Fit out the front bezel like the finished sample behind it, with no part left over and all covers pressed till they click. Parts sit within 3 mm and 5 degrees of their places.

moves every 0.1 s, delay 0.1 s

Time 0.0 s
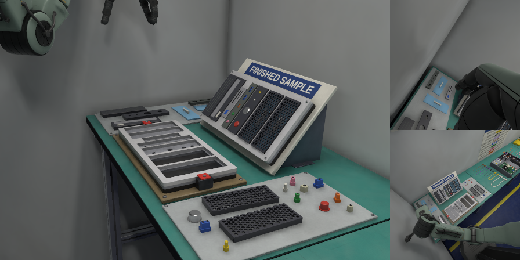C521 R456529559500600500594500533115t519487648i527625649m505626650r484626645e409530485

hold
Rm500498500
Ri497500500m500477498r500488501
Ri495500500m501448482r500451492
Ri493500499m502437455r502431465
Rm502456451r503443438
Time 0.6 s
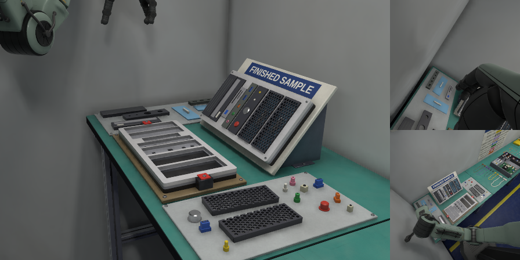C521 R456529559500600500594500533091t519487648i522623649m506570628r483574634e409530485

Rm502482466r504475447
Rm501496487r501495472
Rm500498492r500500492
Ri500501500m500500494
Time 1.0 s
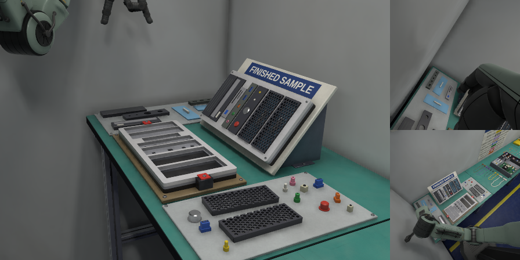C521 R456529559500600500594500533080t520487647i520621650m508553593r487548581e409530485

R502503500t500503501i500497500m500500496
R506508501t500507501i500493500
R509514501t500510501i500491500
R512518501t500510500i500491500
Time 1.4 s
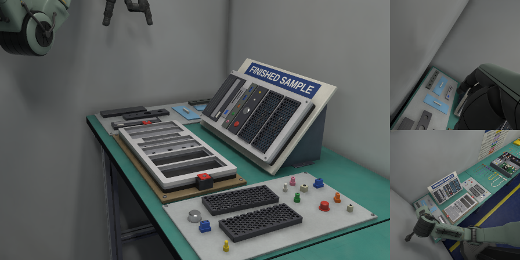C521 R457531559500600500594500534072t520492649i520615650m508553590r487548580e409531483

R514520502t500510500i500491500
R514520502501500499500t500510500i500490498
R514520502t500510500i500489492
R514520502t500510495i501490486
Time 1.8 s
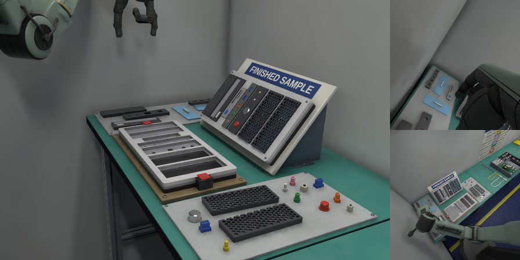C521 R463540560500600500594500534052t520506649i520601649m508553590r487548580e410533480

R514520502500501499500t500511488i502491484
R514520502t501510484i502492489
R514520502501500499500t501507486i501491495
R513520502t501507491i501490499
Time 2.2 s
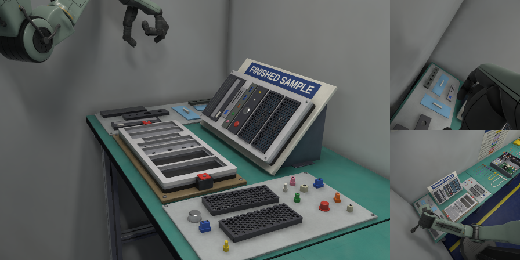C521 R470549561501600500594499533031t521520635i522588631m508553590r487548580e411533478

R513520502t501508496i501490500
R514520502t501509499i501490500
R514520502500500499500t501507500i501495500
R513520502t500506500i500496500
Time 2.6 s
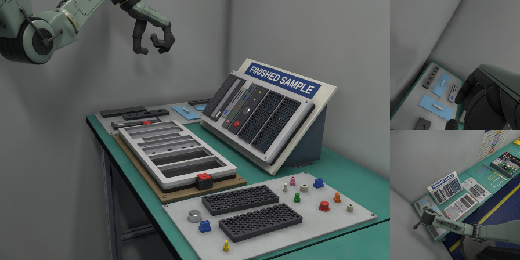C521 R476559562501600500594499533015t522530629i524575631m508552589r487548580e412534476

R513520502501500499500t500507500i500498500
R514520502t500501499i500496499r500500499
R514520502501501499500t501510495i502487494m500500497r500500497
R514520502t500500499i500501500m500500501r499500500
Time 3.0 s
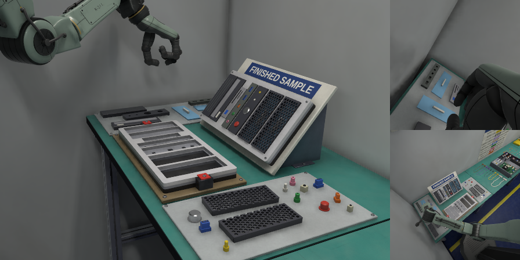C521 R482568564502600501594498533007t522536628i524571630m508552589r487549579e414533476

R513520502500500499500t500502501i499504501m500500501r500500501
R513520502
R514520502501500499500i500502501
R514519502
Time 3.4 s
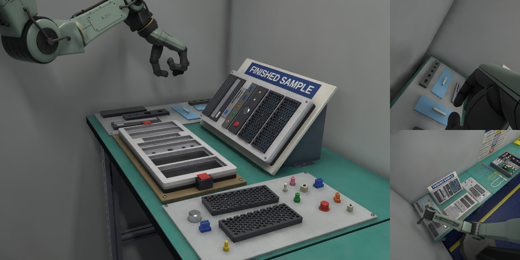C521 R488577565503600501595497533004t522539628i524572630m508552590r487549580e416533477

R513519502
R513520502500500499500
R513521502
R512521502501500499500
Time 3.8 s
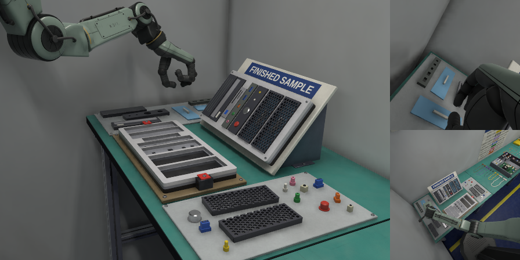C521 R494586566504600501594496532004t522539629i524573631m508552590r487549580e419531479

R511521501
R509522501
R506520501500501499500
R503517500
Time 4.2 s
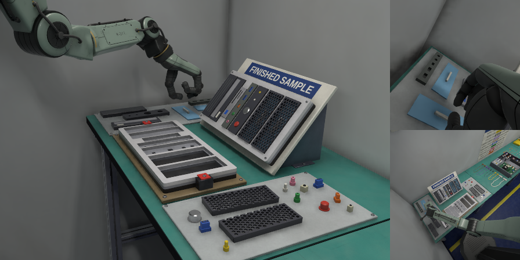C521 R499597566504600501595495532004t522539629i524573631m508552590r487549580e422529481

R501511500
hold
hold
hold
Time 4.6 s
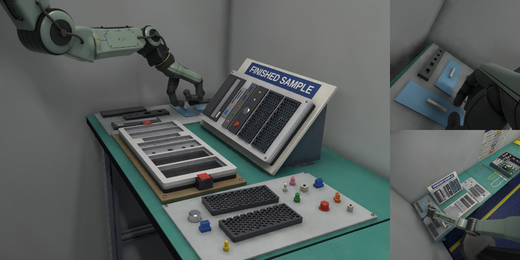C521 R499599566505600501595495532004t522539629i524573631m508552590r487549580e422529481

hold
R500495500
R499490501
R497485507
R496486513
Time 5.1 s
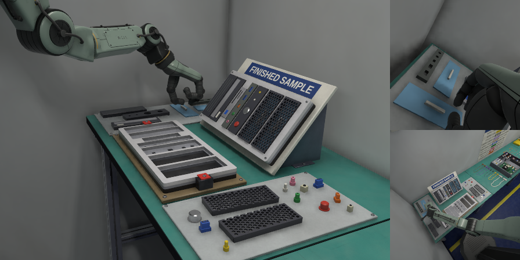C521 R499597567505600501595495532004t522539629i524573631m508552590r487549580e422529482

R496497516
R495511516
R497515510
R499512503
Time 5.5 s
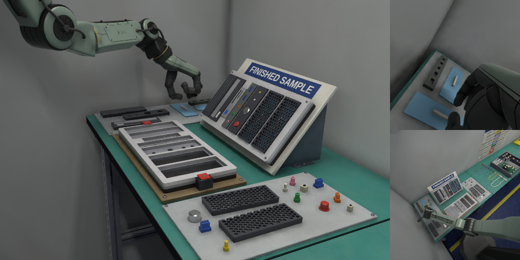C521 R497597573505600501595495532004t522539629i524573631m508552590r487549580e423526487

R500507499
hold
hold
hold
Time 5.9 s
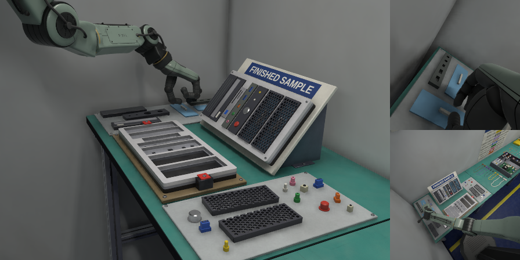C521 R497600574505600501595495532004t522539629i524573631m508552590r487549580e423526487

R500505500500501500500
R500510500
R500511500
R500509500
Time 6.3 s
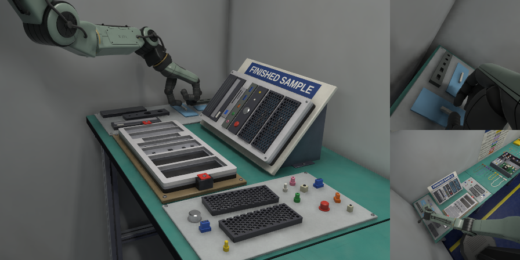C521 R497603574505600501595495531004t522539629i524573631m508552590r487549580e424525488

R500505500
R500502500t500502500i500498500
Rt500505500i500495500
hold
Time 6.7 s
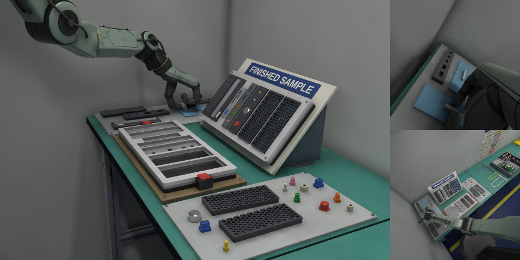C521 R497605574505600501595495531002t523540628i524572631m508552590r487549580e424525489

Rt500504500i501495500
Rt500503500i501495500
Rt500503500i501495500
Rt500500499i500499499
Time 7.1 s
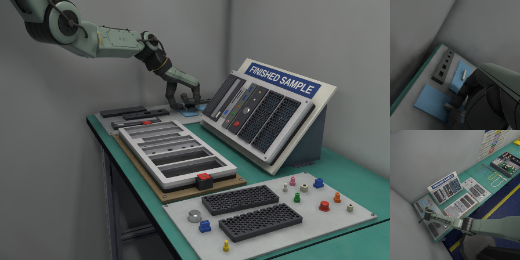C521 R497604574505600502595495531000t522545629i525566632m508552589r487549580e424525489

Rt500502498i500498498m500500497r500500497
R500500500m500500496r500500496
R500493500t500504498i500496498m500500496
R500486499m500500496r500500497
R498478494500498500500m500500496r500500497
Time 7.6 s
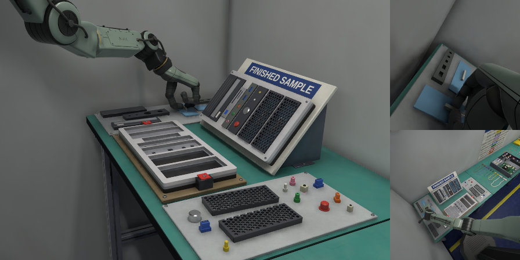C521 R497603574505600501595495531000t522545628i525566630m508553585r487549576e423526488

R496473487500495500500t501503499m500500496r500500497
R494479476500491500500m500500496r500501497
R492487467500487500500
R491492462499485501500m500501497r500501497
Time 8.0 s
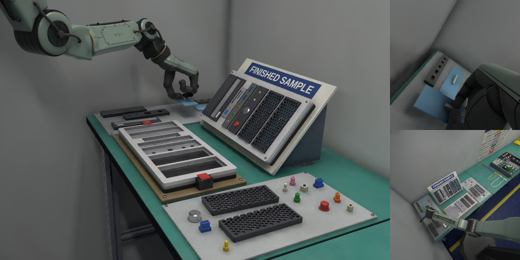C521 R495593566505600502591495540000t522545628i525566630m508553580r487549572e418533474

R492496455499483501500
R493499449499481500500
R496501447499480500500
R499500449499481501500
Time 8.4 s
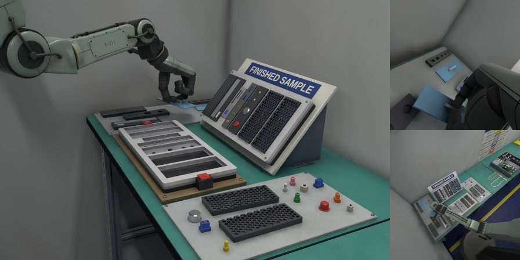C521 R492591546504600502577495564000t523545628i525566630m508554578r487550569e410540456

R502500450499481501500
R505501451499481500500
R507501451499481500500
R507501450499481501500
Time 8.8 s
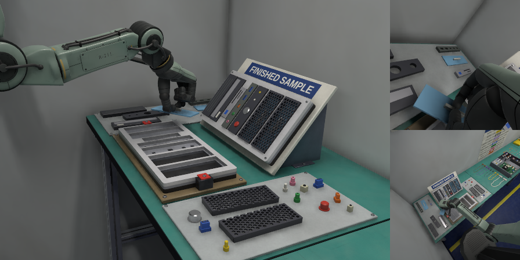C521 R493591521504600502552496585000t523545628i525566630m508554578r487550569e406541447

R509501449499481501500
R510501447499480500500
R511501443498479500500
R513501439498477500500
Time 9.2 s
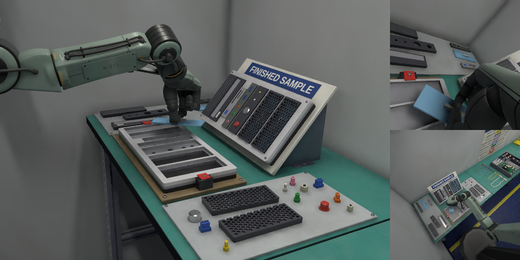C521 R497591497504600503524496597000t523545628i525566630m508554578r487550569e410541444

R513500437498476501500
R513500436498476501500
R513501439498478500500
R512502443498479500500
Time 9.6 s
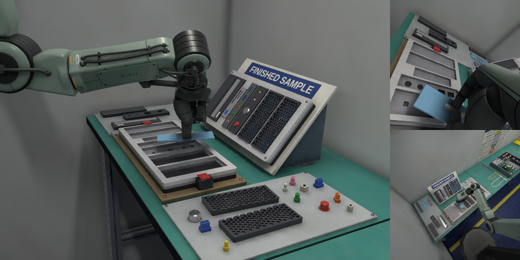C521 R503592470504600504488497599000t523545628i525566630m508554578r487550569e424538439

R509505453498482501500
R507508464498486501500
R504512480
R501513493498498501500
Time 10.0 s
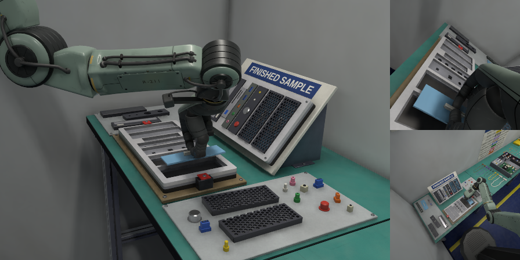C521 R506594455504600504468497595000t523545628i525566630m508554578r487550569e434534435

R500508499
R500502501499500500500
hold
hold
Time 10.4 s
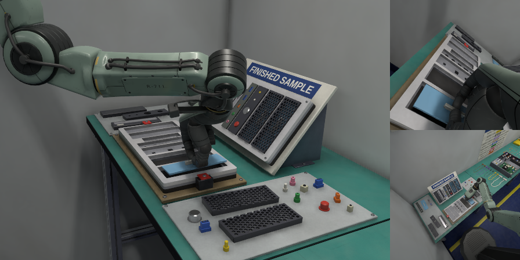C521 R506597454503600503467499594000t523545628i525566630m508554578r487550569e434534435

R499503498
R498506498500499501500
R499506499
R500504500
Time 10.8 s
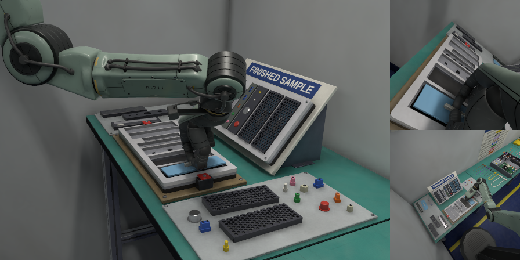C521 R506599453503600503467498594000t523545628i525566630m508554578r487550569e435533435

R499502499
R497500499
R498501499499500501500
R500502500498500503500
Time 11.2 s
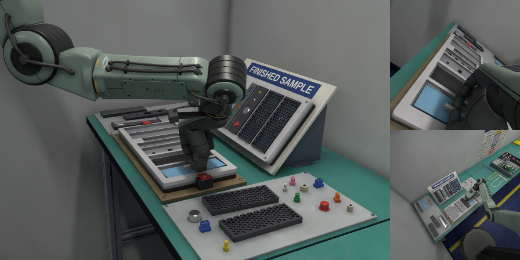C521 R505600453502600502467498594000t522545628i525566630m508554578r487550569e435534435

R500502502
R499501502
R499502501502500501500
R500503500503500501500
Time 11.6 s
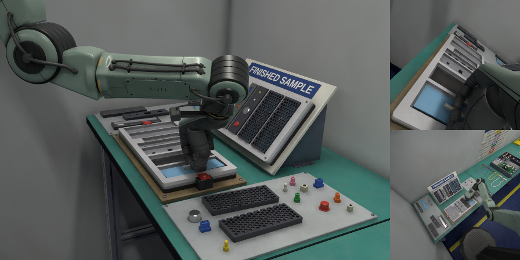C521 R505600454499600501467499594000t522544628i525565630m508554578r487550569e436533435

hold
hold
Rt500503499i500498499r500501500
Rt500501500i500499500
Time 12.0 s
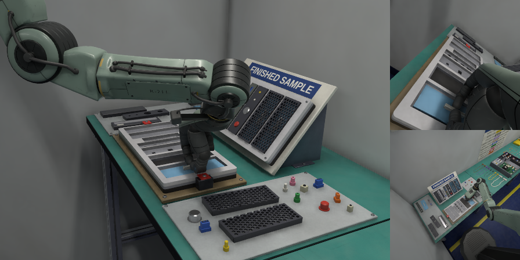C521 R505600454499600504467496594000t522544628i525565630m508554578r487550569e437533435

Rt500499500i500501500r500499500
Rr500499500
Rt500499500i500501500
Rt500498500i500502500
Rt500496500i499504500
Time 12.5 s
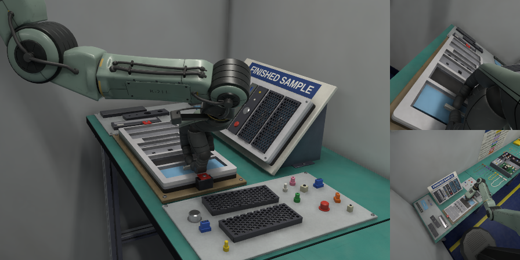C521 R505600454499600504467496594000t522543628i525567630m508554578r487550569e437533435

Rt500494500i499506500
Ri499506501
Rt500494501
Rt500494502
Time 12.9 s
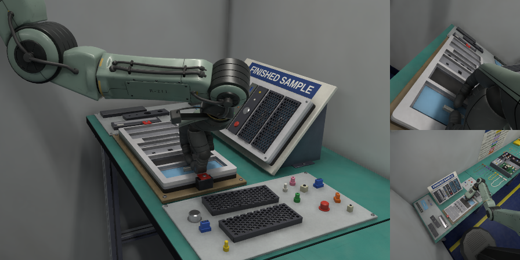C521 R505600454499600503466496594002t522541627i524571629m508554578r487550569e437533435

R500500499t500494502i499503501
R500498499t500495502i499504501m500499512r500499510
R501495499t500497501i500500501
R501492499t500502500i501496499m500500506r500500506
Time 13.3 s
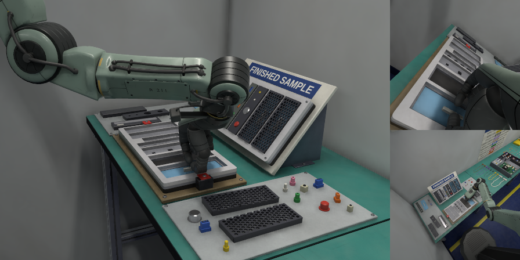C521 R505598454499600503467496594007t522536628i524573631m508552588r487549578e436533435

R502489500501502500500t500504499i501495498m500500497r500501497
R504488500500504500500r500500496
R513487497500511500500t500501501i499503501m500500503r500499503
R523487495500519500500t500500501m500499504
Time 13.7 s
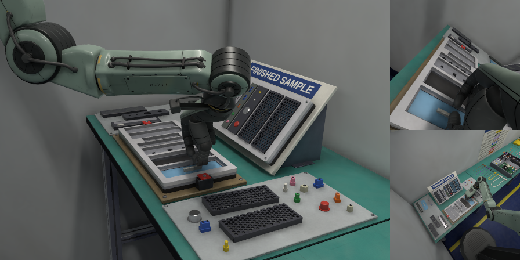C521 R508594453499600504475496597002t522540628i524570629m508552586r487548576e436533434

R533487494500526500500m500500503
R539487492500532500500m500501501
R544488491500537500500
R547488491500540499500
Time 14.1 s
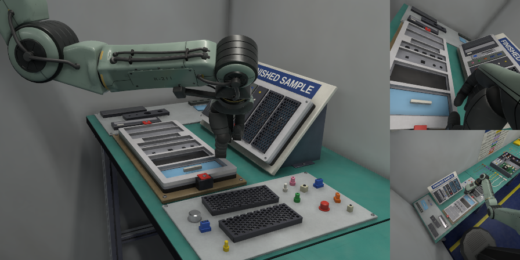C521 R525588450500600504522497598004t522540629i524573631m508553589r487548580e439532432

R548487491500541499500
R548488491499540499500
R545489491499538499500
R541490492499535498500
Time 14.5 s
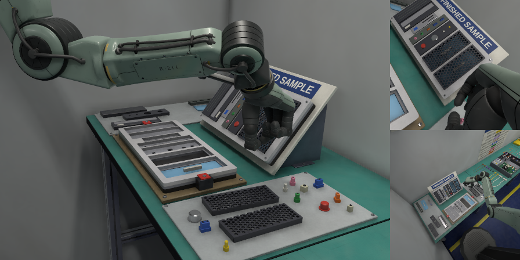C521 R546583446501600503574497568004t522540629i524573631m508553589r487548580e441530433

R534491494499529498500
R527492496499524498500
R519495497499517499500
R512497498499510499500
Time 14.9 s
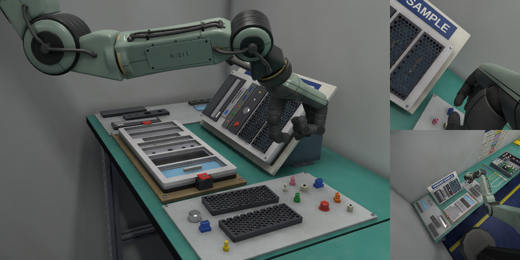C521 R559579443503600502594497535004t522540629i524573631m508553589r487548580e445528435

R506499499499505499500
R501500500
hold
hold
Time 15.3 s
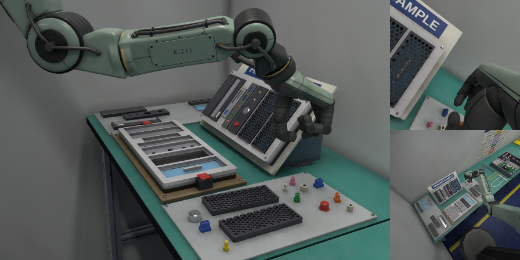C521 R560579443503600501595497532004t522540629i524573631m508553589r487548580e445528436

hold
R500505500e500505500
R500512500e500513500
R500520500e500519500
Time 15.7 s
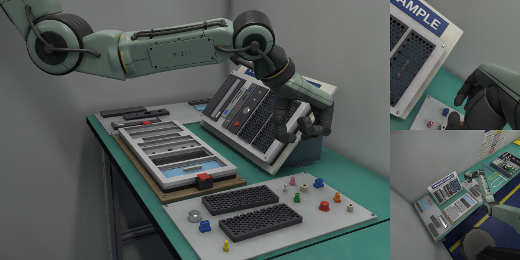C521 R560582443503600501595497532004t522540629i524573631m508553589r487548580e445531436

R500524500e499521500
R500526500e499521500
R500523500e499521500
R500521500e500521500
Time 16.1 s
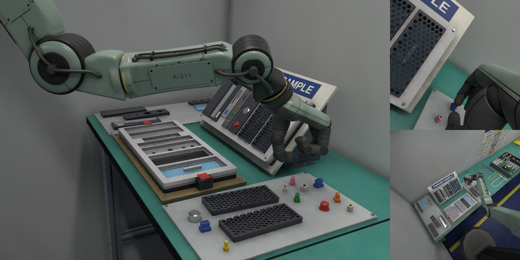C521 R560594443503600501595497532004t522540629i524573631m508553589r487548580e445540436

R500519500e500521500
R500515500e500521500
R500507500e500514500
hold
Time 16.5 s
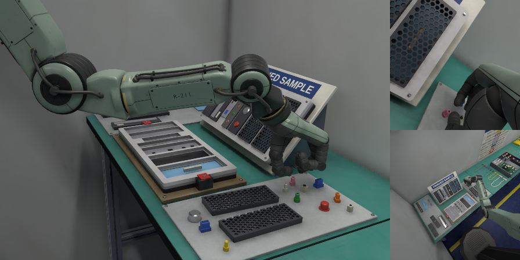C521 R560599443503600501595496532004t522540629i524573631m508553589r487548580e445549436

hold
hold
hold
R500501500500504500500
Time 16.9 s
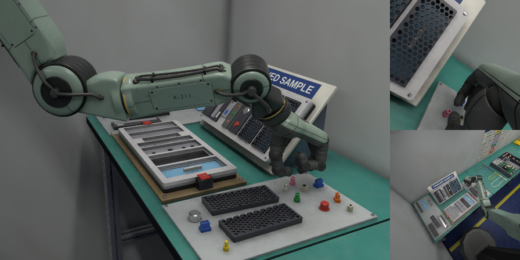C521 R560599443503600501595496532004t522540629i524573631m508553589r487548580e445548436

R500501501500509500500
R499502501500513500500
R499502501500517500500
R499503502500520500500
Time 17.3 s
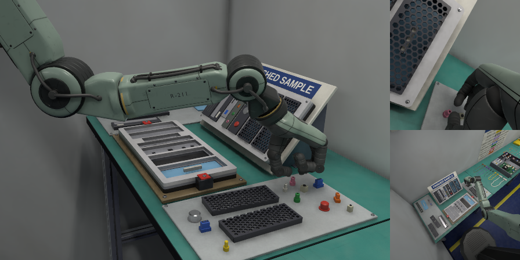C521 R559600444503600501599497513004t522540629i524573631m508553589r487548580e442550438

R499503502500521500500
R499504502500519500500
R500504502500516500500
R500507501500510500500
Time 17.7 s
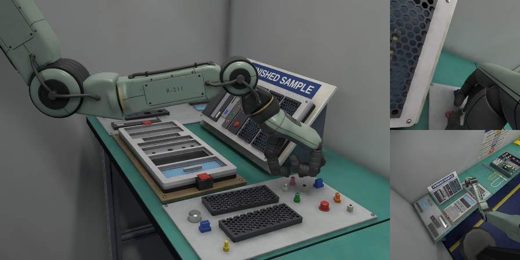C521 R559601444503600500599497484004t522540629i524573631m508553589r487548580e441551441

R500510500499504500500
R499508500
R500503500t500502500i500498500
R500501500500500500500t500505500i501495500
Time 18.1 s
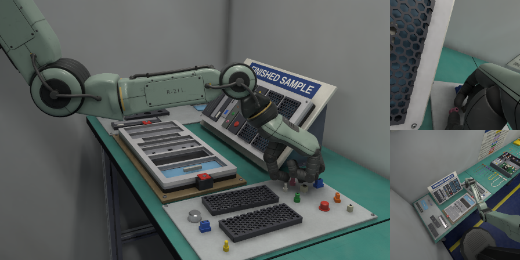C521 R559604444503600500598496481004t523540629i524573631m508553589r487548580e441551442

hold
Rt500504500i501495500
Rt500499500i500499500
Rt500500498i500498498m500500498r500501498
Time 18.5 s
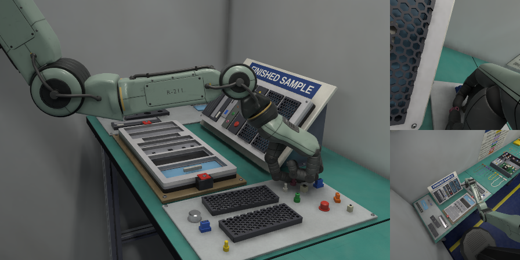C521 R559604444504600500598496481000t522543629i525569631m508553589r487548580e441551442

R500499500m500500496r500500496
R500494500t500503499i500497499
R499486500i500498500m500500496r500500496
R493478503500498500500
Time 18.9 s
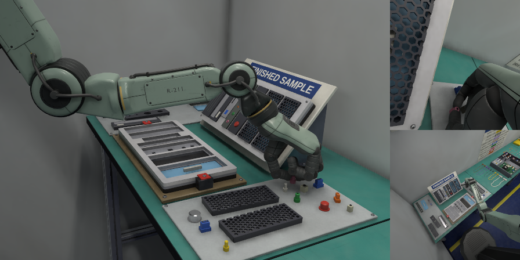C521 R559601444504600500598496481000t522543629i524569631m508553585r487548576e441551442

R485473506501495501500m500500498r500501498
R471477513501489502500
R457484520500483502500
R447493525501479503500
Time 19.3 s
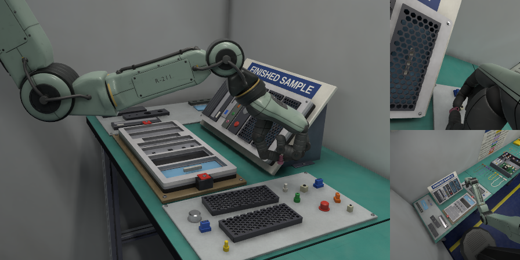C521 R544591451502600500600498500000t522543629i524569631m508553583r487549574e431555442

R443498527501478504500
R442500527500477504500
R442500528500477504500
R442501528501477504500
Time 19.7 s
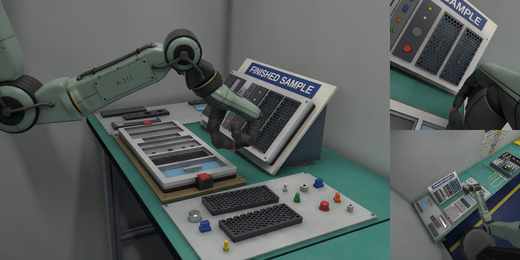C521 R521591461498600500595502530000t522543629i524569631m508553583r487549574e414560442

R442501528500477505500
R441501528500478505500
R442501527500478504500
R444501526499478504500
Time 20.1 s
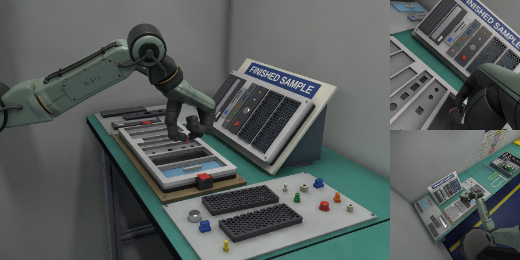C521 R495591473494600497580507560000t522543629i524569631m508553583r487549574e398562441

R447502525499480504500
R456506521500483503500
R467509516500487503500
R482512509500493502500
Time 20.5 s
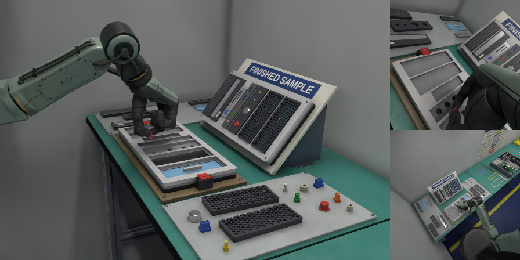C521 R475594482491599493561511578000t522543629i524569631m508553583r487549574e388562438

R494514503
R500510501500499501500
hold
R500500500
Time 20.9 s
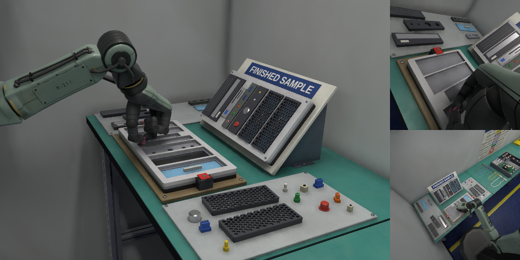C521 R474597483491599493560511579000t522543629i524569631m508553583r487549574e386562438

hold
hold
R501502500
R503504501
R504504501
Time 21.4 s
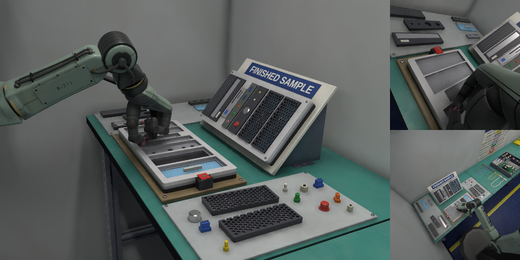C521 R475598483490599493560512579000t522543629i524569631m508553583r487549574e387562438

R503504501
R502503501
R501502501
R501501501501500499500
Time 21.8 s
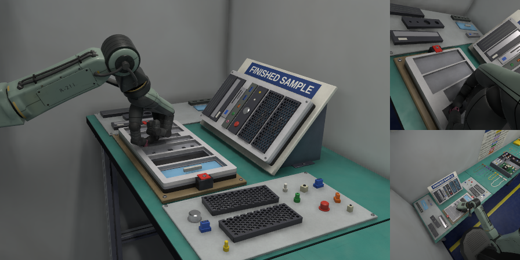C521 R476599483491599493560511579000t522543629i524569631m508553583r487549574e387562438

R501501500502500498500
R500501500504500495500
R499501499506500493500
R498502498506500493500
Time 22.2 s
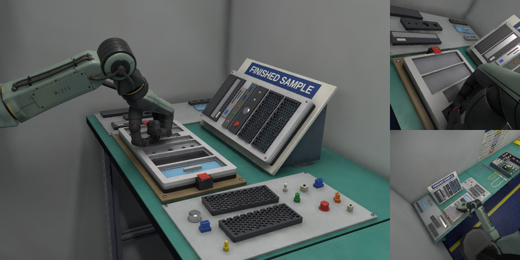C521 R476599484497600499560503580000t522543629i524569631m508553583r487549574e382561437

R498502499504500495500
R499501499502500497500
hold
hold
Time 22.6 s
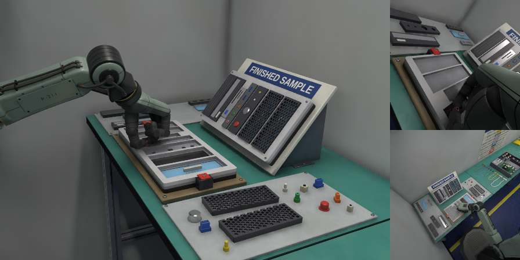C521 R476600483502600503560496580000t522543629i524569631m508553583r487549574e378561436

Rt501501500
Rt500501500i500499500
Rt500499500i500501500
hold
Rt500498500i500501500
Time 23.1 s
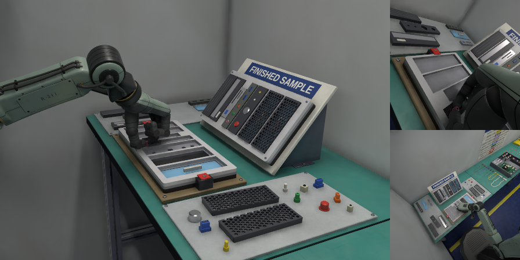C521 R476600483502600503560496580000t522543629i524570631m508553583r487549574e378561437

Rt500498500i500502500
Rt500496500i499503500
Rt500496501i499504500
Rt500496501
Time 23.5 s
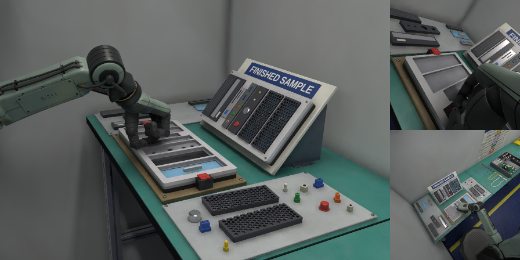C521 R476600483502600503560496580002t522541628i524572631m508553583r487549574e378561437

Rt500496501
hold
R499498500
R499496500t499496502
R500493500
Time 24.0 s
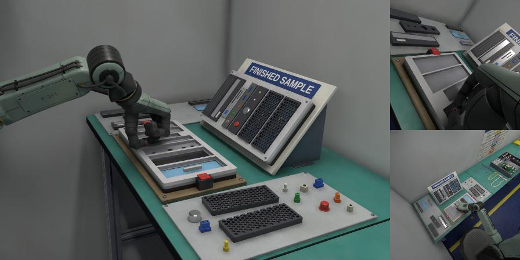C521 R476599483502600503560496580006t523538629i524574631m508553583r487549574e378561436

R500491501t499501500m500500501r500500501
R501489503t500503500i500499500m500500504r500499503
R503487506500498500500t500503499m500500505r500499505
R508485515500496500500m500500504
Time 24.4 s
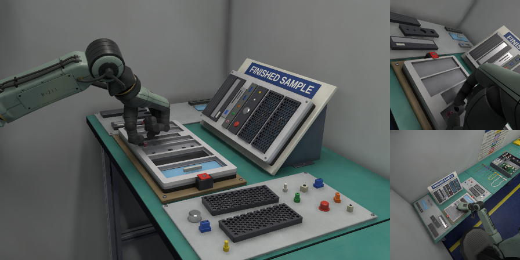C521 R476595484502600503560496580005t522539629i524574631m508553586r487549576e380561437

R513482525501494500500
R518479537500490500500m500500502r500500501
R522477546500488500500i500500499r500500501
R524476551501487500500
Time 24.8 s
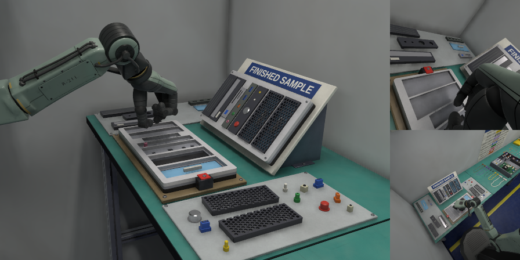C521 R482586497502600503550496587004t522540628i524573631m508553589r487548579e398562441

R525475553501487500500
R525474554501486500500
R526474555501486500500
R526474555501486500500
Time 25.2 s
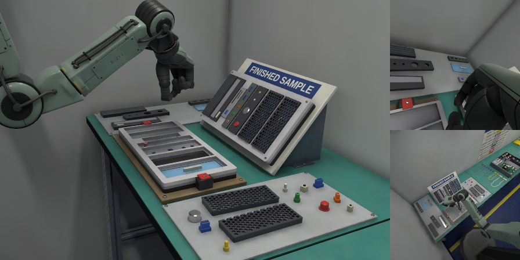C521 R494574524501600504528496596004t522540628i524573630m508553590r487548580e422557455

R526474555501486500500
R526475553502486500500
R525475552502487500500
R523477549501488499500
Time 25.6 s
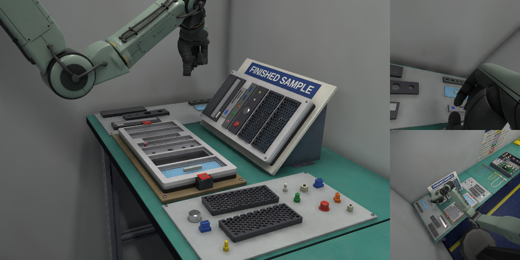C521 R505563548500600504507496600004t522540628i524573630m508553590r487548580e443544472

R522478546501488499500
R520480543501489499500
R518482537502491499500
R517484534502492500500
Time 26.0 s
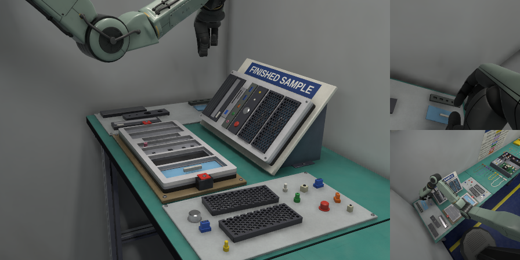C521 R514554567499600505490495599004t522540628i524573630m508553590r487548580e457526486

R516485531501493500500
R514487528501493499500
R512489524501494499500
R509491518501496499500
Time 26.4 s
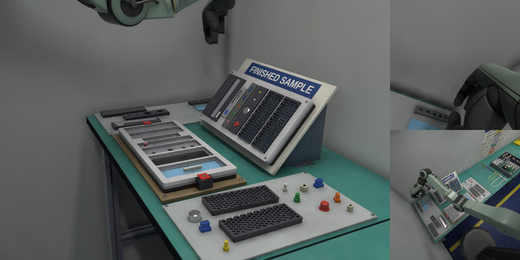C521 R519549579499600505480495598004t522540628i524573630m508553590r487548580e465507496

R507494511501497499500
R504498505
hold
hold
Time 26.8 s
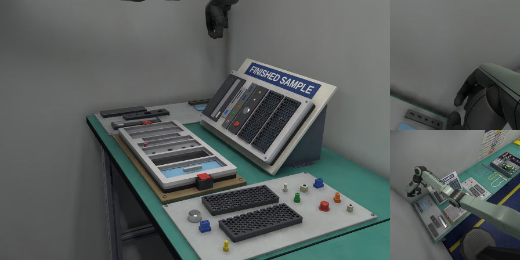C521 R521546583499600505477495597004t522540628i524573630m508553590r487548580e467501499

hold
hold
R500503499e500503500
R500508499e500508500
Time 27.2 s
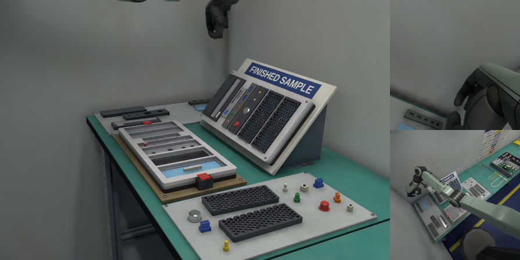C521 R521547583499600505477494597004t522540628i524573630m508553590r487548580e467502498

R500514500e500514500
R500519500e500518500
R500523500e500519500
R500522500e500518500
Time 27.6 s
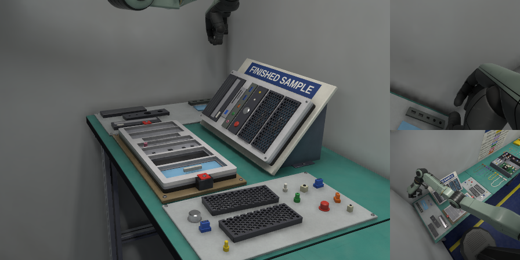C521 R521554583499600505477495597004t522540628i524573630m508553590r487548580e467509498

R500517500e501517500
R500516500e501518500
R500518500e500519500
R500518500e500519500
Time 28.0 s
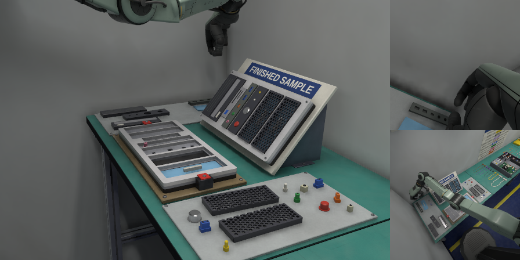C521 R521564583499600505477494597004t522540628i524573630m508553590r487548580e467517498

R500519500e500519500
R500519500e500519500
R500518500e501519500
R500518500e501520500
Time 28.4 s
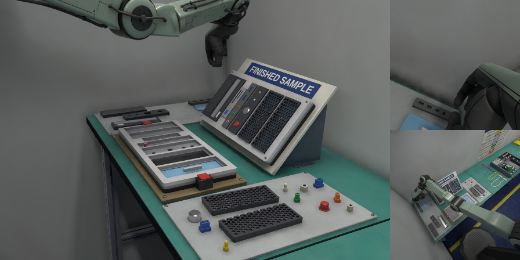C521 R521571583499600505477494597004t522540628i524573630m508553590r487548580e467526498

R500520500e500520500
R500520500e500519500
R500519500e500519500
R500519500e500520500
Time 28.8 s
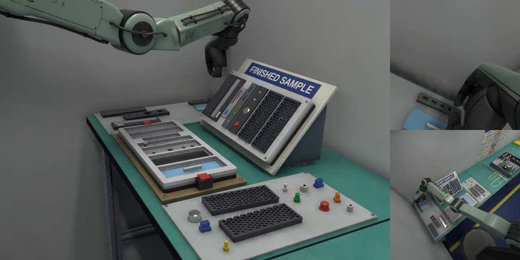C521 R521581583499600505477494597004t522540628i524573630m508553590r487548580e467534498

R500519499e500520500
R500518499e500519500
R500518500e500518500
R500519500e500518500
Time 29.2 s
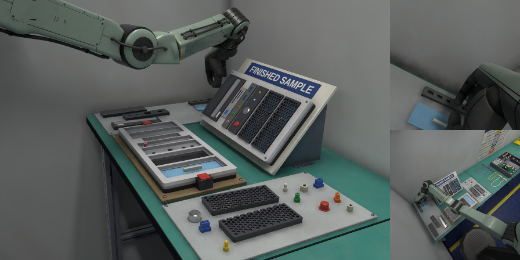C521 R521588583499600505477494597004t522540628i524573630m508553590r487548580e467543498

R500518500e500518500
R500517500e500518500
R500515500e500518500
R500511500e501517500
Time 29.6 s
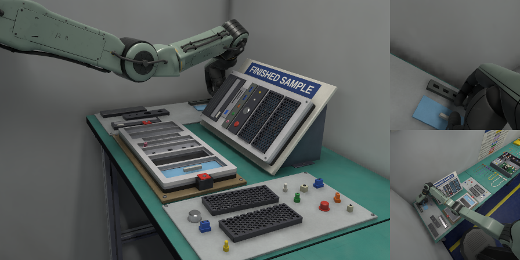C521 R521597583499600505477494597004t522540628i524573630m508553590r487548580e467551498

R500506500e501510500
hold
hold
hold
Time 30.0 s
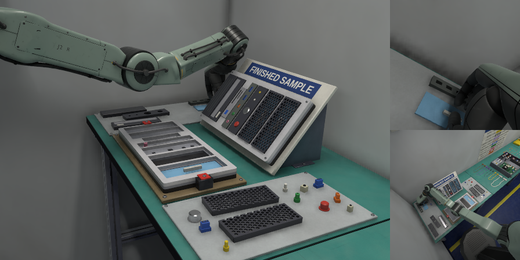C521 R521599583499600506477494597004t522540628i524573630m508553590r487548580e467553498

hold
R499507501
R499513502500500501500
R499514502
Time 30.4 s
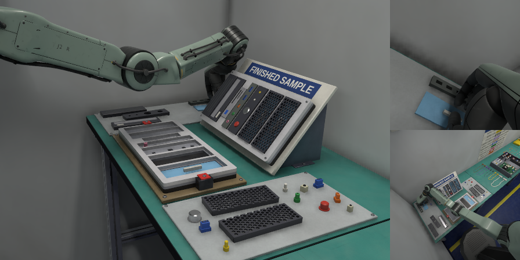C521 R521601584499600505477494597004t522540628i524573630m508553590r487548580e467553499

R500511501500500500500
R500507500
R500503500
hold
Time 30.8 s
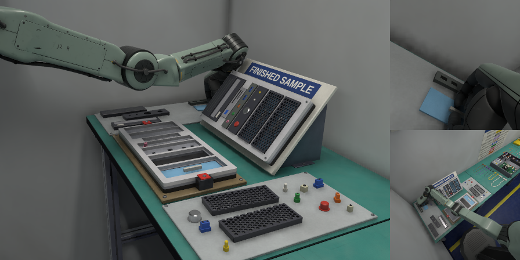C521 R521605584498600505477494597004t522540628i524573630m508553590r487548580e467553499

hold
Rt500503500i500497500
Rt500504500i500495500
hold
Rt500503500i500495500
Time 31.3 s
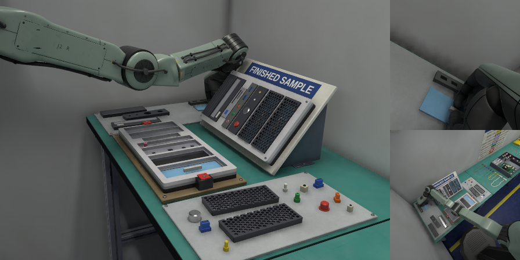C521 R521605584498600505477494597000t522543628i524569630m508553590r487548580e467553499

Rt500498500i500495500
hold
Rt500499500i500500499
Rt500503499i500499499m500500498r500500499
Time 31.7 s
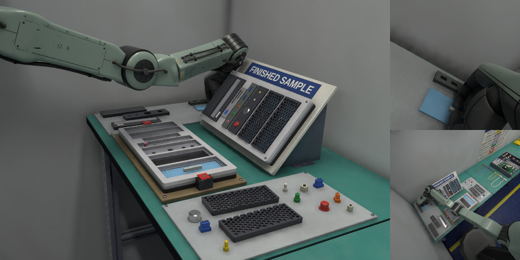C521 R521605584498600505477495597000t522542628i525566630m508553589r487548580e467553499

Rt501504499i501498499m500499496r500500496
Rt501504499
Rm500500496r500500496
Ri500497499m500500496r500500497
Rm500500496r500500497
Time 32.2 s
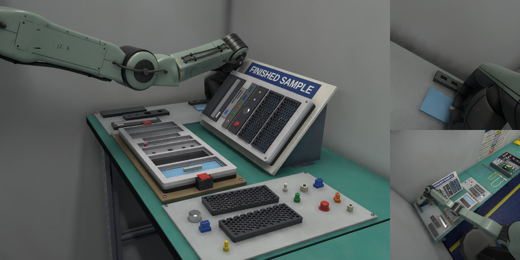C521 R521605584498600505477494597000t522544628i526565630m508552584r487548575e467553499

Rt500503499m500500496r500501497
Rm500500497r500501497
R500499500m500501497
R500496500r500501498e500496500
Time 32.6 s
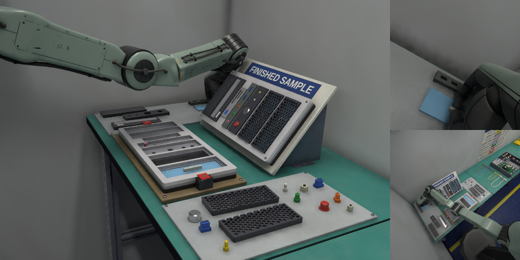C521 R521605584498600505477494597000t522544628i525565630m508552580r487549571e467553499

R500491500e500491500
R500486500e500486500
R500482500e500482500
R500478500e500480500
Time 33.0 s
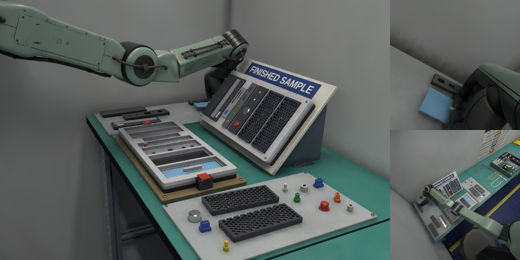C521 R521600584498600505477494597000t522544628i525565630m508553578r487550569e467547499

R500475499e500479500
R500475499e500478500
R500477500e500478500
R500481500e500480500
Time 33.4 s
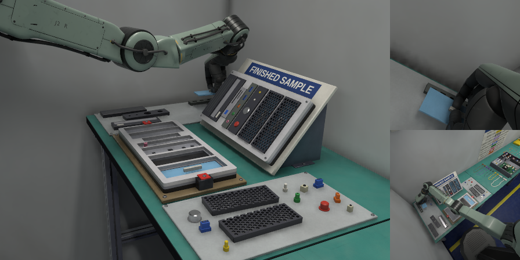C521 R521589584499600505477494597000t522544628i525565630m508553578r487550569e467538499

R499481500e500481500
R500480500e500480500
R500480500e500480500
R500482500e500480500
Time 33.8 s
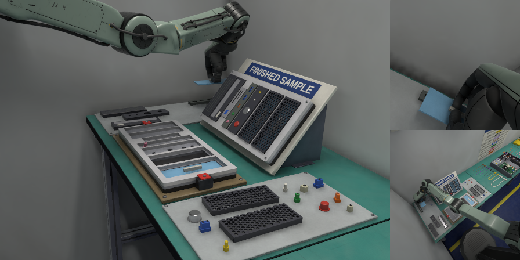C521 R521580584498600505477494597000t522544628i525565630m508553578r487550569e467529499

R500481500e500480500
R500480500e500480500
R500479499e500480500
R499479499e500480500
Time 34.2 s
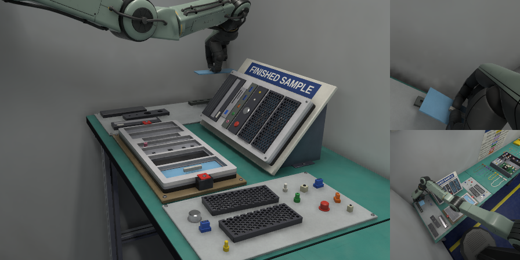C521 R521571584498600505477494597000t522544628i525565630m508553578r487550569e467520499

R500479500e500479500
R500480500e500479501
R500479500e500479500
R500479500e500479500
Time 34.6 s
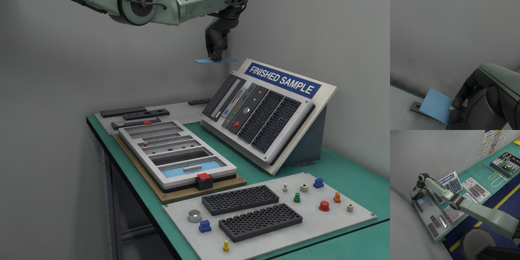C521 R521562584498600505477494597000t522544628i525565630m508553578r487550569e467511499

R500479500e500479500
R500480500e500479500
R500480500e500479500
R500480500e500480500
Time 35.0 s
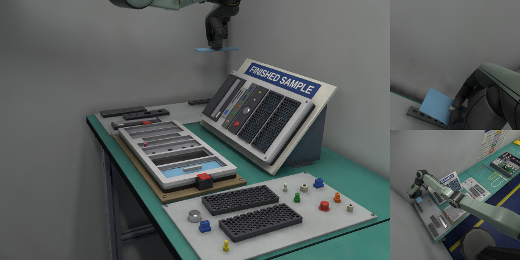C521 R521552584498600505477494597000t522544628i525565630m508553578r487550569e467501499

R500480500e500481500
R500482500e500481500
R500486500e500481500
R500490500e499485500
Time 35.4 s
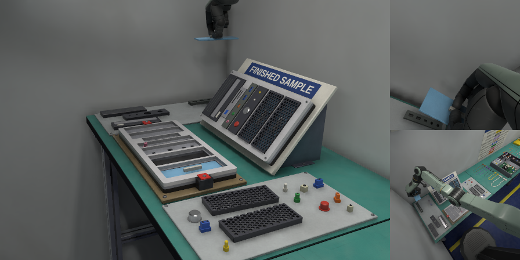C521 R521545584498600505477494597000t522544628i525565630m508553578r487550569e467493499

R500494500e499493500
Re500498500
hold
R500499500
hold
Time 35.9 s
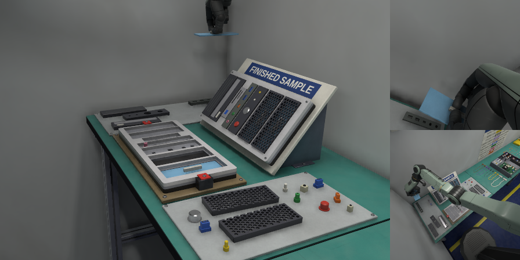C521 R521543584498600505477495597000t522544628i525565630m508553578r487550569e467491499

hold
R499502494
R497505487
R495509477
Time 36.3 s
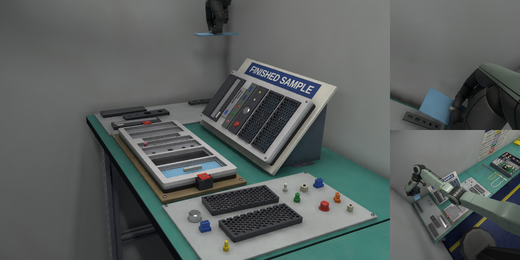C521 R521544582499600505477495597000t522544628i525565630m508553578r487550569e466496497

R494512469499499500500
R492516460
R490519453500499499500
R488523446499498499500
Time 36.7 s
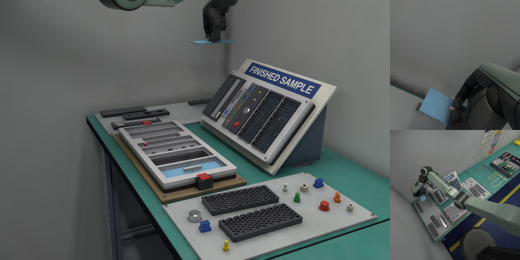C521 R517551564500600505476495597000t522544628i525565630m508553578r487550569e460513485

R487524443
R487524442499498500500
R488524441
R488524442499499500500
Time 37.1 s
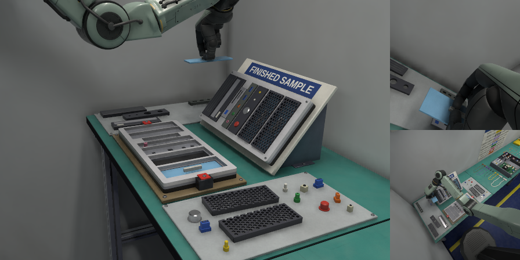C521 R512561539501600505473496596000t522544628i525565630m508553578r487550569e451529470

R487525441498498500500
R487525441
R488524442499498500500
R488524442499498500500
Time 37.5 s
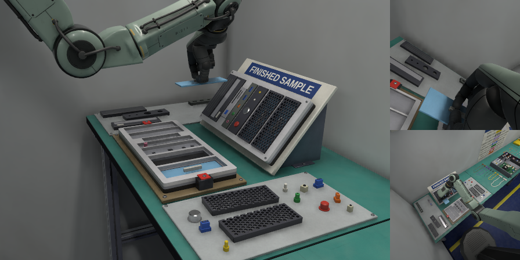C521 R507570516502600504472497596000t522544628i525565630m508553578r487550569e441540456

R488525441
R488525441498499500500
R488524442498498499500
R488524444t501503500i501496498r500501500
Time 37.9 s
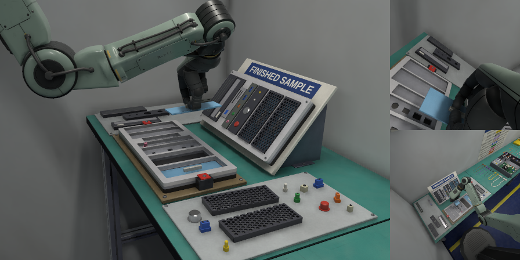C521 R501582487504600504469498595000t522544628i525565630m508553578r487550569e431545445

R489524447499498500500
R491523457
R494522468498499500500
R497519482
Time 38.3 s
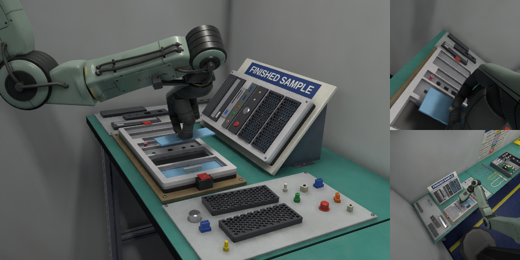C521 R497591470504600504468498595000t522544629i525565630m508553578r487551569e425548440

R499515494
R500509499
hold
hold
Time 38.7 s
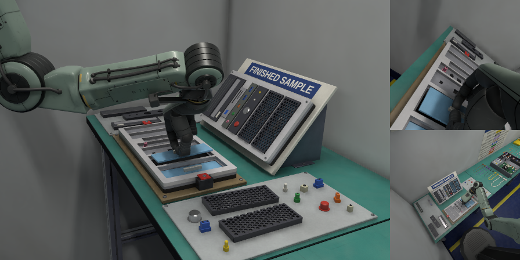C521 R497597466504600502467499594000t522544629i525565630m508553578r487551569e424548439

hold
R500502502
R500504504500499501500
R500505503
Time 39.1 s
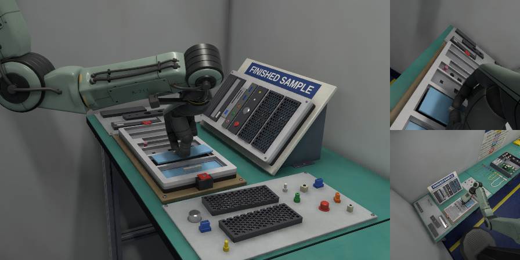C521 R497598467503600502467499594000t522544629i525565630m508553578r487551569e424548440

R500505501
R499505500
R499504500
R499502499
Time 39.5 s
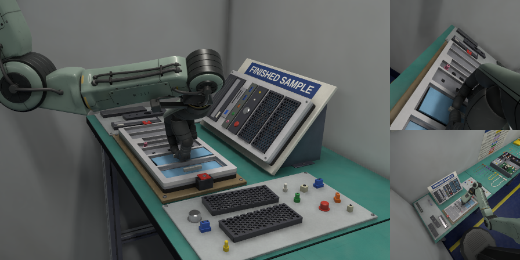C521 R497600467503600502466499594000t522544629i525565630m508553578r487551569e424548440

R498501499
R498502500499501502500
R499502500499501503500
R500502501
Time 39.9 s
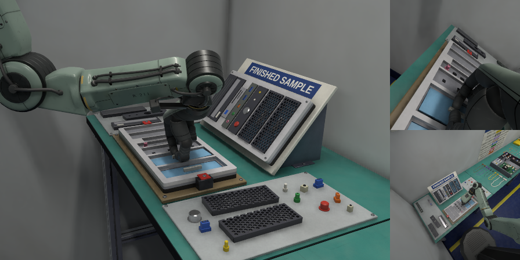C521 R496600467501600502467499595000t522544629i525564630m508553578r487551569e425547440

R499502502
R499503502501499501500
R500504501502500501500
R500504501502500501500
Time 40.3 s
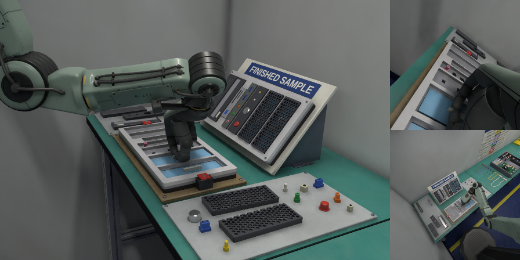C521 R496600467499600504467496594000t522543629i526564630m508553578r487551569e426547439

hold
Rt501505498i500499500
R499504501
Rt500504498
Rt500501500
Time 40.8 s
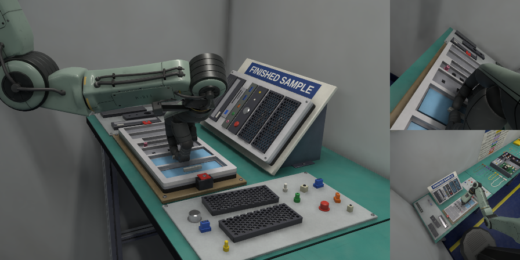C521 R496600467499600504467496594000t522543629i525564630m508553578r487551569e426547439

Rt500499500i500500499
Ri500501500
Rt500499500i500502500
Rt500498501
Rt500496501i499504501
Rt500494501i499509501m500499503r500499503
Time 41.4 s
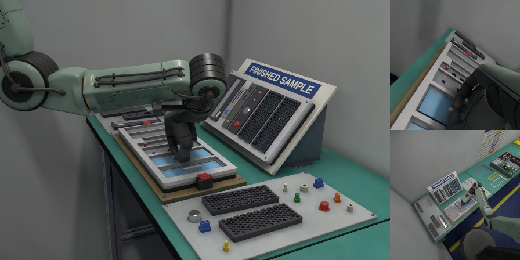C521 R496600468499600504467496594000t522542628i525565629m508553578r487551569e426547439

Rt500494501i498510501m500499507r500498506
Rt500494501i498509502m500500507r500498507
Ri498507502m499500507r500499506
R500501500t500498501i499504502m499500505r500499505
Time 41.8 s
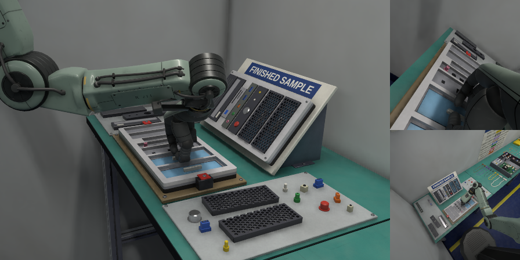C521 R496600468499600504467496594005t522538628i524573629m508552587r487549578e426547439

R500499500i500501501
R500496500t500502499i500497500m500500498r500500498
R500492500t500503499m500500496
R501489499500502500500t500503499i500496499r500500496
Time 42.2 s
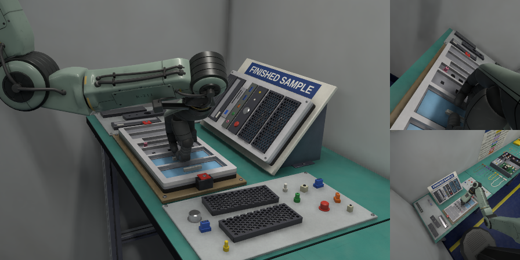C521 R496598468499600504467496594004t522539628i524572630m508552586r487548577e426547439

R503488497500505500500t500500501i500501501m500500503r500500503
R510490492500513500500i500500501r500500503
R517492488500521500500t500500501i500502501r500500503
R524494484500529500500
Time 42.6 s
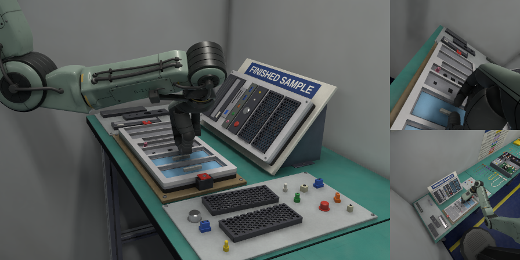C521 R502593464500600504491496600003t522540629i524572631m508552589r487548579e425547438

R529497480500535500500
R532499477499539500500
R533500476499542499500
R533500476500543499500
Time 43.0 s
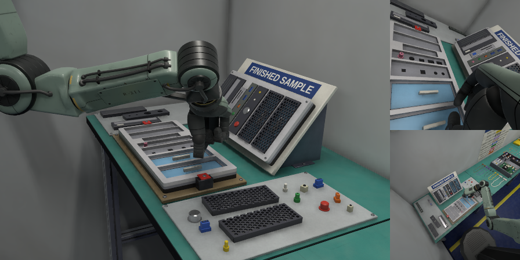C521 R514593455501600504543496590003t522540629i524573631m508552589r487548580e421549436

R533500476500542499500
R532500478499540499500
R530500480499538499500
R528500481499536499500
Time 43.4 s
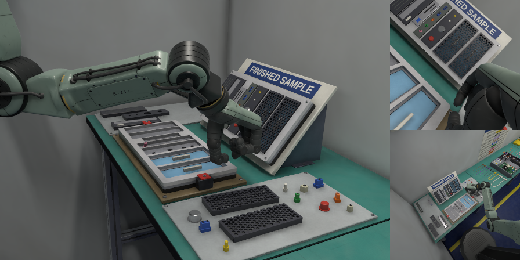C521 R529593445502600503587497549003t522540629i524573631m508552589r487548580e419549436

R526500482498534499500
R525500483498533499500
R525500483499533499500
R525500484499532499500
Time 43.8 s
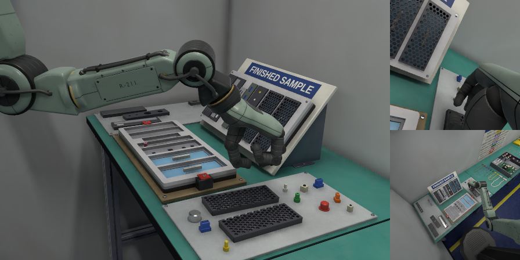C521 R541593436503600501600497493003t522540629i524573631m508552589r487548580e423548438

R525500484499532499500
R525500484499531499500
R525502485499531500500
R522506486498528500500
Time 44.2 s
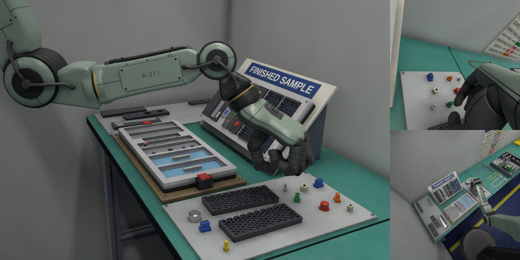C521 R551593430503600500588497453003t522540629i524573631m508552589r487548580e434544440

R518510489498523500500
R511513494499514500500
R504512498499505500500
R500507500
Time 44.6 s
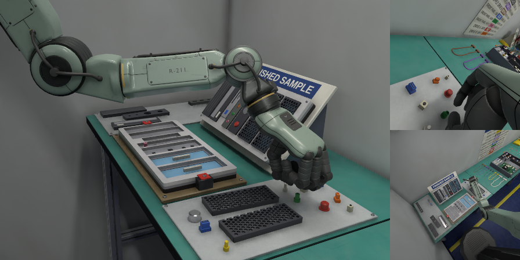C521 R556598426502600498575497434003t522540629i524573631m508552589r487548580e443540441

hold
R500500500500500500500
hold
R500501500
R501505501
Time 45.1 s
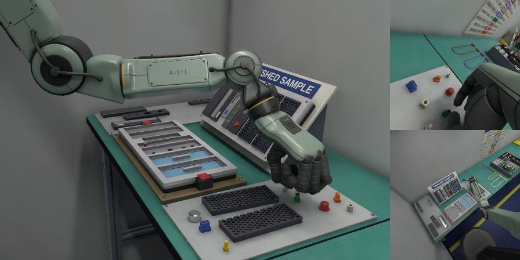C521 R556599426503600498575497434003t522540629i524573631m508552589r487548580e443540441

R502510502
R502511502
R501510501
R500506500
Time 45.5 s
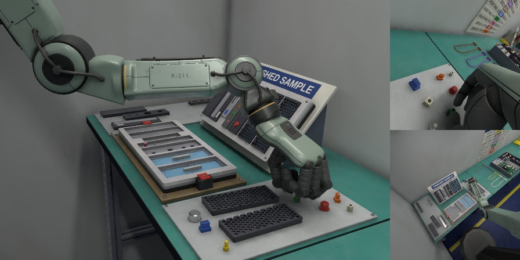C521 R557604427502600498575497434003t522540629i524573631m508552589r487548580e444539442

R500503500t500502500i500498500
Rt500505500i500495500
Ri500495500
Rt500504500i501495500
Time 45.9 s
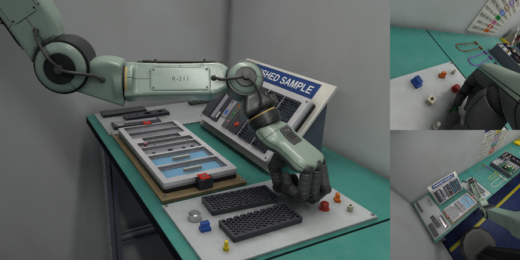C521 R557604427502600498575497434000t522543629i524570631m508552589r487548580e444539442

Rt500499499i500499499
Rt500501498i500498498m500500498r500500498
R500499500m500500497r500500497
R500493500t500503499i500497499m500500496r500500496
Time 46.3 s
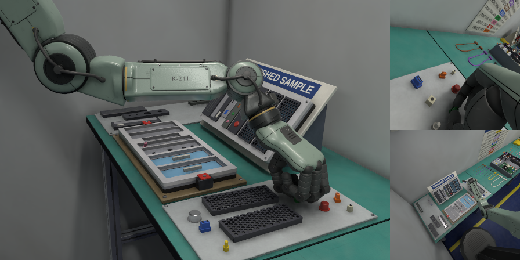C521 R557604427502600498575497434000t522543628i524569630m508552588r487548578e444539442

R499486500m500500496r500500497
R493478504500496500500r500501497
R486473510501491501500m500501498
R475478519501485501500
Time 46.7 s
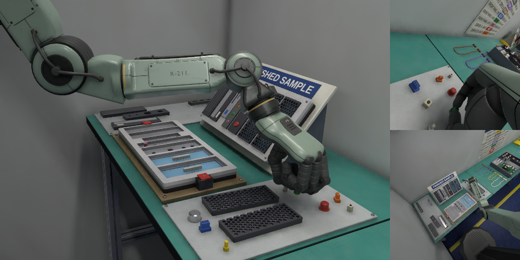C521 R555597428503600498578497438000t522543629i524569631m508552584r487549574e440542442

R465486527501479502500
R456493533502473503500
R452497538502469503500
R449500540502468503500
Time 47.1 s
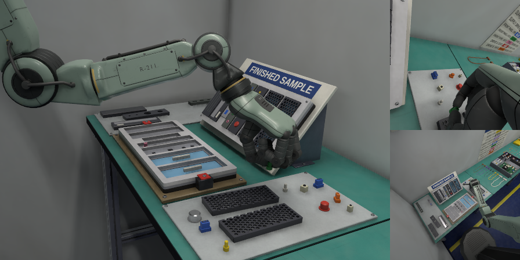C521 R539591441500600500595500468000t522543629i524569631m508553583r487549574e421549441

R448501541502467504500
R448501541502467504500
R448501541501468504500
R448501541501468504500
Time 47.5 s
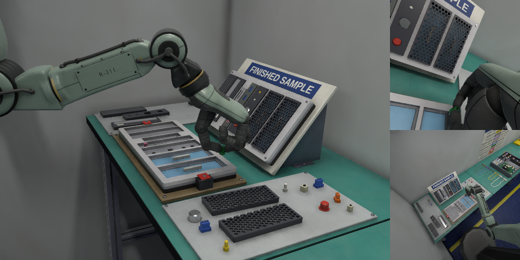C521 R515591458496600500599504517000t522543629i524569631m508553583r487549574e403552441

R448501541501467504500
R449501540500468504500
R452501539500470504500
R458504534500473504500
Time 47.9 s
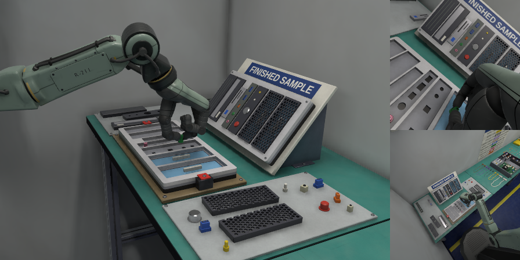C521 R490591478492600495576509565000t522543629i524569631m508553583r487549574e393552440

R466508527500479503500
R479512517500487502500
R492515507
R498511502501499501500
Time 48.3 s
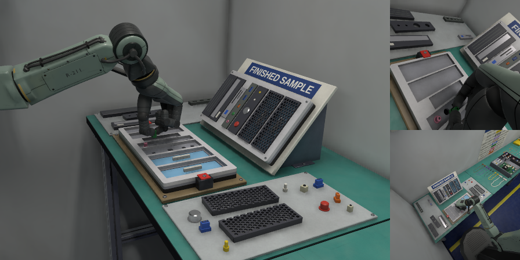C521 R480595485491599492560512579000t522543629i524569631m508553583r487549574e390552439

hold
hold
R502502500
R504505501
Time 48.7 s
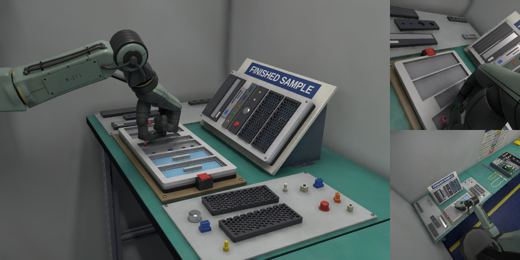C521 R480597485491599493560511579000t522543629i524569631m508553583r487549574e390552439

R504505501
R503504501
R502503501
R501502501
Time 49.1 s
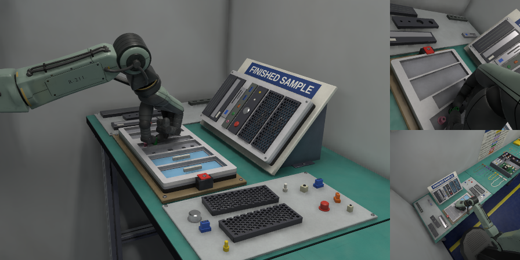C521 R482599486491599493560511579000t522543629i524569631m508553583r487549574e391552439

R500502500501500500500
R501502500502500499500
R500502500504500495500
R499502500506500493500
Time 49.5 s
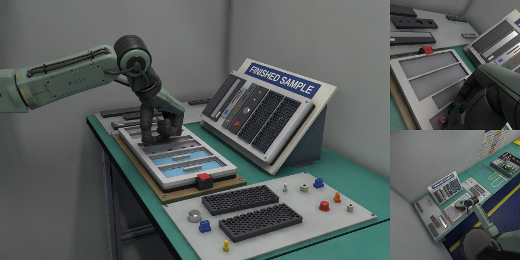C521 R482599486493600495560508579000t522543629i524569631m508553583r487549574e389552439

R498502499506500493500
R498501498504500494500
R499501499
hold
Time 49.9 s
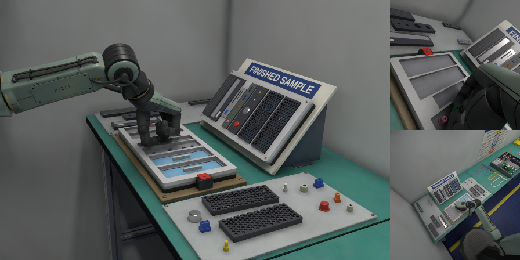C521 R482600486502600503561497579000t522543628i524569631m508553583r487549574e383552437

R500501500
hold
Rt501502500i500498499
Rt500501500i500499500
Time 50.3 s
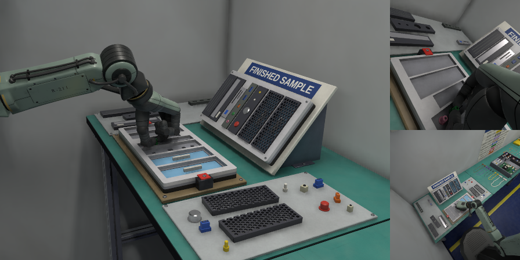C521 R482600486502600503561497579000t522543628i524569631m508553583r487549574e383552437

Rt500499500i500501500
hold
Rt500498500i500501500
Ri500502500
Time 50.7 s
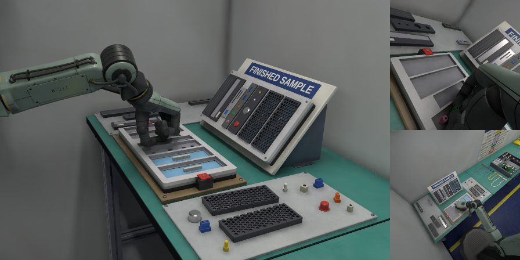C521 R482600486502600503561497579000t522543628i524570631m508553583r487549574e383552437

Rt500496500i500503500
Rt500496501i500503500
Rt499496501i499503500
Rt499496501
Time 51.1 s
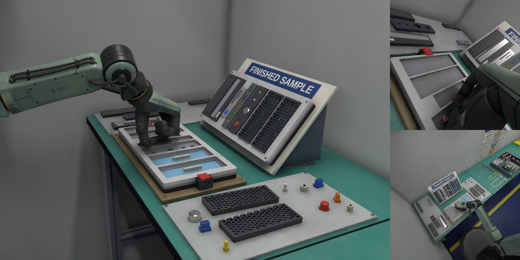C521 R482600486502600503561497579003t522540628i524573630m508553583r487549574e383552437

R500500500i499502501
R500498500
R500496500
R500493500t499497501
R501491500t499500501
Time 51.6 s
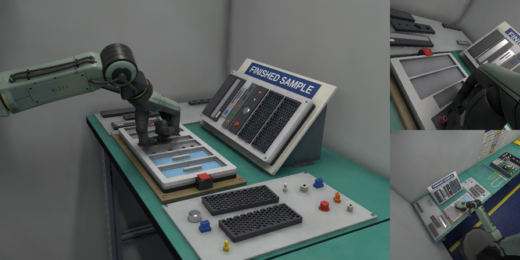C521 R482599486502600503561497579006t522538628i524574631m508553583r487549574e383552437

R503490498t500502500m500500503r500499503
R507490495501502500500i500499500m500499504r500499504
R517491490501505500500m500499504r500500504
R526494483500508500500i500499499m500500503r500500503
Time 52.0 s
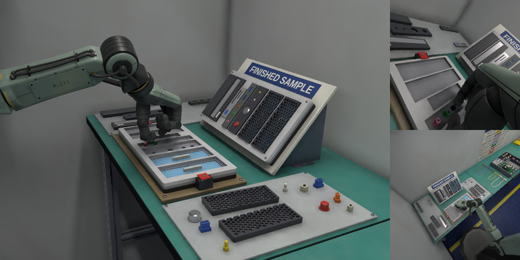C521 R486594484502600504563496577004t522539629i524573631m508552586r487548577e386552438

R537497476500512500500m500500503
R545498472500514499500
R550499469500515499500
R553500467500517499500
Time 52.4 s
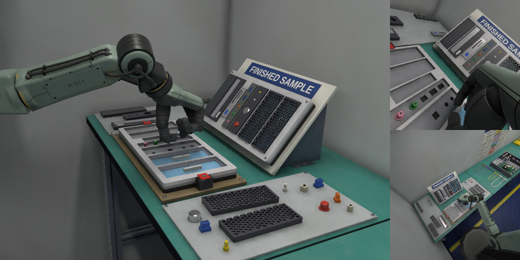C521 R502593474503600504576495565004t522539629i524573630m508552589r487548579e398552440

R554500466500517498500
R554500466500517498500
R553500466500517498500
R553499466500517498500
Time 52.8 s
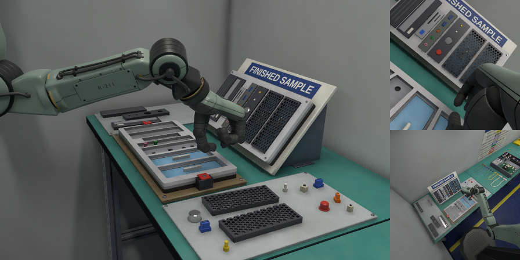C521 R529593457505600504591494541004t522539629i524573630m508552589r487548579e415550440

R554500466499517498500
R554500466499517498500
R553500467499517498500
R553499467499517498500
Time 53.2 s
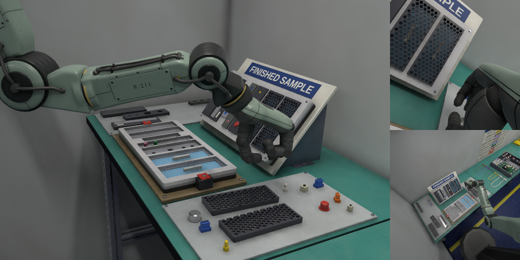C521 R553593442507600502598493516004t522539629i524573630m508552589r487548579e434544437

R551500468499517498500
R548502471499515497500
R540505476499512497500
R530508482499510498500
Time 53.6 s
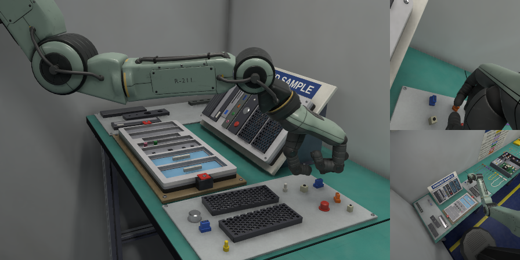C521 R572594430509600500600491496004t522539629i524573630m508552589r487548579e452534434

R516511491499506499500
R506512498499502499500
R500508501
R500502501
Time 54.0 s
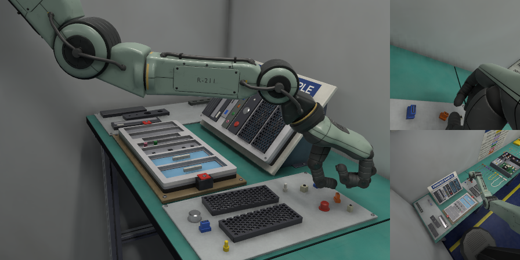C521 R578599426510600499599490489004t522539629i524573630m508552589r487548579e457530434

hold
hold
R500505502500501500500
R500510504500502500500
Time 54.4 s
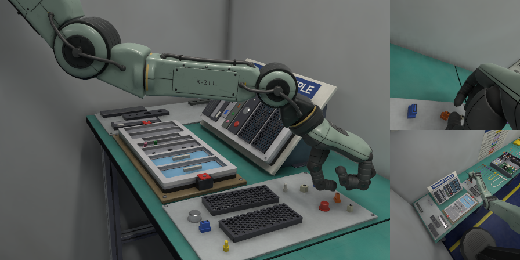C521 R578599426510599499599490488004t522539629i524573630m508552589r487548579e457530434

R500511503
R500510501500501500500
R500506500
R500502500t500501500i500498500
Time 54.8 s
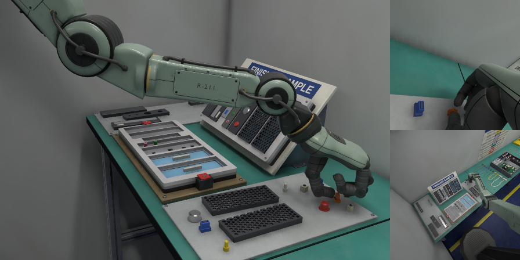C521 R578604427510599499599490486004t522539629i524573630m508552589r487548579e458529434

Rt500504500i500495500
hold
Rt500504500i500495500
Rt500503500i500495500
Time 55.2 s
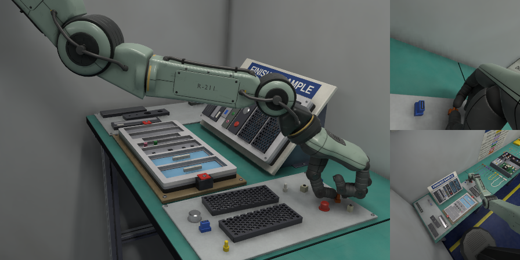C521 R578604427510599499599490486000t522543629i524568631m508552589r487548579e459529434

Rt500503500i500495500
Rt500499499i500499499
Rt501501498i501499498m500501498r500500498
R500499500m500500497r500500497
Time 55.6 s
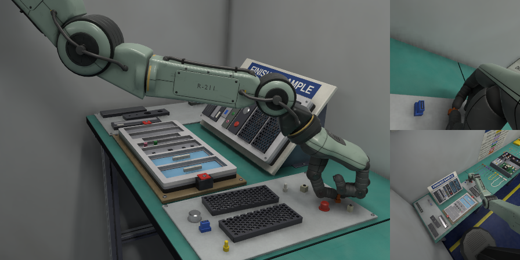C521 R578604427510599499599490486000t522543628i525566630m508552589r487548579e459529434

R500494500t500503499i500498499m500500496r500500496
R499487500i500498500m500500496
R494478504500496500500t500502500r500501498
R487472509500491500500m500500498r500501498
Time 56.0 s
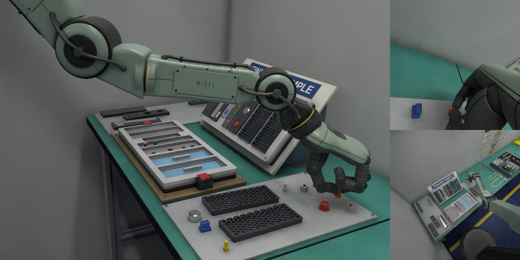C521 R577598428510599499599489489000t522544628i525566631m508553584r487549575e456531435

R474478517501483502500
R463486525502476503500
R455493531502470503500
R449497535502466503500
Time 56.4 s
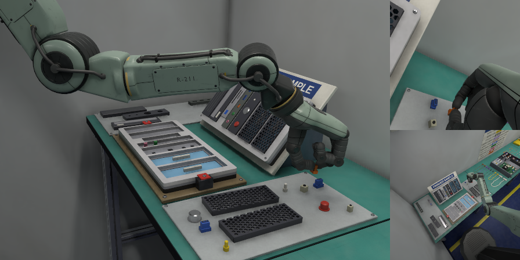C521 R562591438508600503597492522000t522544628i525566631m508552583r487549573e444539434

R447500536502465504500
R447501537502464504500
R447501538501464504500
R446501538500464505500
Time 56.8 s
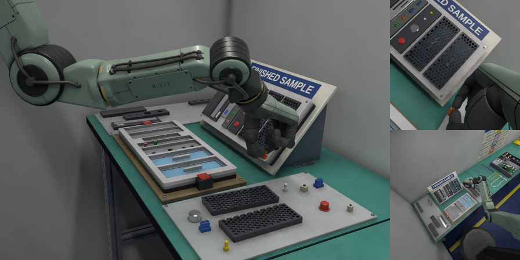C521 R538590454501600505573495569000t522544628i525566631m508552583r487549573e434544436

R446500537500464505500
R446500538500464505500
R445501538500464505500
R446501538499465504500
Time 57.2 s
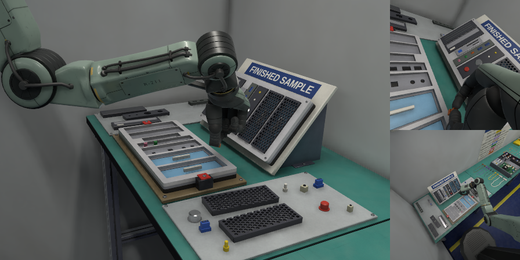C521 R514590470494600502527500596000t522544628i525566631m508552583r487549573e429546439

R447501537498466504500
R449502535498467504500
R457504530499472503500
R466508523499478503500
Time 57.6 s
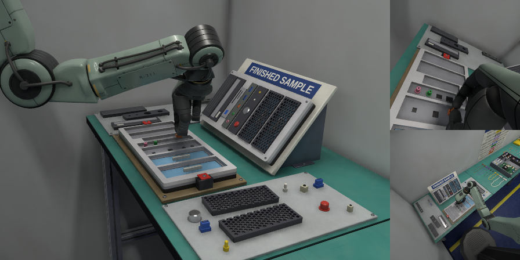C521 R491592486492599494476504597000t522544628i525566631m508552583r487549573e425547445

R480512514499487502500
R493514506500495501500
R499509501
R500503500
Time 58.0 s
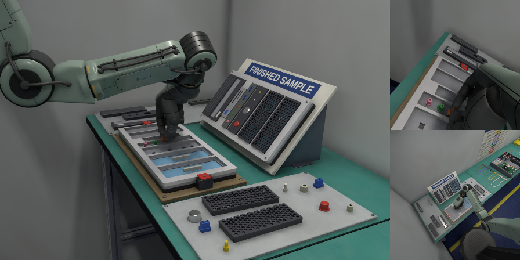C521 R487596488491599492468504595000t522544628i525566631m508552583r487549573e424548446

hold
hold
R500502503500501500500
R500504505500502500500
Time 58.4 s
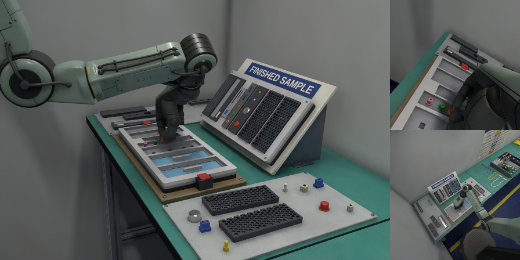C521 R487597488491599493469504595000t522544628i525566631m508552583r487549573e423548446

R500505505
R501504504
R501503502
R500502501
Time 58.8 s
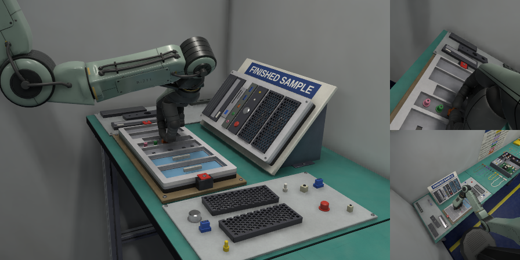C521 R487599490491599493470504595000t522544628i525566631m508552583r487549573e424548447

R500501502501500500500
R501500502503500499500
R501500500507500497500
R500501499511500496500
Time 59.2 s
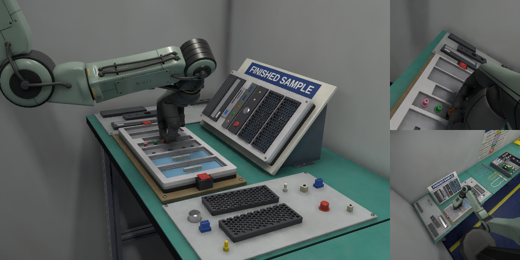C521 R488599491493600498470499595000t522544628i525566631m508552583r487549573e422548446

R498501498510500497500
R498501497507500497500
R499501498504500498500
hold
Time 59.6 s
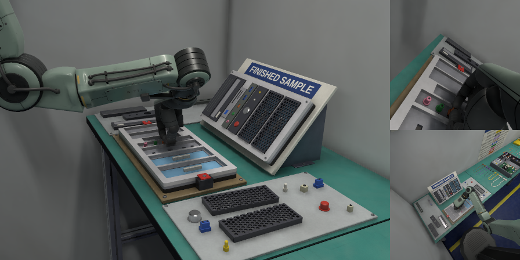C521 R487599490497599510469490595000t522544628i525566631m508552583r487549573e419549444

hold
Rt500501500
Rt500499500i500499500
Ri500501500
Rt500499500
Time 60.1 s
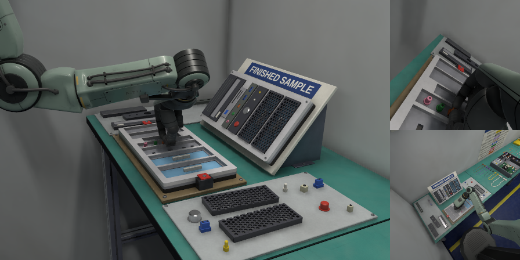C521 R487599490497599510469490595000t522544628i525566631m508552583r487549573e419549444

Rt500499500i500502500
Rt500498500i500502500
Rt500494500i499504500
Rt500494500
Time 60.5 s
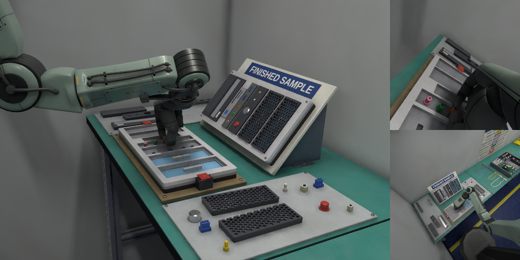C521 R487599490497599510469490595000t522542628i525568631m508552583r487549573e419549444

Rt500494501
Ri500501500
R500499500
R500497500
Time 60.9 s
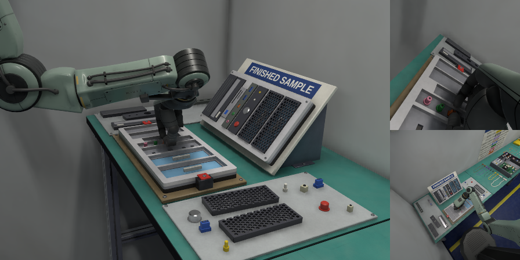C521 R487599490497599510469490595005t522537628i524571631m508552583r487549573e419549444

R500495500t500500501
R500492500t500503500i500502500m500500503r500499503
R502491499500501500500t500504500m500500505r500499504
R504490497500503500500m500500505r500499505
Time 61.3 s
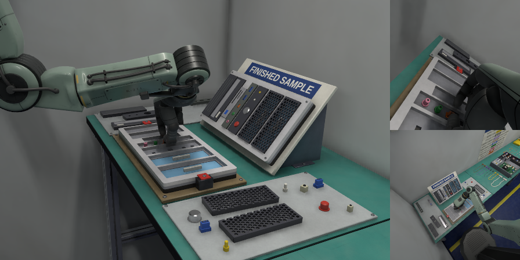C521 R487596490497599510470490595006t522538629i524573631m508552585r487549575e419549444

R510491492500509500500m500500503
R518491486500516500500m500500502
R526491478500524500500r500500501
R534492472499531500500
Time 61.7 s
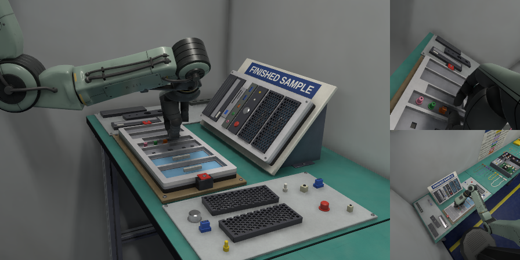C521 R494592486499599510488490599004t522540629i524573631m508552589r487548579e418549442

R539492468499535500500
R543491465499539500500
R545491464498541500500
R545492464498541500500
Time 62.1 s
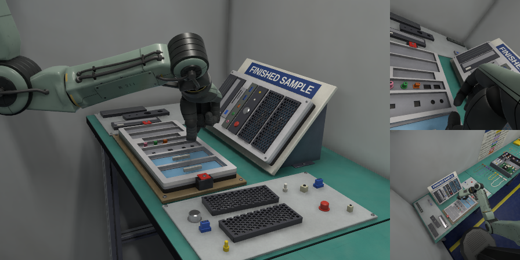C521 R514588469503600508549492587004t522540629i524573631m508552589r487548579e418549439

R545491464498541499500
R544491464498541499500
R542491466499539500500
R541492468499538500500
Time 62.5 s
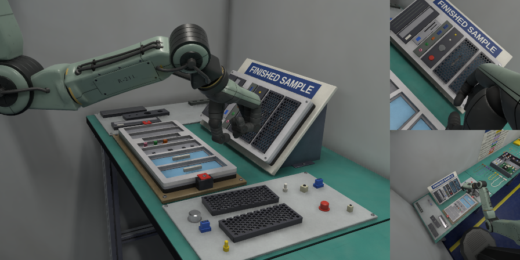C521 R533584453505600504590494543004t522540629i524573631m508552589r487548579e422548438

R540492469498537500500
R539492469498536500500
R539492470498536500500
R539492470498536500500
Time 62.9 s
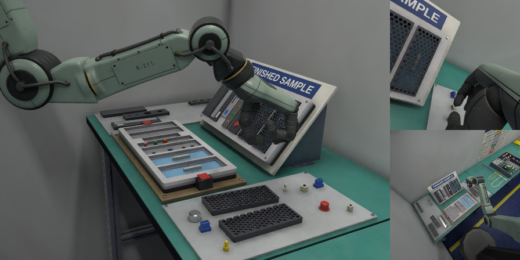C521 R551581439504600501599496488004t522540629i524573631m508552589r487548579e434544439

R539492470499536500500
R537492473499534500500
R534493476498531500500
R531494477499528500500
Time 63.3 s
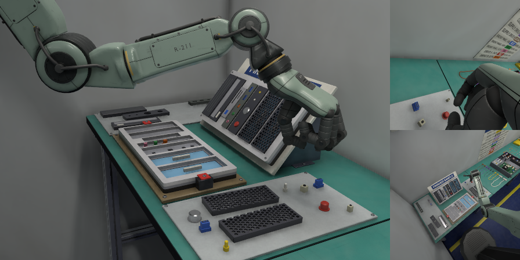C521 R565578428503600499584497445004t522540629i524573631m508552589r487548579e453534441

R527494480499525500500
R523494483499522500500
R519496487499517500500
R513497491499511500500
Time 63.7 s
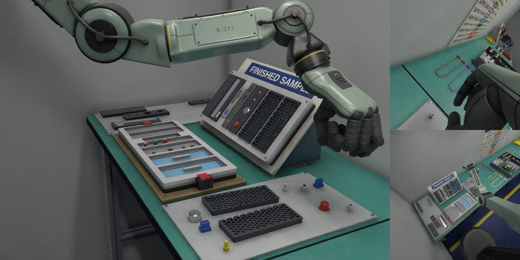C521 R578576419502600498557497418004t522540629i524573631m508552589r487548579e469519441

R507498495499506500500
hold
R500499500500501500500
hold
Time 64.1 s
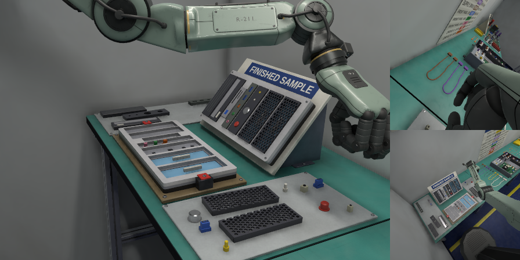C521 R579575417502600497552497415004t522540629i524573631m508552589r487548579e473515441

hold
R499503501
R499509501e499510500
R500517500e500518500
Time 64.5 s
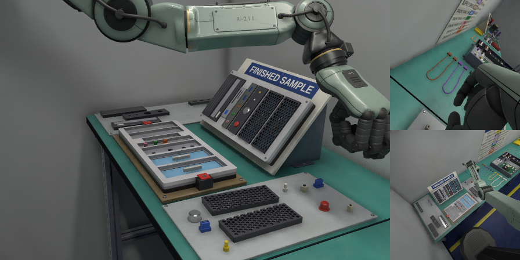C521 R579577418502600497552497414004t522540629i524573631m508552589r487548579e473517442

R500523500e500522500
R501526500e500521500
R500525500e500521500
R500521500e500521500
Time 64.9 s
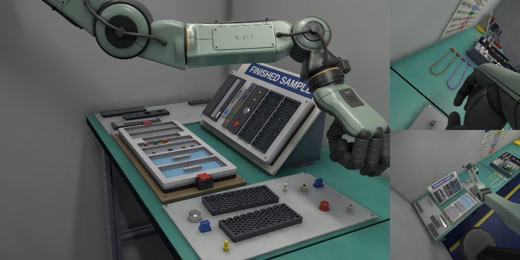C521 R579588418501600497552497414004t522540629i524573631m508552589r487548579e473526441

R500519500e499521500
R500520500e499521500
R500520500e500521500
R500518500e499522500
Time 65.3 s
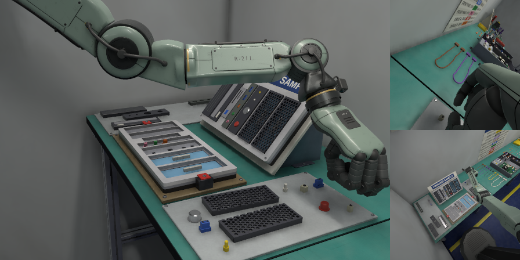C521 R579596418502600497552497414004t522540629i524573631m508552589r487548579e473536441

R500511500e499518500
hold
hold
hold
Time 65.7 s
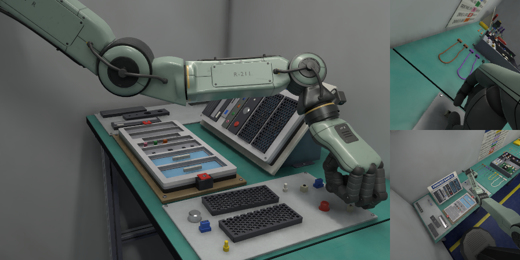C521 R579600418502600497552497414004t522540629i524573631m508552589r487548579e473540441

hold
hold
R501505501500503500500
R502509502500506500500
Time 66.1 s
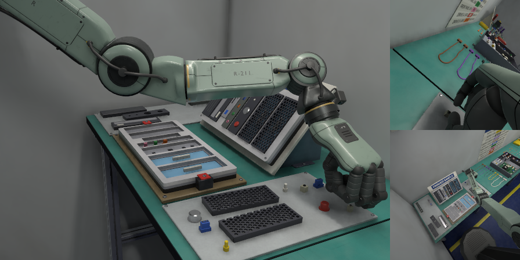C521 R580602418502600497549497413004t522540629i524573631m508552589r487548579e474539442

R501510502500505500500
R501509501500503500500
R500507500
Rt500501500i500498500
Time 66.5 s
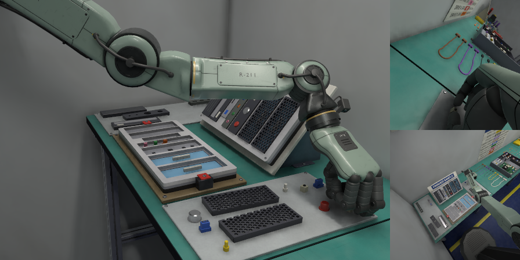C521 R580605418501600497545497411004t522540629i524573631m508552589r487548579e476536442

Rt500505500i500494500
hold
Rt500504500i500494500
Rt500499499i500499499
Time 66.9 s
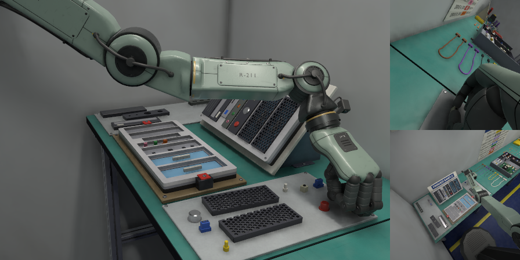C521 R580605418501600497545497411000t522544629i524568632m508552589r487548579e476536442

Rt501500498i501498498m500500498r500501499
R500499500m500500497r500500497
R500494500t500503499i500498499m500500496r500500496
R499488501m500500496
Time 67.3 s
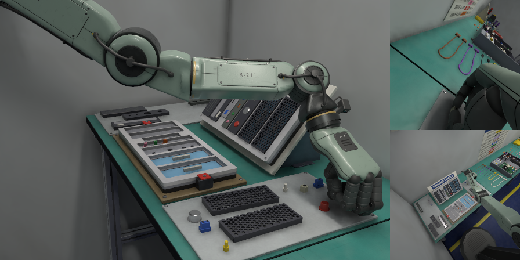C521 R580604418501600497545497411000t523543628i525567630m508552586r487548577e476536442

R495480503500498500500t500502500m500500497r500501497
R490474506500495500500m500500498
R483480509501493500500
R478488512502491500500m500500499
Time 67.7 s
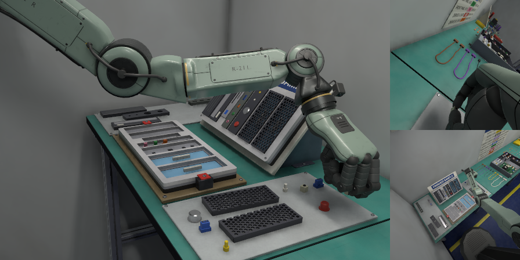C521 R576594421502600498551497414000t522544628i525567630m508552583r487549574e469544443

R475493513502490500500
R473494514502490501500
R469497517502488501500
R466500519502485501500
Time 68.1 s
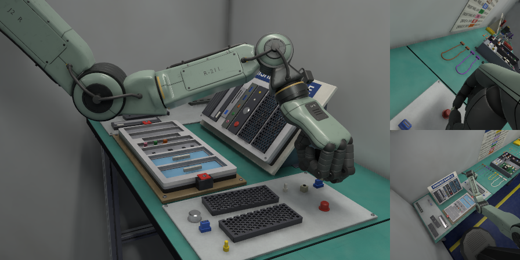C521 R562592428502600501567499426000t522544628i525567630m508552583r487549574e456556443

R462501521503484501500
R457500524503482501500
R452501527503480501500
R449501529504479502500
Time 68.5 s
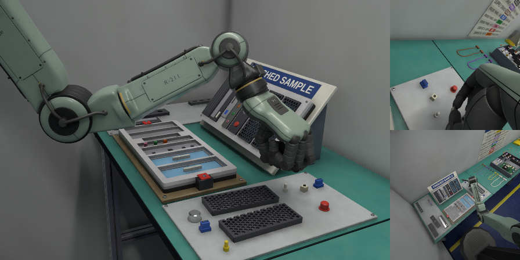C521 R545592438501600505583502444000t522544628i525567630m508552583r487549574e437567443

R447501530504478502500
R446501530504478503500
R447501530504478503500
R447501531503477503500
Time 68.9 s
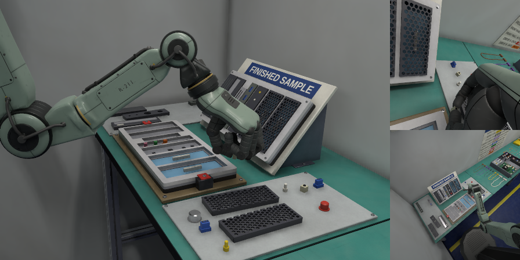C521 R521591451497599509596506474000t522544628i525567630m508552583r487549574e418574442

R447501531503477504500
R446501531503478504500
R447502531503478504500
R449502530503479504500
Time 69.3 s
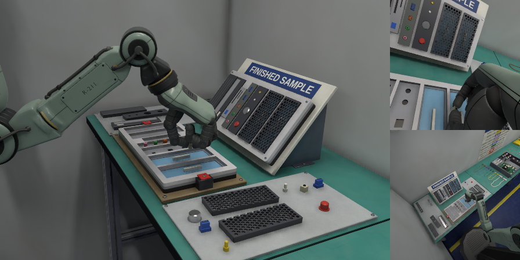C521 R497592464489599510599510508000t522544628i525567630m508552583r487549574e401577441

R454503527502481504500
R463507522502484504500
R473510516502488503500
R486513508501494502500
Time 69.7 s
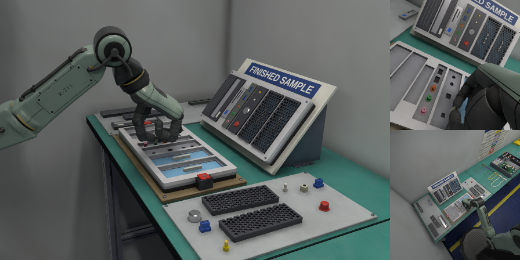C521 R480594474483598508594513531000t522544628i525567630m508552583r487549574e390577439

R496513503
R500508500
hold
hold
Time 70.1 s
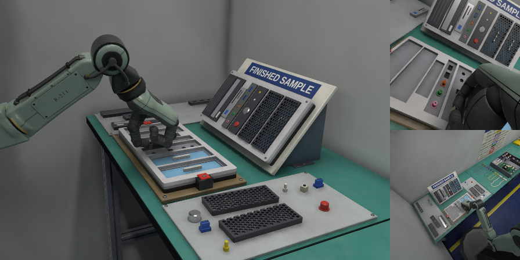C521 R479598474482598508593514533000t522544628i525567630m508552583r487549574e388577439

hold
R502502500500501500500
R504505500
R504505500500501500500
R503504499
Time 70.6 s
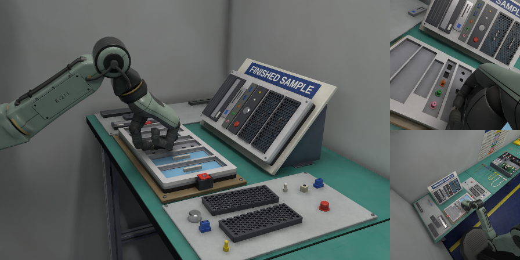C521 R480599474482598509594514532000t522544628i525567630m508552583r487549574e388577439

R502503499
hold
R501501500500500499500
R501501500499500497500
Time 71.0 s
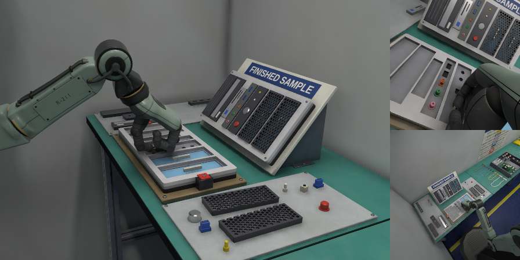C521 R481600474483598509594514532000t522544628i525567630m508552583r487549574e388577439

R500501500496500493500
R499500501494500490500
R498500501494500490500
R498501501495500492500
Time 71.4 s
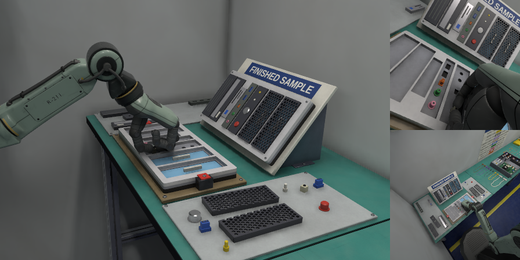C521 R481600474497600500595503531000t522544628i525567630m508552583r487549574e381576436

hold
R499501500
hold
hold
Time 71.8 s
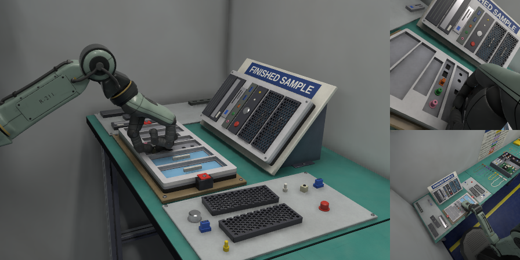C521 R481600474499600499595502531000t522544628i525568631m508552583r487549574e380576435

hold
R500501500t500501500i500499500
Rt500499500i500501500
hold
Rt500498500i500501500
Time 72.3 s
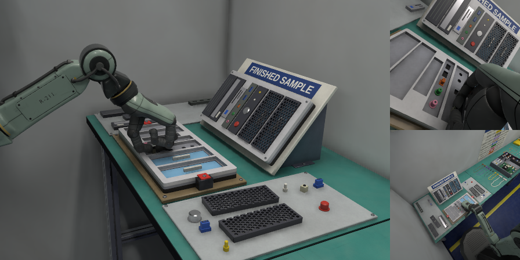C521 R481600474498600499595502531000t522544628i524569631m508552583r487549574e380576435

hold
Rt500495501i499503500
Rt500495501
Rt500495501
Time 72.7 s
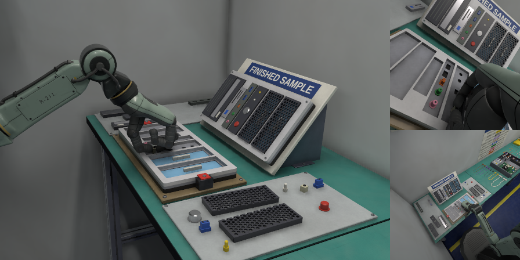C521 R481600474498600499595502531000t522542627i524571631m508552583r487549574e380576435

Rt500495501
hold
Rt500496502
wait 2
R499499500
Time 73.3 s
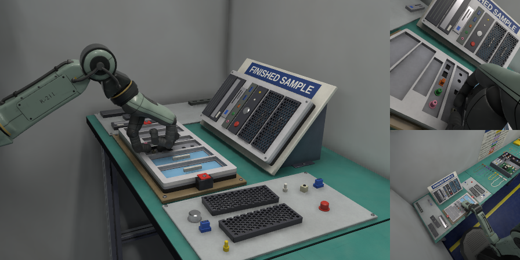C521 R481600474498600499595502531003t522540627i524572631m508552583r487549574e380576435

R499495500t500497502e497493499
R500488500e497485499
R500481500t500501500i500501499m500500502r500500502e498480499
R500476500t500503500m500500503r500499504e500479500
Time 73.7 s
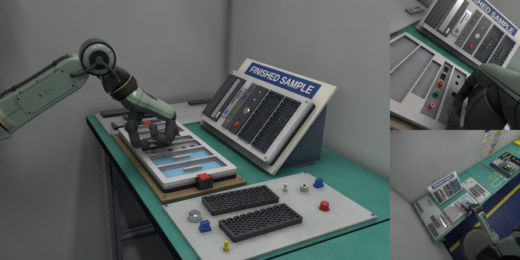C521 R481594474498600499595502531005t522538629i524573630m508552584r487549575e380570435

R500473500r500499504e501479501
R500474500m500500503r500500503e501479501
R500478500m500500503r500500502e500479500
R500480500e499479500
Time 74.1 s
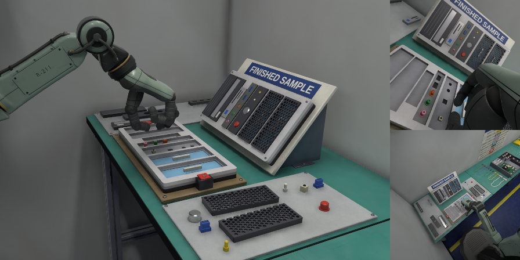C521 R481584474499600499595502531003t522540629i524573630m508552587r487549579e380561435

R500480500m500500502e499479500
R501479500e500479500
R501479500e500479500
R500479500e499479500
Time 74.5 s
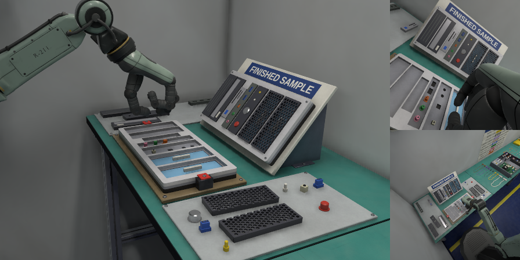C521 R481574474498600499595502531003t522540629i524573630m508552589r487548579e380551435

R500479500e499479500
R500481500e498479499
R500486500e496479499
R500492500e497487499
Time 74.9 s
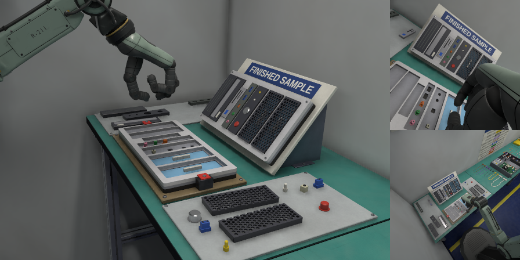C521 R481566474498600499595502531003t522540629i524573630m508552589r487548579e380542435

hold
hold
R505501498500502499500t500498500i500502501
R511503495500504499500
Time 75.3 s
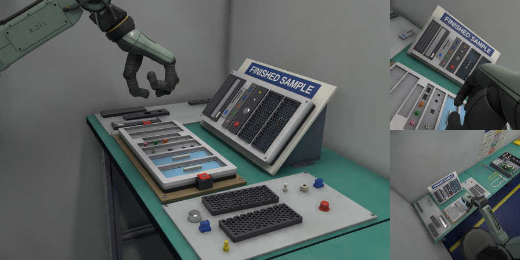C521 R483566473499600499596501529005t522539629i524574631m508552589r487548579e380541435

R519506491500507500500i500501500
R527508487500511500500
R537511484500515499500
R544514480500518499500
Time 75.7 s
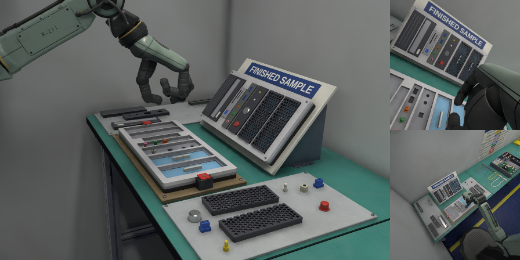C521 R494570468499600500599501514006t522538629i524575630m508552589r487548579e387542438

R549516478500520499500
R552516477500521498500
R553516476499522498500
R553517476499522498500
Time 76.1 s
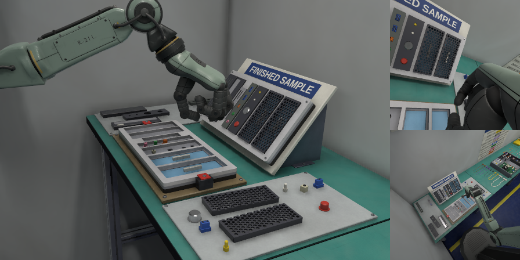C521 R516577458500600500598500482006t522538629i524575630m508552589r487548579e404541442

R553517477499522498500
R553516477499521498500
R549515478499520498500
R545514480499518498500
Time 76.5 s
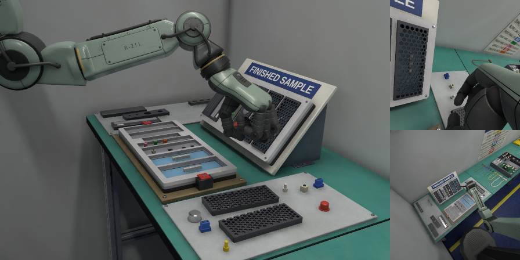C521 R540585448501600500588499452006t522538629i524575630m508552589r487548579e426537445

R540513482499516498500
R535512485499515498500
R531512487498513498500
R528514489499511499500
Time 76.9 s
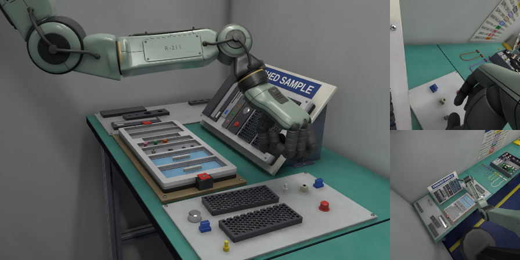C521 R557592440502600498573497432006t522538629i524575630m508552589r487548579e444529447

R523516490499509499500
R517517492499507499500
R508516497500504499500
R502511500
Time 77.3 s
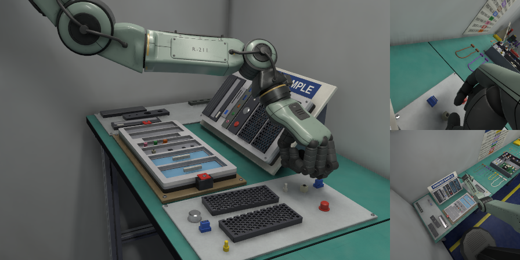C521 R563598438502600498567497426006t522538629i524575630m508552589r487548579e455521448

R500505500
hold
hold
R500494500t500501499
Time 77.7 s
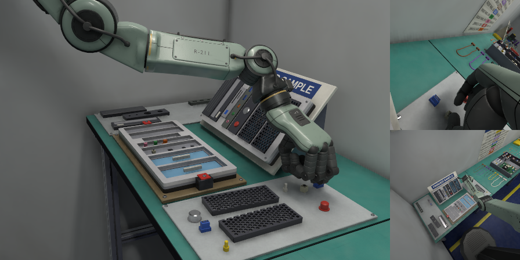C521 R563599438503600498567496426006t522538629i524575630m508552589r487548579e456521448

R499488500500498500500t500503499i500498500m500500499r500500499
R493487496500491500500t500501500i500499500m500500501r500500501
R487488491500483500500t500501500m499500500r499500500
R484491489500478500500t500501499i500499499m500500498r500500498
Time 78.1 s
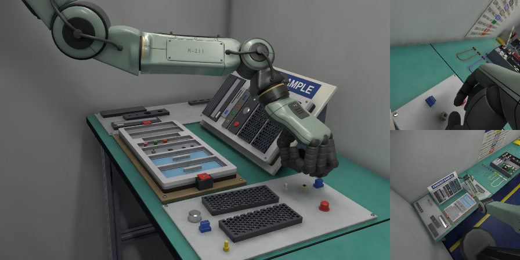C521 R560593435503600498579496439003t522540628i524573630m508552589r486548579e448527445

R484496488500476499500m500500496r500500496
R484499488500476499500t500499500i500500501m500500501r500500501
R485500488500476500500t500499501i500500501
R485500489500476500500
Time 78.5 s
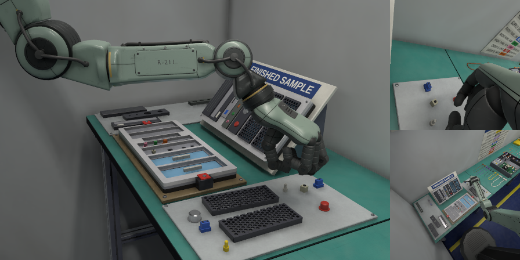C521 R553593430504600499596496472003t522540628i524573631m508552589r487548579e435533439

R484500489500477500500
R484501488500477500500
R485501489500477500500
R485500489500477500500
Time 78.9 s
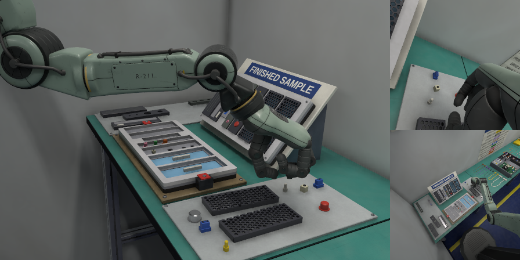C521 R546593425505600500600495507003t522540629i524573631m508552589r486548580e429536434

R485500489500477500500
R484500489501476500500
R483500488501474501500
R482500487500473501500
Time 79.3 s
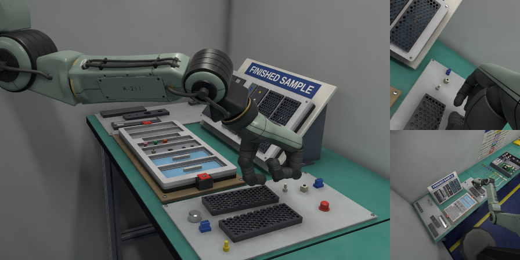C521 R539593420505600502590495544003t522540629i524573631m508552589r486548580e429535429

R482500487500472500500
R480501487500469501500
R478501485500466501500
R476500484501464501500
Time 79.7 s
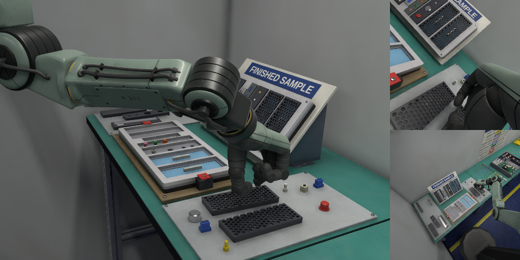C521 R531593415505600504564494577003t522540629i524573631m508552589r486548580e435532422

R474500483501462502500
R473500483500461502500
R473501483500461501500
R475503484500464501500
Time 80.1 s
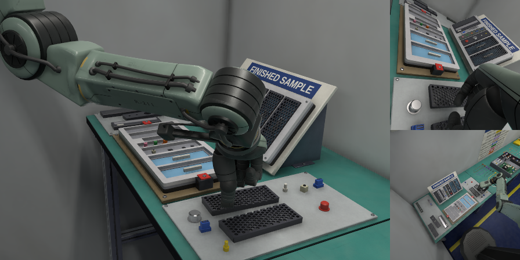C521 R518593407502600507504493600003t522540629i524573631m508552589r486548580e445524413

R479506487499470502500
R484509491499478502500
R492512495499489502500
R497511498499496502500
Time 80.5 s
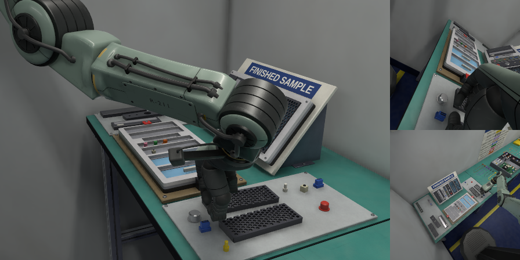C521 R513597403500600507478494597003t522540629i524573631m508552589r486548580e451519410

R499505500
hold
hold
R498505500500498500500
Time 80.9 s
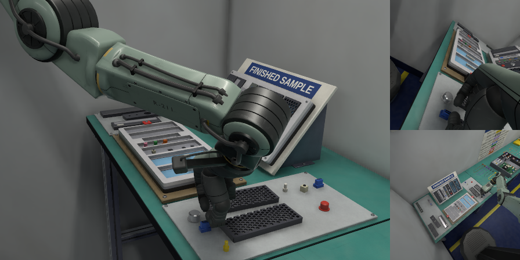C521 R512598403499600506477494597003t522540629i524573631m508552589r486548580e452518409

R496510499500496500500
R497511499
R499510500500499500500
R499506500
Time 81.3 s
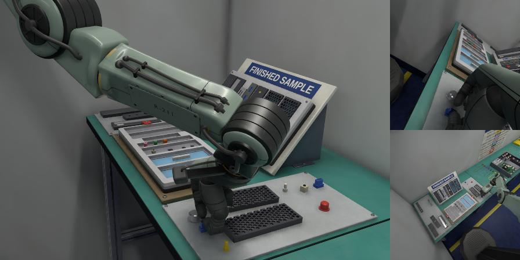C521 R511603403498600506473494596003t522540629i524573631m508552589r486548580e454516408

R500502500t500502500i500498500
Rt500505500i500495500
hold
Rt500504500i501495500
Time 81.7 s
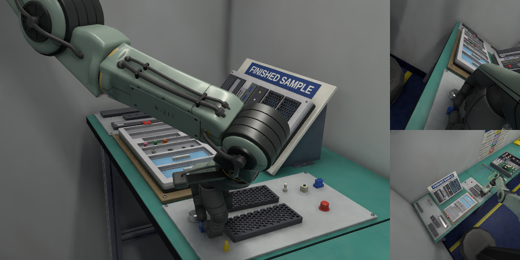C521 R511604403499600506473494596000t522544629i524569631m508552589r486548580e455516408

Rt500499500i500497500
Rt500500499i500498499m500500499r500500499
R500499500m500500497r500500497
R500494500t501503499i501498499m500500496r500500496
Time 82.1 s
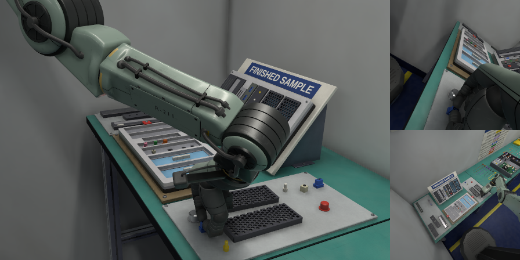C521 R511603403499600506473494596000t522543628i525567631m508552587r486548577e455516408

R500487501m500500496
R500478507i500498499m500500497r500501497
R501473516m500501498
R503477533
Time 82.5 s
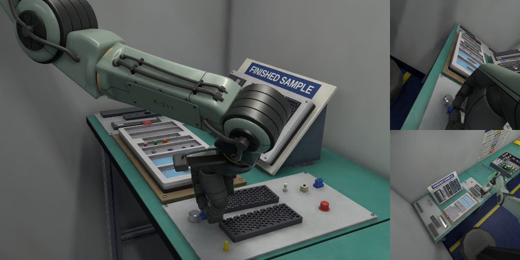C521 R512595406499600506473494596000t522544628i524567631m508552583r486549574e450521412

R505485549m500500499r500500499
R505493559
R505498563
R502500564500499501500
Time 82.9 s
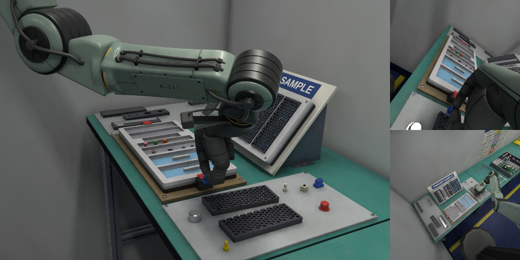C521 R514590434498600505473495596000t523544628i524567631m508553583r486549573e446527424

R498500564
R493500564499499500500
R487501564498499501500
R480501562497499501500
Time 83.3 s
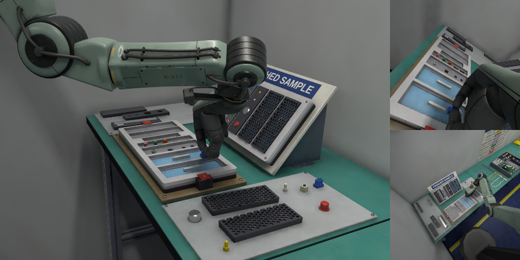C521 R509590462497600501471498596000t523544628i524567631m508552582r486549573e440531436

R475501559496498501500
R472501555496498502500
R472502550496498502500
R475505541497499501500
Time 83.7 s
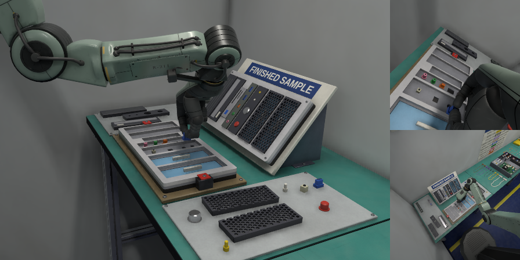C521 R497591485495600493468505595000t523544628i524567631m508552582r486549573e431535446

R481509531498499501500
R490512517
R497513505
R500508500
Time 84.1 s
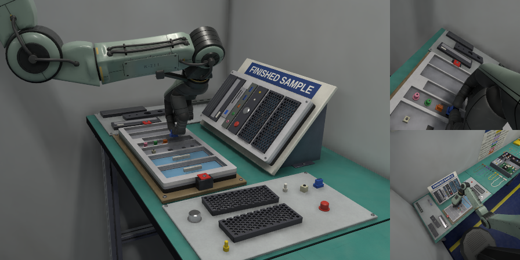C521 R493596491494599492468506594000t523544628i524567631m508552582r486549573e428536448

hold
R500500500
hold
hold
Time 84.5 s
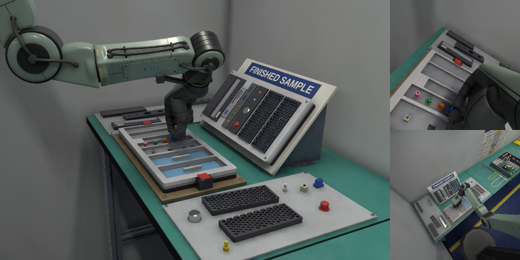C521 R493596491494600492468506594000t523544628i524567631m508552582r486549573e428536448

R501503502
R502505504500501500500
R502504504
R501503503
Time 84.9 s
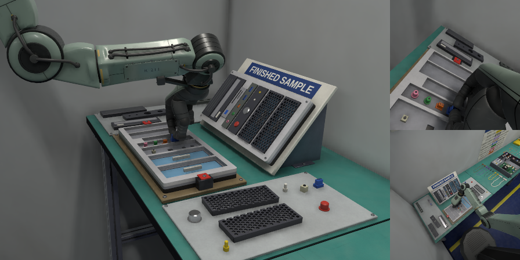C521 R494598492494599492468506595000t523544628i524567631m508552582r486549573e429536449

R501503503
R501502502
R501501501
R501501502502500499500
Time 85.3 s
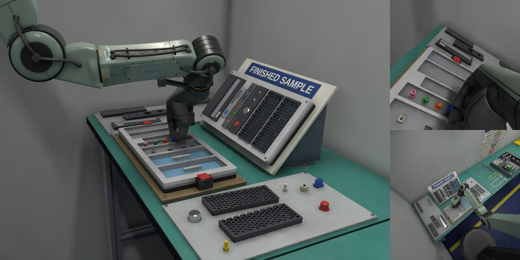C521 R494599493494600492468506595000t523544628i524567631m508552582r486549573e429535449

R500501501506500498500
R499501499509500497500
R499501498508500497500
R499501498506500498500
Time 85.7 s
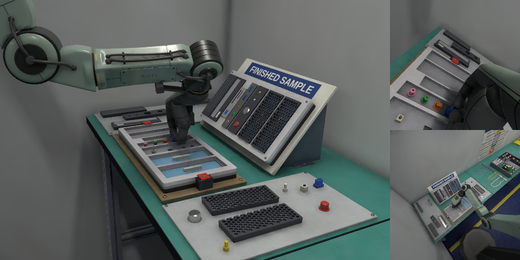C521 R494599493498600503468497595000t523544628i525567631m508552582r486549573e426537447

hold
R500501499501500500500
hold
hold
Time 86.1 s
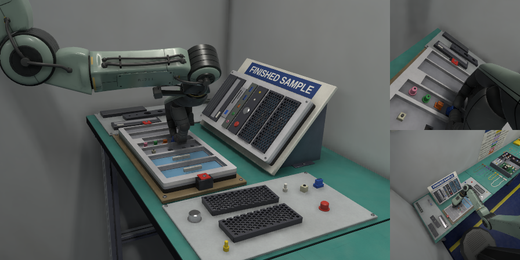C521 R494599493498600506468494595000t523544628i525567631m508552582r486549573e426537446

Rt500501499
Rt500501500i500499500
Rt500499500i500501500
hold
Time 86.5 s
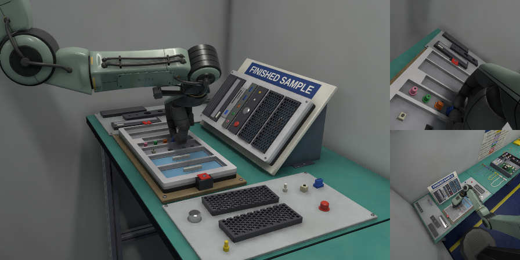C521 R494599493498600506468494595000t522544628i525568631m508552582r486549573e426537446

Rt500499500i500502500
Rt500498500
Rt500496500i499504500
Rt500495500i499504500
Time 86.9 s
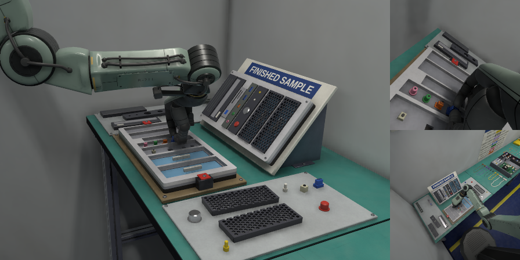C521 R494599493498600506468494595001t522542628i524571630m508552582r486549573e426537446

Rt500495501i499504500
R500500500
R500499500
R500494500i500499500
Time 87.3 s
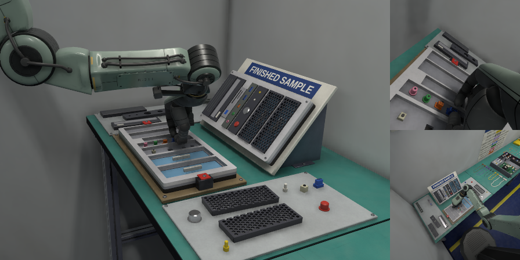C521 R494599493498600506468494595006t522538628i524574630m508552582r486549573e426537446

R500486500
R500475500t500502500m500500503r500499503
R500466500r500499505
R500462500
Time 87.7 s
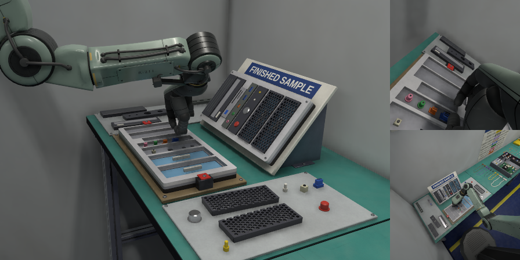C521 R494589493499600506468494595004t522539629i524573630m508552585r487548576e425537446

R500464500m500500503r500500503
R500472501r500500502
R501482501m500500503
R501491500m500500502
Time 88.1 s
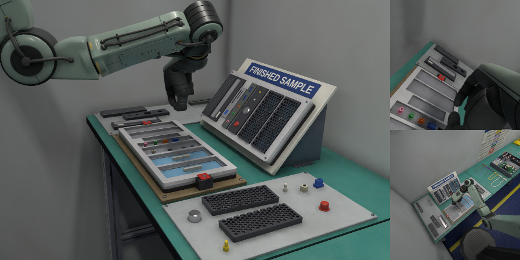C521 R494576493499600506468494595003t522540628i524573630m508552588r487548579e427537446

Rm500500502
hold
hold
B500500502
B501500509
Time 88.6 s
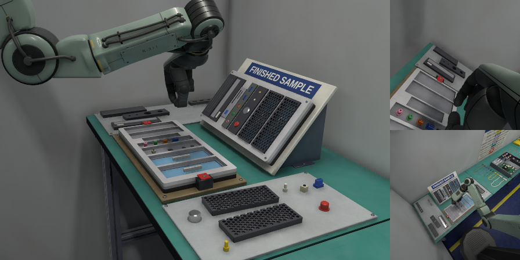C521 R494575493498600506468494595003t522540628i524573630m508552590r487548579e427536446

B502500520
R500500501 B503500530
B503500539
B504500547
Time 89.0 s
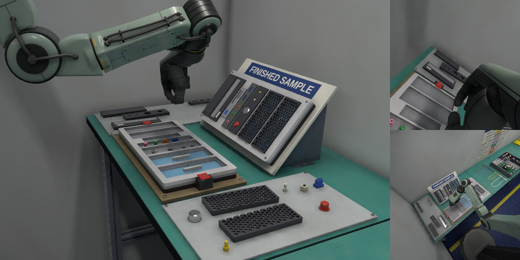C521 R490575504498600506460494592003t522540628i524573630m508552590r487548579e427536451

R499500501 B505500553
B505500557
B505500561
B505500563
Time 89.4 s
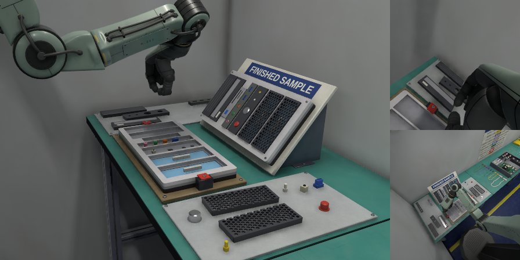C521 R477575524497600505445494583003t522540628i524573630m508552590r487548579e425536461

B506500562
B505500560
R500500500 B505500557
B505500552
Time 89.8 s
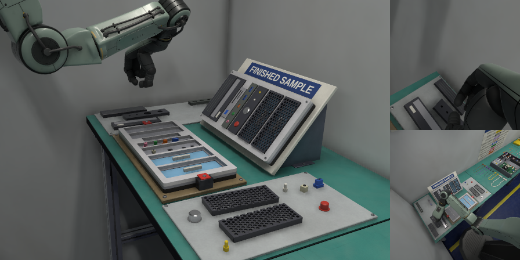C521 R461575542496600504430494571003t522540628i524573630m508552590r487548579e421536470

B504500544
B503500536
B502500528
R501500499 B502500519
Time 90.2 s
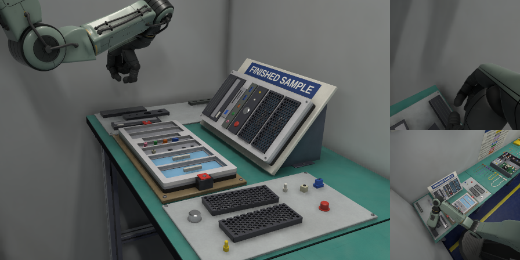C521 R449575552496600504422494563003t522540628i524573630m508552590r487548579e417536476

B501500508
hold
hold
R500499499
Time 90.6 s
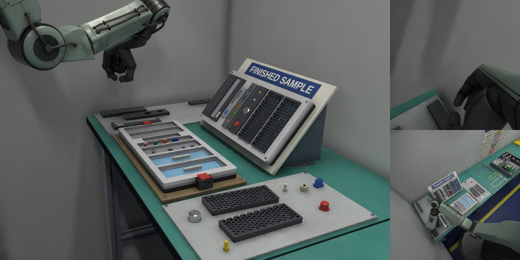C521 R447576553495600504422494562003t522540628i524573630m508552590r487548579e417536477

hold
R500500500
hold
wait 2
B500500499
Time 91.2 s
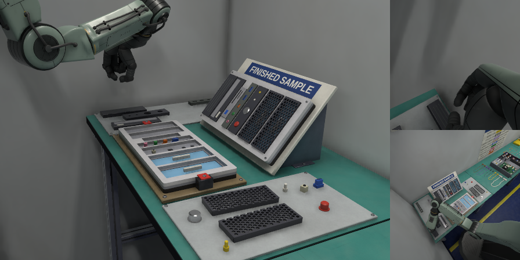C521 R448575553495600504422494562003t522540628i524573630m508552590r487548579e417536477

B500500495
B500500489
B500500482
B500500475
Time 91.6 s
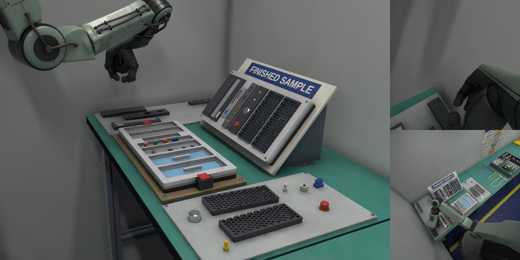C521 R451575551496600504424494564003t522540628i524573630m508552590r487548579e418536476

R501500499 B500500468
B500500463
B500500458
B500500453
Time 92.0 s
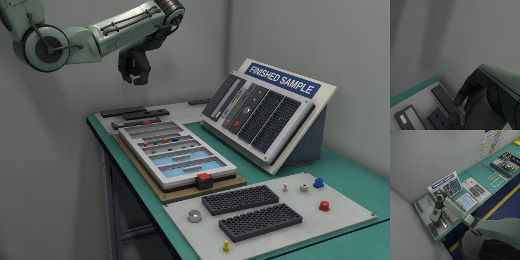C521 R463575542496600504431494572003t522540628i524573630m508552590r487548579e422536471

B500500448
B500500444
B500500440
B500500438
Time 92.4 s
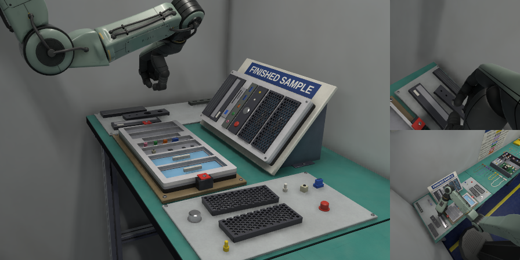C521 R480575526497600505445494583003t522540628i524573630m508552590r487548579e428536464

B500500435
R500500499 B500500434
B500500433
B500500433
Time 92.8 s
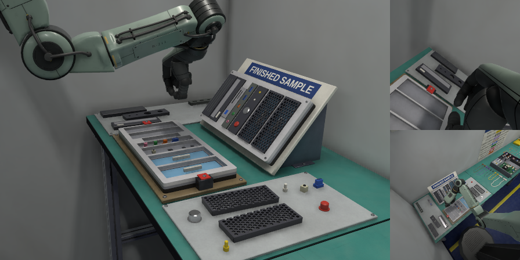C521 R498575501498600506465494593003t522540628i524573630m508552590r487548579e432536454

B500500433
B500500434
B500500436
B500500439
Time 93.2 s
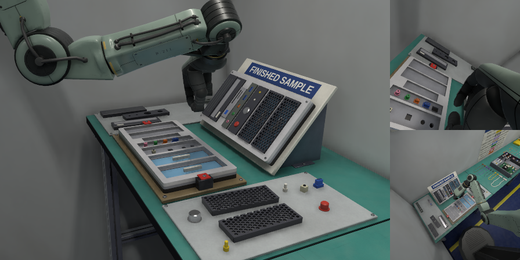C521 R507575479499600506482494598003t522540628i524573630m508552590r487548579e434536443

B500500441
B500500445
B500500450
B500500454
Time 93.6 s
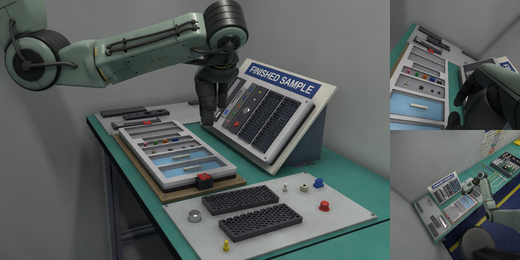C521 R513575457500600506499494600003t522540628i524573630m508552590r487548579e434536434

R500500501 B500500459
B500500465
B499500471
B499500477
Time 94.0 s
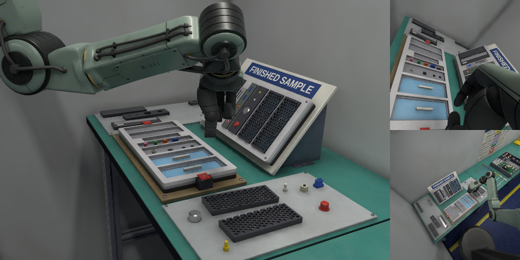C521 R514576442501600506511494599003t522540628i524573630m508552590r487548579e433536428

R500499501 B500500483
B501500490
hold
hold
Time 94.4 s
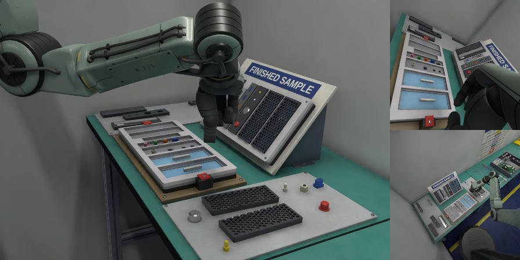C521 R514575438501600506514494599003t522540628i524573630m508552590r487548579e433536426

hold
hold
hold
hold
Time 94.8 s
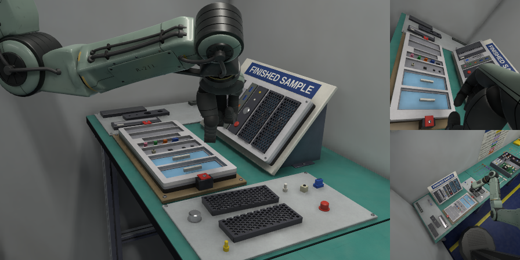C521 R514575438501600506514494599003t522540628i524573630m508552590r487548579e433536426

R505496500500499499500
R511491501500497499500
R519484502500495498500
R527478503500494497500
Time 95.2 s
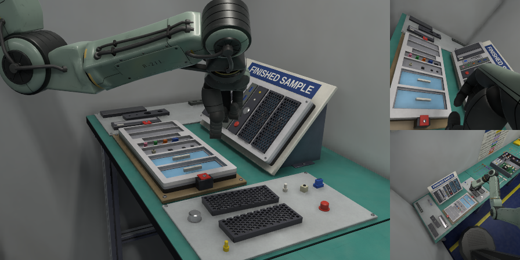C521 R521570439503600506508494599003t522540628i524573630m508552590r487548579e439534425

R536471503500492496500
R542466504501490495500
R547461504501489494500
R549460504501488494500
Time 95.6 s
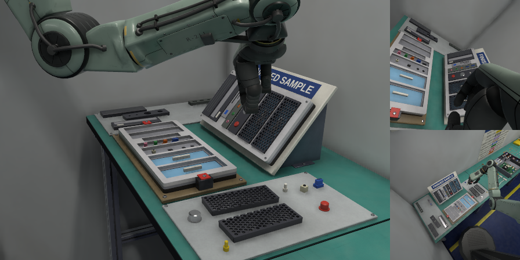C521 R537557440509599508494493600003t522540628i524573630m508552590r487548579e458524423

R548460504501489494500
R545462504501490494500
R542465504502490495500
R539467503502491495500
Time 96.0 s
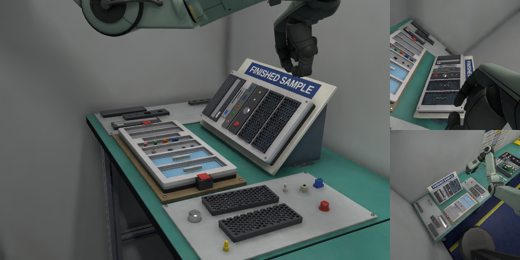C521 R558540443515598512477491597003t522540628i524573630m508552590r487548579e479504421

R535470502501492495500
R530475502501493496500
R525479502501495497500
R518485502501496497500
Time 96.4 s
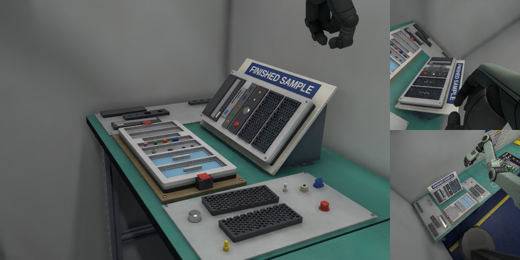C521 R572528444518597516466491594003t522540628i524573630m508552590r487548579e492484421

R511490501
R505496500500499499500
R501499500
hold
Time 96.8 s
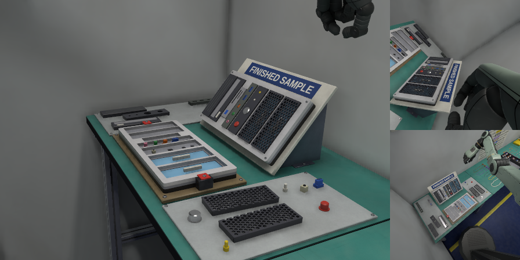C521 R575526444520597517463491593003t522540628i524573630m508552590r487548579e495477421

hold
hold
R500502500
R500507500e500508500
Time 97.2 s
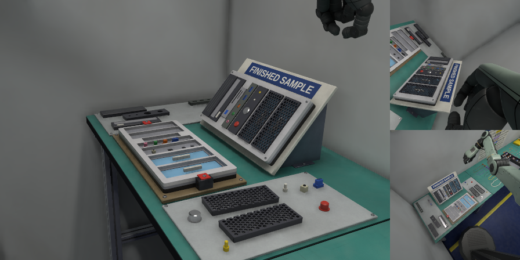C521 R575526444520597517463491593003t522540628i524573630m508552590r487548579e495478421

R500511500e500514500
R500515500e500517500
R500517500e500518500
R500522500e500521500
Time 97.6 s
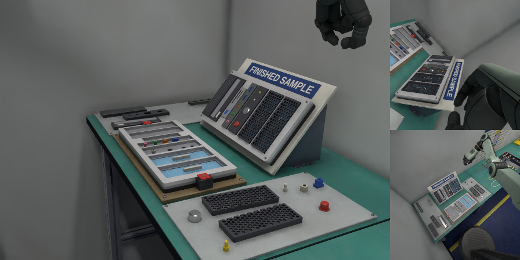C521 R575534444520597517464491593003t522540628i524573630m508552590r487548579e495485421

R500525500e500522500
R500527500e500523500
R500525500e499523500
R500521500e500522500
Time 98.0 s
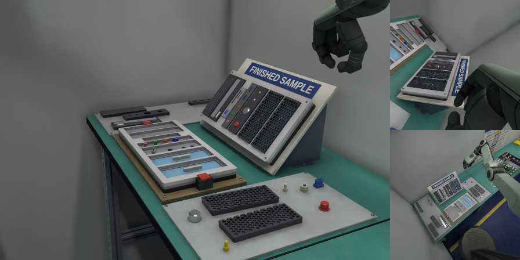C521 R575546444520597517463491593003t522540628i524573630m508552590r487548579e495495421

R500521500e500522500
R500521500e500522500
R500521500e500522500
R500521500e500522500
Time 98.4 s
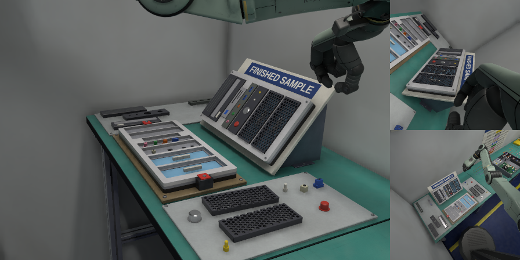C521 R575555444520597517463491593003t522540628i524573630m508552590r487548579e495505421

R500522500e500522500
R500522500e500522500
R500522500e500522500
R500522500e500522500
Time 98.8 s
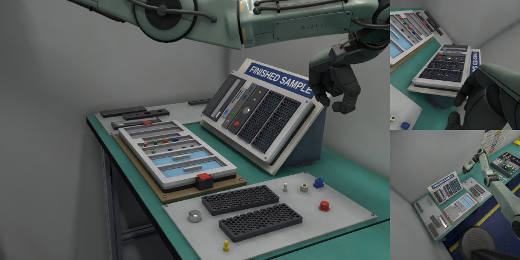C521 R575564444520597517463491593003t522540628i524573630m508552590r487548579e495515421

R500522500e500522500
R500522500e500522500
R500521500e500522500
R500521500e500522500
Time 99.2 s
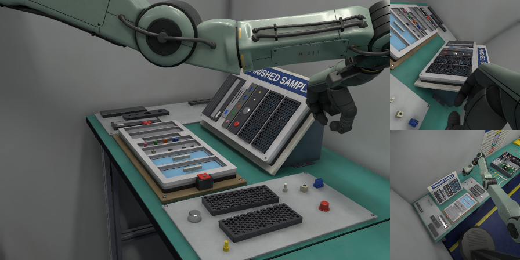C521 R575575444520597517463491593003t522540628i524573630m508552590r487548579e495524421

R500522500e500522500
R500522500e500522500
R500522500e500522500
R500522500e499523500
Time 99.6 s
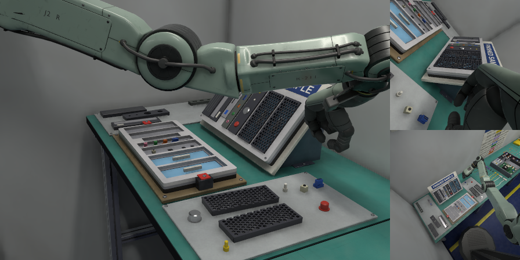C521 R575585444520597517464491593003t522540628i524573630m508552590r487548579e495534421

R500521500e499522500
R499521500e500522500
R500520500e500521500
R500518500e500521500
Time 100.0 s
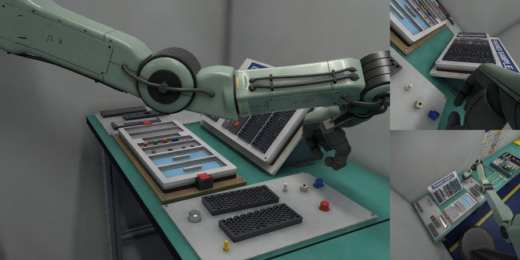C521 R575594444520597517464491593003t522540628i524573630m508552590r487548579e495544421

R500515500e500520500
R500511500e500514500
R500506500e500507500
hold
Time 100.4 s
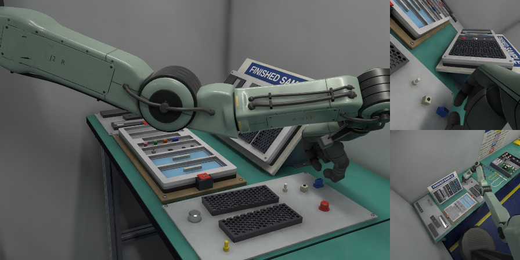C521 R575598444520597517464491593003t522540628i524573630m508552590r487548579e495550421

hold
hold
hold
R497506500
R495510501500501500500
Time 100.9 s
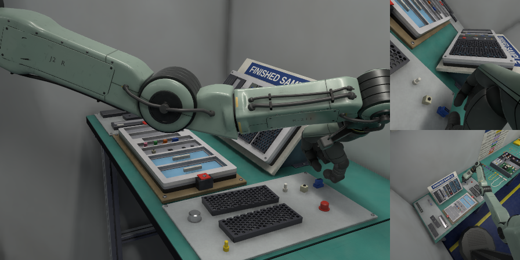C521 R574600444520597517464491593003t522540628i524573630m508552590r487548579e495551421

R497512501
R499511500
R500507500
hold
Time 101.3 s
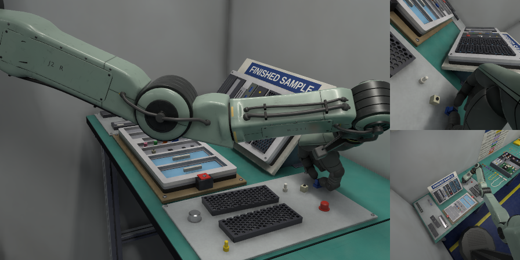C521 R574603444520597517464491593003t522540628i524573630m508552590r487548579e493554421

hold
Rt500501500i500499500
Rt500505500i501495500
hold
Rt500504500i501495500
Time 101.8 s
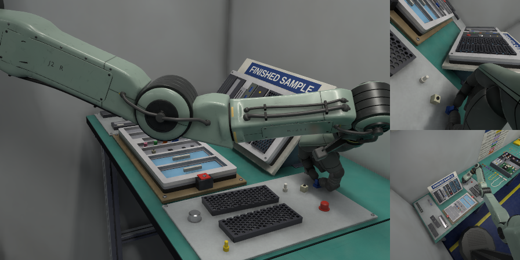C521 R574603444520597517464491593000t522544629i525569631m508552590r487548579e493554421

Rt500498500i499500500
Rt500500499i500499499m500500498r500500499
Rm500500497r500500497
Rt500502499i500498499m500500496r500500496
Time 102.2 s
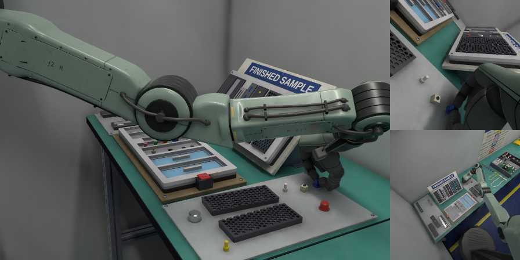C521 R574603444520597517464491593000t522543628i525568630m508552588r487548578e493554421

Rm500500496
Rm500500497r500501497
Rm500500497
hold
R500497500e499497500
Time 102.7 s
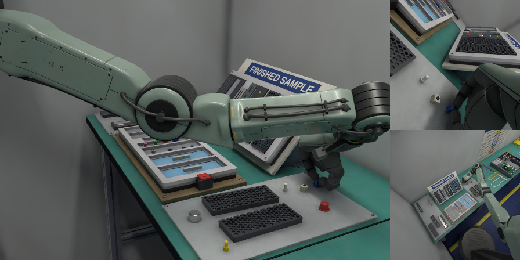C521 R574603444520597517464491593000t522543628i525568630m508552583r486549574e493554421

R500491500e499491500
R500484500r500500499e500484500
R500478500e500481500
R500476500e500481500
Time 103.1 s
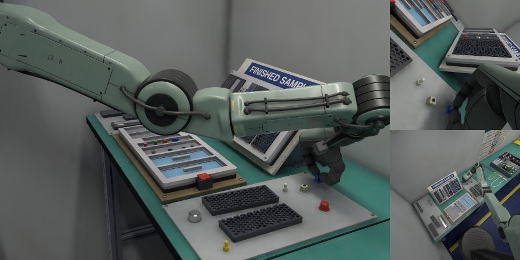C521 R574598444520597517464491593000t522543628i525568630m508552582r487549573e493548421

R500480500e500482500
R500482500e499483500
R500483500e499483500
R499483500e499483500
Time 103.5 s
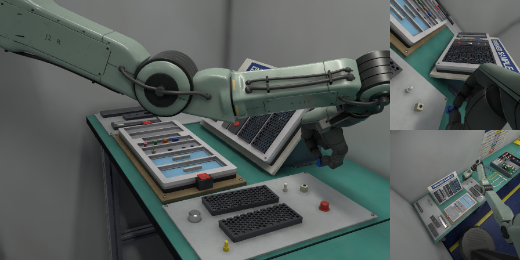C521 R574589444520597517464491593000t522543628i525568630m508552582r487549573e494540421

R499482500e499481500
R500480500e500479500
R500480500e500480500
R500481500e500481500
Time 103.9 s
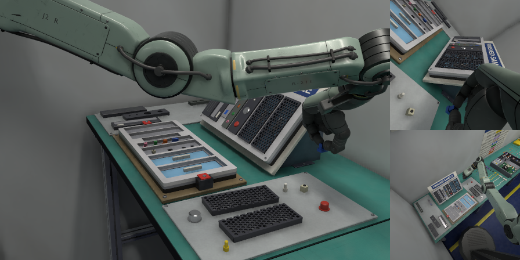C521 R574580444520597517464491593000t522543628i525568630m508552582r487549573e493532421

R500481500e500481500
R500481500e500481500
R500481500e500481500
R500482500e500481500
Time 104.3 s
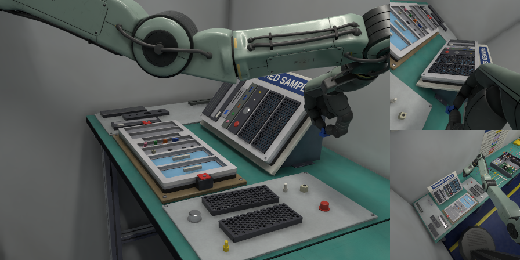C521 R574572444520597517464491593000t522543628i525568630m508552582r487549573e493523421

R500484500e499482500
R500489500e499484500
R500495500e499491500
hold
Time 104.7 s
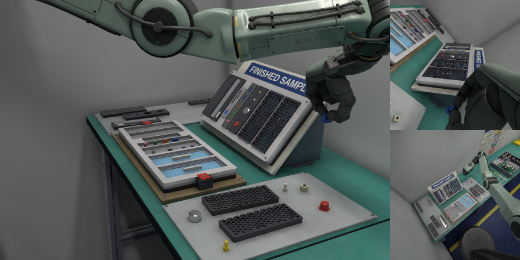C521 R574566444520597517464491593000t522543628i525568630m508552582r487549573e493517421

hold
hold
hold
R497501505
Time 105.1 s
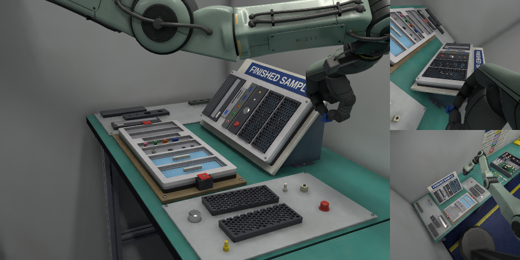C521 R574566444520597517464491593000t522543628i525568630m508552582r487549573e493517421

R493503510499500500500
R487506517
R482508524499500501500
R476510533498500501500
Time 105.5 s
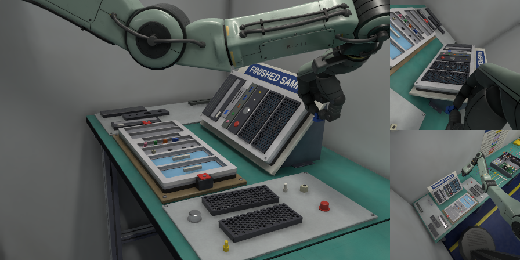C521 R567569453520597515465493593000t522543628i525568630m508552582r487549573e489527425

R471512539497500501500
R464515542497501501500
R460516542498501501500
R455516538498500501500
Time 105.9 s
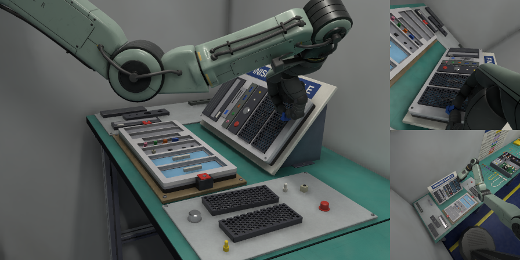C521 R553575469519598510466497594000t522543628i525568630m508552582r487549573e476545436

R452515533498500501500
R449516530498500501500
R447516527498500502500
R446516523498500502500
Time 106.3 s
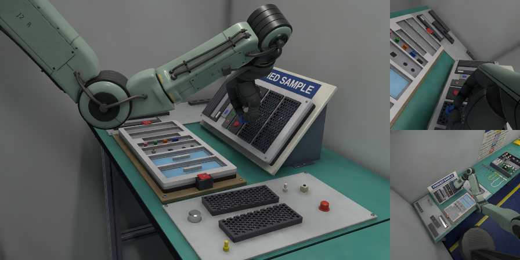C521 R530581483518598506466500594000t522543628i525568630m508552582r487549573e458560442

R446516521
R449515520499500501500
R454515518498500502500
R463516514
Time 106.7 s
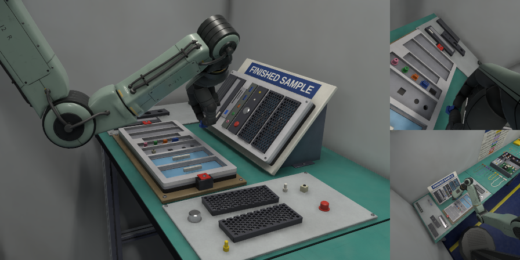C521 R508588491518598503466503594000t522543628i525568630m508552582r487549573e439570444

R473517510
R486516505500500501500
R496513501
R500508500
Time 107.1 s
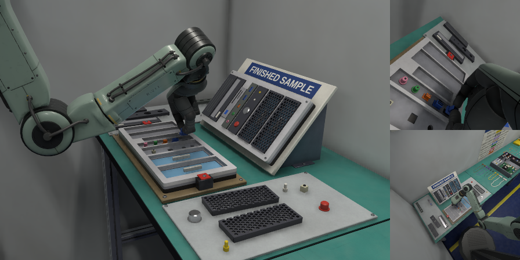C521 R500595494517599503466503594000t522543628i525568630m508552582r487549573e430572444

hold
hold
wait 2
R501502502500501500500
R501504504
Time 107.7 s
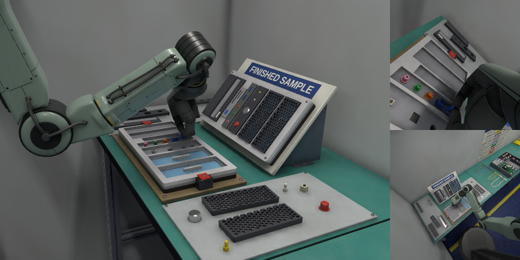C521 R500596494516599503467503594000t522543628i525568630m508552582r487549573e430573444

R501505504
R502504504
R502503503
R501502502
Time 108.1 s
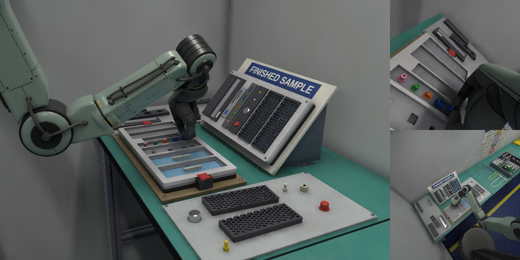C521 R501598496516599503467503594000t522543628i525568630m508552582r487549573e430572444

R500501502501501499500
R500500502503501499500
R500500501506500498500
R500501499509500498500
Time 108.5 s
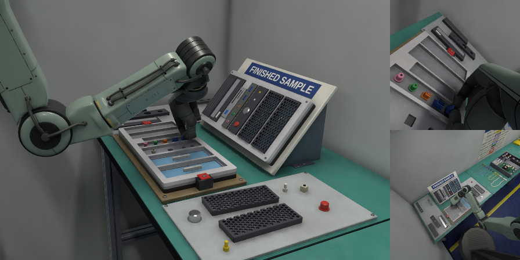C521 R501598497517598506468500595000t522543628i525568630m508552582r487549573e429573443

R500501498508500498500
R499501497506500498500
hold
hold
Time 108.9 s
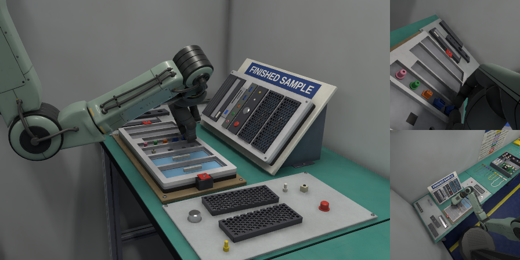C521 R501599496520597516468491594000t522543628i525568630m508552582r487549573e425574441

hold
Ri500499500
Rt500499500i500499500
Ri500501500
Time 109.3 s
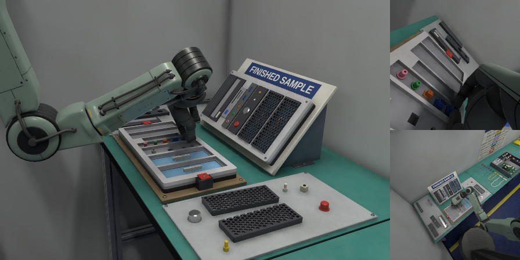C521 R501599496520597516468491594000t522543628i525568630m508552582r487549573e425574441

Rt500499500
Rt500499500i500502500
Rt500498500i500502500
Rt500497500i499502500
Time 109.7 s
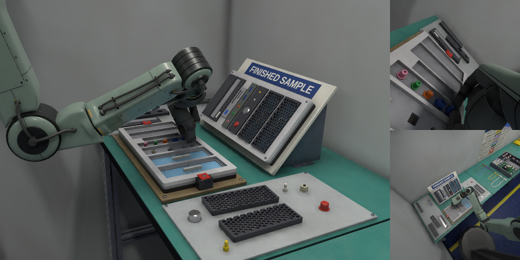C521 R501599496520597516468491594000t522542628i525570630m508552582r487549573e425574441

Rt500497500
Ri500501500
Rt500498501
hold
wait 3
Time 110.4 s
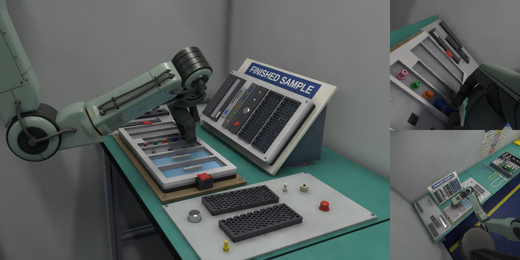C521 R501599496520597516468491594003t522539628i524571630m508552582r487549573e425574441

R501498499t501499500
R500496499
R500493500t500501500i499501500m500500502r500500502
R500491500t500500501i500503500m500500505r500499504
R502490497500502500500i500503500m500500505r500499505
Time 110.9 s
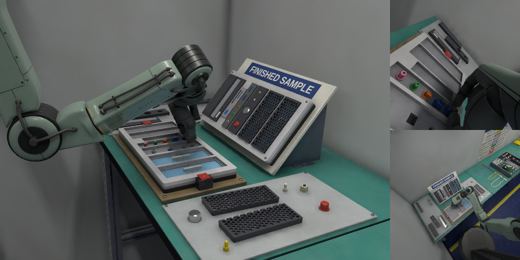C521 R501596496520597516468491594004t522539628i524572630m508552584r487549574e426574441

R505491491500504501500t500499500r500500504
R510493480499509502500m500500503
R516495469499516503500r500500502
R522498458499522504500
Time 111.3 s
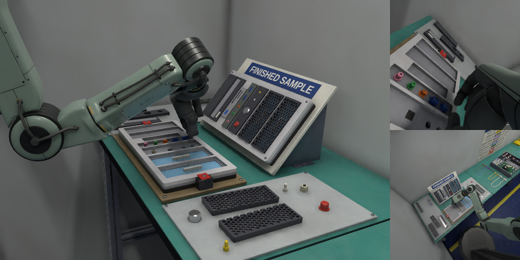C521 R506593488520597512482491598006t522538628i524574630m508552589r487549579e427574439

R527499450498525505500i500501500
R534499448498527505500
R541500448499529505500
R546501452500529505500
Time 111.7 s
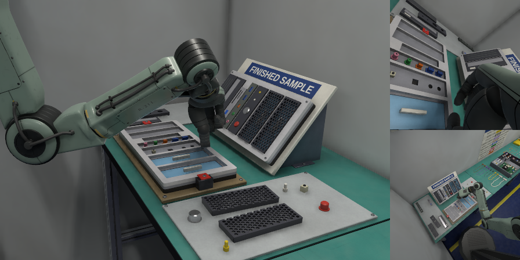C521 R518592468515599505518492598006t522538628i524575630m508552590r487548580e431573434

R550500457500527505500
R555500462500526505500
R557500467500525504500
R556501470501524503500
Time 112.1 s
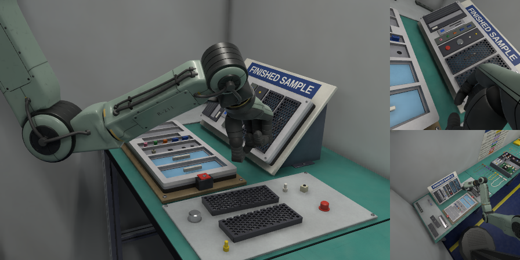C521 R543593447506600501560495580007t522538628i524575630m508552590r487548580e445567430

R553502473501522502500
R545506478501518501500
R533511484501513501500
R519515491500508500500
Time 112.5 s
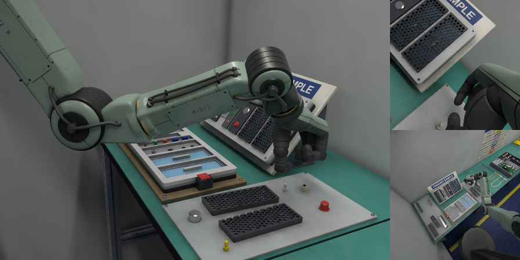C521 R561595438502600502579497562007t522538628i524575630m508552590r487548580e458560426

R507514498
R501509501
hold
R500500501
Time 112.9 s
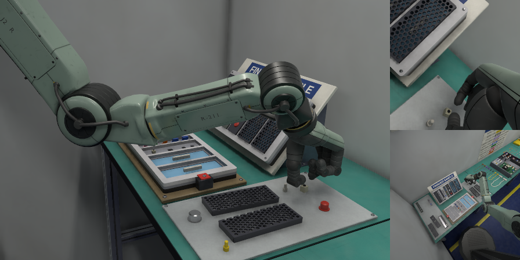C521 R564600436503600502581497558007t522538628i524575630m508552590r487548580e458560426

hold
R500501501
R500505502
R500509503
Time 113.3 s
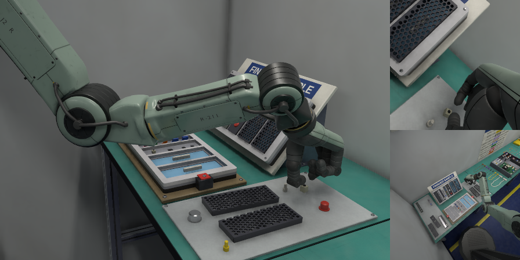C521 R564601437503600502581496558007t522538628i524575630m508552590r487548580e457560427

R500511503500499500500
R500510501
R500506500
Rt500501500i500498500
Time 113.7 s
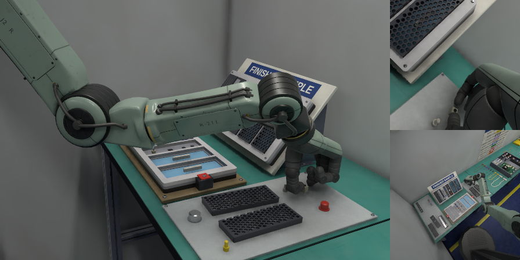C521 R564605438503600502581497559007t522538628i524575630m508552590r487548580e457560427

R500500500t500505500i500495500
hold
Ri500495500
Rt500502500i501495500
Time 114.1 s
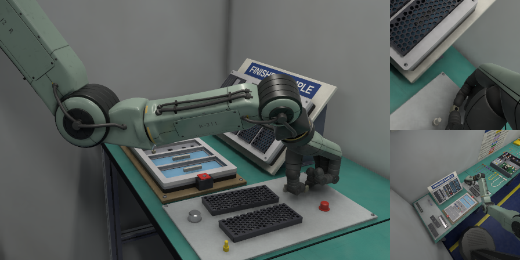C521 R564605438503600502581497559000t522542628i524571631m508552590r487548580e457560427

Rt500499499i500499499m500500499r500500499
R500499500m500500497r500500497
R500494500t500503499i500498499m500500496r500500496
R499488500m500500496r500500496
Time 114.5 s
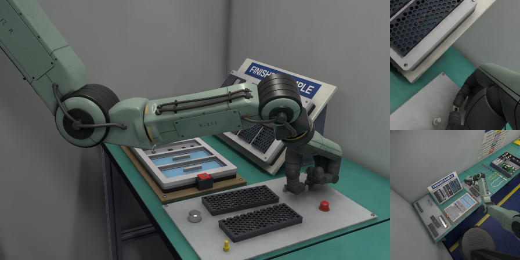C521 R564603438503600502581496559000t522542628i524569630m508552586r487548576e457560427

R495480501m500500497r500501497
R487474504m500500497r500501498
R472476508
R457483512r500500499
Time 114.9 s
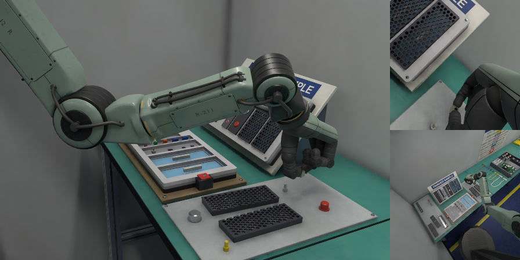C521 R558594439503600502581496559000t522542628i524569631m508552583r487549574e453563428

R447492516
R442498518
R441501520501501502500
R441501521501502502500
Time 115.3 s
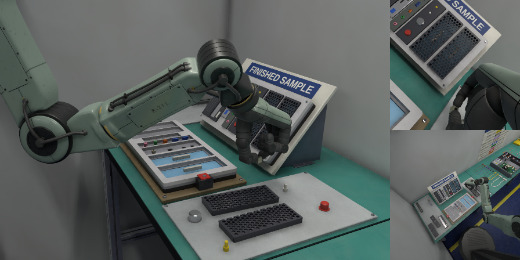C521 R534591447504600502581496558000t522542628i524569631m508552583r487549573e432572432

R443501525500503503500
R445501529500505505500
R448502534501507507500
R452502539502509508500
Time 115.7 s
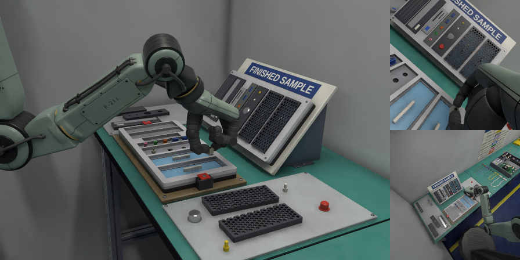C521 R506592461497600503587501550000t522542628i524569631m508552583r487549573e412577436

R458502541502511509500
R464503539502512508500
R471506533502510507500
R478509525502508506500
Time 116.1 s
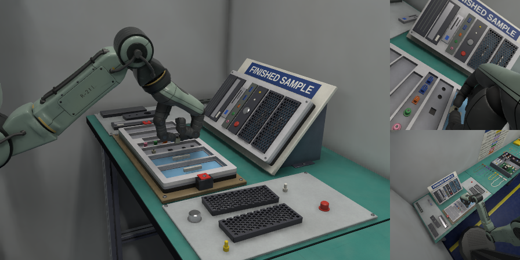C521 R492593476488599506593509536000t522542628i524569631m508552583r487549573e402577435

R489512513
R497513504501501501500
R500507500
R500502499
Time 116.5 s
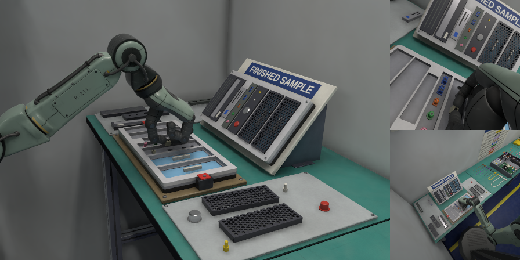C521 R489597480486599508594511532000t522542628i524569631m508552583r487549573e399577434

hold
hold
R502502500
R504505500500501500500
R504505499
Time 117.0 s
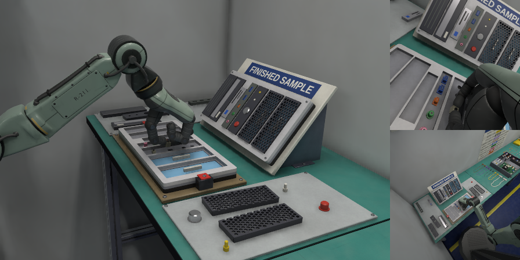C521 R490598479486599508594511532000t522542628i524569631m508552583r487549573e399577434

R503503499
R503502499
R502502500
R501502500500500499500
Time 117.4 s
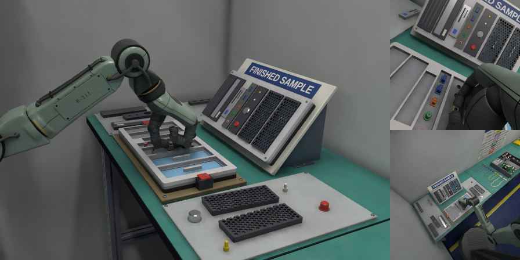C521 R491600479486599508594511532000t522542628i524569631m508552583r487549573e399577434

R501501500499500497500
R500500500496500494500
R499501500494500492500
R499501501495500493500
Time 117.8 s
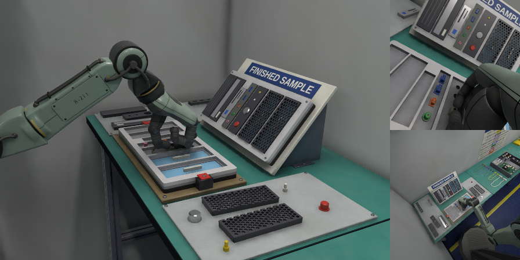C521 R492600479494600503595505531000t522543628i524569631m508552583r487549573e396577433

R498501501497500494500t501502499i500498499
R498501501498500497500
hold
hold
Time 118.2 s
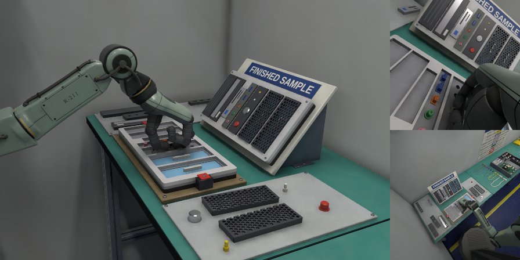C521 R491600479499600499595501531000t522543628i524569631m508552583r487549573e393577431

Rt501501500
Rt500501500i500499500
Rt500499500i500501500
hold
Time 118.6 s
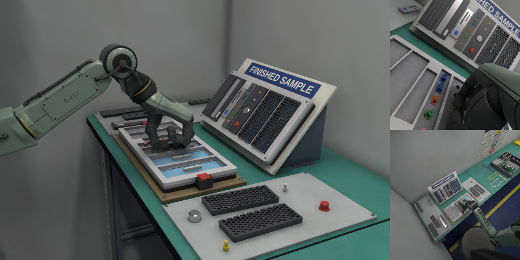C521 R491600479499600499595501531000t522543628i524569631m508552583r487549573e393577431

Rt500498500i500502500
hold
Rt500496500i499505500m500500503r500500503
Rm500500505r500499504
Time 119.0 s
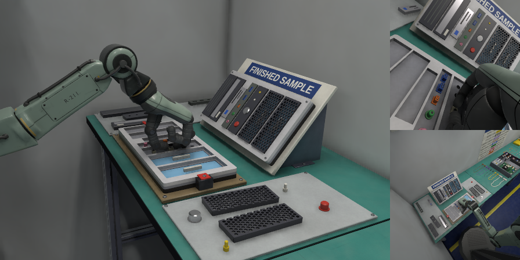C521 R491601479499600499595501531003t522540628i524572631m508552583r487549574e393577431

Rm500500505r500499505
Rm500500504
Rr500500502
R500497500
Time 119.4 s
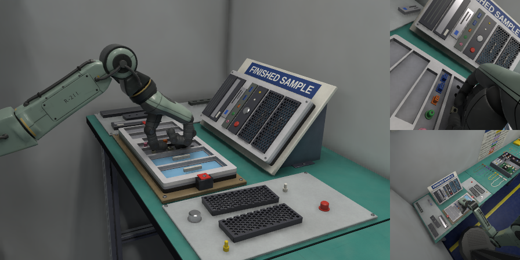C521 R491600479499600499595501531007t522538628i524575631m508552589r487548579e393577431

R500495500
R500493500
R501491500t500501501i500498500
R502490499500499500500t500501500i500498499
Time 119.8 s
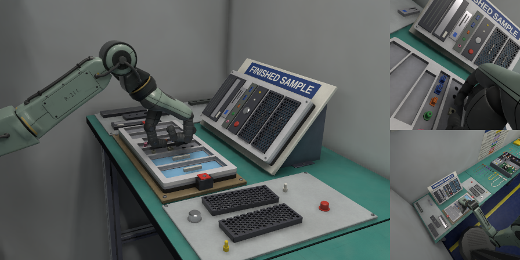C521 R491597479499600499595501531006t522538628i524575631m508552589r487548579e395577432

R505490496500497500500t500502500i500497499m500501497r500500498
R514491491500494499500t500499500i500499500m499501500r500500501
R523493485500490499500t500501499i500498499m499500500r500500499
R532495480500485500500t500501500i500500501m500500502r500500501
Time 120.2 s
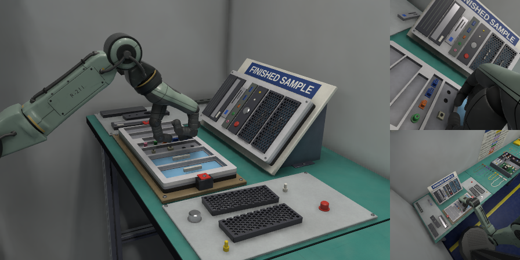C521 R499593474500600499590500543004t522539628i524572630m508552588r487548579e400577435

R538497475501482500500t500501500i500499500
R544499471501480499500i500501500
R548500469500478499500
R548499468500477499500
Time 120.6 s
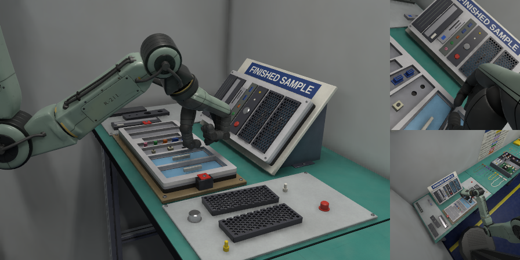C521 R519593461500600500572500570004t522539628i524573630m508553589r487548579e420575436

R548499468501477499500
R545500471501479499500
R540500474500481499500
R536500476500482499500
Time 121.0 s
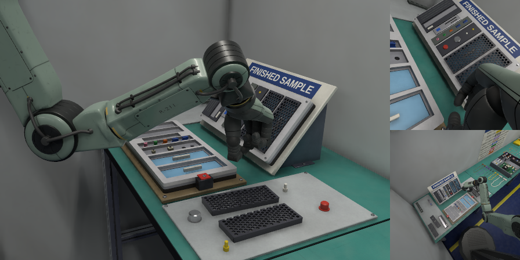C521 R536593450501600502549498587004t522539628i524573630m508553589r487548579e446567430

R533500478500484499500
R531501480500486499500
R528504482501487499500
R525508483501488499500
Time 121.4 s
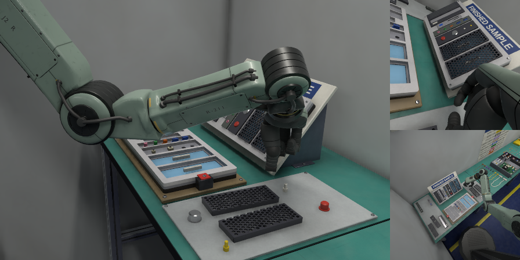C521 R550594441501600504527496596004t522539628i524573630m508553589r487548579e464555424

R519511487500491499500
R509512494
R502510499
hold
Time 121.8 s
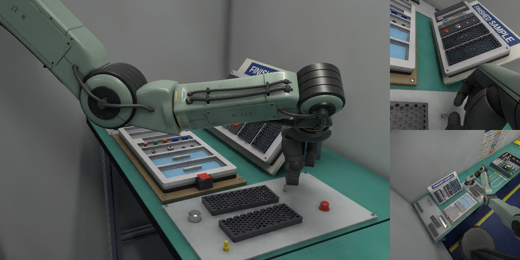C521 R556599438501600504519496598004t522539628i524573630m508553589r487548579e470549421

R499501500500500500500
hold
hold
R498505501
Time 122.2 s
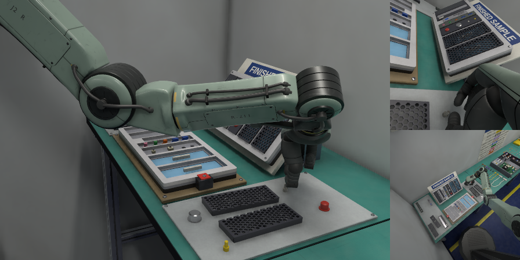C521 R556599438501600504519496598004t522539628i524573630m508553589r487548579e470549421

R496509501
R497511501
R499510500
R500506500
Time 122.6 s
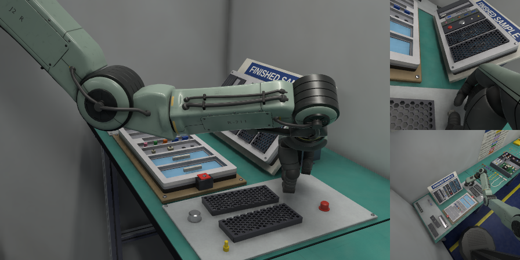C521 R554603438501600504519496598004t522539628i524573630m508553589r487548579e469550422

R500502500t500501500i500499500
R500500500t500505500i500496500
Ri500496500
Ri500495500
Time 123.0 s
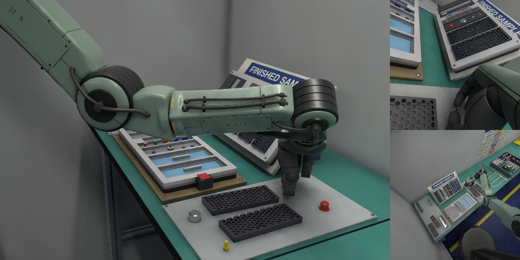C521 R554604438501600504519496598000t522543628i524570630m508553589r487548579e469550422

Rt500503500i500495500
Ri501495500
Rt500499500i500499500
Rt500500499i500499499m500500499r500500499
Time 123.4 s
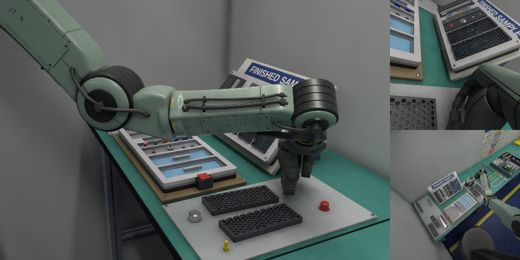C521 R554604438501600504519496598000t522544629i525566631m508553589r487548579e469550422

R500499500m500500496r500500497
R500494500t501503499i501498499r500500496
R499488500i500498499m500500496
R496480503499501500500m500500497r500501497
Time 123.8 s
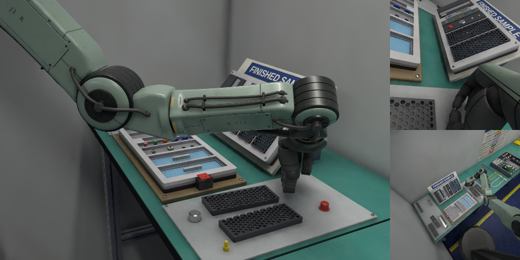C521 R554600438501600504520496598000t522545628i525566630m508553585r487548575e469550422

R491475507499502501500
R483478515499504501500m500500498
R475485522498507501500
R468491526497509502500
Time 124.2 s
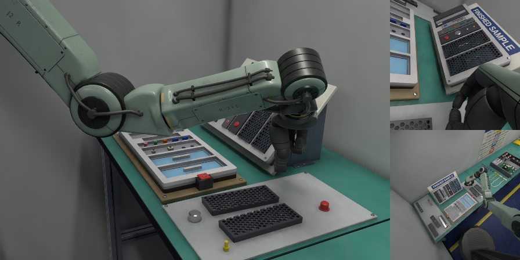C521 R547592444501600501526499597000t522545628i525566630m508553582r487549574e462557426

R463496530497510502500
R459499533498510503500
R456501536497511503500
R454501538497512503500
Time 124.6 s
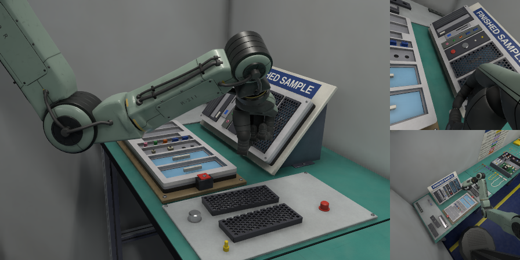C521 R527591460497600496544505590000t522545628i525566630m508553582r487549574e444567433

R453501539497513503500
R454501538497512504500
R457501536498511504500
R461503532499511503500
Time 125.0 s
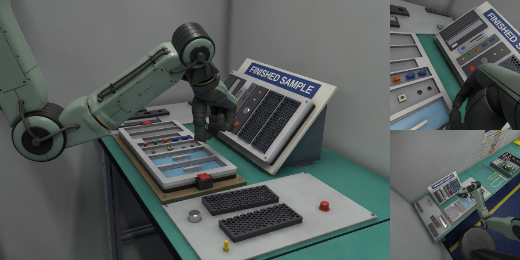C521 R506591476492599493559511580000t522545628i525566630m508553582r487549574e426574439

R469507525499509503500
R477510518499506502500
R489512509
R497512503
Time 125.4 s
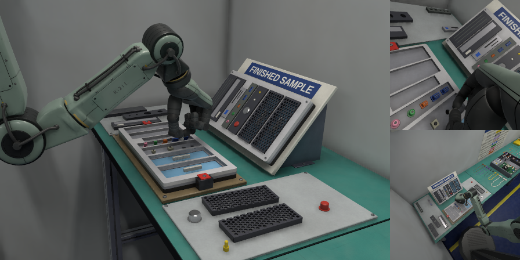C521 R498595483489599492565513575000t522545628i525566630m508553582r487549574e416576440

R500507500
hold
hold
R501500500
R503502501
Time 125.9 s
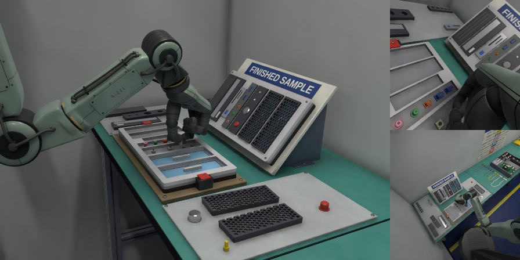C521 R498597483489599492565513575000t522545628i525566630m508553582r487549574e416576439

R505504501
R505504501
R503504501
R501503501
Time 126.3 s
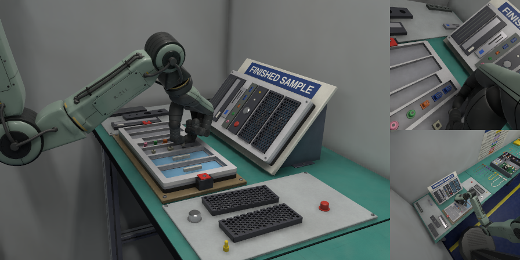C521 R500598483489599492565513575000t522545628i525566630m508553582r487549574e417576440

R501502500
R501501500501500499500
R501500500502500498500
R500500500504500495500
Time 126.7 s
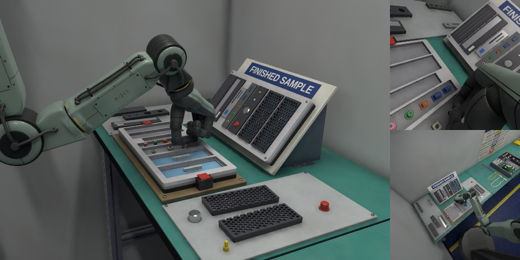C521 R500599483490599493565512575000t522545628i525566630m508553582r487549574e416576439

R499501499506500491500
R497501499506500491500
R497501498505500494500
R499502499503500497500
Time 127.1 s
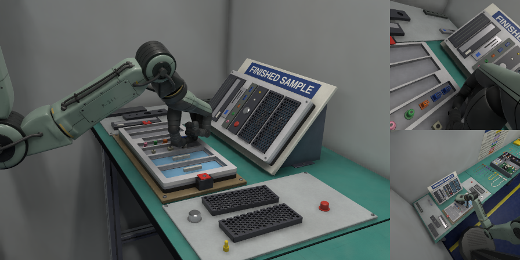C521 R500599483501600502565497576000t522545628i525566630m508553582r487549574e407577437

hold
hold
hold
Rt500501500i500499500
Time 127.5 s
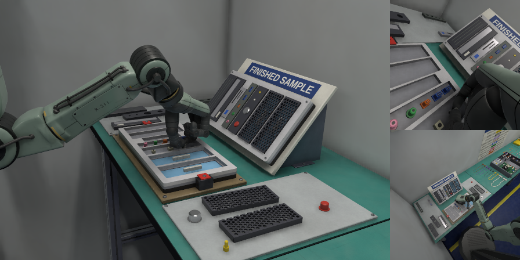C521 R500599483502600503566496575000t523545628i525566630m508553582r487549574e406577436

hold
Rt500499500i500501500
hold
Rt500499500i500501500
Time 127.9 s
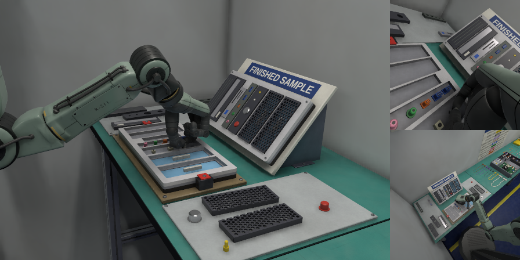C521 R500599483502600503566496575000t522544628i525567630m508553582r487549574e406577436

Rt500499500i500502500
Rt500497500i499504500
Rt500496500i499505500
Rt500497500m500500502r500500502
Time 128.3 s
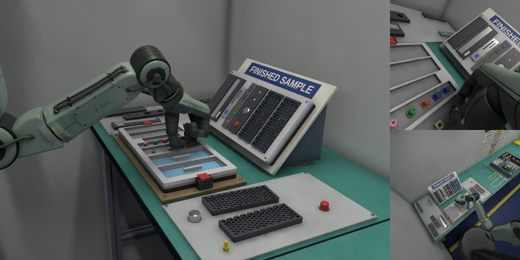C521 R500600483502600503566496575002t522541628i524571630m508553582r487549574e406577436

Rt500499500m500499504r500499504
R500499500i500501501m500499504r500499505
R500497500m500499504
R500495500m500500503r500500502
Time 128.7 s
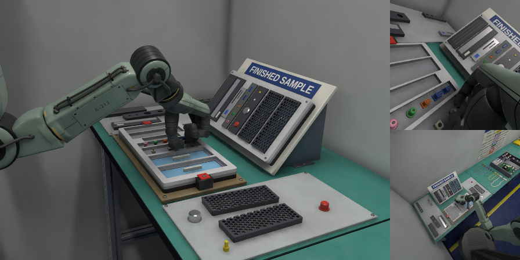C521 R500599483502600503566496575003t522540628i524573630m508552586r487548578e406577436

R500493500
R500491499m500501502
R500491496500501500500
R501491492500502500500
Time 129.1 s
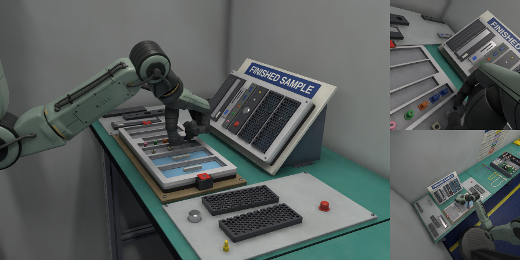C521 R500596483503600503566496575004t522540628i524573631m508552590r487548579e407577437

R504492481500505500500
R506495469500507500500
R508497457500510500500
R510498449499512500500
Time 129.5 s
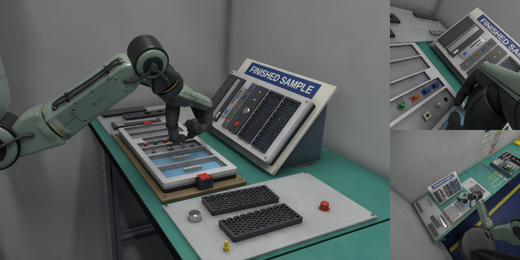C521 R502593472503600503572496569004t522540628i524573631m508552590r487548579e406577436

R511500443499513501500
R512501439499514501500
R512500438499515500500
R512500437499515500500
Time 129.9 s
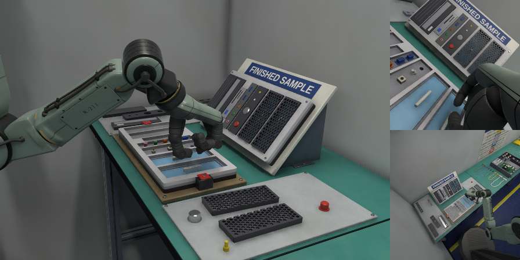C521 R507593447503600503585496553004t522540628i524573631m508552590r487548579e408577434

R512500437499515500500
R512500438498515500500
R512500438498515500500
R512501438499514500500
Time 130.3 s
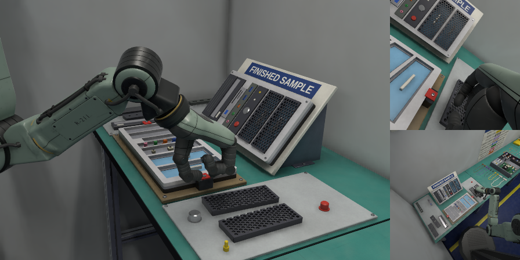C521 R513593419503600502595496532004t522540628i524573631m508552590r487548579e414576430

R512501441499514500500
R511502445498513500500
R509506454498511500500
R507510466499508500500
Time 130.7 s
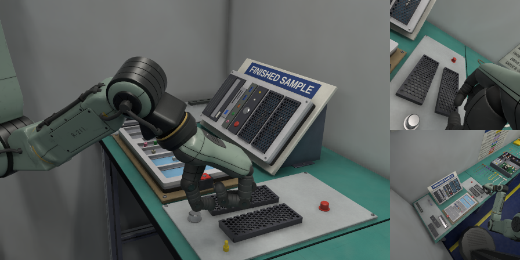C521 R518594392503600501599496511004t522540628i524573631m508552590r487548579e420575424

R504512481499505500500
R502512493
R501508499
hold
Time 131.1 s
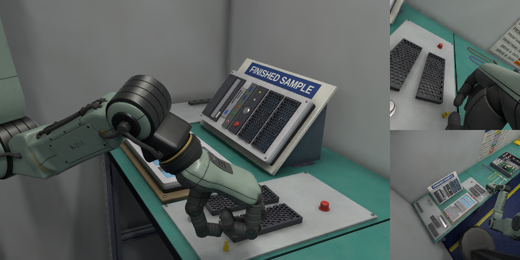C521 R519599387503600501600497507004t522540628i524573631m508552590r487548579e420574423

hold
hold
R500505502
R500510503
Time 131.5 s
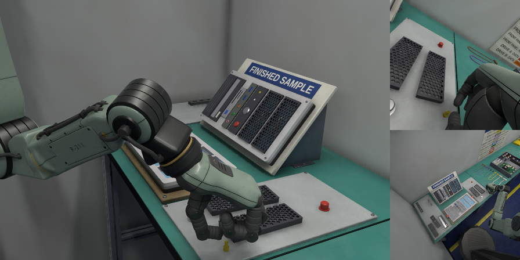C521 R519600387503600500600497507004t522540628i524573631m508552590r487548579e420575423

R500511503
R500509501
R500506500
Rt500501500i500498500
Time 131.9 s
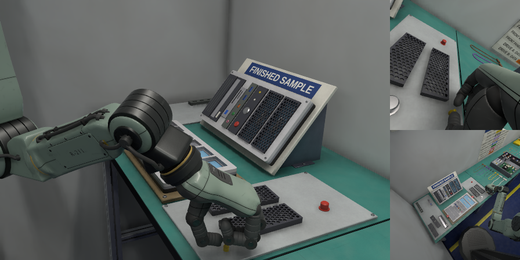C521 R519604388503600500600497507004t522540628i524573631m508552590r487548579e419575424

Rt500505500i500495500
Ri500495500
Rt500504500i501495500
Rt500503500i501495500
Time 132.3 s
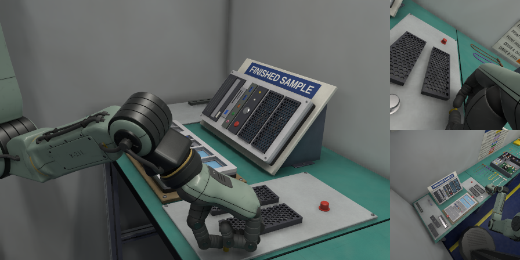C521 R519604388503600500600497507000t522544628i524568631m508552590r487548579e419575424

Rt500499500i500497500
Rt500500499i500498498m500500499r500500499
Ri500499498m500500496r500500497
R500499500t501504499i501498499r500500496
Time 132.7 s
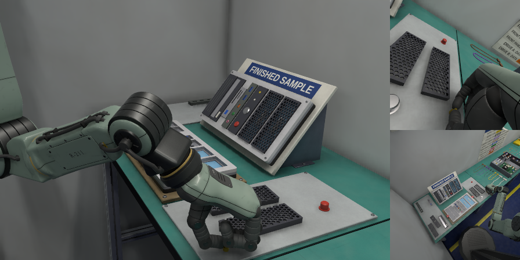C521 R519604388503600500600497507000t522544629i525566631m508552589r487548579e419575424

R500493500i500498500m500500496
R500486501m500500497r500501497
R499478508500497500500t500502499m500500497
R497473518500493501500
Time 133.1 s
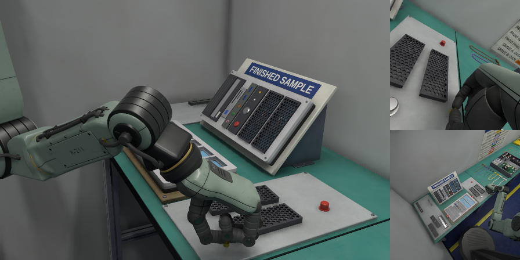C521 R519600388504600500600496507000t522545629i525566631m508553584r487549574e420575423

R495477536500486502500r500500499
R493485552500480503500
R492493562500476504500
R491499565500475504500
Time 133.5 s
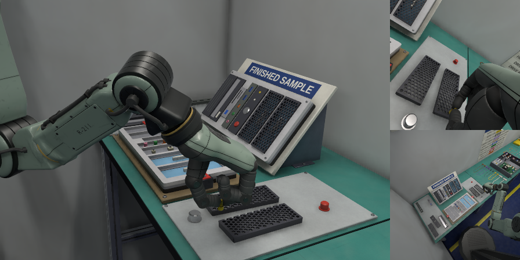C521 R516591406501600500595499531000t522545629i525566631m508552583r487549573e421575426

R490501567500474504500
R490500567500474504500
R491500567500474504500
R491501567500474503500
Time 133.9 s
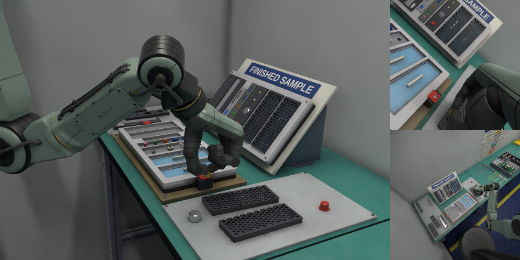C521 R512591435495600497576506564000t522545629i525566631m508552583r487549573e423575431

R490501568500474503500
R490501567499474503500
R491501565499475503500
R491502561499477503500
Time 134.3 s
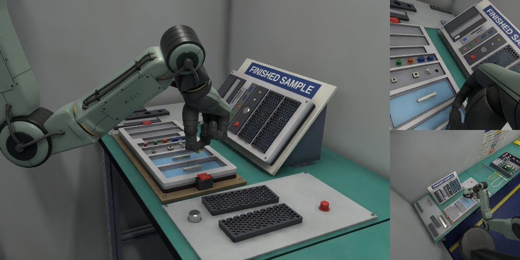C521 R507591464493599491545511589000t522545629i525566631m508552583r487549573e429573437

R492505552499480502500
R494508540500485501500
R497512522501492500500
R499514507501497500500
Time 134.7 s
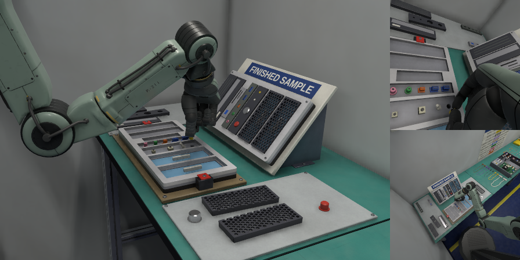C521 R504594485494599487519514597000t522545629i525566631m508552583r487549573e432572443

R499509500
R500503500
hold
hold
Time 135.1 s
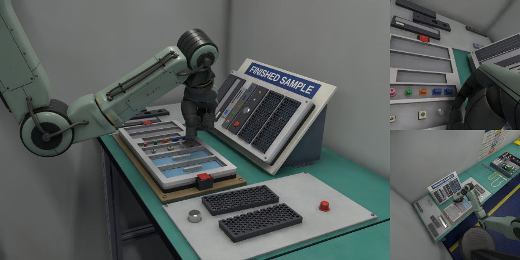C521 R504597485494599488519513597000t522545629i525566631m508552583r487549573e431572443

R501502502
R502504503
R503504503
R503504503
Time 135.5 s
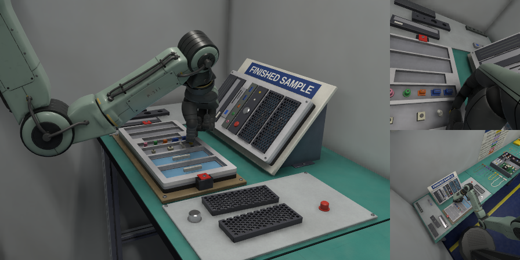C521 R505598486494599488519513597000t522545629i525566631m508552583r487549573e432572443

R502503502
R500502501
R500501501501500500500
R500501501503500499500
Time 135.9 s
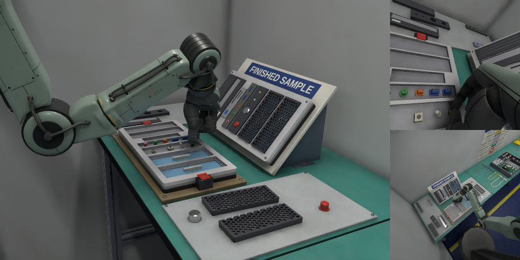C521 R505599487494599488519513597000t522545629i525566631m508552583r487549573e432572443

R500501500506500497500
R499501498510500495500
R499501497510500496500
R499501497507500497500
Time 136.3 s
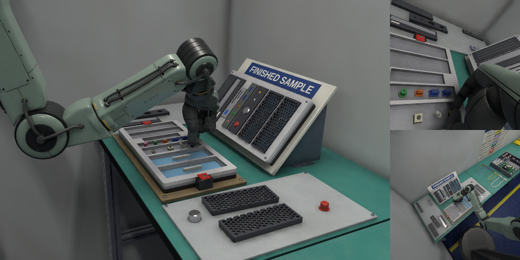C521 R505599487499600499519501598000t522545628i525566631m508552583r487549573e427574440

R500501499
hold
hold
hold
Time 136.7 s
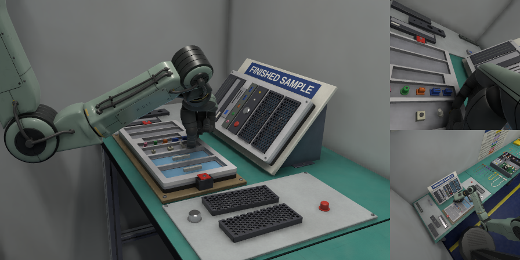C521 R505600487501600503519497598000t522545628i525566631m508552583r487549573e425574440

hold
Rt500501500i500499500
Rt500499500i500501500
hold
Rt500499500i500501500
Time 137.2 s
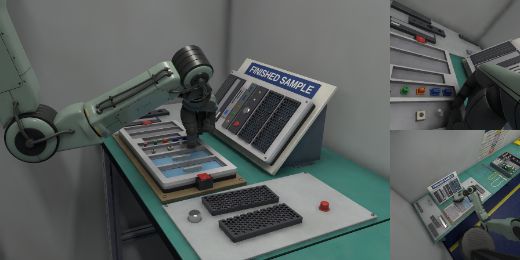C521 R505600487501600503519497598000t522544629i525567632m508552583r487549573e425574440

Rt500499500i500501500
Rt500497500i499503500
Rt500495500i499506499m500500502r500500502
Rt500496500m500500503r500499504
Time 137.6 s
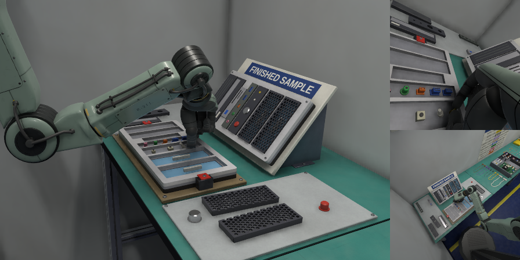C521 R505600487501600503519497598001t522541629i524570631m508552583r487549574e425574440

Rt500499500r500499505
Ri500502500m500500503
R500498500r500500502
R500495500m499500503
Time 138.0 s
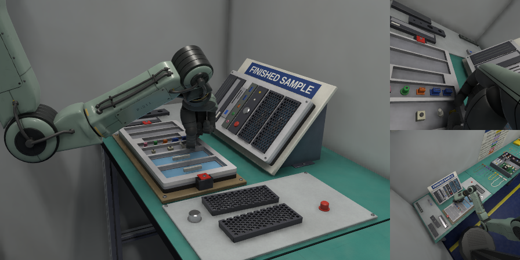C521 R505599487501600503519497598004t522539629i524573630m508552587r487548578e425574440

R500493500r500500501
R500491500t500501500i500499500m500500502
R499490499500500498500t500502499i500498499m500500499r500500499
R497490499500498495500t500501500i500499500m500500501r500500501
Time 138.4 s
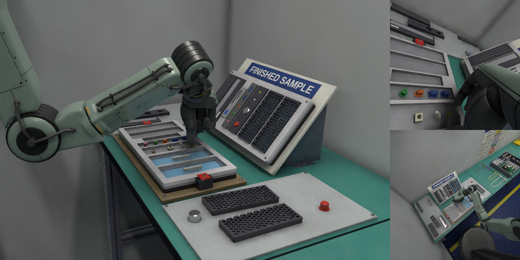C521 R505595487502600503519497598003t522540628i524573630m508552589r487548579e426574440

R494491498499496490500t500501500i500499500m500501500r500501500
R490493497498494484500t500501500i500499500m500500498r500501498
R487495496499491478500t500499500m500500501r500500501
R486497496499490475500t500499500r500499501
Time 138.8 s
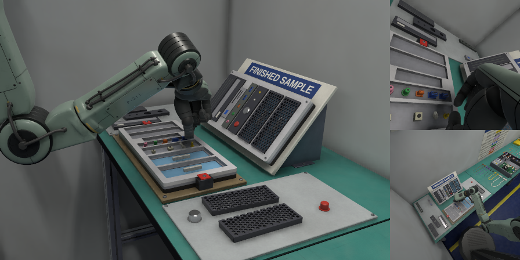C521 R503592485520598502511495599002t522541628i524572630m508552588r487549578e415576438

R486498496500492477500
R489500496500493481500
R494505497500495488500
R498509499500498495500
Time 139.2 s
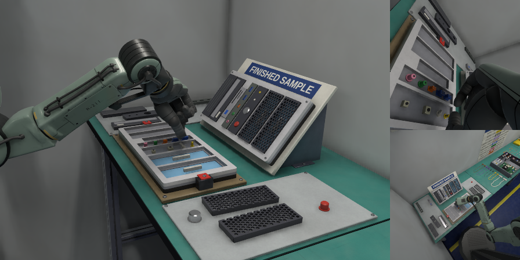C521 R499591484550586507497494600003t522540628i524572630m508552590r487548580e398577435

R500506500
R500502500500500500500
hold
hold
R499505500
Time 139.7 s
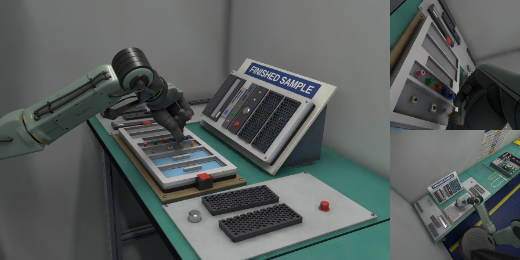C521 R499593484552585507496494600003t522540628i524572630m508552590r487548580e397577434

R499511500500500499500
R500512500
R500509500
R499506500
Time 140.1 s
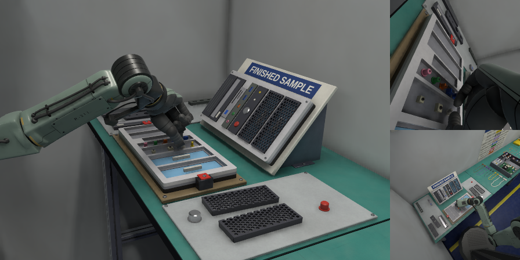C521 R499597484553585507496494600003t522540628i524572630m508552590r487548580e395577434

Rt500501500i500499500
R500501500t500505500i500496500
hold
Rt500504500i500496500
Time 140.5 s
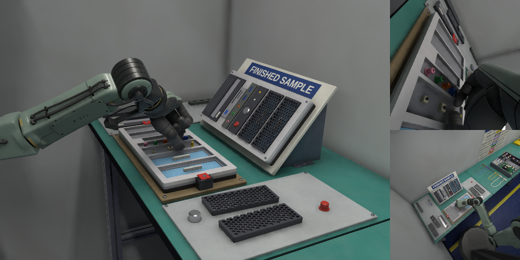C521 R499599484553585507496494600000t522544628i524569630m508552590r487548580e394577434

Rt500503500i500496500
Rt500503500i500496500
Rt500499500i500500501
Rt500501499i500499499m500500498r500500499
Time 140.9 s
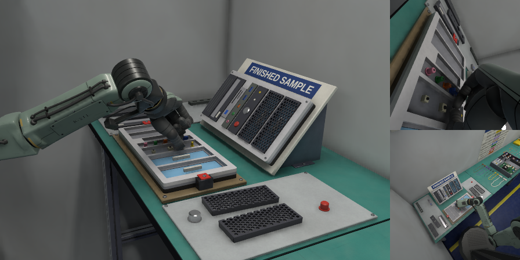C521 R499598484553585507496494600000t522546629i525567631m508552590r487548580e394577434

Rt501501499m500500496r500500497
Rt501502499i501497499r500500496
R500499500m500500496
R499497500m500500497r500501497
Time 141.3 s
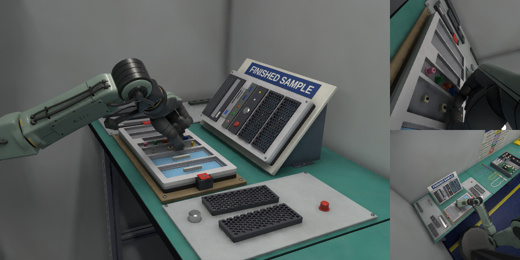C521 R499598484553585507496494600000t522546628i525565630m508552585r487548576e394577434

R499496500m500500497
R499494500500501501500t500502499r500501498
R500493500499502503500
R501495500498504506500
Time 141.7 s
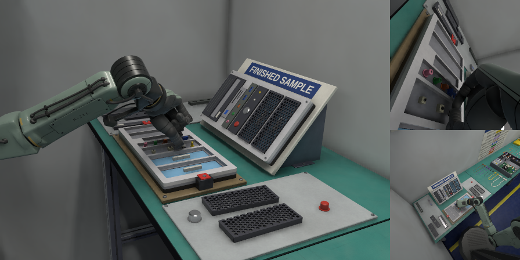C521 R498596484552585507497494600000t522546628i525565630m508552583r487549574e396577434

R502498500497507510500
R503499500497509513500
R503500500497510514500
R502500500497511515500
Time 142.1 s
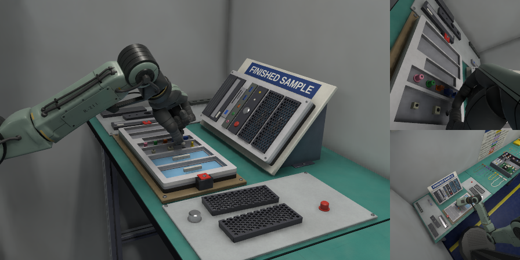C521 R498596483538593498509499600000t522546628i525565630m508552583r487549573e404577436

R502500500498512516500
R503499500499512516500
R503499499499512515500
R503500499500512515500
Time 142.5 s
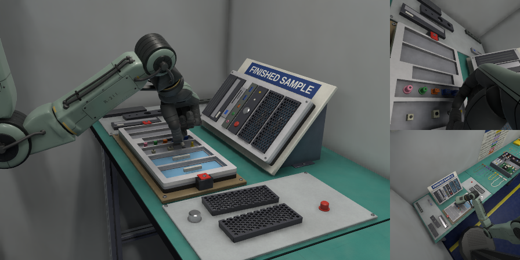C521 R498596483513599490526506596000t522546628i525565630m508552583r487549573e415576439

R502500499501512515500
R502500499501511512500
R502500500501509509500
R500500500501505507500
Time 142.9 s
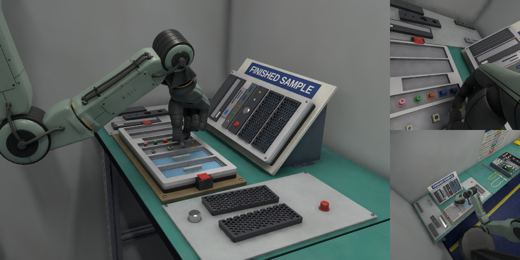C521 R498596483489599491542513590000t522546628i525565630m508552583r487549573e422575440

R500499500500503504500
hold
hold
R500500499502503501500
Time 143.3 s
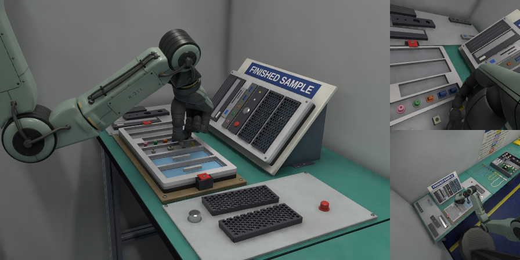C521 R498596483485599491544514589000t522546628i525565630m508552583r487549573e423575440

R499500498505506503500
R498500497507510505500
R498501496509513507500
R498501496510514507500
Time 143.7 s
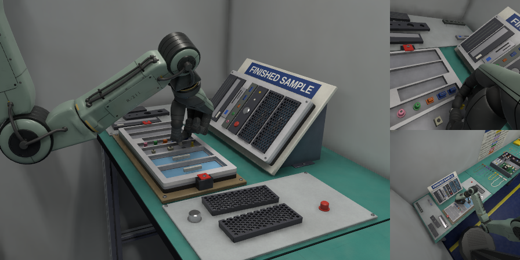C521 R497596482478597504555509583000t522546628i525565630m508552583r487549573e421575439

R498502495510514507500
R498502496509512506500
R498503497507510505500
R498503499504506503500
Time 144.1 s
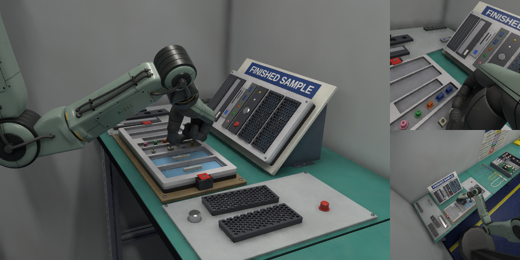C521 R496597481472594520568505573000t522546628i525565630m508552583r487549573e416576436

R499503500
R500502500500501500500
R500502499
hold
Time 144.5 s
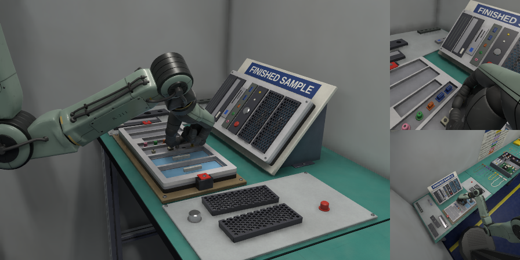C521 R496598481471593524571504570000t522546628i525565630m508552583r487549573e414576436

R500500500
hold
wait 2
Rt500501500i500499500
Rt500499500i500501500
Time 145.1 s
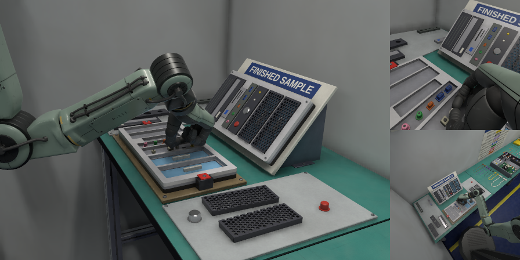C521 R496598481471593524571505570000t522546628i525565630m508552583r487549573e414576436

hold
Rt500498500i500502500
Rt500495500i499506500m500500503r500499503
Rt500494500i499507500m500500505r500499505
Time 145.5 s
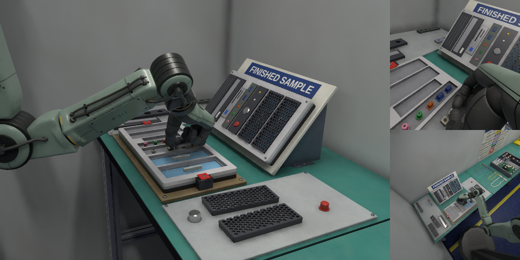C521 R496598481471593524571505570000t522545628i525566630m508552583r487549573e414576436

Rt500496500i499505500m500500505r500499505
Rm500500504
Rr500500502
hold
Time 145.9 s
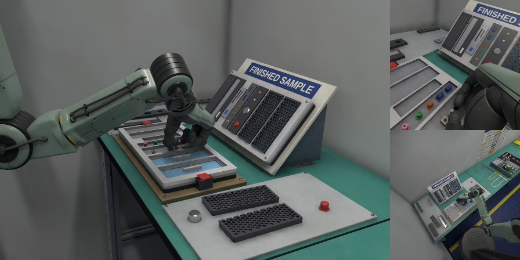C521 R496598481471593524571505570003t522540628i524573630m508552589r487548579e414576436

R500498500
R500495500
R500493500
R500492500
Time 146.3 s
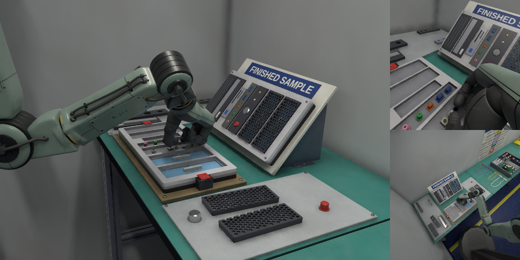C521 R496596481471593524571505570004t522540628i524573630m508552589r487548580e415576436

R500491500499498498500
R500491501497495495500
R500491502494490490500
R500492502492485486500
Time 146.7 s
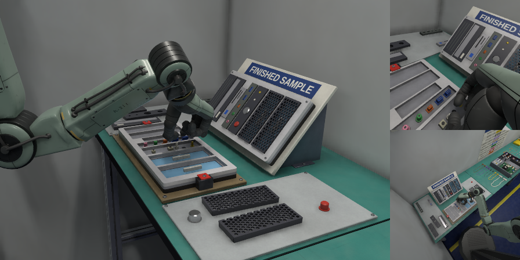C521 R496592481480597515563502578004t522540628i524573630m508552589r487548580e416576437

R499492502492484484500
R499493502494485484500
R499495502496488487500
R499496501497492491500
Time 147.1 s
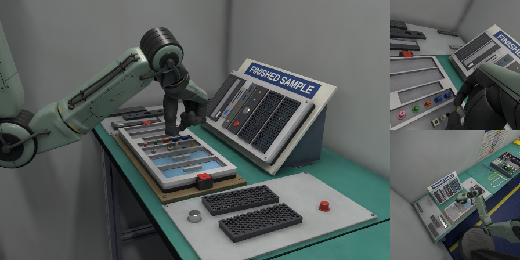C521 R497589481498600505547497588004t522540628i524573630m508552589r487548580e415576437

hold
R500500500500499499500
hold
hold
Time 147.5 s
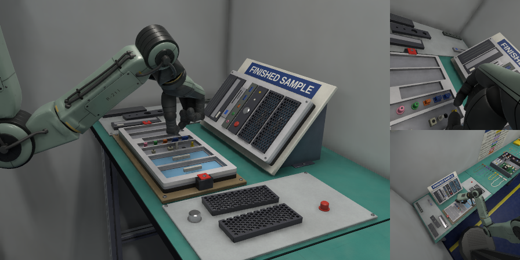C521 R497589481502600503544496590004t522540628i524573630m508552589r487548580e414576437

R500501500
R500505500e500504500
R500511500e500510500
R500513500e500514500
R500509500e501511500
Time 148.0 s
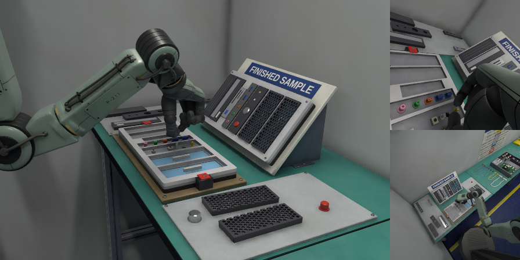C521 R497592481502600503544496590004t522540628i524573630m508552589r487548580e414580437

hold
hold
hold
hold
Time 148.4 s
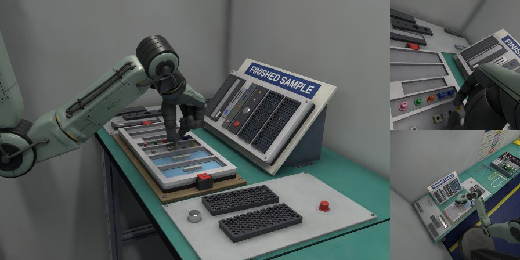C521 R497594481502600503544496590004t522540628i524573630m508552589r487548580e414581437

R497506500
R495510500
R496511500499501500500
R499510500
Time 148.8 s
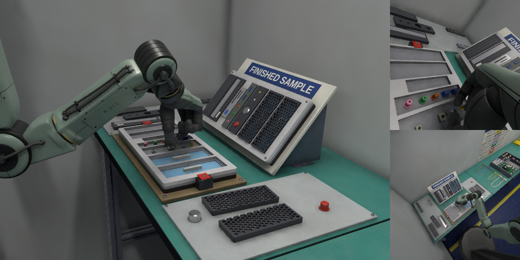C521 R495597481502600503544497590004t522540628i524573630m508552589r487548580e411581437

R500507500500500500500
Rt500502500i500498500
Rt500505500i500495500
hold
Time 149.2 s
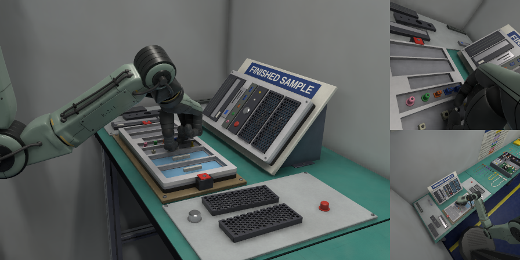C521 R495599481502600503544497590000t522542628i524571631m508552589r487548580e410582437

Rt500504500i501495500
Rt500503500i501495500
Rt500499500i500498500
Rt500500499i500499499m500500499r500500499
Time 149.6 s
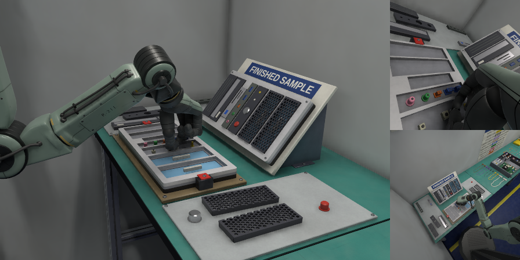C521 R495599481502600503544497590000t522544629i525566631m508552589r487548580e410582437

Rm500500497r500500497
R500499500t500503499i500498499m500500496r500500496
R500494500m500500496r500500496
R501488500500501501500m500500497r500501497
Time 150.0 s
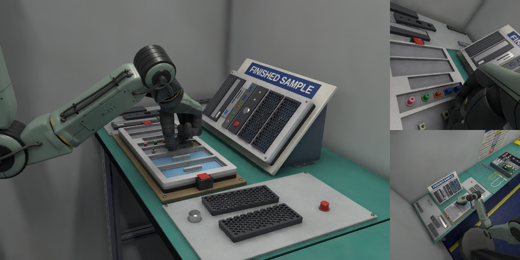C521 R495598481502600503544497590000t522545628i525566631m508552585r487548576e411581437

R503483502497506503500m500500497r500501498
R505482503494512506500
R507492504492516508500
R507505504492517508500
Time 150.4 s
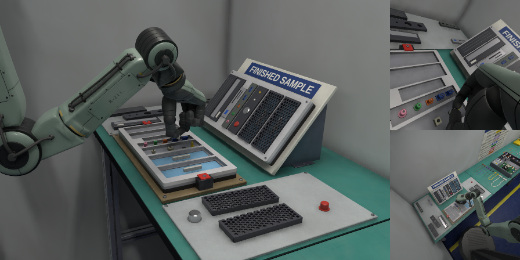C521 R497592482493600495558508581000t522545628i525566631m508552582r487549574e418580439

R504512503495511505500
R501513501
R500508500
hold
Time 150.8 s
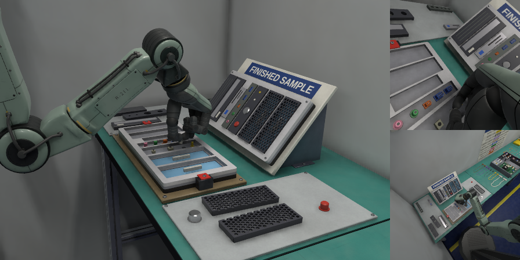C521 R498597483488599492565514575000t522545628i525566631m508552582r487549574e418580440

R500500500
hold
hold
R502502500
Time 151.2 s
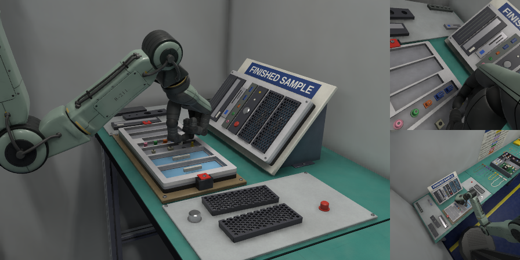C521 R498597483488599492565514575000t522545628i525566631m508552582r487549574e418580440

R504504501501500500500
R504504501
R503503501
R502503501
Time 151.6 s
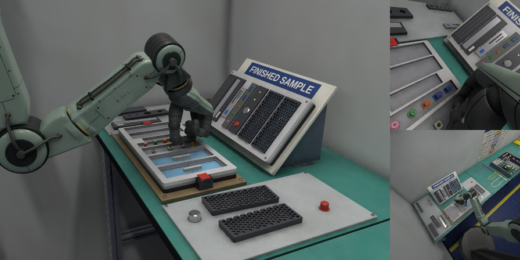C521 R499599483488599493565513575000t522545628i525566631m508552582r487549574e418580440

hold
R501501500500500499500
R501501500502500497500
R500501500504500494500
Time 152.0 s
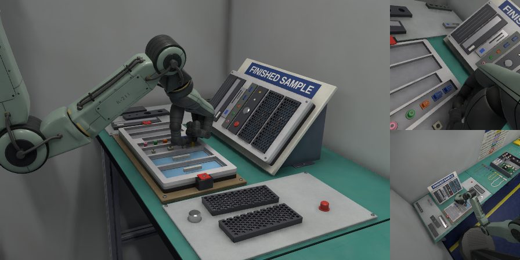C521 R500599483490599494565511575000t522545628i525566631m508552582r487549574e417581440

R498501499506500491500
R497501499506500492500
R498501498505500494500
R499501499
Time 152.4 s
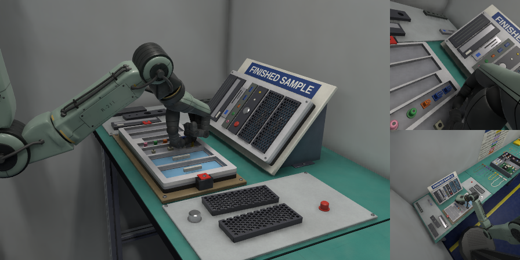C521 R500600483501600502566497575000t522545628i525566631m508552582r487549574e408582437

hold
hold
Rt501501500
Ri500499500
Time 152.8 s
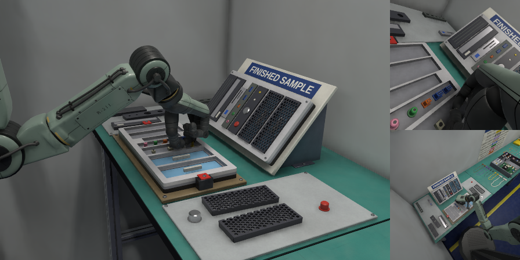C521 R500600483502600503566497575000t522545628i525566631m508552582r487549574e408582437

Rt500499500i500501500
hold
Rt500499500i500501500
Rt500499500i500501500
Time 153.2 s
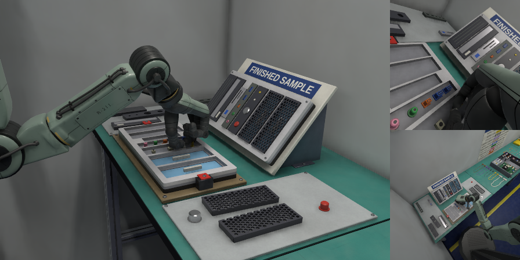C521 R500600483502600503566497575000t522543629i525568631m508552582r487549574e408582437

Rt500497500i500503500
Rt500496500i500504500
Rt500497500i499504500m500500503r500499503
Rt500499500m500500505r500499504
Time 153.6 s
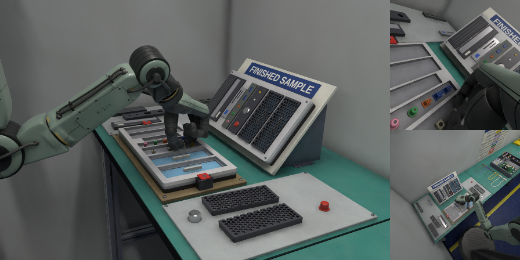C521 R500600483502600503566497575003t522540629i524571631m508552583r487549574e408582437

Rm500500505r500499504
Rr500500503
Rm500500502
R500498500
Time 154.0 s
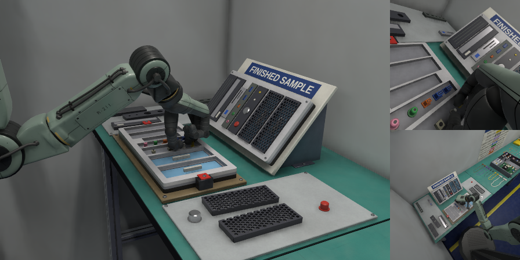C521 R500600483502600503566497575003t522540629i524573631m508552588r487548579e408582437

R500495500m500500501
R500492500
R500491500
R500491500
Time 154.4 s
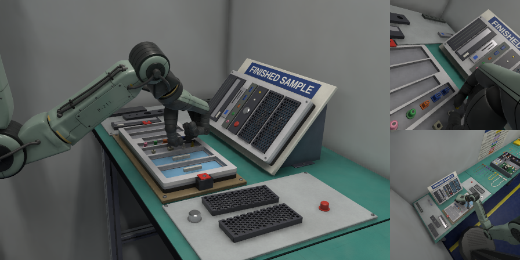C521 R500596483502600503566497575003t522540629i524573631m508552589r487548579e409582437

R500491500
R500494500
R500498500
hold
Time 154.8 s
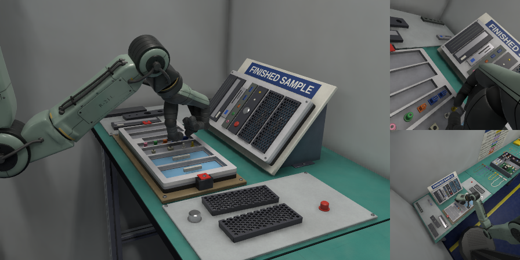C521 R500594483502600503566497575003t522540629i524573631m508552589r487548579e410581438

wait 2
Rt501496505i499506506m499500505
Rt500482516i500521517m498505525
Rt500468520i502539519m498530550
Rt497456512i505538510m500557550
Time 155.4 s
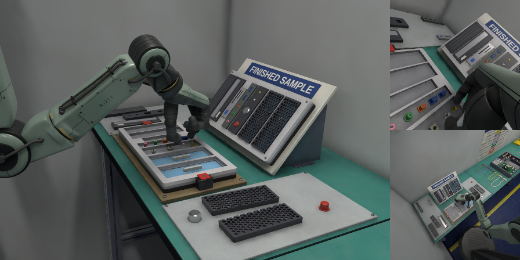C521 R500594483502600503566497575037t522521645i523597650m506559619r487548579e411581438

Rt499465503i504526500m502565531
Rt496476497i505513497m502541508
R500501497500500499500t491481495m501520500
Rt486483495m500507500
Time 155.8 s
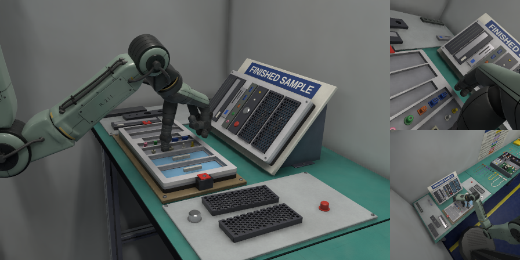C521 R500594484502600503567496575108t530496649i530624649m508622649r487548579e410582437

Rt484483495i501501500
R501500496t485495498i501495501m500497500
R501495495t489504499i500491501m500493500
R502489494499499500500t490509499i500490500m500490500
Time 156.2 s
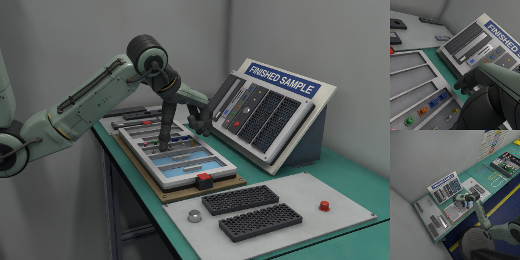C521 R499593483503600503567496574104t522496649i531617650m508620650r487548579e410582437

R503486487499504500500t493511500i500491500m500490500
R502488481500510500500t499512500i500491500m500489500
R501492477500513500500t500511500i500490500m500489500
R501496474499515501500t500511500i500489500m500489500
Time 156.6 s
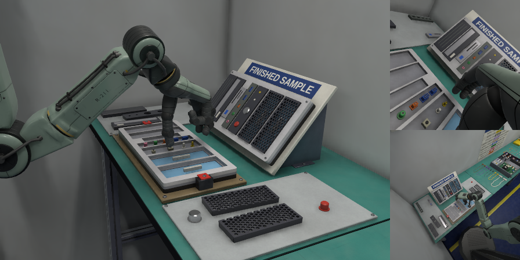C521 R500588476503600503576496564079t519509649i531607650m508608650r487548579e410582437

R501498472499516501500t500511500i500489500m500490500
R502499473499516500500t500510500i500489500m500490500
R502500473499516500500t500509500i500490500m500489500
R502500473499516500500t500508500i500490500m500489500
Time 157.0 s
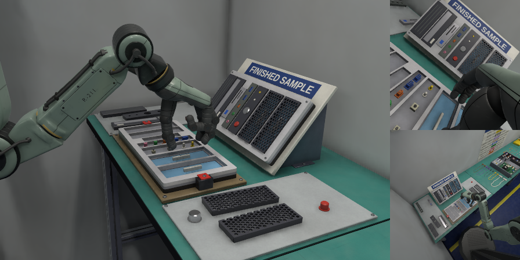C521 R501588464502600502590497544052t519522649i531592650m508594650r487548579e406582436

R502500473499516500500t500508500i500489500m500489500
R502500473499516501500t500509500i500489500m500490500
R502500473500516501500t500508500i500495500
R502500473500516500500t500503500i500495500m500495500
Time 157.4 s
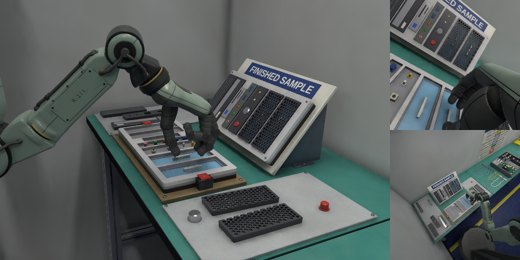C521 R502588451502600501598498520029t519532649i531580650m508581650r487548579e403582435

R502500473499516500500i500499500m500499500
R502500472499516500500t500503499i500497499m500498499r500500499
R502500473499516500500t500501500i500499500m500499500r500500501
R502500473499516501500r500500501
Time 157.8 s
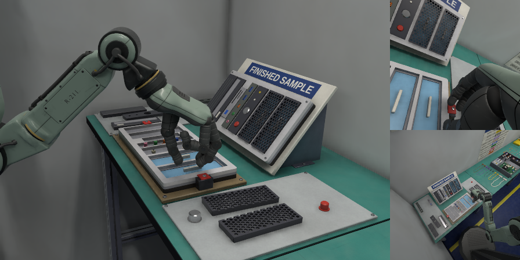C521 R503588439502600501600498495024t519535648i531577650m508579649r487548579e402582435

R503500473499516501500t500502500i500499500m500499500r500500498
R503500473499515500500t500501500i500499500r499500500
R502500473499515500500m500499500r500500501
R502501472500516501500
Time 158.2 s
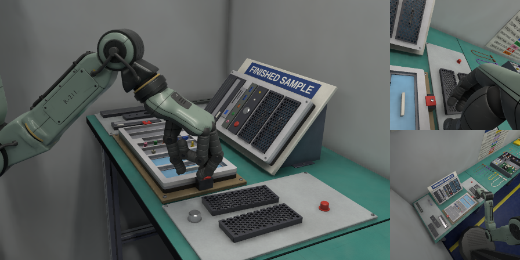C521 R504588427501600500596499471023t519535649i531577650m508578649r486548579e404582435

R502503473500516501500
R502504474499516500500i500501500
R502508475499515500500
R502512478500513500500
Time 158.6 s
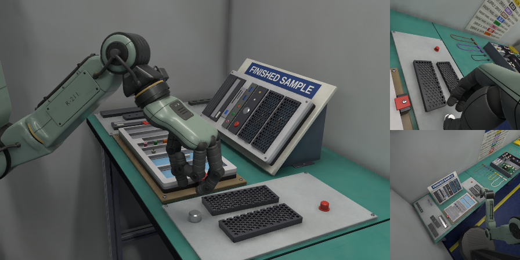C521 R505591414500600501585500447023t519535649i531577650m508578650r487548580e406582435

R501515487500508500500
R500514495
R499509499
R500503500499500500500
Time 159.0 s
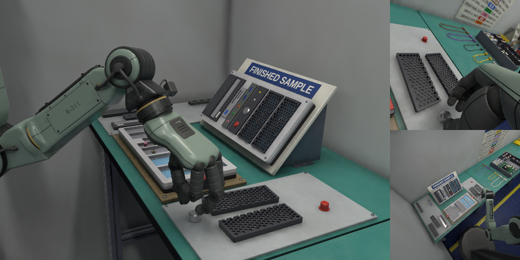C521 R505595411500600501582500443023t519535649i531577650m508578650r487548580e404582435

hold
hold
R500503501
R500506501
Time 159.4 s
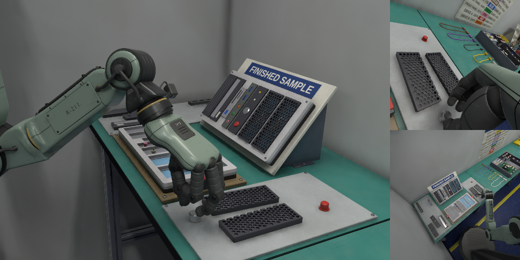C521 R506597411500600500582500443023t519535649i531577650m508578650r487548580e404582435

R500508500
R500509500
R500507500
R500505500t500501500i500498500m500499500
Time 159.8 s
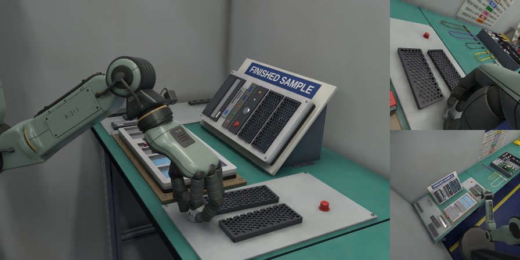C521 R506600411500600500582500443023t519535649i531577650m508578650r487548580e402582435

Rt500505500i500495500m500495500
R500501500i500495500
Rt500504500i500495500m500495500
Rt500499500m501500500
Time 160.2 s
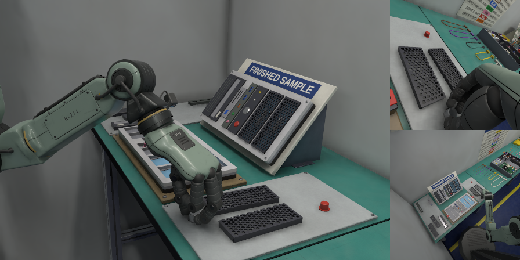C521 R506600411500600500582500443015t519538649i531573650m508573650r487548580e402582435

Rt500504499i500498499m500499499r500500499
R500499500t501508498i499498499m500498499r500500496
R500495500t501507498i499499499
R500488501t501505499r500500496
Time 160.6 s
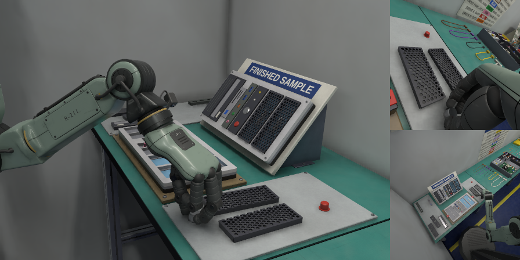C521 R506599411500600500582500443014t520540648i530573650m508573650r487548576e402582435

R499480505500498500500t500504499i500497499r500500497
R498475511500495500500r500501497
R495477525500489500500r500501497
R492483540500483501500t500505499m500497499
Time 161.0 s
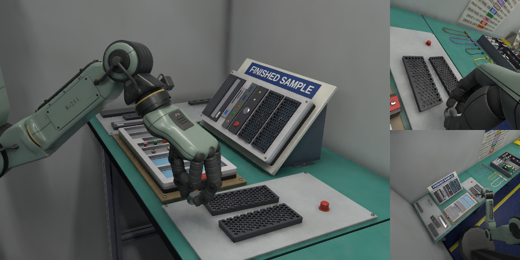C521 R504589420501600500589499454014t520540649i531573650m508573650r487549572e405582435

R489490550500478501500t500506499i499496499r500501498
R488496556500475500500r500501498
R487500559501474500500r500501498
R487501559501474501500t501506498
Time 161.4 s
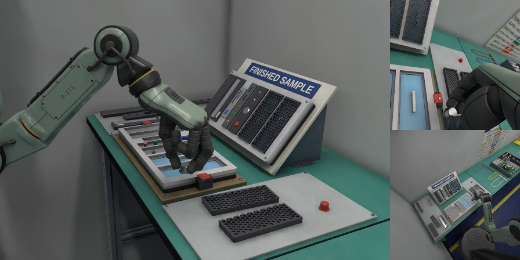C521 R499587441501600499599499484014t519539649i531572650m508573650r487551570e400582435

R488501558501474501500
R488500558502474500500
R488501555502475500500
R489502550501478501500
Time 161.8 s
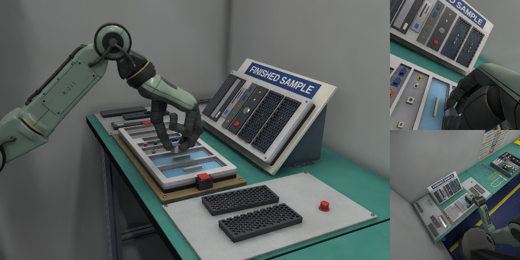C521 R493587469500600499596500527014t520540648i531572650m508573650r487551570e399582435

R492504541501482501500
R494507531502486500500
R497511517502492500500
R499512505
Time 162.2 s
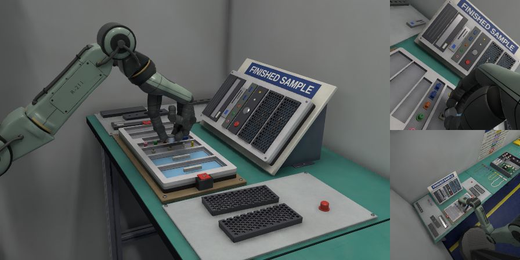C521 R490591480500600499590500543014t520540648i531572650m508573650r487551570e400582435

R499508500
hold
hold
hold
R500502499
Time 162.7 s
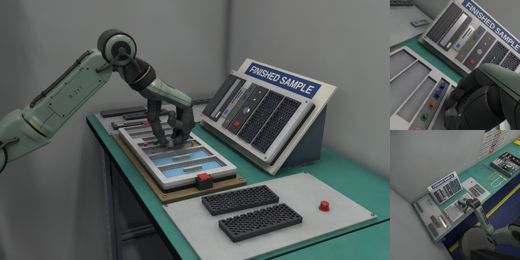C521 R490592480500600500590500543014t520540648i531572650m508573650r487551570e399582434

R501504499
R501505500
R500504500
R500503500
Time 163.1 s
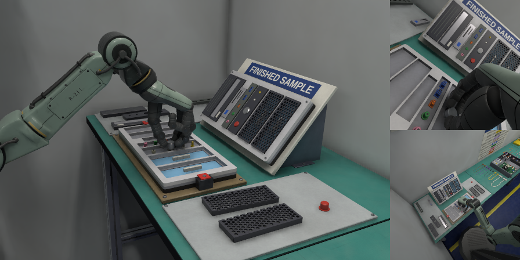C521 R491594480500600500590500543014t520540648i531572650m508573650r487551570e398582434

R500503500
R500503500
R500502500
R500501500
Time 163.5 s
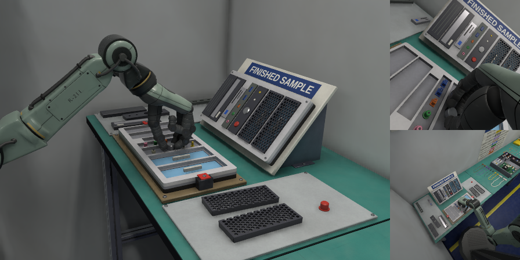C521 R491595480500600500590500543014t520540648i531572650m508573650r487551570e397582433

hold
hold
Rt500504499i500498499
Rt500502500i500499500m500499500
Rt500499500i500501500m500501500
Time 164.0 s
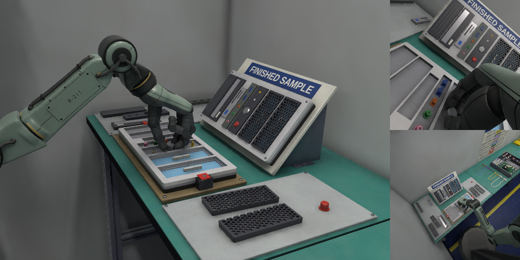C521 R491595480500600500590500543015t520539649i531573650m508573650r487551570e397582433

hold
Rt500499500i500501500m500501500
Rt500499500i500501500m500501500
Rt500499500i500502500m500502500
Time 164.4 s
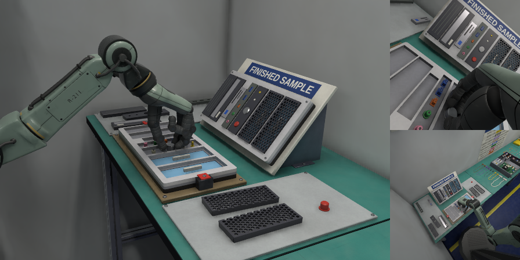C521 R491595480500600500590500543017t519538649i531574650m508574650r487551570e397582433

hold
Rr500499503
R500497500r500499506
R500495500t500499500r500499506
R500493500r500499506
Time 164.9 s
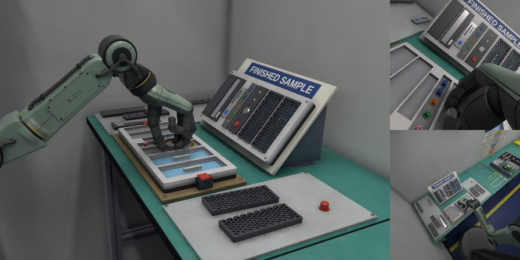C521 R491594480500600500590500543020t519537649i531576650m508576650r487550574e398582434

R500492499t500501500i500498500m500498500r500499505
R502490498500501500500t500504499m500498499r500499502
R506489496500502500500t500501500m500499500r500500501
R515490489500506500500
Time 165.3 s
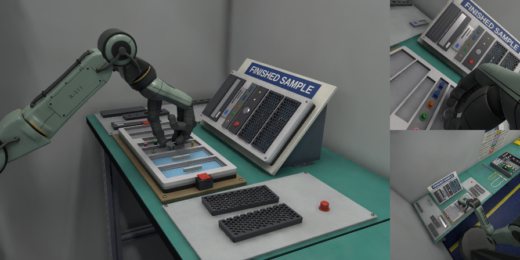C521 R491591479500600500591500542016t519539648i531574650m508574649r487548579e401582435

R525493481500510500500
R535496473500513501500
R543498468500516500500t500501500m500499500
R547499465499518500500
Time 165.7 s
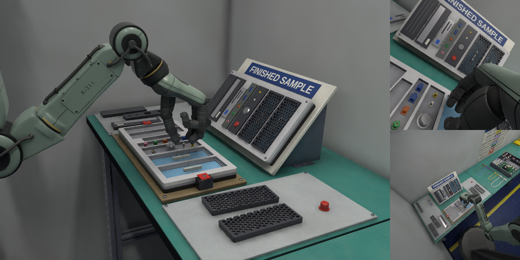C521 R504588470500600501596500526017t519538649i531574650m508575650r487549580e411581438

R550500463499520500500
R551500462499520499500
R551499461499520499500
R551499461499520499500
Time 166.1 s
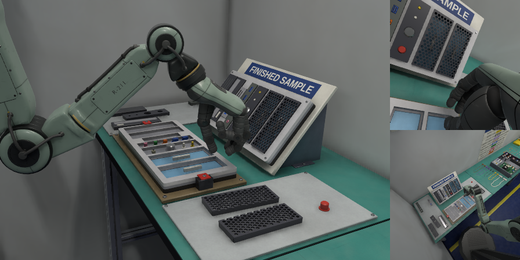C521 R529588451499600501600501493016t519539649i531574650m508574650r487549580e428578439

R551500462499520499500
R551500462499520499500
R550500462499520499500
R549501464499519499500
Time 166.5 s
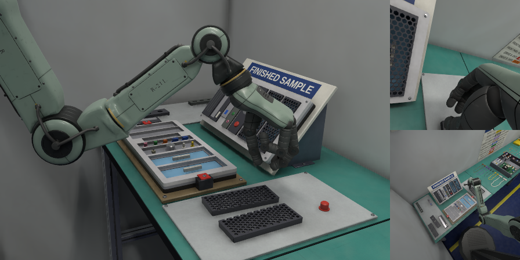C521 R549588436499600501594501467016t519539649i531574650m508574650r487549580e447571437

R545504467499517499500
R536509473499514498500
R526514481499510498500
R514516491499505499500
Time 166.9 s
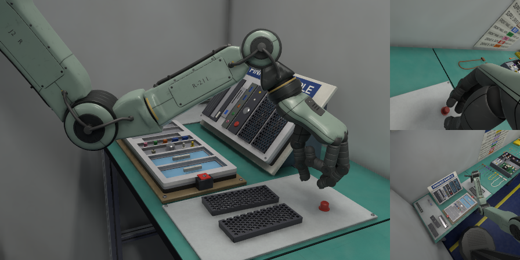C521 R567591423499600501584501446016t519539649i531574650m508574650r487549580e460564435

R504514497499502499500
R500509500
hold
hold
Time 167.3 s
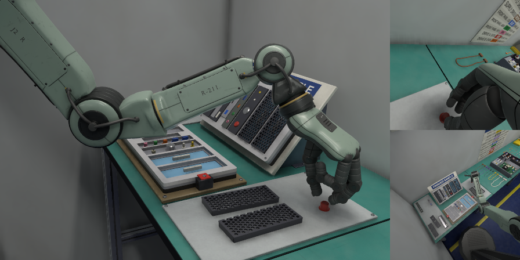C521 R569595421500600500582500443016t519539649i531574650m508574650r487549580e459564435

R500500501
hold
R500503501
R500506501
R500509500
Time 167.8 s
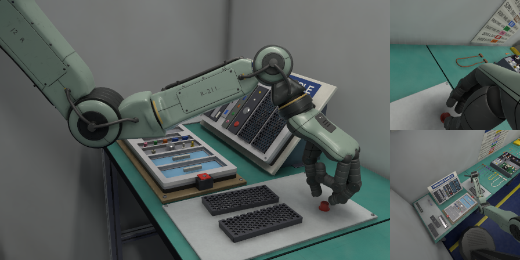C521 R569596421500600500582500443016t519539649i531574650m508574650r487549580e459564435

R500510500
R500508500
R500505500t500501500i500498500m500498500
R500503500t500505500i500495500m500495500
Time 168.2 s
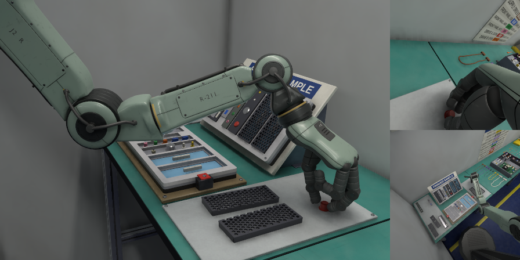C521 R569600421500600500582500443016t519539649i531574650m508574650r487549580e458565435

Ri500495500m500495500
Rt500505500i500494500m500495500
Rt500499500i500494500m500500499
Rt500503499i499499499m500498499
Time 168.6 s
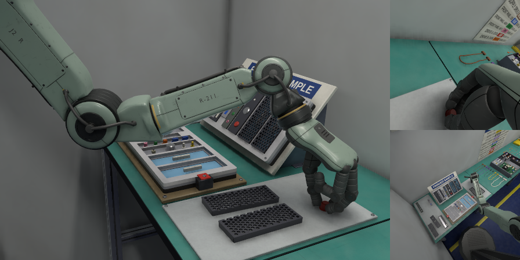C521 R569600421500600500582500443008t520542649i531568651m508570651r487549580e458565435

Rt501508497i499499498m500496498r500500498
Rt501507498i499501499m500497499r500500496
R500499500t500505499i500499500
R500494500r500500497
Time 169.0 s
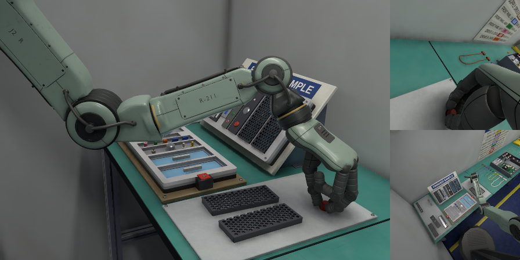C521 R569600421500600500582500443007t520543648i531569650m509570650r487549577e458565435

R499487501i499497499r500500497
R495479503500498500500
R488474507500496500500r500501498
R474477516500491500500r500501498
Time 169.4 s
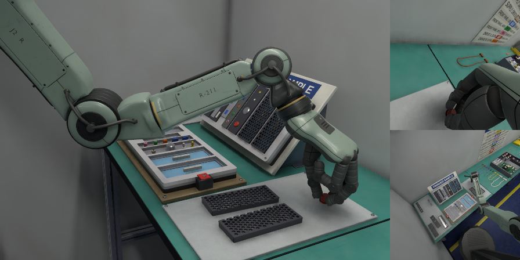C521 R567593422500600500583500445007t520542649i530568650m509570650r487549573e458565435

R462483524500487501500t500506498r500501498
R452491529500484501500m499496498r500501498
R448497532500482501500r500501498
R446501534500481501500i500497499
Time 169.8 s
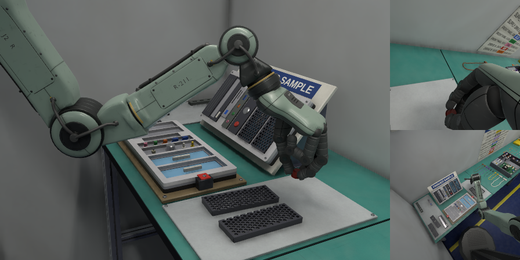C521 R550587433501600500593499463007t520543648i530568650m508569650r487550571e442573437

R446501533501481501500m500497499
R446501533501482501500
R446501533500482501500
R447501533500481502500
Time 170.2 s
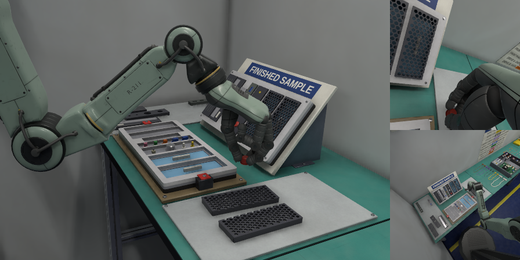C521 R526587447501600499599499490007t520543648i531568650m508569650r487551570e422580438

R447501533501481502500
R447501533501482501500
R446501533501482501500
R448501532501482501500
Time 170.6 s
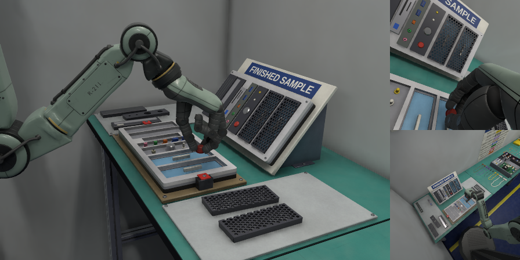C521 R502587462501600499598499518007t520543648i531568650m508569650r487551570e404582436

R453502529501483501500
R462505524501486502500
R471508519501490502500
R484511511500494501500
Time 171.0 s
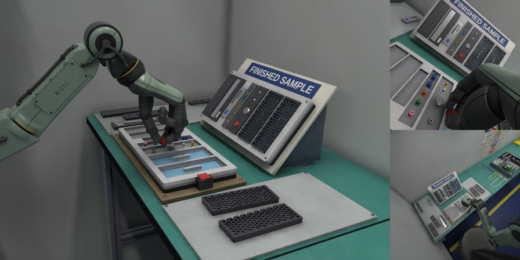C521 R482589474501600500591500541007t520543648i531568650m508569650r487551570e391581431

R494512503
R499508500
hold
hold
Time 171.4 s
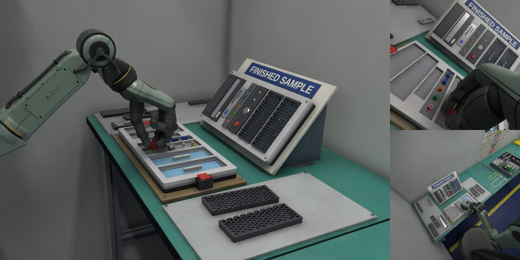C521 R480592475500600499590500543007t520543648i531568650m508569650r487551570e388581430

hold
R500502500
R500505499501500500500
R500505499
R500504500
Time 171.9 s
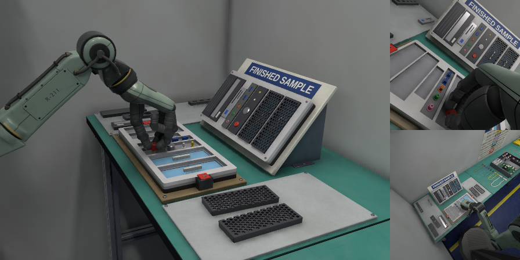C521 R481594475500600500590500543007t520543648i531568650m508569650r487551570e387581429

R500503500
R500503500
R499503500
R499502500
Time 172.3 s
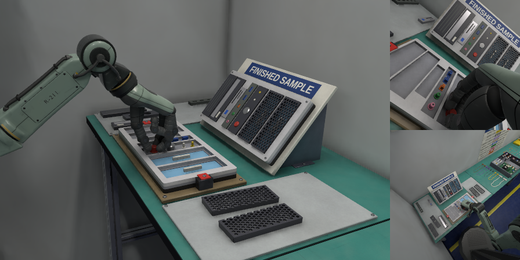C521 R481595475500600500590500543007t520543648i531568650m508569650r487551570e386581429

R500501500t499506499r500500499
hold
hold
hold
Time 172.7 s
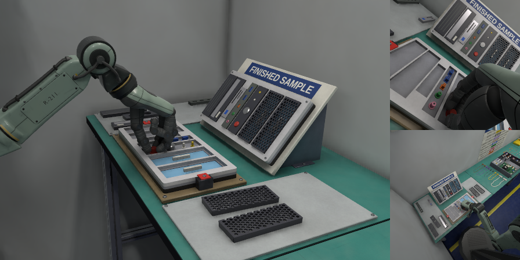C521 R480595475500600500590500543007t519543649i531568650m508570650r487551569e386581429

Rt499504499i500498500m500497499
Rt500501500i500499500m500499500
Rt500499500i500501500m500501500
hold
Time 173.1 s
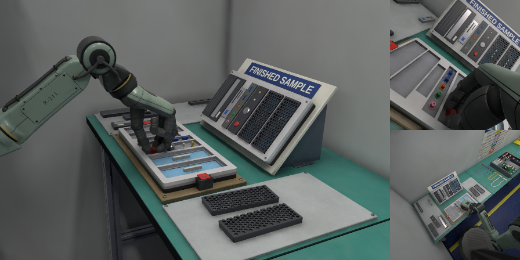C521 R480595475500600500590500543008t519542649i531568650m508570650r487551569e386581429

Rt500499500i500501500m500501500
Rt500499500i500502500m500501500
Rt500497500i500503500m500502500
Rm500502500
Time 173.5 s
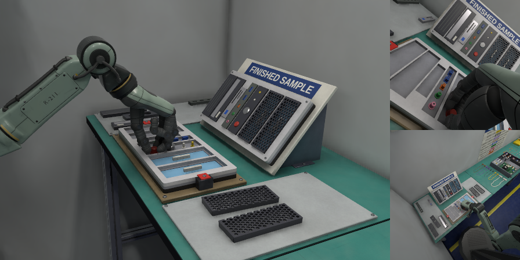C521 R480595475500600500590500543011t519542649i531571650m508572650r487551569e386581429

Rt500496500
hold
hold
R499498500t500496501m500499500
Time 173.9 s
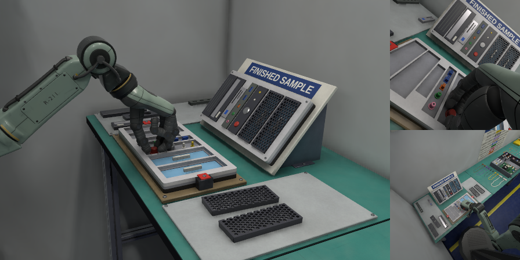C521 R481595475500600500590500543013t519541648i531572650m508573650r487551569e386581429

R499495500
R500493500t500496501
R500492500t500496501i500501500m500502500
R501490502t500495500i500505500m500505500r500499504
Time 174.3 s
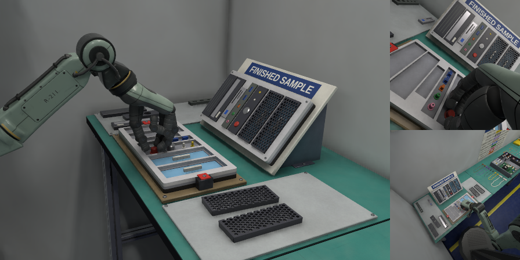C521 R480593475500600500590500543016t519537649i531572650m508573650r487551569e388581430

R502488506500498500500t500494499i500508500m500508499r500499506
R504486516500494500500t500494499i500509500m500509499r500498508
R507485526500490500500m500506500r500499506
R510484538500485500500r500499504
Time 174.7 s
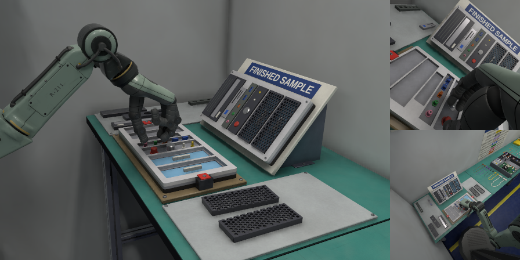C521 R481587480500600500587500549032t519530649i531581650m508582649r487549576e397582433

R512484548500482500500t501499500r500500502
R513484554500480500500
R514484557501478500500r500500501
R514484559501477500500
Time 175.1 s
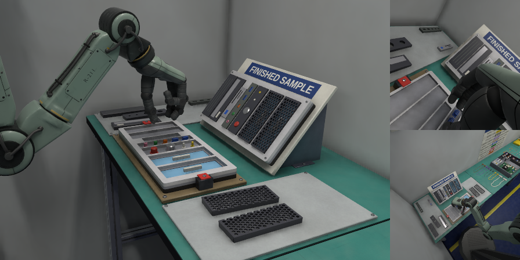C521 R487580502501600500570500571035t520529648i531583650m508583650r487548579e417580445

R514484559501477500500
R514484559501478500500
R515484559501478500500
R515484559502478500500
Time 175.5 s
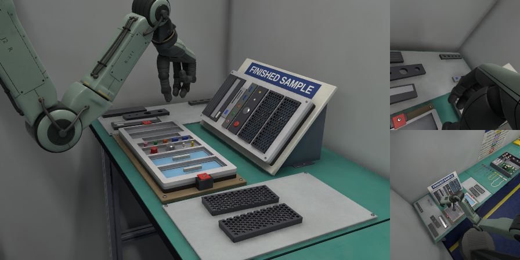C521 R493573528500600499542500591035t520529648i531583650m508583650r487548580e436572462

R515484558502478500500
R514484556502479500500
R513485554502480500500
R512487549502481500500
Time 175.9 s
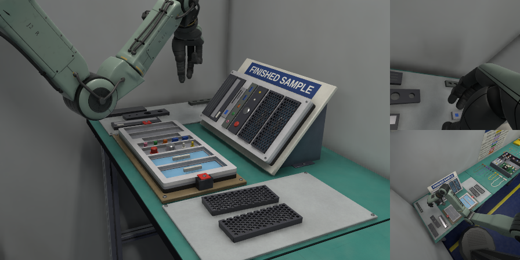C521 R499566553500600500510500600035t520529648i531583650m508583650r487548580e450558479

R511488545502483499500
R511489541501485499500
R510490537501486500500
R509491533502488500500
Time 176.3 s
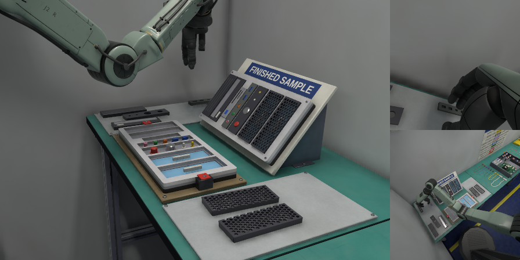C521 R503561573499600500484500599035t520529648i531583650m508583650r487548580e459541492

R509492531502489500500
R508493528501490499500
R506493525501491499500
R506494522501492500500
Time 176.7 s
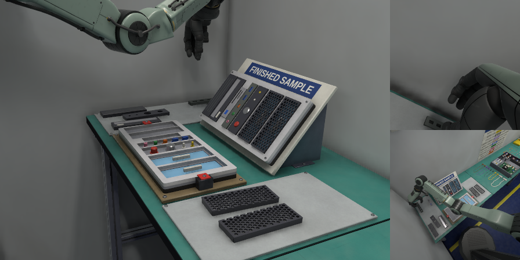C521 R506557586499600501467499594035t520529648i531583650m508583650r487548580e465525501

R506495518501493500500
R505496514501495499500
R503498508501497499500
hold
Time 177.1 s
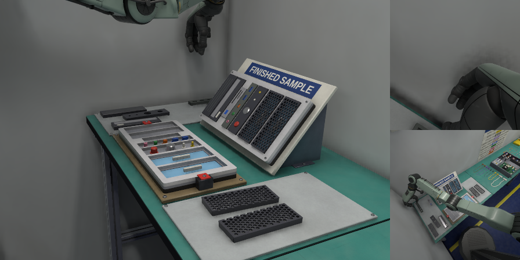C521 R508555594499600501458499591035t520529648i531583650m508583650r487548580e468511506

hold
hold
hold
hold
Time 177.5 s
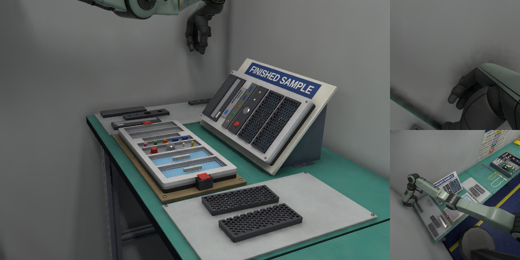C521 R508555594500600502458498591035t520529648i531583650m508583650r487548580e468512506

hold
R500500499
hold
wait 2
R500501500
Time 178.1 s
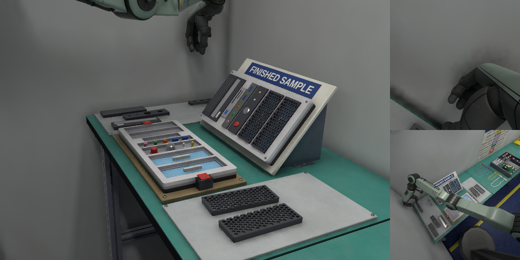C521 R508556594500600502458498591035t520529648i531583650m508583650r487548580e468512506

R500505500e500504500
R500510500e500510500
R500516500e500516500
R500521500e500520500
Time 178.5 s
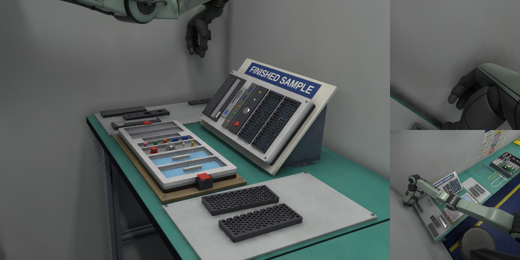C521 R508560594500600502458498591035t520529648i531583650m508583650r487548580e468516506

R500525500e500522500
R500524500e500522500
R500522500e500521500
R500518500e500520500
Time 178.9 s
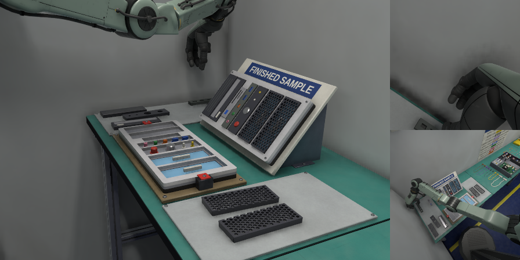C521 R508571594499600501458498591035t520529648i531583650m508583650r487548580e468526506

R500520499e500520500
R500518500e500518500
R500518500e500518500
R500516500e500518500
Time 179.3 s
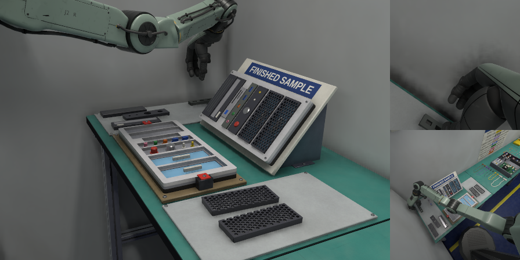C521 R508579594499600502458498591035t520529648i531583650m508583650r487548580e468534506

R500517499e500519500
R500518500e500518500
R500518500e500518500
R500518500e500518500
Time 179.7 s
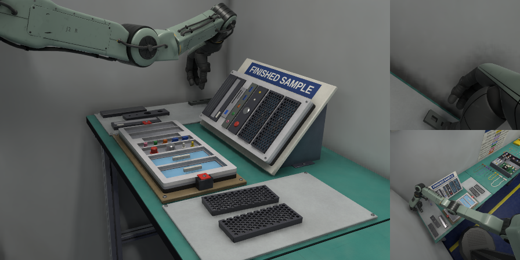C521 R508588594499600502458498591035t520529648i531583650m508583650r487548580e468542506

R500517500e500518500
R500517500e500518500
R500514500e501518500
R500509500e501513500
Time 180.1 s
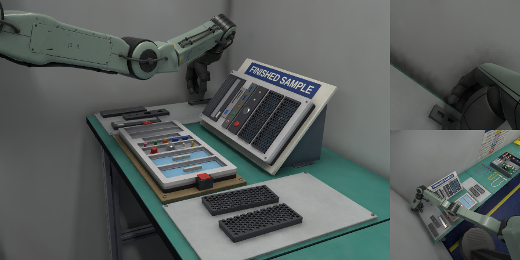C521 R508595594500600502458498591035t520529648i531583650m508583650r487548580e468550506

hold
hold
R499500499
hold
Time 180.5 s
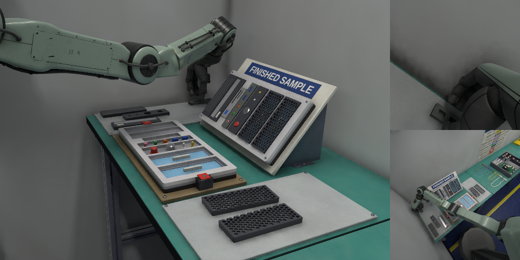C521 R508595594500600502458498591035t520529648i531583650m508583650r487548580e468552506

hold
R499504500
R499507500
R499509501
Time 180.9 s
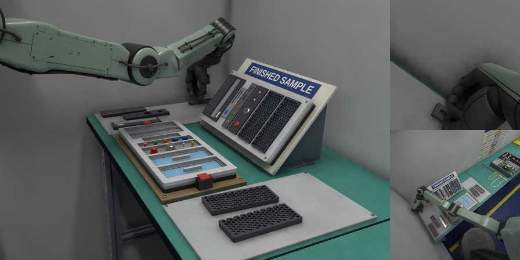C521 R508597594499600501458498591035t520529648i531583650m508583650r487548580e468553506

R500509501
R500508500
R500506500
hold
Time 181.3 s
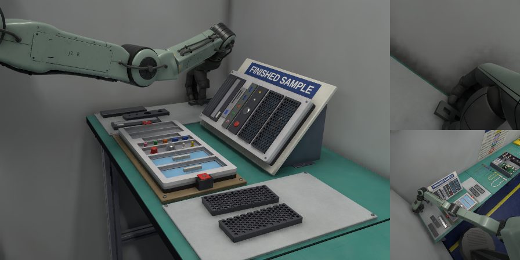C521 R508601594500600502458498591035t520529648i531583650m508583650r487548580e467553506

hold
Rt500501500i500498500m500498500
Rt500504500i500495500m500495500
R500501500500500501500m500495500
Rt500504500i500495500m500495500
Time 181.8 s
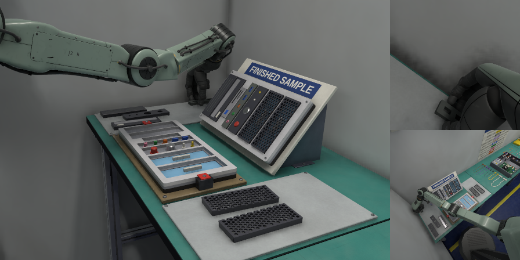C521 R508601594499600501458498591029t520531649i531579650m508579650r487548580e467552506

R500501500t500504500i500495500m500495500
Rt500504500i500495500m500495500
Rt500501500i499499500m500499500
Rt500505499i499498499m500499499r500500499
Rt501509498i499497499m500497498r500500497
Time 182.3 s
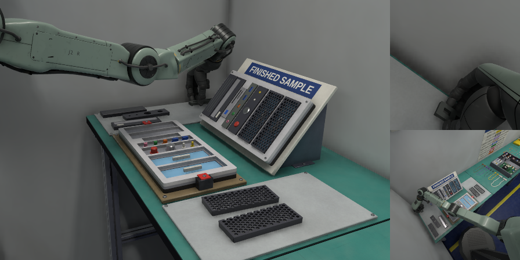C521 R508600594499600501458498591024t520532649i531575650m508576650r487548580e468552506

Rt501511497i499495498m500495498r500500496
Rr500500496
Rt501511497i499494498m500495498r500500497
Rt501511498r500500497
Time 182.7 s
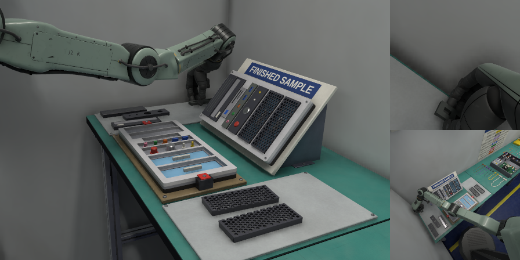C521 R508601594499600501458498591023t520533648i530575650m508575650r487548575e468552506

Ri500495499r500500497
Rr500501497
Rr500501497
R500499500
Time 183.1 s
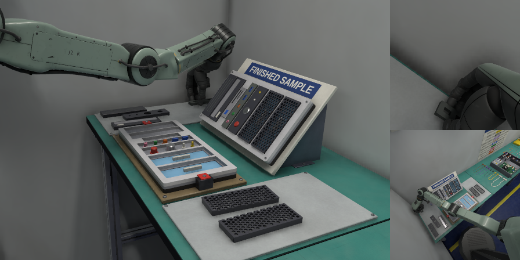C521 R508601594499600501458498591022t520533649i531575650m509575650r487549571e468552506

R500496500r500501497e500497500
R500491500e500492500
R500486500e500487500
R500484500r500502499e500484500
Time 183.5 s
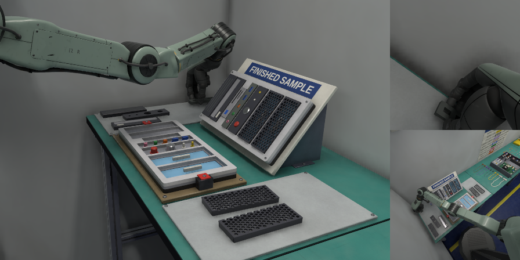C521 R508598594499600501458498591022t520533649i531575650m509575650r487550568e468549506

R500481500e500482500
R500478500e500481500
R500478499e500481500
R500478499e500480500
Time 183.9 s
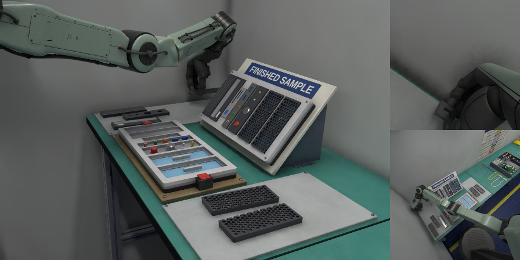C521 R508589594499600501458498591022t520533649i531575650m509575650r487552567e468541506

R500480500e500480500
R500481500e500481500
R500481500e500482500
R500483500e500483500
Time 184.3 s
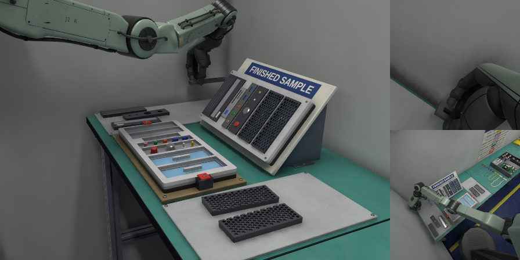C521 R508579594499600501458498591022t520533649i531575650m509575650r487552567e468532506

R500484499e499484500
R500484499e499483500
R500481500e500481500
R499480500e500481500
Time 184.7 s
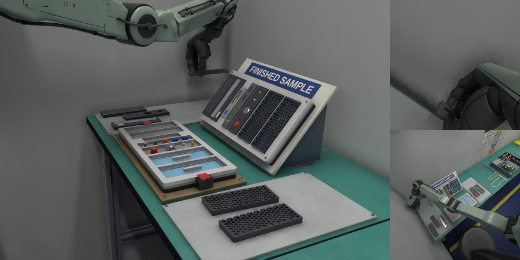C521 R508572594499600501458498591022t520533649i531575650m509575650r487552567e468524506

R499481500e499481500
R500480500e500480500
R500480500e500481500
R500482500e500482500
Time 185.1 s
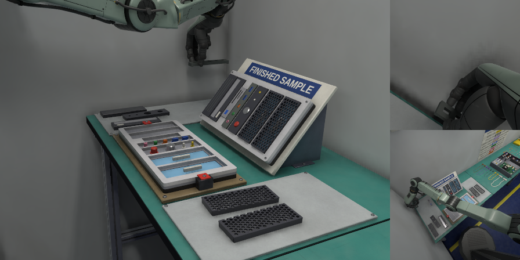C521 R508563594499600501458498591022t520533649i531575650m509575650r487552567e468516506

R500483500e500482500
R500481500e500482500
R500482499e500483500
R500482499e500482500
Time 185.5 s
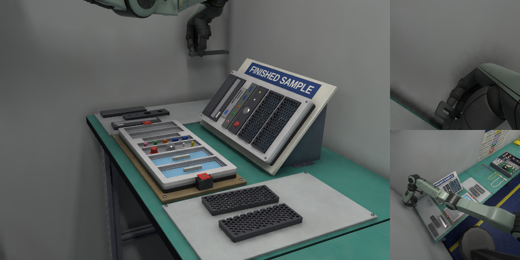C521 R508554594499600501458498591022t520533649i531575650m509575650r487552567e468508506

R500482500e500481500
R500481500e500481500
R500481500e500481500
R500481500e500482500
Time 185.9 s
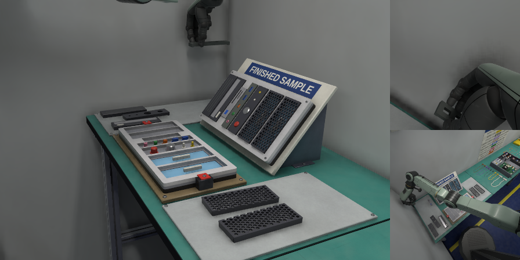C521 R508546594499600501458498591022t520533649i531575650m509575650r487552567e468499506

R500483500e500483500
R500484499e499484500
R500481499e500482500
R500481500e500481500
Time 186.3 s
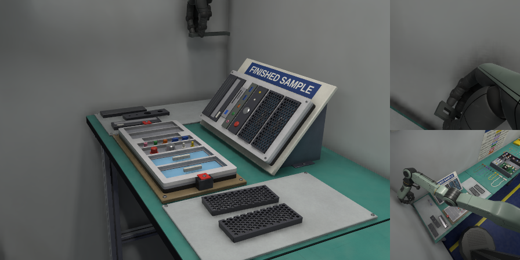C521 R508538594499600501458498591022t520533649i531575650m509575650r487552567e468492506

R500482500e500482500
R499482500e499483500
R500481500e499482500
R500482500e500482500
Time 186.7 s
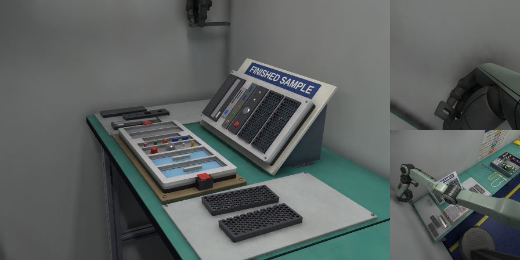C521 R508531594499600501458498591022t520533649i531575650m509575650r487552567e468484506

R500482499e500483500
R500482499e500482500
R500482500e500481500
R500482500e500481500
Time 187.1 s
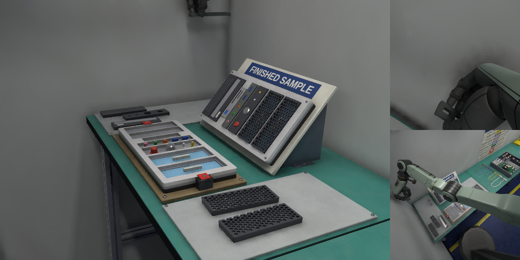C521 R508523594499600501458498591022t520533649i531575650m509575650r487552567e468475506

R500481500e500481500
R500482500e500482500
R500485500e499484500
R500489499e499486499
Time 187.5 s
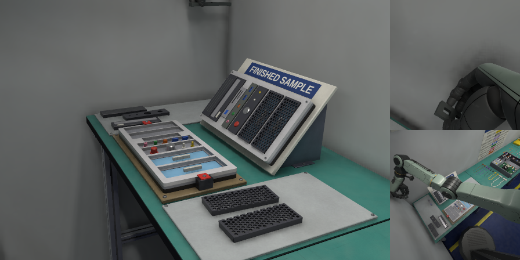C521 R508515594499600501458498591022t520533649i531575650m509575650r487552567e468468506

R500493499e499490499
R500497500
hold
hold
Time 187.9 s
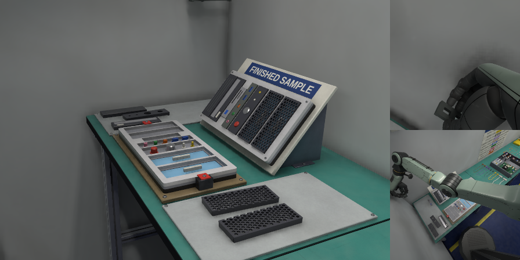C521 R508513594499600501458498591022t520533649i531575650m509575650r487552567e468465506

R500498500
hold
hold
R499502496500503500500
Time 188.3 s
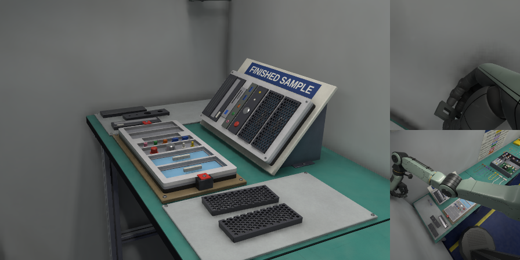C521 R508513594499600501458498591022t520533649i531575650m509575650r487552567e468465506

R499506492500507500500
R499510487500511500500
R498511484500514500500
R497512482499516500500
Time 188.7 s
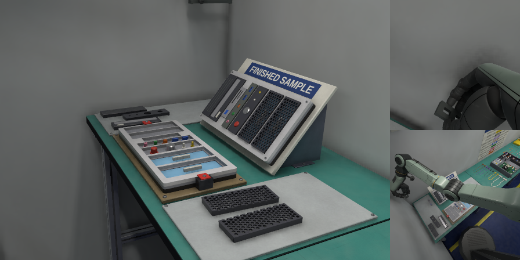C521 R507517589499600502473498596022t520533649i531575650m509575650r487552567e463481500

R497514479499518500500
R497517476499520500500
R497519474499522500500
R497520473499525500500
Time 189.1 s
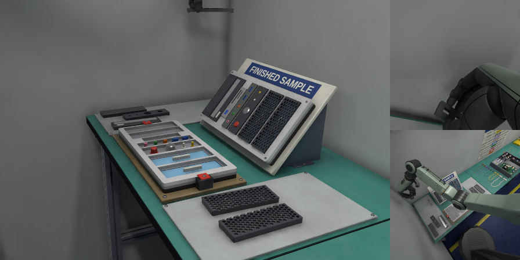C521 R506524579499600501503499600022t520533649i531575650m509575650r487552567e455499491

R496524468499529500500
R495527463499533500500
R495530459499537500500
R495533456498540500500
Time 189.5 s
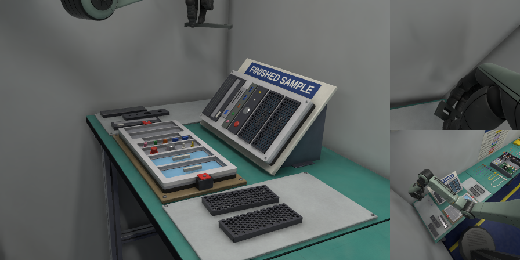C521 R505534565499600501545500589022t520533649i531575650m509575650r487552567e441516477

R495534455498541500500
R495534455498540500500
R495534455498540501500
R495533456499540501500
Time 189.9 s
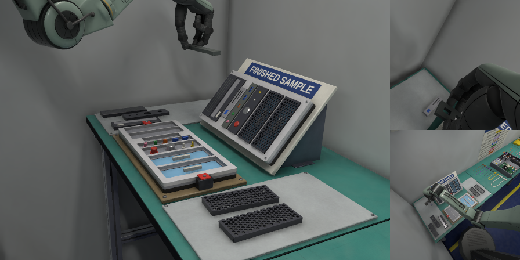C521 R503549545498600501589501546022t520533649i531575650m509575650r487552567e427526465

R495533456499540501500
R495534455498541501500
R495535454498541501500
R494536453499541501500
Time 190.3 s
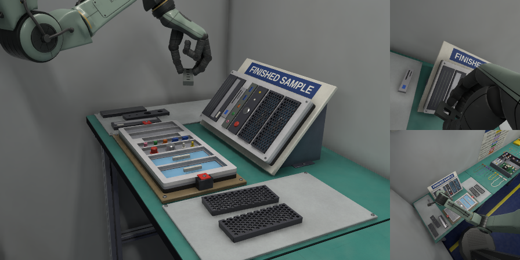C521 R501563525497600502599503485022t520533649i531575650m509575650r487552567e420530458

R494536453499542502500
R495535454499542502500
R495533456499540502500
R495530462499534501500
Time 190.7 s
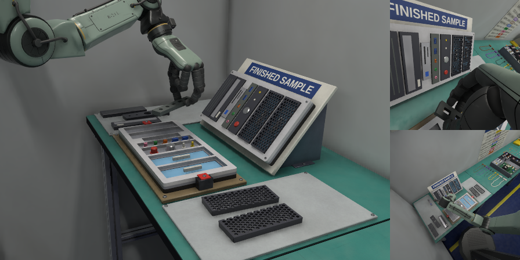C521 R498580502498600505565505425022t520533649i531575650m509575650r487552567e419531455

R496526470499527501500
R498521482499516501500
R499516494500506501500
R500509499
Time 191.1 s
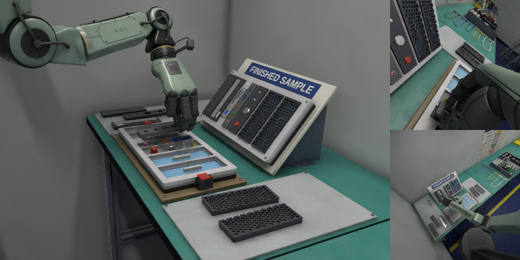C521 R497589493499600506543506410022t520533649i531575650m509575650r487552567e420531455

hold
hold
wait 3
R500499501
hold
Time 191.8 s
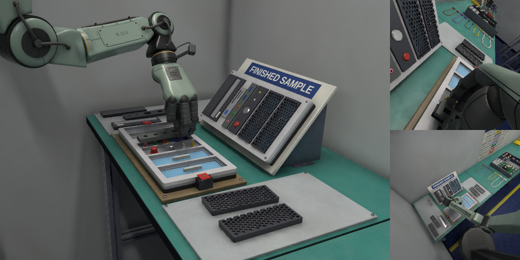C521 R497591493498600506543506410022t520533649i531575650m509575650r487552567e420530455

hold
hold
R499504499501501499500
R499507498503502498500
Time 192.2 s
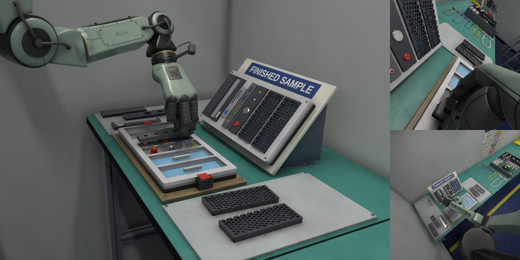C521 R497591494499600506542506410022t520533649i531575650m509575650r487552567e420531455

R500505499
R501502500
R500502500501500500500
R500503500t502511497m499496499
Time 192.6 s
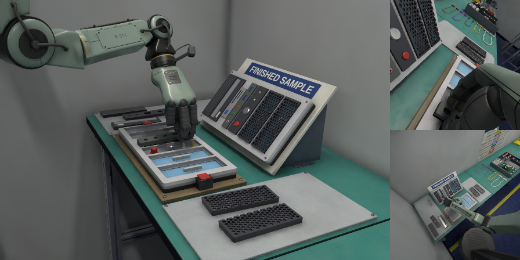C521 R497593493500600509541508409022t520533649i531575650m509575650r487552567e419531454

hold
R499500499
hold
R499500499499500500500
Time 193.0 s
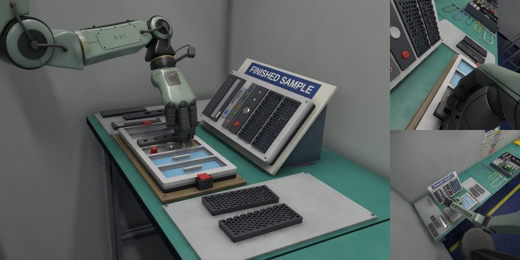C521 R497593493500600509541508409022t520534648i531575650m508576650r487552567e419531453

R500501499497500500500
R500501501496500499500t501508498i499496499m500496499
R499501501497500499500t500503500i500499500m500499500
Rt499500500i500501500m500501500
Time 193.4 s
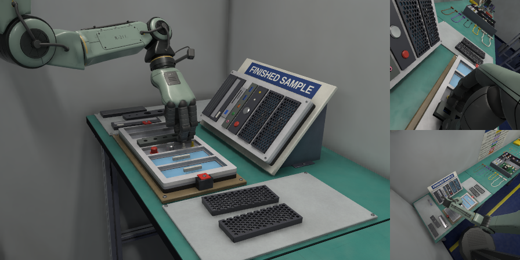C521 R497594493501600505542504409024t520533649i531576650m508575650r487552567e420531455

Rt500499500
Ri500501500m500502500
Rt500499500i500501500m500502500
R500500500t500498500i500503500m500504501
Rt500495500i500507500m500508501r500498503
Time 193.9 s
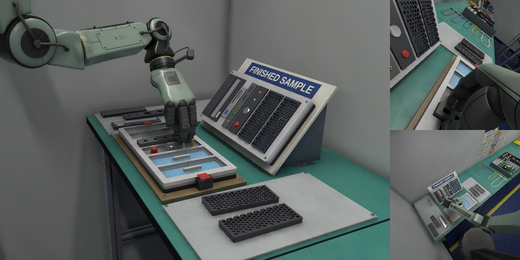C521 R497594493501600504542504409027t520531649i531577650m508577650r487552567e420531455

Rt500497500m500506500r500497507
Rt499499500r500497508
R500499500t499501500m500500499r500499507
R500494500i499500500r500500505
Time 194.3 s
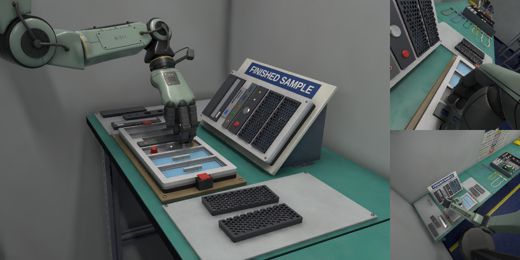C521 R497594493501600505542504409037t520528649i531584650m508584650r487549575e420531455

R498489500t500501500
R491489501502500502500r500500502
R483491502503499503500
R478495502504499503500
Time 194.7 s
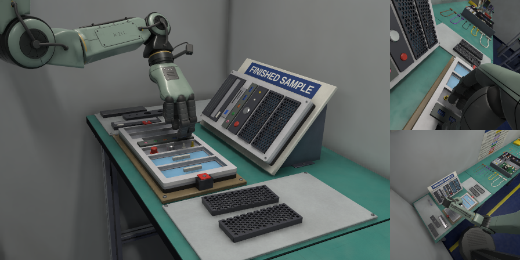C521 R493589494499600507542507409035t519529649i530584650m508583650r487549579e418531453

R477499502505499504500
R482501502504499503500
R488501502502500502500
R494501501
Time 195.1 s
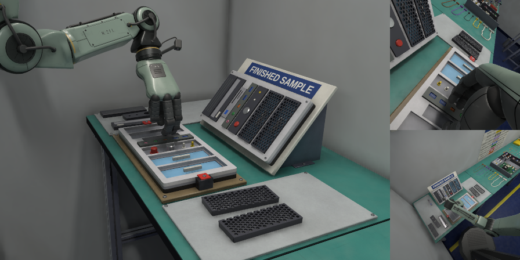C521 R485589495495599512542513410035t519529649i530584650m508583650r487549579e413533449

R498500500
hold
hold
R500506500
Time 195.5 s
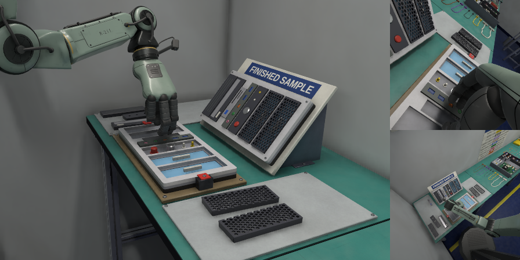C521 R484589495495599513542514410035t519529649i530584650m508583650r487549579e413533449

R500511500
R500511500
R501509500501499500500
R500511500501499501500
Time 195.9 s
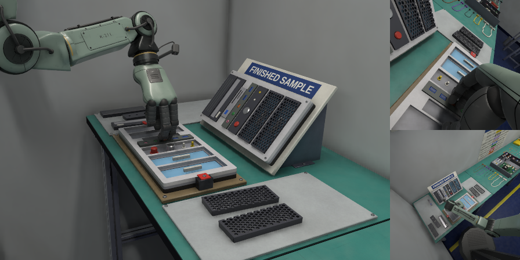C521 R484592494495599513543513411034t519529649i530582649m508583649r487549579e413532449

R499514501
R499516502i502502501m500501501
R499518503i502504501
Ri502505502
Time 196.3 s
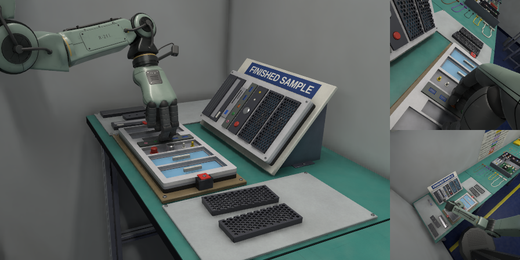C521 R485593494496599511542512410032t519529649i530579648m508581648r487549579e413532449

Ri502506503m500504503
Ri502507503
Ri503508503m501505503
Rt500498500i503511503m501507503
R499512504t500495500i503516503m501512503
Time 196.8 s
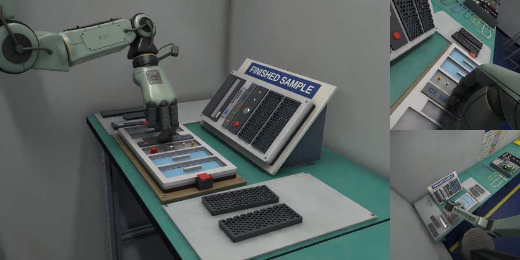C521 R484593494496599511542511410033t519529649i530580649m508581649r487549579e414532449

R499505504502498503500t500493500i503520503m500516503
R500496508502491502500t500494500i503520502m500516502
R500489513501482501500i503519501m500514502
R500488519501473500500i501507500m500506501
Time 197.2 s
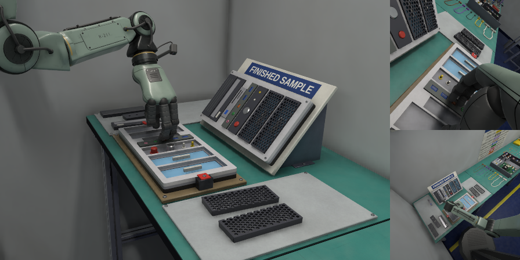C521 R484591497494599511550512415056t519522649i533598651m508596651r487549579e412533449

R498491525500466499500i498493499m500495499
R496496530499461499500i498490499m500492498
R496499533499458499500i498492499
R497500533500457498500i499496500
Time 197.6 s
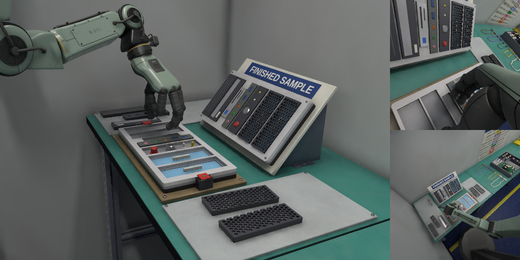C521 R483588508490599504587511452053t519521649i531594650m508593650r487549579e409533446

R496500532501458498500m500499500
R496500530502459498500i500499500m500499500
R496499530502460498500
R496500528502463498500
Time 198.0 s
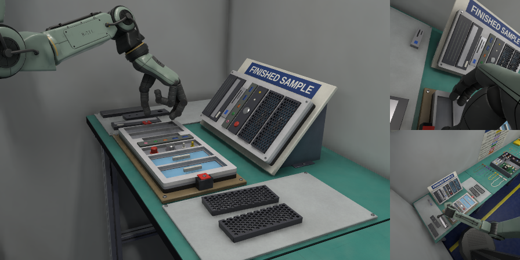C521 R481588522492600498599509514051t519521649i531591650m508591650r487549579e407534444

R497500527502465498500
R497500525502467498500
R497499524502468499500
R497500523502468499500
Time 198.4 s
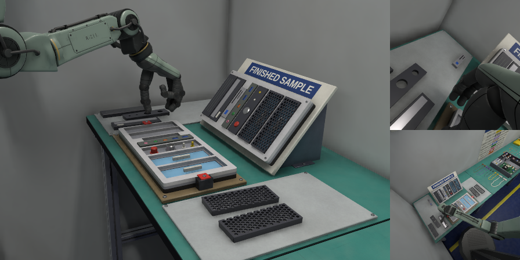C521 R479588535496600496574506567051t519521649i531591650m508591650r487549579e409533446

R497500524503468499500
R498500524503469500500
R498499523502469500500
R497499523502468500500
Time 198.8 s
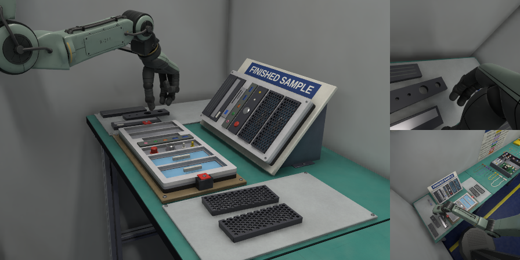C521 R478588544499600497540503592051t519521649i531591650m508591650r487549579e416532452

R497500524502468500500
R497500524502467500500
R497501525502465501500
R498504524502467502500
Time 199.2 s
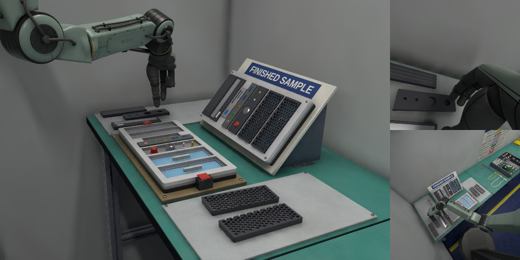C521 R477588556501600500483501599051t519521649i531591650m508591650r487549579e428526464

R499509520502473501500
R498513515502479501500
R498514508501488501500
R499512503
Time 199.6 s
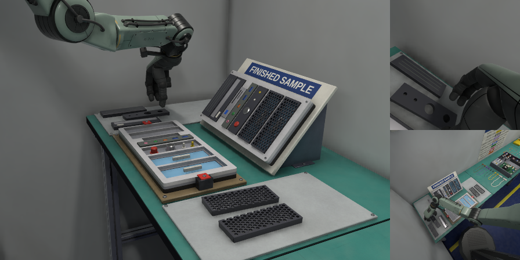C521 R476594563500600502453498588051t519521649i531591650m508591650r487549579e438518475

R500507500
R500502499
hold
hold
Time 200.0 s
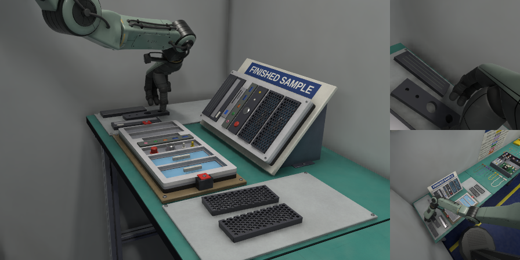C521 R476595563499600502453498588051t519521649i531591650m508591650r487549579e439518476

R500503500
R500507500
R499509500
R499509501
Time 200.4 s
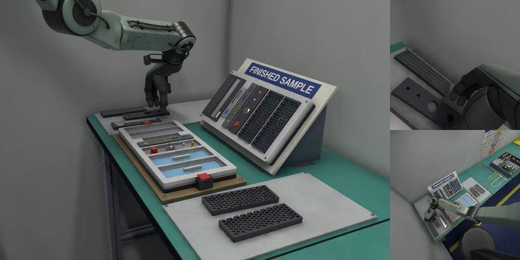C521 R476597563499600502453498588051t519521649i531591650m508591650r487549579e439517477

R500507501
R500505500t500502500i500498500m500498500
Rt500505500i500495500m500495500
R500501499i500495500m500495500
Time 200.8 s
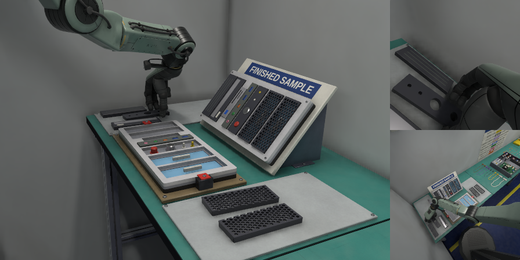C521 R476600563499600502453498588049t519522649i531590650m508590650r487549579e440517477

Rt500505500i500495500m500495500
Rt500504500i500495500m500495500
Rt500501500i500494500m500495500
Rt500502499i500499499m500499499
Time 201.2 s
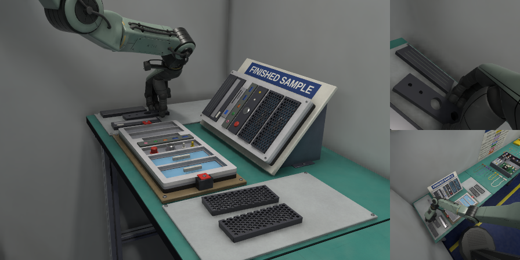C521 R476600563499600502453498588039t519525649i531583650m508584650r487549579e440517477

Rt501507498i500498499m500499499r500500498
Rt501512498i499497499m500498499r500500496
Rm500496499
R500499500i499495499r500500497
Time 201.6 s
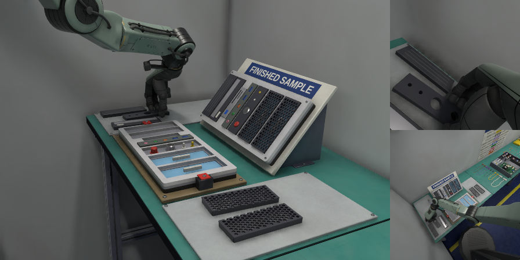C521 R476601563499600502453498588038t520527648i531584650m508584650r487549576e440517477

R500494500i500494499r500500497
R500487499r500500497
R501479496500504500500m499495499r500500497
R501474492500509500500r500501497
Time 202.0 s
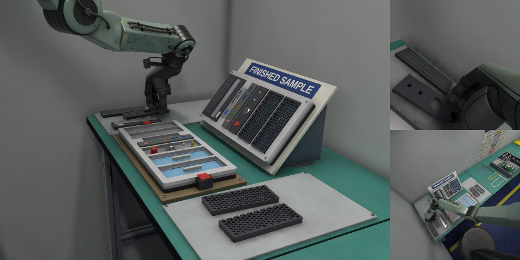C521 R476597563500600502454498589038t519527649i531584650m509584650r487549573e438519475

R500478485500515500500
R500486479499521500500t501510498r500501497
R501491476499524500500
R502495473500528500500
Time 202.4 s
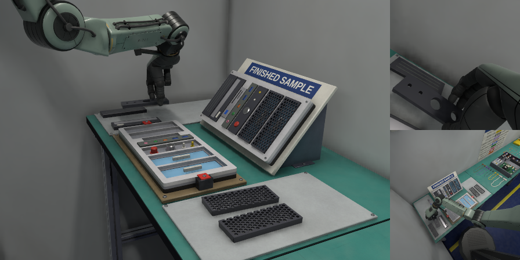C521 R476588555500600501479499598038t520527649i531584650m508584650r487550569e427527462

R502498469500533500500i499495499r499502499
R502500467499535500500
R502500468499534500500
R502500469499532500500
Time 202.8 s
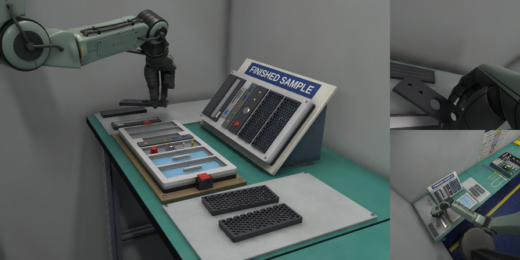C521 R477587542500600501528499596038t520527649i531584650m508584650r486552568e413533447

R502500471499531500500
R502501472499531500500
R502501471499531500500
R502500470499531500500
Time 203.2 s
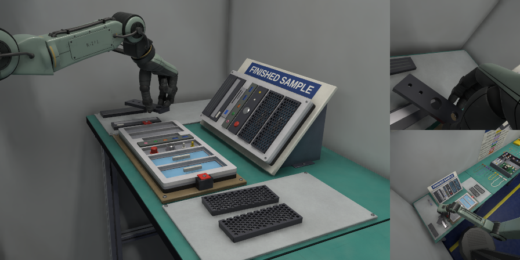C521 R478587529500600501569500572038t520527649i531584650m508584650r486552568e403534438

R502500470499531500500
R503501470499532500500
R503501468499534500500
R503500466499536500500
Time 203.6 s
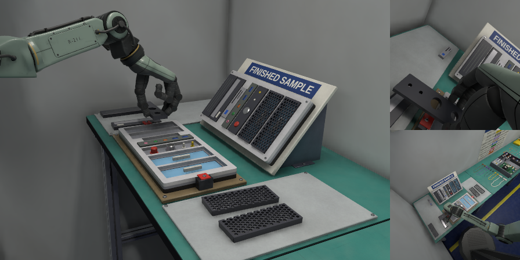C521 R479587515499600501595501531038t520527649i531584650m508584650r486552568e399534433

R502501464498538501500
R502501461498541501500
R503500459499542501500
R503501459499543501500
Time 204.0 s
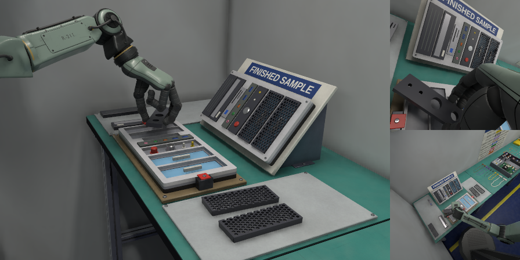C521 R481587499499600502596502472038t520527648i531584650m508584650r486552568e400534433

R503501460499542501500
R503500463499539501500
R502502467499534502500t500510499
R501503473499528502500
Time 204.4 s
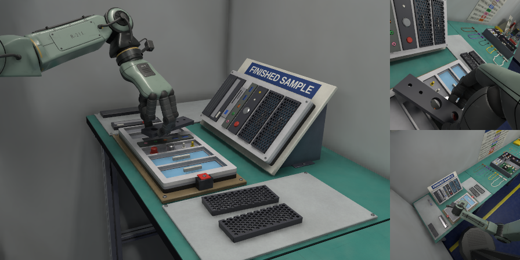C521 R482587481499600504562503422038t520527649i531584650m508584650r486552568e403534437

R501506483499518501500
R500511493499508501500
R500509499
R500504501499500500500
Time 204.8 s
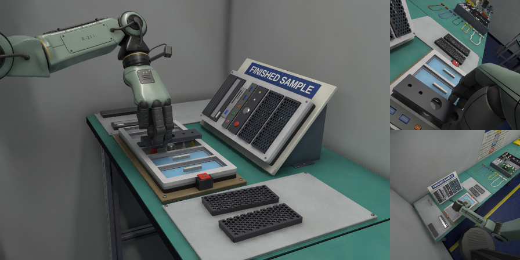C521 R482590475498600504543504410038t519527649i531584650m508584650r486552568e405534439

hold
hold
R500503499501500501500
R501506499502500501500
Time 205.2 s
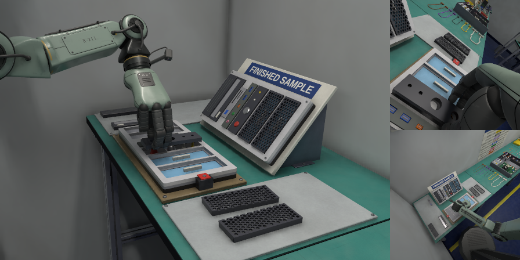C521 R482591476498600503543503410038t519527649i531584650m508584650r486552568e405534439

R500505499504500502500
R500502499505500502500
R500501499
R500501499501500500500
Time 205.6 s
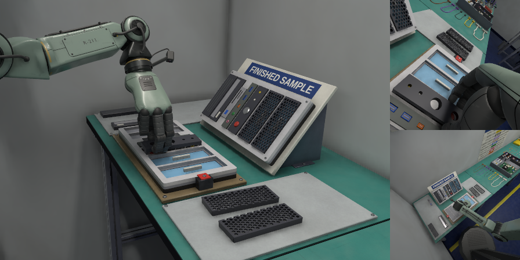C521 R482592475496600509542510410038t519527649i531584650m508584650r486552568e404534438

hold
R501500500
hold
R502500499
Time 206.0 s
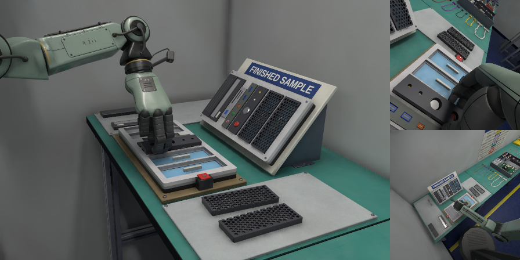C521 R483593475496599509542510410038t519527649i531584650m508584650r486552568e404534438

R501501499
R500501500500500499500t500508498i500496499m500497499
Rt500503500i500499500m500499500
R500500500t501500500i500501500m500501500
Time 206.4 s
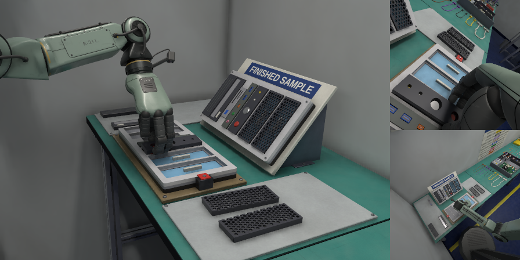C521 R483593475496600509542510410038t519527649i531584650m508584650r486552568e404534438

Rt501499500
Ri500501500m500501500
Rt500499500i500501500m500501500
Rt500497500i500503500m500503500
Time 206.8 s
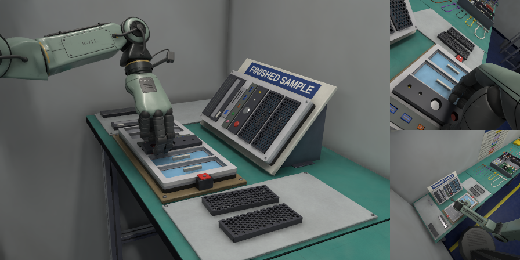C521 R483593475497600509543510410041t519525649i531585650m508586650r486552568e404534438

Rt500494500i500506500m500506500r500498503
Rt500496500r501497507
Rr501497508
Rr500499507
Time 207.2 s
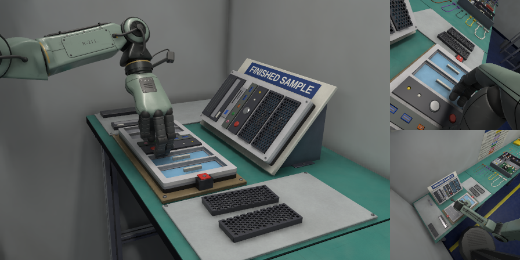C521 R483593475497600509543510410052t519520649i531591650m508591650r487549574e404534438

Rt500501500r500500505
R500499500r500500503
R500492500
R501486501500497500500
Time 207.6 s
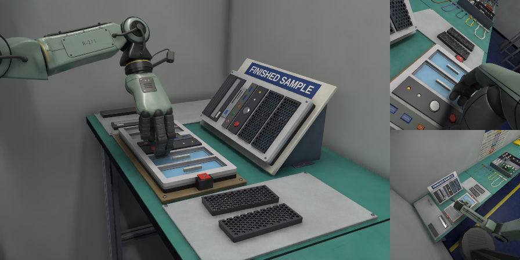C521 R483591475497600509543510410051t519521649i531591650m508592650r487549579e404534438

R503488505500489500500
R505494508501482501500
R506498509501479501500
R506500509501478500500
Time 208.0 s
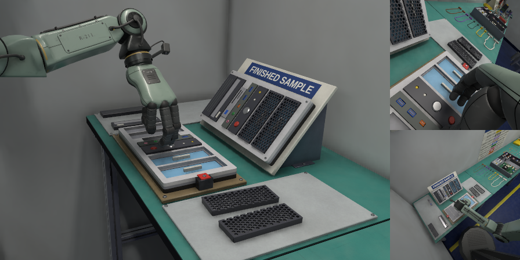C521 R485588478493599509563511423051t519521649i531591650m508592650r487549579e402534436

R506501510501477500500
R506501510501477501500
R506501510501478501500
R506500510501479501500
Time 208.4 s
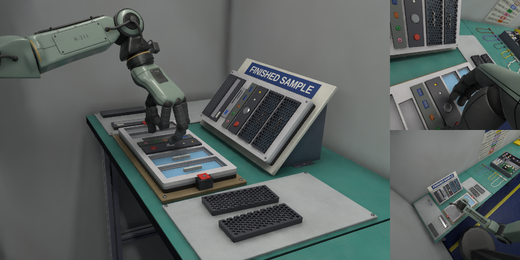C521 R487589482489599506585513449051t519521649i531591650m508592650r487549579e400534434

R504500508501483501500
R503500505501488500500
R502500503501494500500
hold
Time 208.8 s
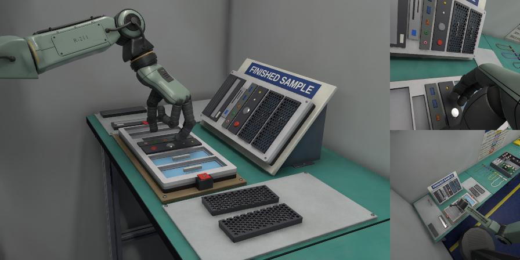C521 R489589485487599505593514467051t519521649i531591650m508592650r487549579e400534434

R500500500
hold
R500501500
R500506500
R500510500
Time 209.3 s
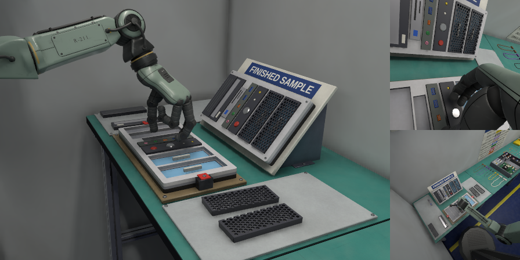C521 R489590485487599505593514467051t519521649i531591650m508592650r487549579e400534434

R500511500
R500509500
R499511499
R498514500
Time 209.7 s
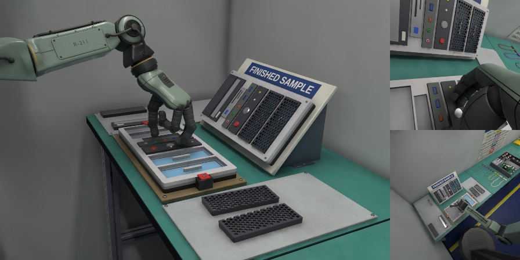C521 R489592485489599505593512467049t519521649i530589649m508589649r487549579e399534434

R498516500m501502501
R497518500i501504501m501503501
Ri501506502m501505502
Ri501507502m501506502
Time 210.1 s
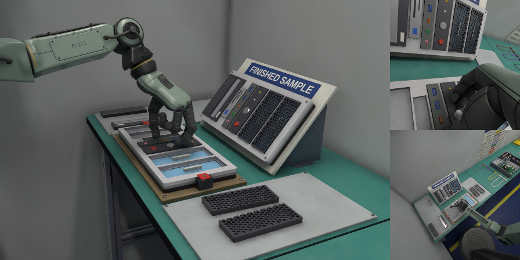C521 R490593485491599505594510466046t519521649i530586648m508587648r487549579e399534433

Ri501508503m501507503
Ri502509503m502508503
Ri502510503m502509503
R496511500t500496500i502515502m501513503
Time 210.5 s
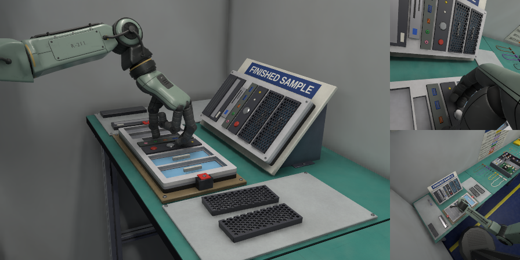C521 R490592485492600505594510466047t519521649i530587649m508588649r487549579e399534433

R498505498500500505500t500493499i502521501m501518502
R506497489499504504500t500490500i502525500m501522501
R515489478499509502500t501492500i501525499m500521500
R524489464500514500500i500511499m499508499
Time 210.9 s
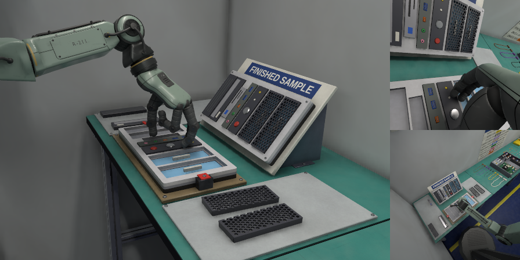C521 R492590481490599505591511460080t519512649i532612650m509611651r487549579e400534434

R530492453499519498500i499493500m499494500
R533496449497522497500t500499500i499489500m499490500
R535499448497523497500i499492500
R537500447496524497500
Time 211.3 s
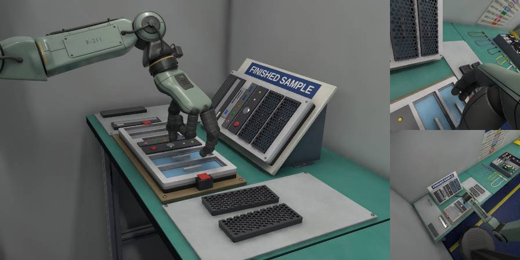C521 R509588456495600506571507430074t520510649i531603650m508603650r487549579e406534437

R537500447495524497500
R535501448495522497500
R532503451496521497500
R526508461496517498500
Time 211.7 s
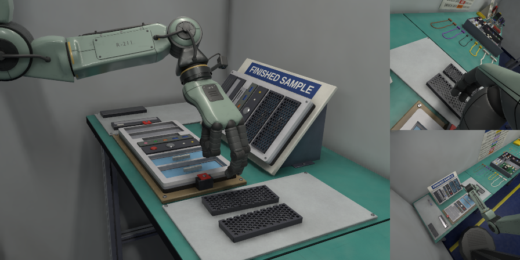C521 R522589436499600502547502412074t520510649i531603650m508603650r487549579e421532440

R520514472496513498500
R511516485
R504514495499502499500
R500508500
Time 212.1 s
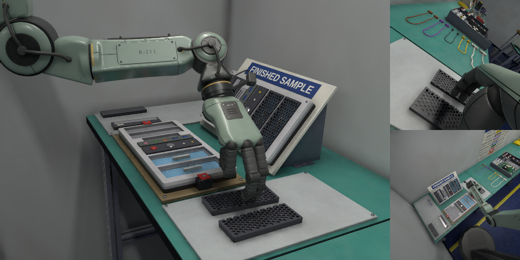C521 R528595428500600499537499407074t520510649i531603650m508603650r487549579e428530440

hold
hold
hold
R501503500
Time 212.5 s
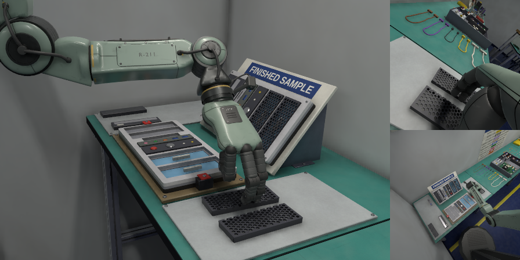C521 R528596428501600499536499407074t520510649i531603650m508603650r487549579e428531440

R501506500
R500507500
R500507500
R500506500
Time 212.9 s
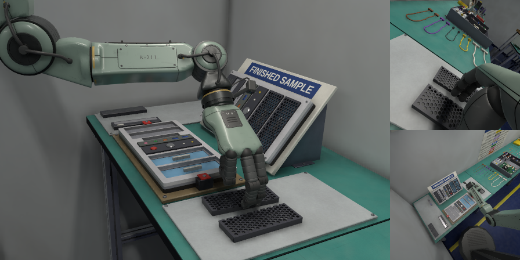C521 R528598428501600499536499407074t520510649i531603650m508603650r487549579e429530440

R500505500i500498500m500498500
R500503500t500503500i500496500m500496500
R500502500i500495500m500495500
R500502500t500504500i500495500m500495500
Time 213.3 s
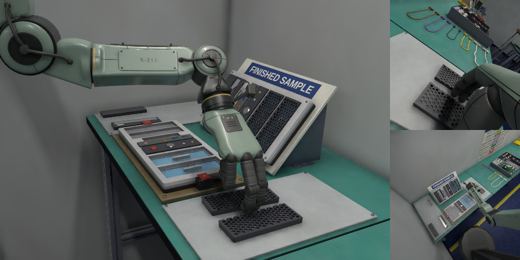C521 R528600428501600499536499407067t520512649i531598650m508598650r487549579e429530440

R500502500t500504500i500495500m500495500
Rt500504500i500495500m500495500
Rt500504500i500495500m500495500
Rt500504500i500495500m500495500
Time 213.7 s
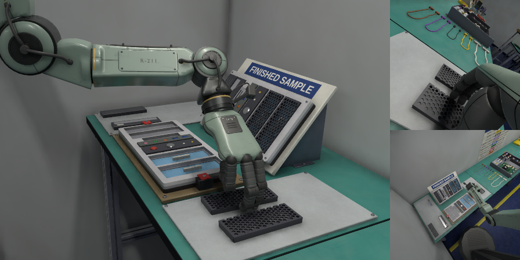C521 R528601428501600499536499407057t520516649i531593650m508593650r487549579e429530440

Rt500504500i500495500m500495500
Rt500500499i500495500m500494500
Rt500503500i500499500m500499500
Rt500508499i500499499m500499499r500500498
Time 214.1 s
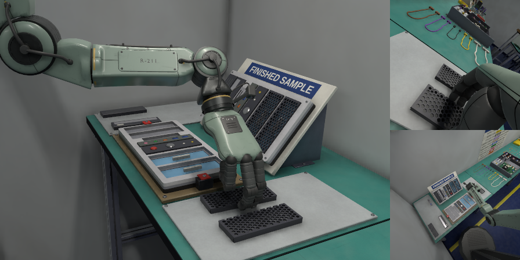C521 R528601428501600499536499407053t520516649i531589650m508589650r487549579e429530440

Rt501513499i500498499m500498498r500500496
Ri499496499m500496498
R500499500i499494500m500494499r500500497
R500494500t500510499r500500497
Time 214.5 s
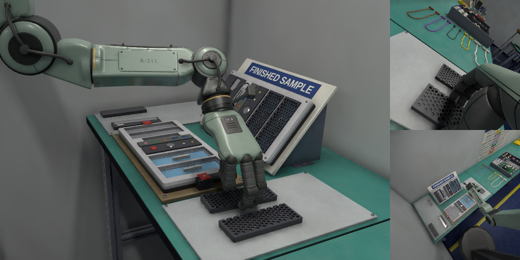C521 R528600428501600499536499407052t520519649i530590650m508590650r487549575e429530440

R499487501r500500497
R496479505i500494499r500501497
R491474511r500501497
R481476524501499500500
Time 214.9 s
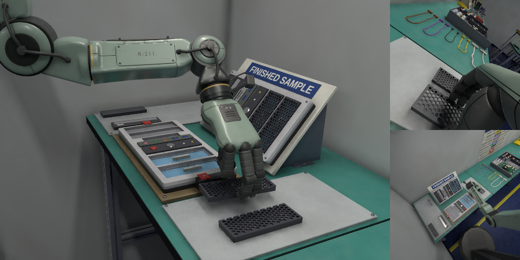C521 R526592430501600499536498407051t520519649i531589650m508589650r487549571e426531440

R471483537503498499500r500501497
R465491545503497499500
R463497548503497500500
R464500548504498500500t501511499r500501499
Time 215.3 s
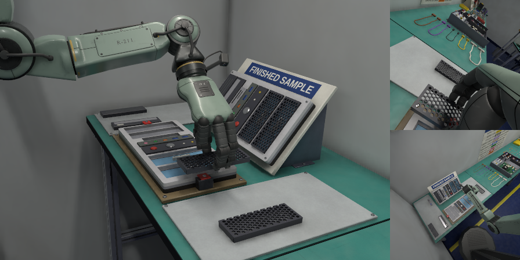C521 R512587449503600503540501408051t519519649i531589650m508589650r487550568e415533441

R466501544504498500500
R471502537503498500500
R477503529503498500500
R487508517
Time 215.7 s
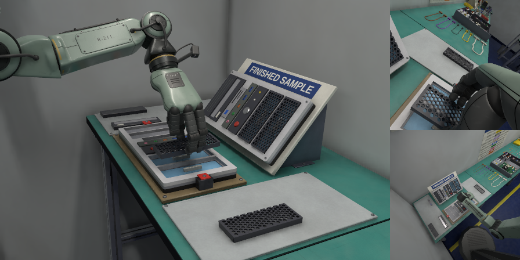C521 R499587465504600507543504410051t520519649i531589650m508589650r486551568e408534440

R496512506
R500508501
hold
R500500500
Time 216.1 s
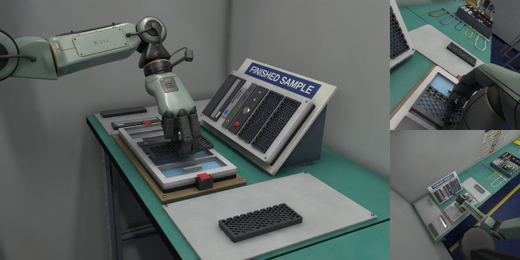C521 R498590467504600508543505410051t520519649i531589650m508589650r486551568e408534440

hold
R500501500
R501503499501500500500
R501506499502501500500
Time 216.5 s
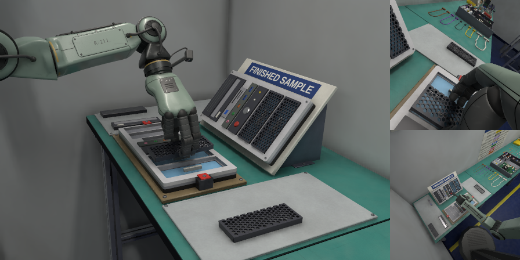C521 R498591467504600509543506410051t520519649i531589650m508589650r486551568e408534440

R500506499
R500504499
hold
R499500499
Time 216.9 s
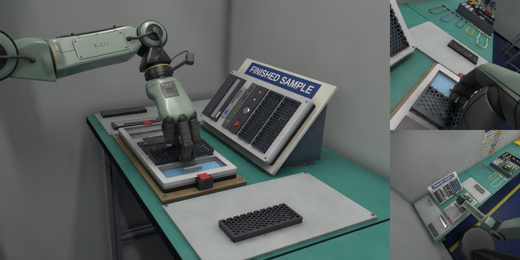C521 R498593466504599509542507410051t520519649i531589650m508589650r486551568e407534439

R499500498
hold
R500501499499500501500
Rt501508499i499496499m500496499
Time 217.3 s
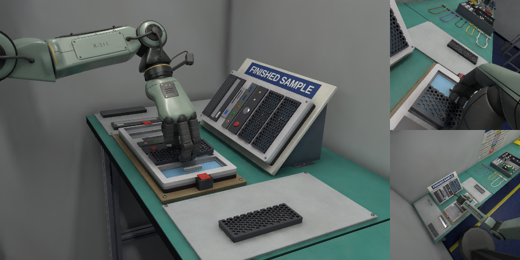C521 R498593466503600508542506410051t520518649i531589650m508589650r486551568e407534439

R500501500499500501500t500503500i500499500m500499500
Rt499500500i500501500m500501500
Rt499500500
Rt500499500i500501500m500502500
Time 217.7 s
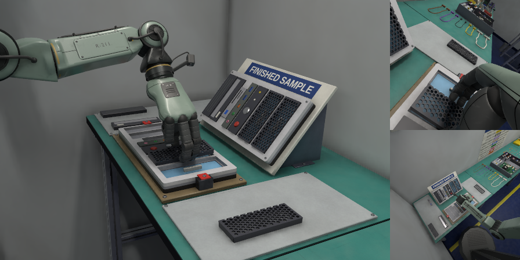C521 R498593466502600508542506409054t520517649i531590650m508590650r486551568e408534440

Ri500501500m500502500
Rt500498500i500503500m500504500
Rt500494500i500508500m500510501r500499503
Rt500496500m500511501r500498507
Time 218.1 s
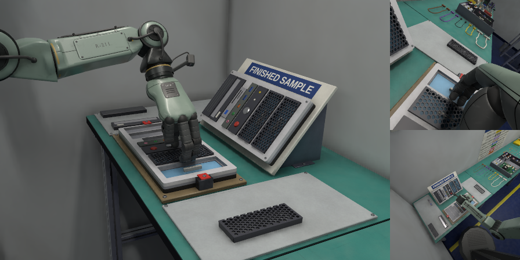C521 R498593466502600508542506409065t520513649i531596650m508597650r487551569e408534440

Rt500499500m500505500r500497508
R500498500t500502500m500500499r500499507
R500492501m500498500r500500505
R499487503500500501500r500500503
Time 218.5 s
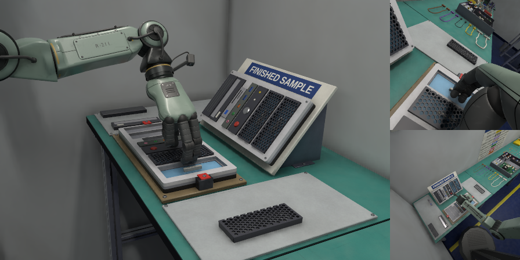C521 R498592466502600508542506409066t520514649i531598650m508599650r487549578e408534440

R495488513502499503500m500499500
R492494522504499505500
R492498522503500506500
R493500516502500505500
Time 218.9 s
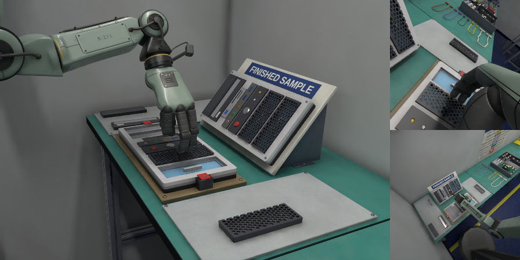C521 R495589474496599511542512410065t520514649i531598650m508598650r487548579e411534442

R496500508r500500501
R499500502
hold
hold
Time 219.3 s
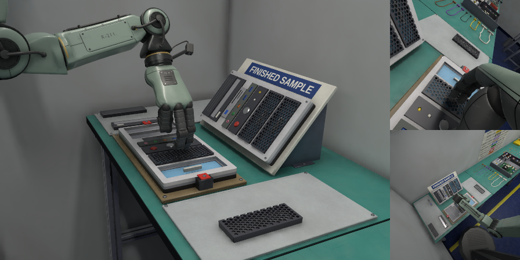C521 R494589476494599513542514410065t520514649i531598650m508598650r487548580e411533443

R500505499
R500510499501500500500
R500511499
R500510500
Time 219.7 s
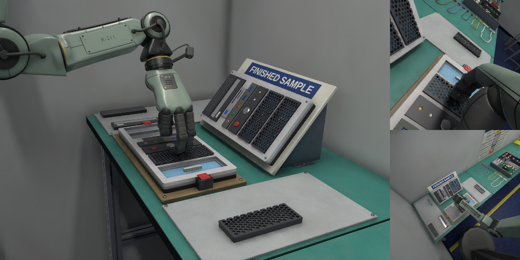C521 R494591476495599513542514410064t520514649i531597650m508597650r487548580e411533443

R499512501
R499515501
R499518501501499502500m500502501
R499519501i500503501
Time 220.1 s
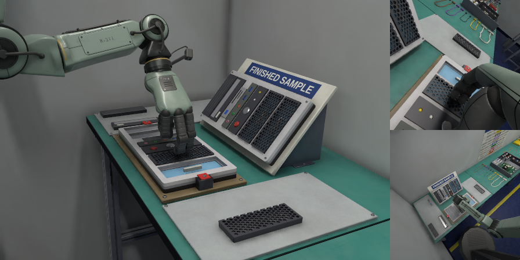C521 R494592475497599511542511410062t520514649i530595649m508595649r487548580e411533443

Rm501504502
R498518502i501505502m501505502
Ri501506502m501506503
Rm501507503
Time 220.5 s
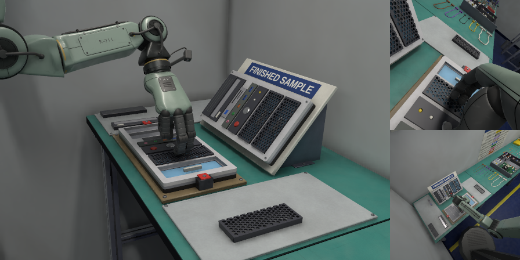C521 R494592475498600510542509410062t520514649i530595649m507595649r487548580e411533443

R499517501i502507502
R499512501i502507501m502507502
R500506499i502508501m502508502
R505498489
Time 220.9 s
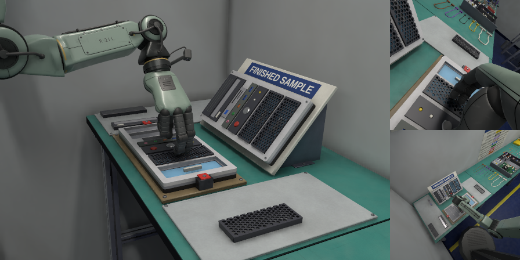C521 R494592476497599510542511410064t520514649i531597650m509597650r487548580e411534443

R511490478502500502500
R517489464500500500500i500501500
R521492453499499499500i499496499m499497499
R524496447498500499500i499495499m499495499
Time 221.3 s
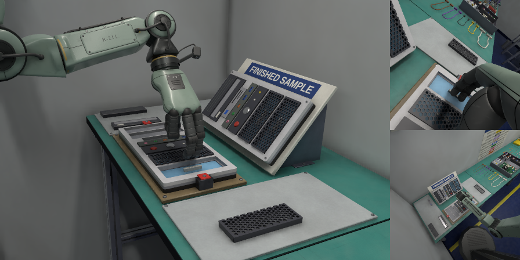C521 R502588458496599510543511410068t520514649i531600650m509602651r487548580e411534440

R527498445496500498500
R528500444496500498500
R528500443496500498500
R528500443495500498500
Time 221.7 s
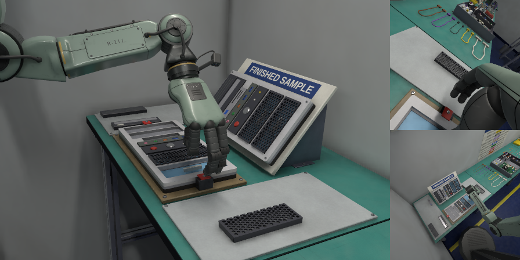C521 R513588436497600506543507410065t520514649i531598650m508599650r487548580e414533438

R527500444495500498500
R527501446496500497500
R525504450496500497500
R520509460496500498500
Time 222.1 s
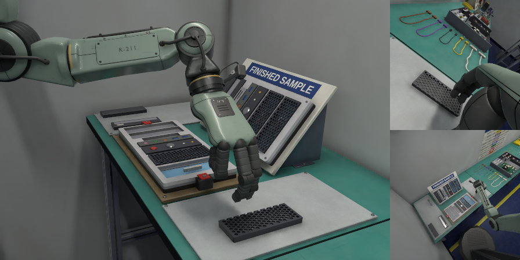C521 R525589412499600502543502410065t520514649i531598650m508599650r487548580e422532435

R514514471
R507515485498500499500
R503513496
R501508500
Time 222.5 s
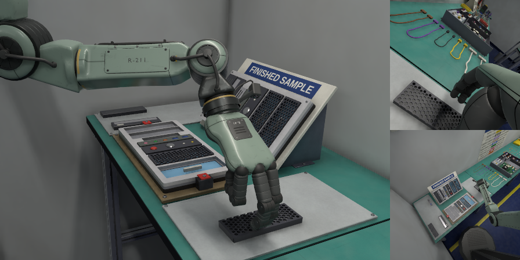C521 R529595404500600499543499410065t520514649i531598650m508599650r487548580e426531434

hold
hold
hold
R500503500
R500506500
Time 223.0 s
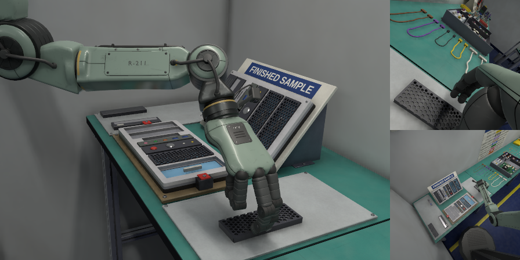C521 R529596404500600499543499410065t520514649i531598650m508599650r487548580e426531434

R500509500
R500510500
R500508500
R500505500t500501500i500498500m500498500
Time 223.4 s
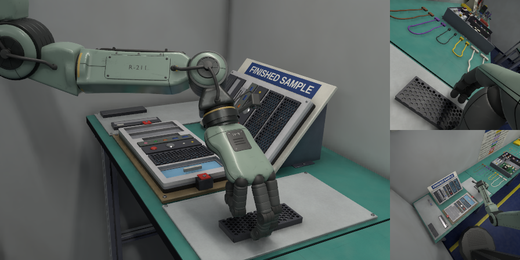C521 R529600404500600499543499410065t520514649i531598650m508599650r487548580e427531434

R500502500t500504500i500495500m500494500
Ri500495500
Rt499504500i500495500m500494500
Rt499504500i500495500m500494500
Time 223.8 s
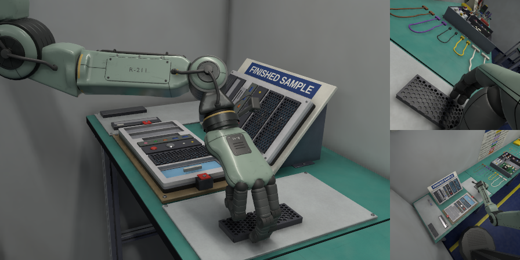C521 R529600404501600499543499410056t520518649i531593650m508592650r487548580e427531434

Rt500504500i500495500m500494500
Rt500499500i500499500m500499499
Rt500504499i500499500m500498499r500500499
Rt501509499i499498500m500497499r500500497
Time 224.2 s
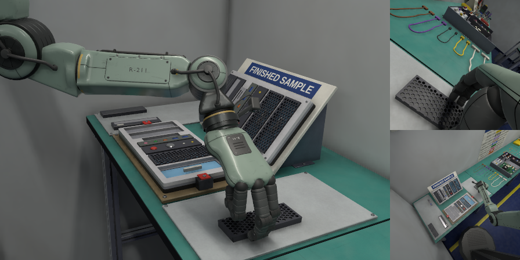C521 R529600404500600499543499410053t519518649i531590650m509590650r487548579e427531434

Rt501512499i499496500m500495499r500500496
R500499500i499496499r500500496
R500494500t500511499i500494499m499493499r500500497
R500488501r500500497
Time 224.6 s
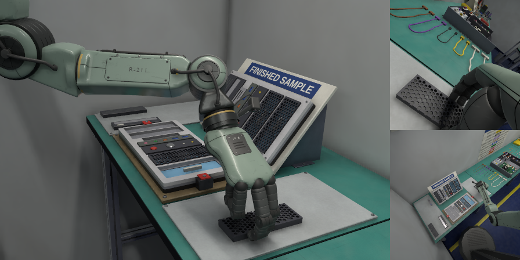C521 R529599404500600499543499410052t520519649i530590650m508590650r487549575e426531434

R499478503499495500500r500500497
R498472506499489500500m500493498r500501497
R496476513500478499500r500501497
R494485518500469500500
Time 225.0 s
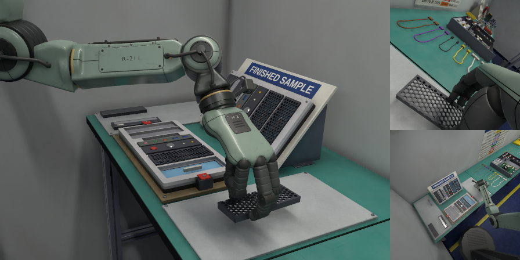C521 R528589407501600498559498420051t519519649i531590650m508589650r487549571e420532434

R493493519499467500500r500501497
R494497518500469499500
R494500517500470499500
R495500517500471499500r500502499
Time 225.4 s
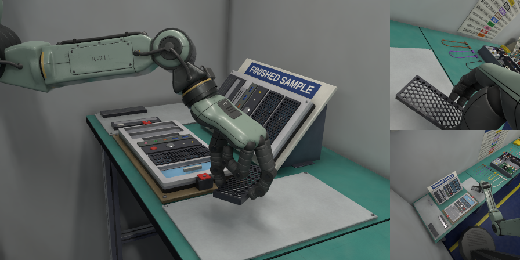C521 R525587415503600498590497457051t519519649i531590650m508589650r487550568e409534434

R495500517500471499500
R494500516500471499500
R494501516501472499500
R495500516501472499500
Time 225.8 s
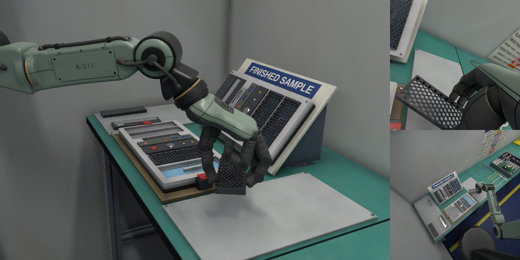C521 R523587422505600498600495499051t519519649i531590650m508589650r487552568e405534434

R495500516501471500500
R495500517501470500500
R494500518501468499500
R493501520501465500500
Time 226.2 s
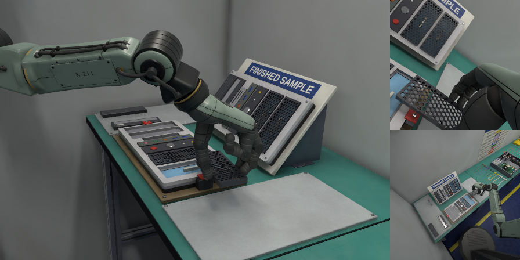C521 R520587430506600501590494544051t519519649i531590650m508589650r487552568e409534433

R493501522501462500500
R493500522501460500500
R493500523501459500500
R493500524502458500500
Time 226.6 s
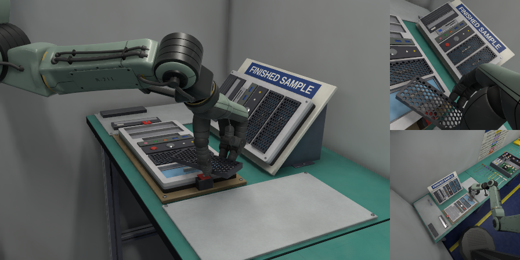C521 R517587440506600504549494587051t519519649i531590650m508589650r487552568e420532430

R492499524502457501500
R493499524501458501500
R493500523501460501500
R494501520502465501500
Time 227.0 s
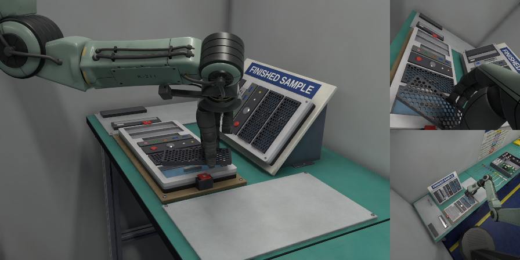C521 R513587451502600508488493599051t519519649i531590650m508589650r487552568e436528430

R495501517501471501500
R496504512501479501500
R498509506501490501500
R499510501
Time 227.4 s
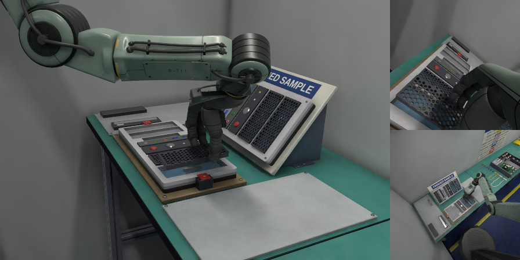C521 R512590456499600510457491590051t519519649i531590650m508589650r487552568e445524432

hold
R500501499
hold
hold
R500503501499499500500
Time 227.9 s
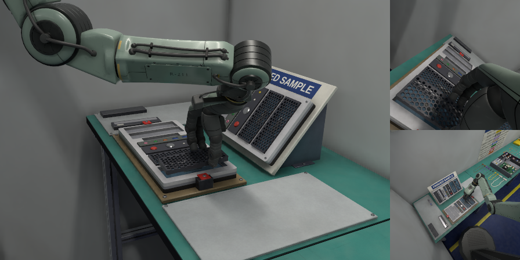C521 R511591456499600510457491590051t519519649i531590650m508589650r487552568e445524432

R499506502498498499500
R499505501
R500504500
R500502499
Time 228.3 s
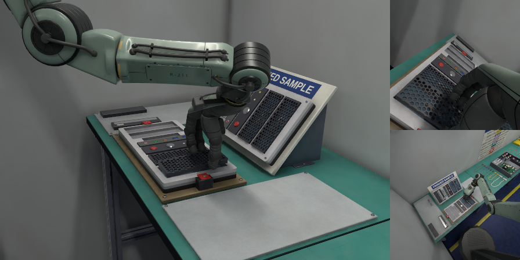C521 R511593456499600508456493589051t519519649i531590650m508589650r487552568e445524432

R499500499
R499500499
R499500499
R500501499499500501500
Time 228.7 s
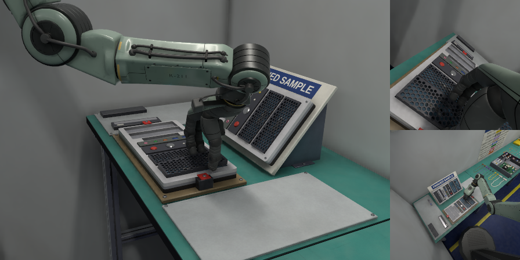C521 R511593456500600508456493589051t519519649i531590650m508589650r487552568e445524432

Rt499509499i500496499m500496499
R501501500499500501500t500503500i500499500m500499500
Rt500499500i500501500m500501500
hold
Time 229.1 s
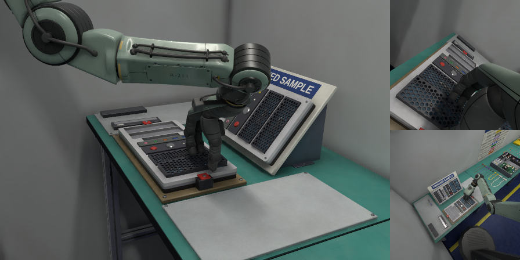C521 R511593456498600506456494590053t519519649i531591650m508591650r487552568e446524432

Rt500498500
R500501500i500501500m500501500
Rt500496500i500503500m500503500
Rt500492500i500508500m500508500r500498503
Ri500506500r500497507
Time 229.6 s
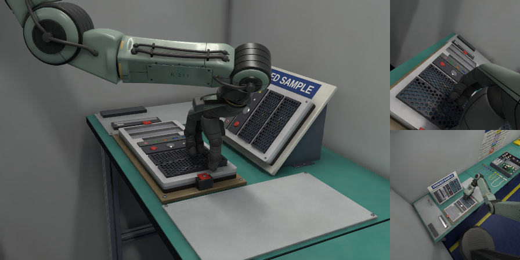C521 R511593456498600506456494590057t519517649i531594650m508593650r487552568e446524432

Rt500493500i500503500m500504500r500497508
R500500499r500499507
R500492499t500501500r500499505
R499485496498500499500t500504500r500500503
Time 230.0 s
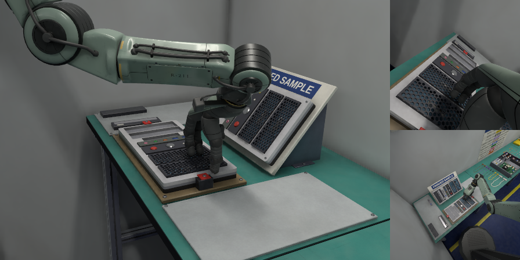C521 R511593455498600506456493590070t519510649i531598650m508599650r487549577e446524432

R496488485493501497500
R493495476488501495500r500500501
R494498477488501496500
R496500483491500497500t500501500
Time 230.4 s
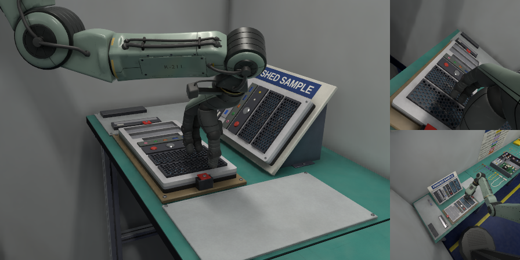C521 R509589448504600494457507590066t519513649i531598650m508599650r487548579e439527432

R498501490494500498500
hold
hold
hold
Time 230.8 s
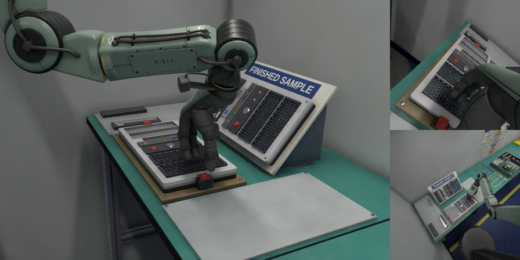C521 R509589444506599487457514589066t519514649i531598650m508599650r487548580e437528432

R500505500
R500510500
R500511500
R500509500m500499500
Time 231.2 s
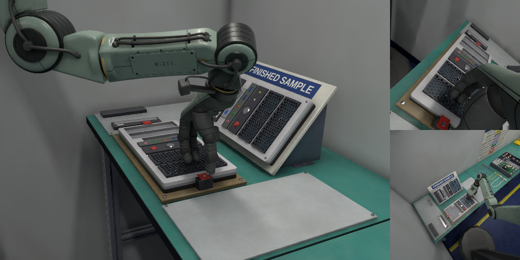C521 R509591444506599487457514589065t519514649i531598650m508598650r487548580e438527432

R500512500
R500516500m500501500
R501518499
R501519499i499503501
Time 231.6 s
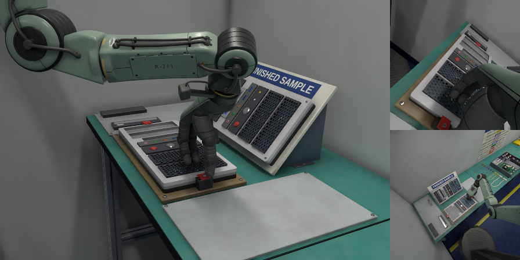C521 R509592444505599490457511590063t520514649i531596649m509596649r487548580e439527432

Ri499504501m499503501
Rm499504502
Ri499505502m500505502
R501518499m500505502
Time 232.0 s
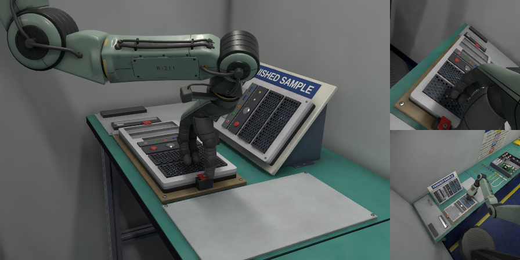C521 R508592444504600491457510590062t519514649i531596649m508596649r487548580e440526432

R501517499t500502500i500500502m500501502
R500512500t500505500i500495501m500496501
R501505502t500508500i500491501m500492501
R502494510496502498500t500510500i500489500m500490500
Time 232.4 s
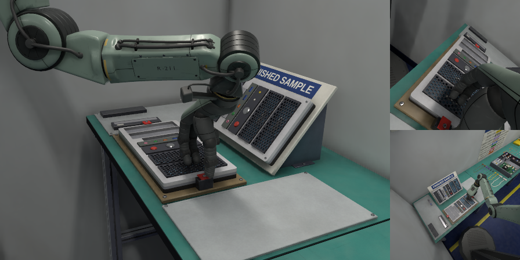C521 R508592445504600491457510590058t520517649i531594650m508594650r487548580e439527432

R503484522497504498500t500511500i499489500m500493500
R503478538498506498500t500504500i500496500m500495500
R503479552499507499500t500503500i500498500m500496500
R504481560499508499500i500498500m500499500
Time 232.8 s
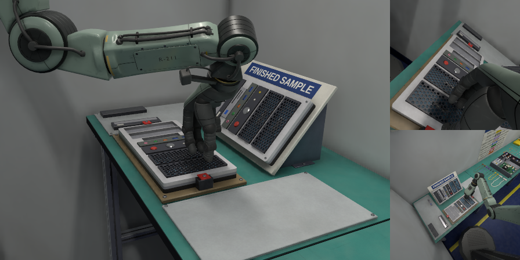C521 R510585457504599487463513592038t520527649i531583650m508584650r487548580e438528437

R506483564500508499500t500506499i500496499m500498499r500500498
R507485564501509500500t500502500i500499500m500499500r500500501
R506485564501509500500t500501500i500501500r500500501
R505484564501509500500r500500501
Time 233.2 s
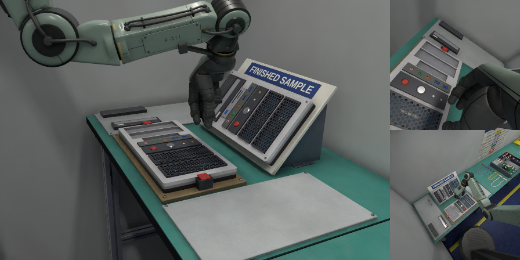C521 R512578485503599485476515596032t520530649i531581650m508582650r487548580e440526446

R505483564501509500500
R506484565501509500500
R507485564501508499500
R507484564502508499500
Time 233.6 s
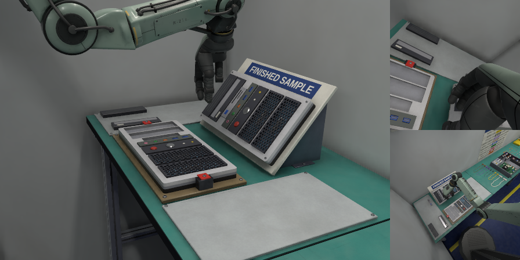C521 R514570517501599485490515598033t520530649i531582650m508582650r487548580e446521458

R506483563502509500500
R505484562501509500500
R505485558501508499500
R505487550501507499500
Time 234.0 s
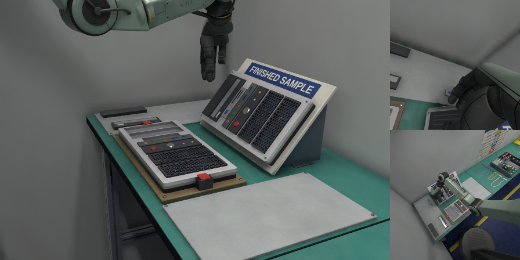C521 R516564541499599485502515599033t520530649i531582650m508582650r487548580e452513472

R505490539501506499500
R503493527
R502495516501502500500
R501497508
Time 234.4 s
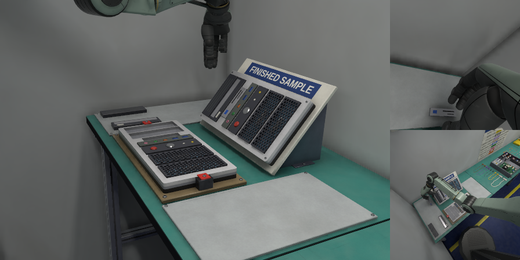C521 R517559558498599485509515598033t520530649i531582650m508582650r487548580e455506480

R501499502
hold
hold
hold
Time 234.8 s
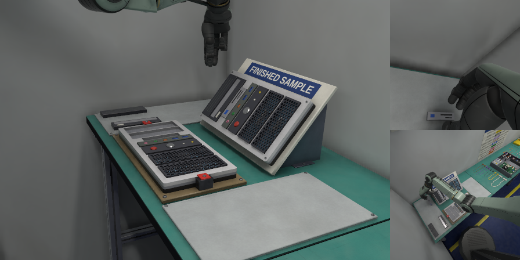C521 R518559558498599486510514599033t520530649i531582650m508582650r487548580e455506481

hold
R500502500
R500507500e499507500
R500513500e499515500
R500519500e499521499
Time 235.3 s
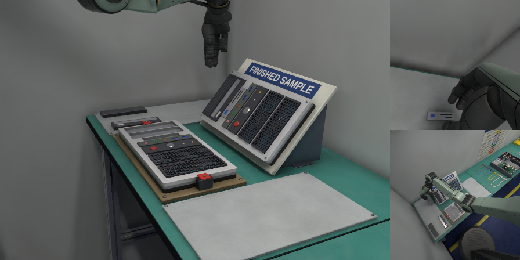C521 R518562558498599486510514599033t520530649i531582650m508582650r487548580e455509481

R500524500e499522499
R500527500e499522499
R500525500e499522499
R500522500e499522499
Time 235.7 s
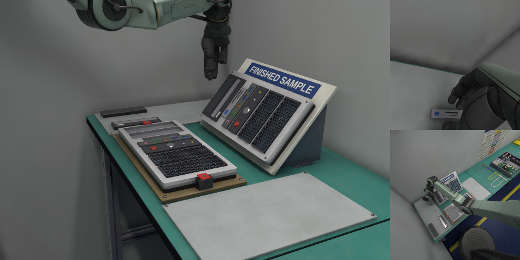C521 R518574558498599486510514599033t520530649i531582650m508582650r487548580e455519481

R500521499e499522499
R500520499e499522499
R500521500e499522500
R500522500e499522500
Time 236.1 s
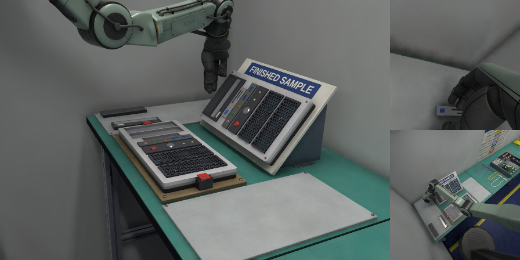C521 R518582558498599486510514599033t520530649i531582650m508582650r487548580e455529480

R500521500e499522500
R500518500e499522500
R500514500e500520500
R500507500
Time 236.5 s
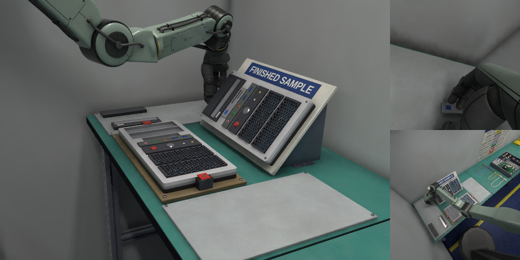C521 R518592558498599486510514599033t520530649i531582650m508582650r487548580e455538481

hold
hold
hold
hold
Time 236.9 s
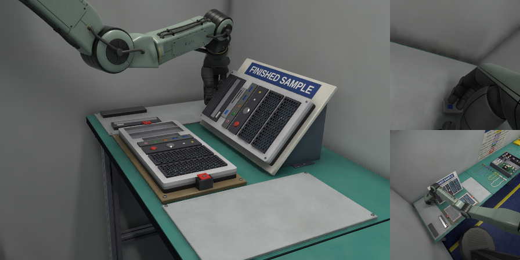C521 R518592558498599486510514599033t520530649i531582650m508582650r487548580e455539481

R500505500
R500508500
R499510500500501499500
R500511500
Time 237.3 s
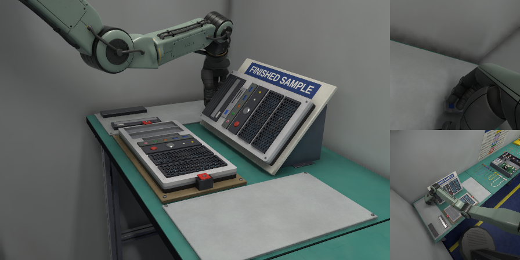C521 R518594558498599486510514599033t520530649i531582650m508582650r487548580e455539480

R500510500
R499507499
R496504499
R491504498
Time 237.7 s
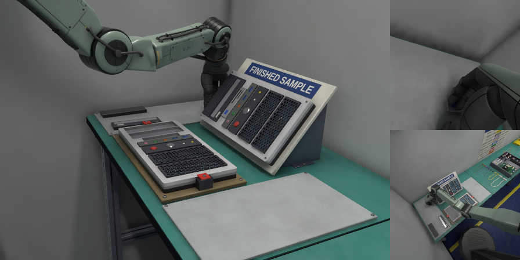C521 R517597558499599487511513599032t520530649i530581650m508582650r487548580e454540480

R486504498
R482504499i501502501
R481504499
R481504498i501503501
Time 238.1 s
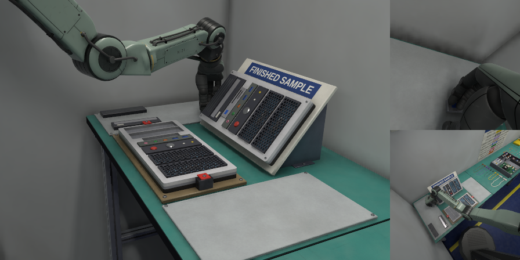C521 R511597558500599487511513599032t520530649i530580650m508582650r487548580e449544478

R484504498i501504501
R488503499499499501500
R493498500500498501500
R499494501501495501500i501504501
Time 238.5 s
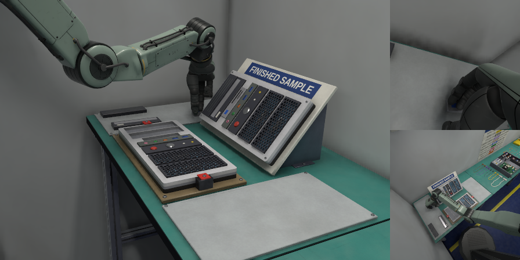C521 R506597558499599487510513599032t520530649i531581650m508582650r487548580e446547477

R505493506503487500500
R508495510506479500500i499499500
R509498511507476501500i499498499
R510500511507477502500
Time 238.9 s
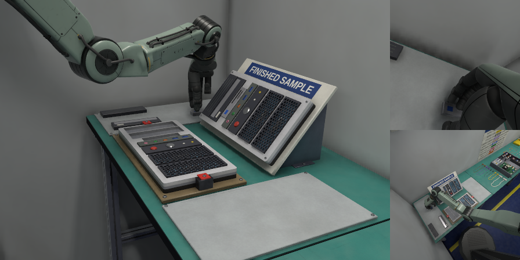C521 R508595561501600494486507599034t520530649i531584651m508582650r487548580e453540480

R508501508506482502500
R506502505505488501500
R503502503503493500500
hold
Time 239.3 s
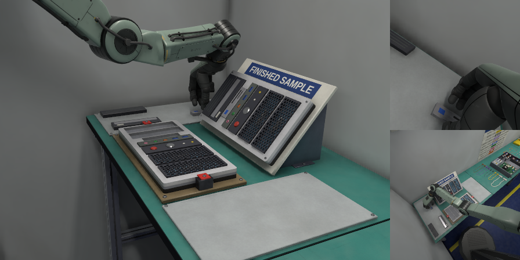C521 R511596565500600502463498593033t520530649i531582650m508582650r487548580e461532484

hold
R498503500
R497506500500500501500
R496509500
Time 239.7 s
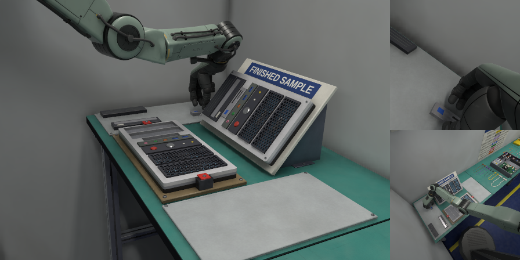C521 R511597565500600502462498592033t520530649i531582650m508582650r487548580e461532484

R497509500
R498508500
R500506500
R500503500
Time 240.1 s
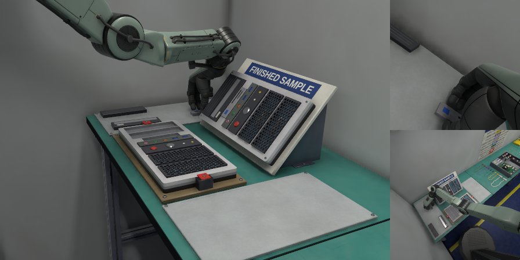C521 R510600565499600502461498592033t520530649i531582650m508582650r487548580e461532484

hold
Rt500502500i500499500m500498500
Rt500505500i500496500m500495500
Rm500495500
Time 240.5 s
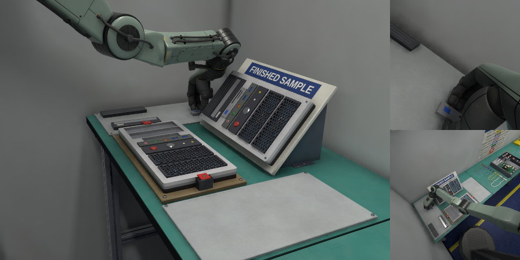C521 R510600565499600502462498592030t520531649i531581650m508580650r487548580e461532484

Rt500505500i500496500m500495500
Rt500505500i500496500m500495500
Rt500505500i500496500m500498500
Rt500500499i500496500m500500499
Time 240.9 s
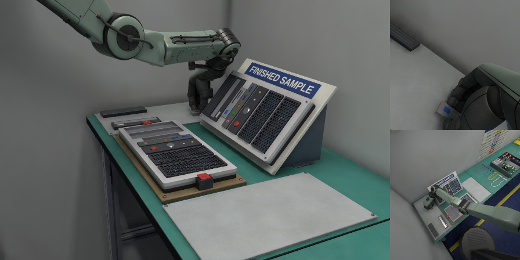C521 R510600565499600502462498592022t520535649i531576650m508576650r487548580e461532484

Rt500504499i500499500m500497499
Rt500508498i500499499m500495498r500500498
R500501500t501513497i499497498m500494498r500500496
Ri499496499
Rr500500496
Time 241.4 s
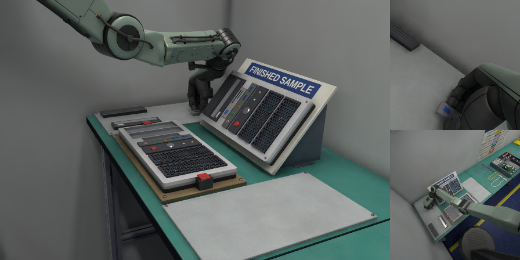C521 R510600565499600502462498592021t520536649i530576649m508575650r487548577e461532484

Rr500500497
Rr500500497
Rr500501497
R500500500
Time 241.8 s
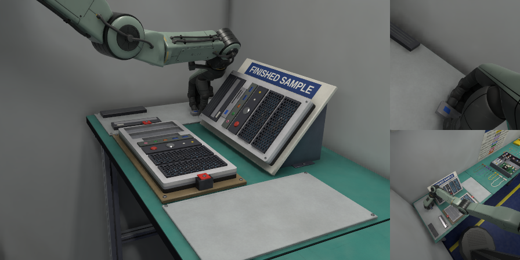C521 R510600565499600502462498592020t520536649i530576650m508575650r487548573e461532484

R500496500r500501497e500494501
R500488500e500486501
R500479500r500501497e500480501
R500474500e500478501
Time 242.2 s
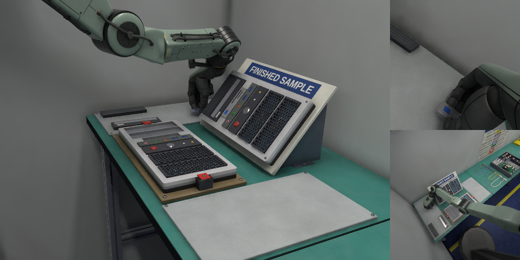C521 R510597565499600502461498592020t520536649i530576650m508575650r487550570e461526484

R500475500e500478501
R500479500r500501499e500478501
R500486500e500481501
hold
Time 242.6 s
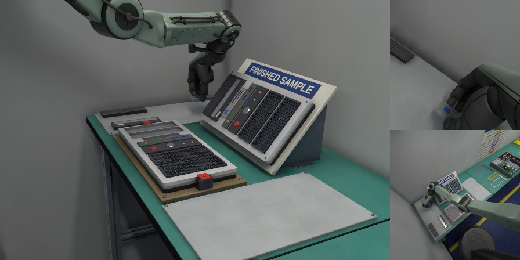C521 R510586565499600502462498592020t520536649i530576650m508575650r487551567e461517484

hold
hold
hold
hold
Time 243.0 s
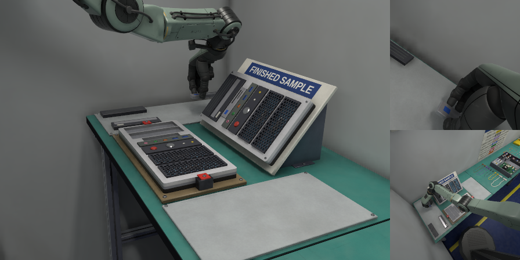C521 R510586565499600502462498592020t520536649i530576650m508575650r487551567e461517484

R496499496499499500500
R491499491
R485500484499500500500
R480500478498500499500
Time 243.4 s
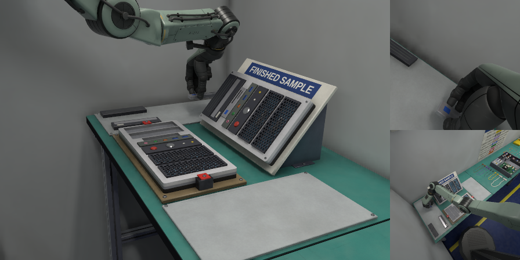C521 R505586560499600500461499592020t520536649i530576650m508575650r487551567e457523481

R475500472497499500500
R472500469497499500500
R472501463497499500500
R472501456496499500500
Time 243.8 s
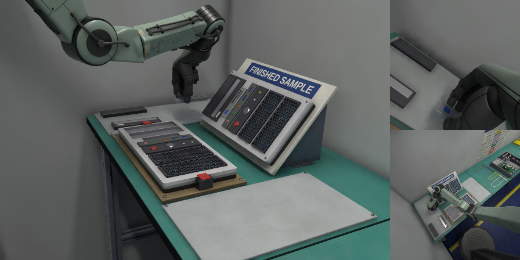C521 R493586545501600497460503591020t520536649i530576650m508575650r487551567e444536470

R474500449496499501500
R478500445496499501500
R483501443495498500500
R486501443495498500500
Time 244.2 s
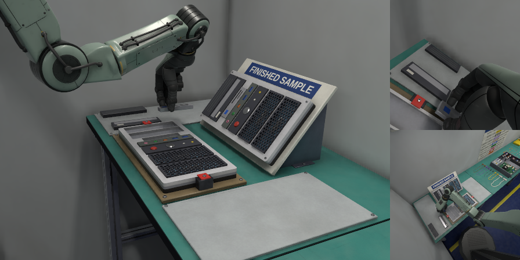C521 R485586523502600492458508591020t520536649i530576650m508575650r487551567e432545456

R488501445495499501500
R490501448495499501500
R492502455496499500500
R493504464497499500500
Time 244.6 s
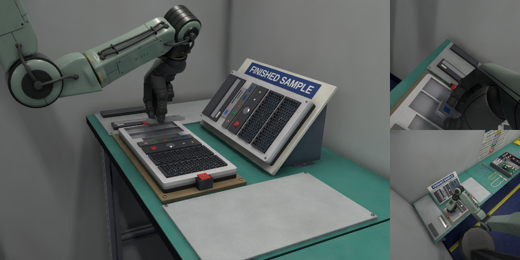C521 R480587499502599487457513589020t520536649i530576650m508575650r487551567e423549446

R495507477
R499510491498500500500
R501509498
R501505500
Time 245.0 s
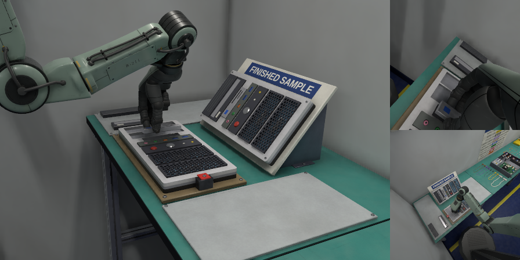C521 R479590494502599485457515589020t520536649i530576650m508575650r487551567e420550444

hold
hold
hold
R499503501500498502500
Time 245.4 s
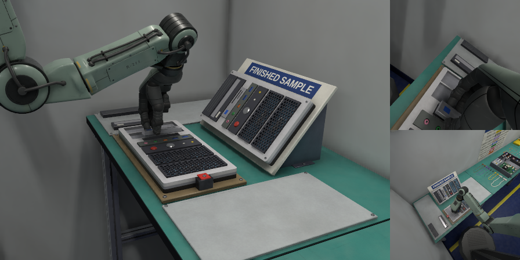C521 R479590494502599485457515589020t520536649i530576650m508575650r487551567e420550444

R499506502500497503500
R500506501t500510497i500495498
R500504500
R500502500
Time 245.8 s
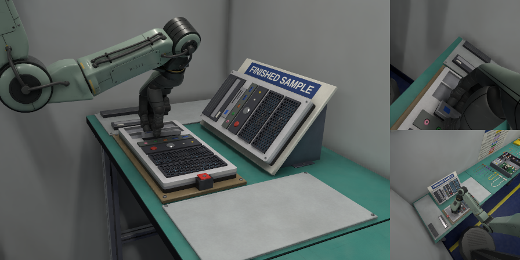C521 R479593495500599485454514588020t520536648i531575649m508575650r487551567e421550444

R500500501
R501499502
R501500502
R500501501502500500500
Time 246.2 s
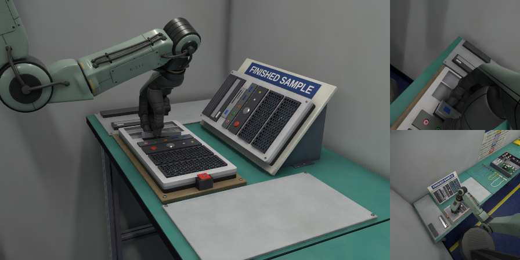C521 R479593495500599485454514588020t520536648i531575649m508575650r487551567e421550445

R499501500503500499500t500508498i499497499m499496499
Rt500503500i500499500m500499500
Rt499500500i500501500m500501500
Rt500499500
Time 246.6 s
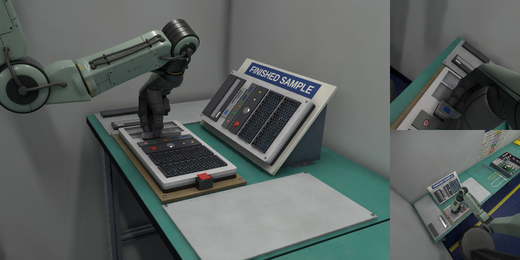C521 R479593496501599487455512588022t520534649i531576650m508575650r487551567e420550444

Ri500501500m500501500
Rt500499500i500501500m500502500
Rt500497500i500503500m500504500
Rt500496500i500504500m500504500
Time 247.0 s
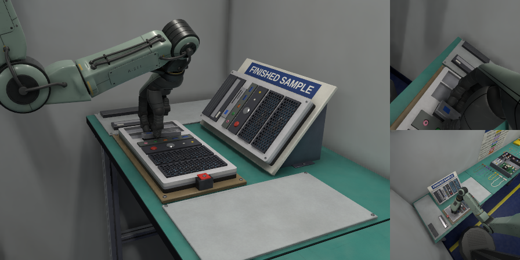C521 R479593496501599487455512588028t520532649i531579649m508579650r487551567e420550444

Rt500498500m500505500r500499503
Rt499499500m500503500r500497507
R500499499r500497508
R500494499r500499507
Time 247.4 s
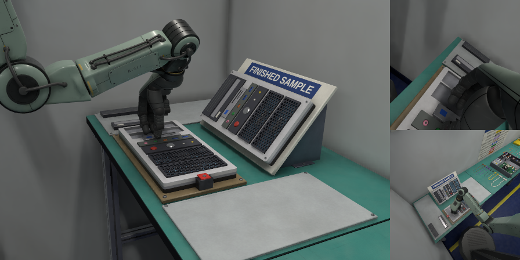C521 R479592495501599487454512588033t519530649i531581650m508582650r487548575e420550444

R502489499500500499500i500501501r500500505
R509489495500501498500
R516493490500502497500r500500502
R516498490500502497500
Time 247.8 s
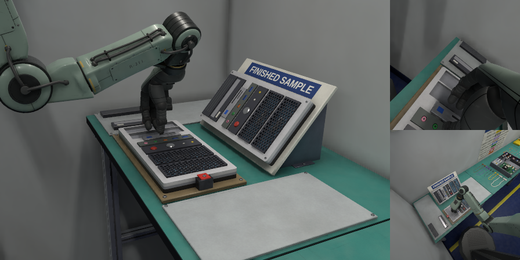C521 R483589493503599487456513589033t519530649i531582650m508582650r487548579e422550444

R512500492500501497500
R506501496
R502500499
hold
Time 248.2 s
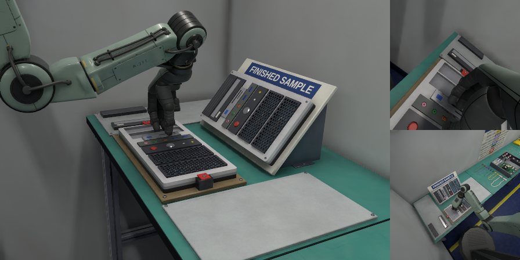C521 R486589491506599487457514589033t519530649i531582650m508582650r487548579e423549444

hold
R500505500
R500511500
R499511500
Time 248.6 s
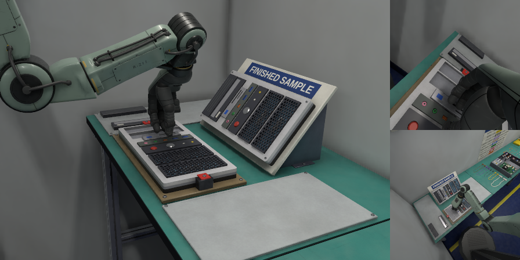C521 R486591491506599487457514589033t519530649i531582650m508582650r487548579e423549443

R499509500
R500511499i500501500
R501514498
R501516498i500504501
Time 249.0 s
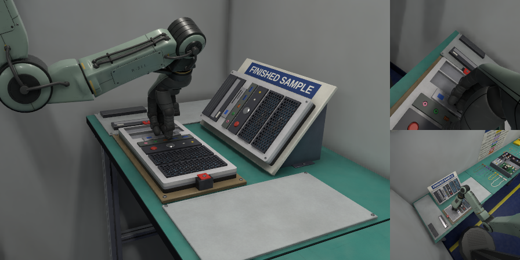C521 R486592492505599489457512589031t519530649i531579649m508580649r487548579e423549443

R501517497m500503501
R501517497i500506502
R501517497497501499500m500505502
Ri501508503
Rm500506502
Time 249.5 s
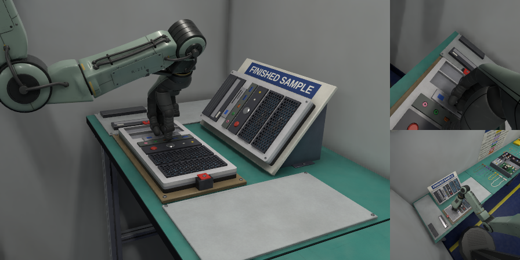C521 R486593492505599490457511590030t519530649i530578648m508579649r487548579e422549443

R502516497t500499500i501511504m500508503
R502511497t500495499i501516503m500513502
R500504499t500492500i500521503m501518502
R495496509498501499500t500493500i500522502m501517501
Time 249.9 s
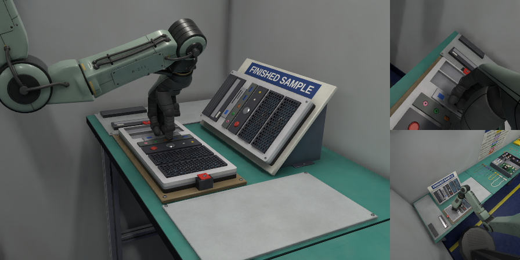C521 R486592492505599489458512590047t519524649i530587650m508592650r487548579e423550443

R488489522500501500500i500522501m501514501
R481488536502501501500i500505499m500501500
R475491546504501501500i500492499m500493500
R472496551505501501500i500489499m499492499
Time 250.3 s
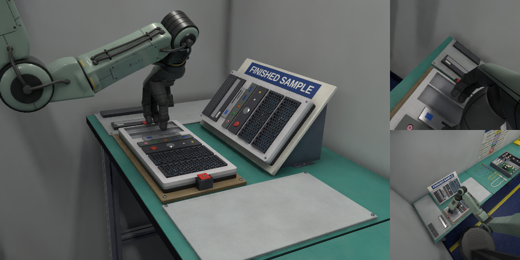C521 R477588509504600492459509591055t519521649i530596650m509595650r487548579e421550446

R472499554505502502500
R472501554506502503500m500498500
R473504550506501502500
R478509540505501502500
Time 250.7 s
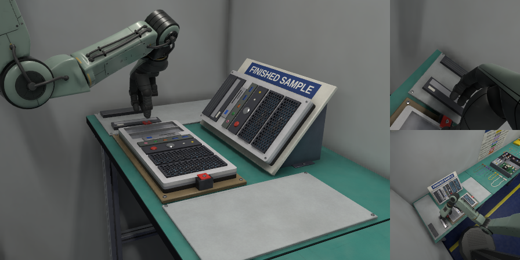C521 R466588529501600498461502592051t519521649i530592650m508592650r487548579e418550450

R485514529504501502500
R492516516503501501500
R498514506
R500508501
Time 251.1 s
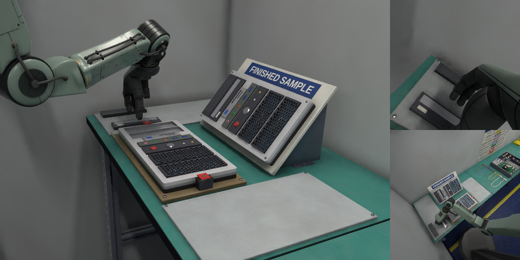C521 R461595538499600501462499592051t519521649i530592650m508591650r487548579e418549451

R500503499
hold
hold
R500503500
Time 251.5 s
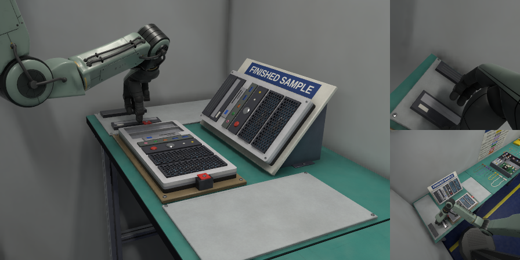C521 R461596538499600502462498592051t519521649i530592650m508591650r487548579e417550451

R500506500
R500509500
R500510500
R500508500
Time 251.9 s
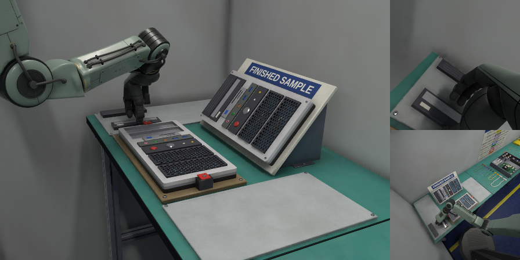C521 R461599538499600501462498592051t519521649i530592650m508591650r487548579e417550451

R500505500t500501500i500499500m500498500
R500503500t500504500i500496500m500494500
Ri500496500
Rt500504500i500496500m500494500
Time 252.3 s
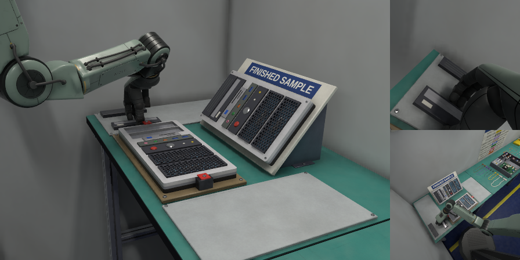C521 R461601538499600501462498592044t519524649i530588650m508586650r487548579e417550451

Rt500504500i500496500m500494500
Rt500504500i500496500m500494500
Rt500499500i500496500m500500499
Ri500496500
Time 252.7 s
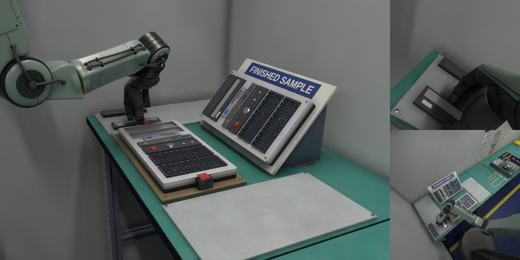C521 R461600538499600501462498592040t519524649i530584650m508584650r487548579e417550451

Rt500503499i500501500m500497499
Rt501509499i500500499m500495499r500500499
Rt501512498i500498499m500494499r500500496
Rt501512498i500496499m499493498
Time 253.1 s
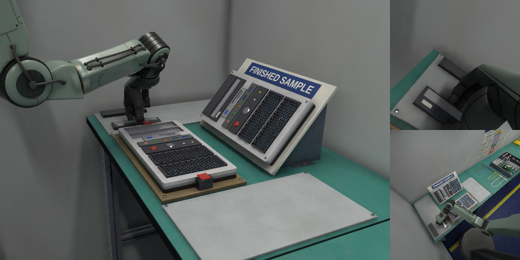C521 R461601538499600501462498592038t520526649i531584649m509583650r487548578e417550451

R500499500r500500496
R500493500r500500497
R500486499m500493498r500500497
R503478494r500501497
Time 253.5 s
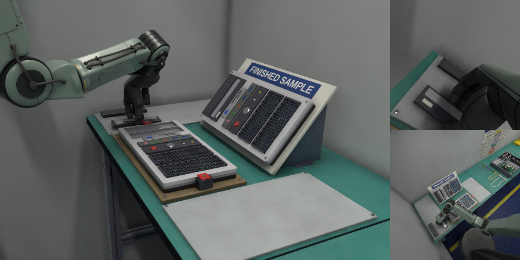C521 R461597538499600502462498592037t520527649i531584649m508583650r487548573e417550451

R508473486499500500500
R517476472497499501500t500510498r500501497
R524484458495498501500
R528492451494497501500r500501497
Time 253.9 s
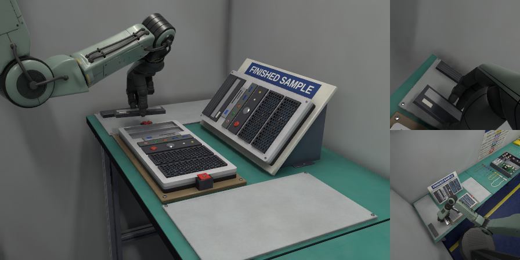C521 R468588526499600498461501592037t520526649i531584649m508582650r487550570e420549449

R528497451494497501500
R524500458495498501500
R518502467496499501500r500501499
R511507481497499500500
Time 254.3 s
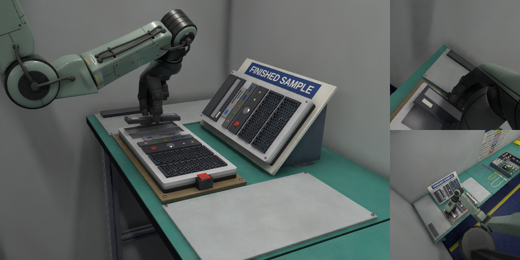C521 R479587506498600492458506590037t520526649i531584649m508582650r487551567e424549447

R504512493
R501509499
hold
hold
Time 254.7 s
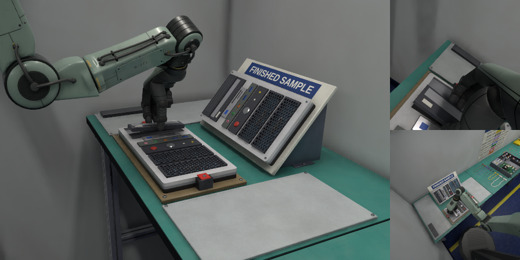C521 R480590505498600491457508590037t520526649i531584649m508582650r487551567e424549447

hold
R499503501501498500500
R499506501501497500500
R499505501501498499500
R500503500
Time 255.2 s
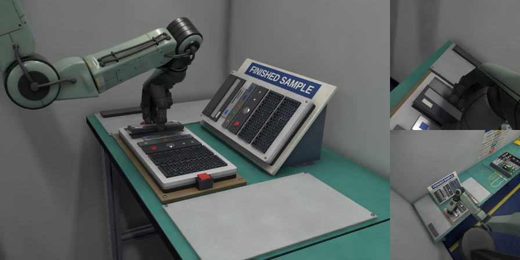C521 R480592505498600492455507589037t520526649i531584649m508582650r487551567e424549447

R500502500
R501501501
R501500502
R501500502t499510498
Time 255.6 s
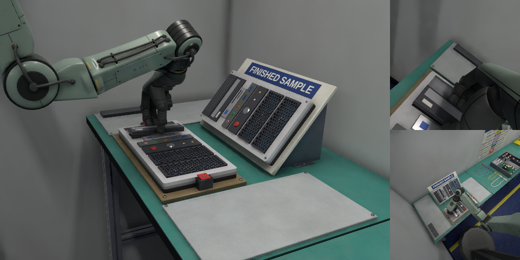C521 R480593506499600492455507589037t520526649i531584649m508582650r487551567e424549447

R500500501501500499500
R499501500t499508499i500497500m500495499
R500501500501499499500t500503500i500499500m500498500
Rt501500500i500501500m500501500
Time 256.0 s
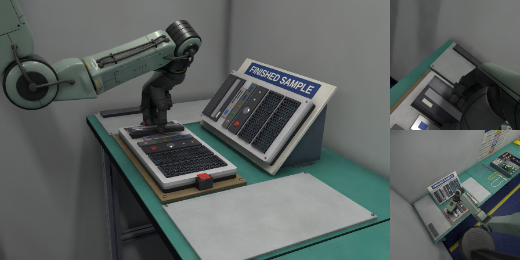C521 R480593506500600493455506589038t520526649i531583650m508582650r487551567e423549446

Rt500500499
R500500500t499500500i500501500m500501500
Rt499499500i500502500m500501500
Rt499497500i500503500m500503500
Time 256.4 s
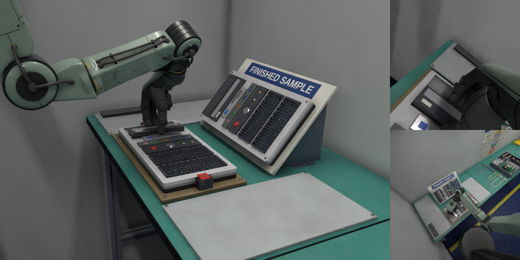C521 R480593506501600493454506589041t520524649i531585649m508584650r487551567e423549446

Rt499496500i500505500m500507500r500499504
Rr500499506
Rt500499500r500499506
R500499500r500499507
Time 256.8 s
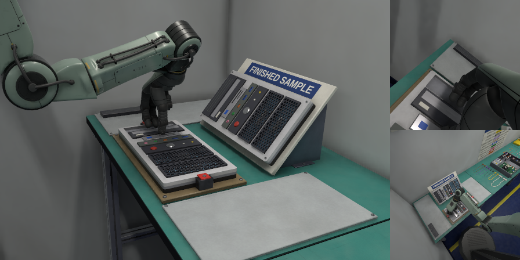C521 R480593506501600493454506589050t520520649i531590650m508590650r487550572e423549446

R500493500t500501500i500501501r500499506
R501488498500501500500i500501500r500499505
R504489489498502498500
R507493481496502496500
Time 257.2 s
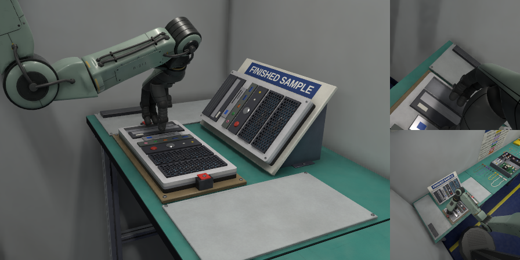C521 R481589504502600492455508589050t520521649i531591650m508591650r487549579e423549446

R506497481496502496500
R505500486497501497500
R503500493
hold
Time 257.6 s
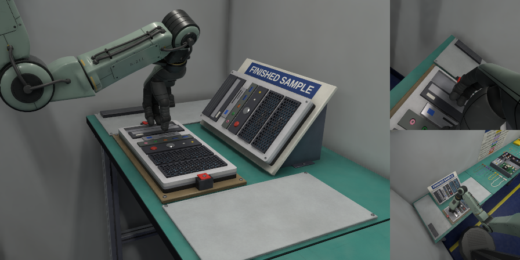C521 R483589498506599488457513590050t520521649i531591650m508591650r487549580e422550445

hold
hold
R500506500
R500511500499500500500
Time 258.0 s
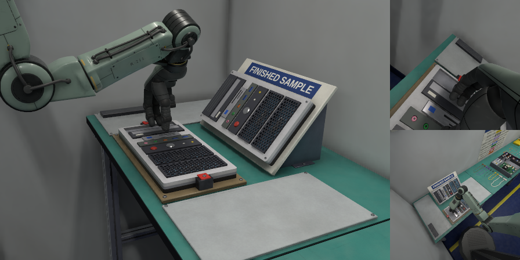C521 R483589498506599488457513589050t520521649i531591650m508591650r487549580e422550445

R500512500
R500510500
R500512499i500501501
R500515499m500503500
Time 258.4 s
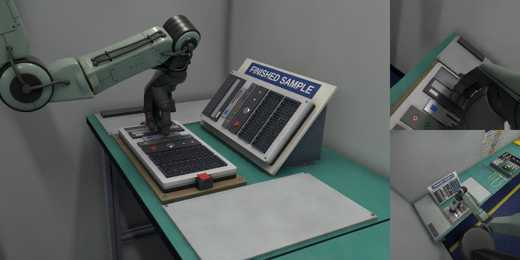C521 R483592498506599489457513589048t520521649i531589649m508588649r487549580e422549445

R501517499i500503502m500504501
R501518498i500505502
R501518497m500505502
Ri500507502
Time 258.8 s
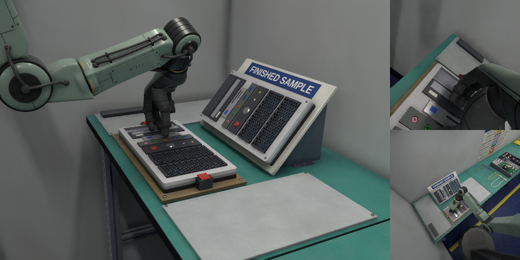C521 R483592499505599490457511590047t520521649i531587649m508588649r487549580e422549445

Ri500508503m500506502
R501518498496501498500i500509503
Ri499510503m500507502
R501517498i499511502m500507502
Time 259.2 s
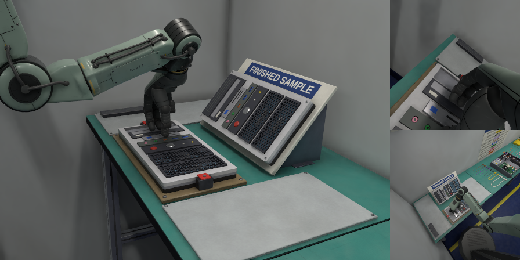C521 R483592498504600491457510590047t520521649i531587649m508589649r487549580e422549444

R501513498i499512502m500507502
R501506500i500513502m500507502
R497498509
R492491521498500499500i500512501
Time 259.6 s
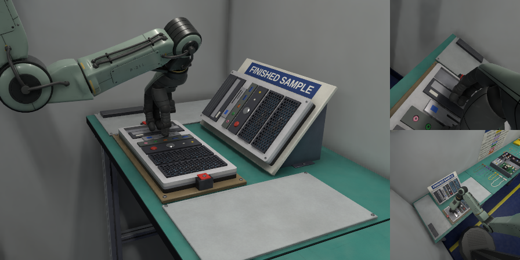C521 R483592498504599489457511590052t520521649i530591651m508593650r487549580e422550445

R486488534500500500500m501500500
R482490544502500500500i500495499m500496499
R480495551503500500500i500491499m500495499
R478499555504500501500
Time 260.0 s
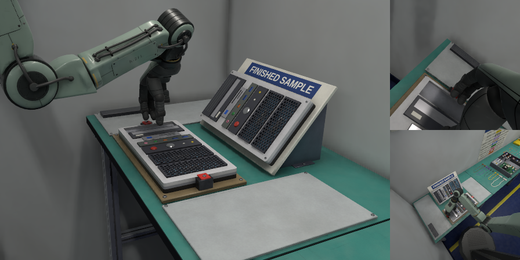C521 R476588515504599490457511590055t520521649i530597651m508594651r487549580e422549450

R477500557504500502500
R477500558504501502500
R477500557505501502500
R478500556505500501500
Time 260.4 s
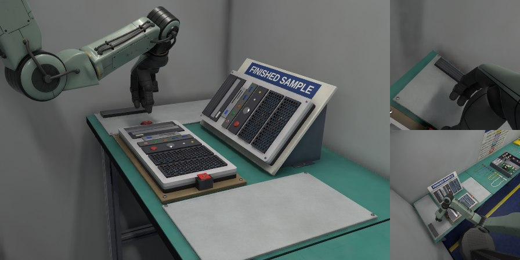C521 R466588540502600494457506590051t520521649i530592650m508592650r487549580e424547459

R479501553505500501500
R481504549505500502500
R485510539
R489514528503500501500
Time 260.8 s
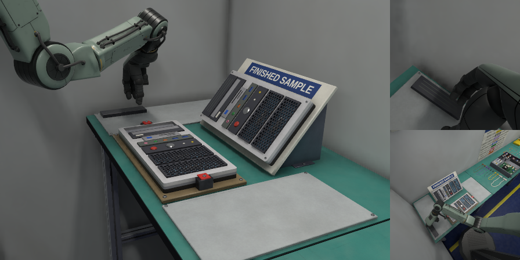C521 R457589562500600499457501590051t520521649i530592650m508592650r487549580e425543469

R494515515
R498513505
R500508500
hold
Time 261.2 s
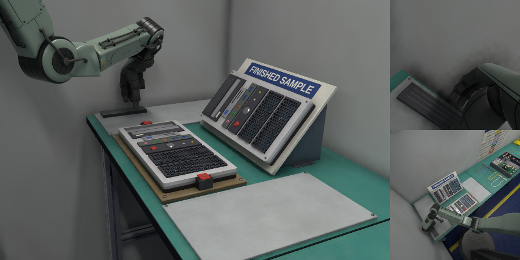C521 R454595568499600501457499590051t520521649i530592650m508592650r487549580e425543471

hold
hold
R500503500
R500506500
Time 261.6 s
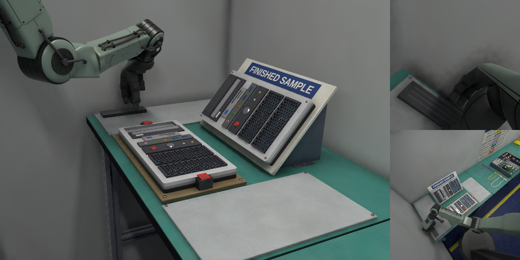C521 R454597568499600501457498590051t520521649i530592650m508592650r487549580e425543471

R500508500
R499509500
R499508500
R500506500i500497500m500497500
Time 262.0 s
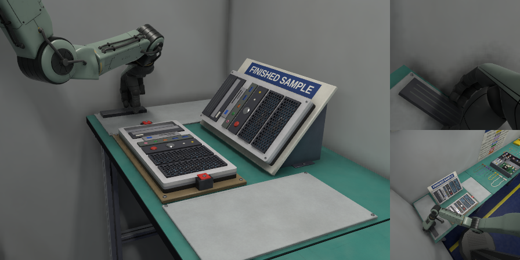C521 R454600568499600501457498590051t520521649i530592650m508592650r487549580e425543470

Rt500504500i500494500m500494500
Ri500494500
R500500500t500504500i500494500m500494500
Rt500504500i500494500m500494500
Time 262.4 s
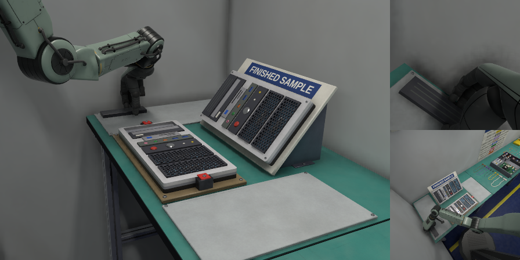C521 R454600568499600501457498590040t520525649i530584650m508584650r487549580e425543470

Rt500504500i500494500m500494500
Rt500502499i500498499m500499499
Rt500506499i500498499m500498499r500500498
Rt501511498i500496499m500497498r500500496
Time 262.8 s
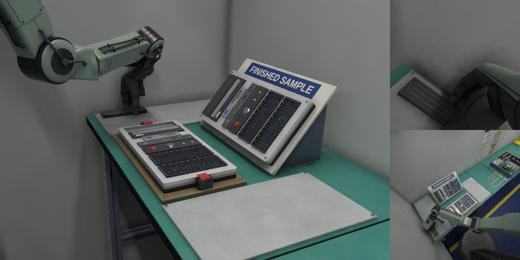C521 R454601568499600501457498590039t520525649i531583650m508583650r487549579e425543471

Rt501511498m500496498
R500499500t501511498i499494499m500494498r500500496
R500494500r500500497
R500488499r500500497
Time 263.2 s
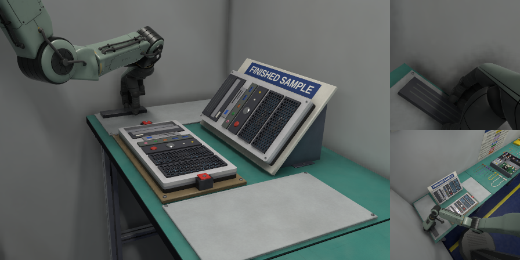C521 R454600568499600501457498590037t520526648i531583650m508582650r487549574e425543471

R502481496r500501497
R505475490
R512476478499500499500r500501497
R520482465498500498500
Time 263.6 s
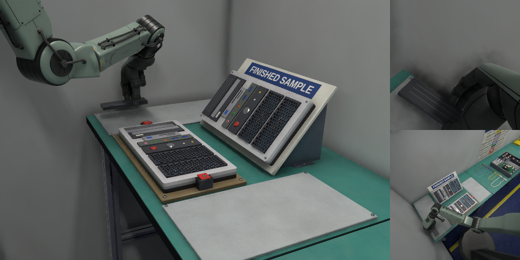C521 R458589561501600501457499590037t520526648i531583650m508582650r487550570e425544468

R525490455497500499500r500501497
R527495450497500499500
R528499448497500498500
R528500449497500498500
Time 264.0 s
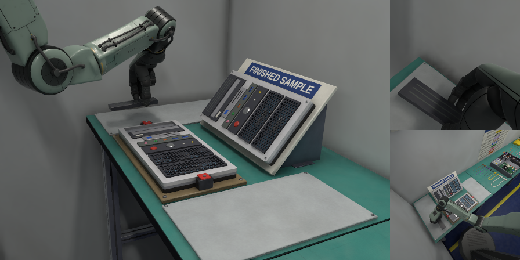C521 R469587542503600499457503590037t520526648i531583650m508582650r487551568e425547458

R527500452497500499500
R525501455497500499500
R520503463497500498500
R515504472
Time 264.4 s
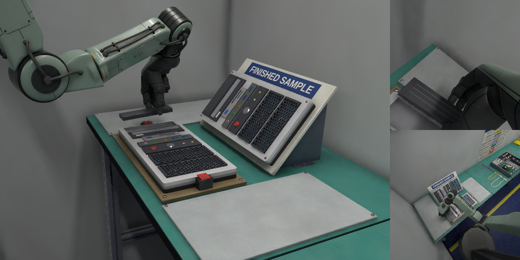C521 R479587523505600496458506590037t520526648i531583650m508582650r487551568e425548452

R509508484498500499500
R503511495
R500508500
hold
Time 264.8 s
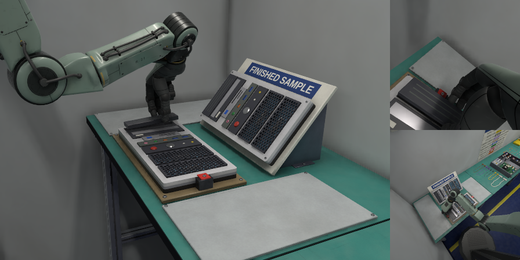C521 R482590519506600494458508590037t520526648i531583650m508582650r487551568e425548451

hold
hold
R500503501499499500500
R500506502498498501500
R500506501
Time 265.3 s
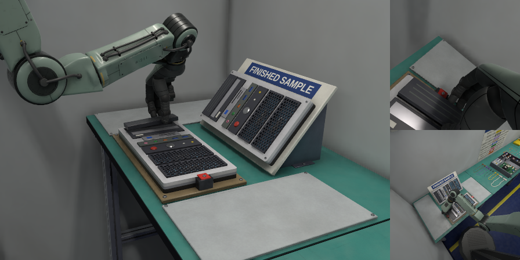C521 R482591519506600493457509590037t520526648i531583650m508582650r487551568e426548452

R500504500
R499502500
R498500500
hold
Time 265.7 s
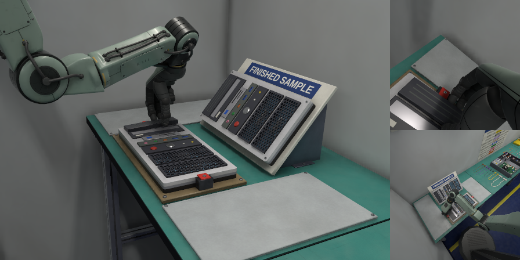C521 R481593519505600493456509589037t520526648i531583650m508582650r487551568e426548452

R499500500
R499501501500500501500
R500501501501500502500t501508499i500495499m500497499r500501500
Rt501503500i500499500m500499500r500501500
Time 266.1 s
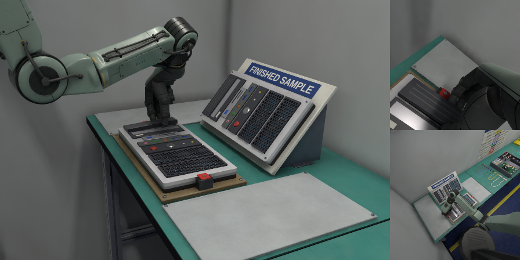C521 R481593520504600493456508589038t519525649i531582650m508582650r487551568e426548452

Rt501500500i500501500m500501500r500499500
Rr500499500
Rt500500499i500502500m500501500
Rt500499500i500502500m500501500
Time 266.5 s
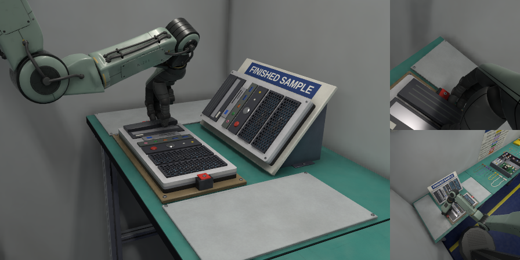C521 R481593520503600493456507590040t520524649i531583650m508583650r487551568e426548452

Rt500498500i500504500m500503500
Rt500495500i500509500m500507500r500499503
Rt500496500i500510500r500499506
Rt500499500i500509500r500499508
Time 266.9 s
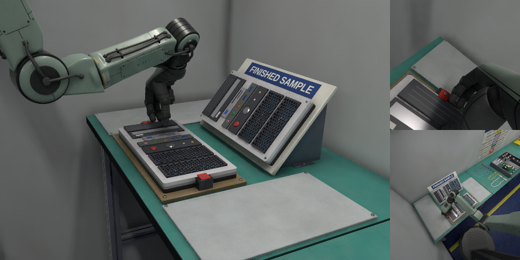C521 R481593520503600494456507590049t519520648i531589650m508589650r487550570e426548452

R500499500t500502500r500499507
R500493499t500502500r500499505
R499486495499500500500i500498500r500499503
R496488484497501499500i500496500r500500502
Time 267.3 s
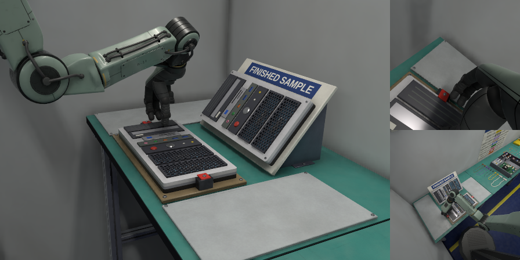C521 R481591519503600493456507590053t520521649i531595650m508591650r487548578e426548452

R493495475496501498500
R493499476497501498500i500498500
R495500482497501499500
R497501490498500500500
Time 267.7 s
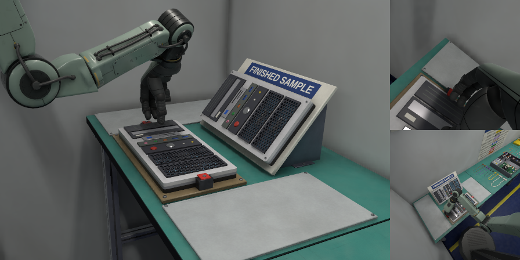C521 R478589509506599488458513590051t520521649i531591650m508591650r487549580e421549447

hold
hold
hold
R500505500
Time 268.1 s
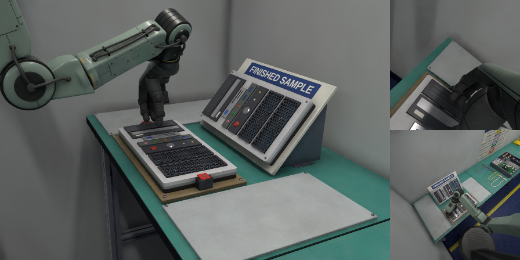C521 R478589508506599488458514590051t520521649i531591650m508591650r487549580e421549447

R500510500
R500511500
R501509500
R501511499m500501500
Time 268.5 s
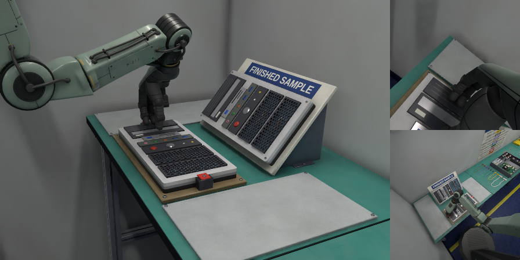C521 R478592508506599488457513589050t520521649i531590650m508590650r487549580e421549447

R501515499
R501517499
R501518498m500503501
R502518498i500504502
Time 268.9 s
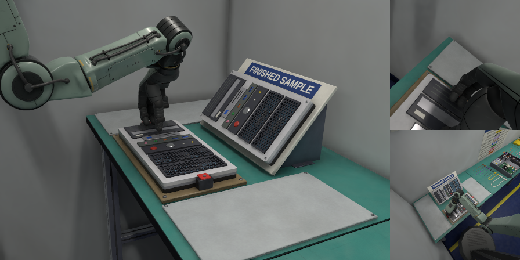C521 R478592509505599491457510590048t520521649i531588648m508588649r487549580e421549447

Ri500505502m500505502
Ri500506503m500506502
Ri500507503
R501516497i500508503m500507502
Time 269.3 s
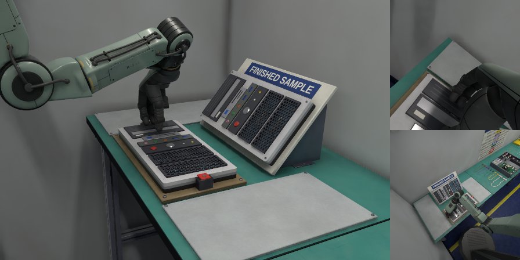C521 R478592509504600492457509590047t520521649i531587649m508588649r487549580e421549447

R501512497m500507502
R501505497i500509502
R502493495496503498500i500509502m500505502
R502480490497506498500t500499500i500509501m500505501
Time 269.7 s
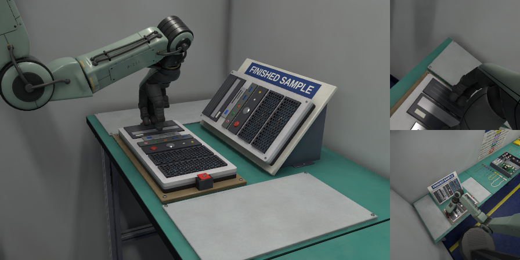C521 R478592508504599490458511590053t520521649i531592651m508594651r487549580e421550446

R505472474500515499500t500495500i500504499m500503499
R508471457502523500500t500492500i500503498m500504498
R510474447503529500500t500490500i500504499m500506499
R511477443503532500500t500489500i500507500m500508500
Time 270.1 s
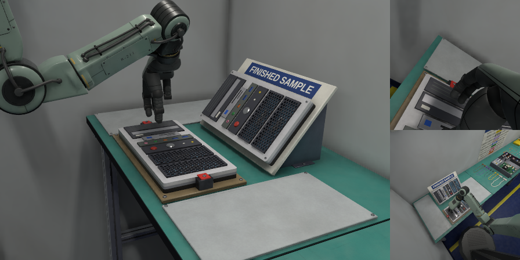C521 R482579491502600491489509599067t519514649i531600650m508600650r487549580e414551440

R512479441503533500500t500489500i500509500m500509500
R512479441502533500500t500489500i500510500m500510500
R510479443502532500500t500489500i500511500m500511500
R509481448502529499500t500489500i500511500m500511500
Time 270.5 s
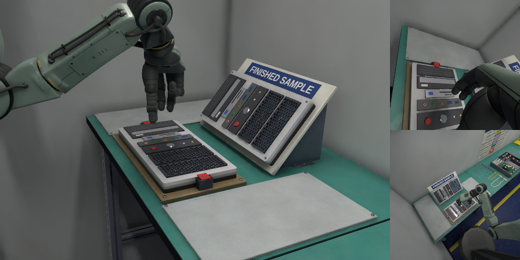C521 R486570469498600497532504595091t519501649i531611650m508611650r487549580e405552435

R509484455501525498500t500489500i500506501m500511500
R507488465500520499500t500492499i500507499m500509500
R505491475500514499500i500505499
R503494484500509499500
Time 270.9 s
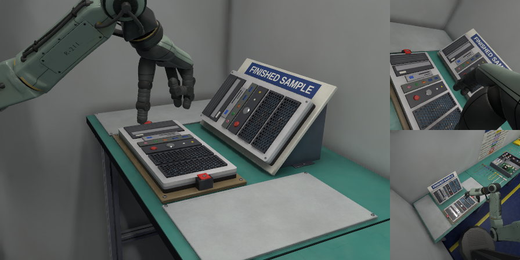C521 R490563450500600501564500577115t519488648i531624650m508625650r487549580e403552435

R502497492
R501500497499501500500
hold
R500500501
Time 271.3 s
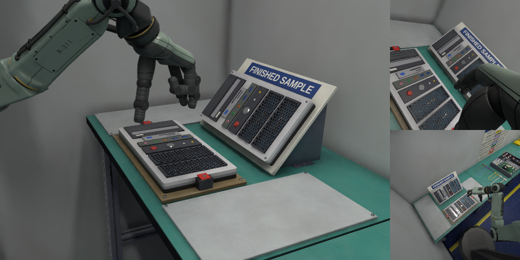C521 R490563448500600500567500574115t519488648i531625649m508626650r487549580e402552435

hold
hold
hold
hold
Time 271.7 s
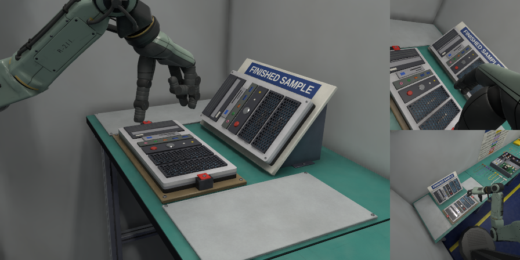C521 R490563448500600500567500574115t519488648i531625649m508626650r487549580e403552435

hold
hold
hold
hold
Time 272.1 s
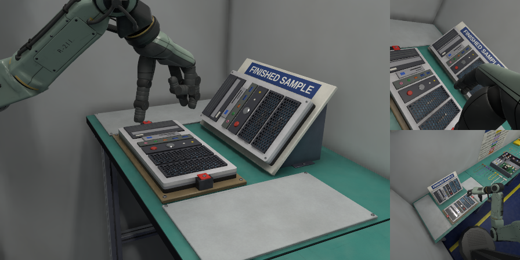C521 R490563448500600500567500574115t519488648i531625649m508626650r487549580e403552435

hold
hold
hold
hold
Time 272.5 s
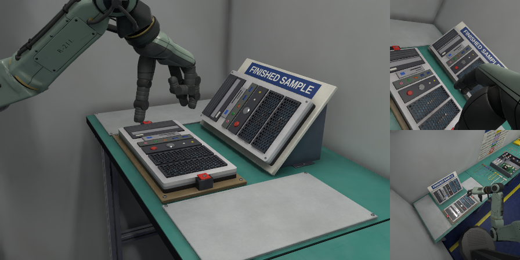C521 R490563448500600500567500574115t519488648i531625649m508626650r487549580e403552435

done
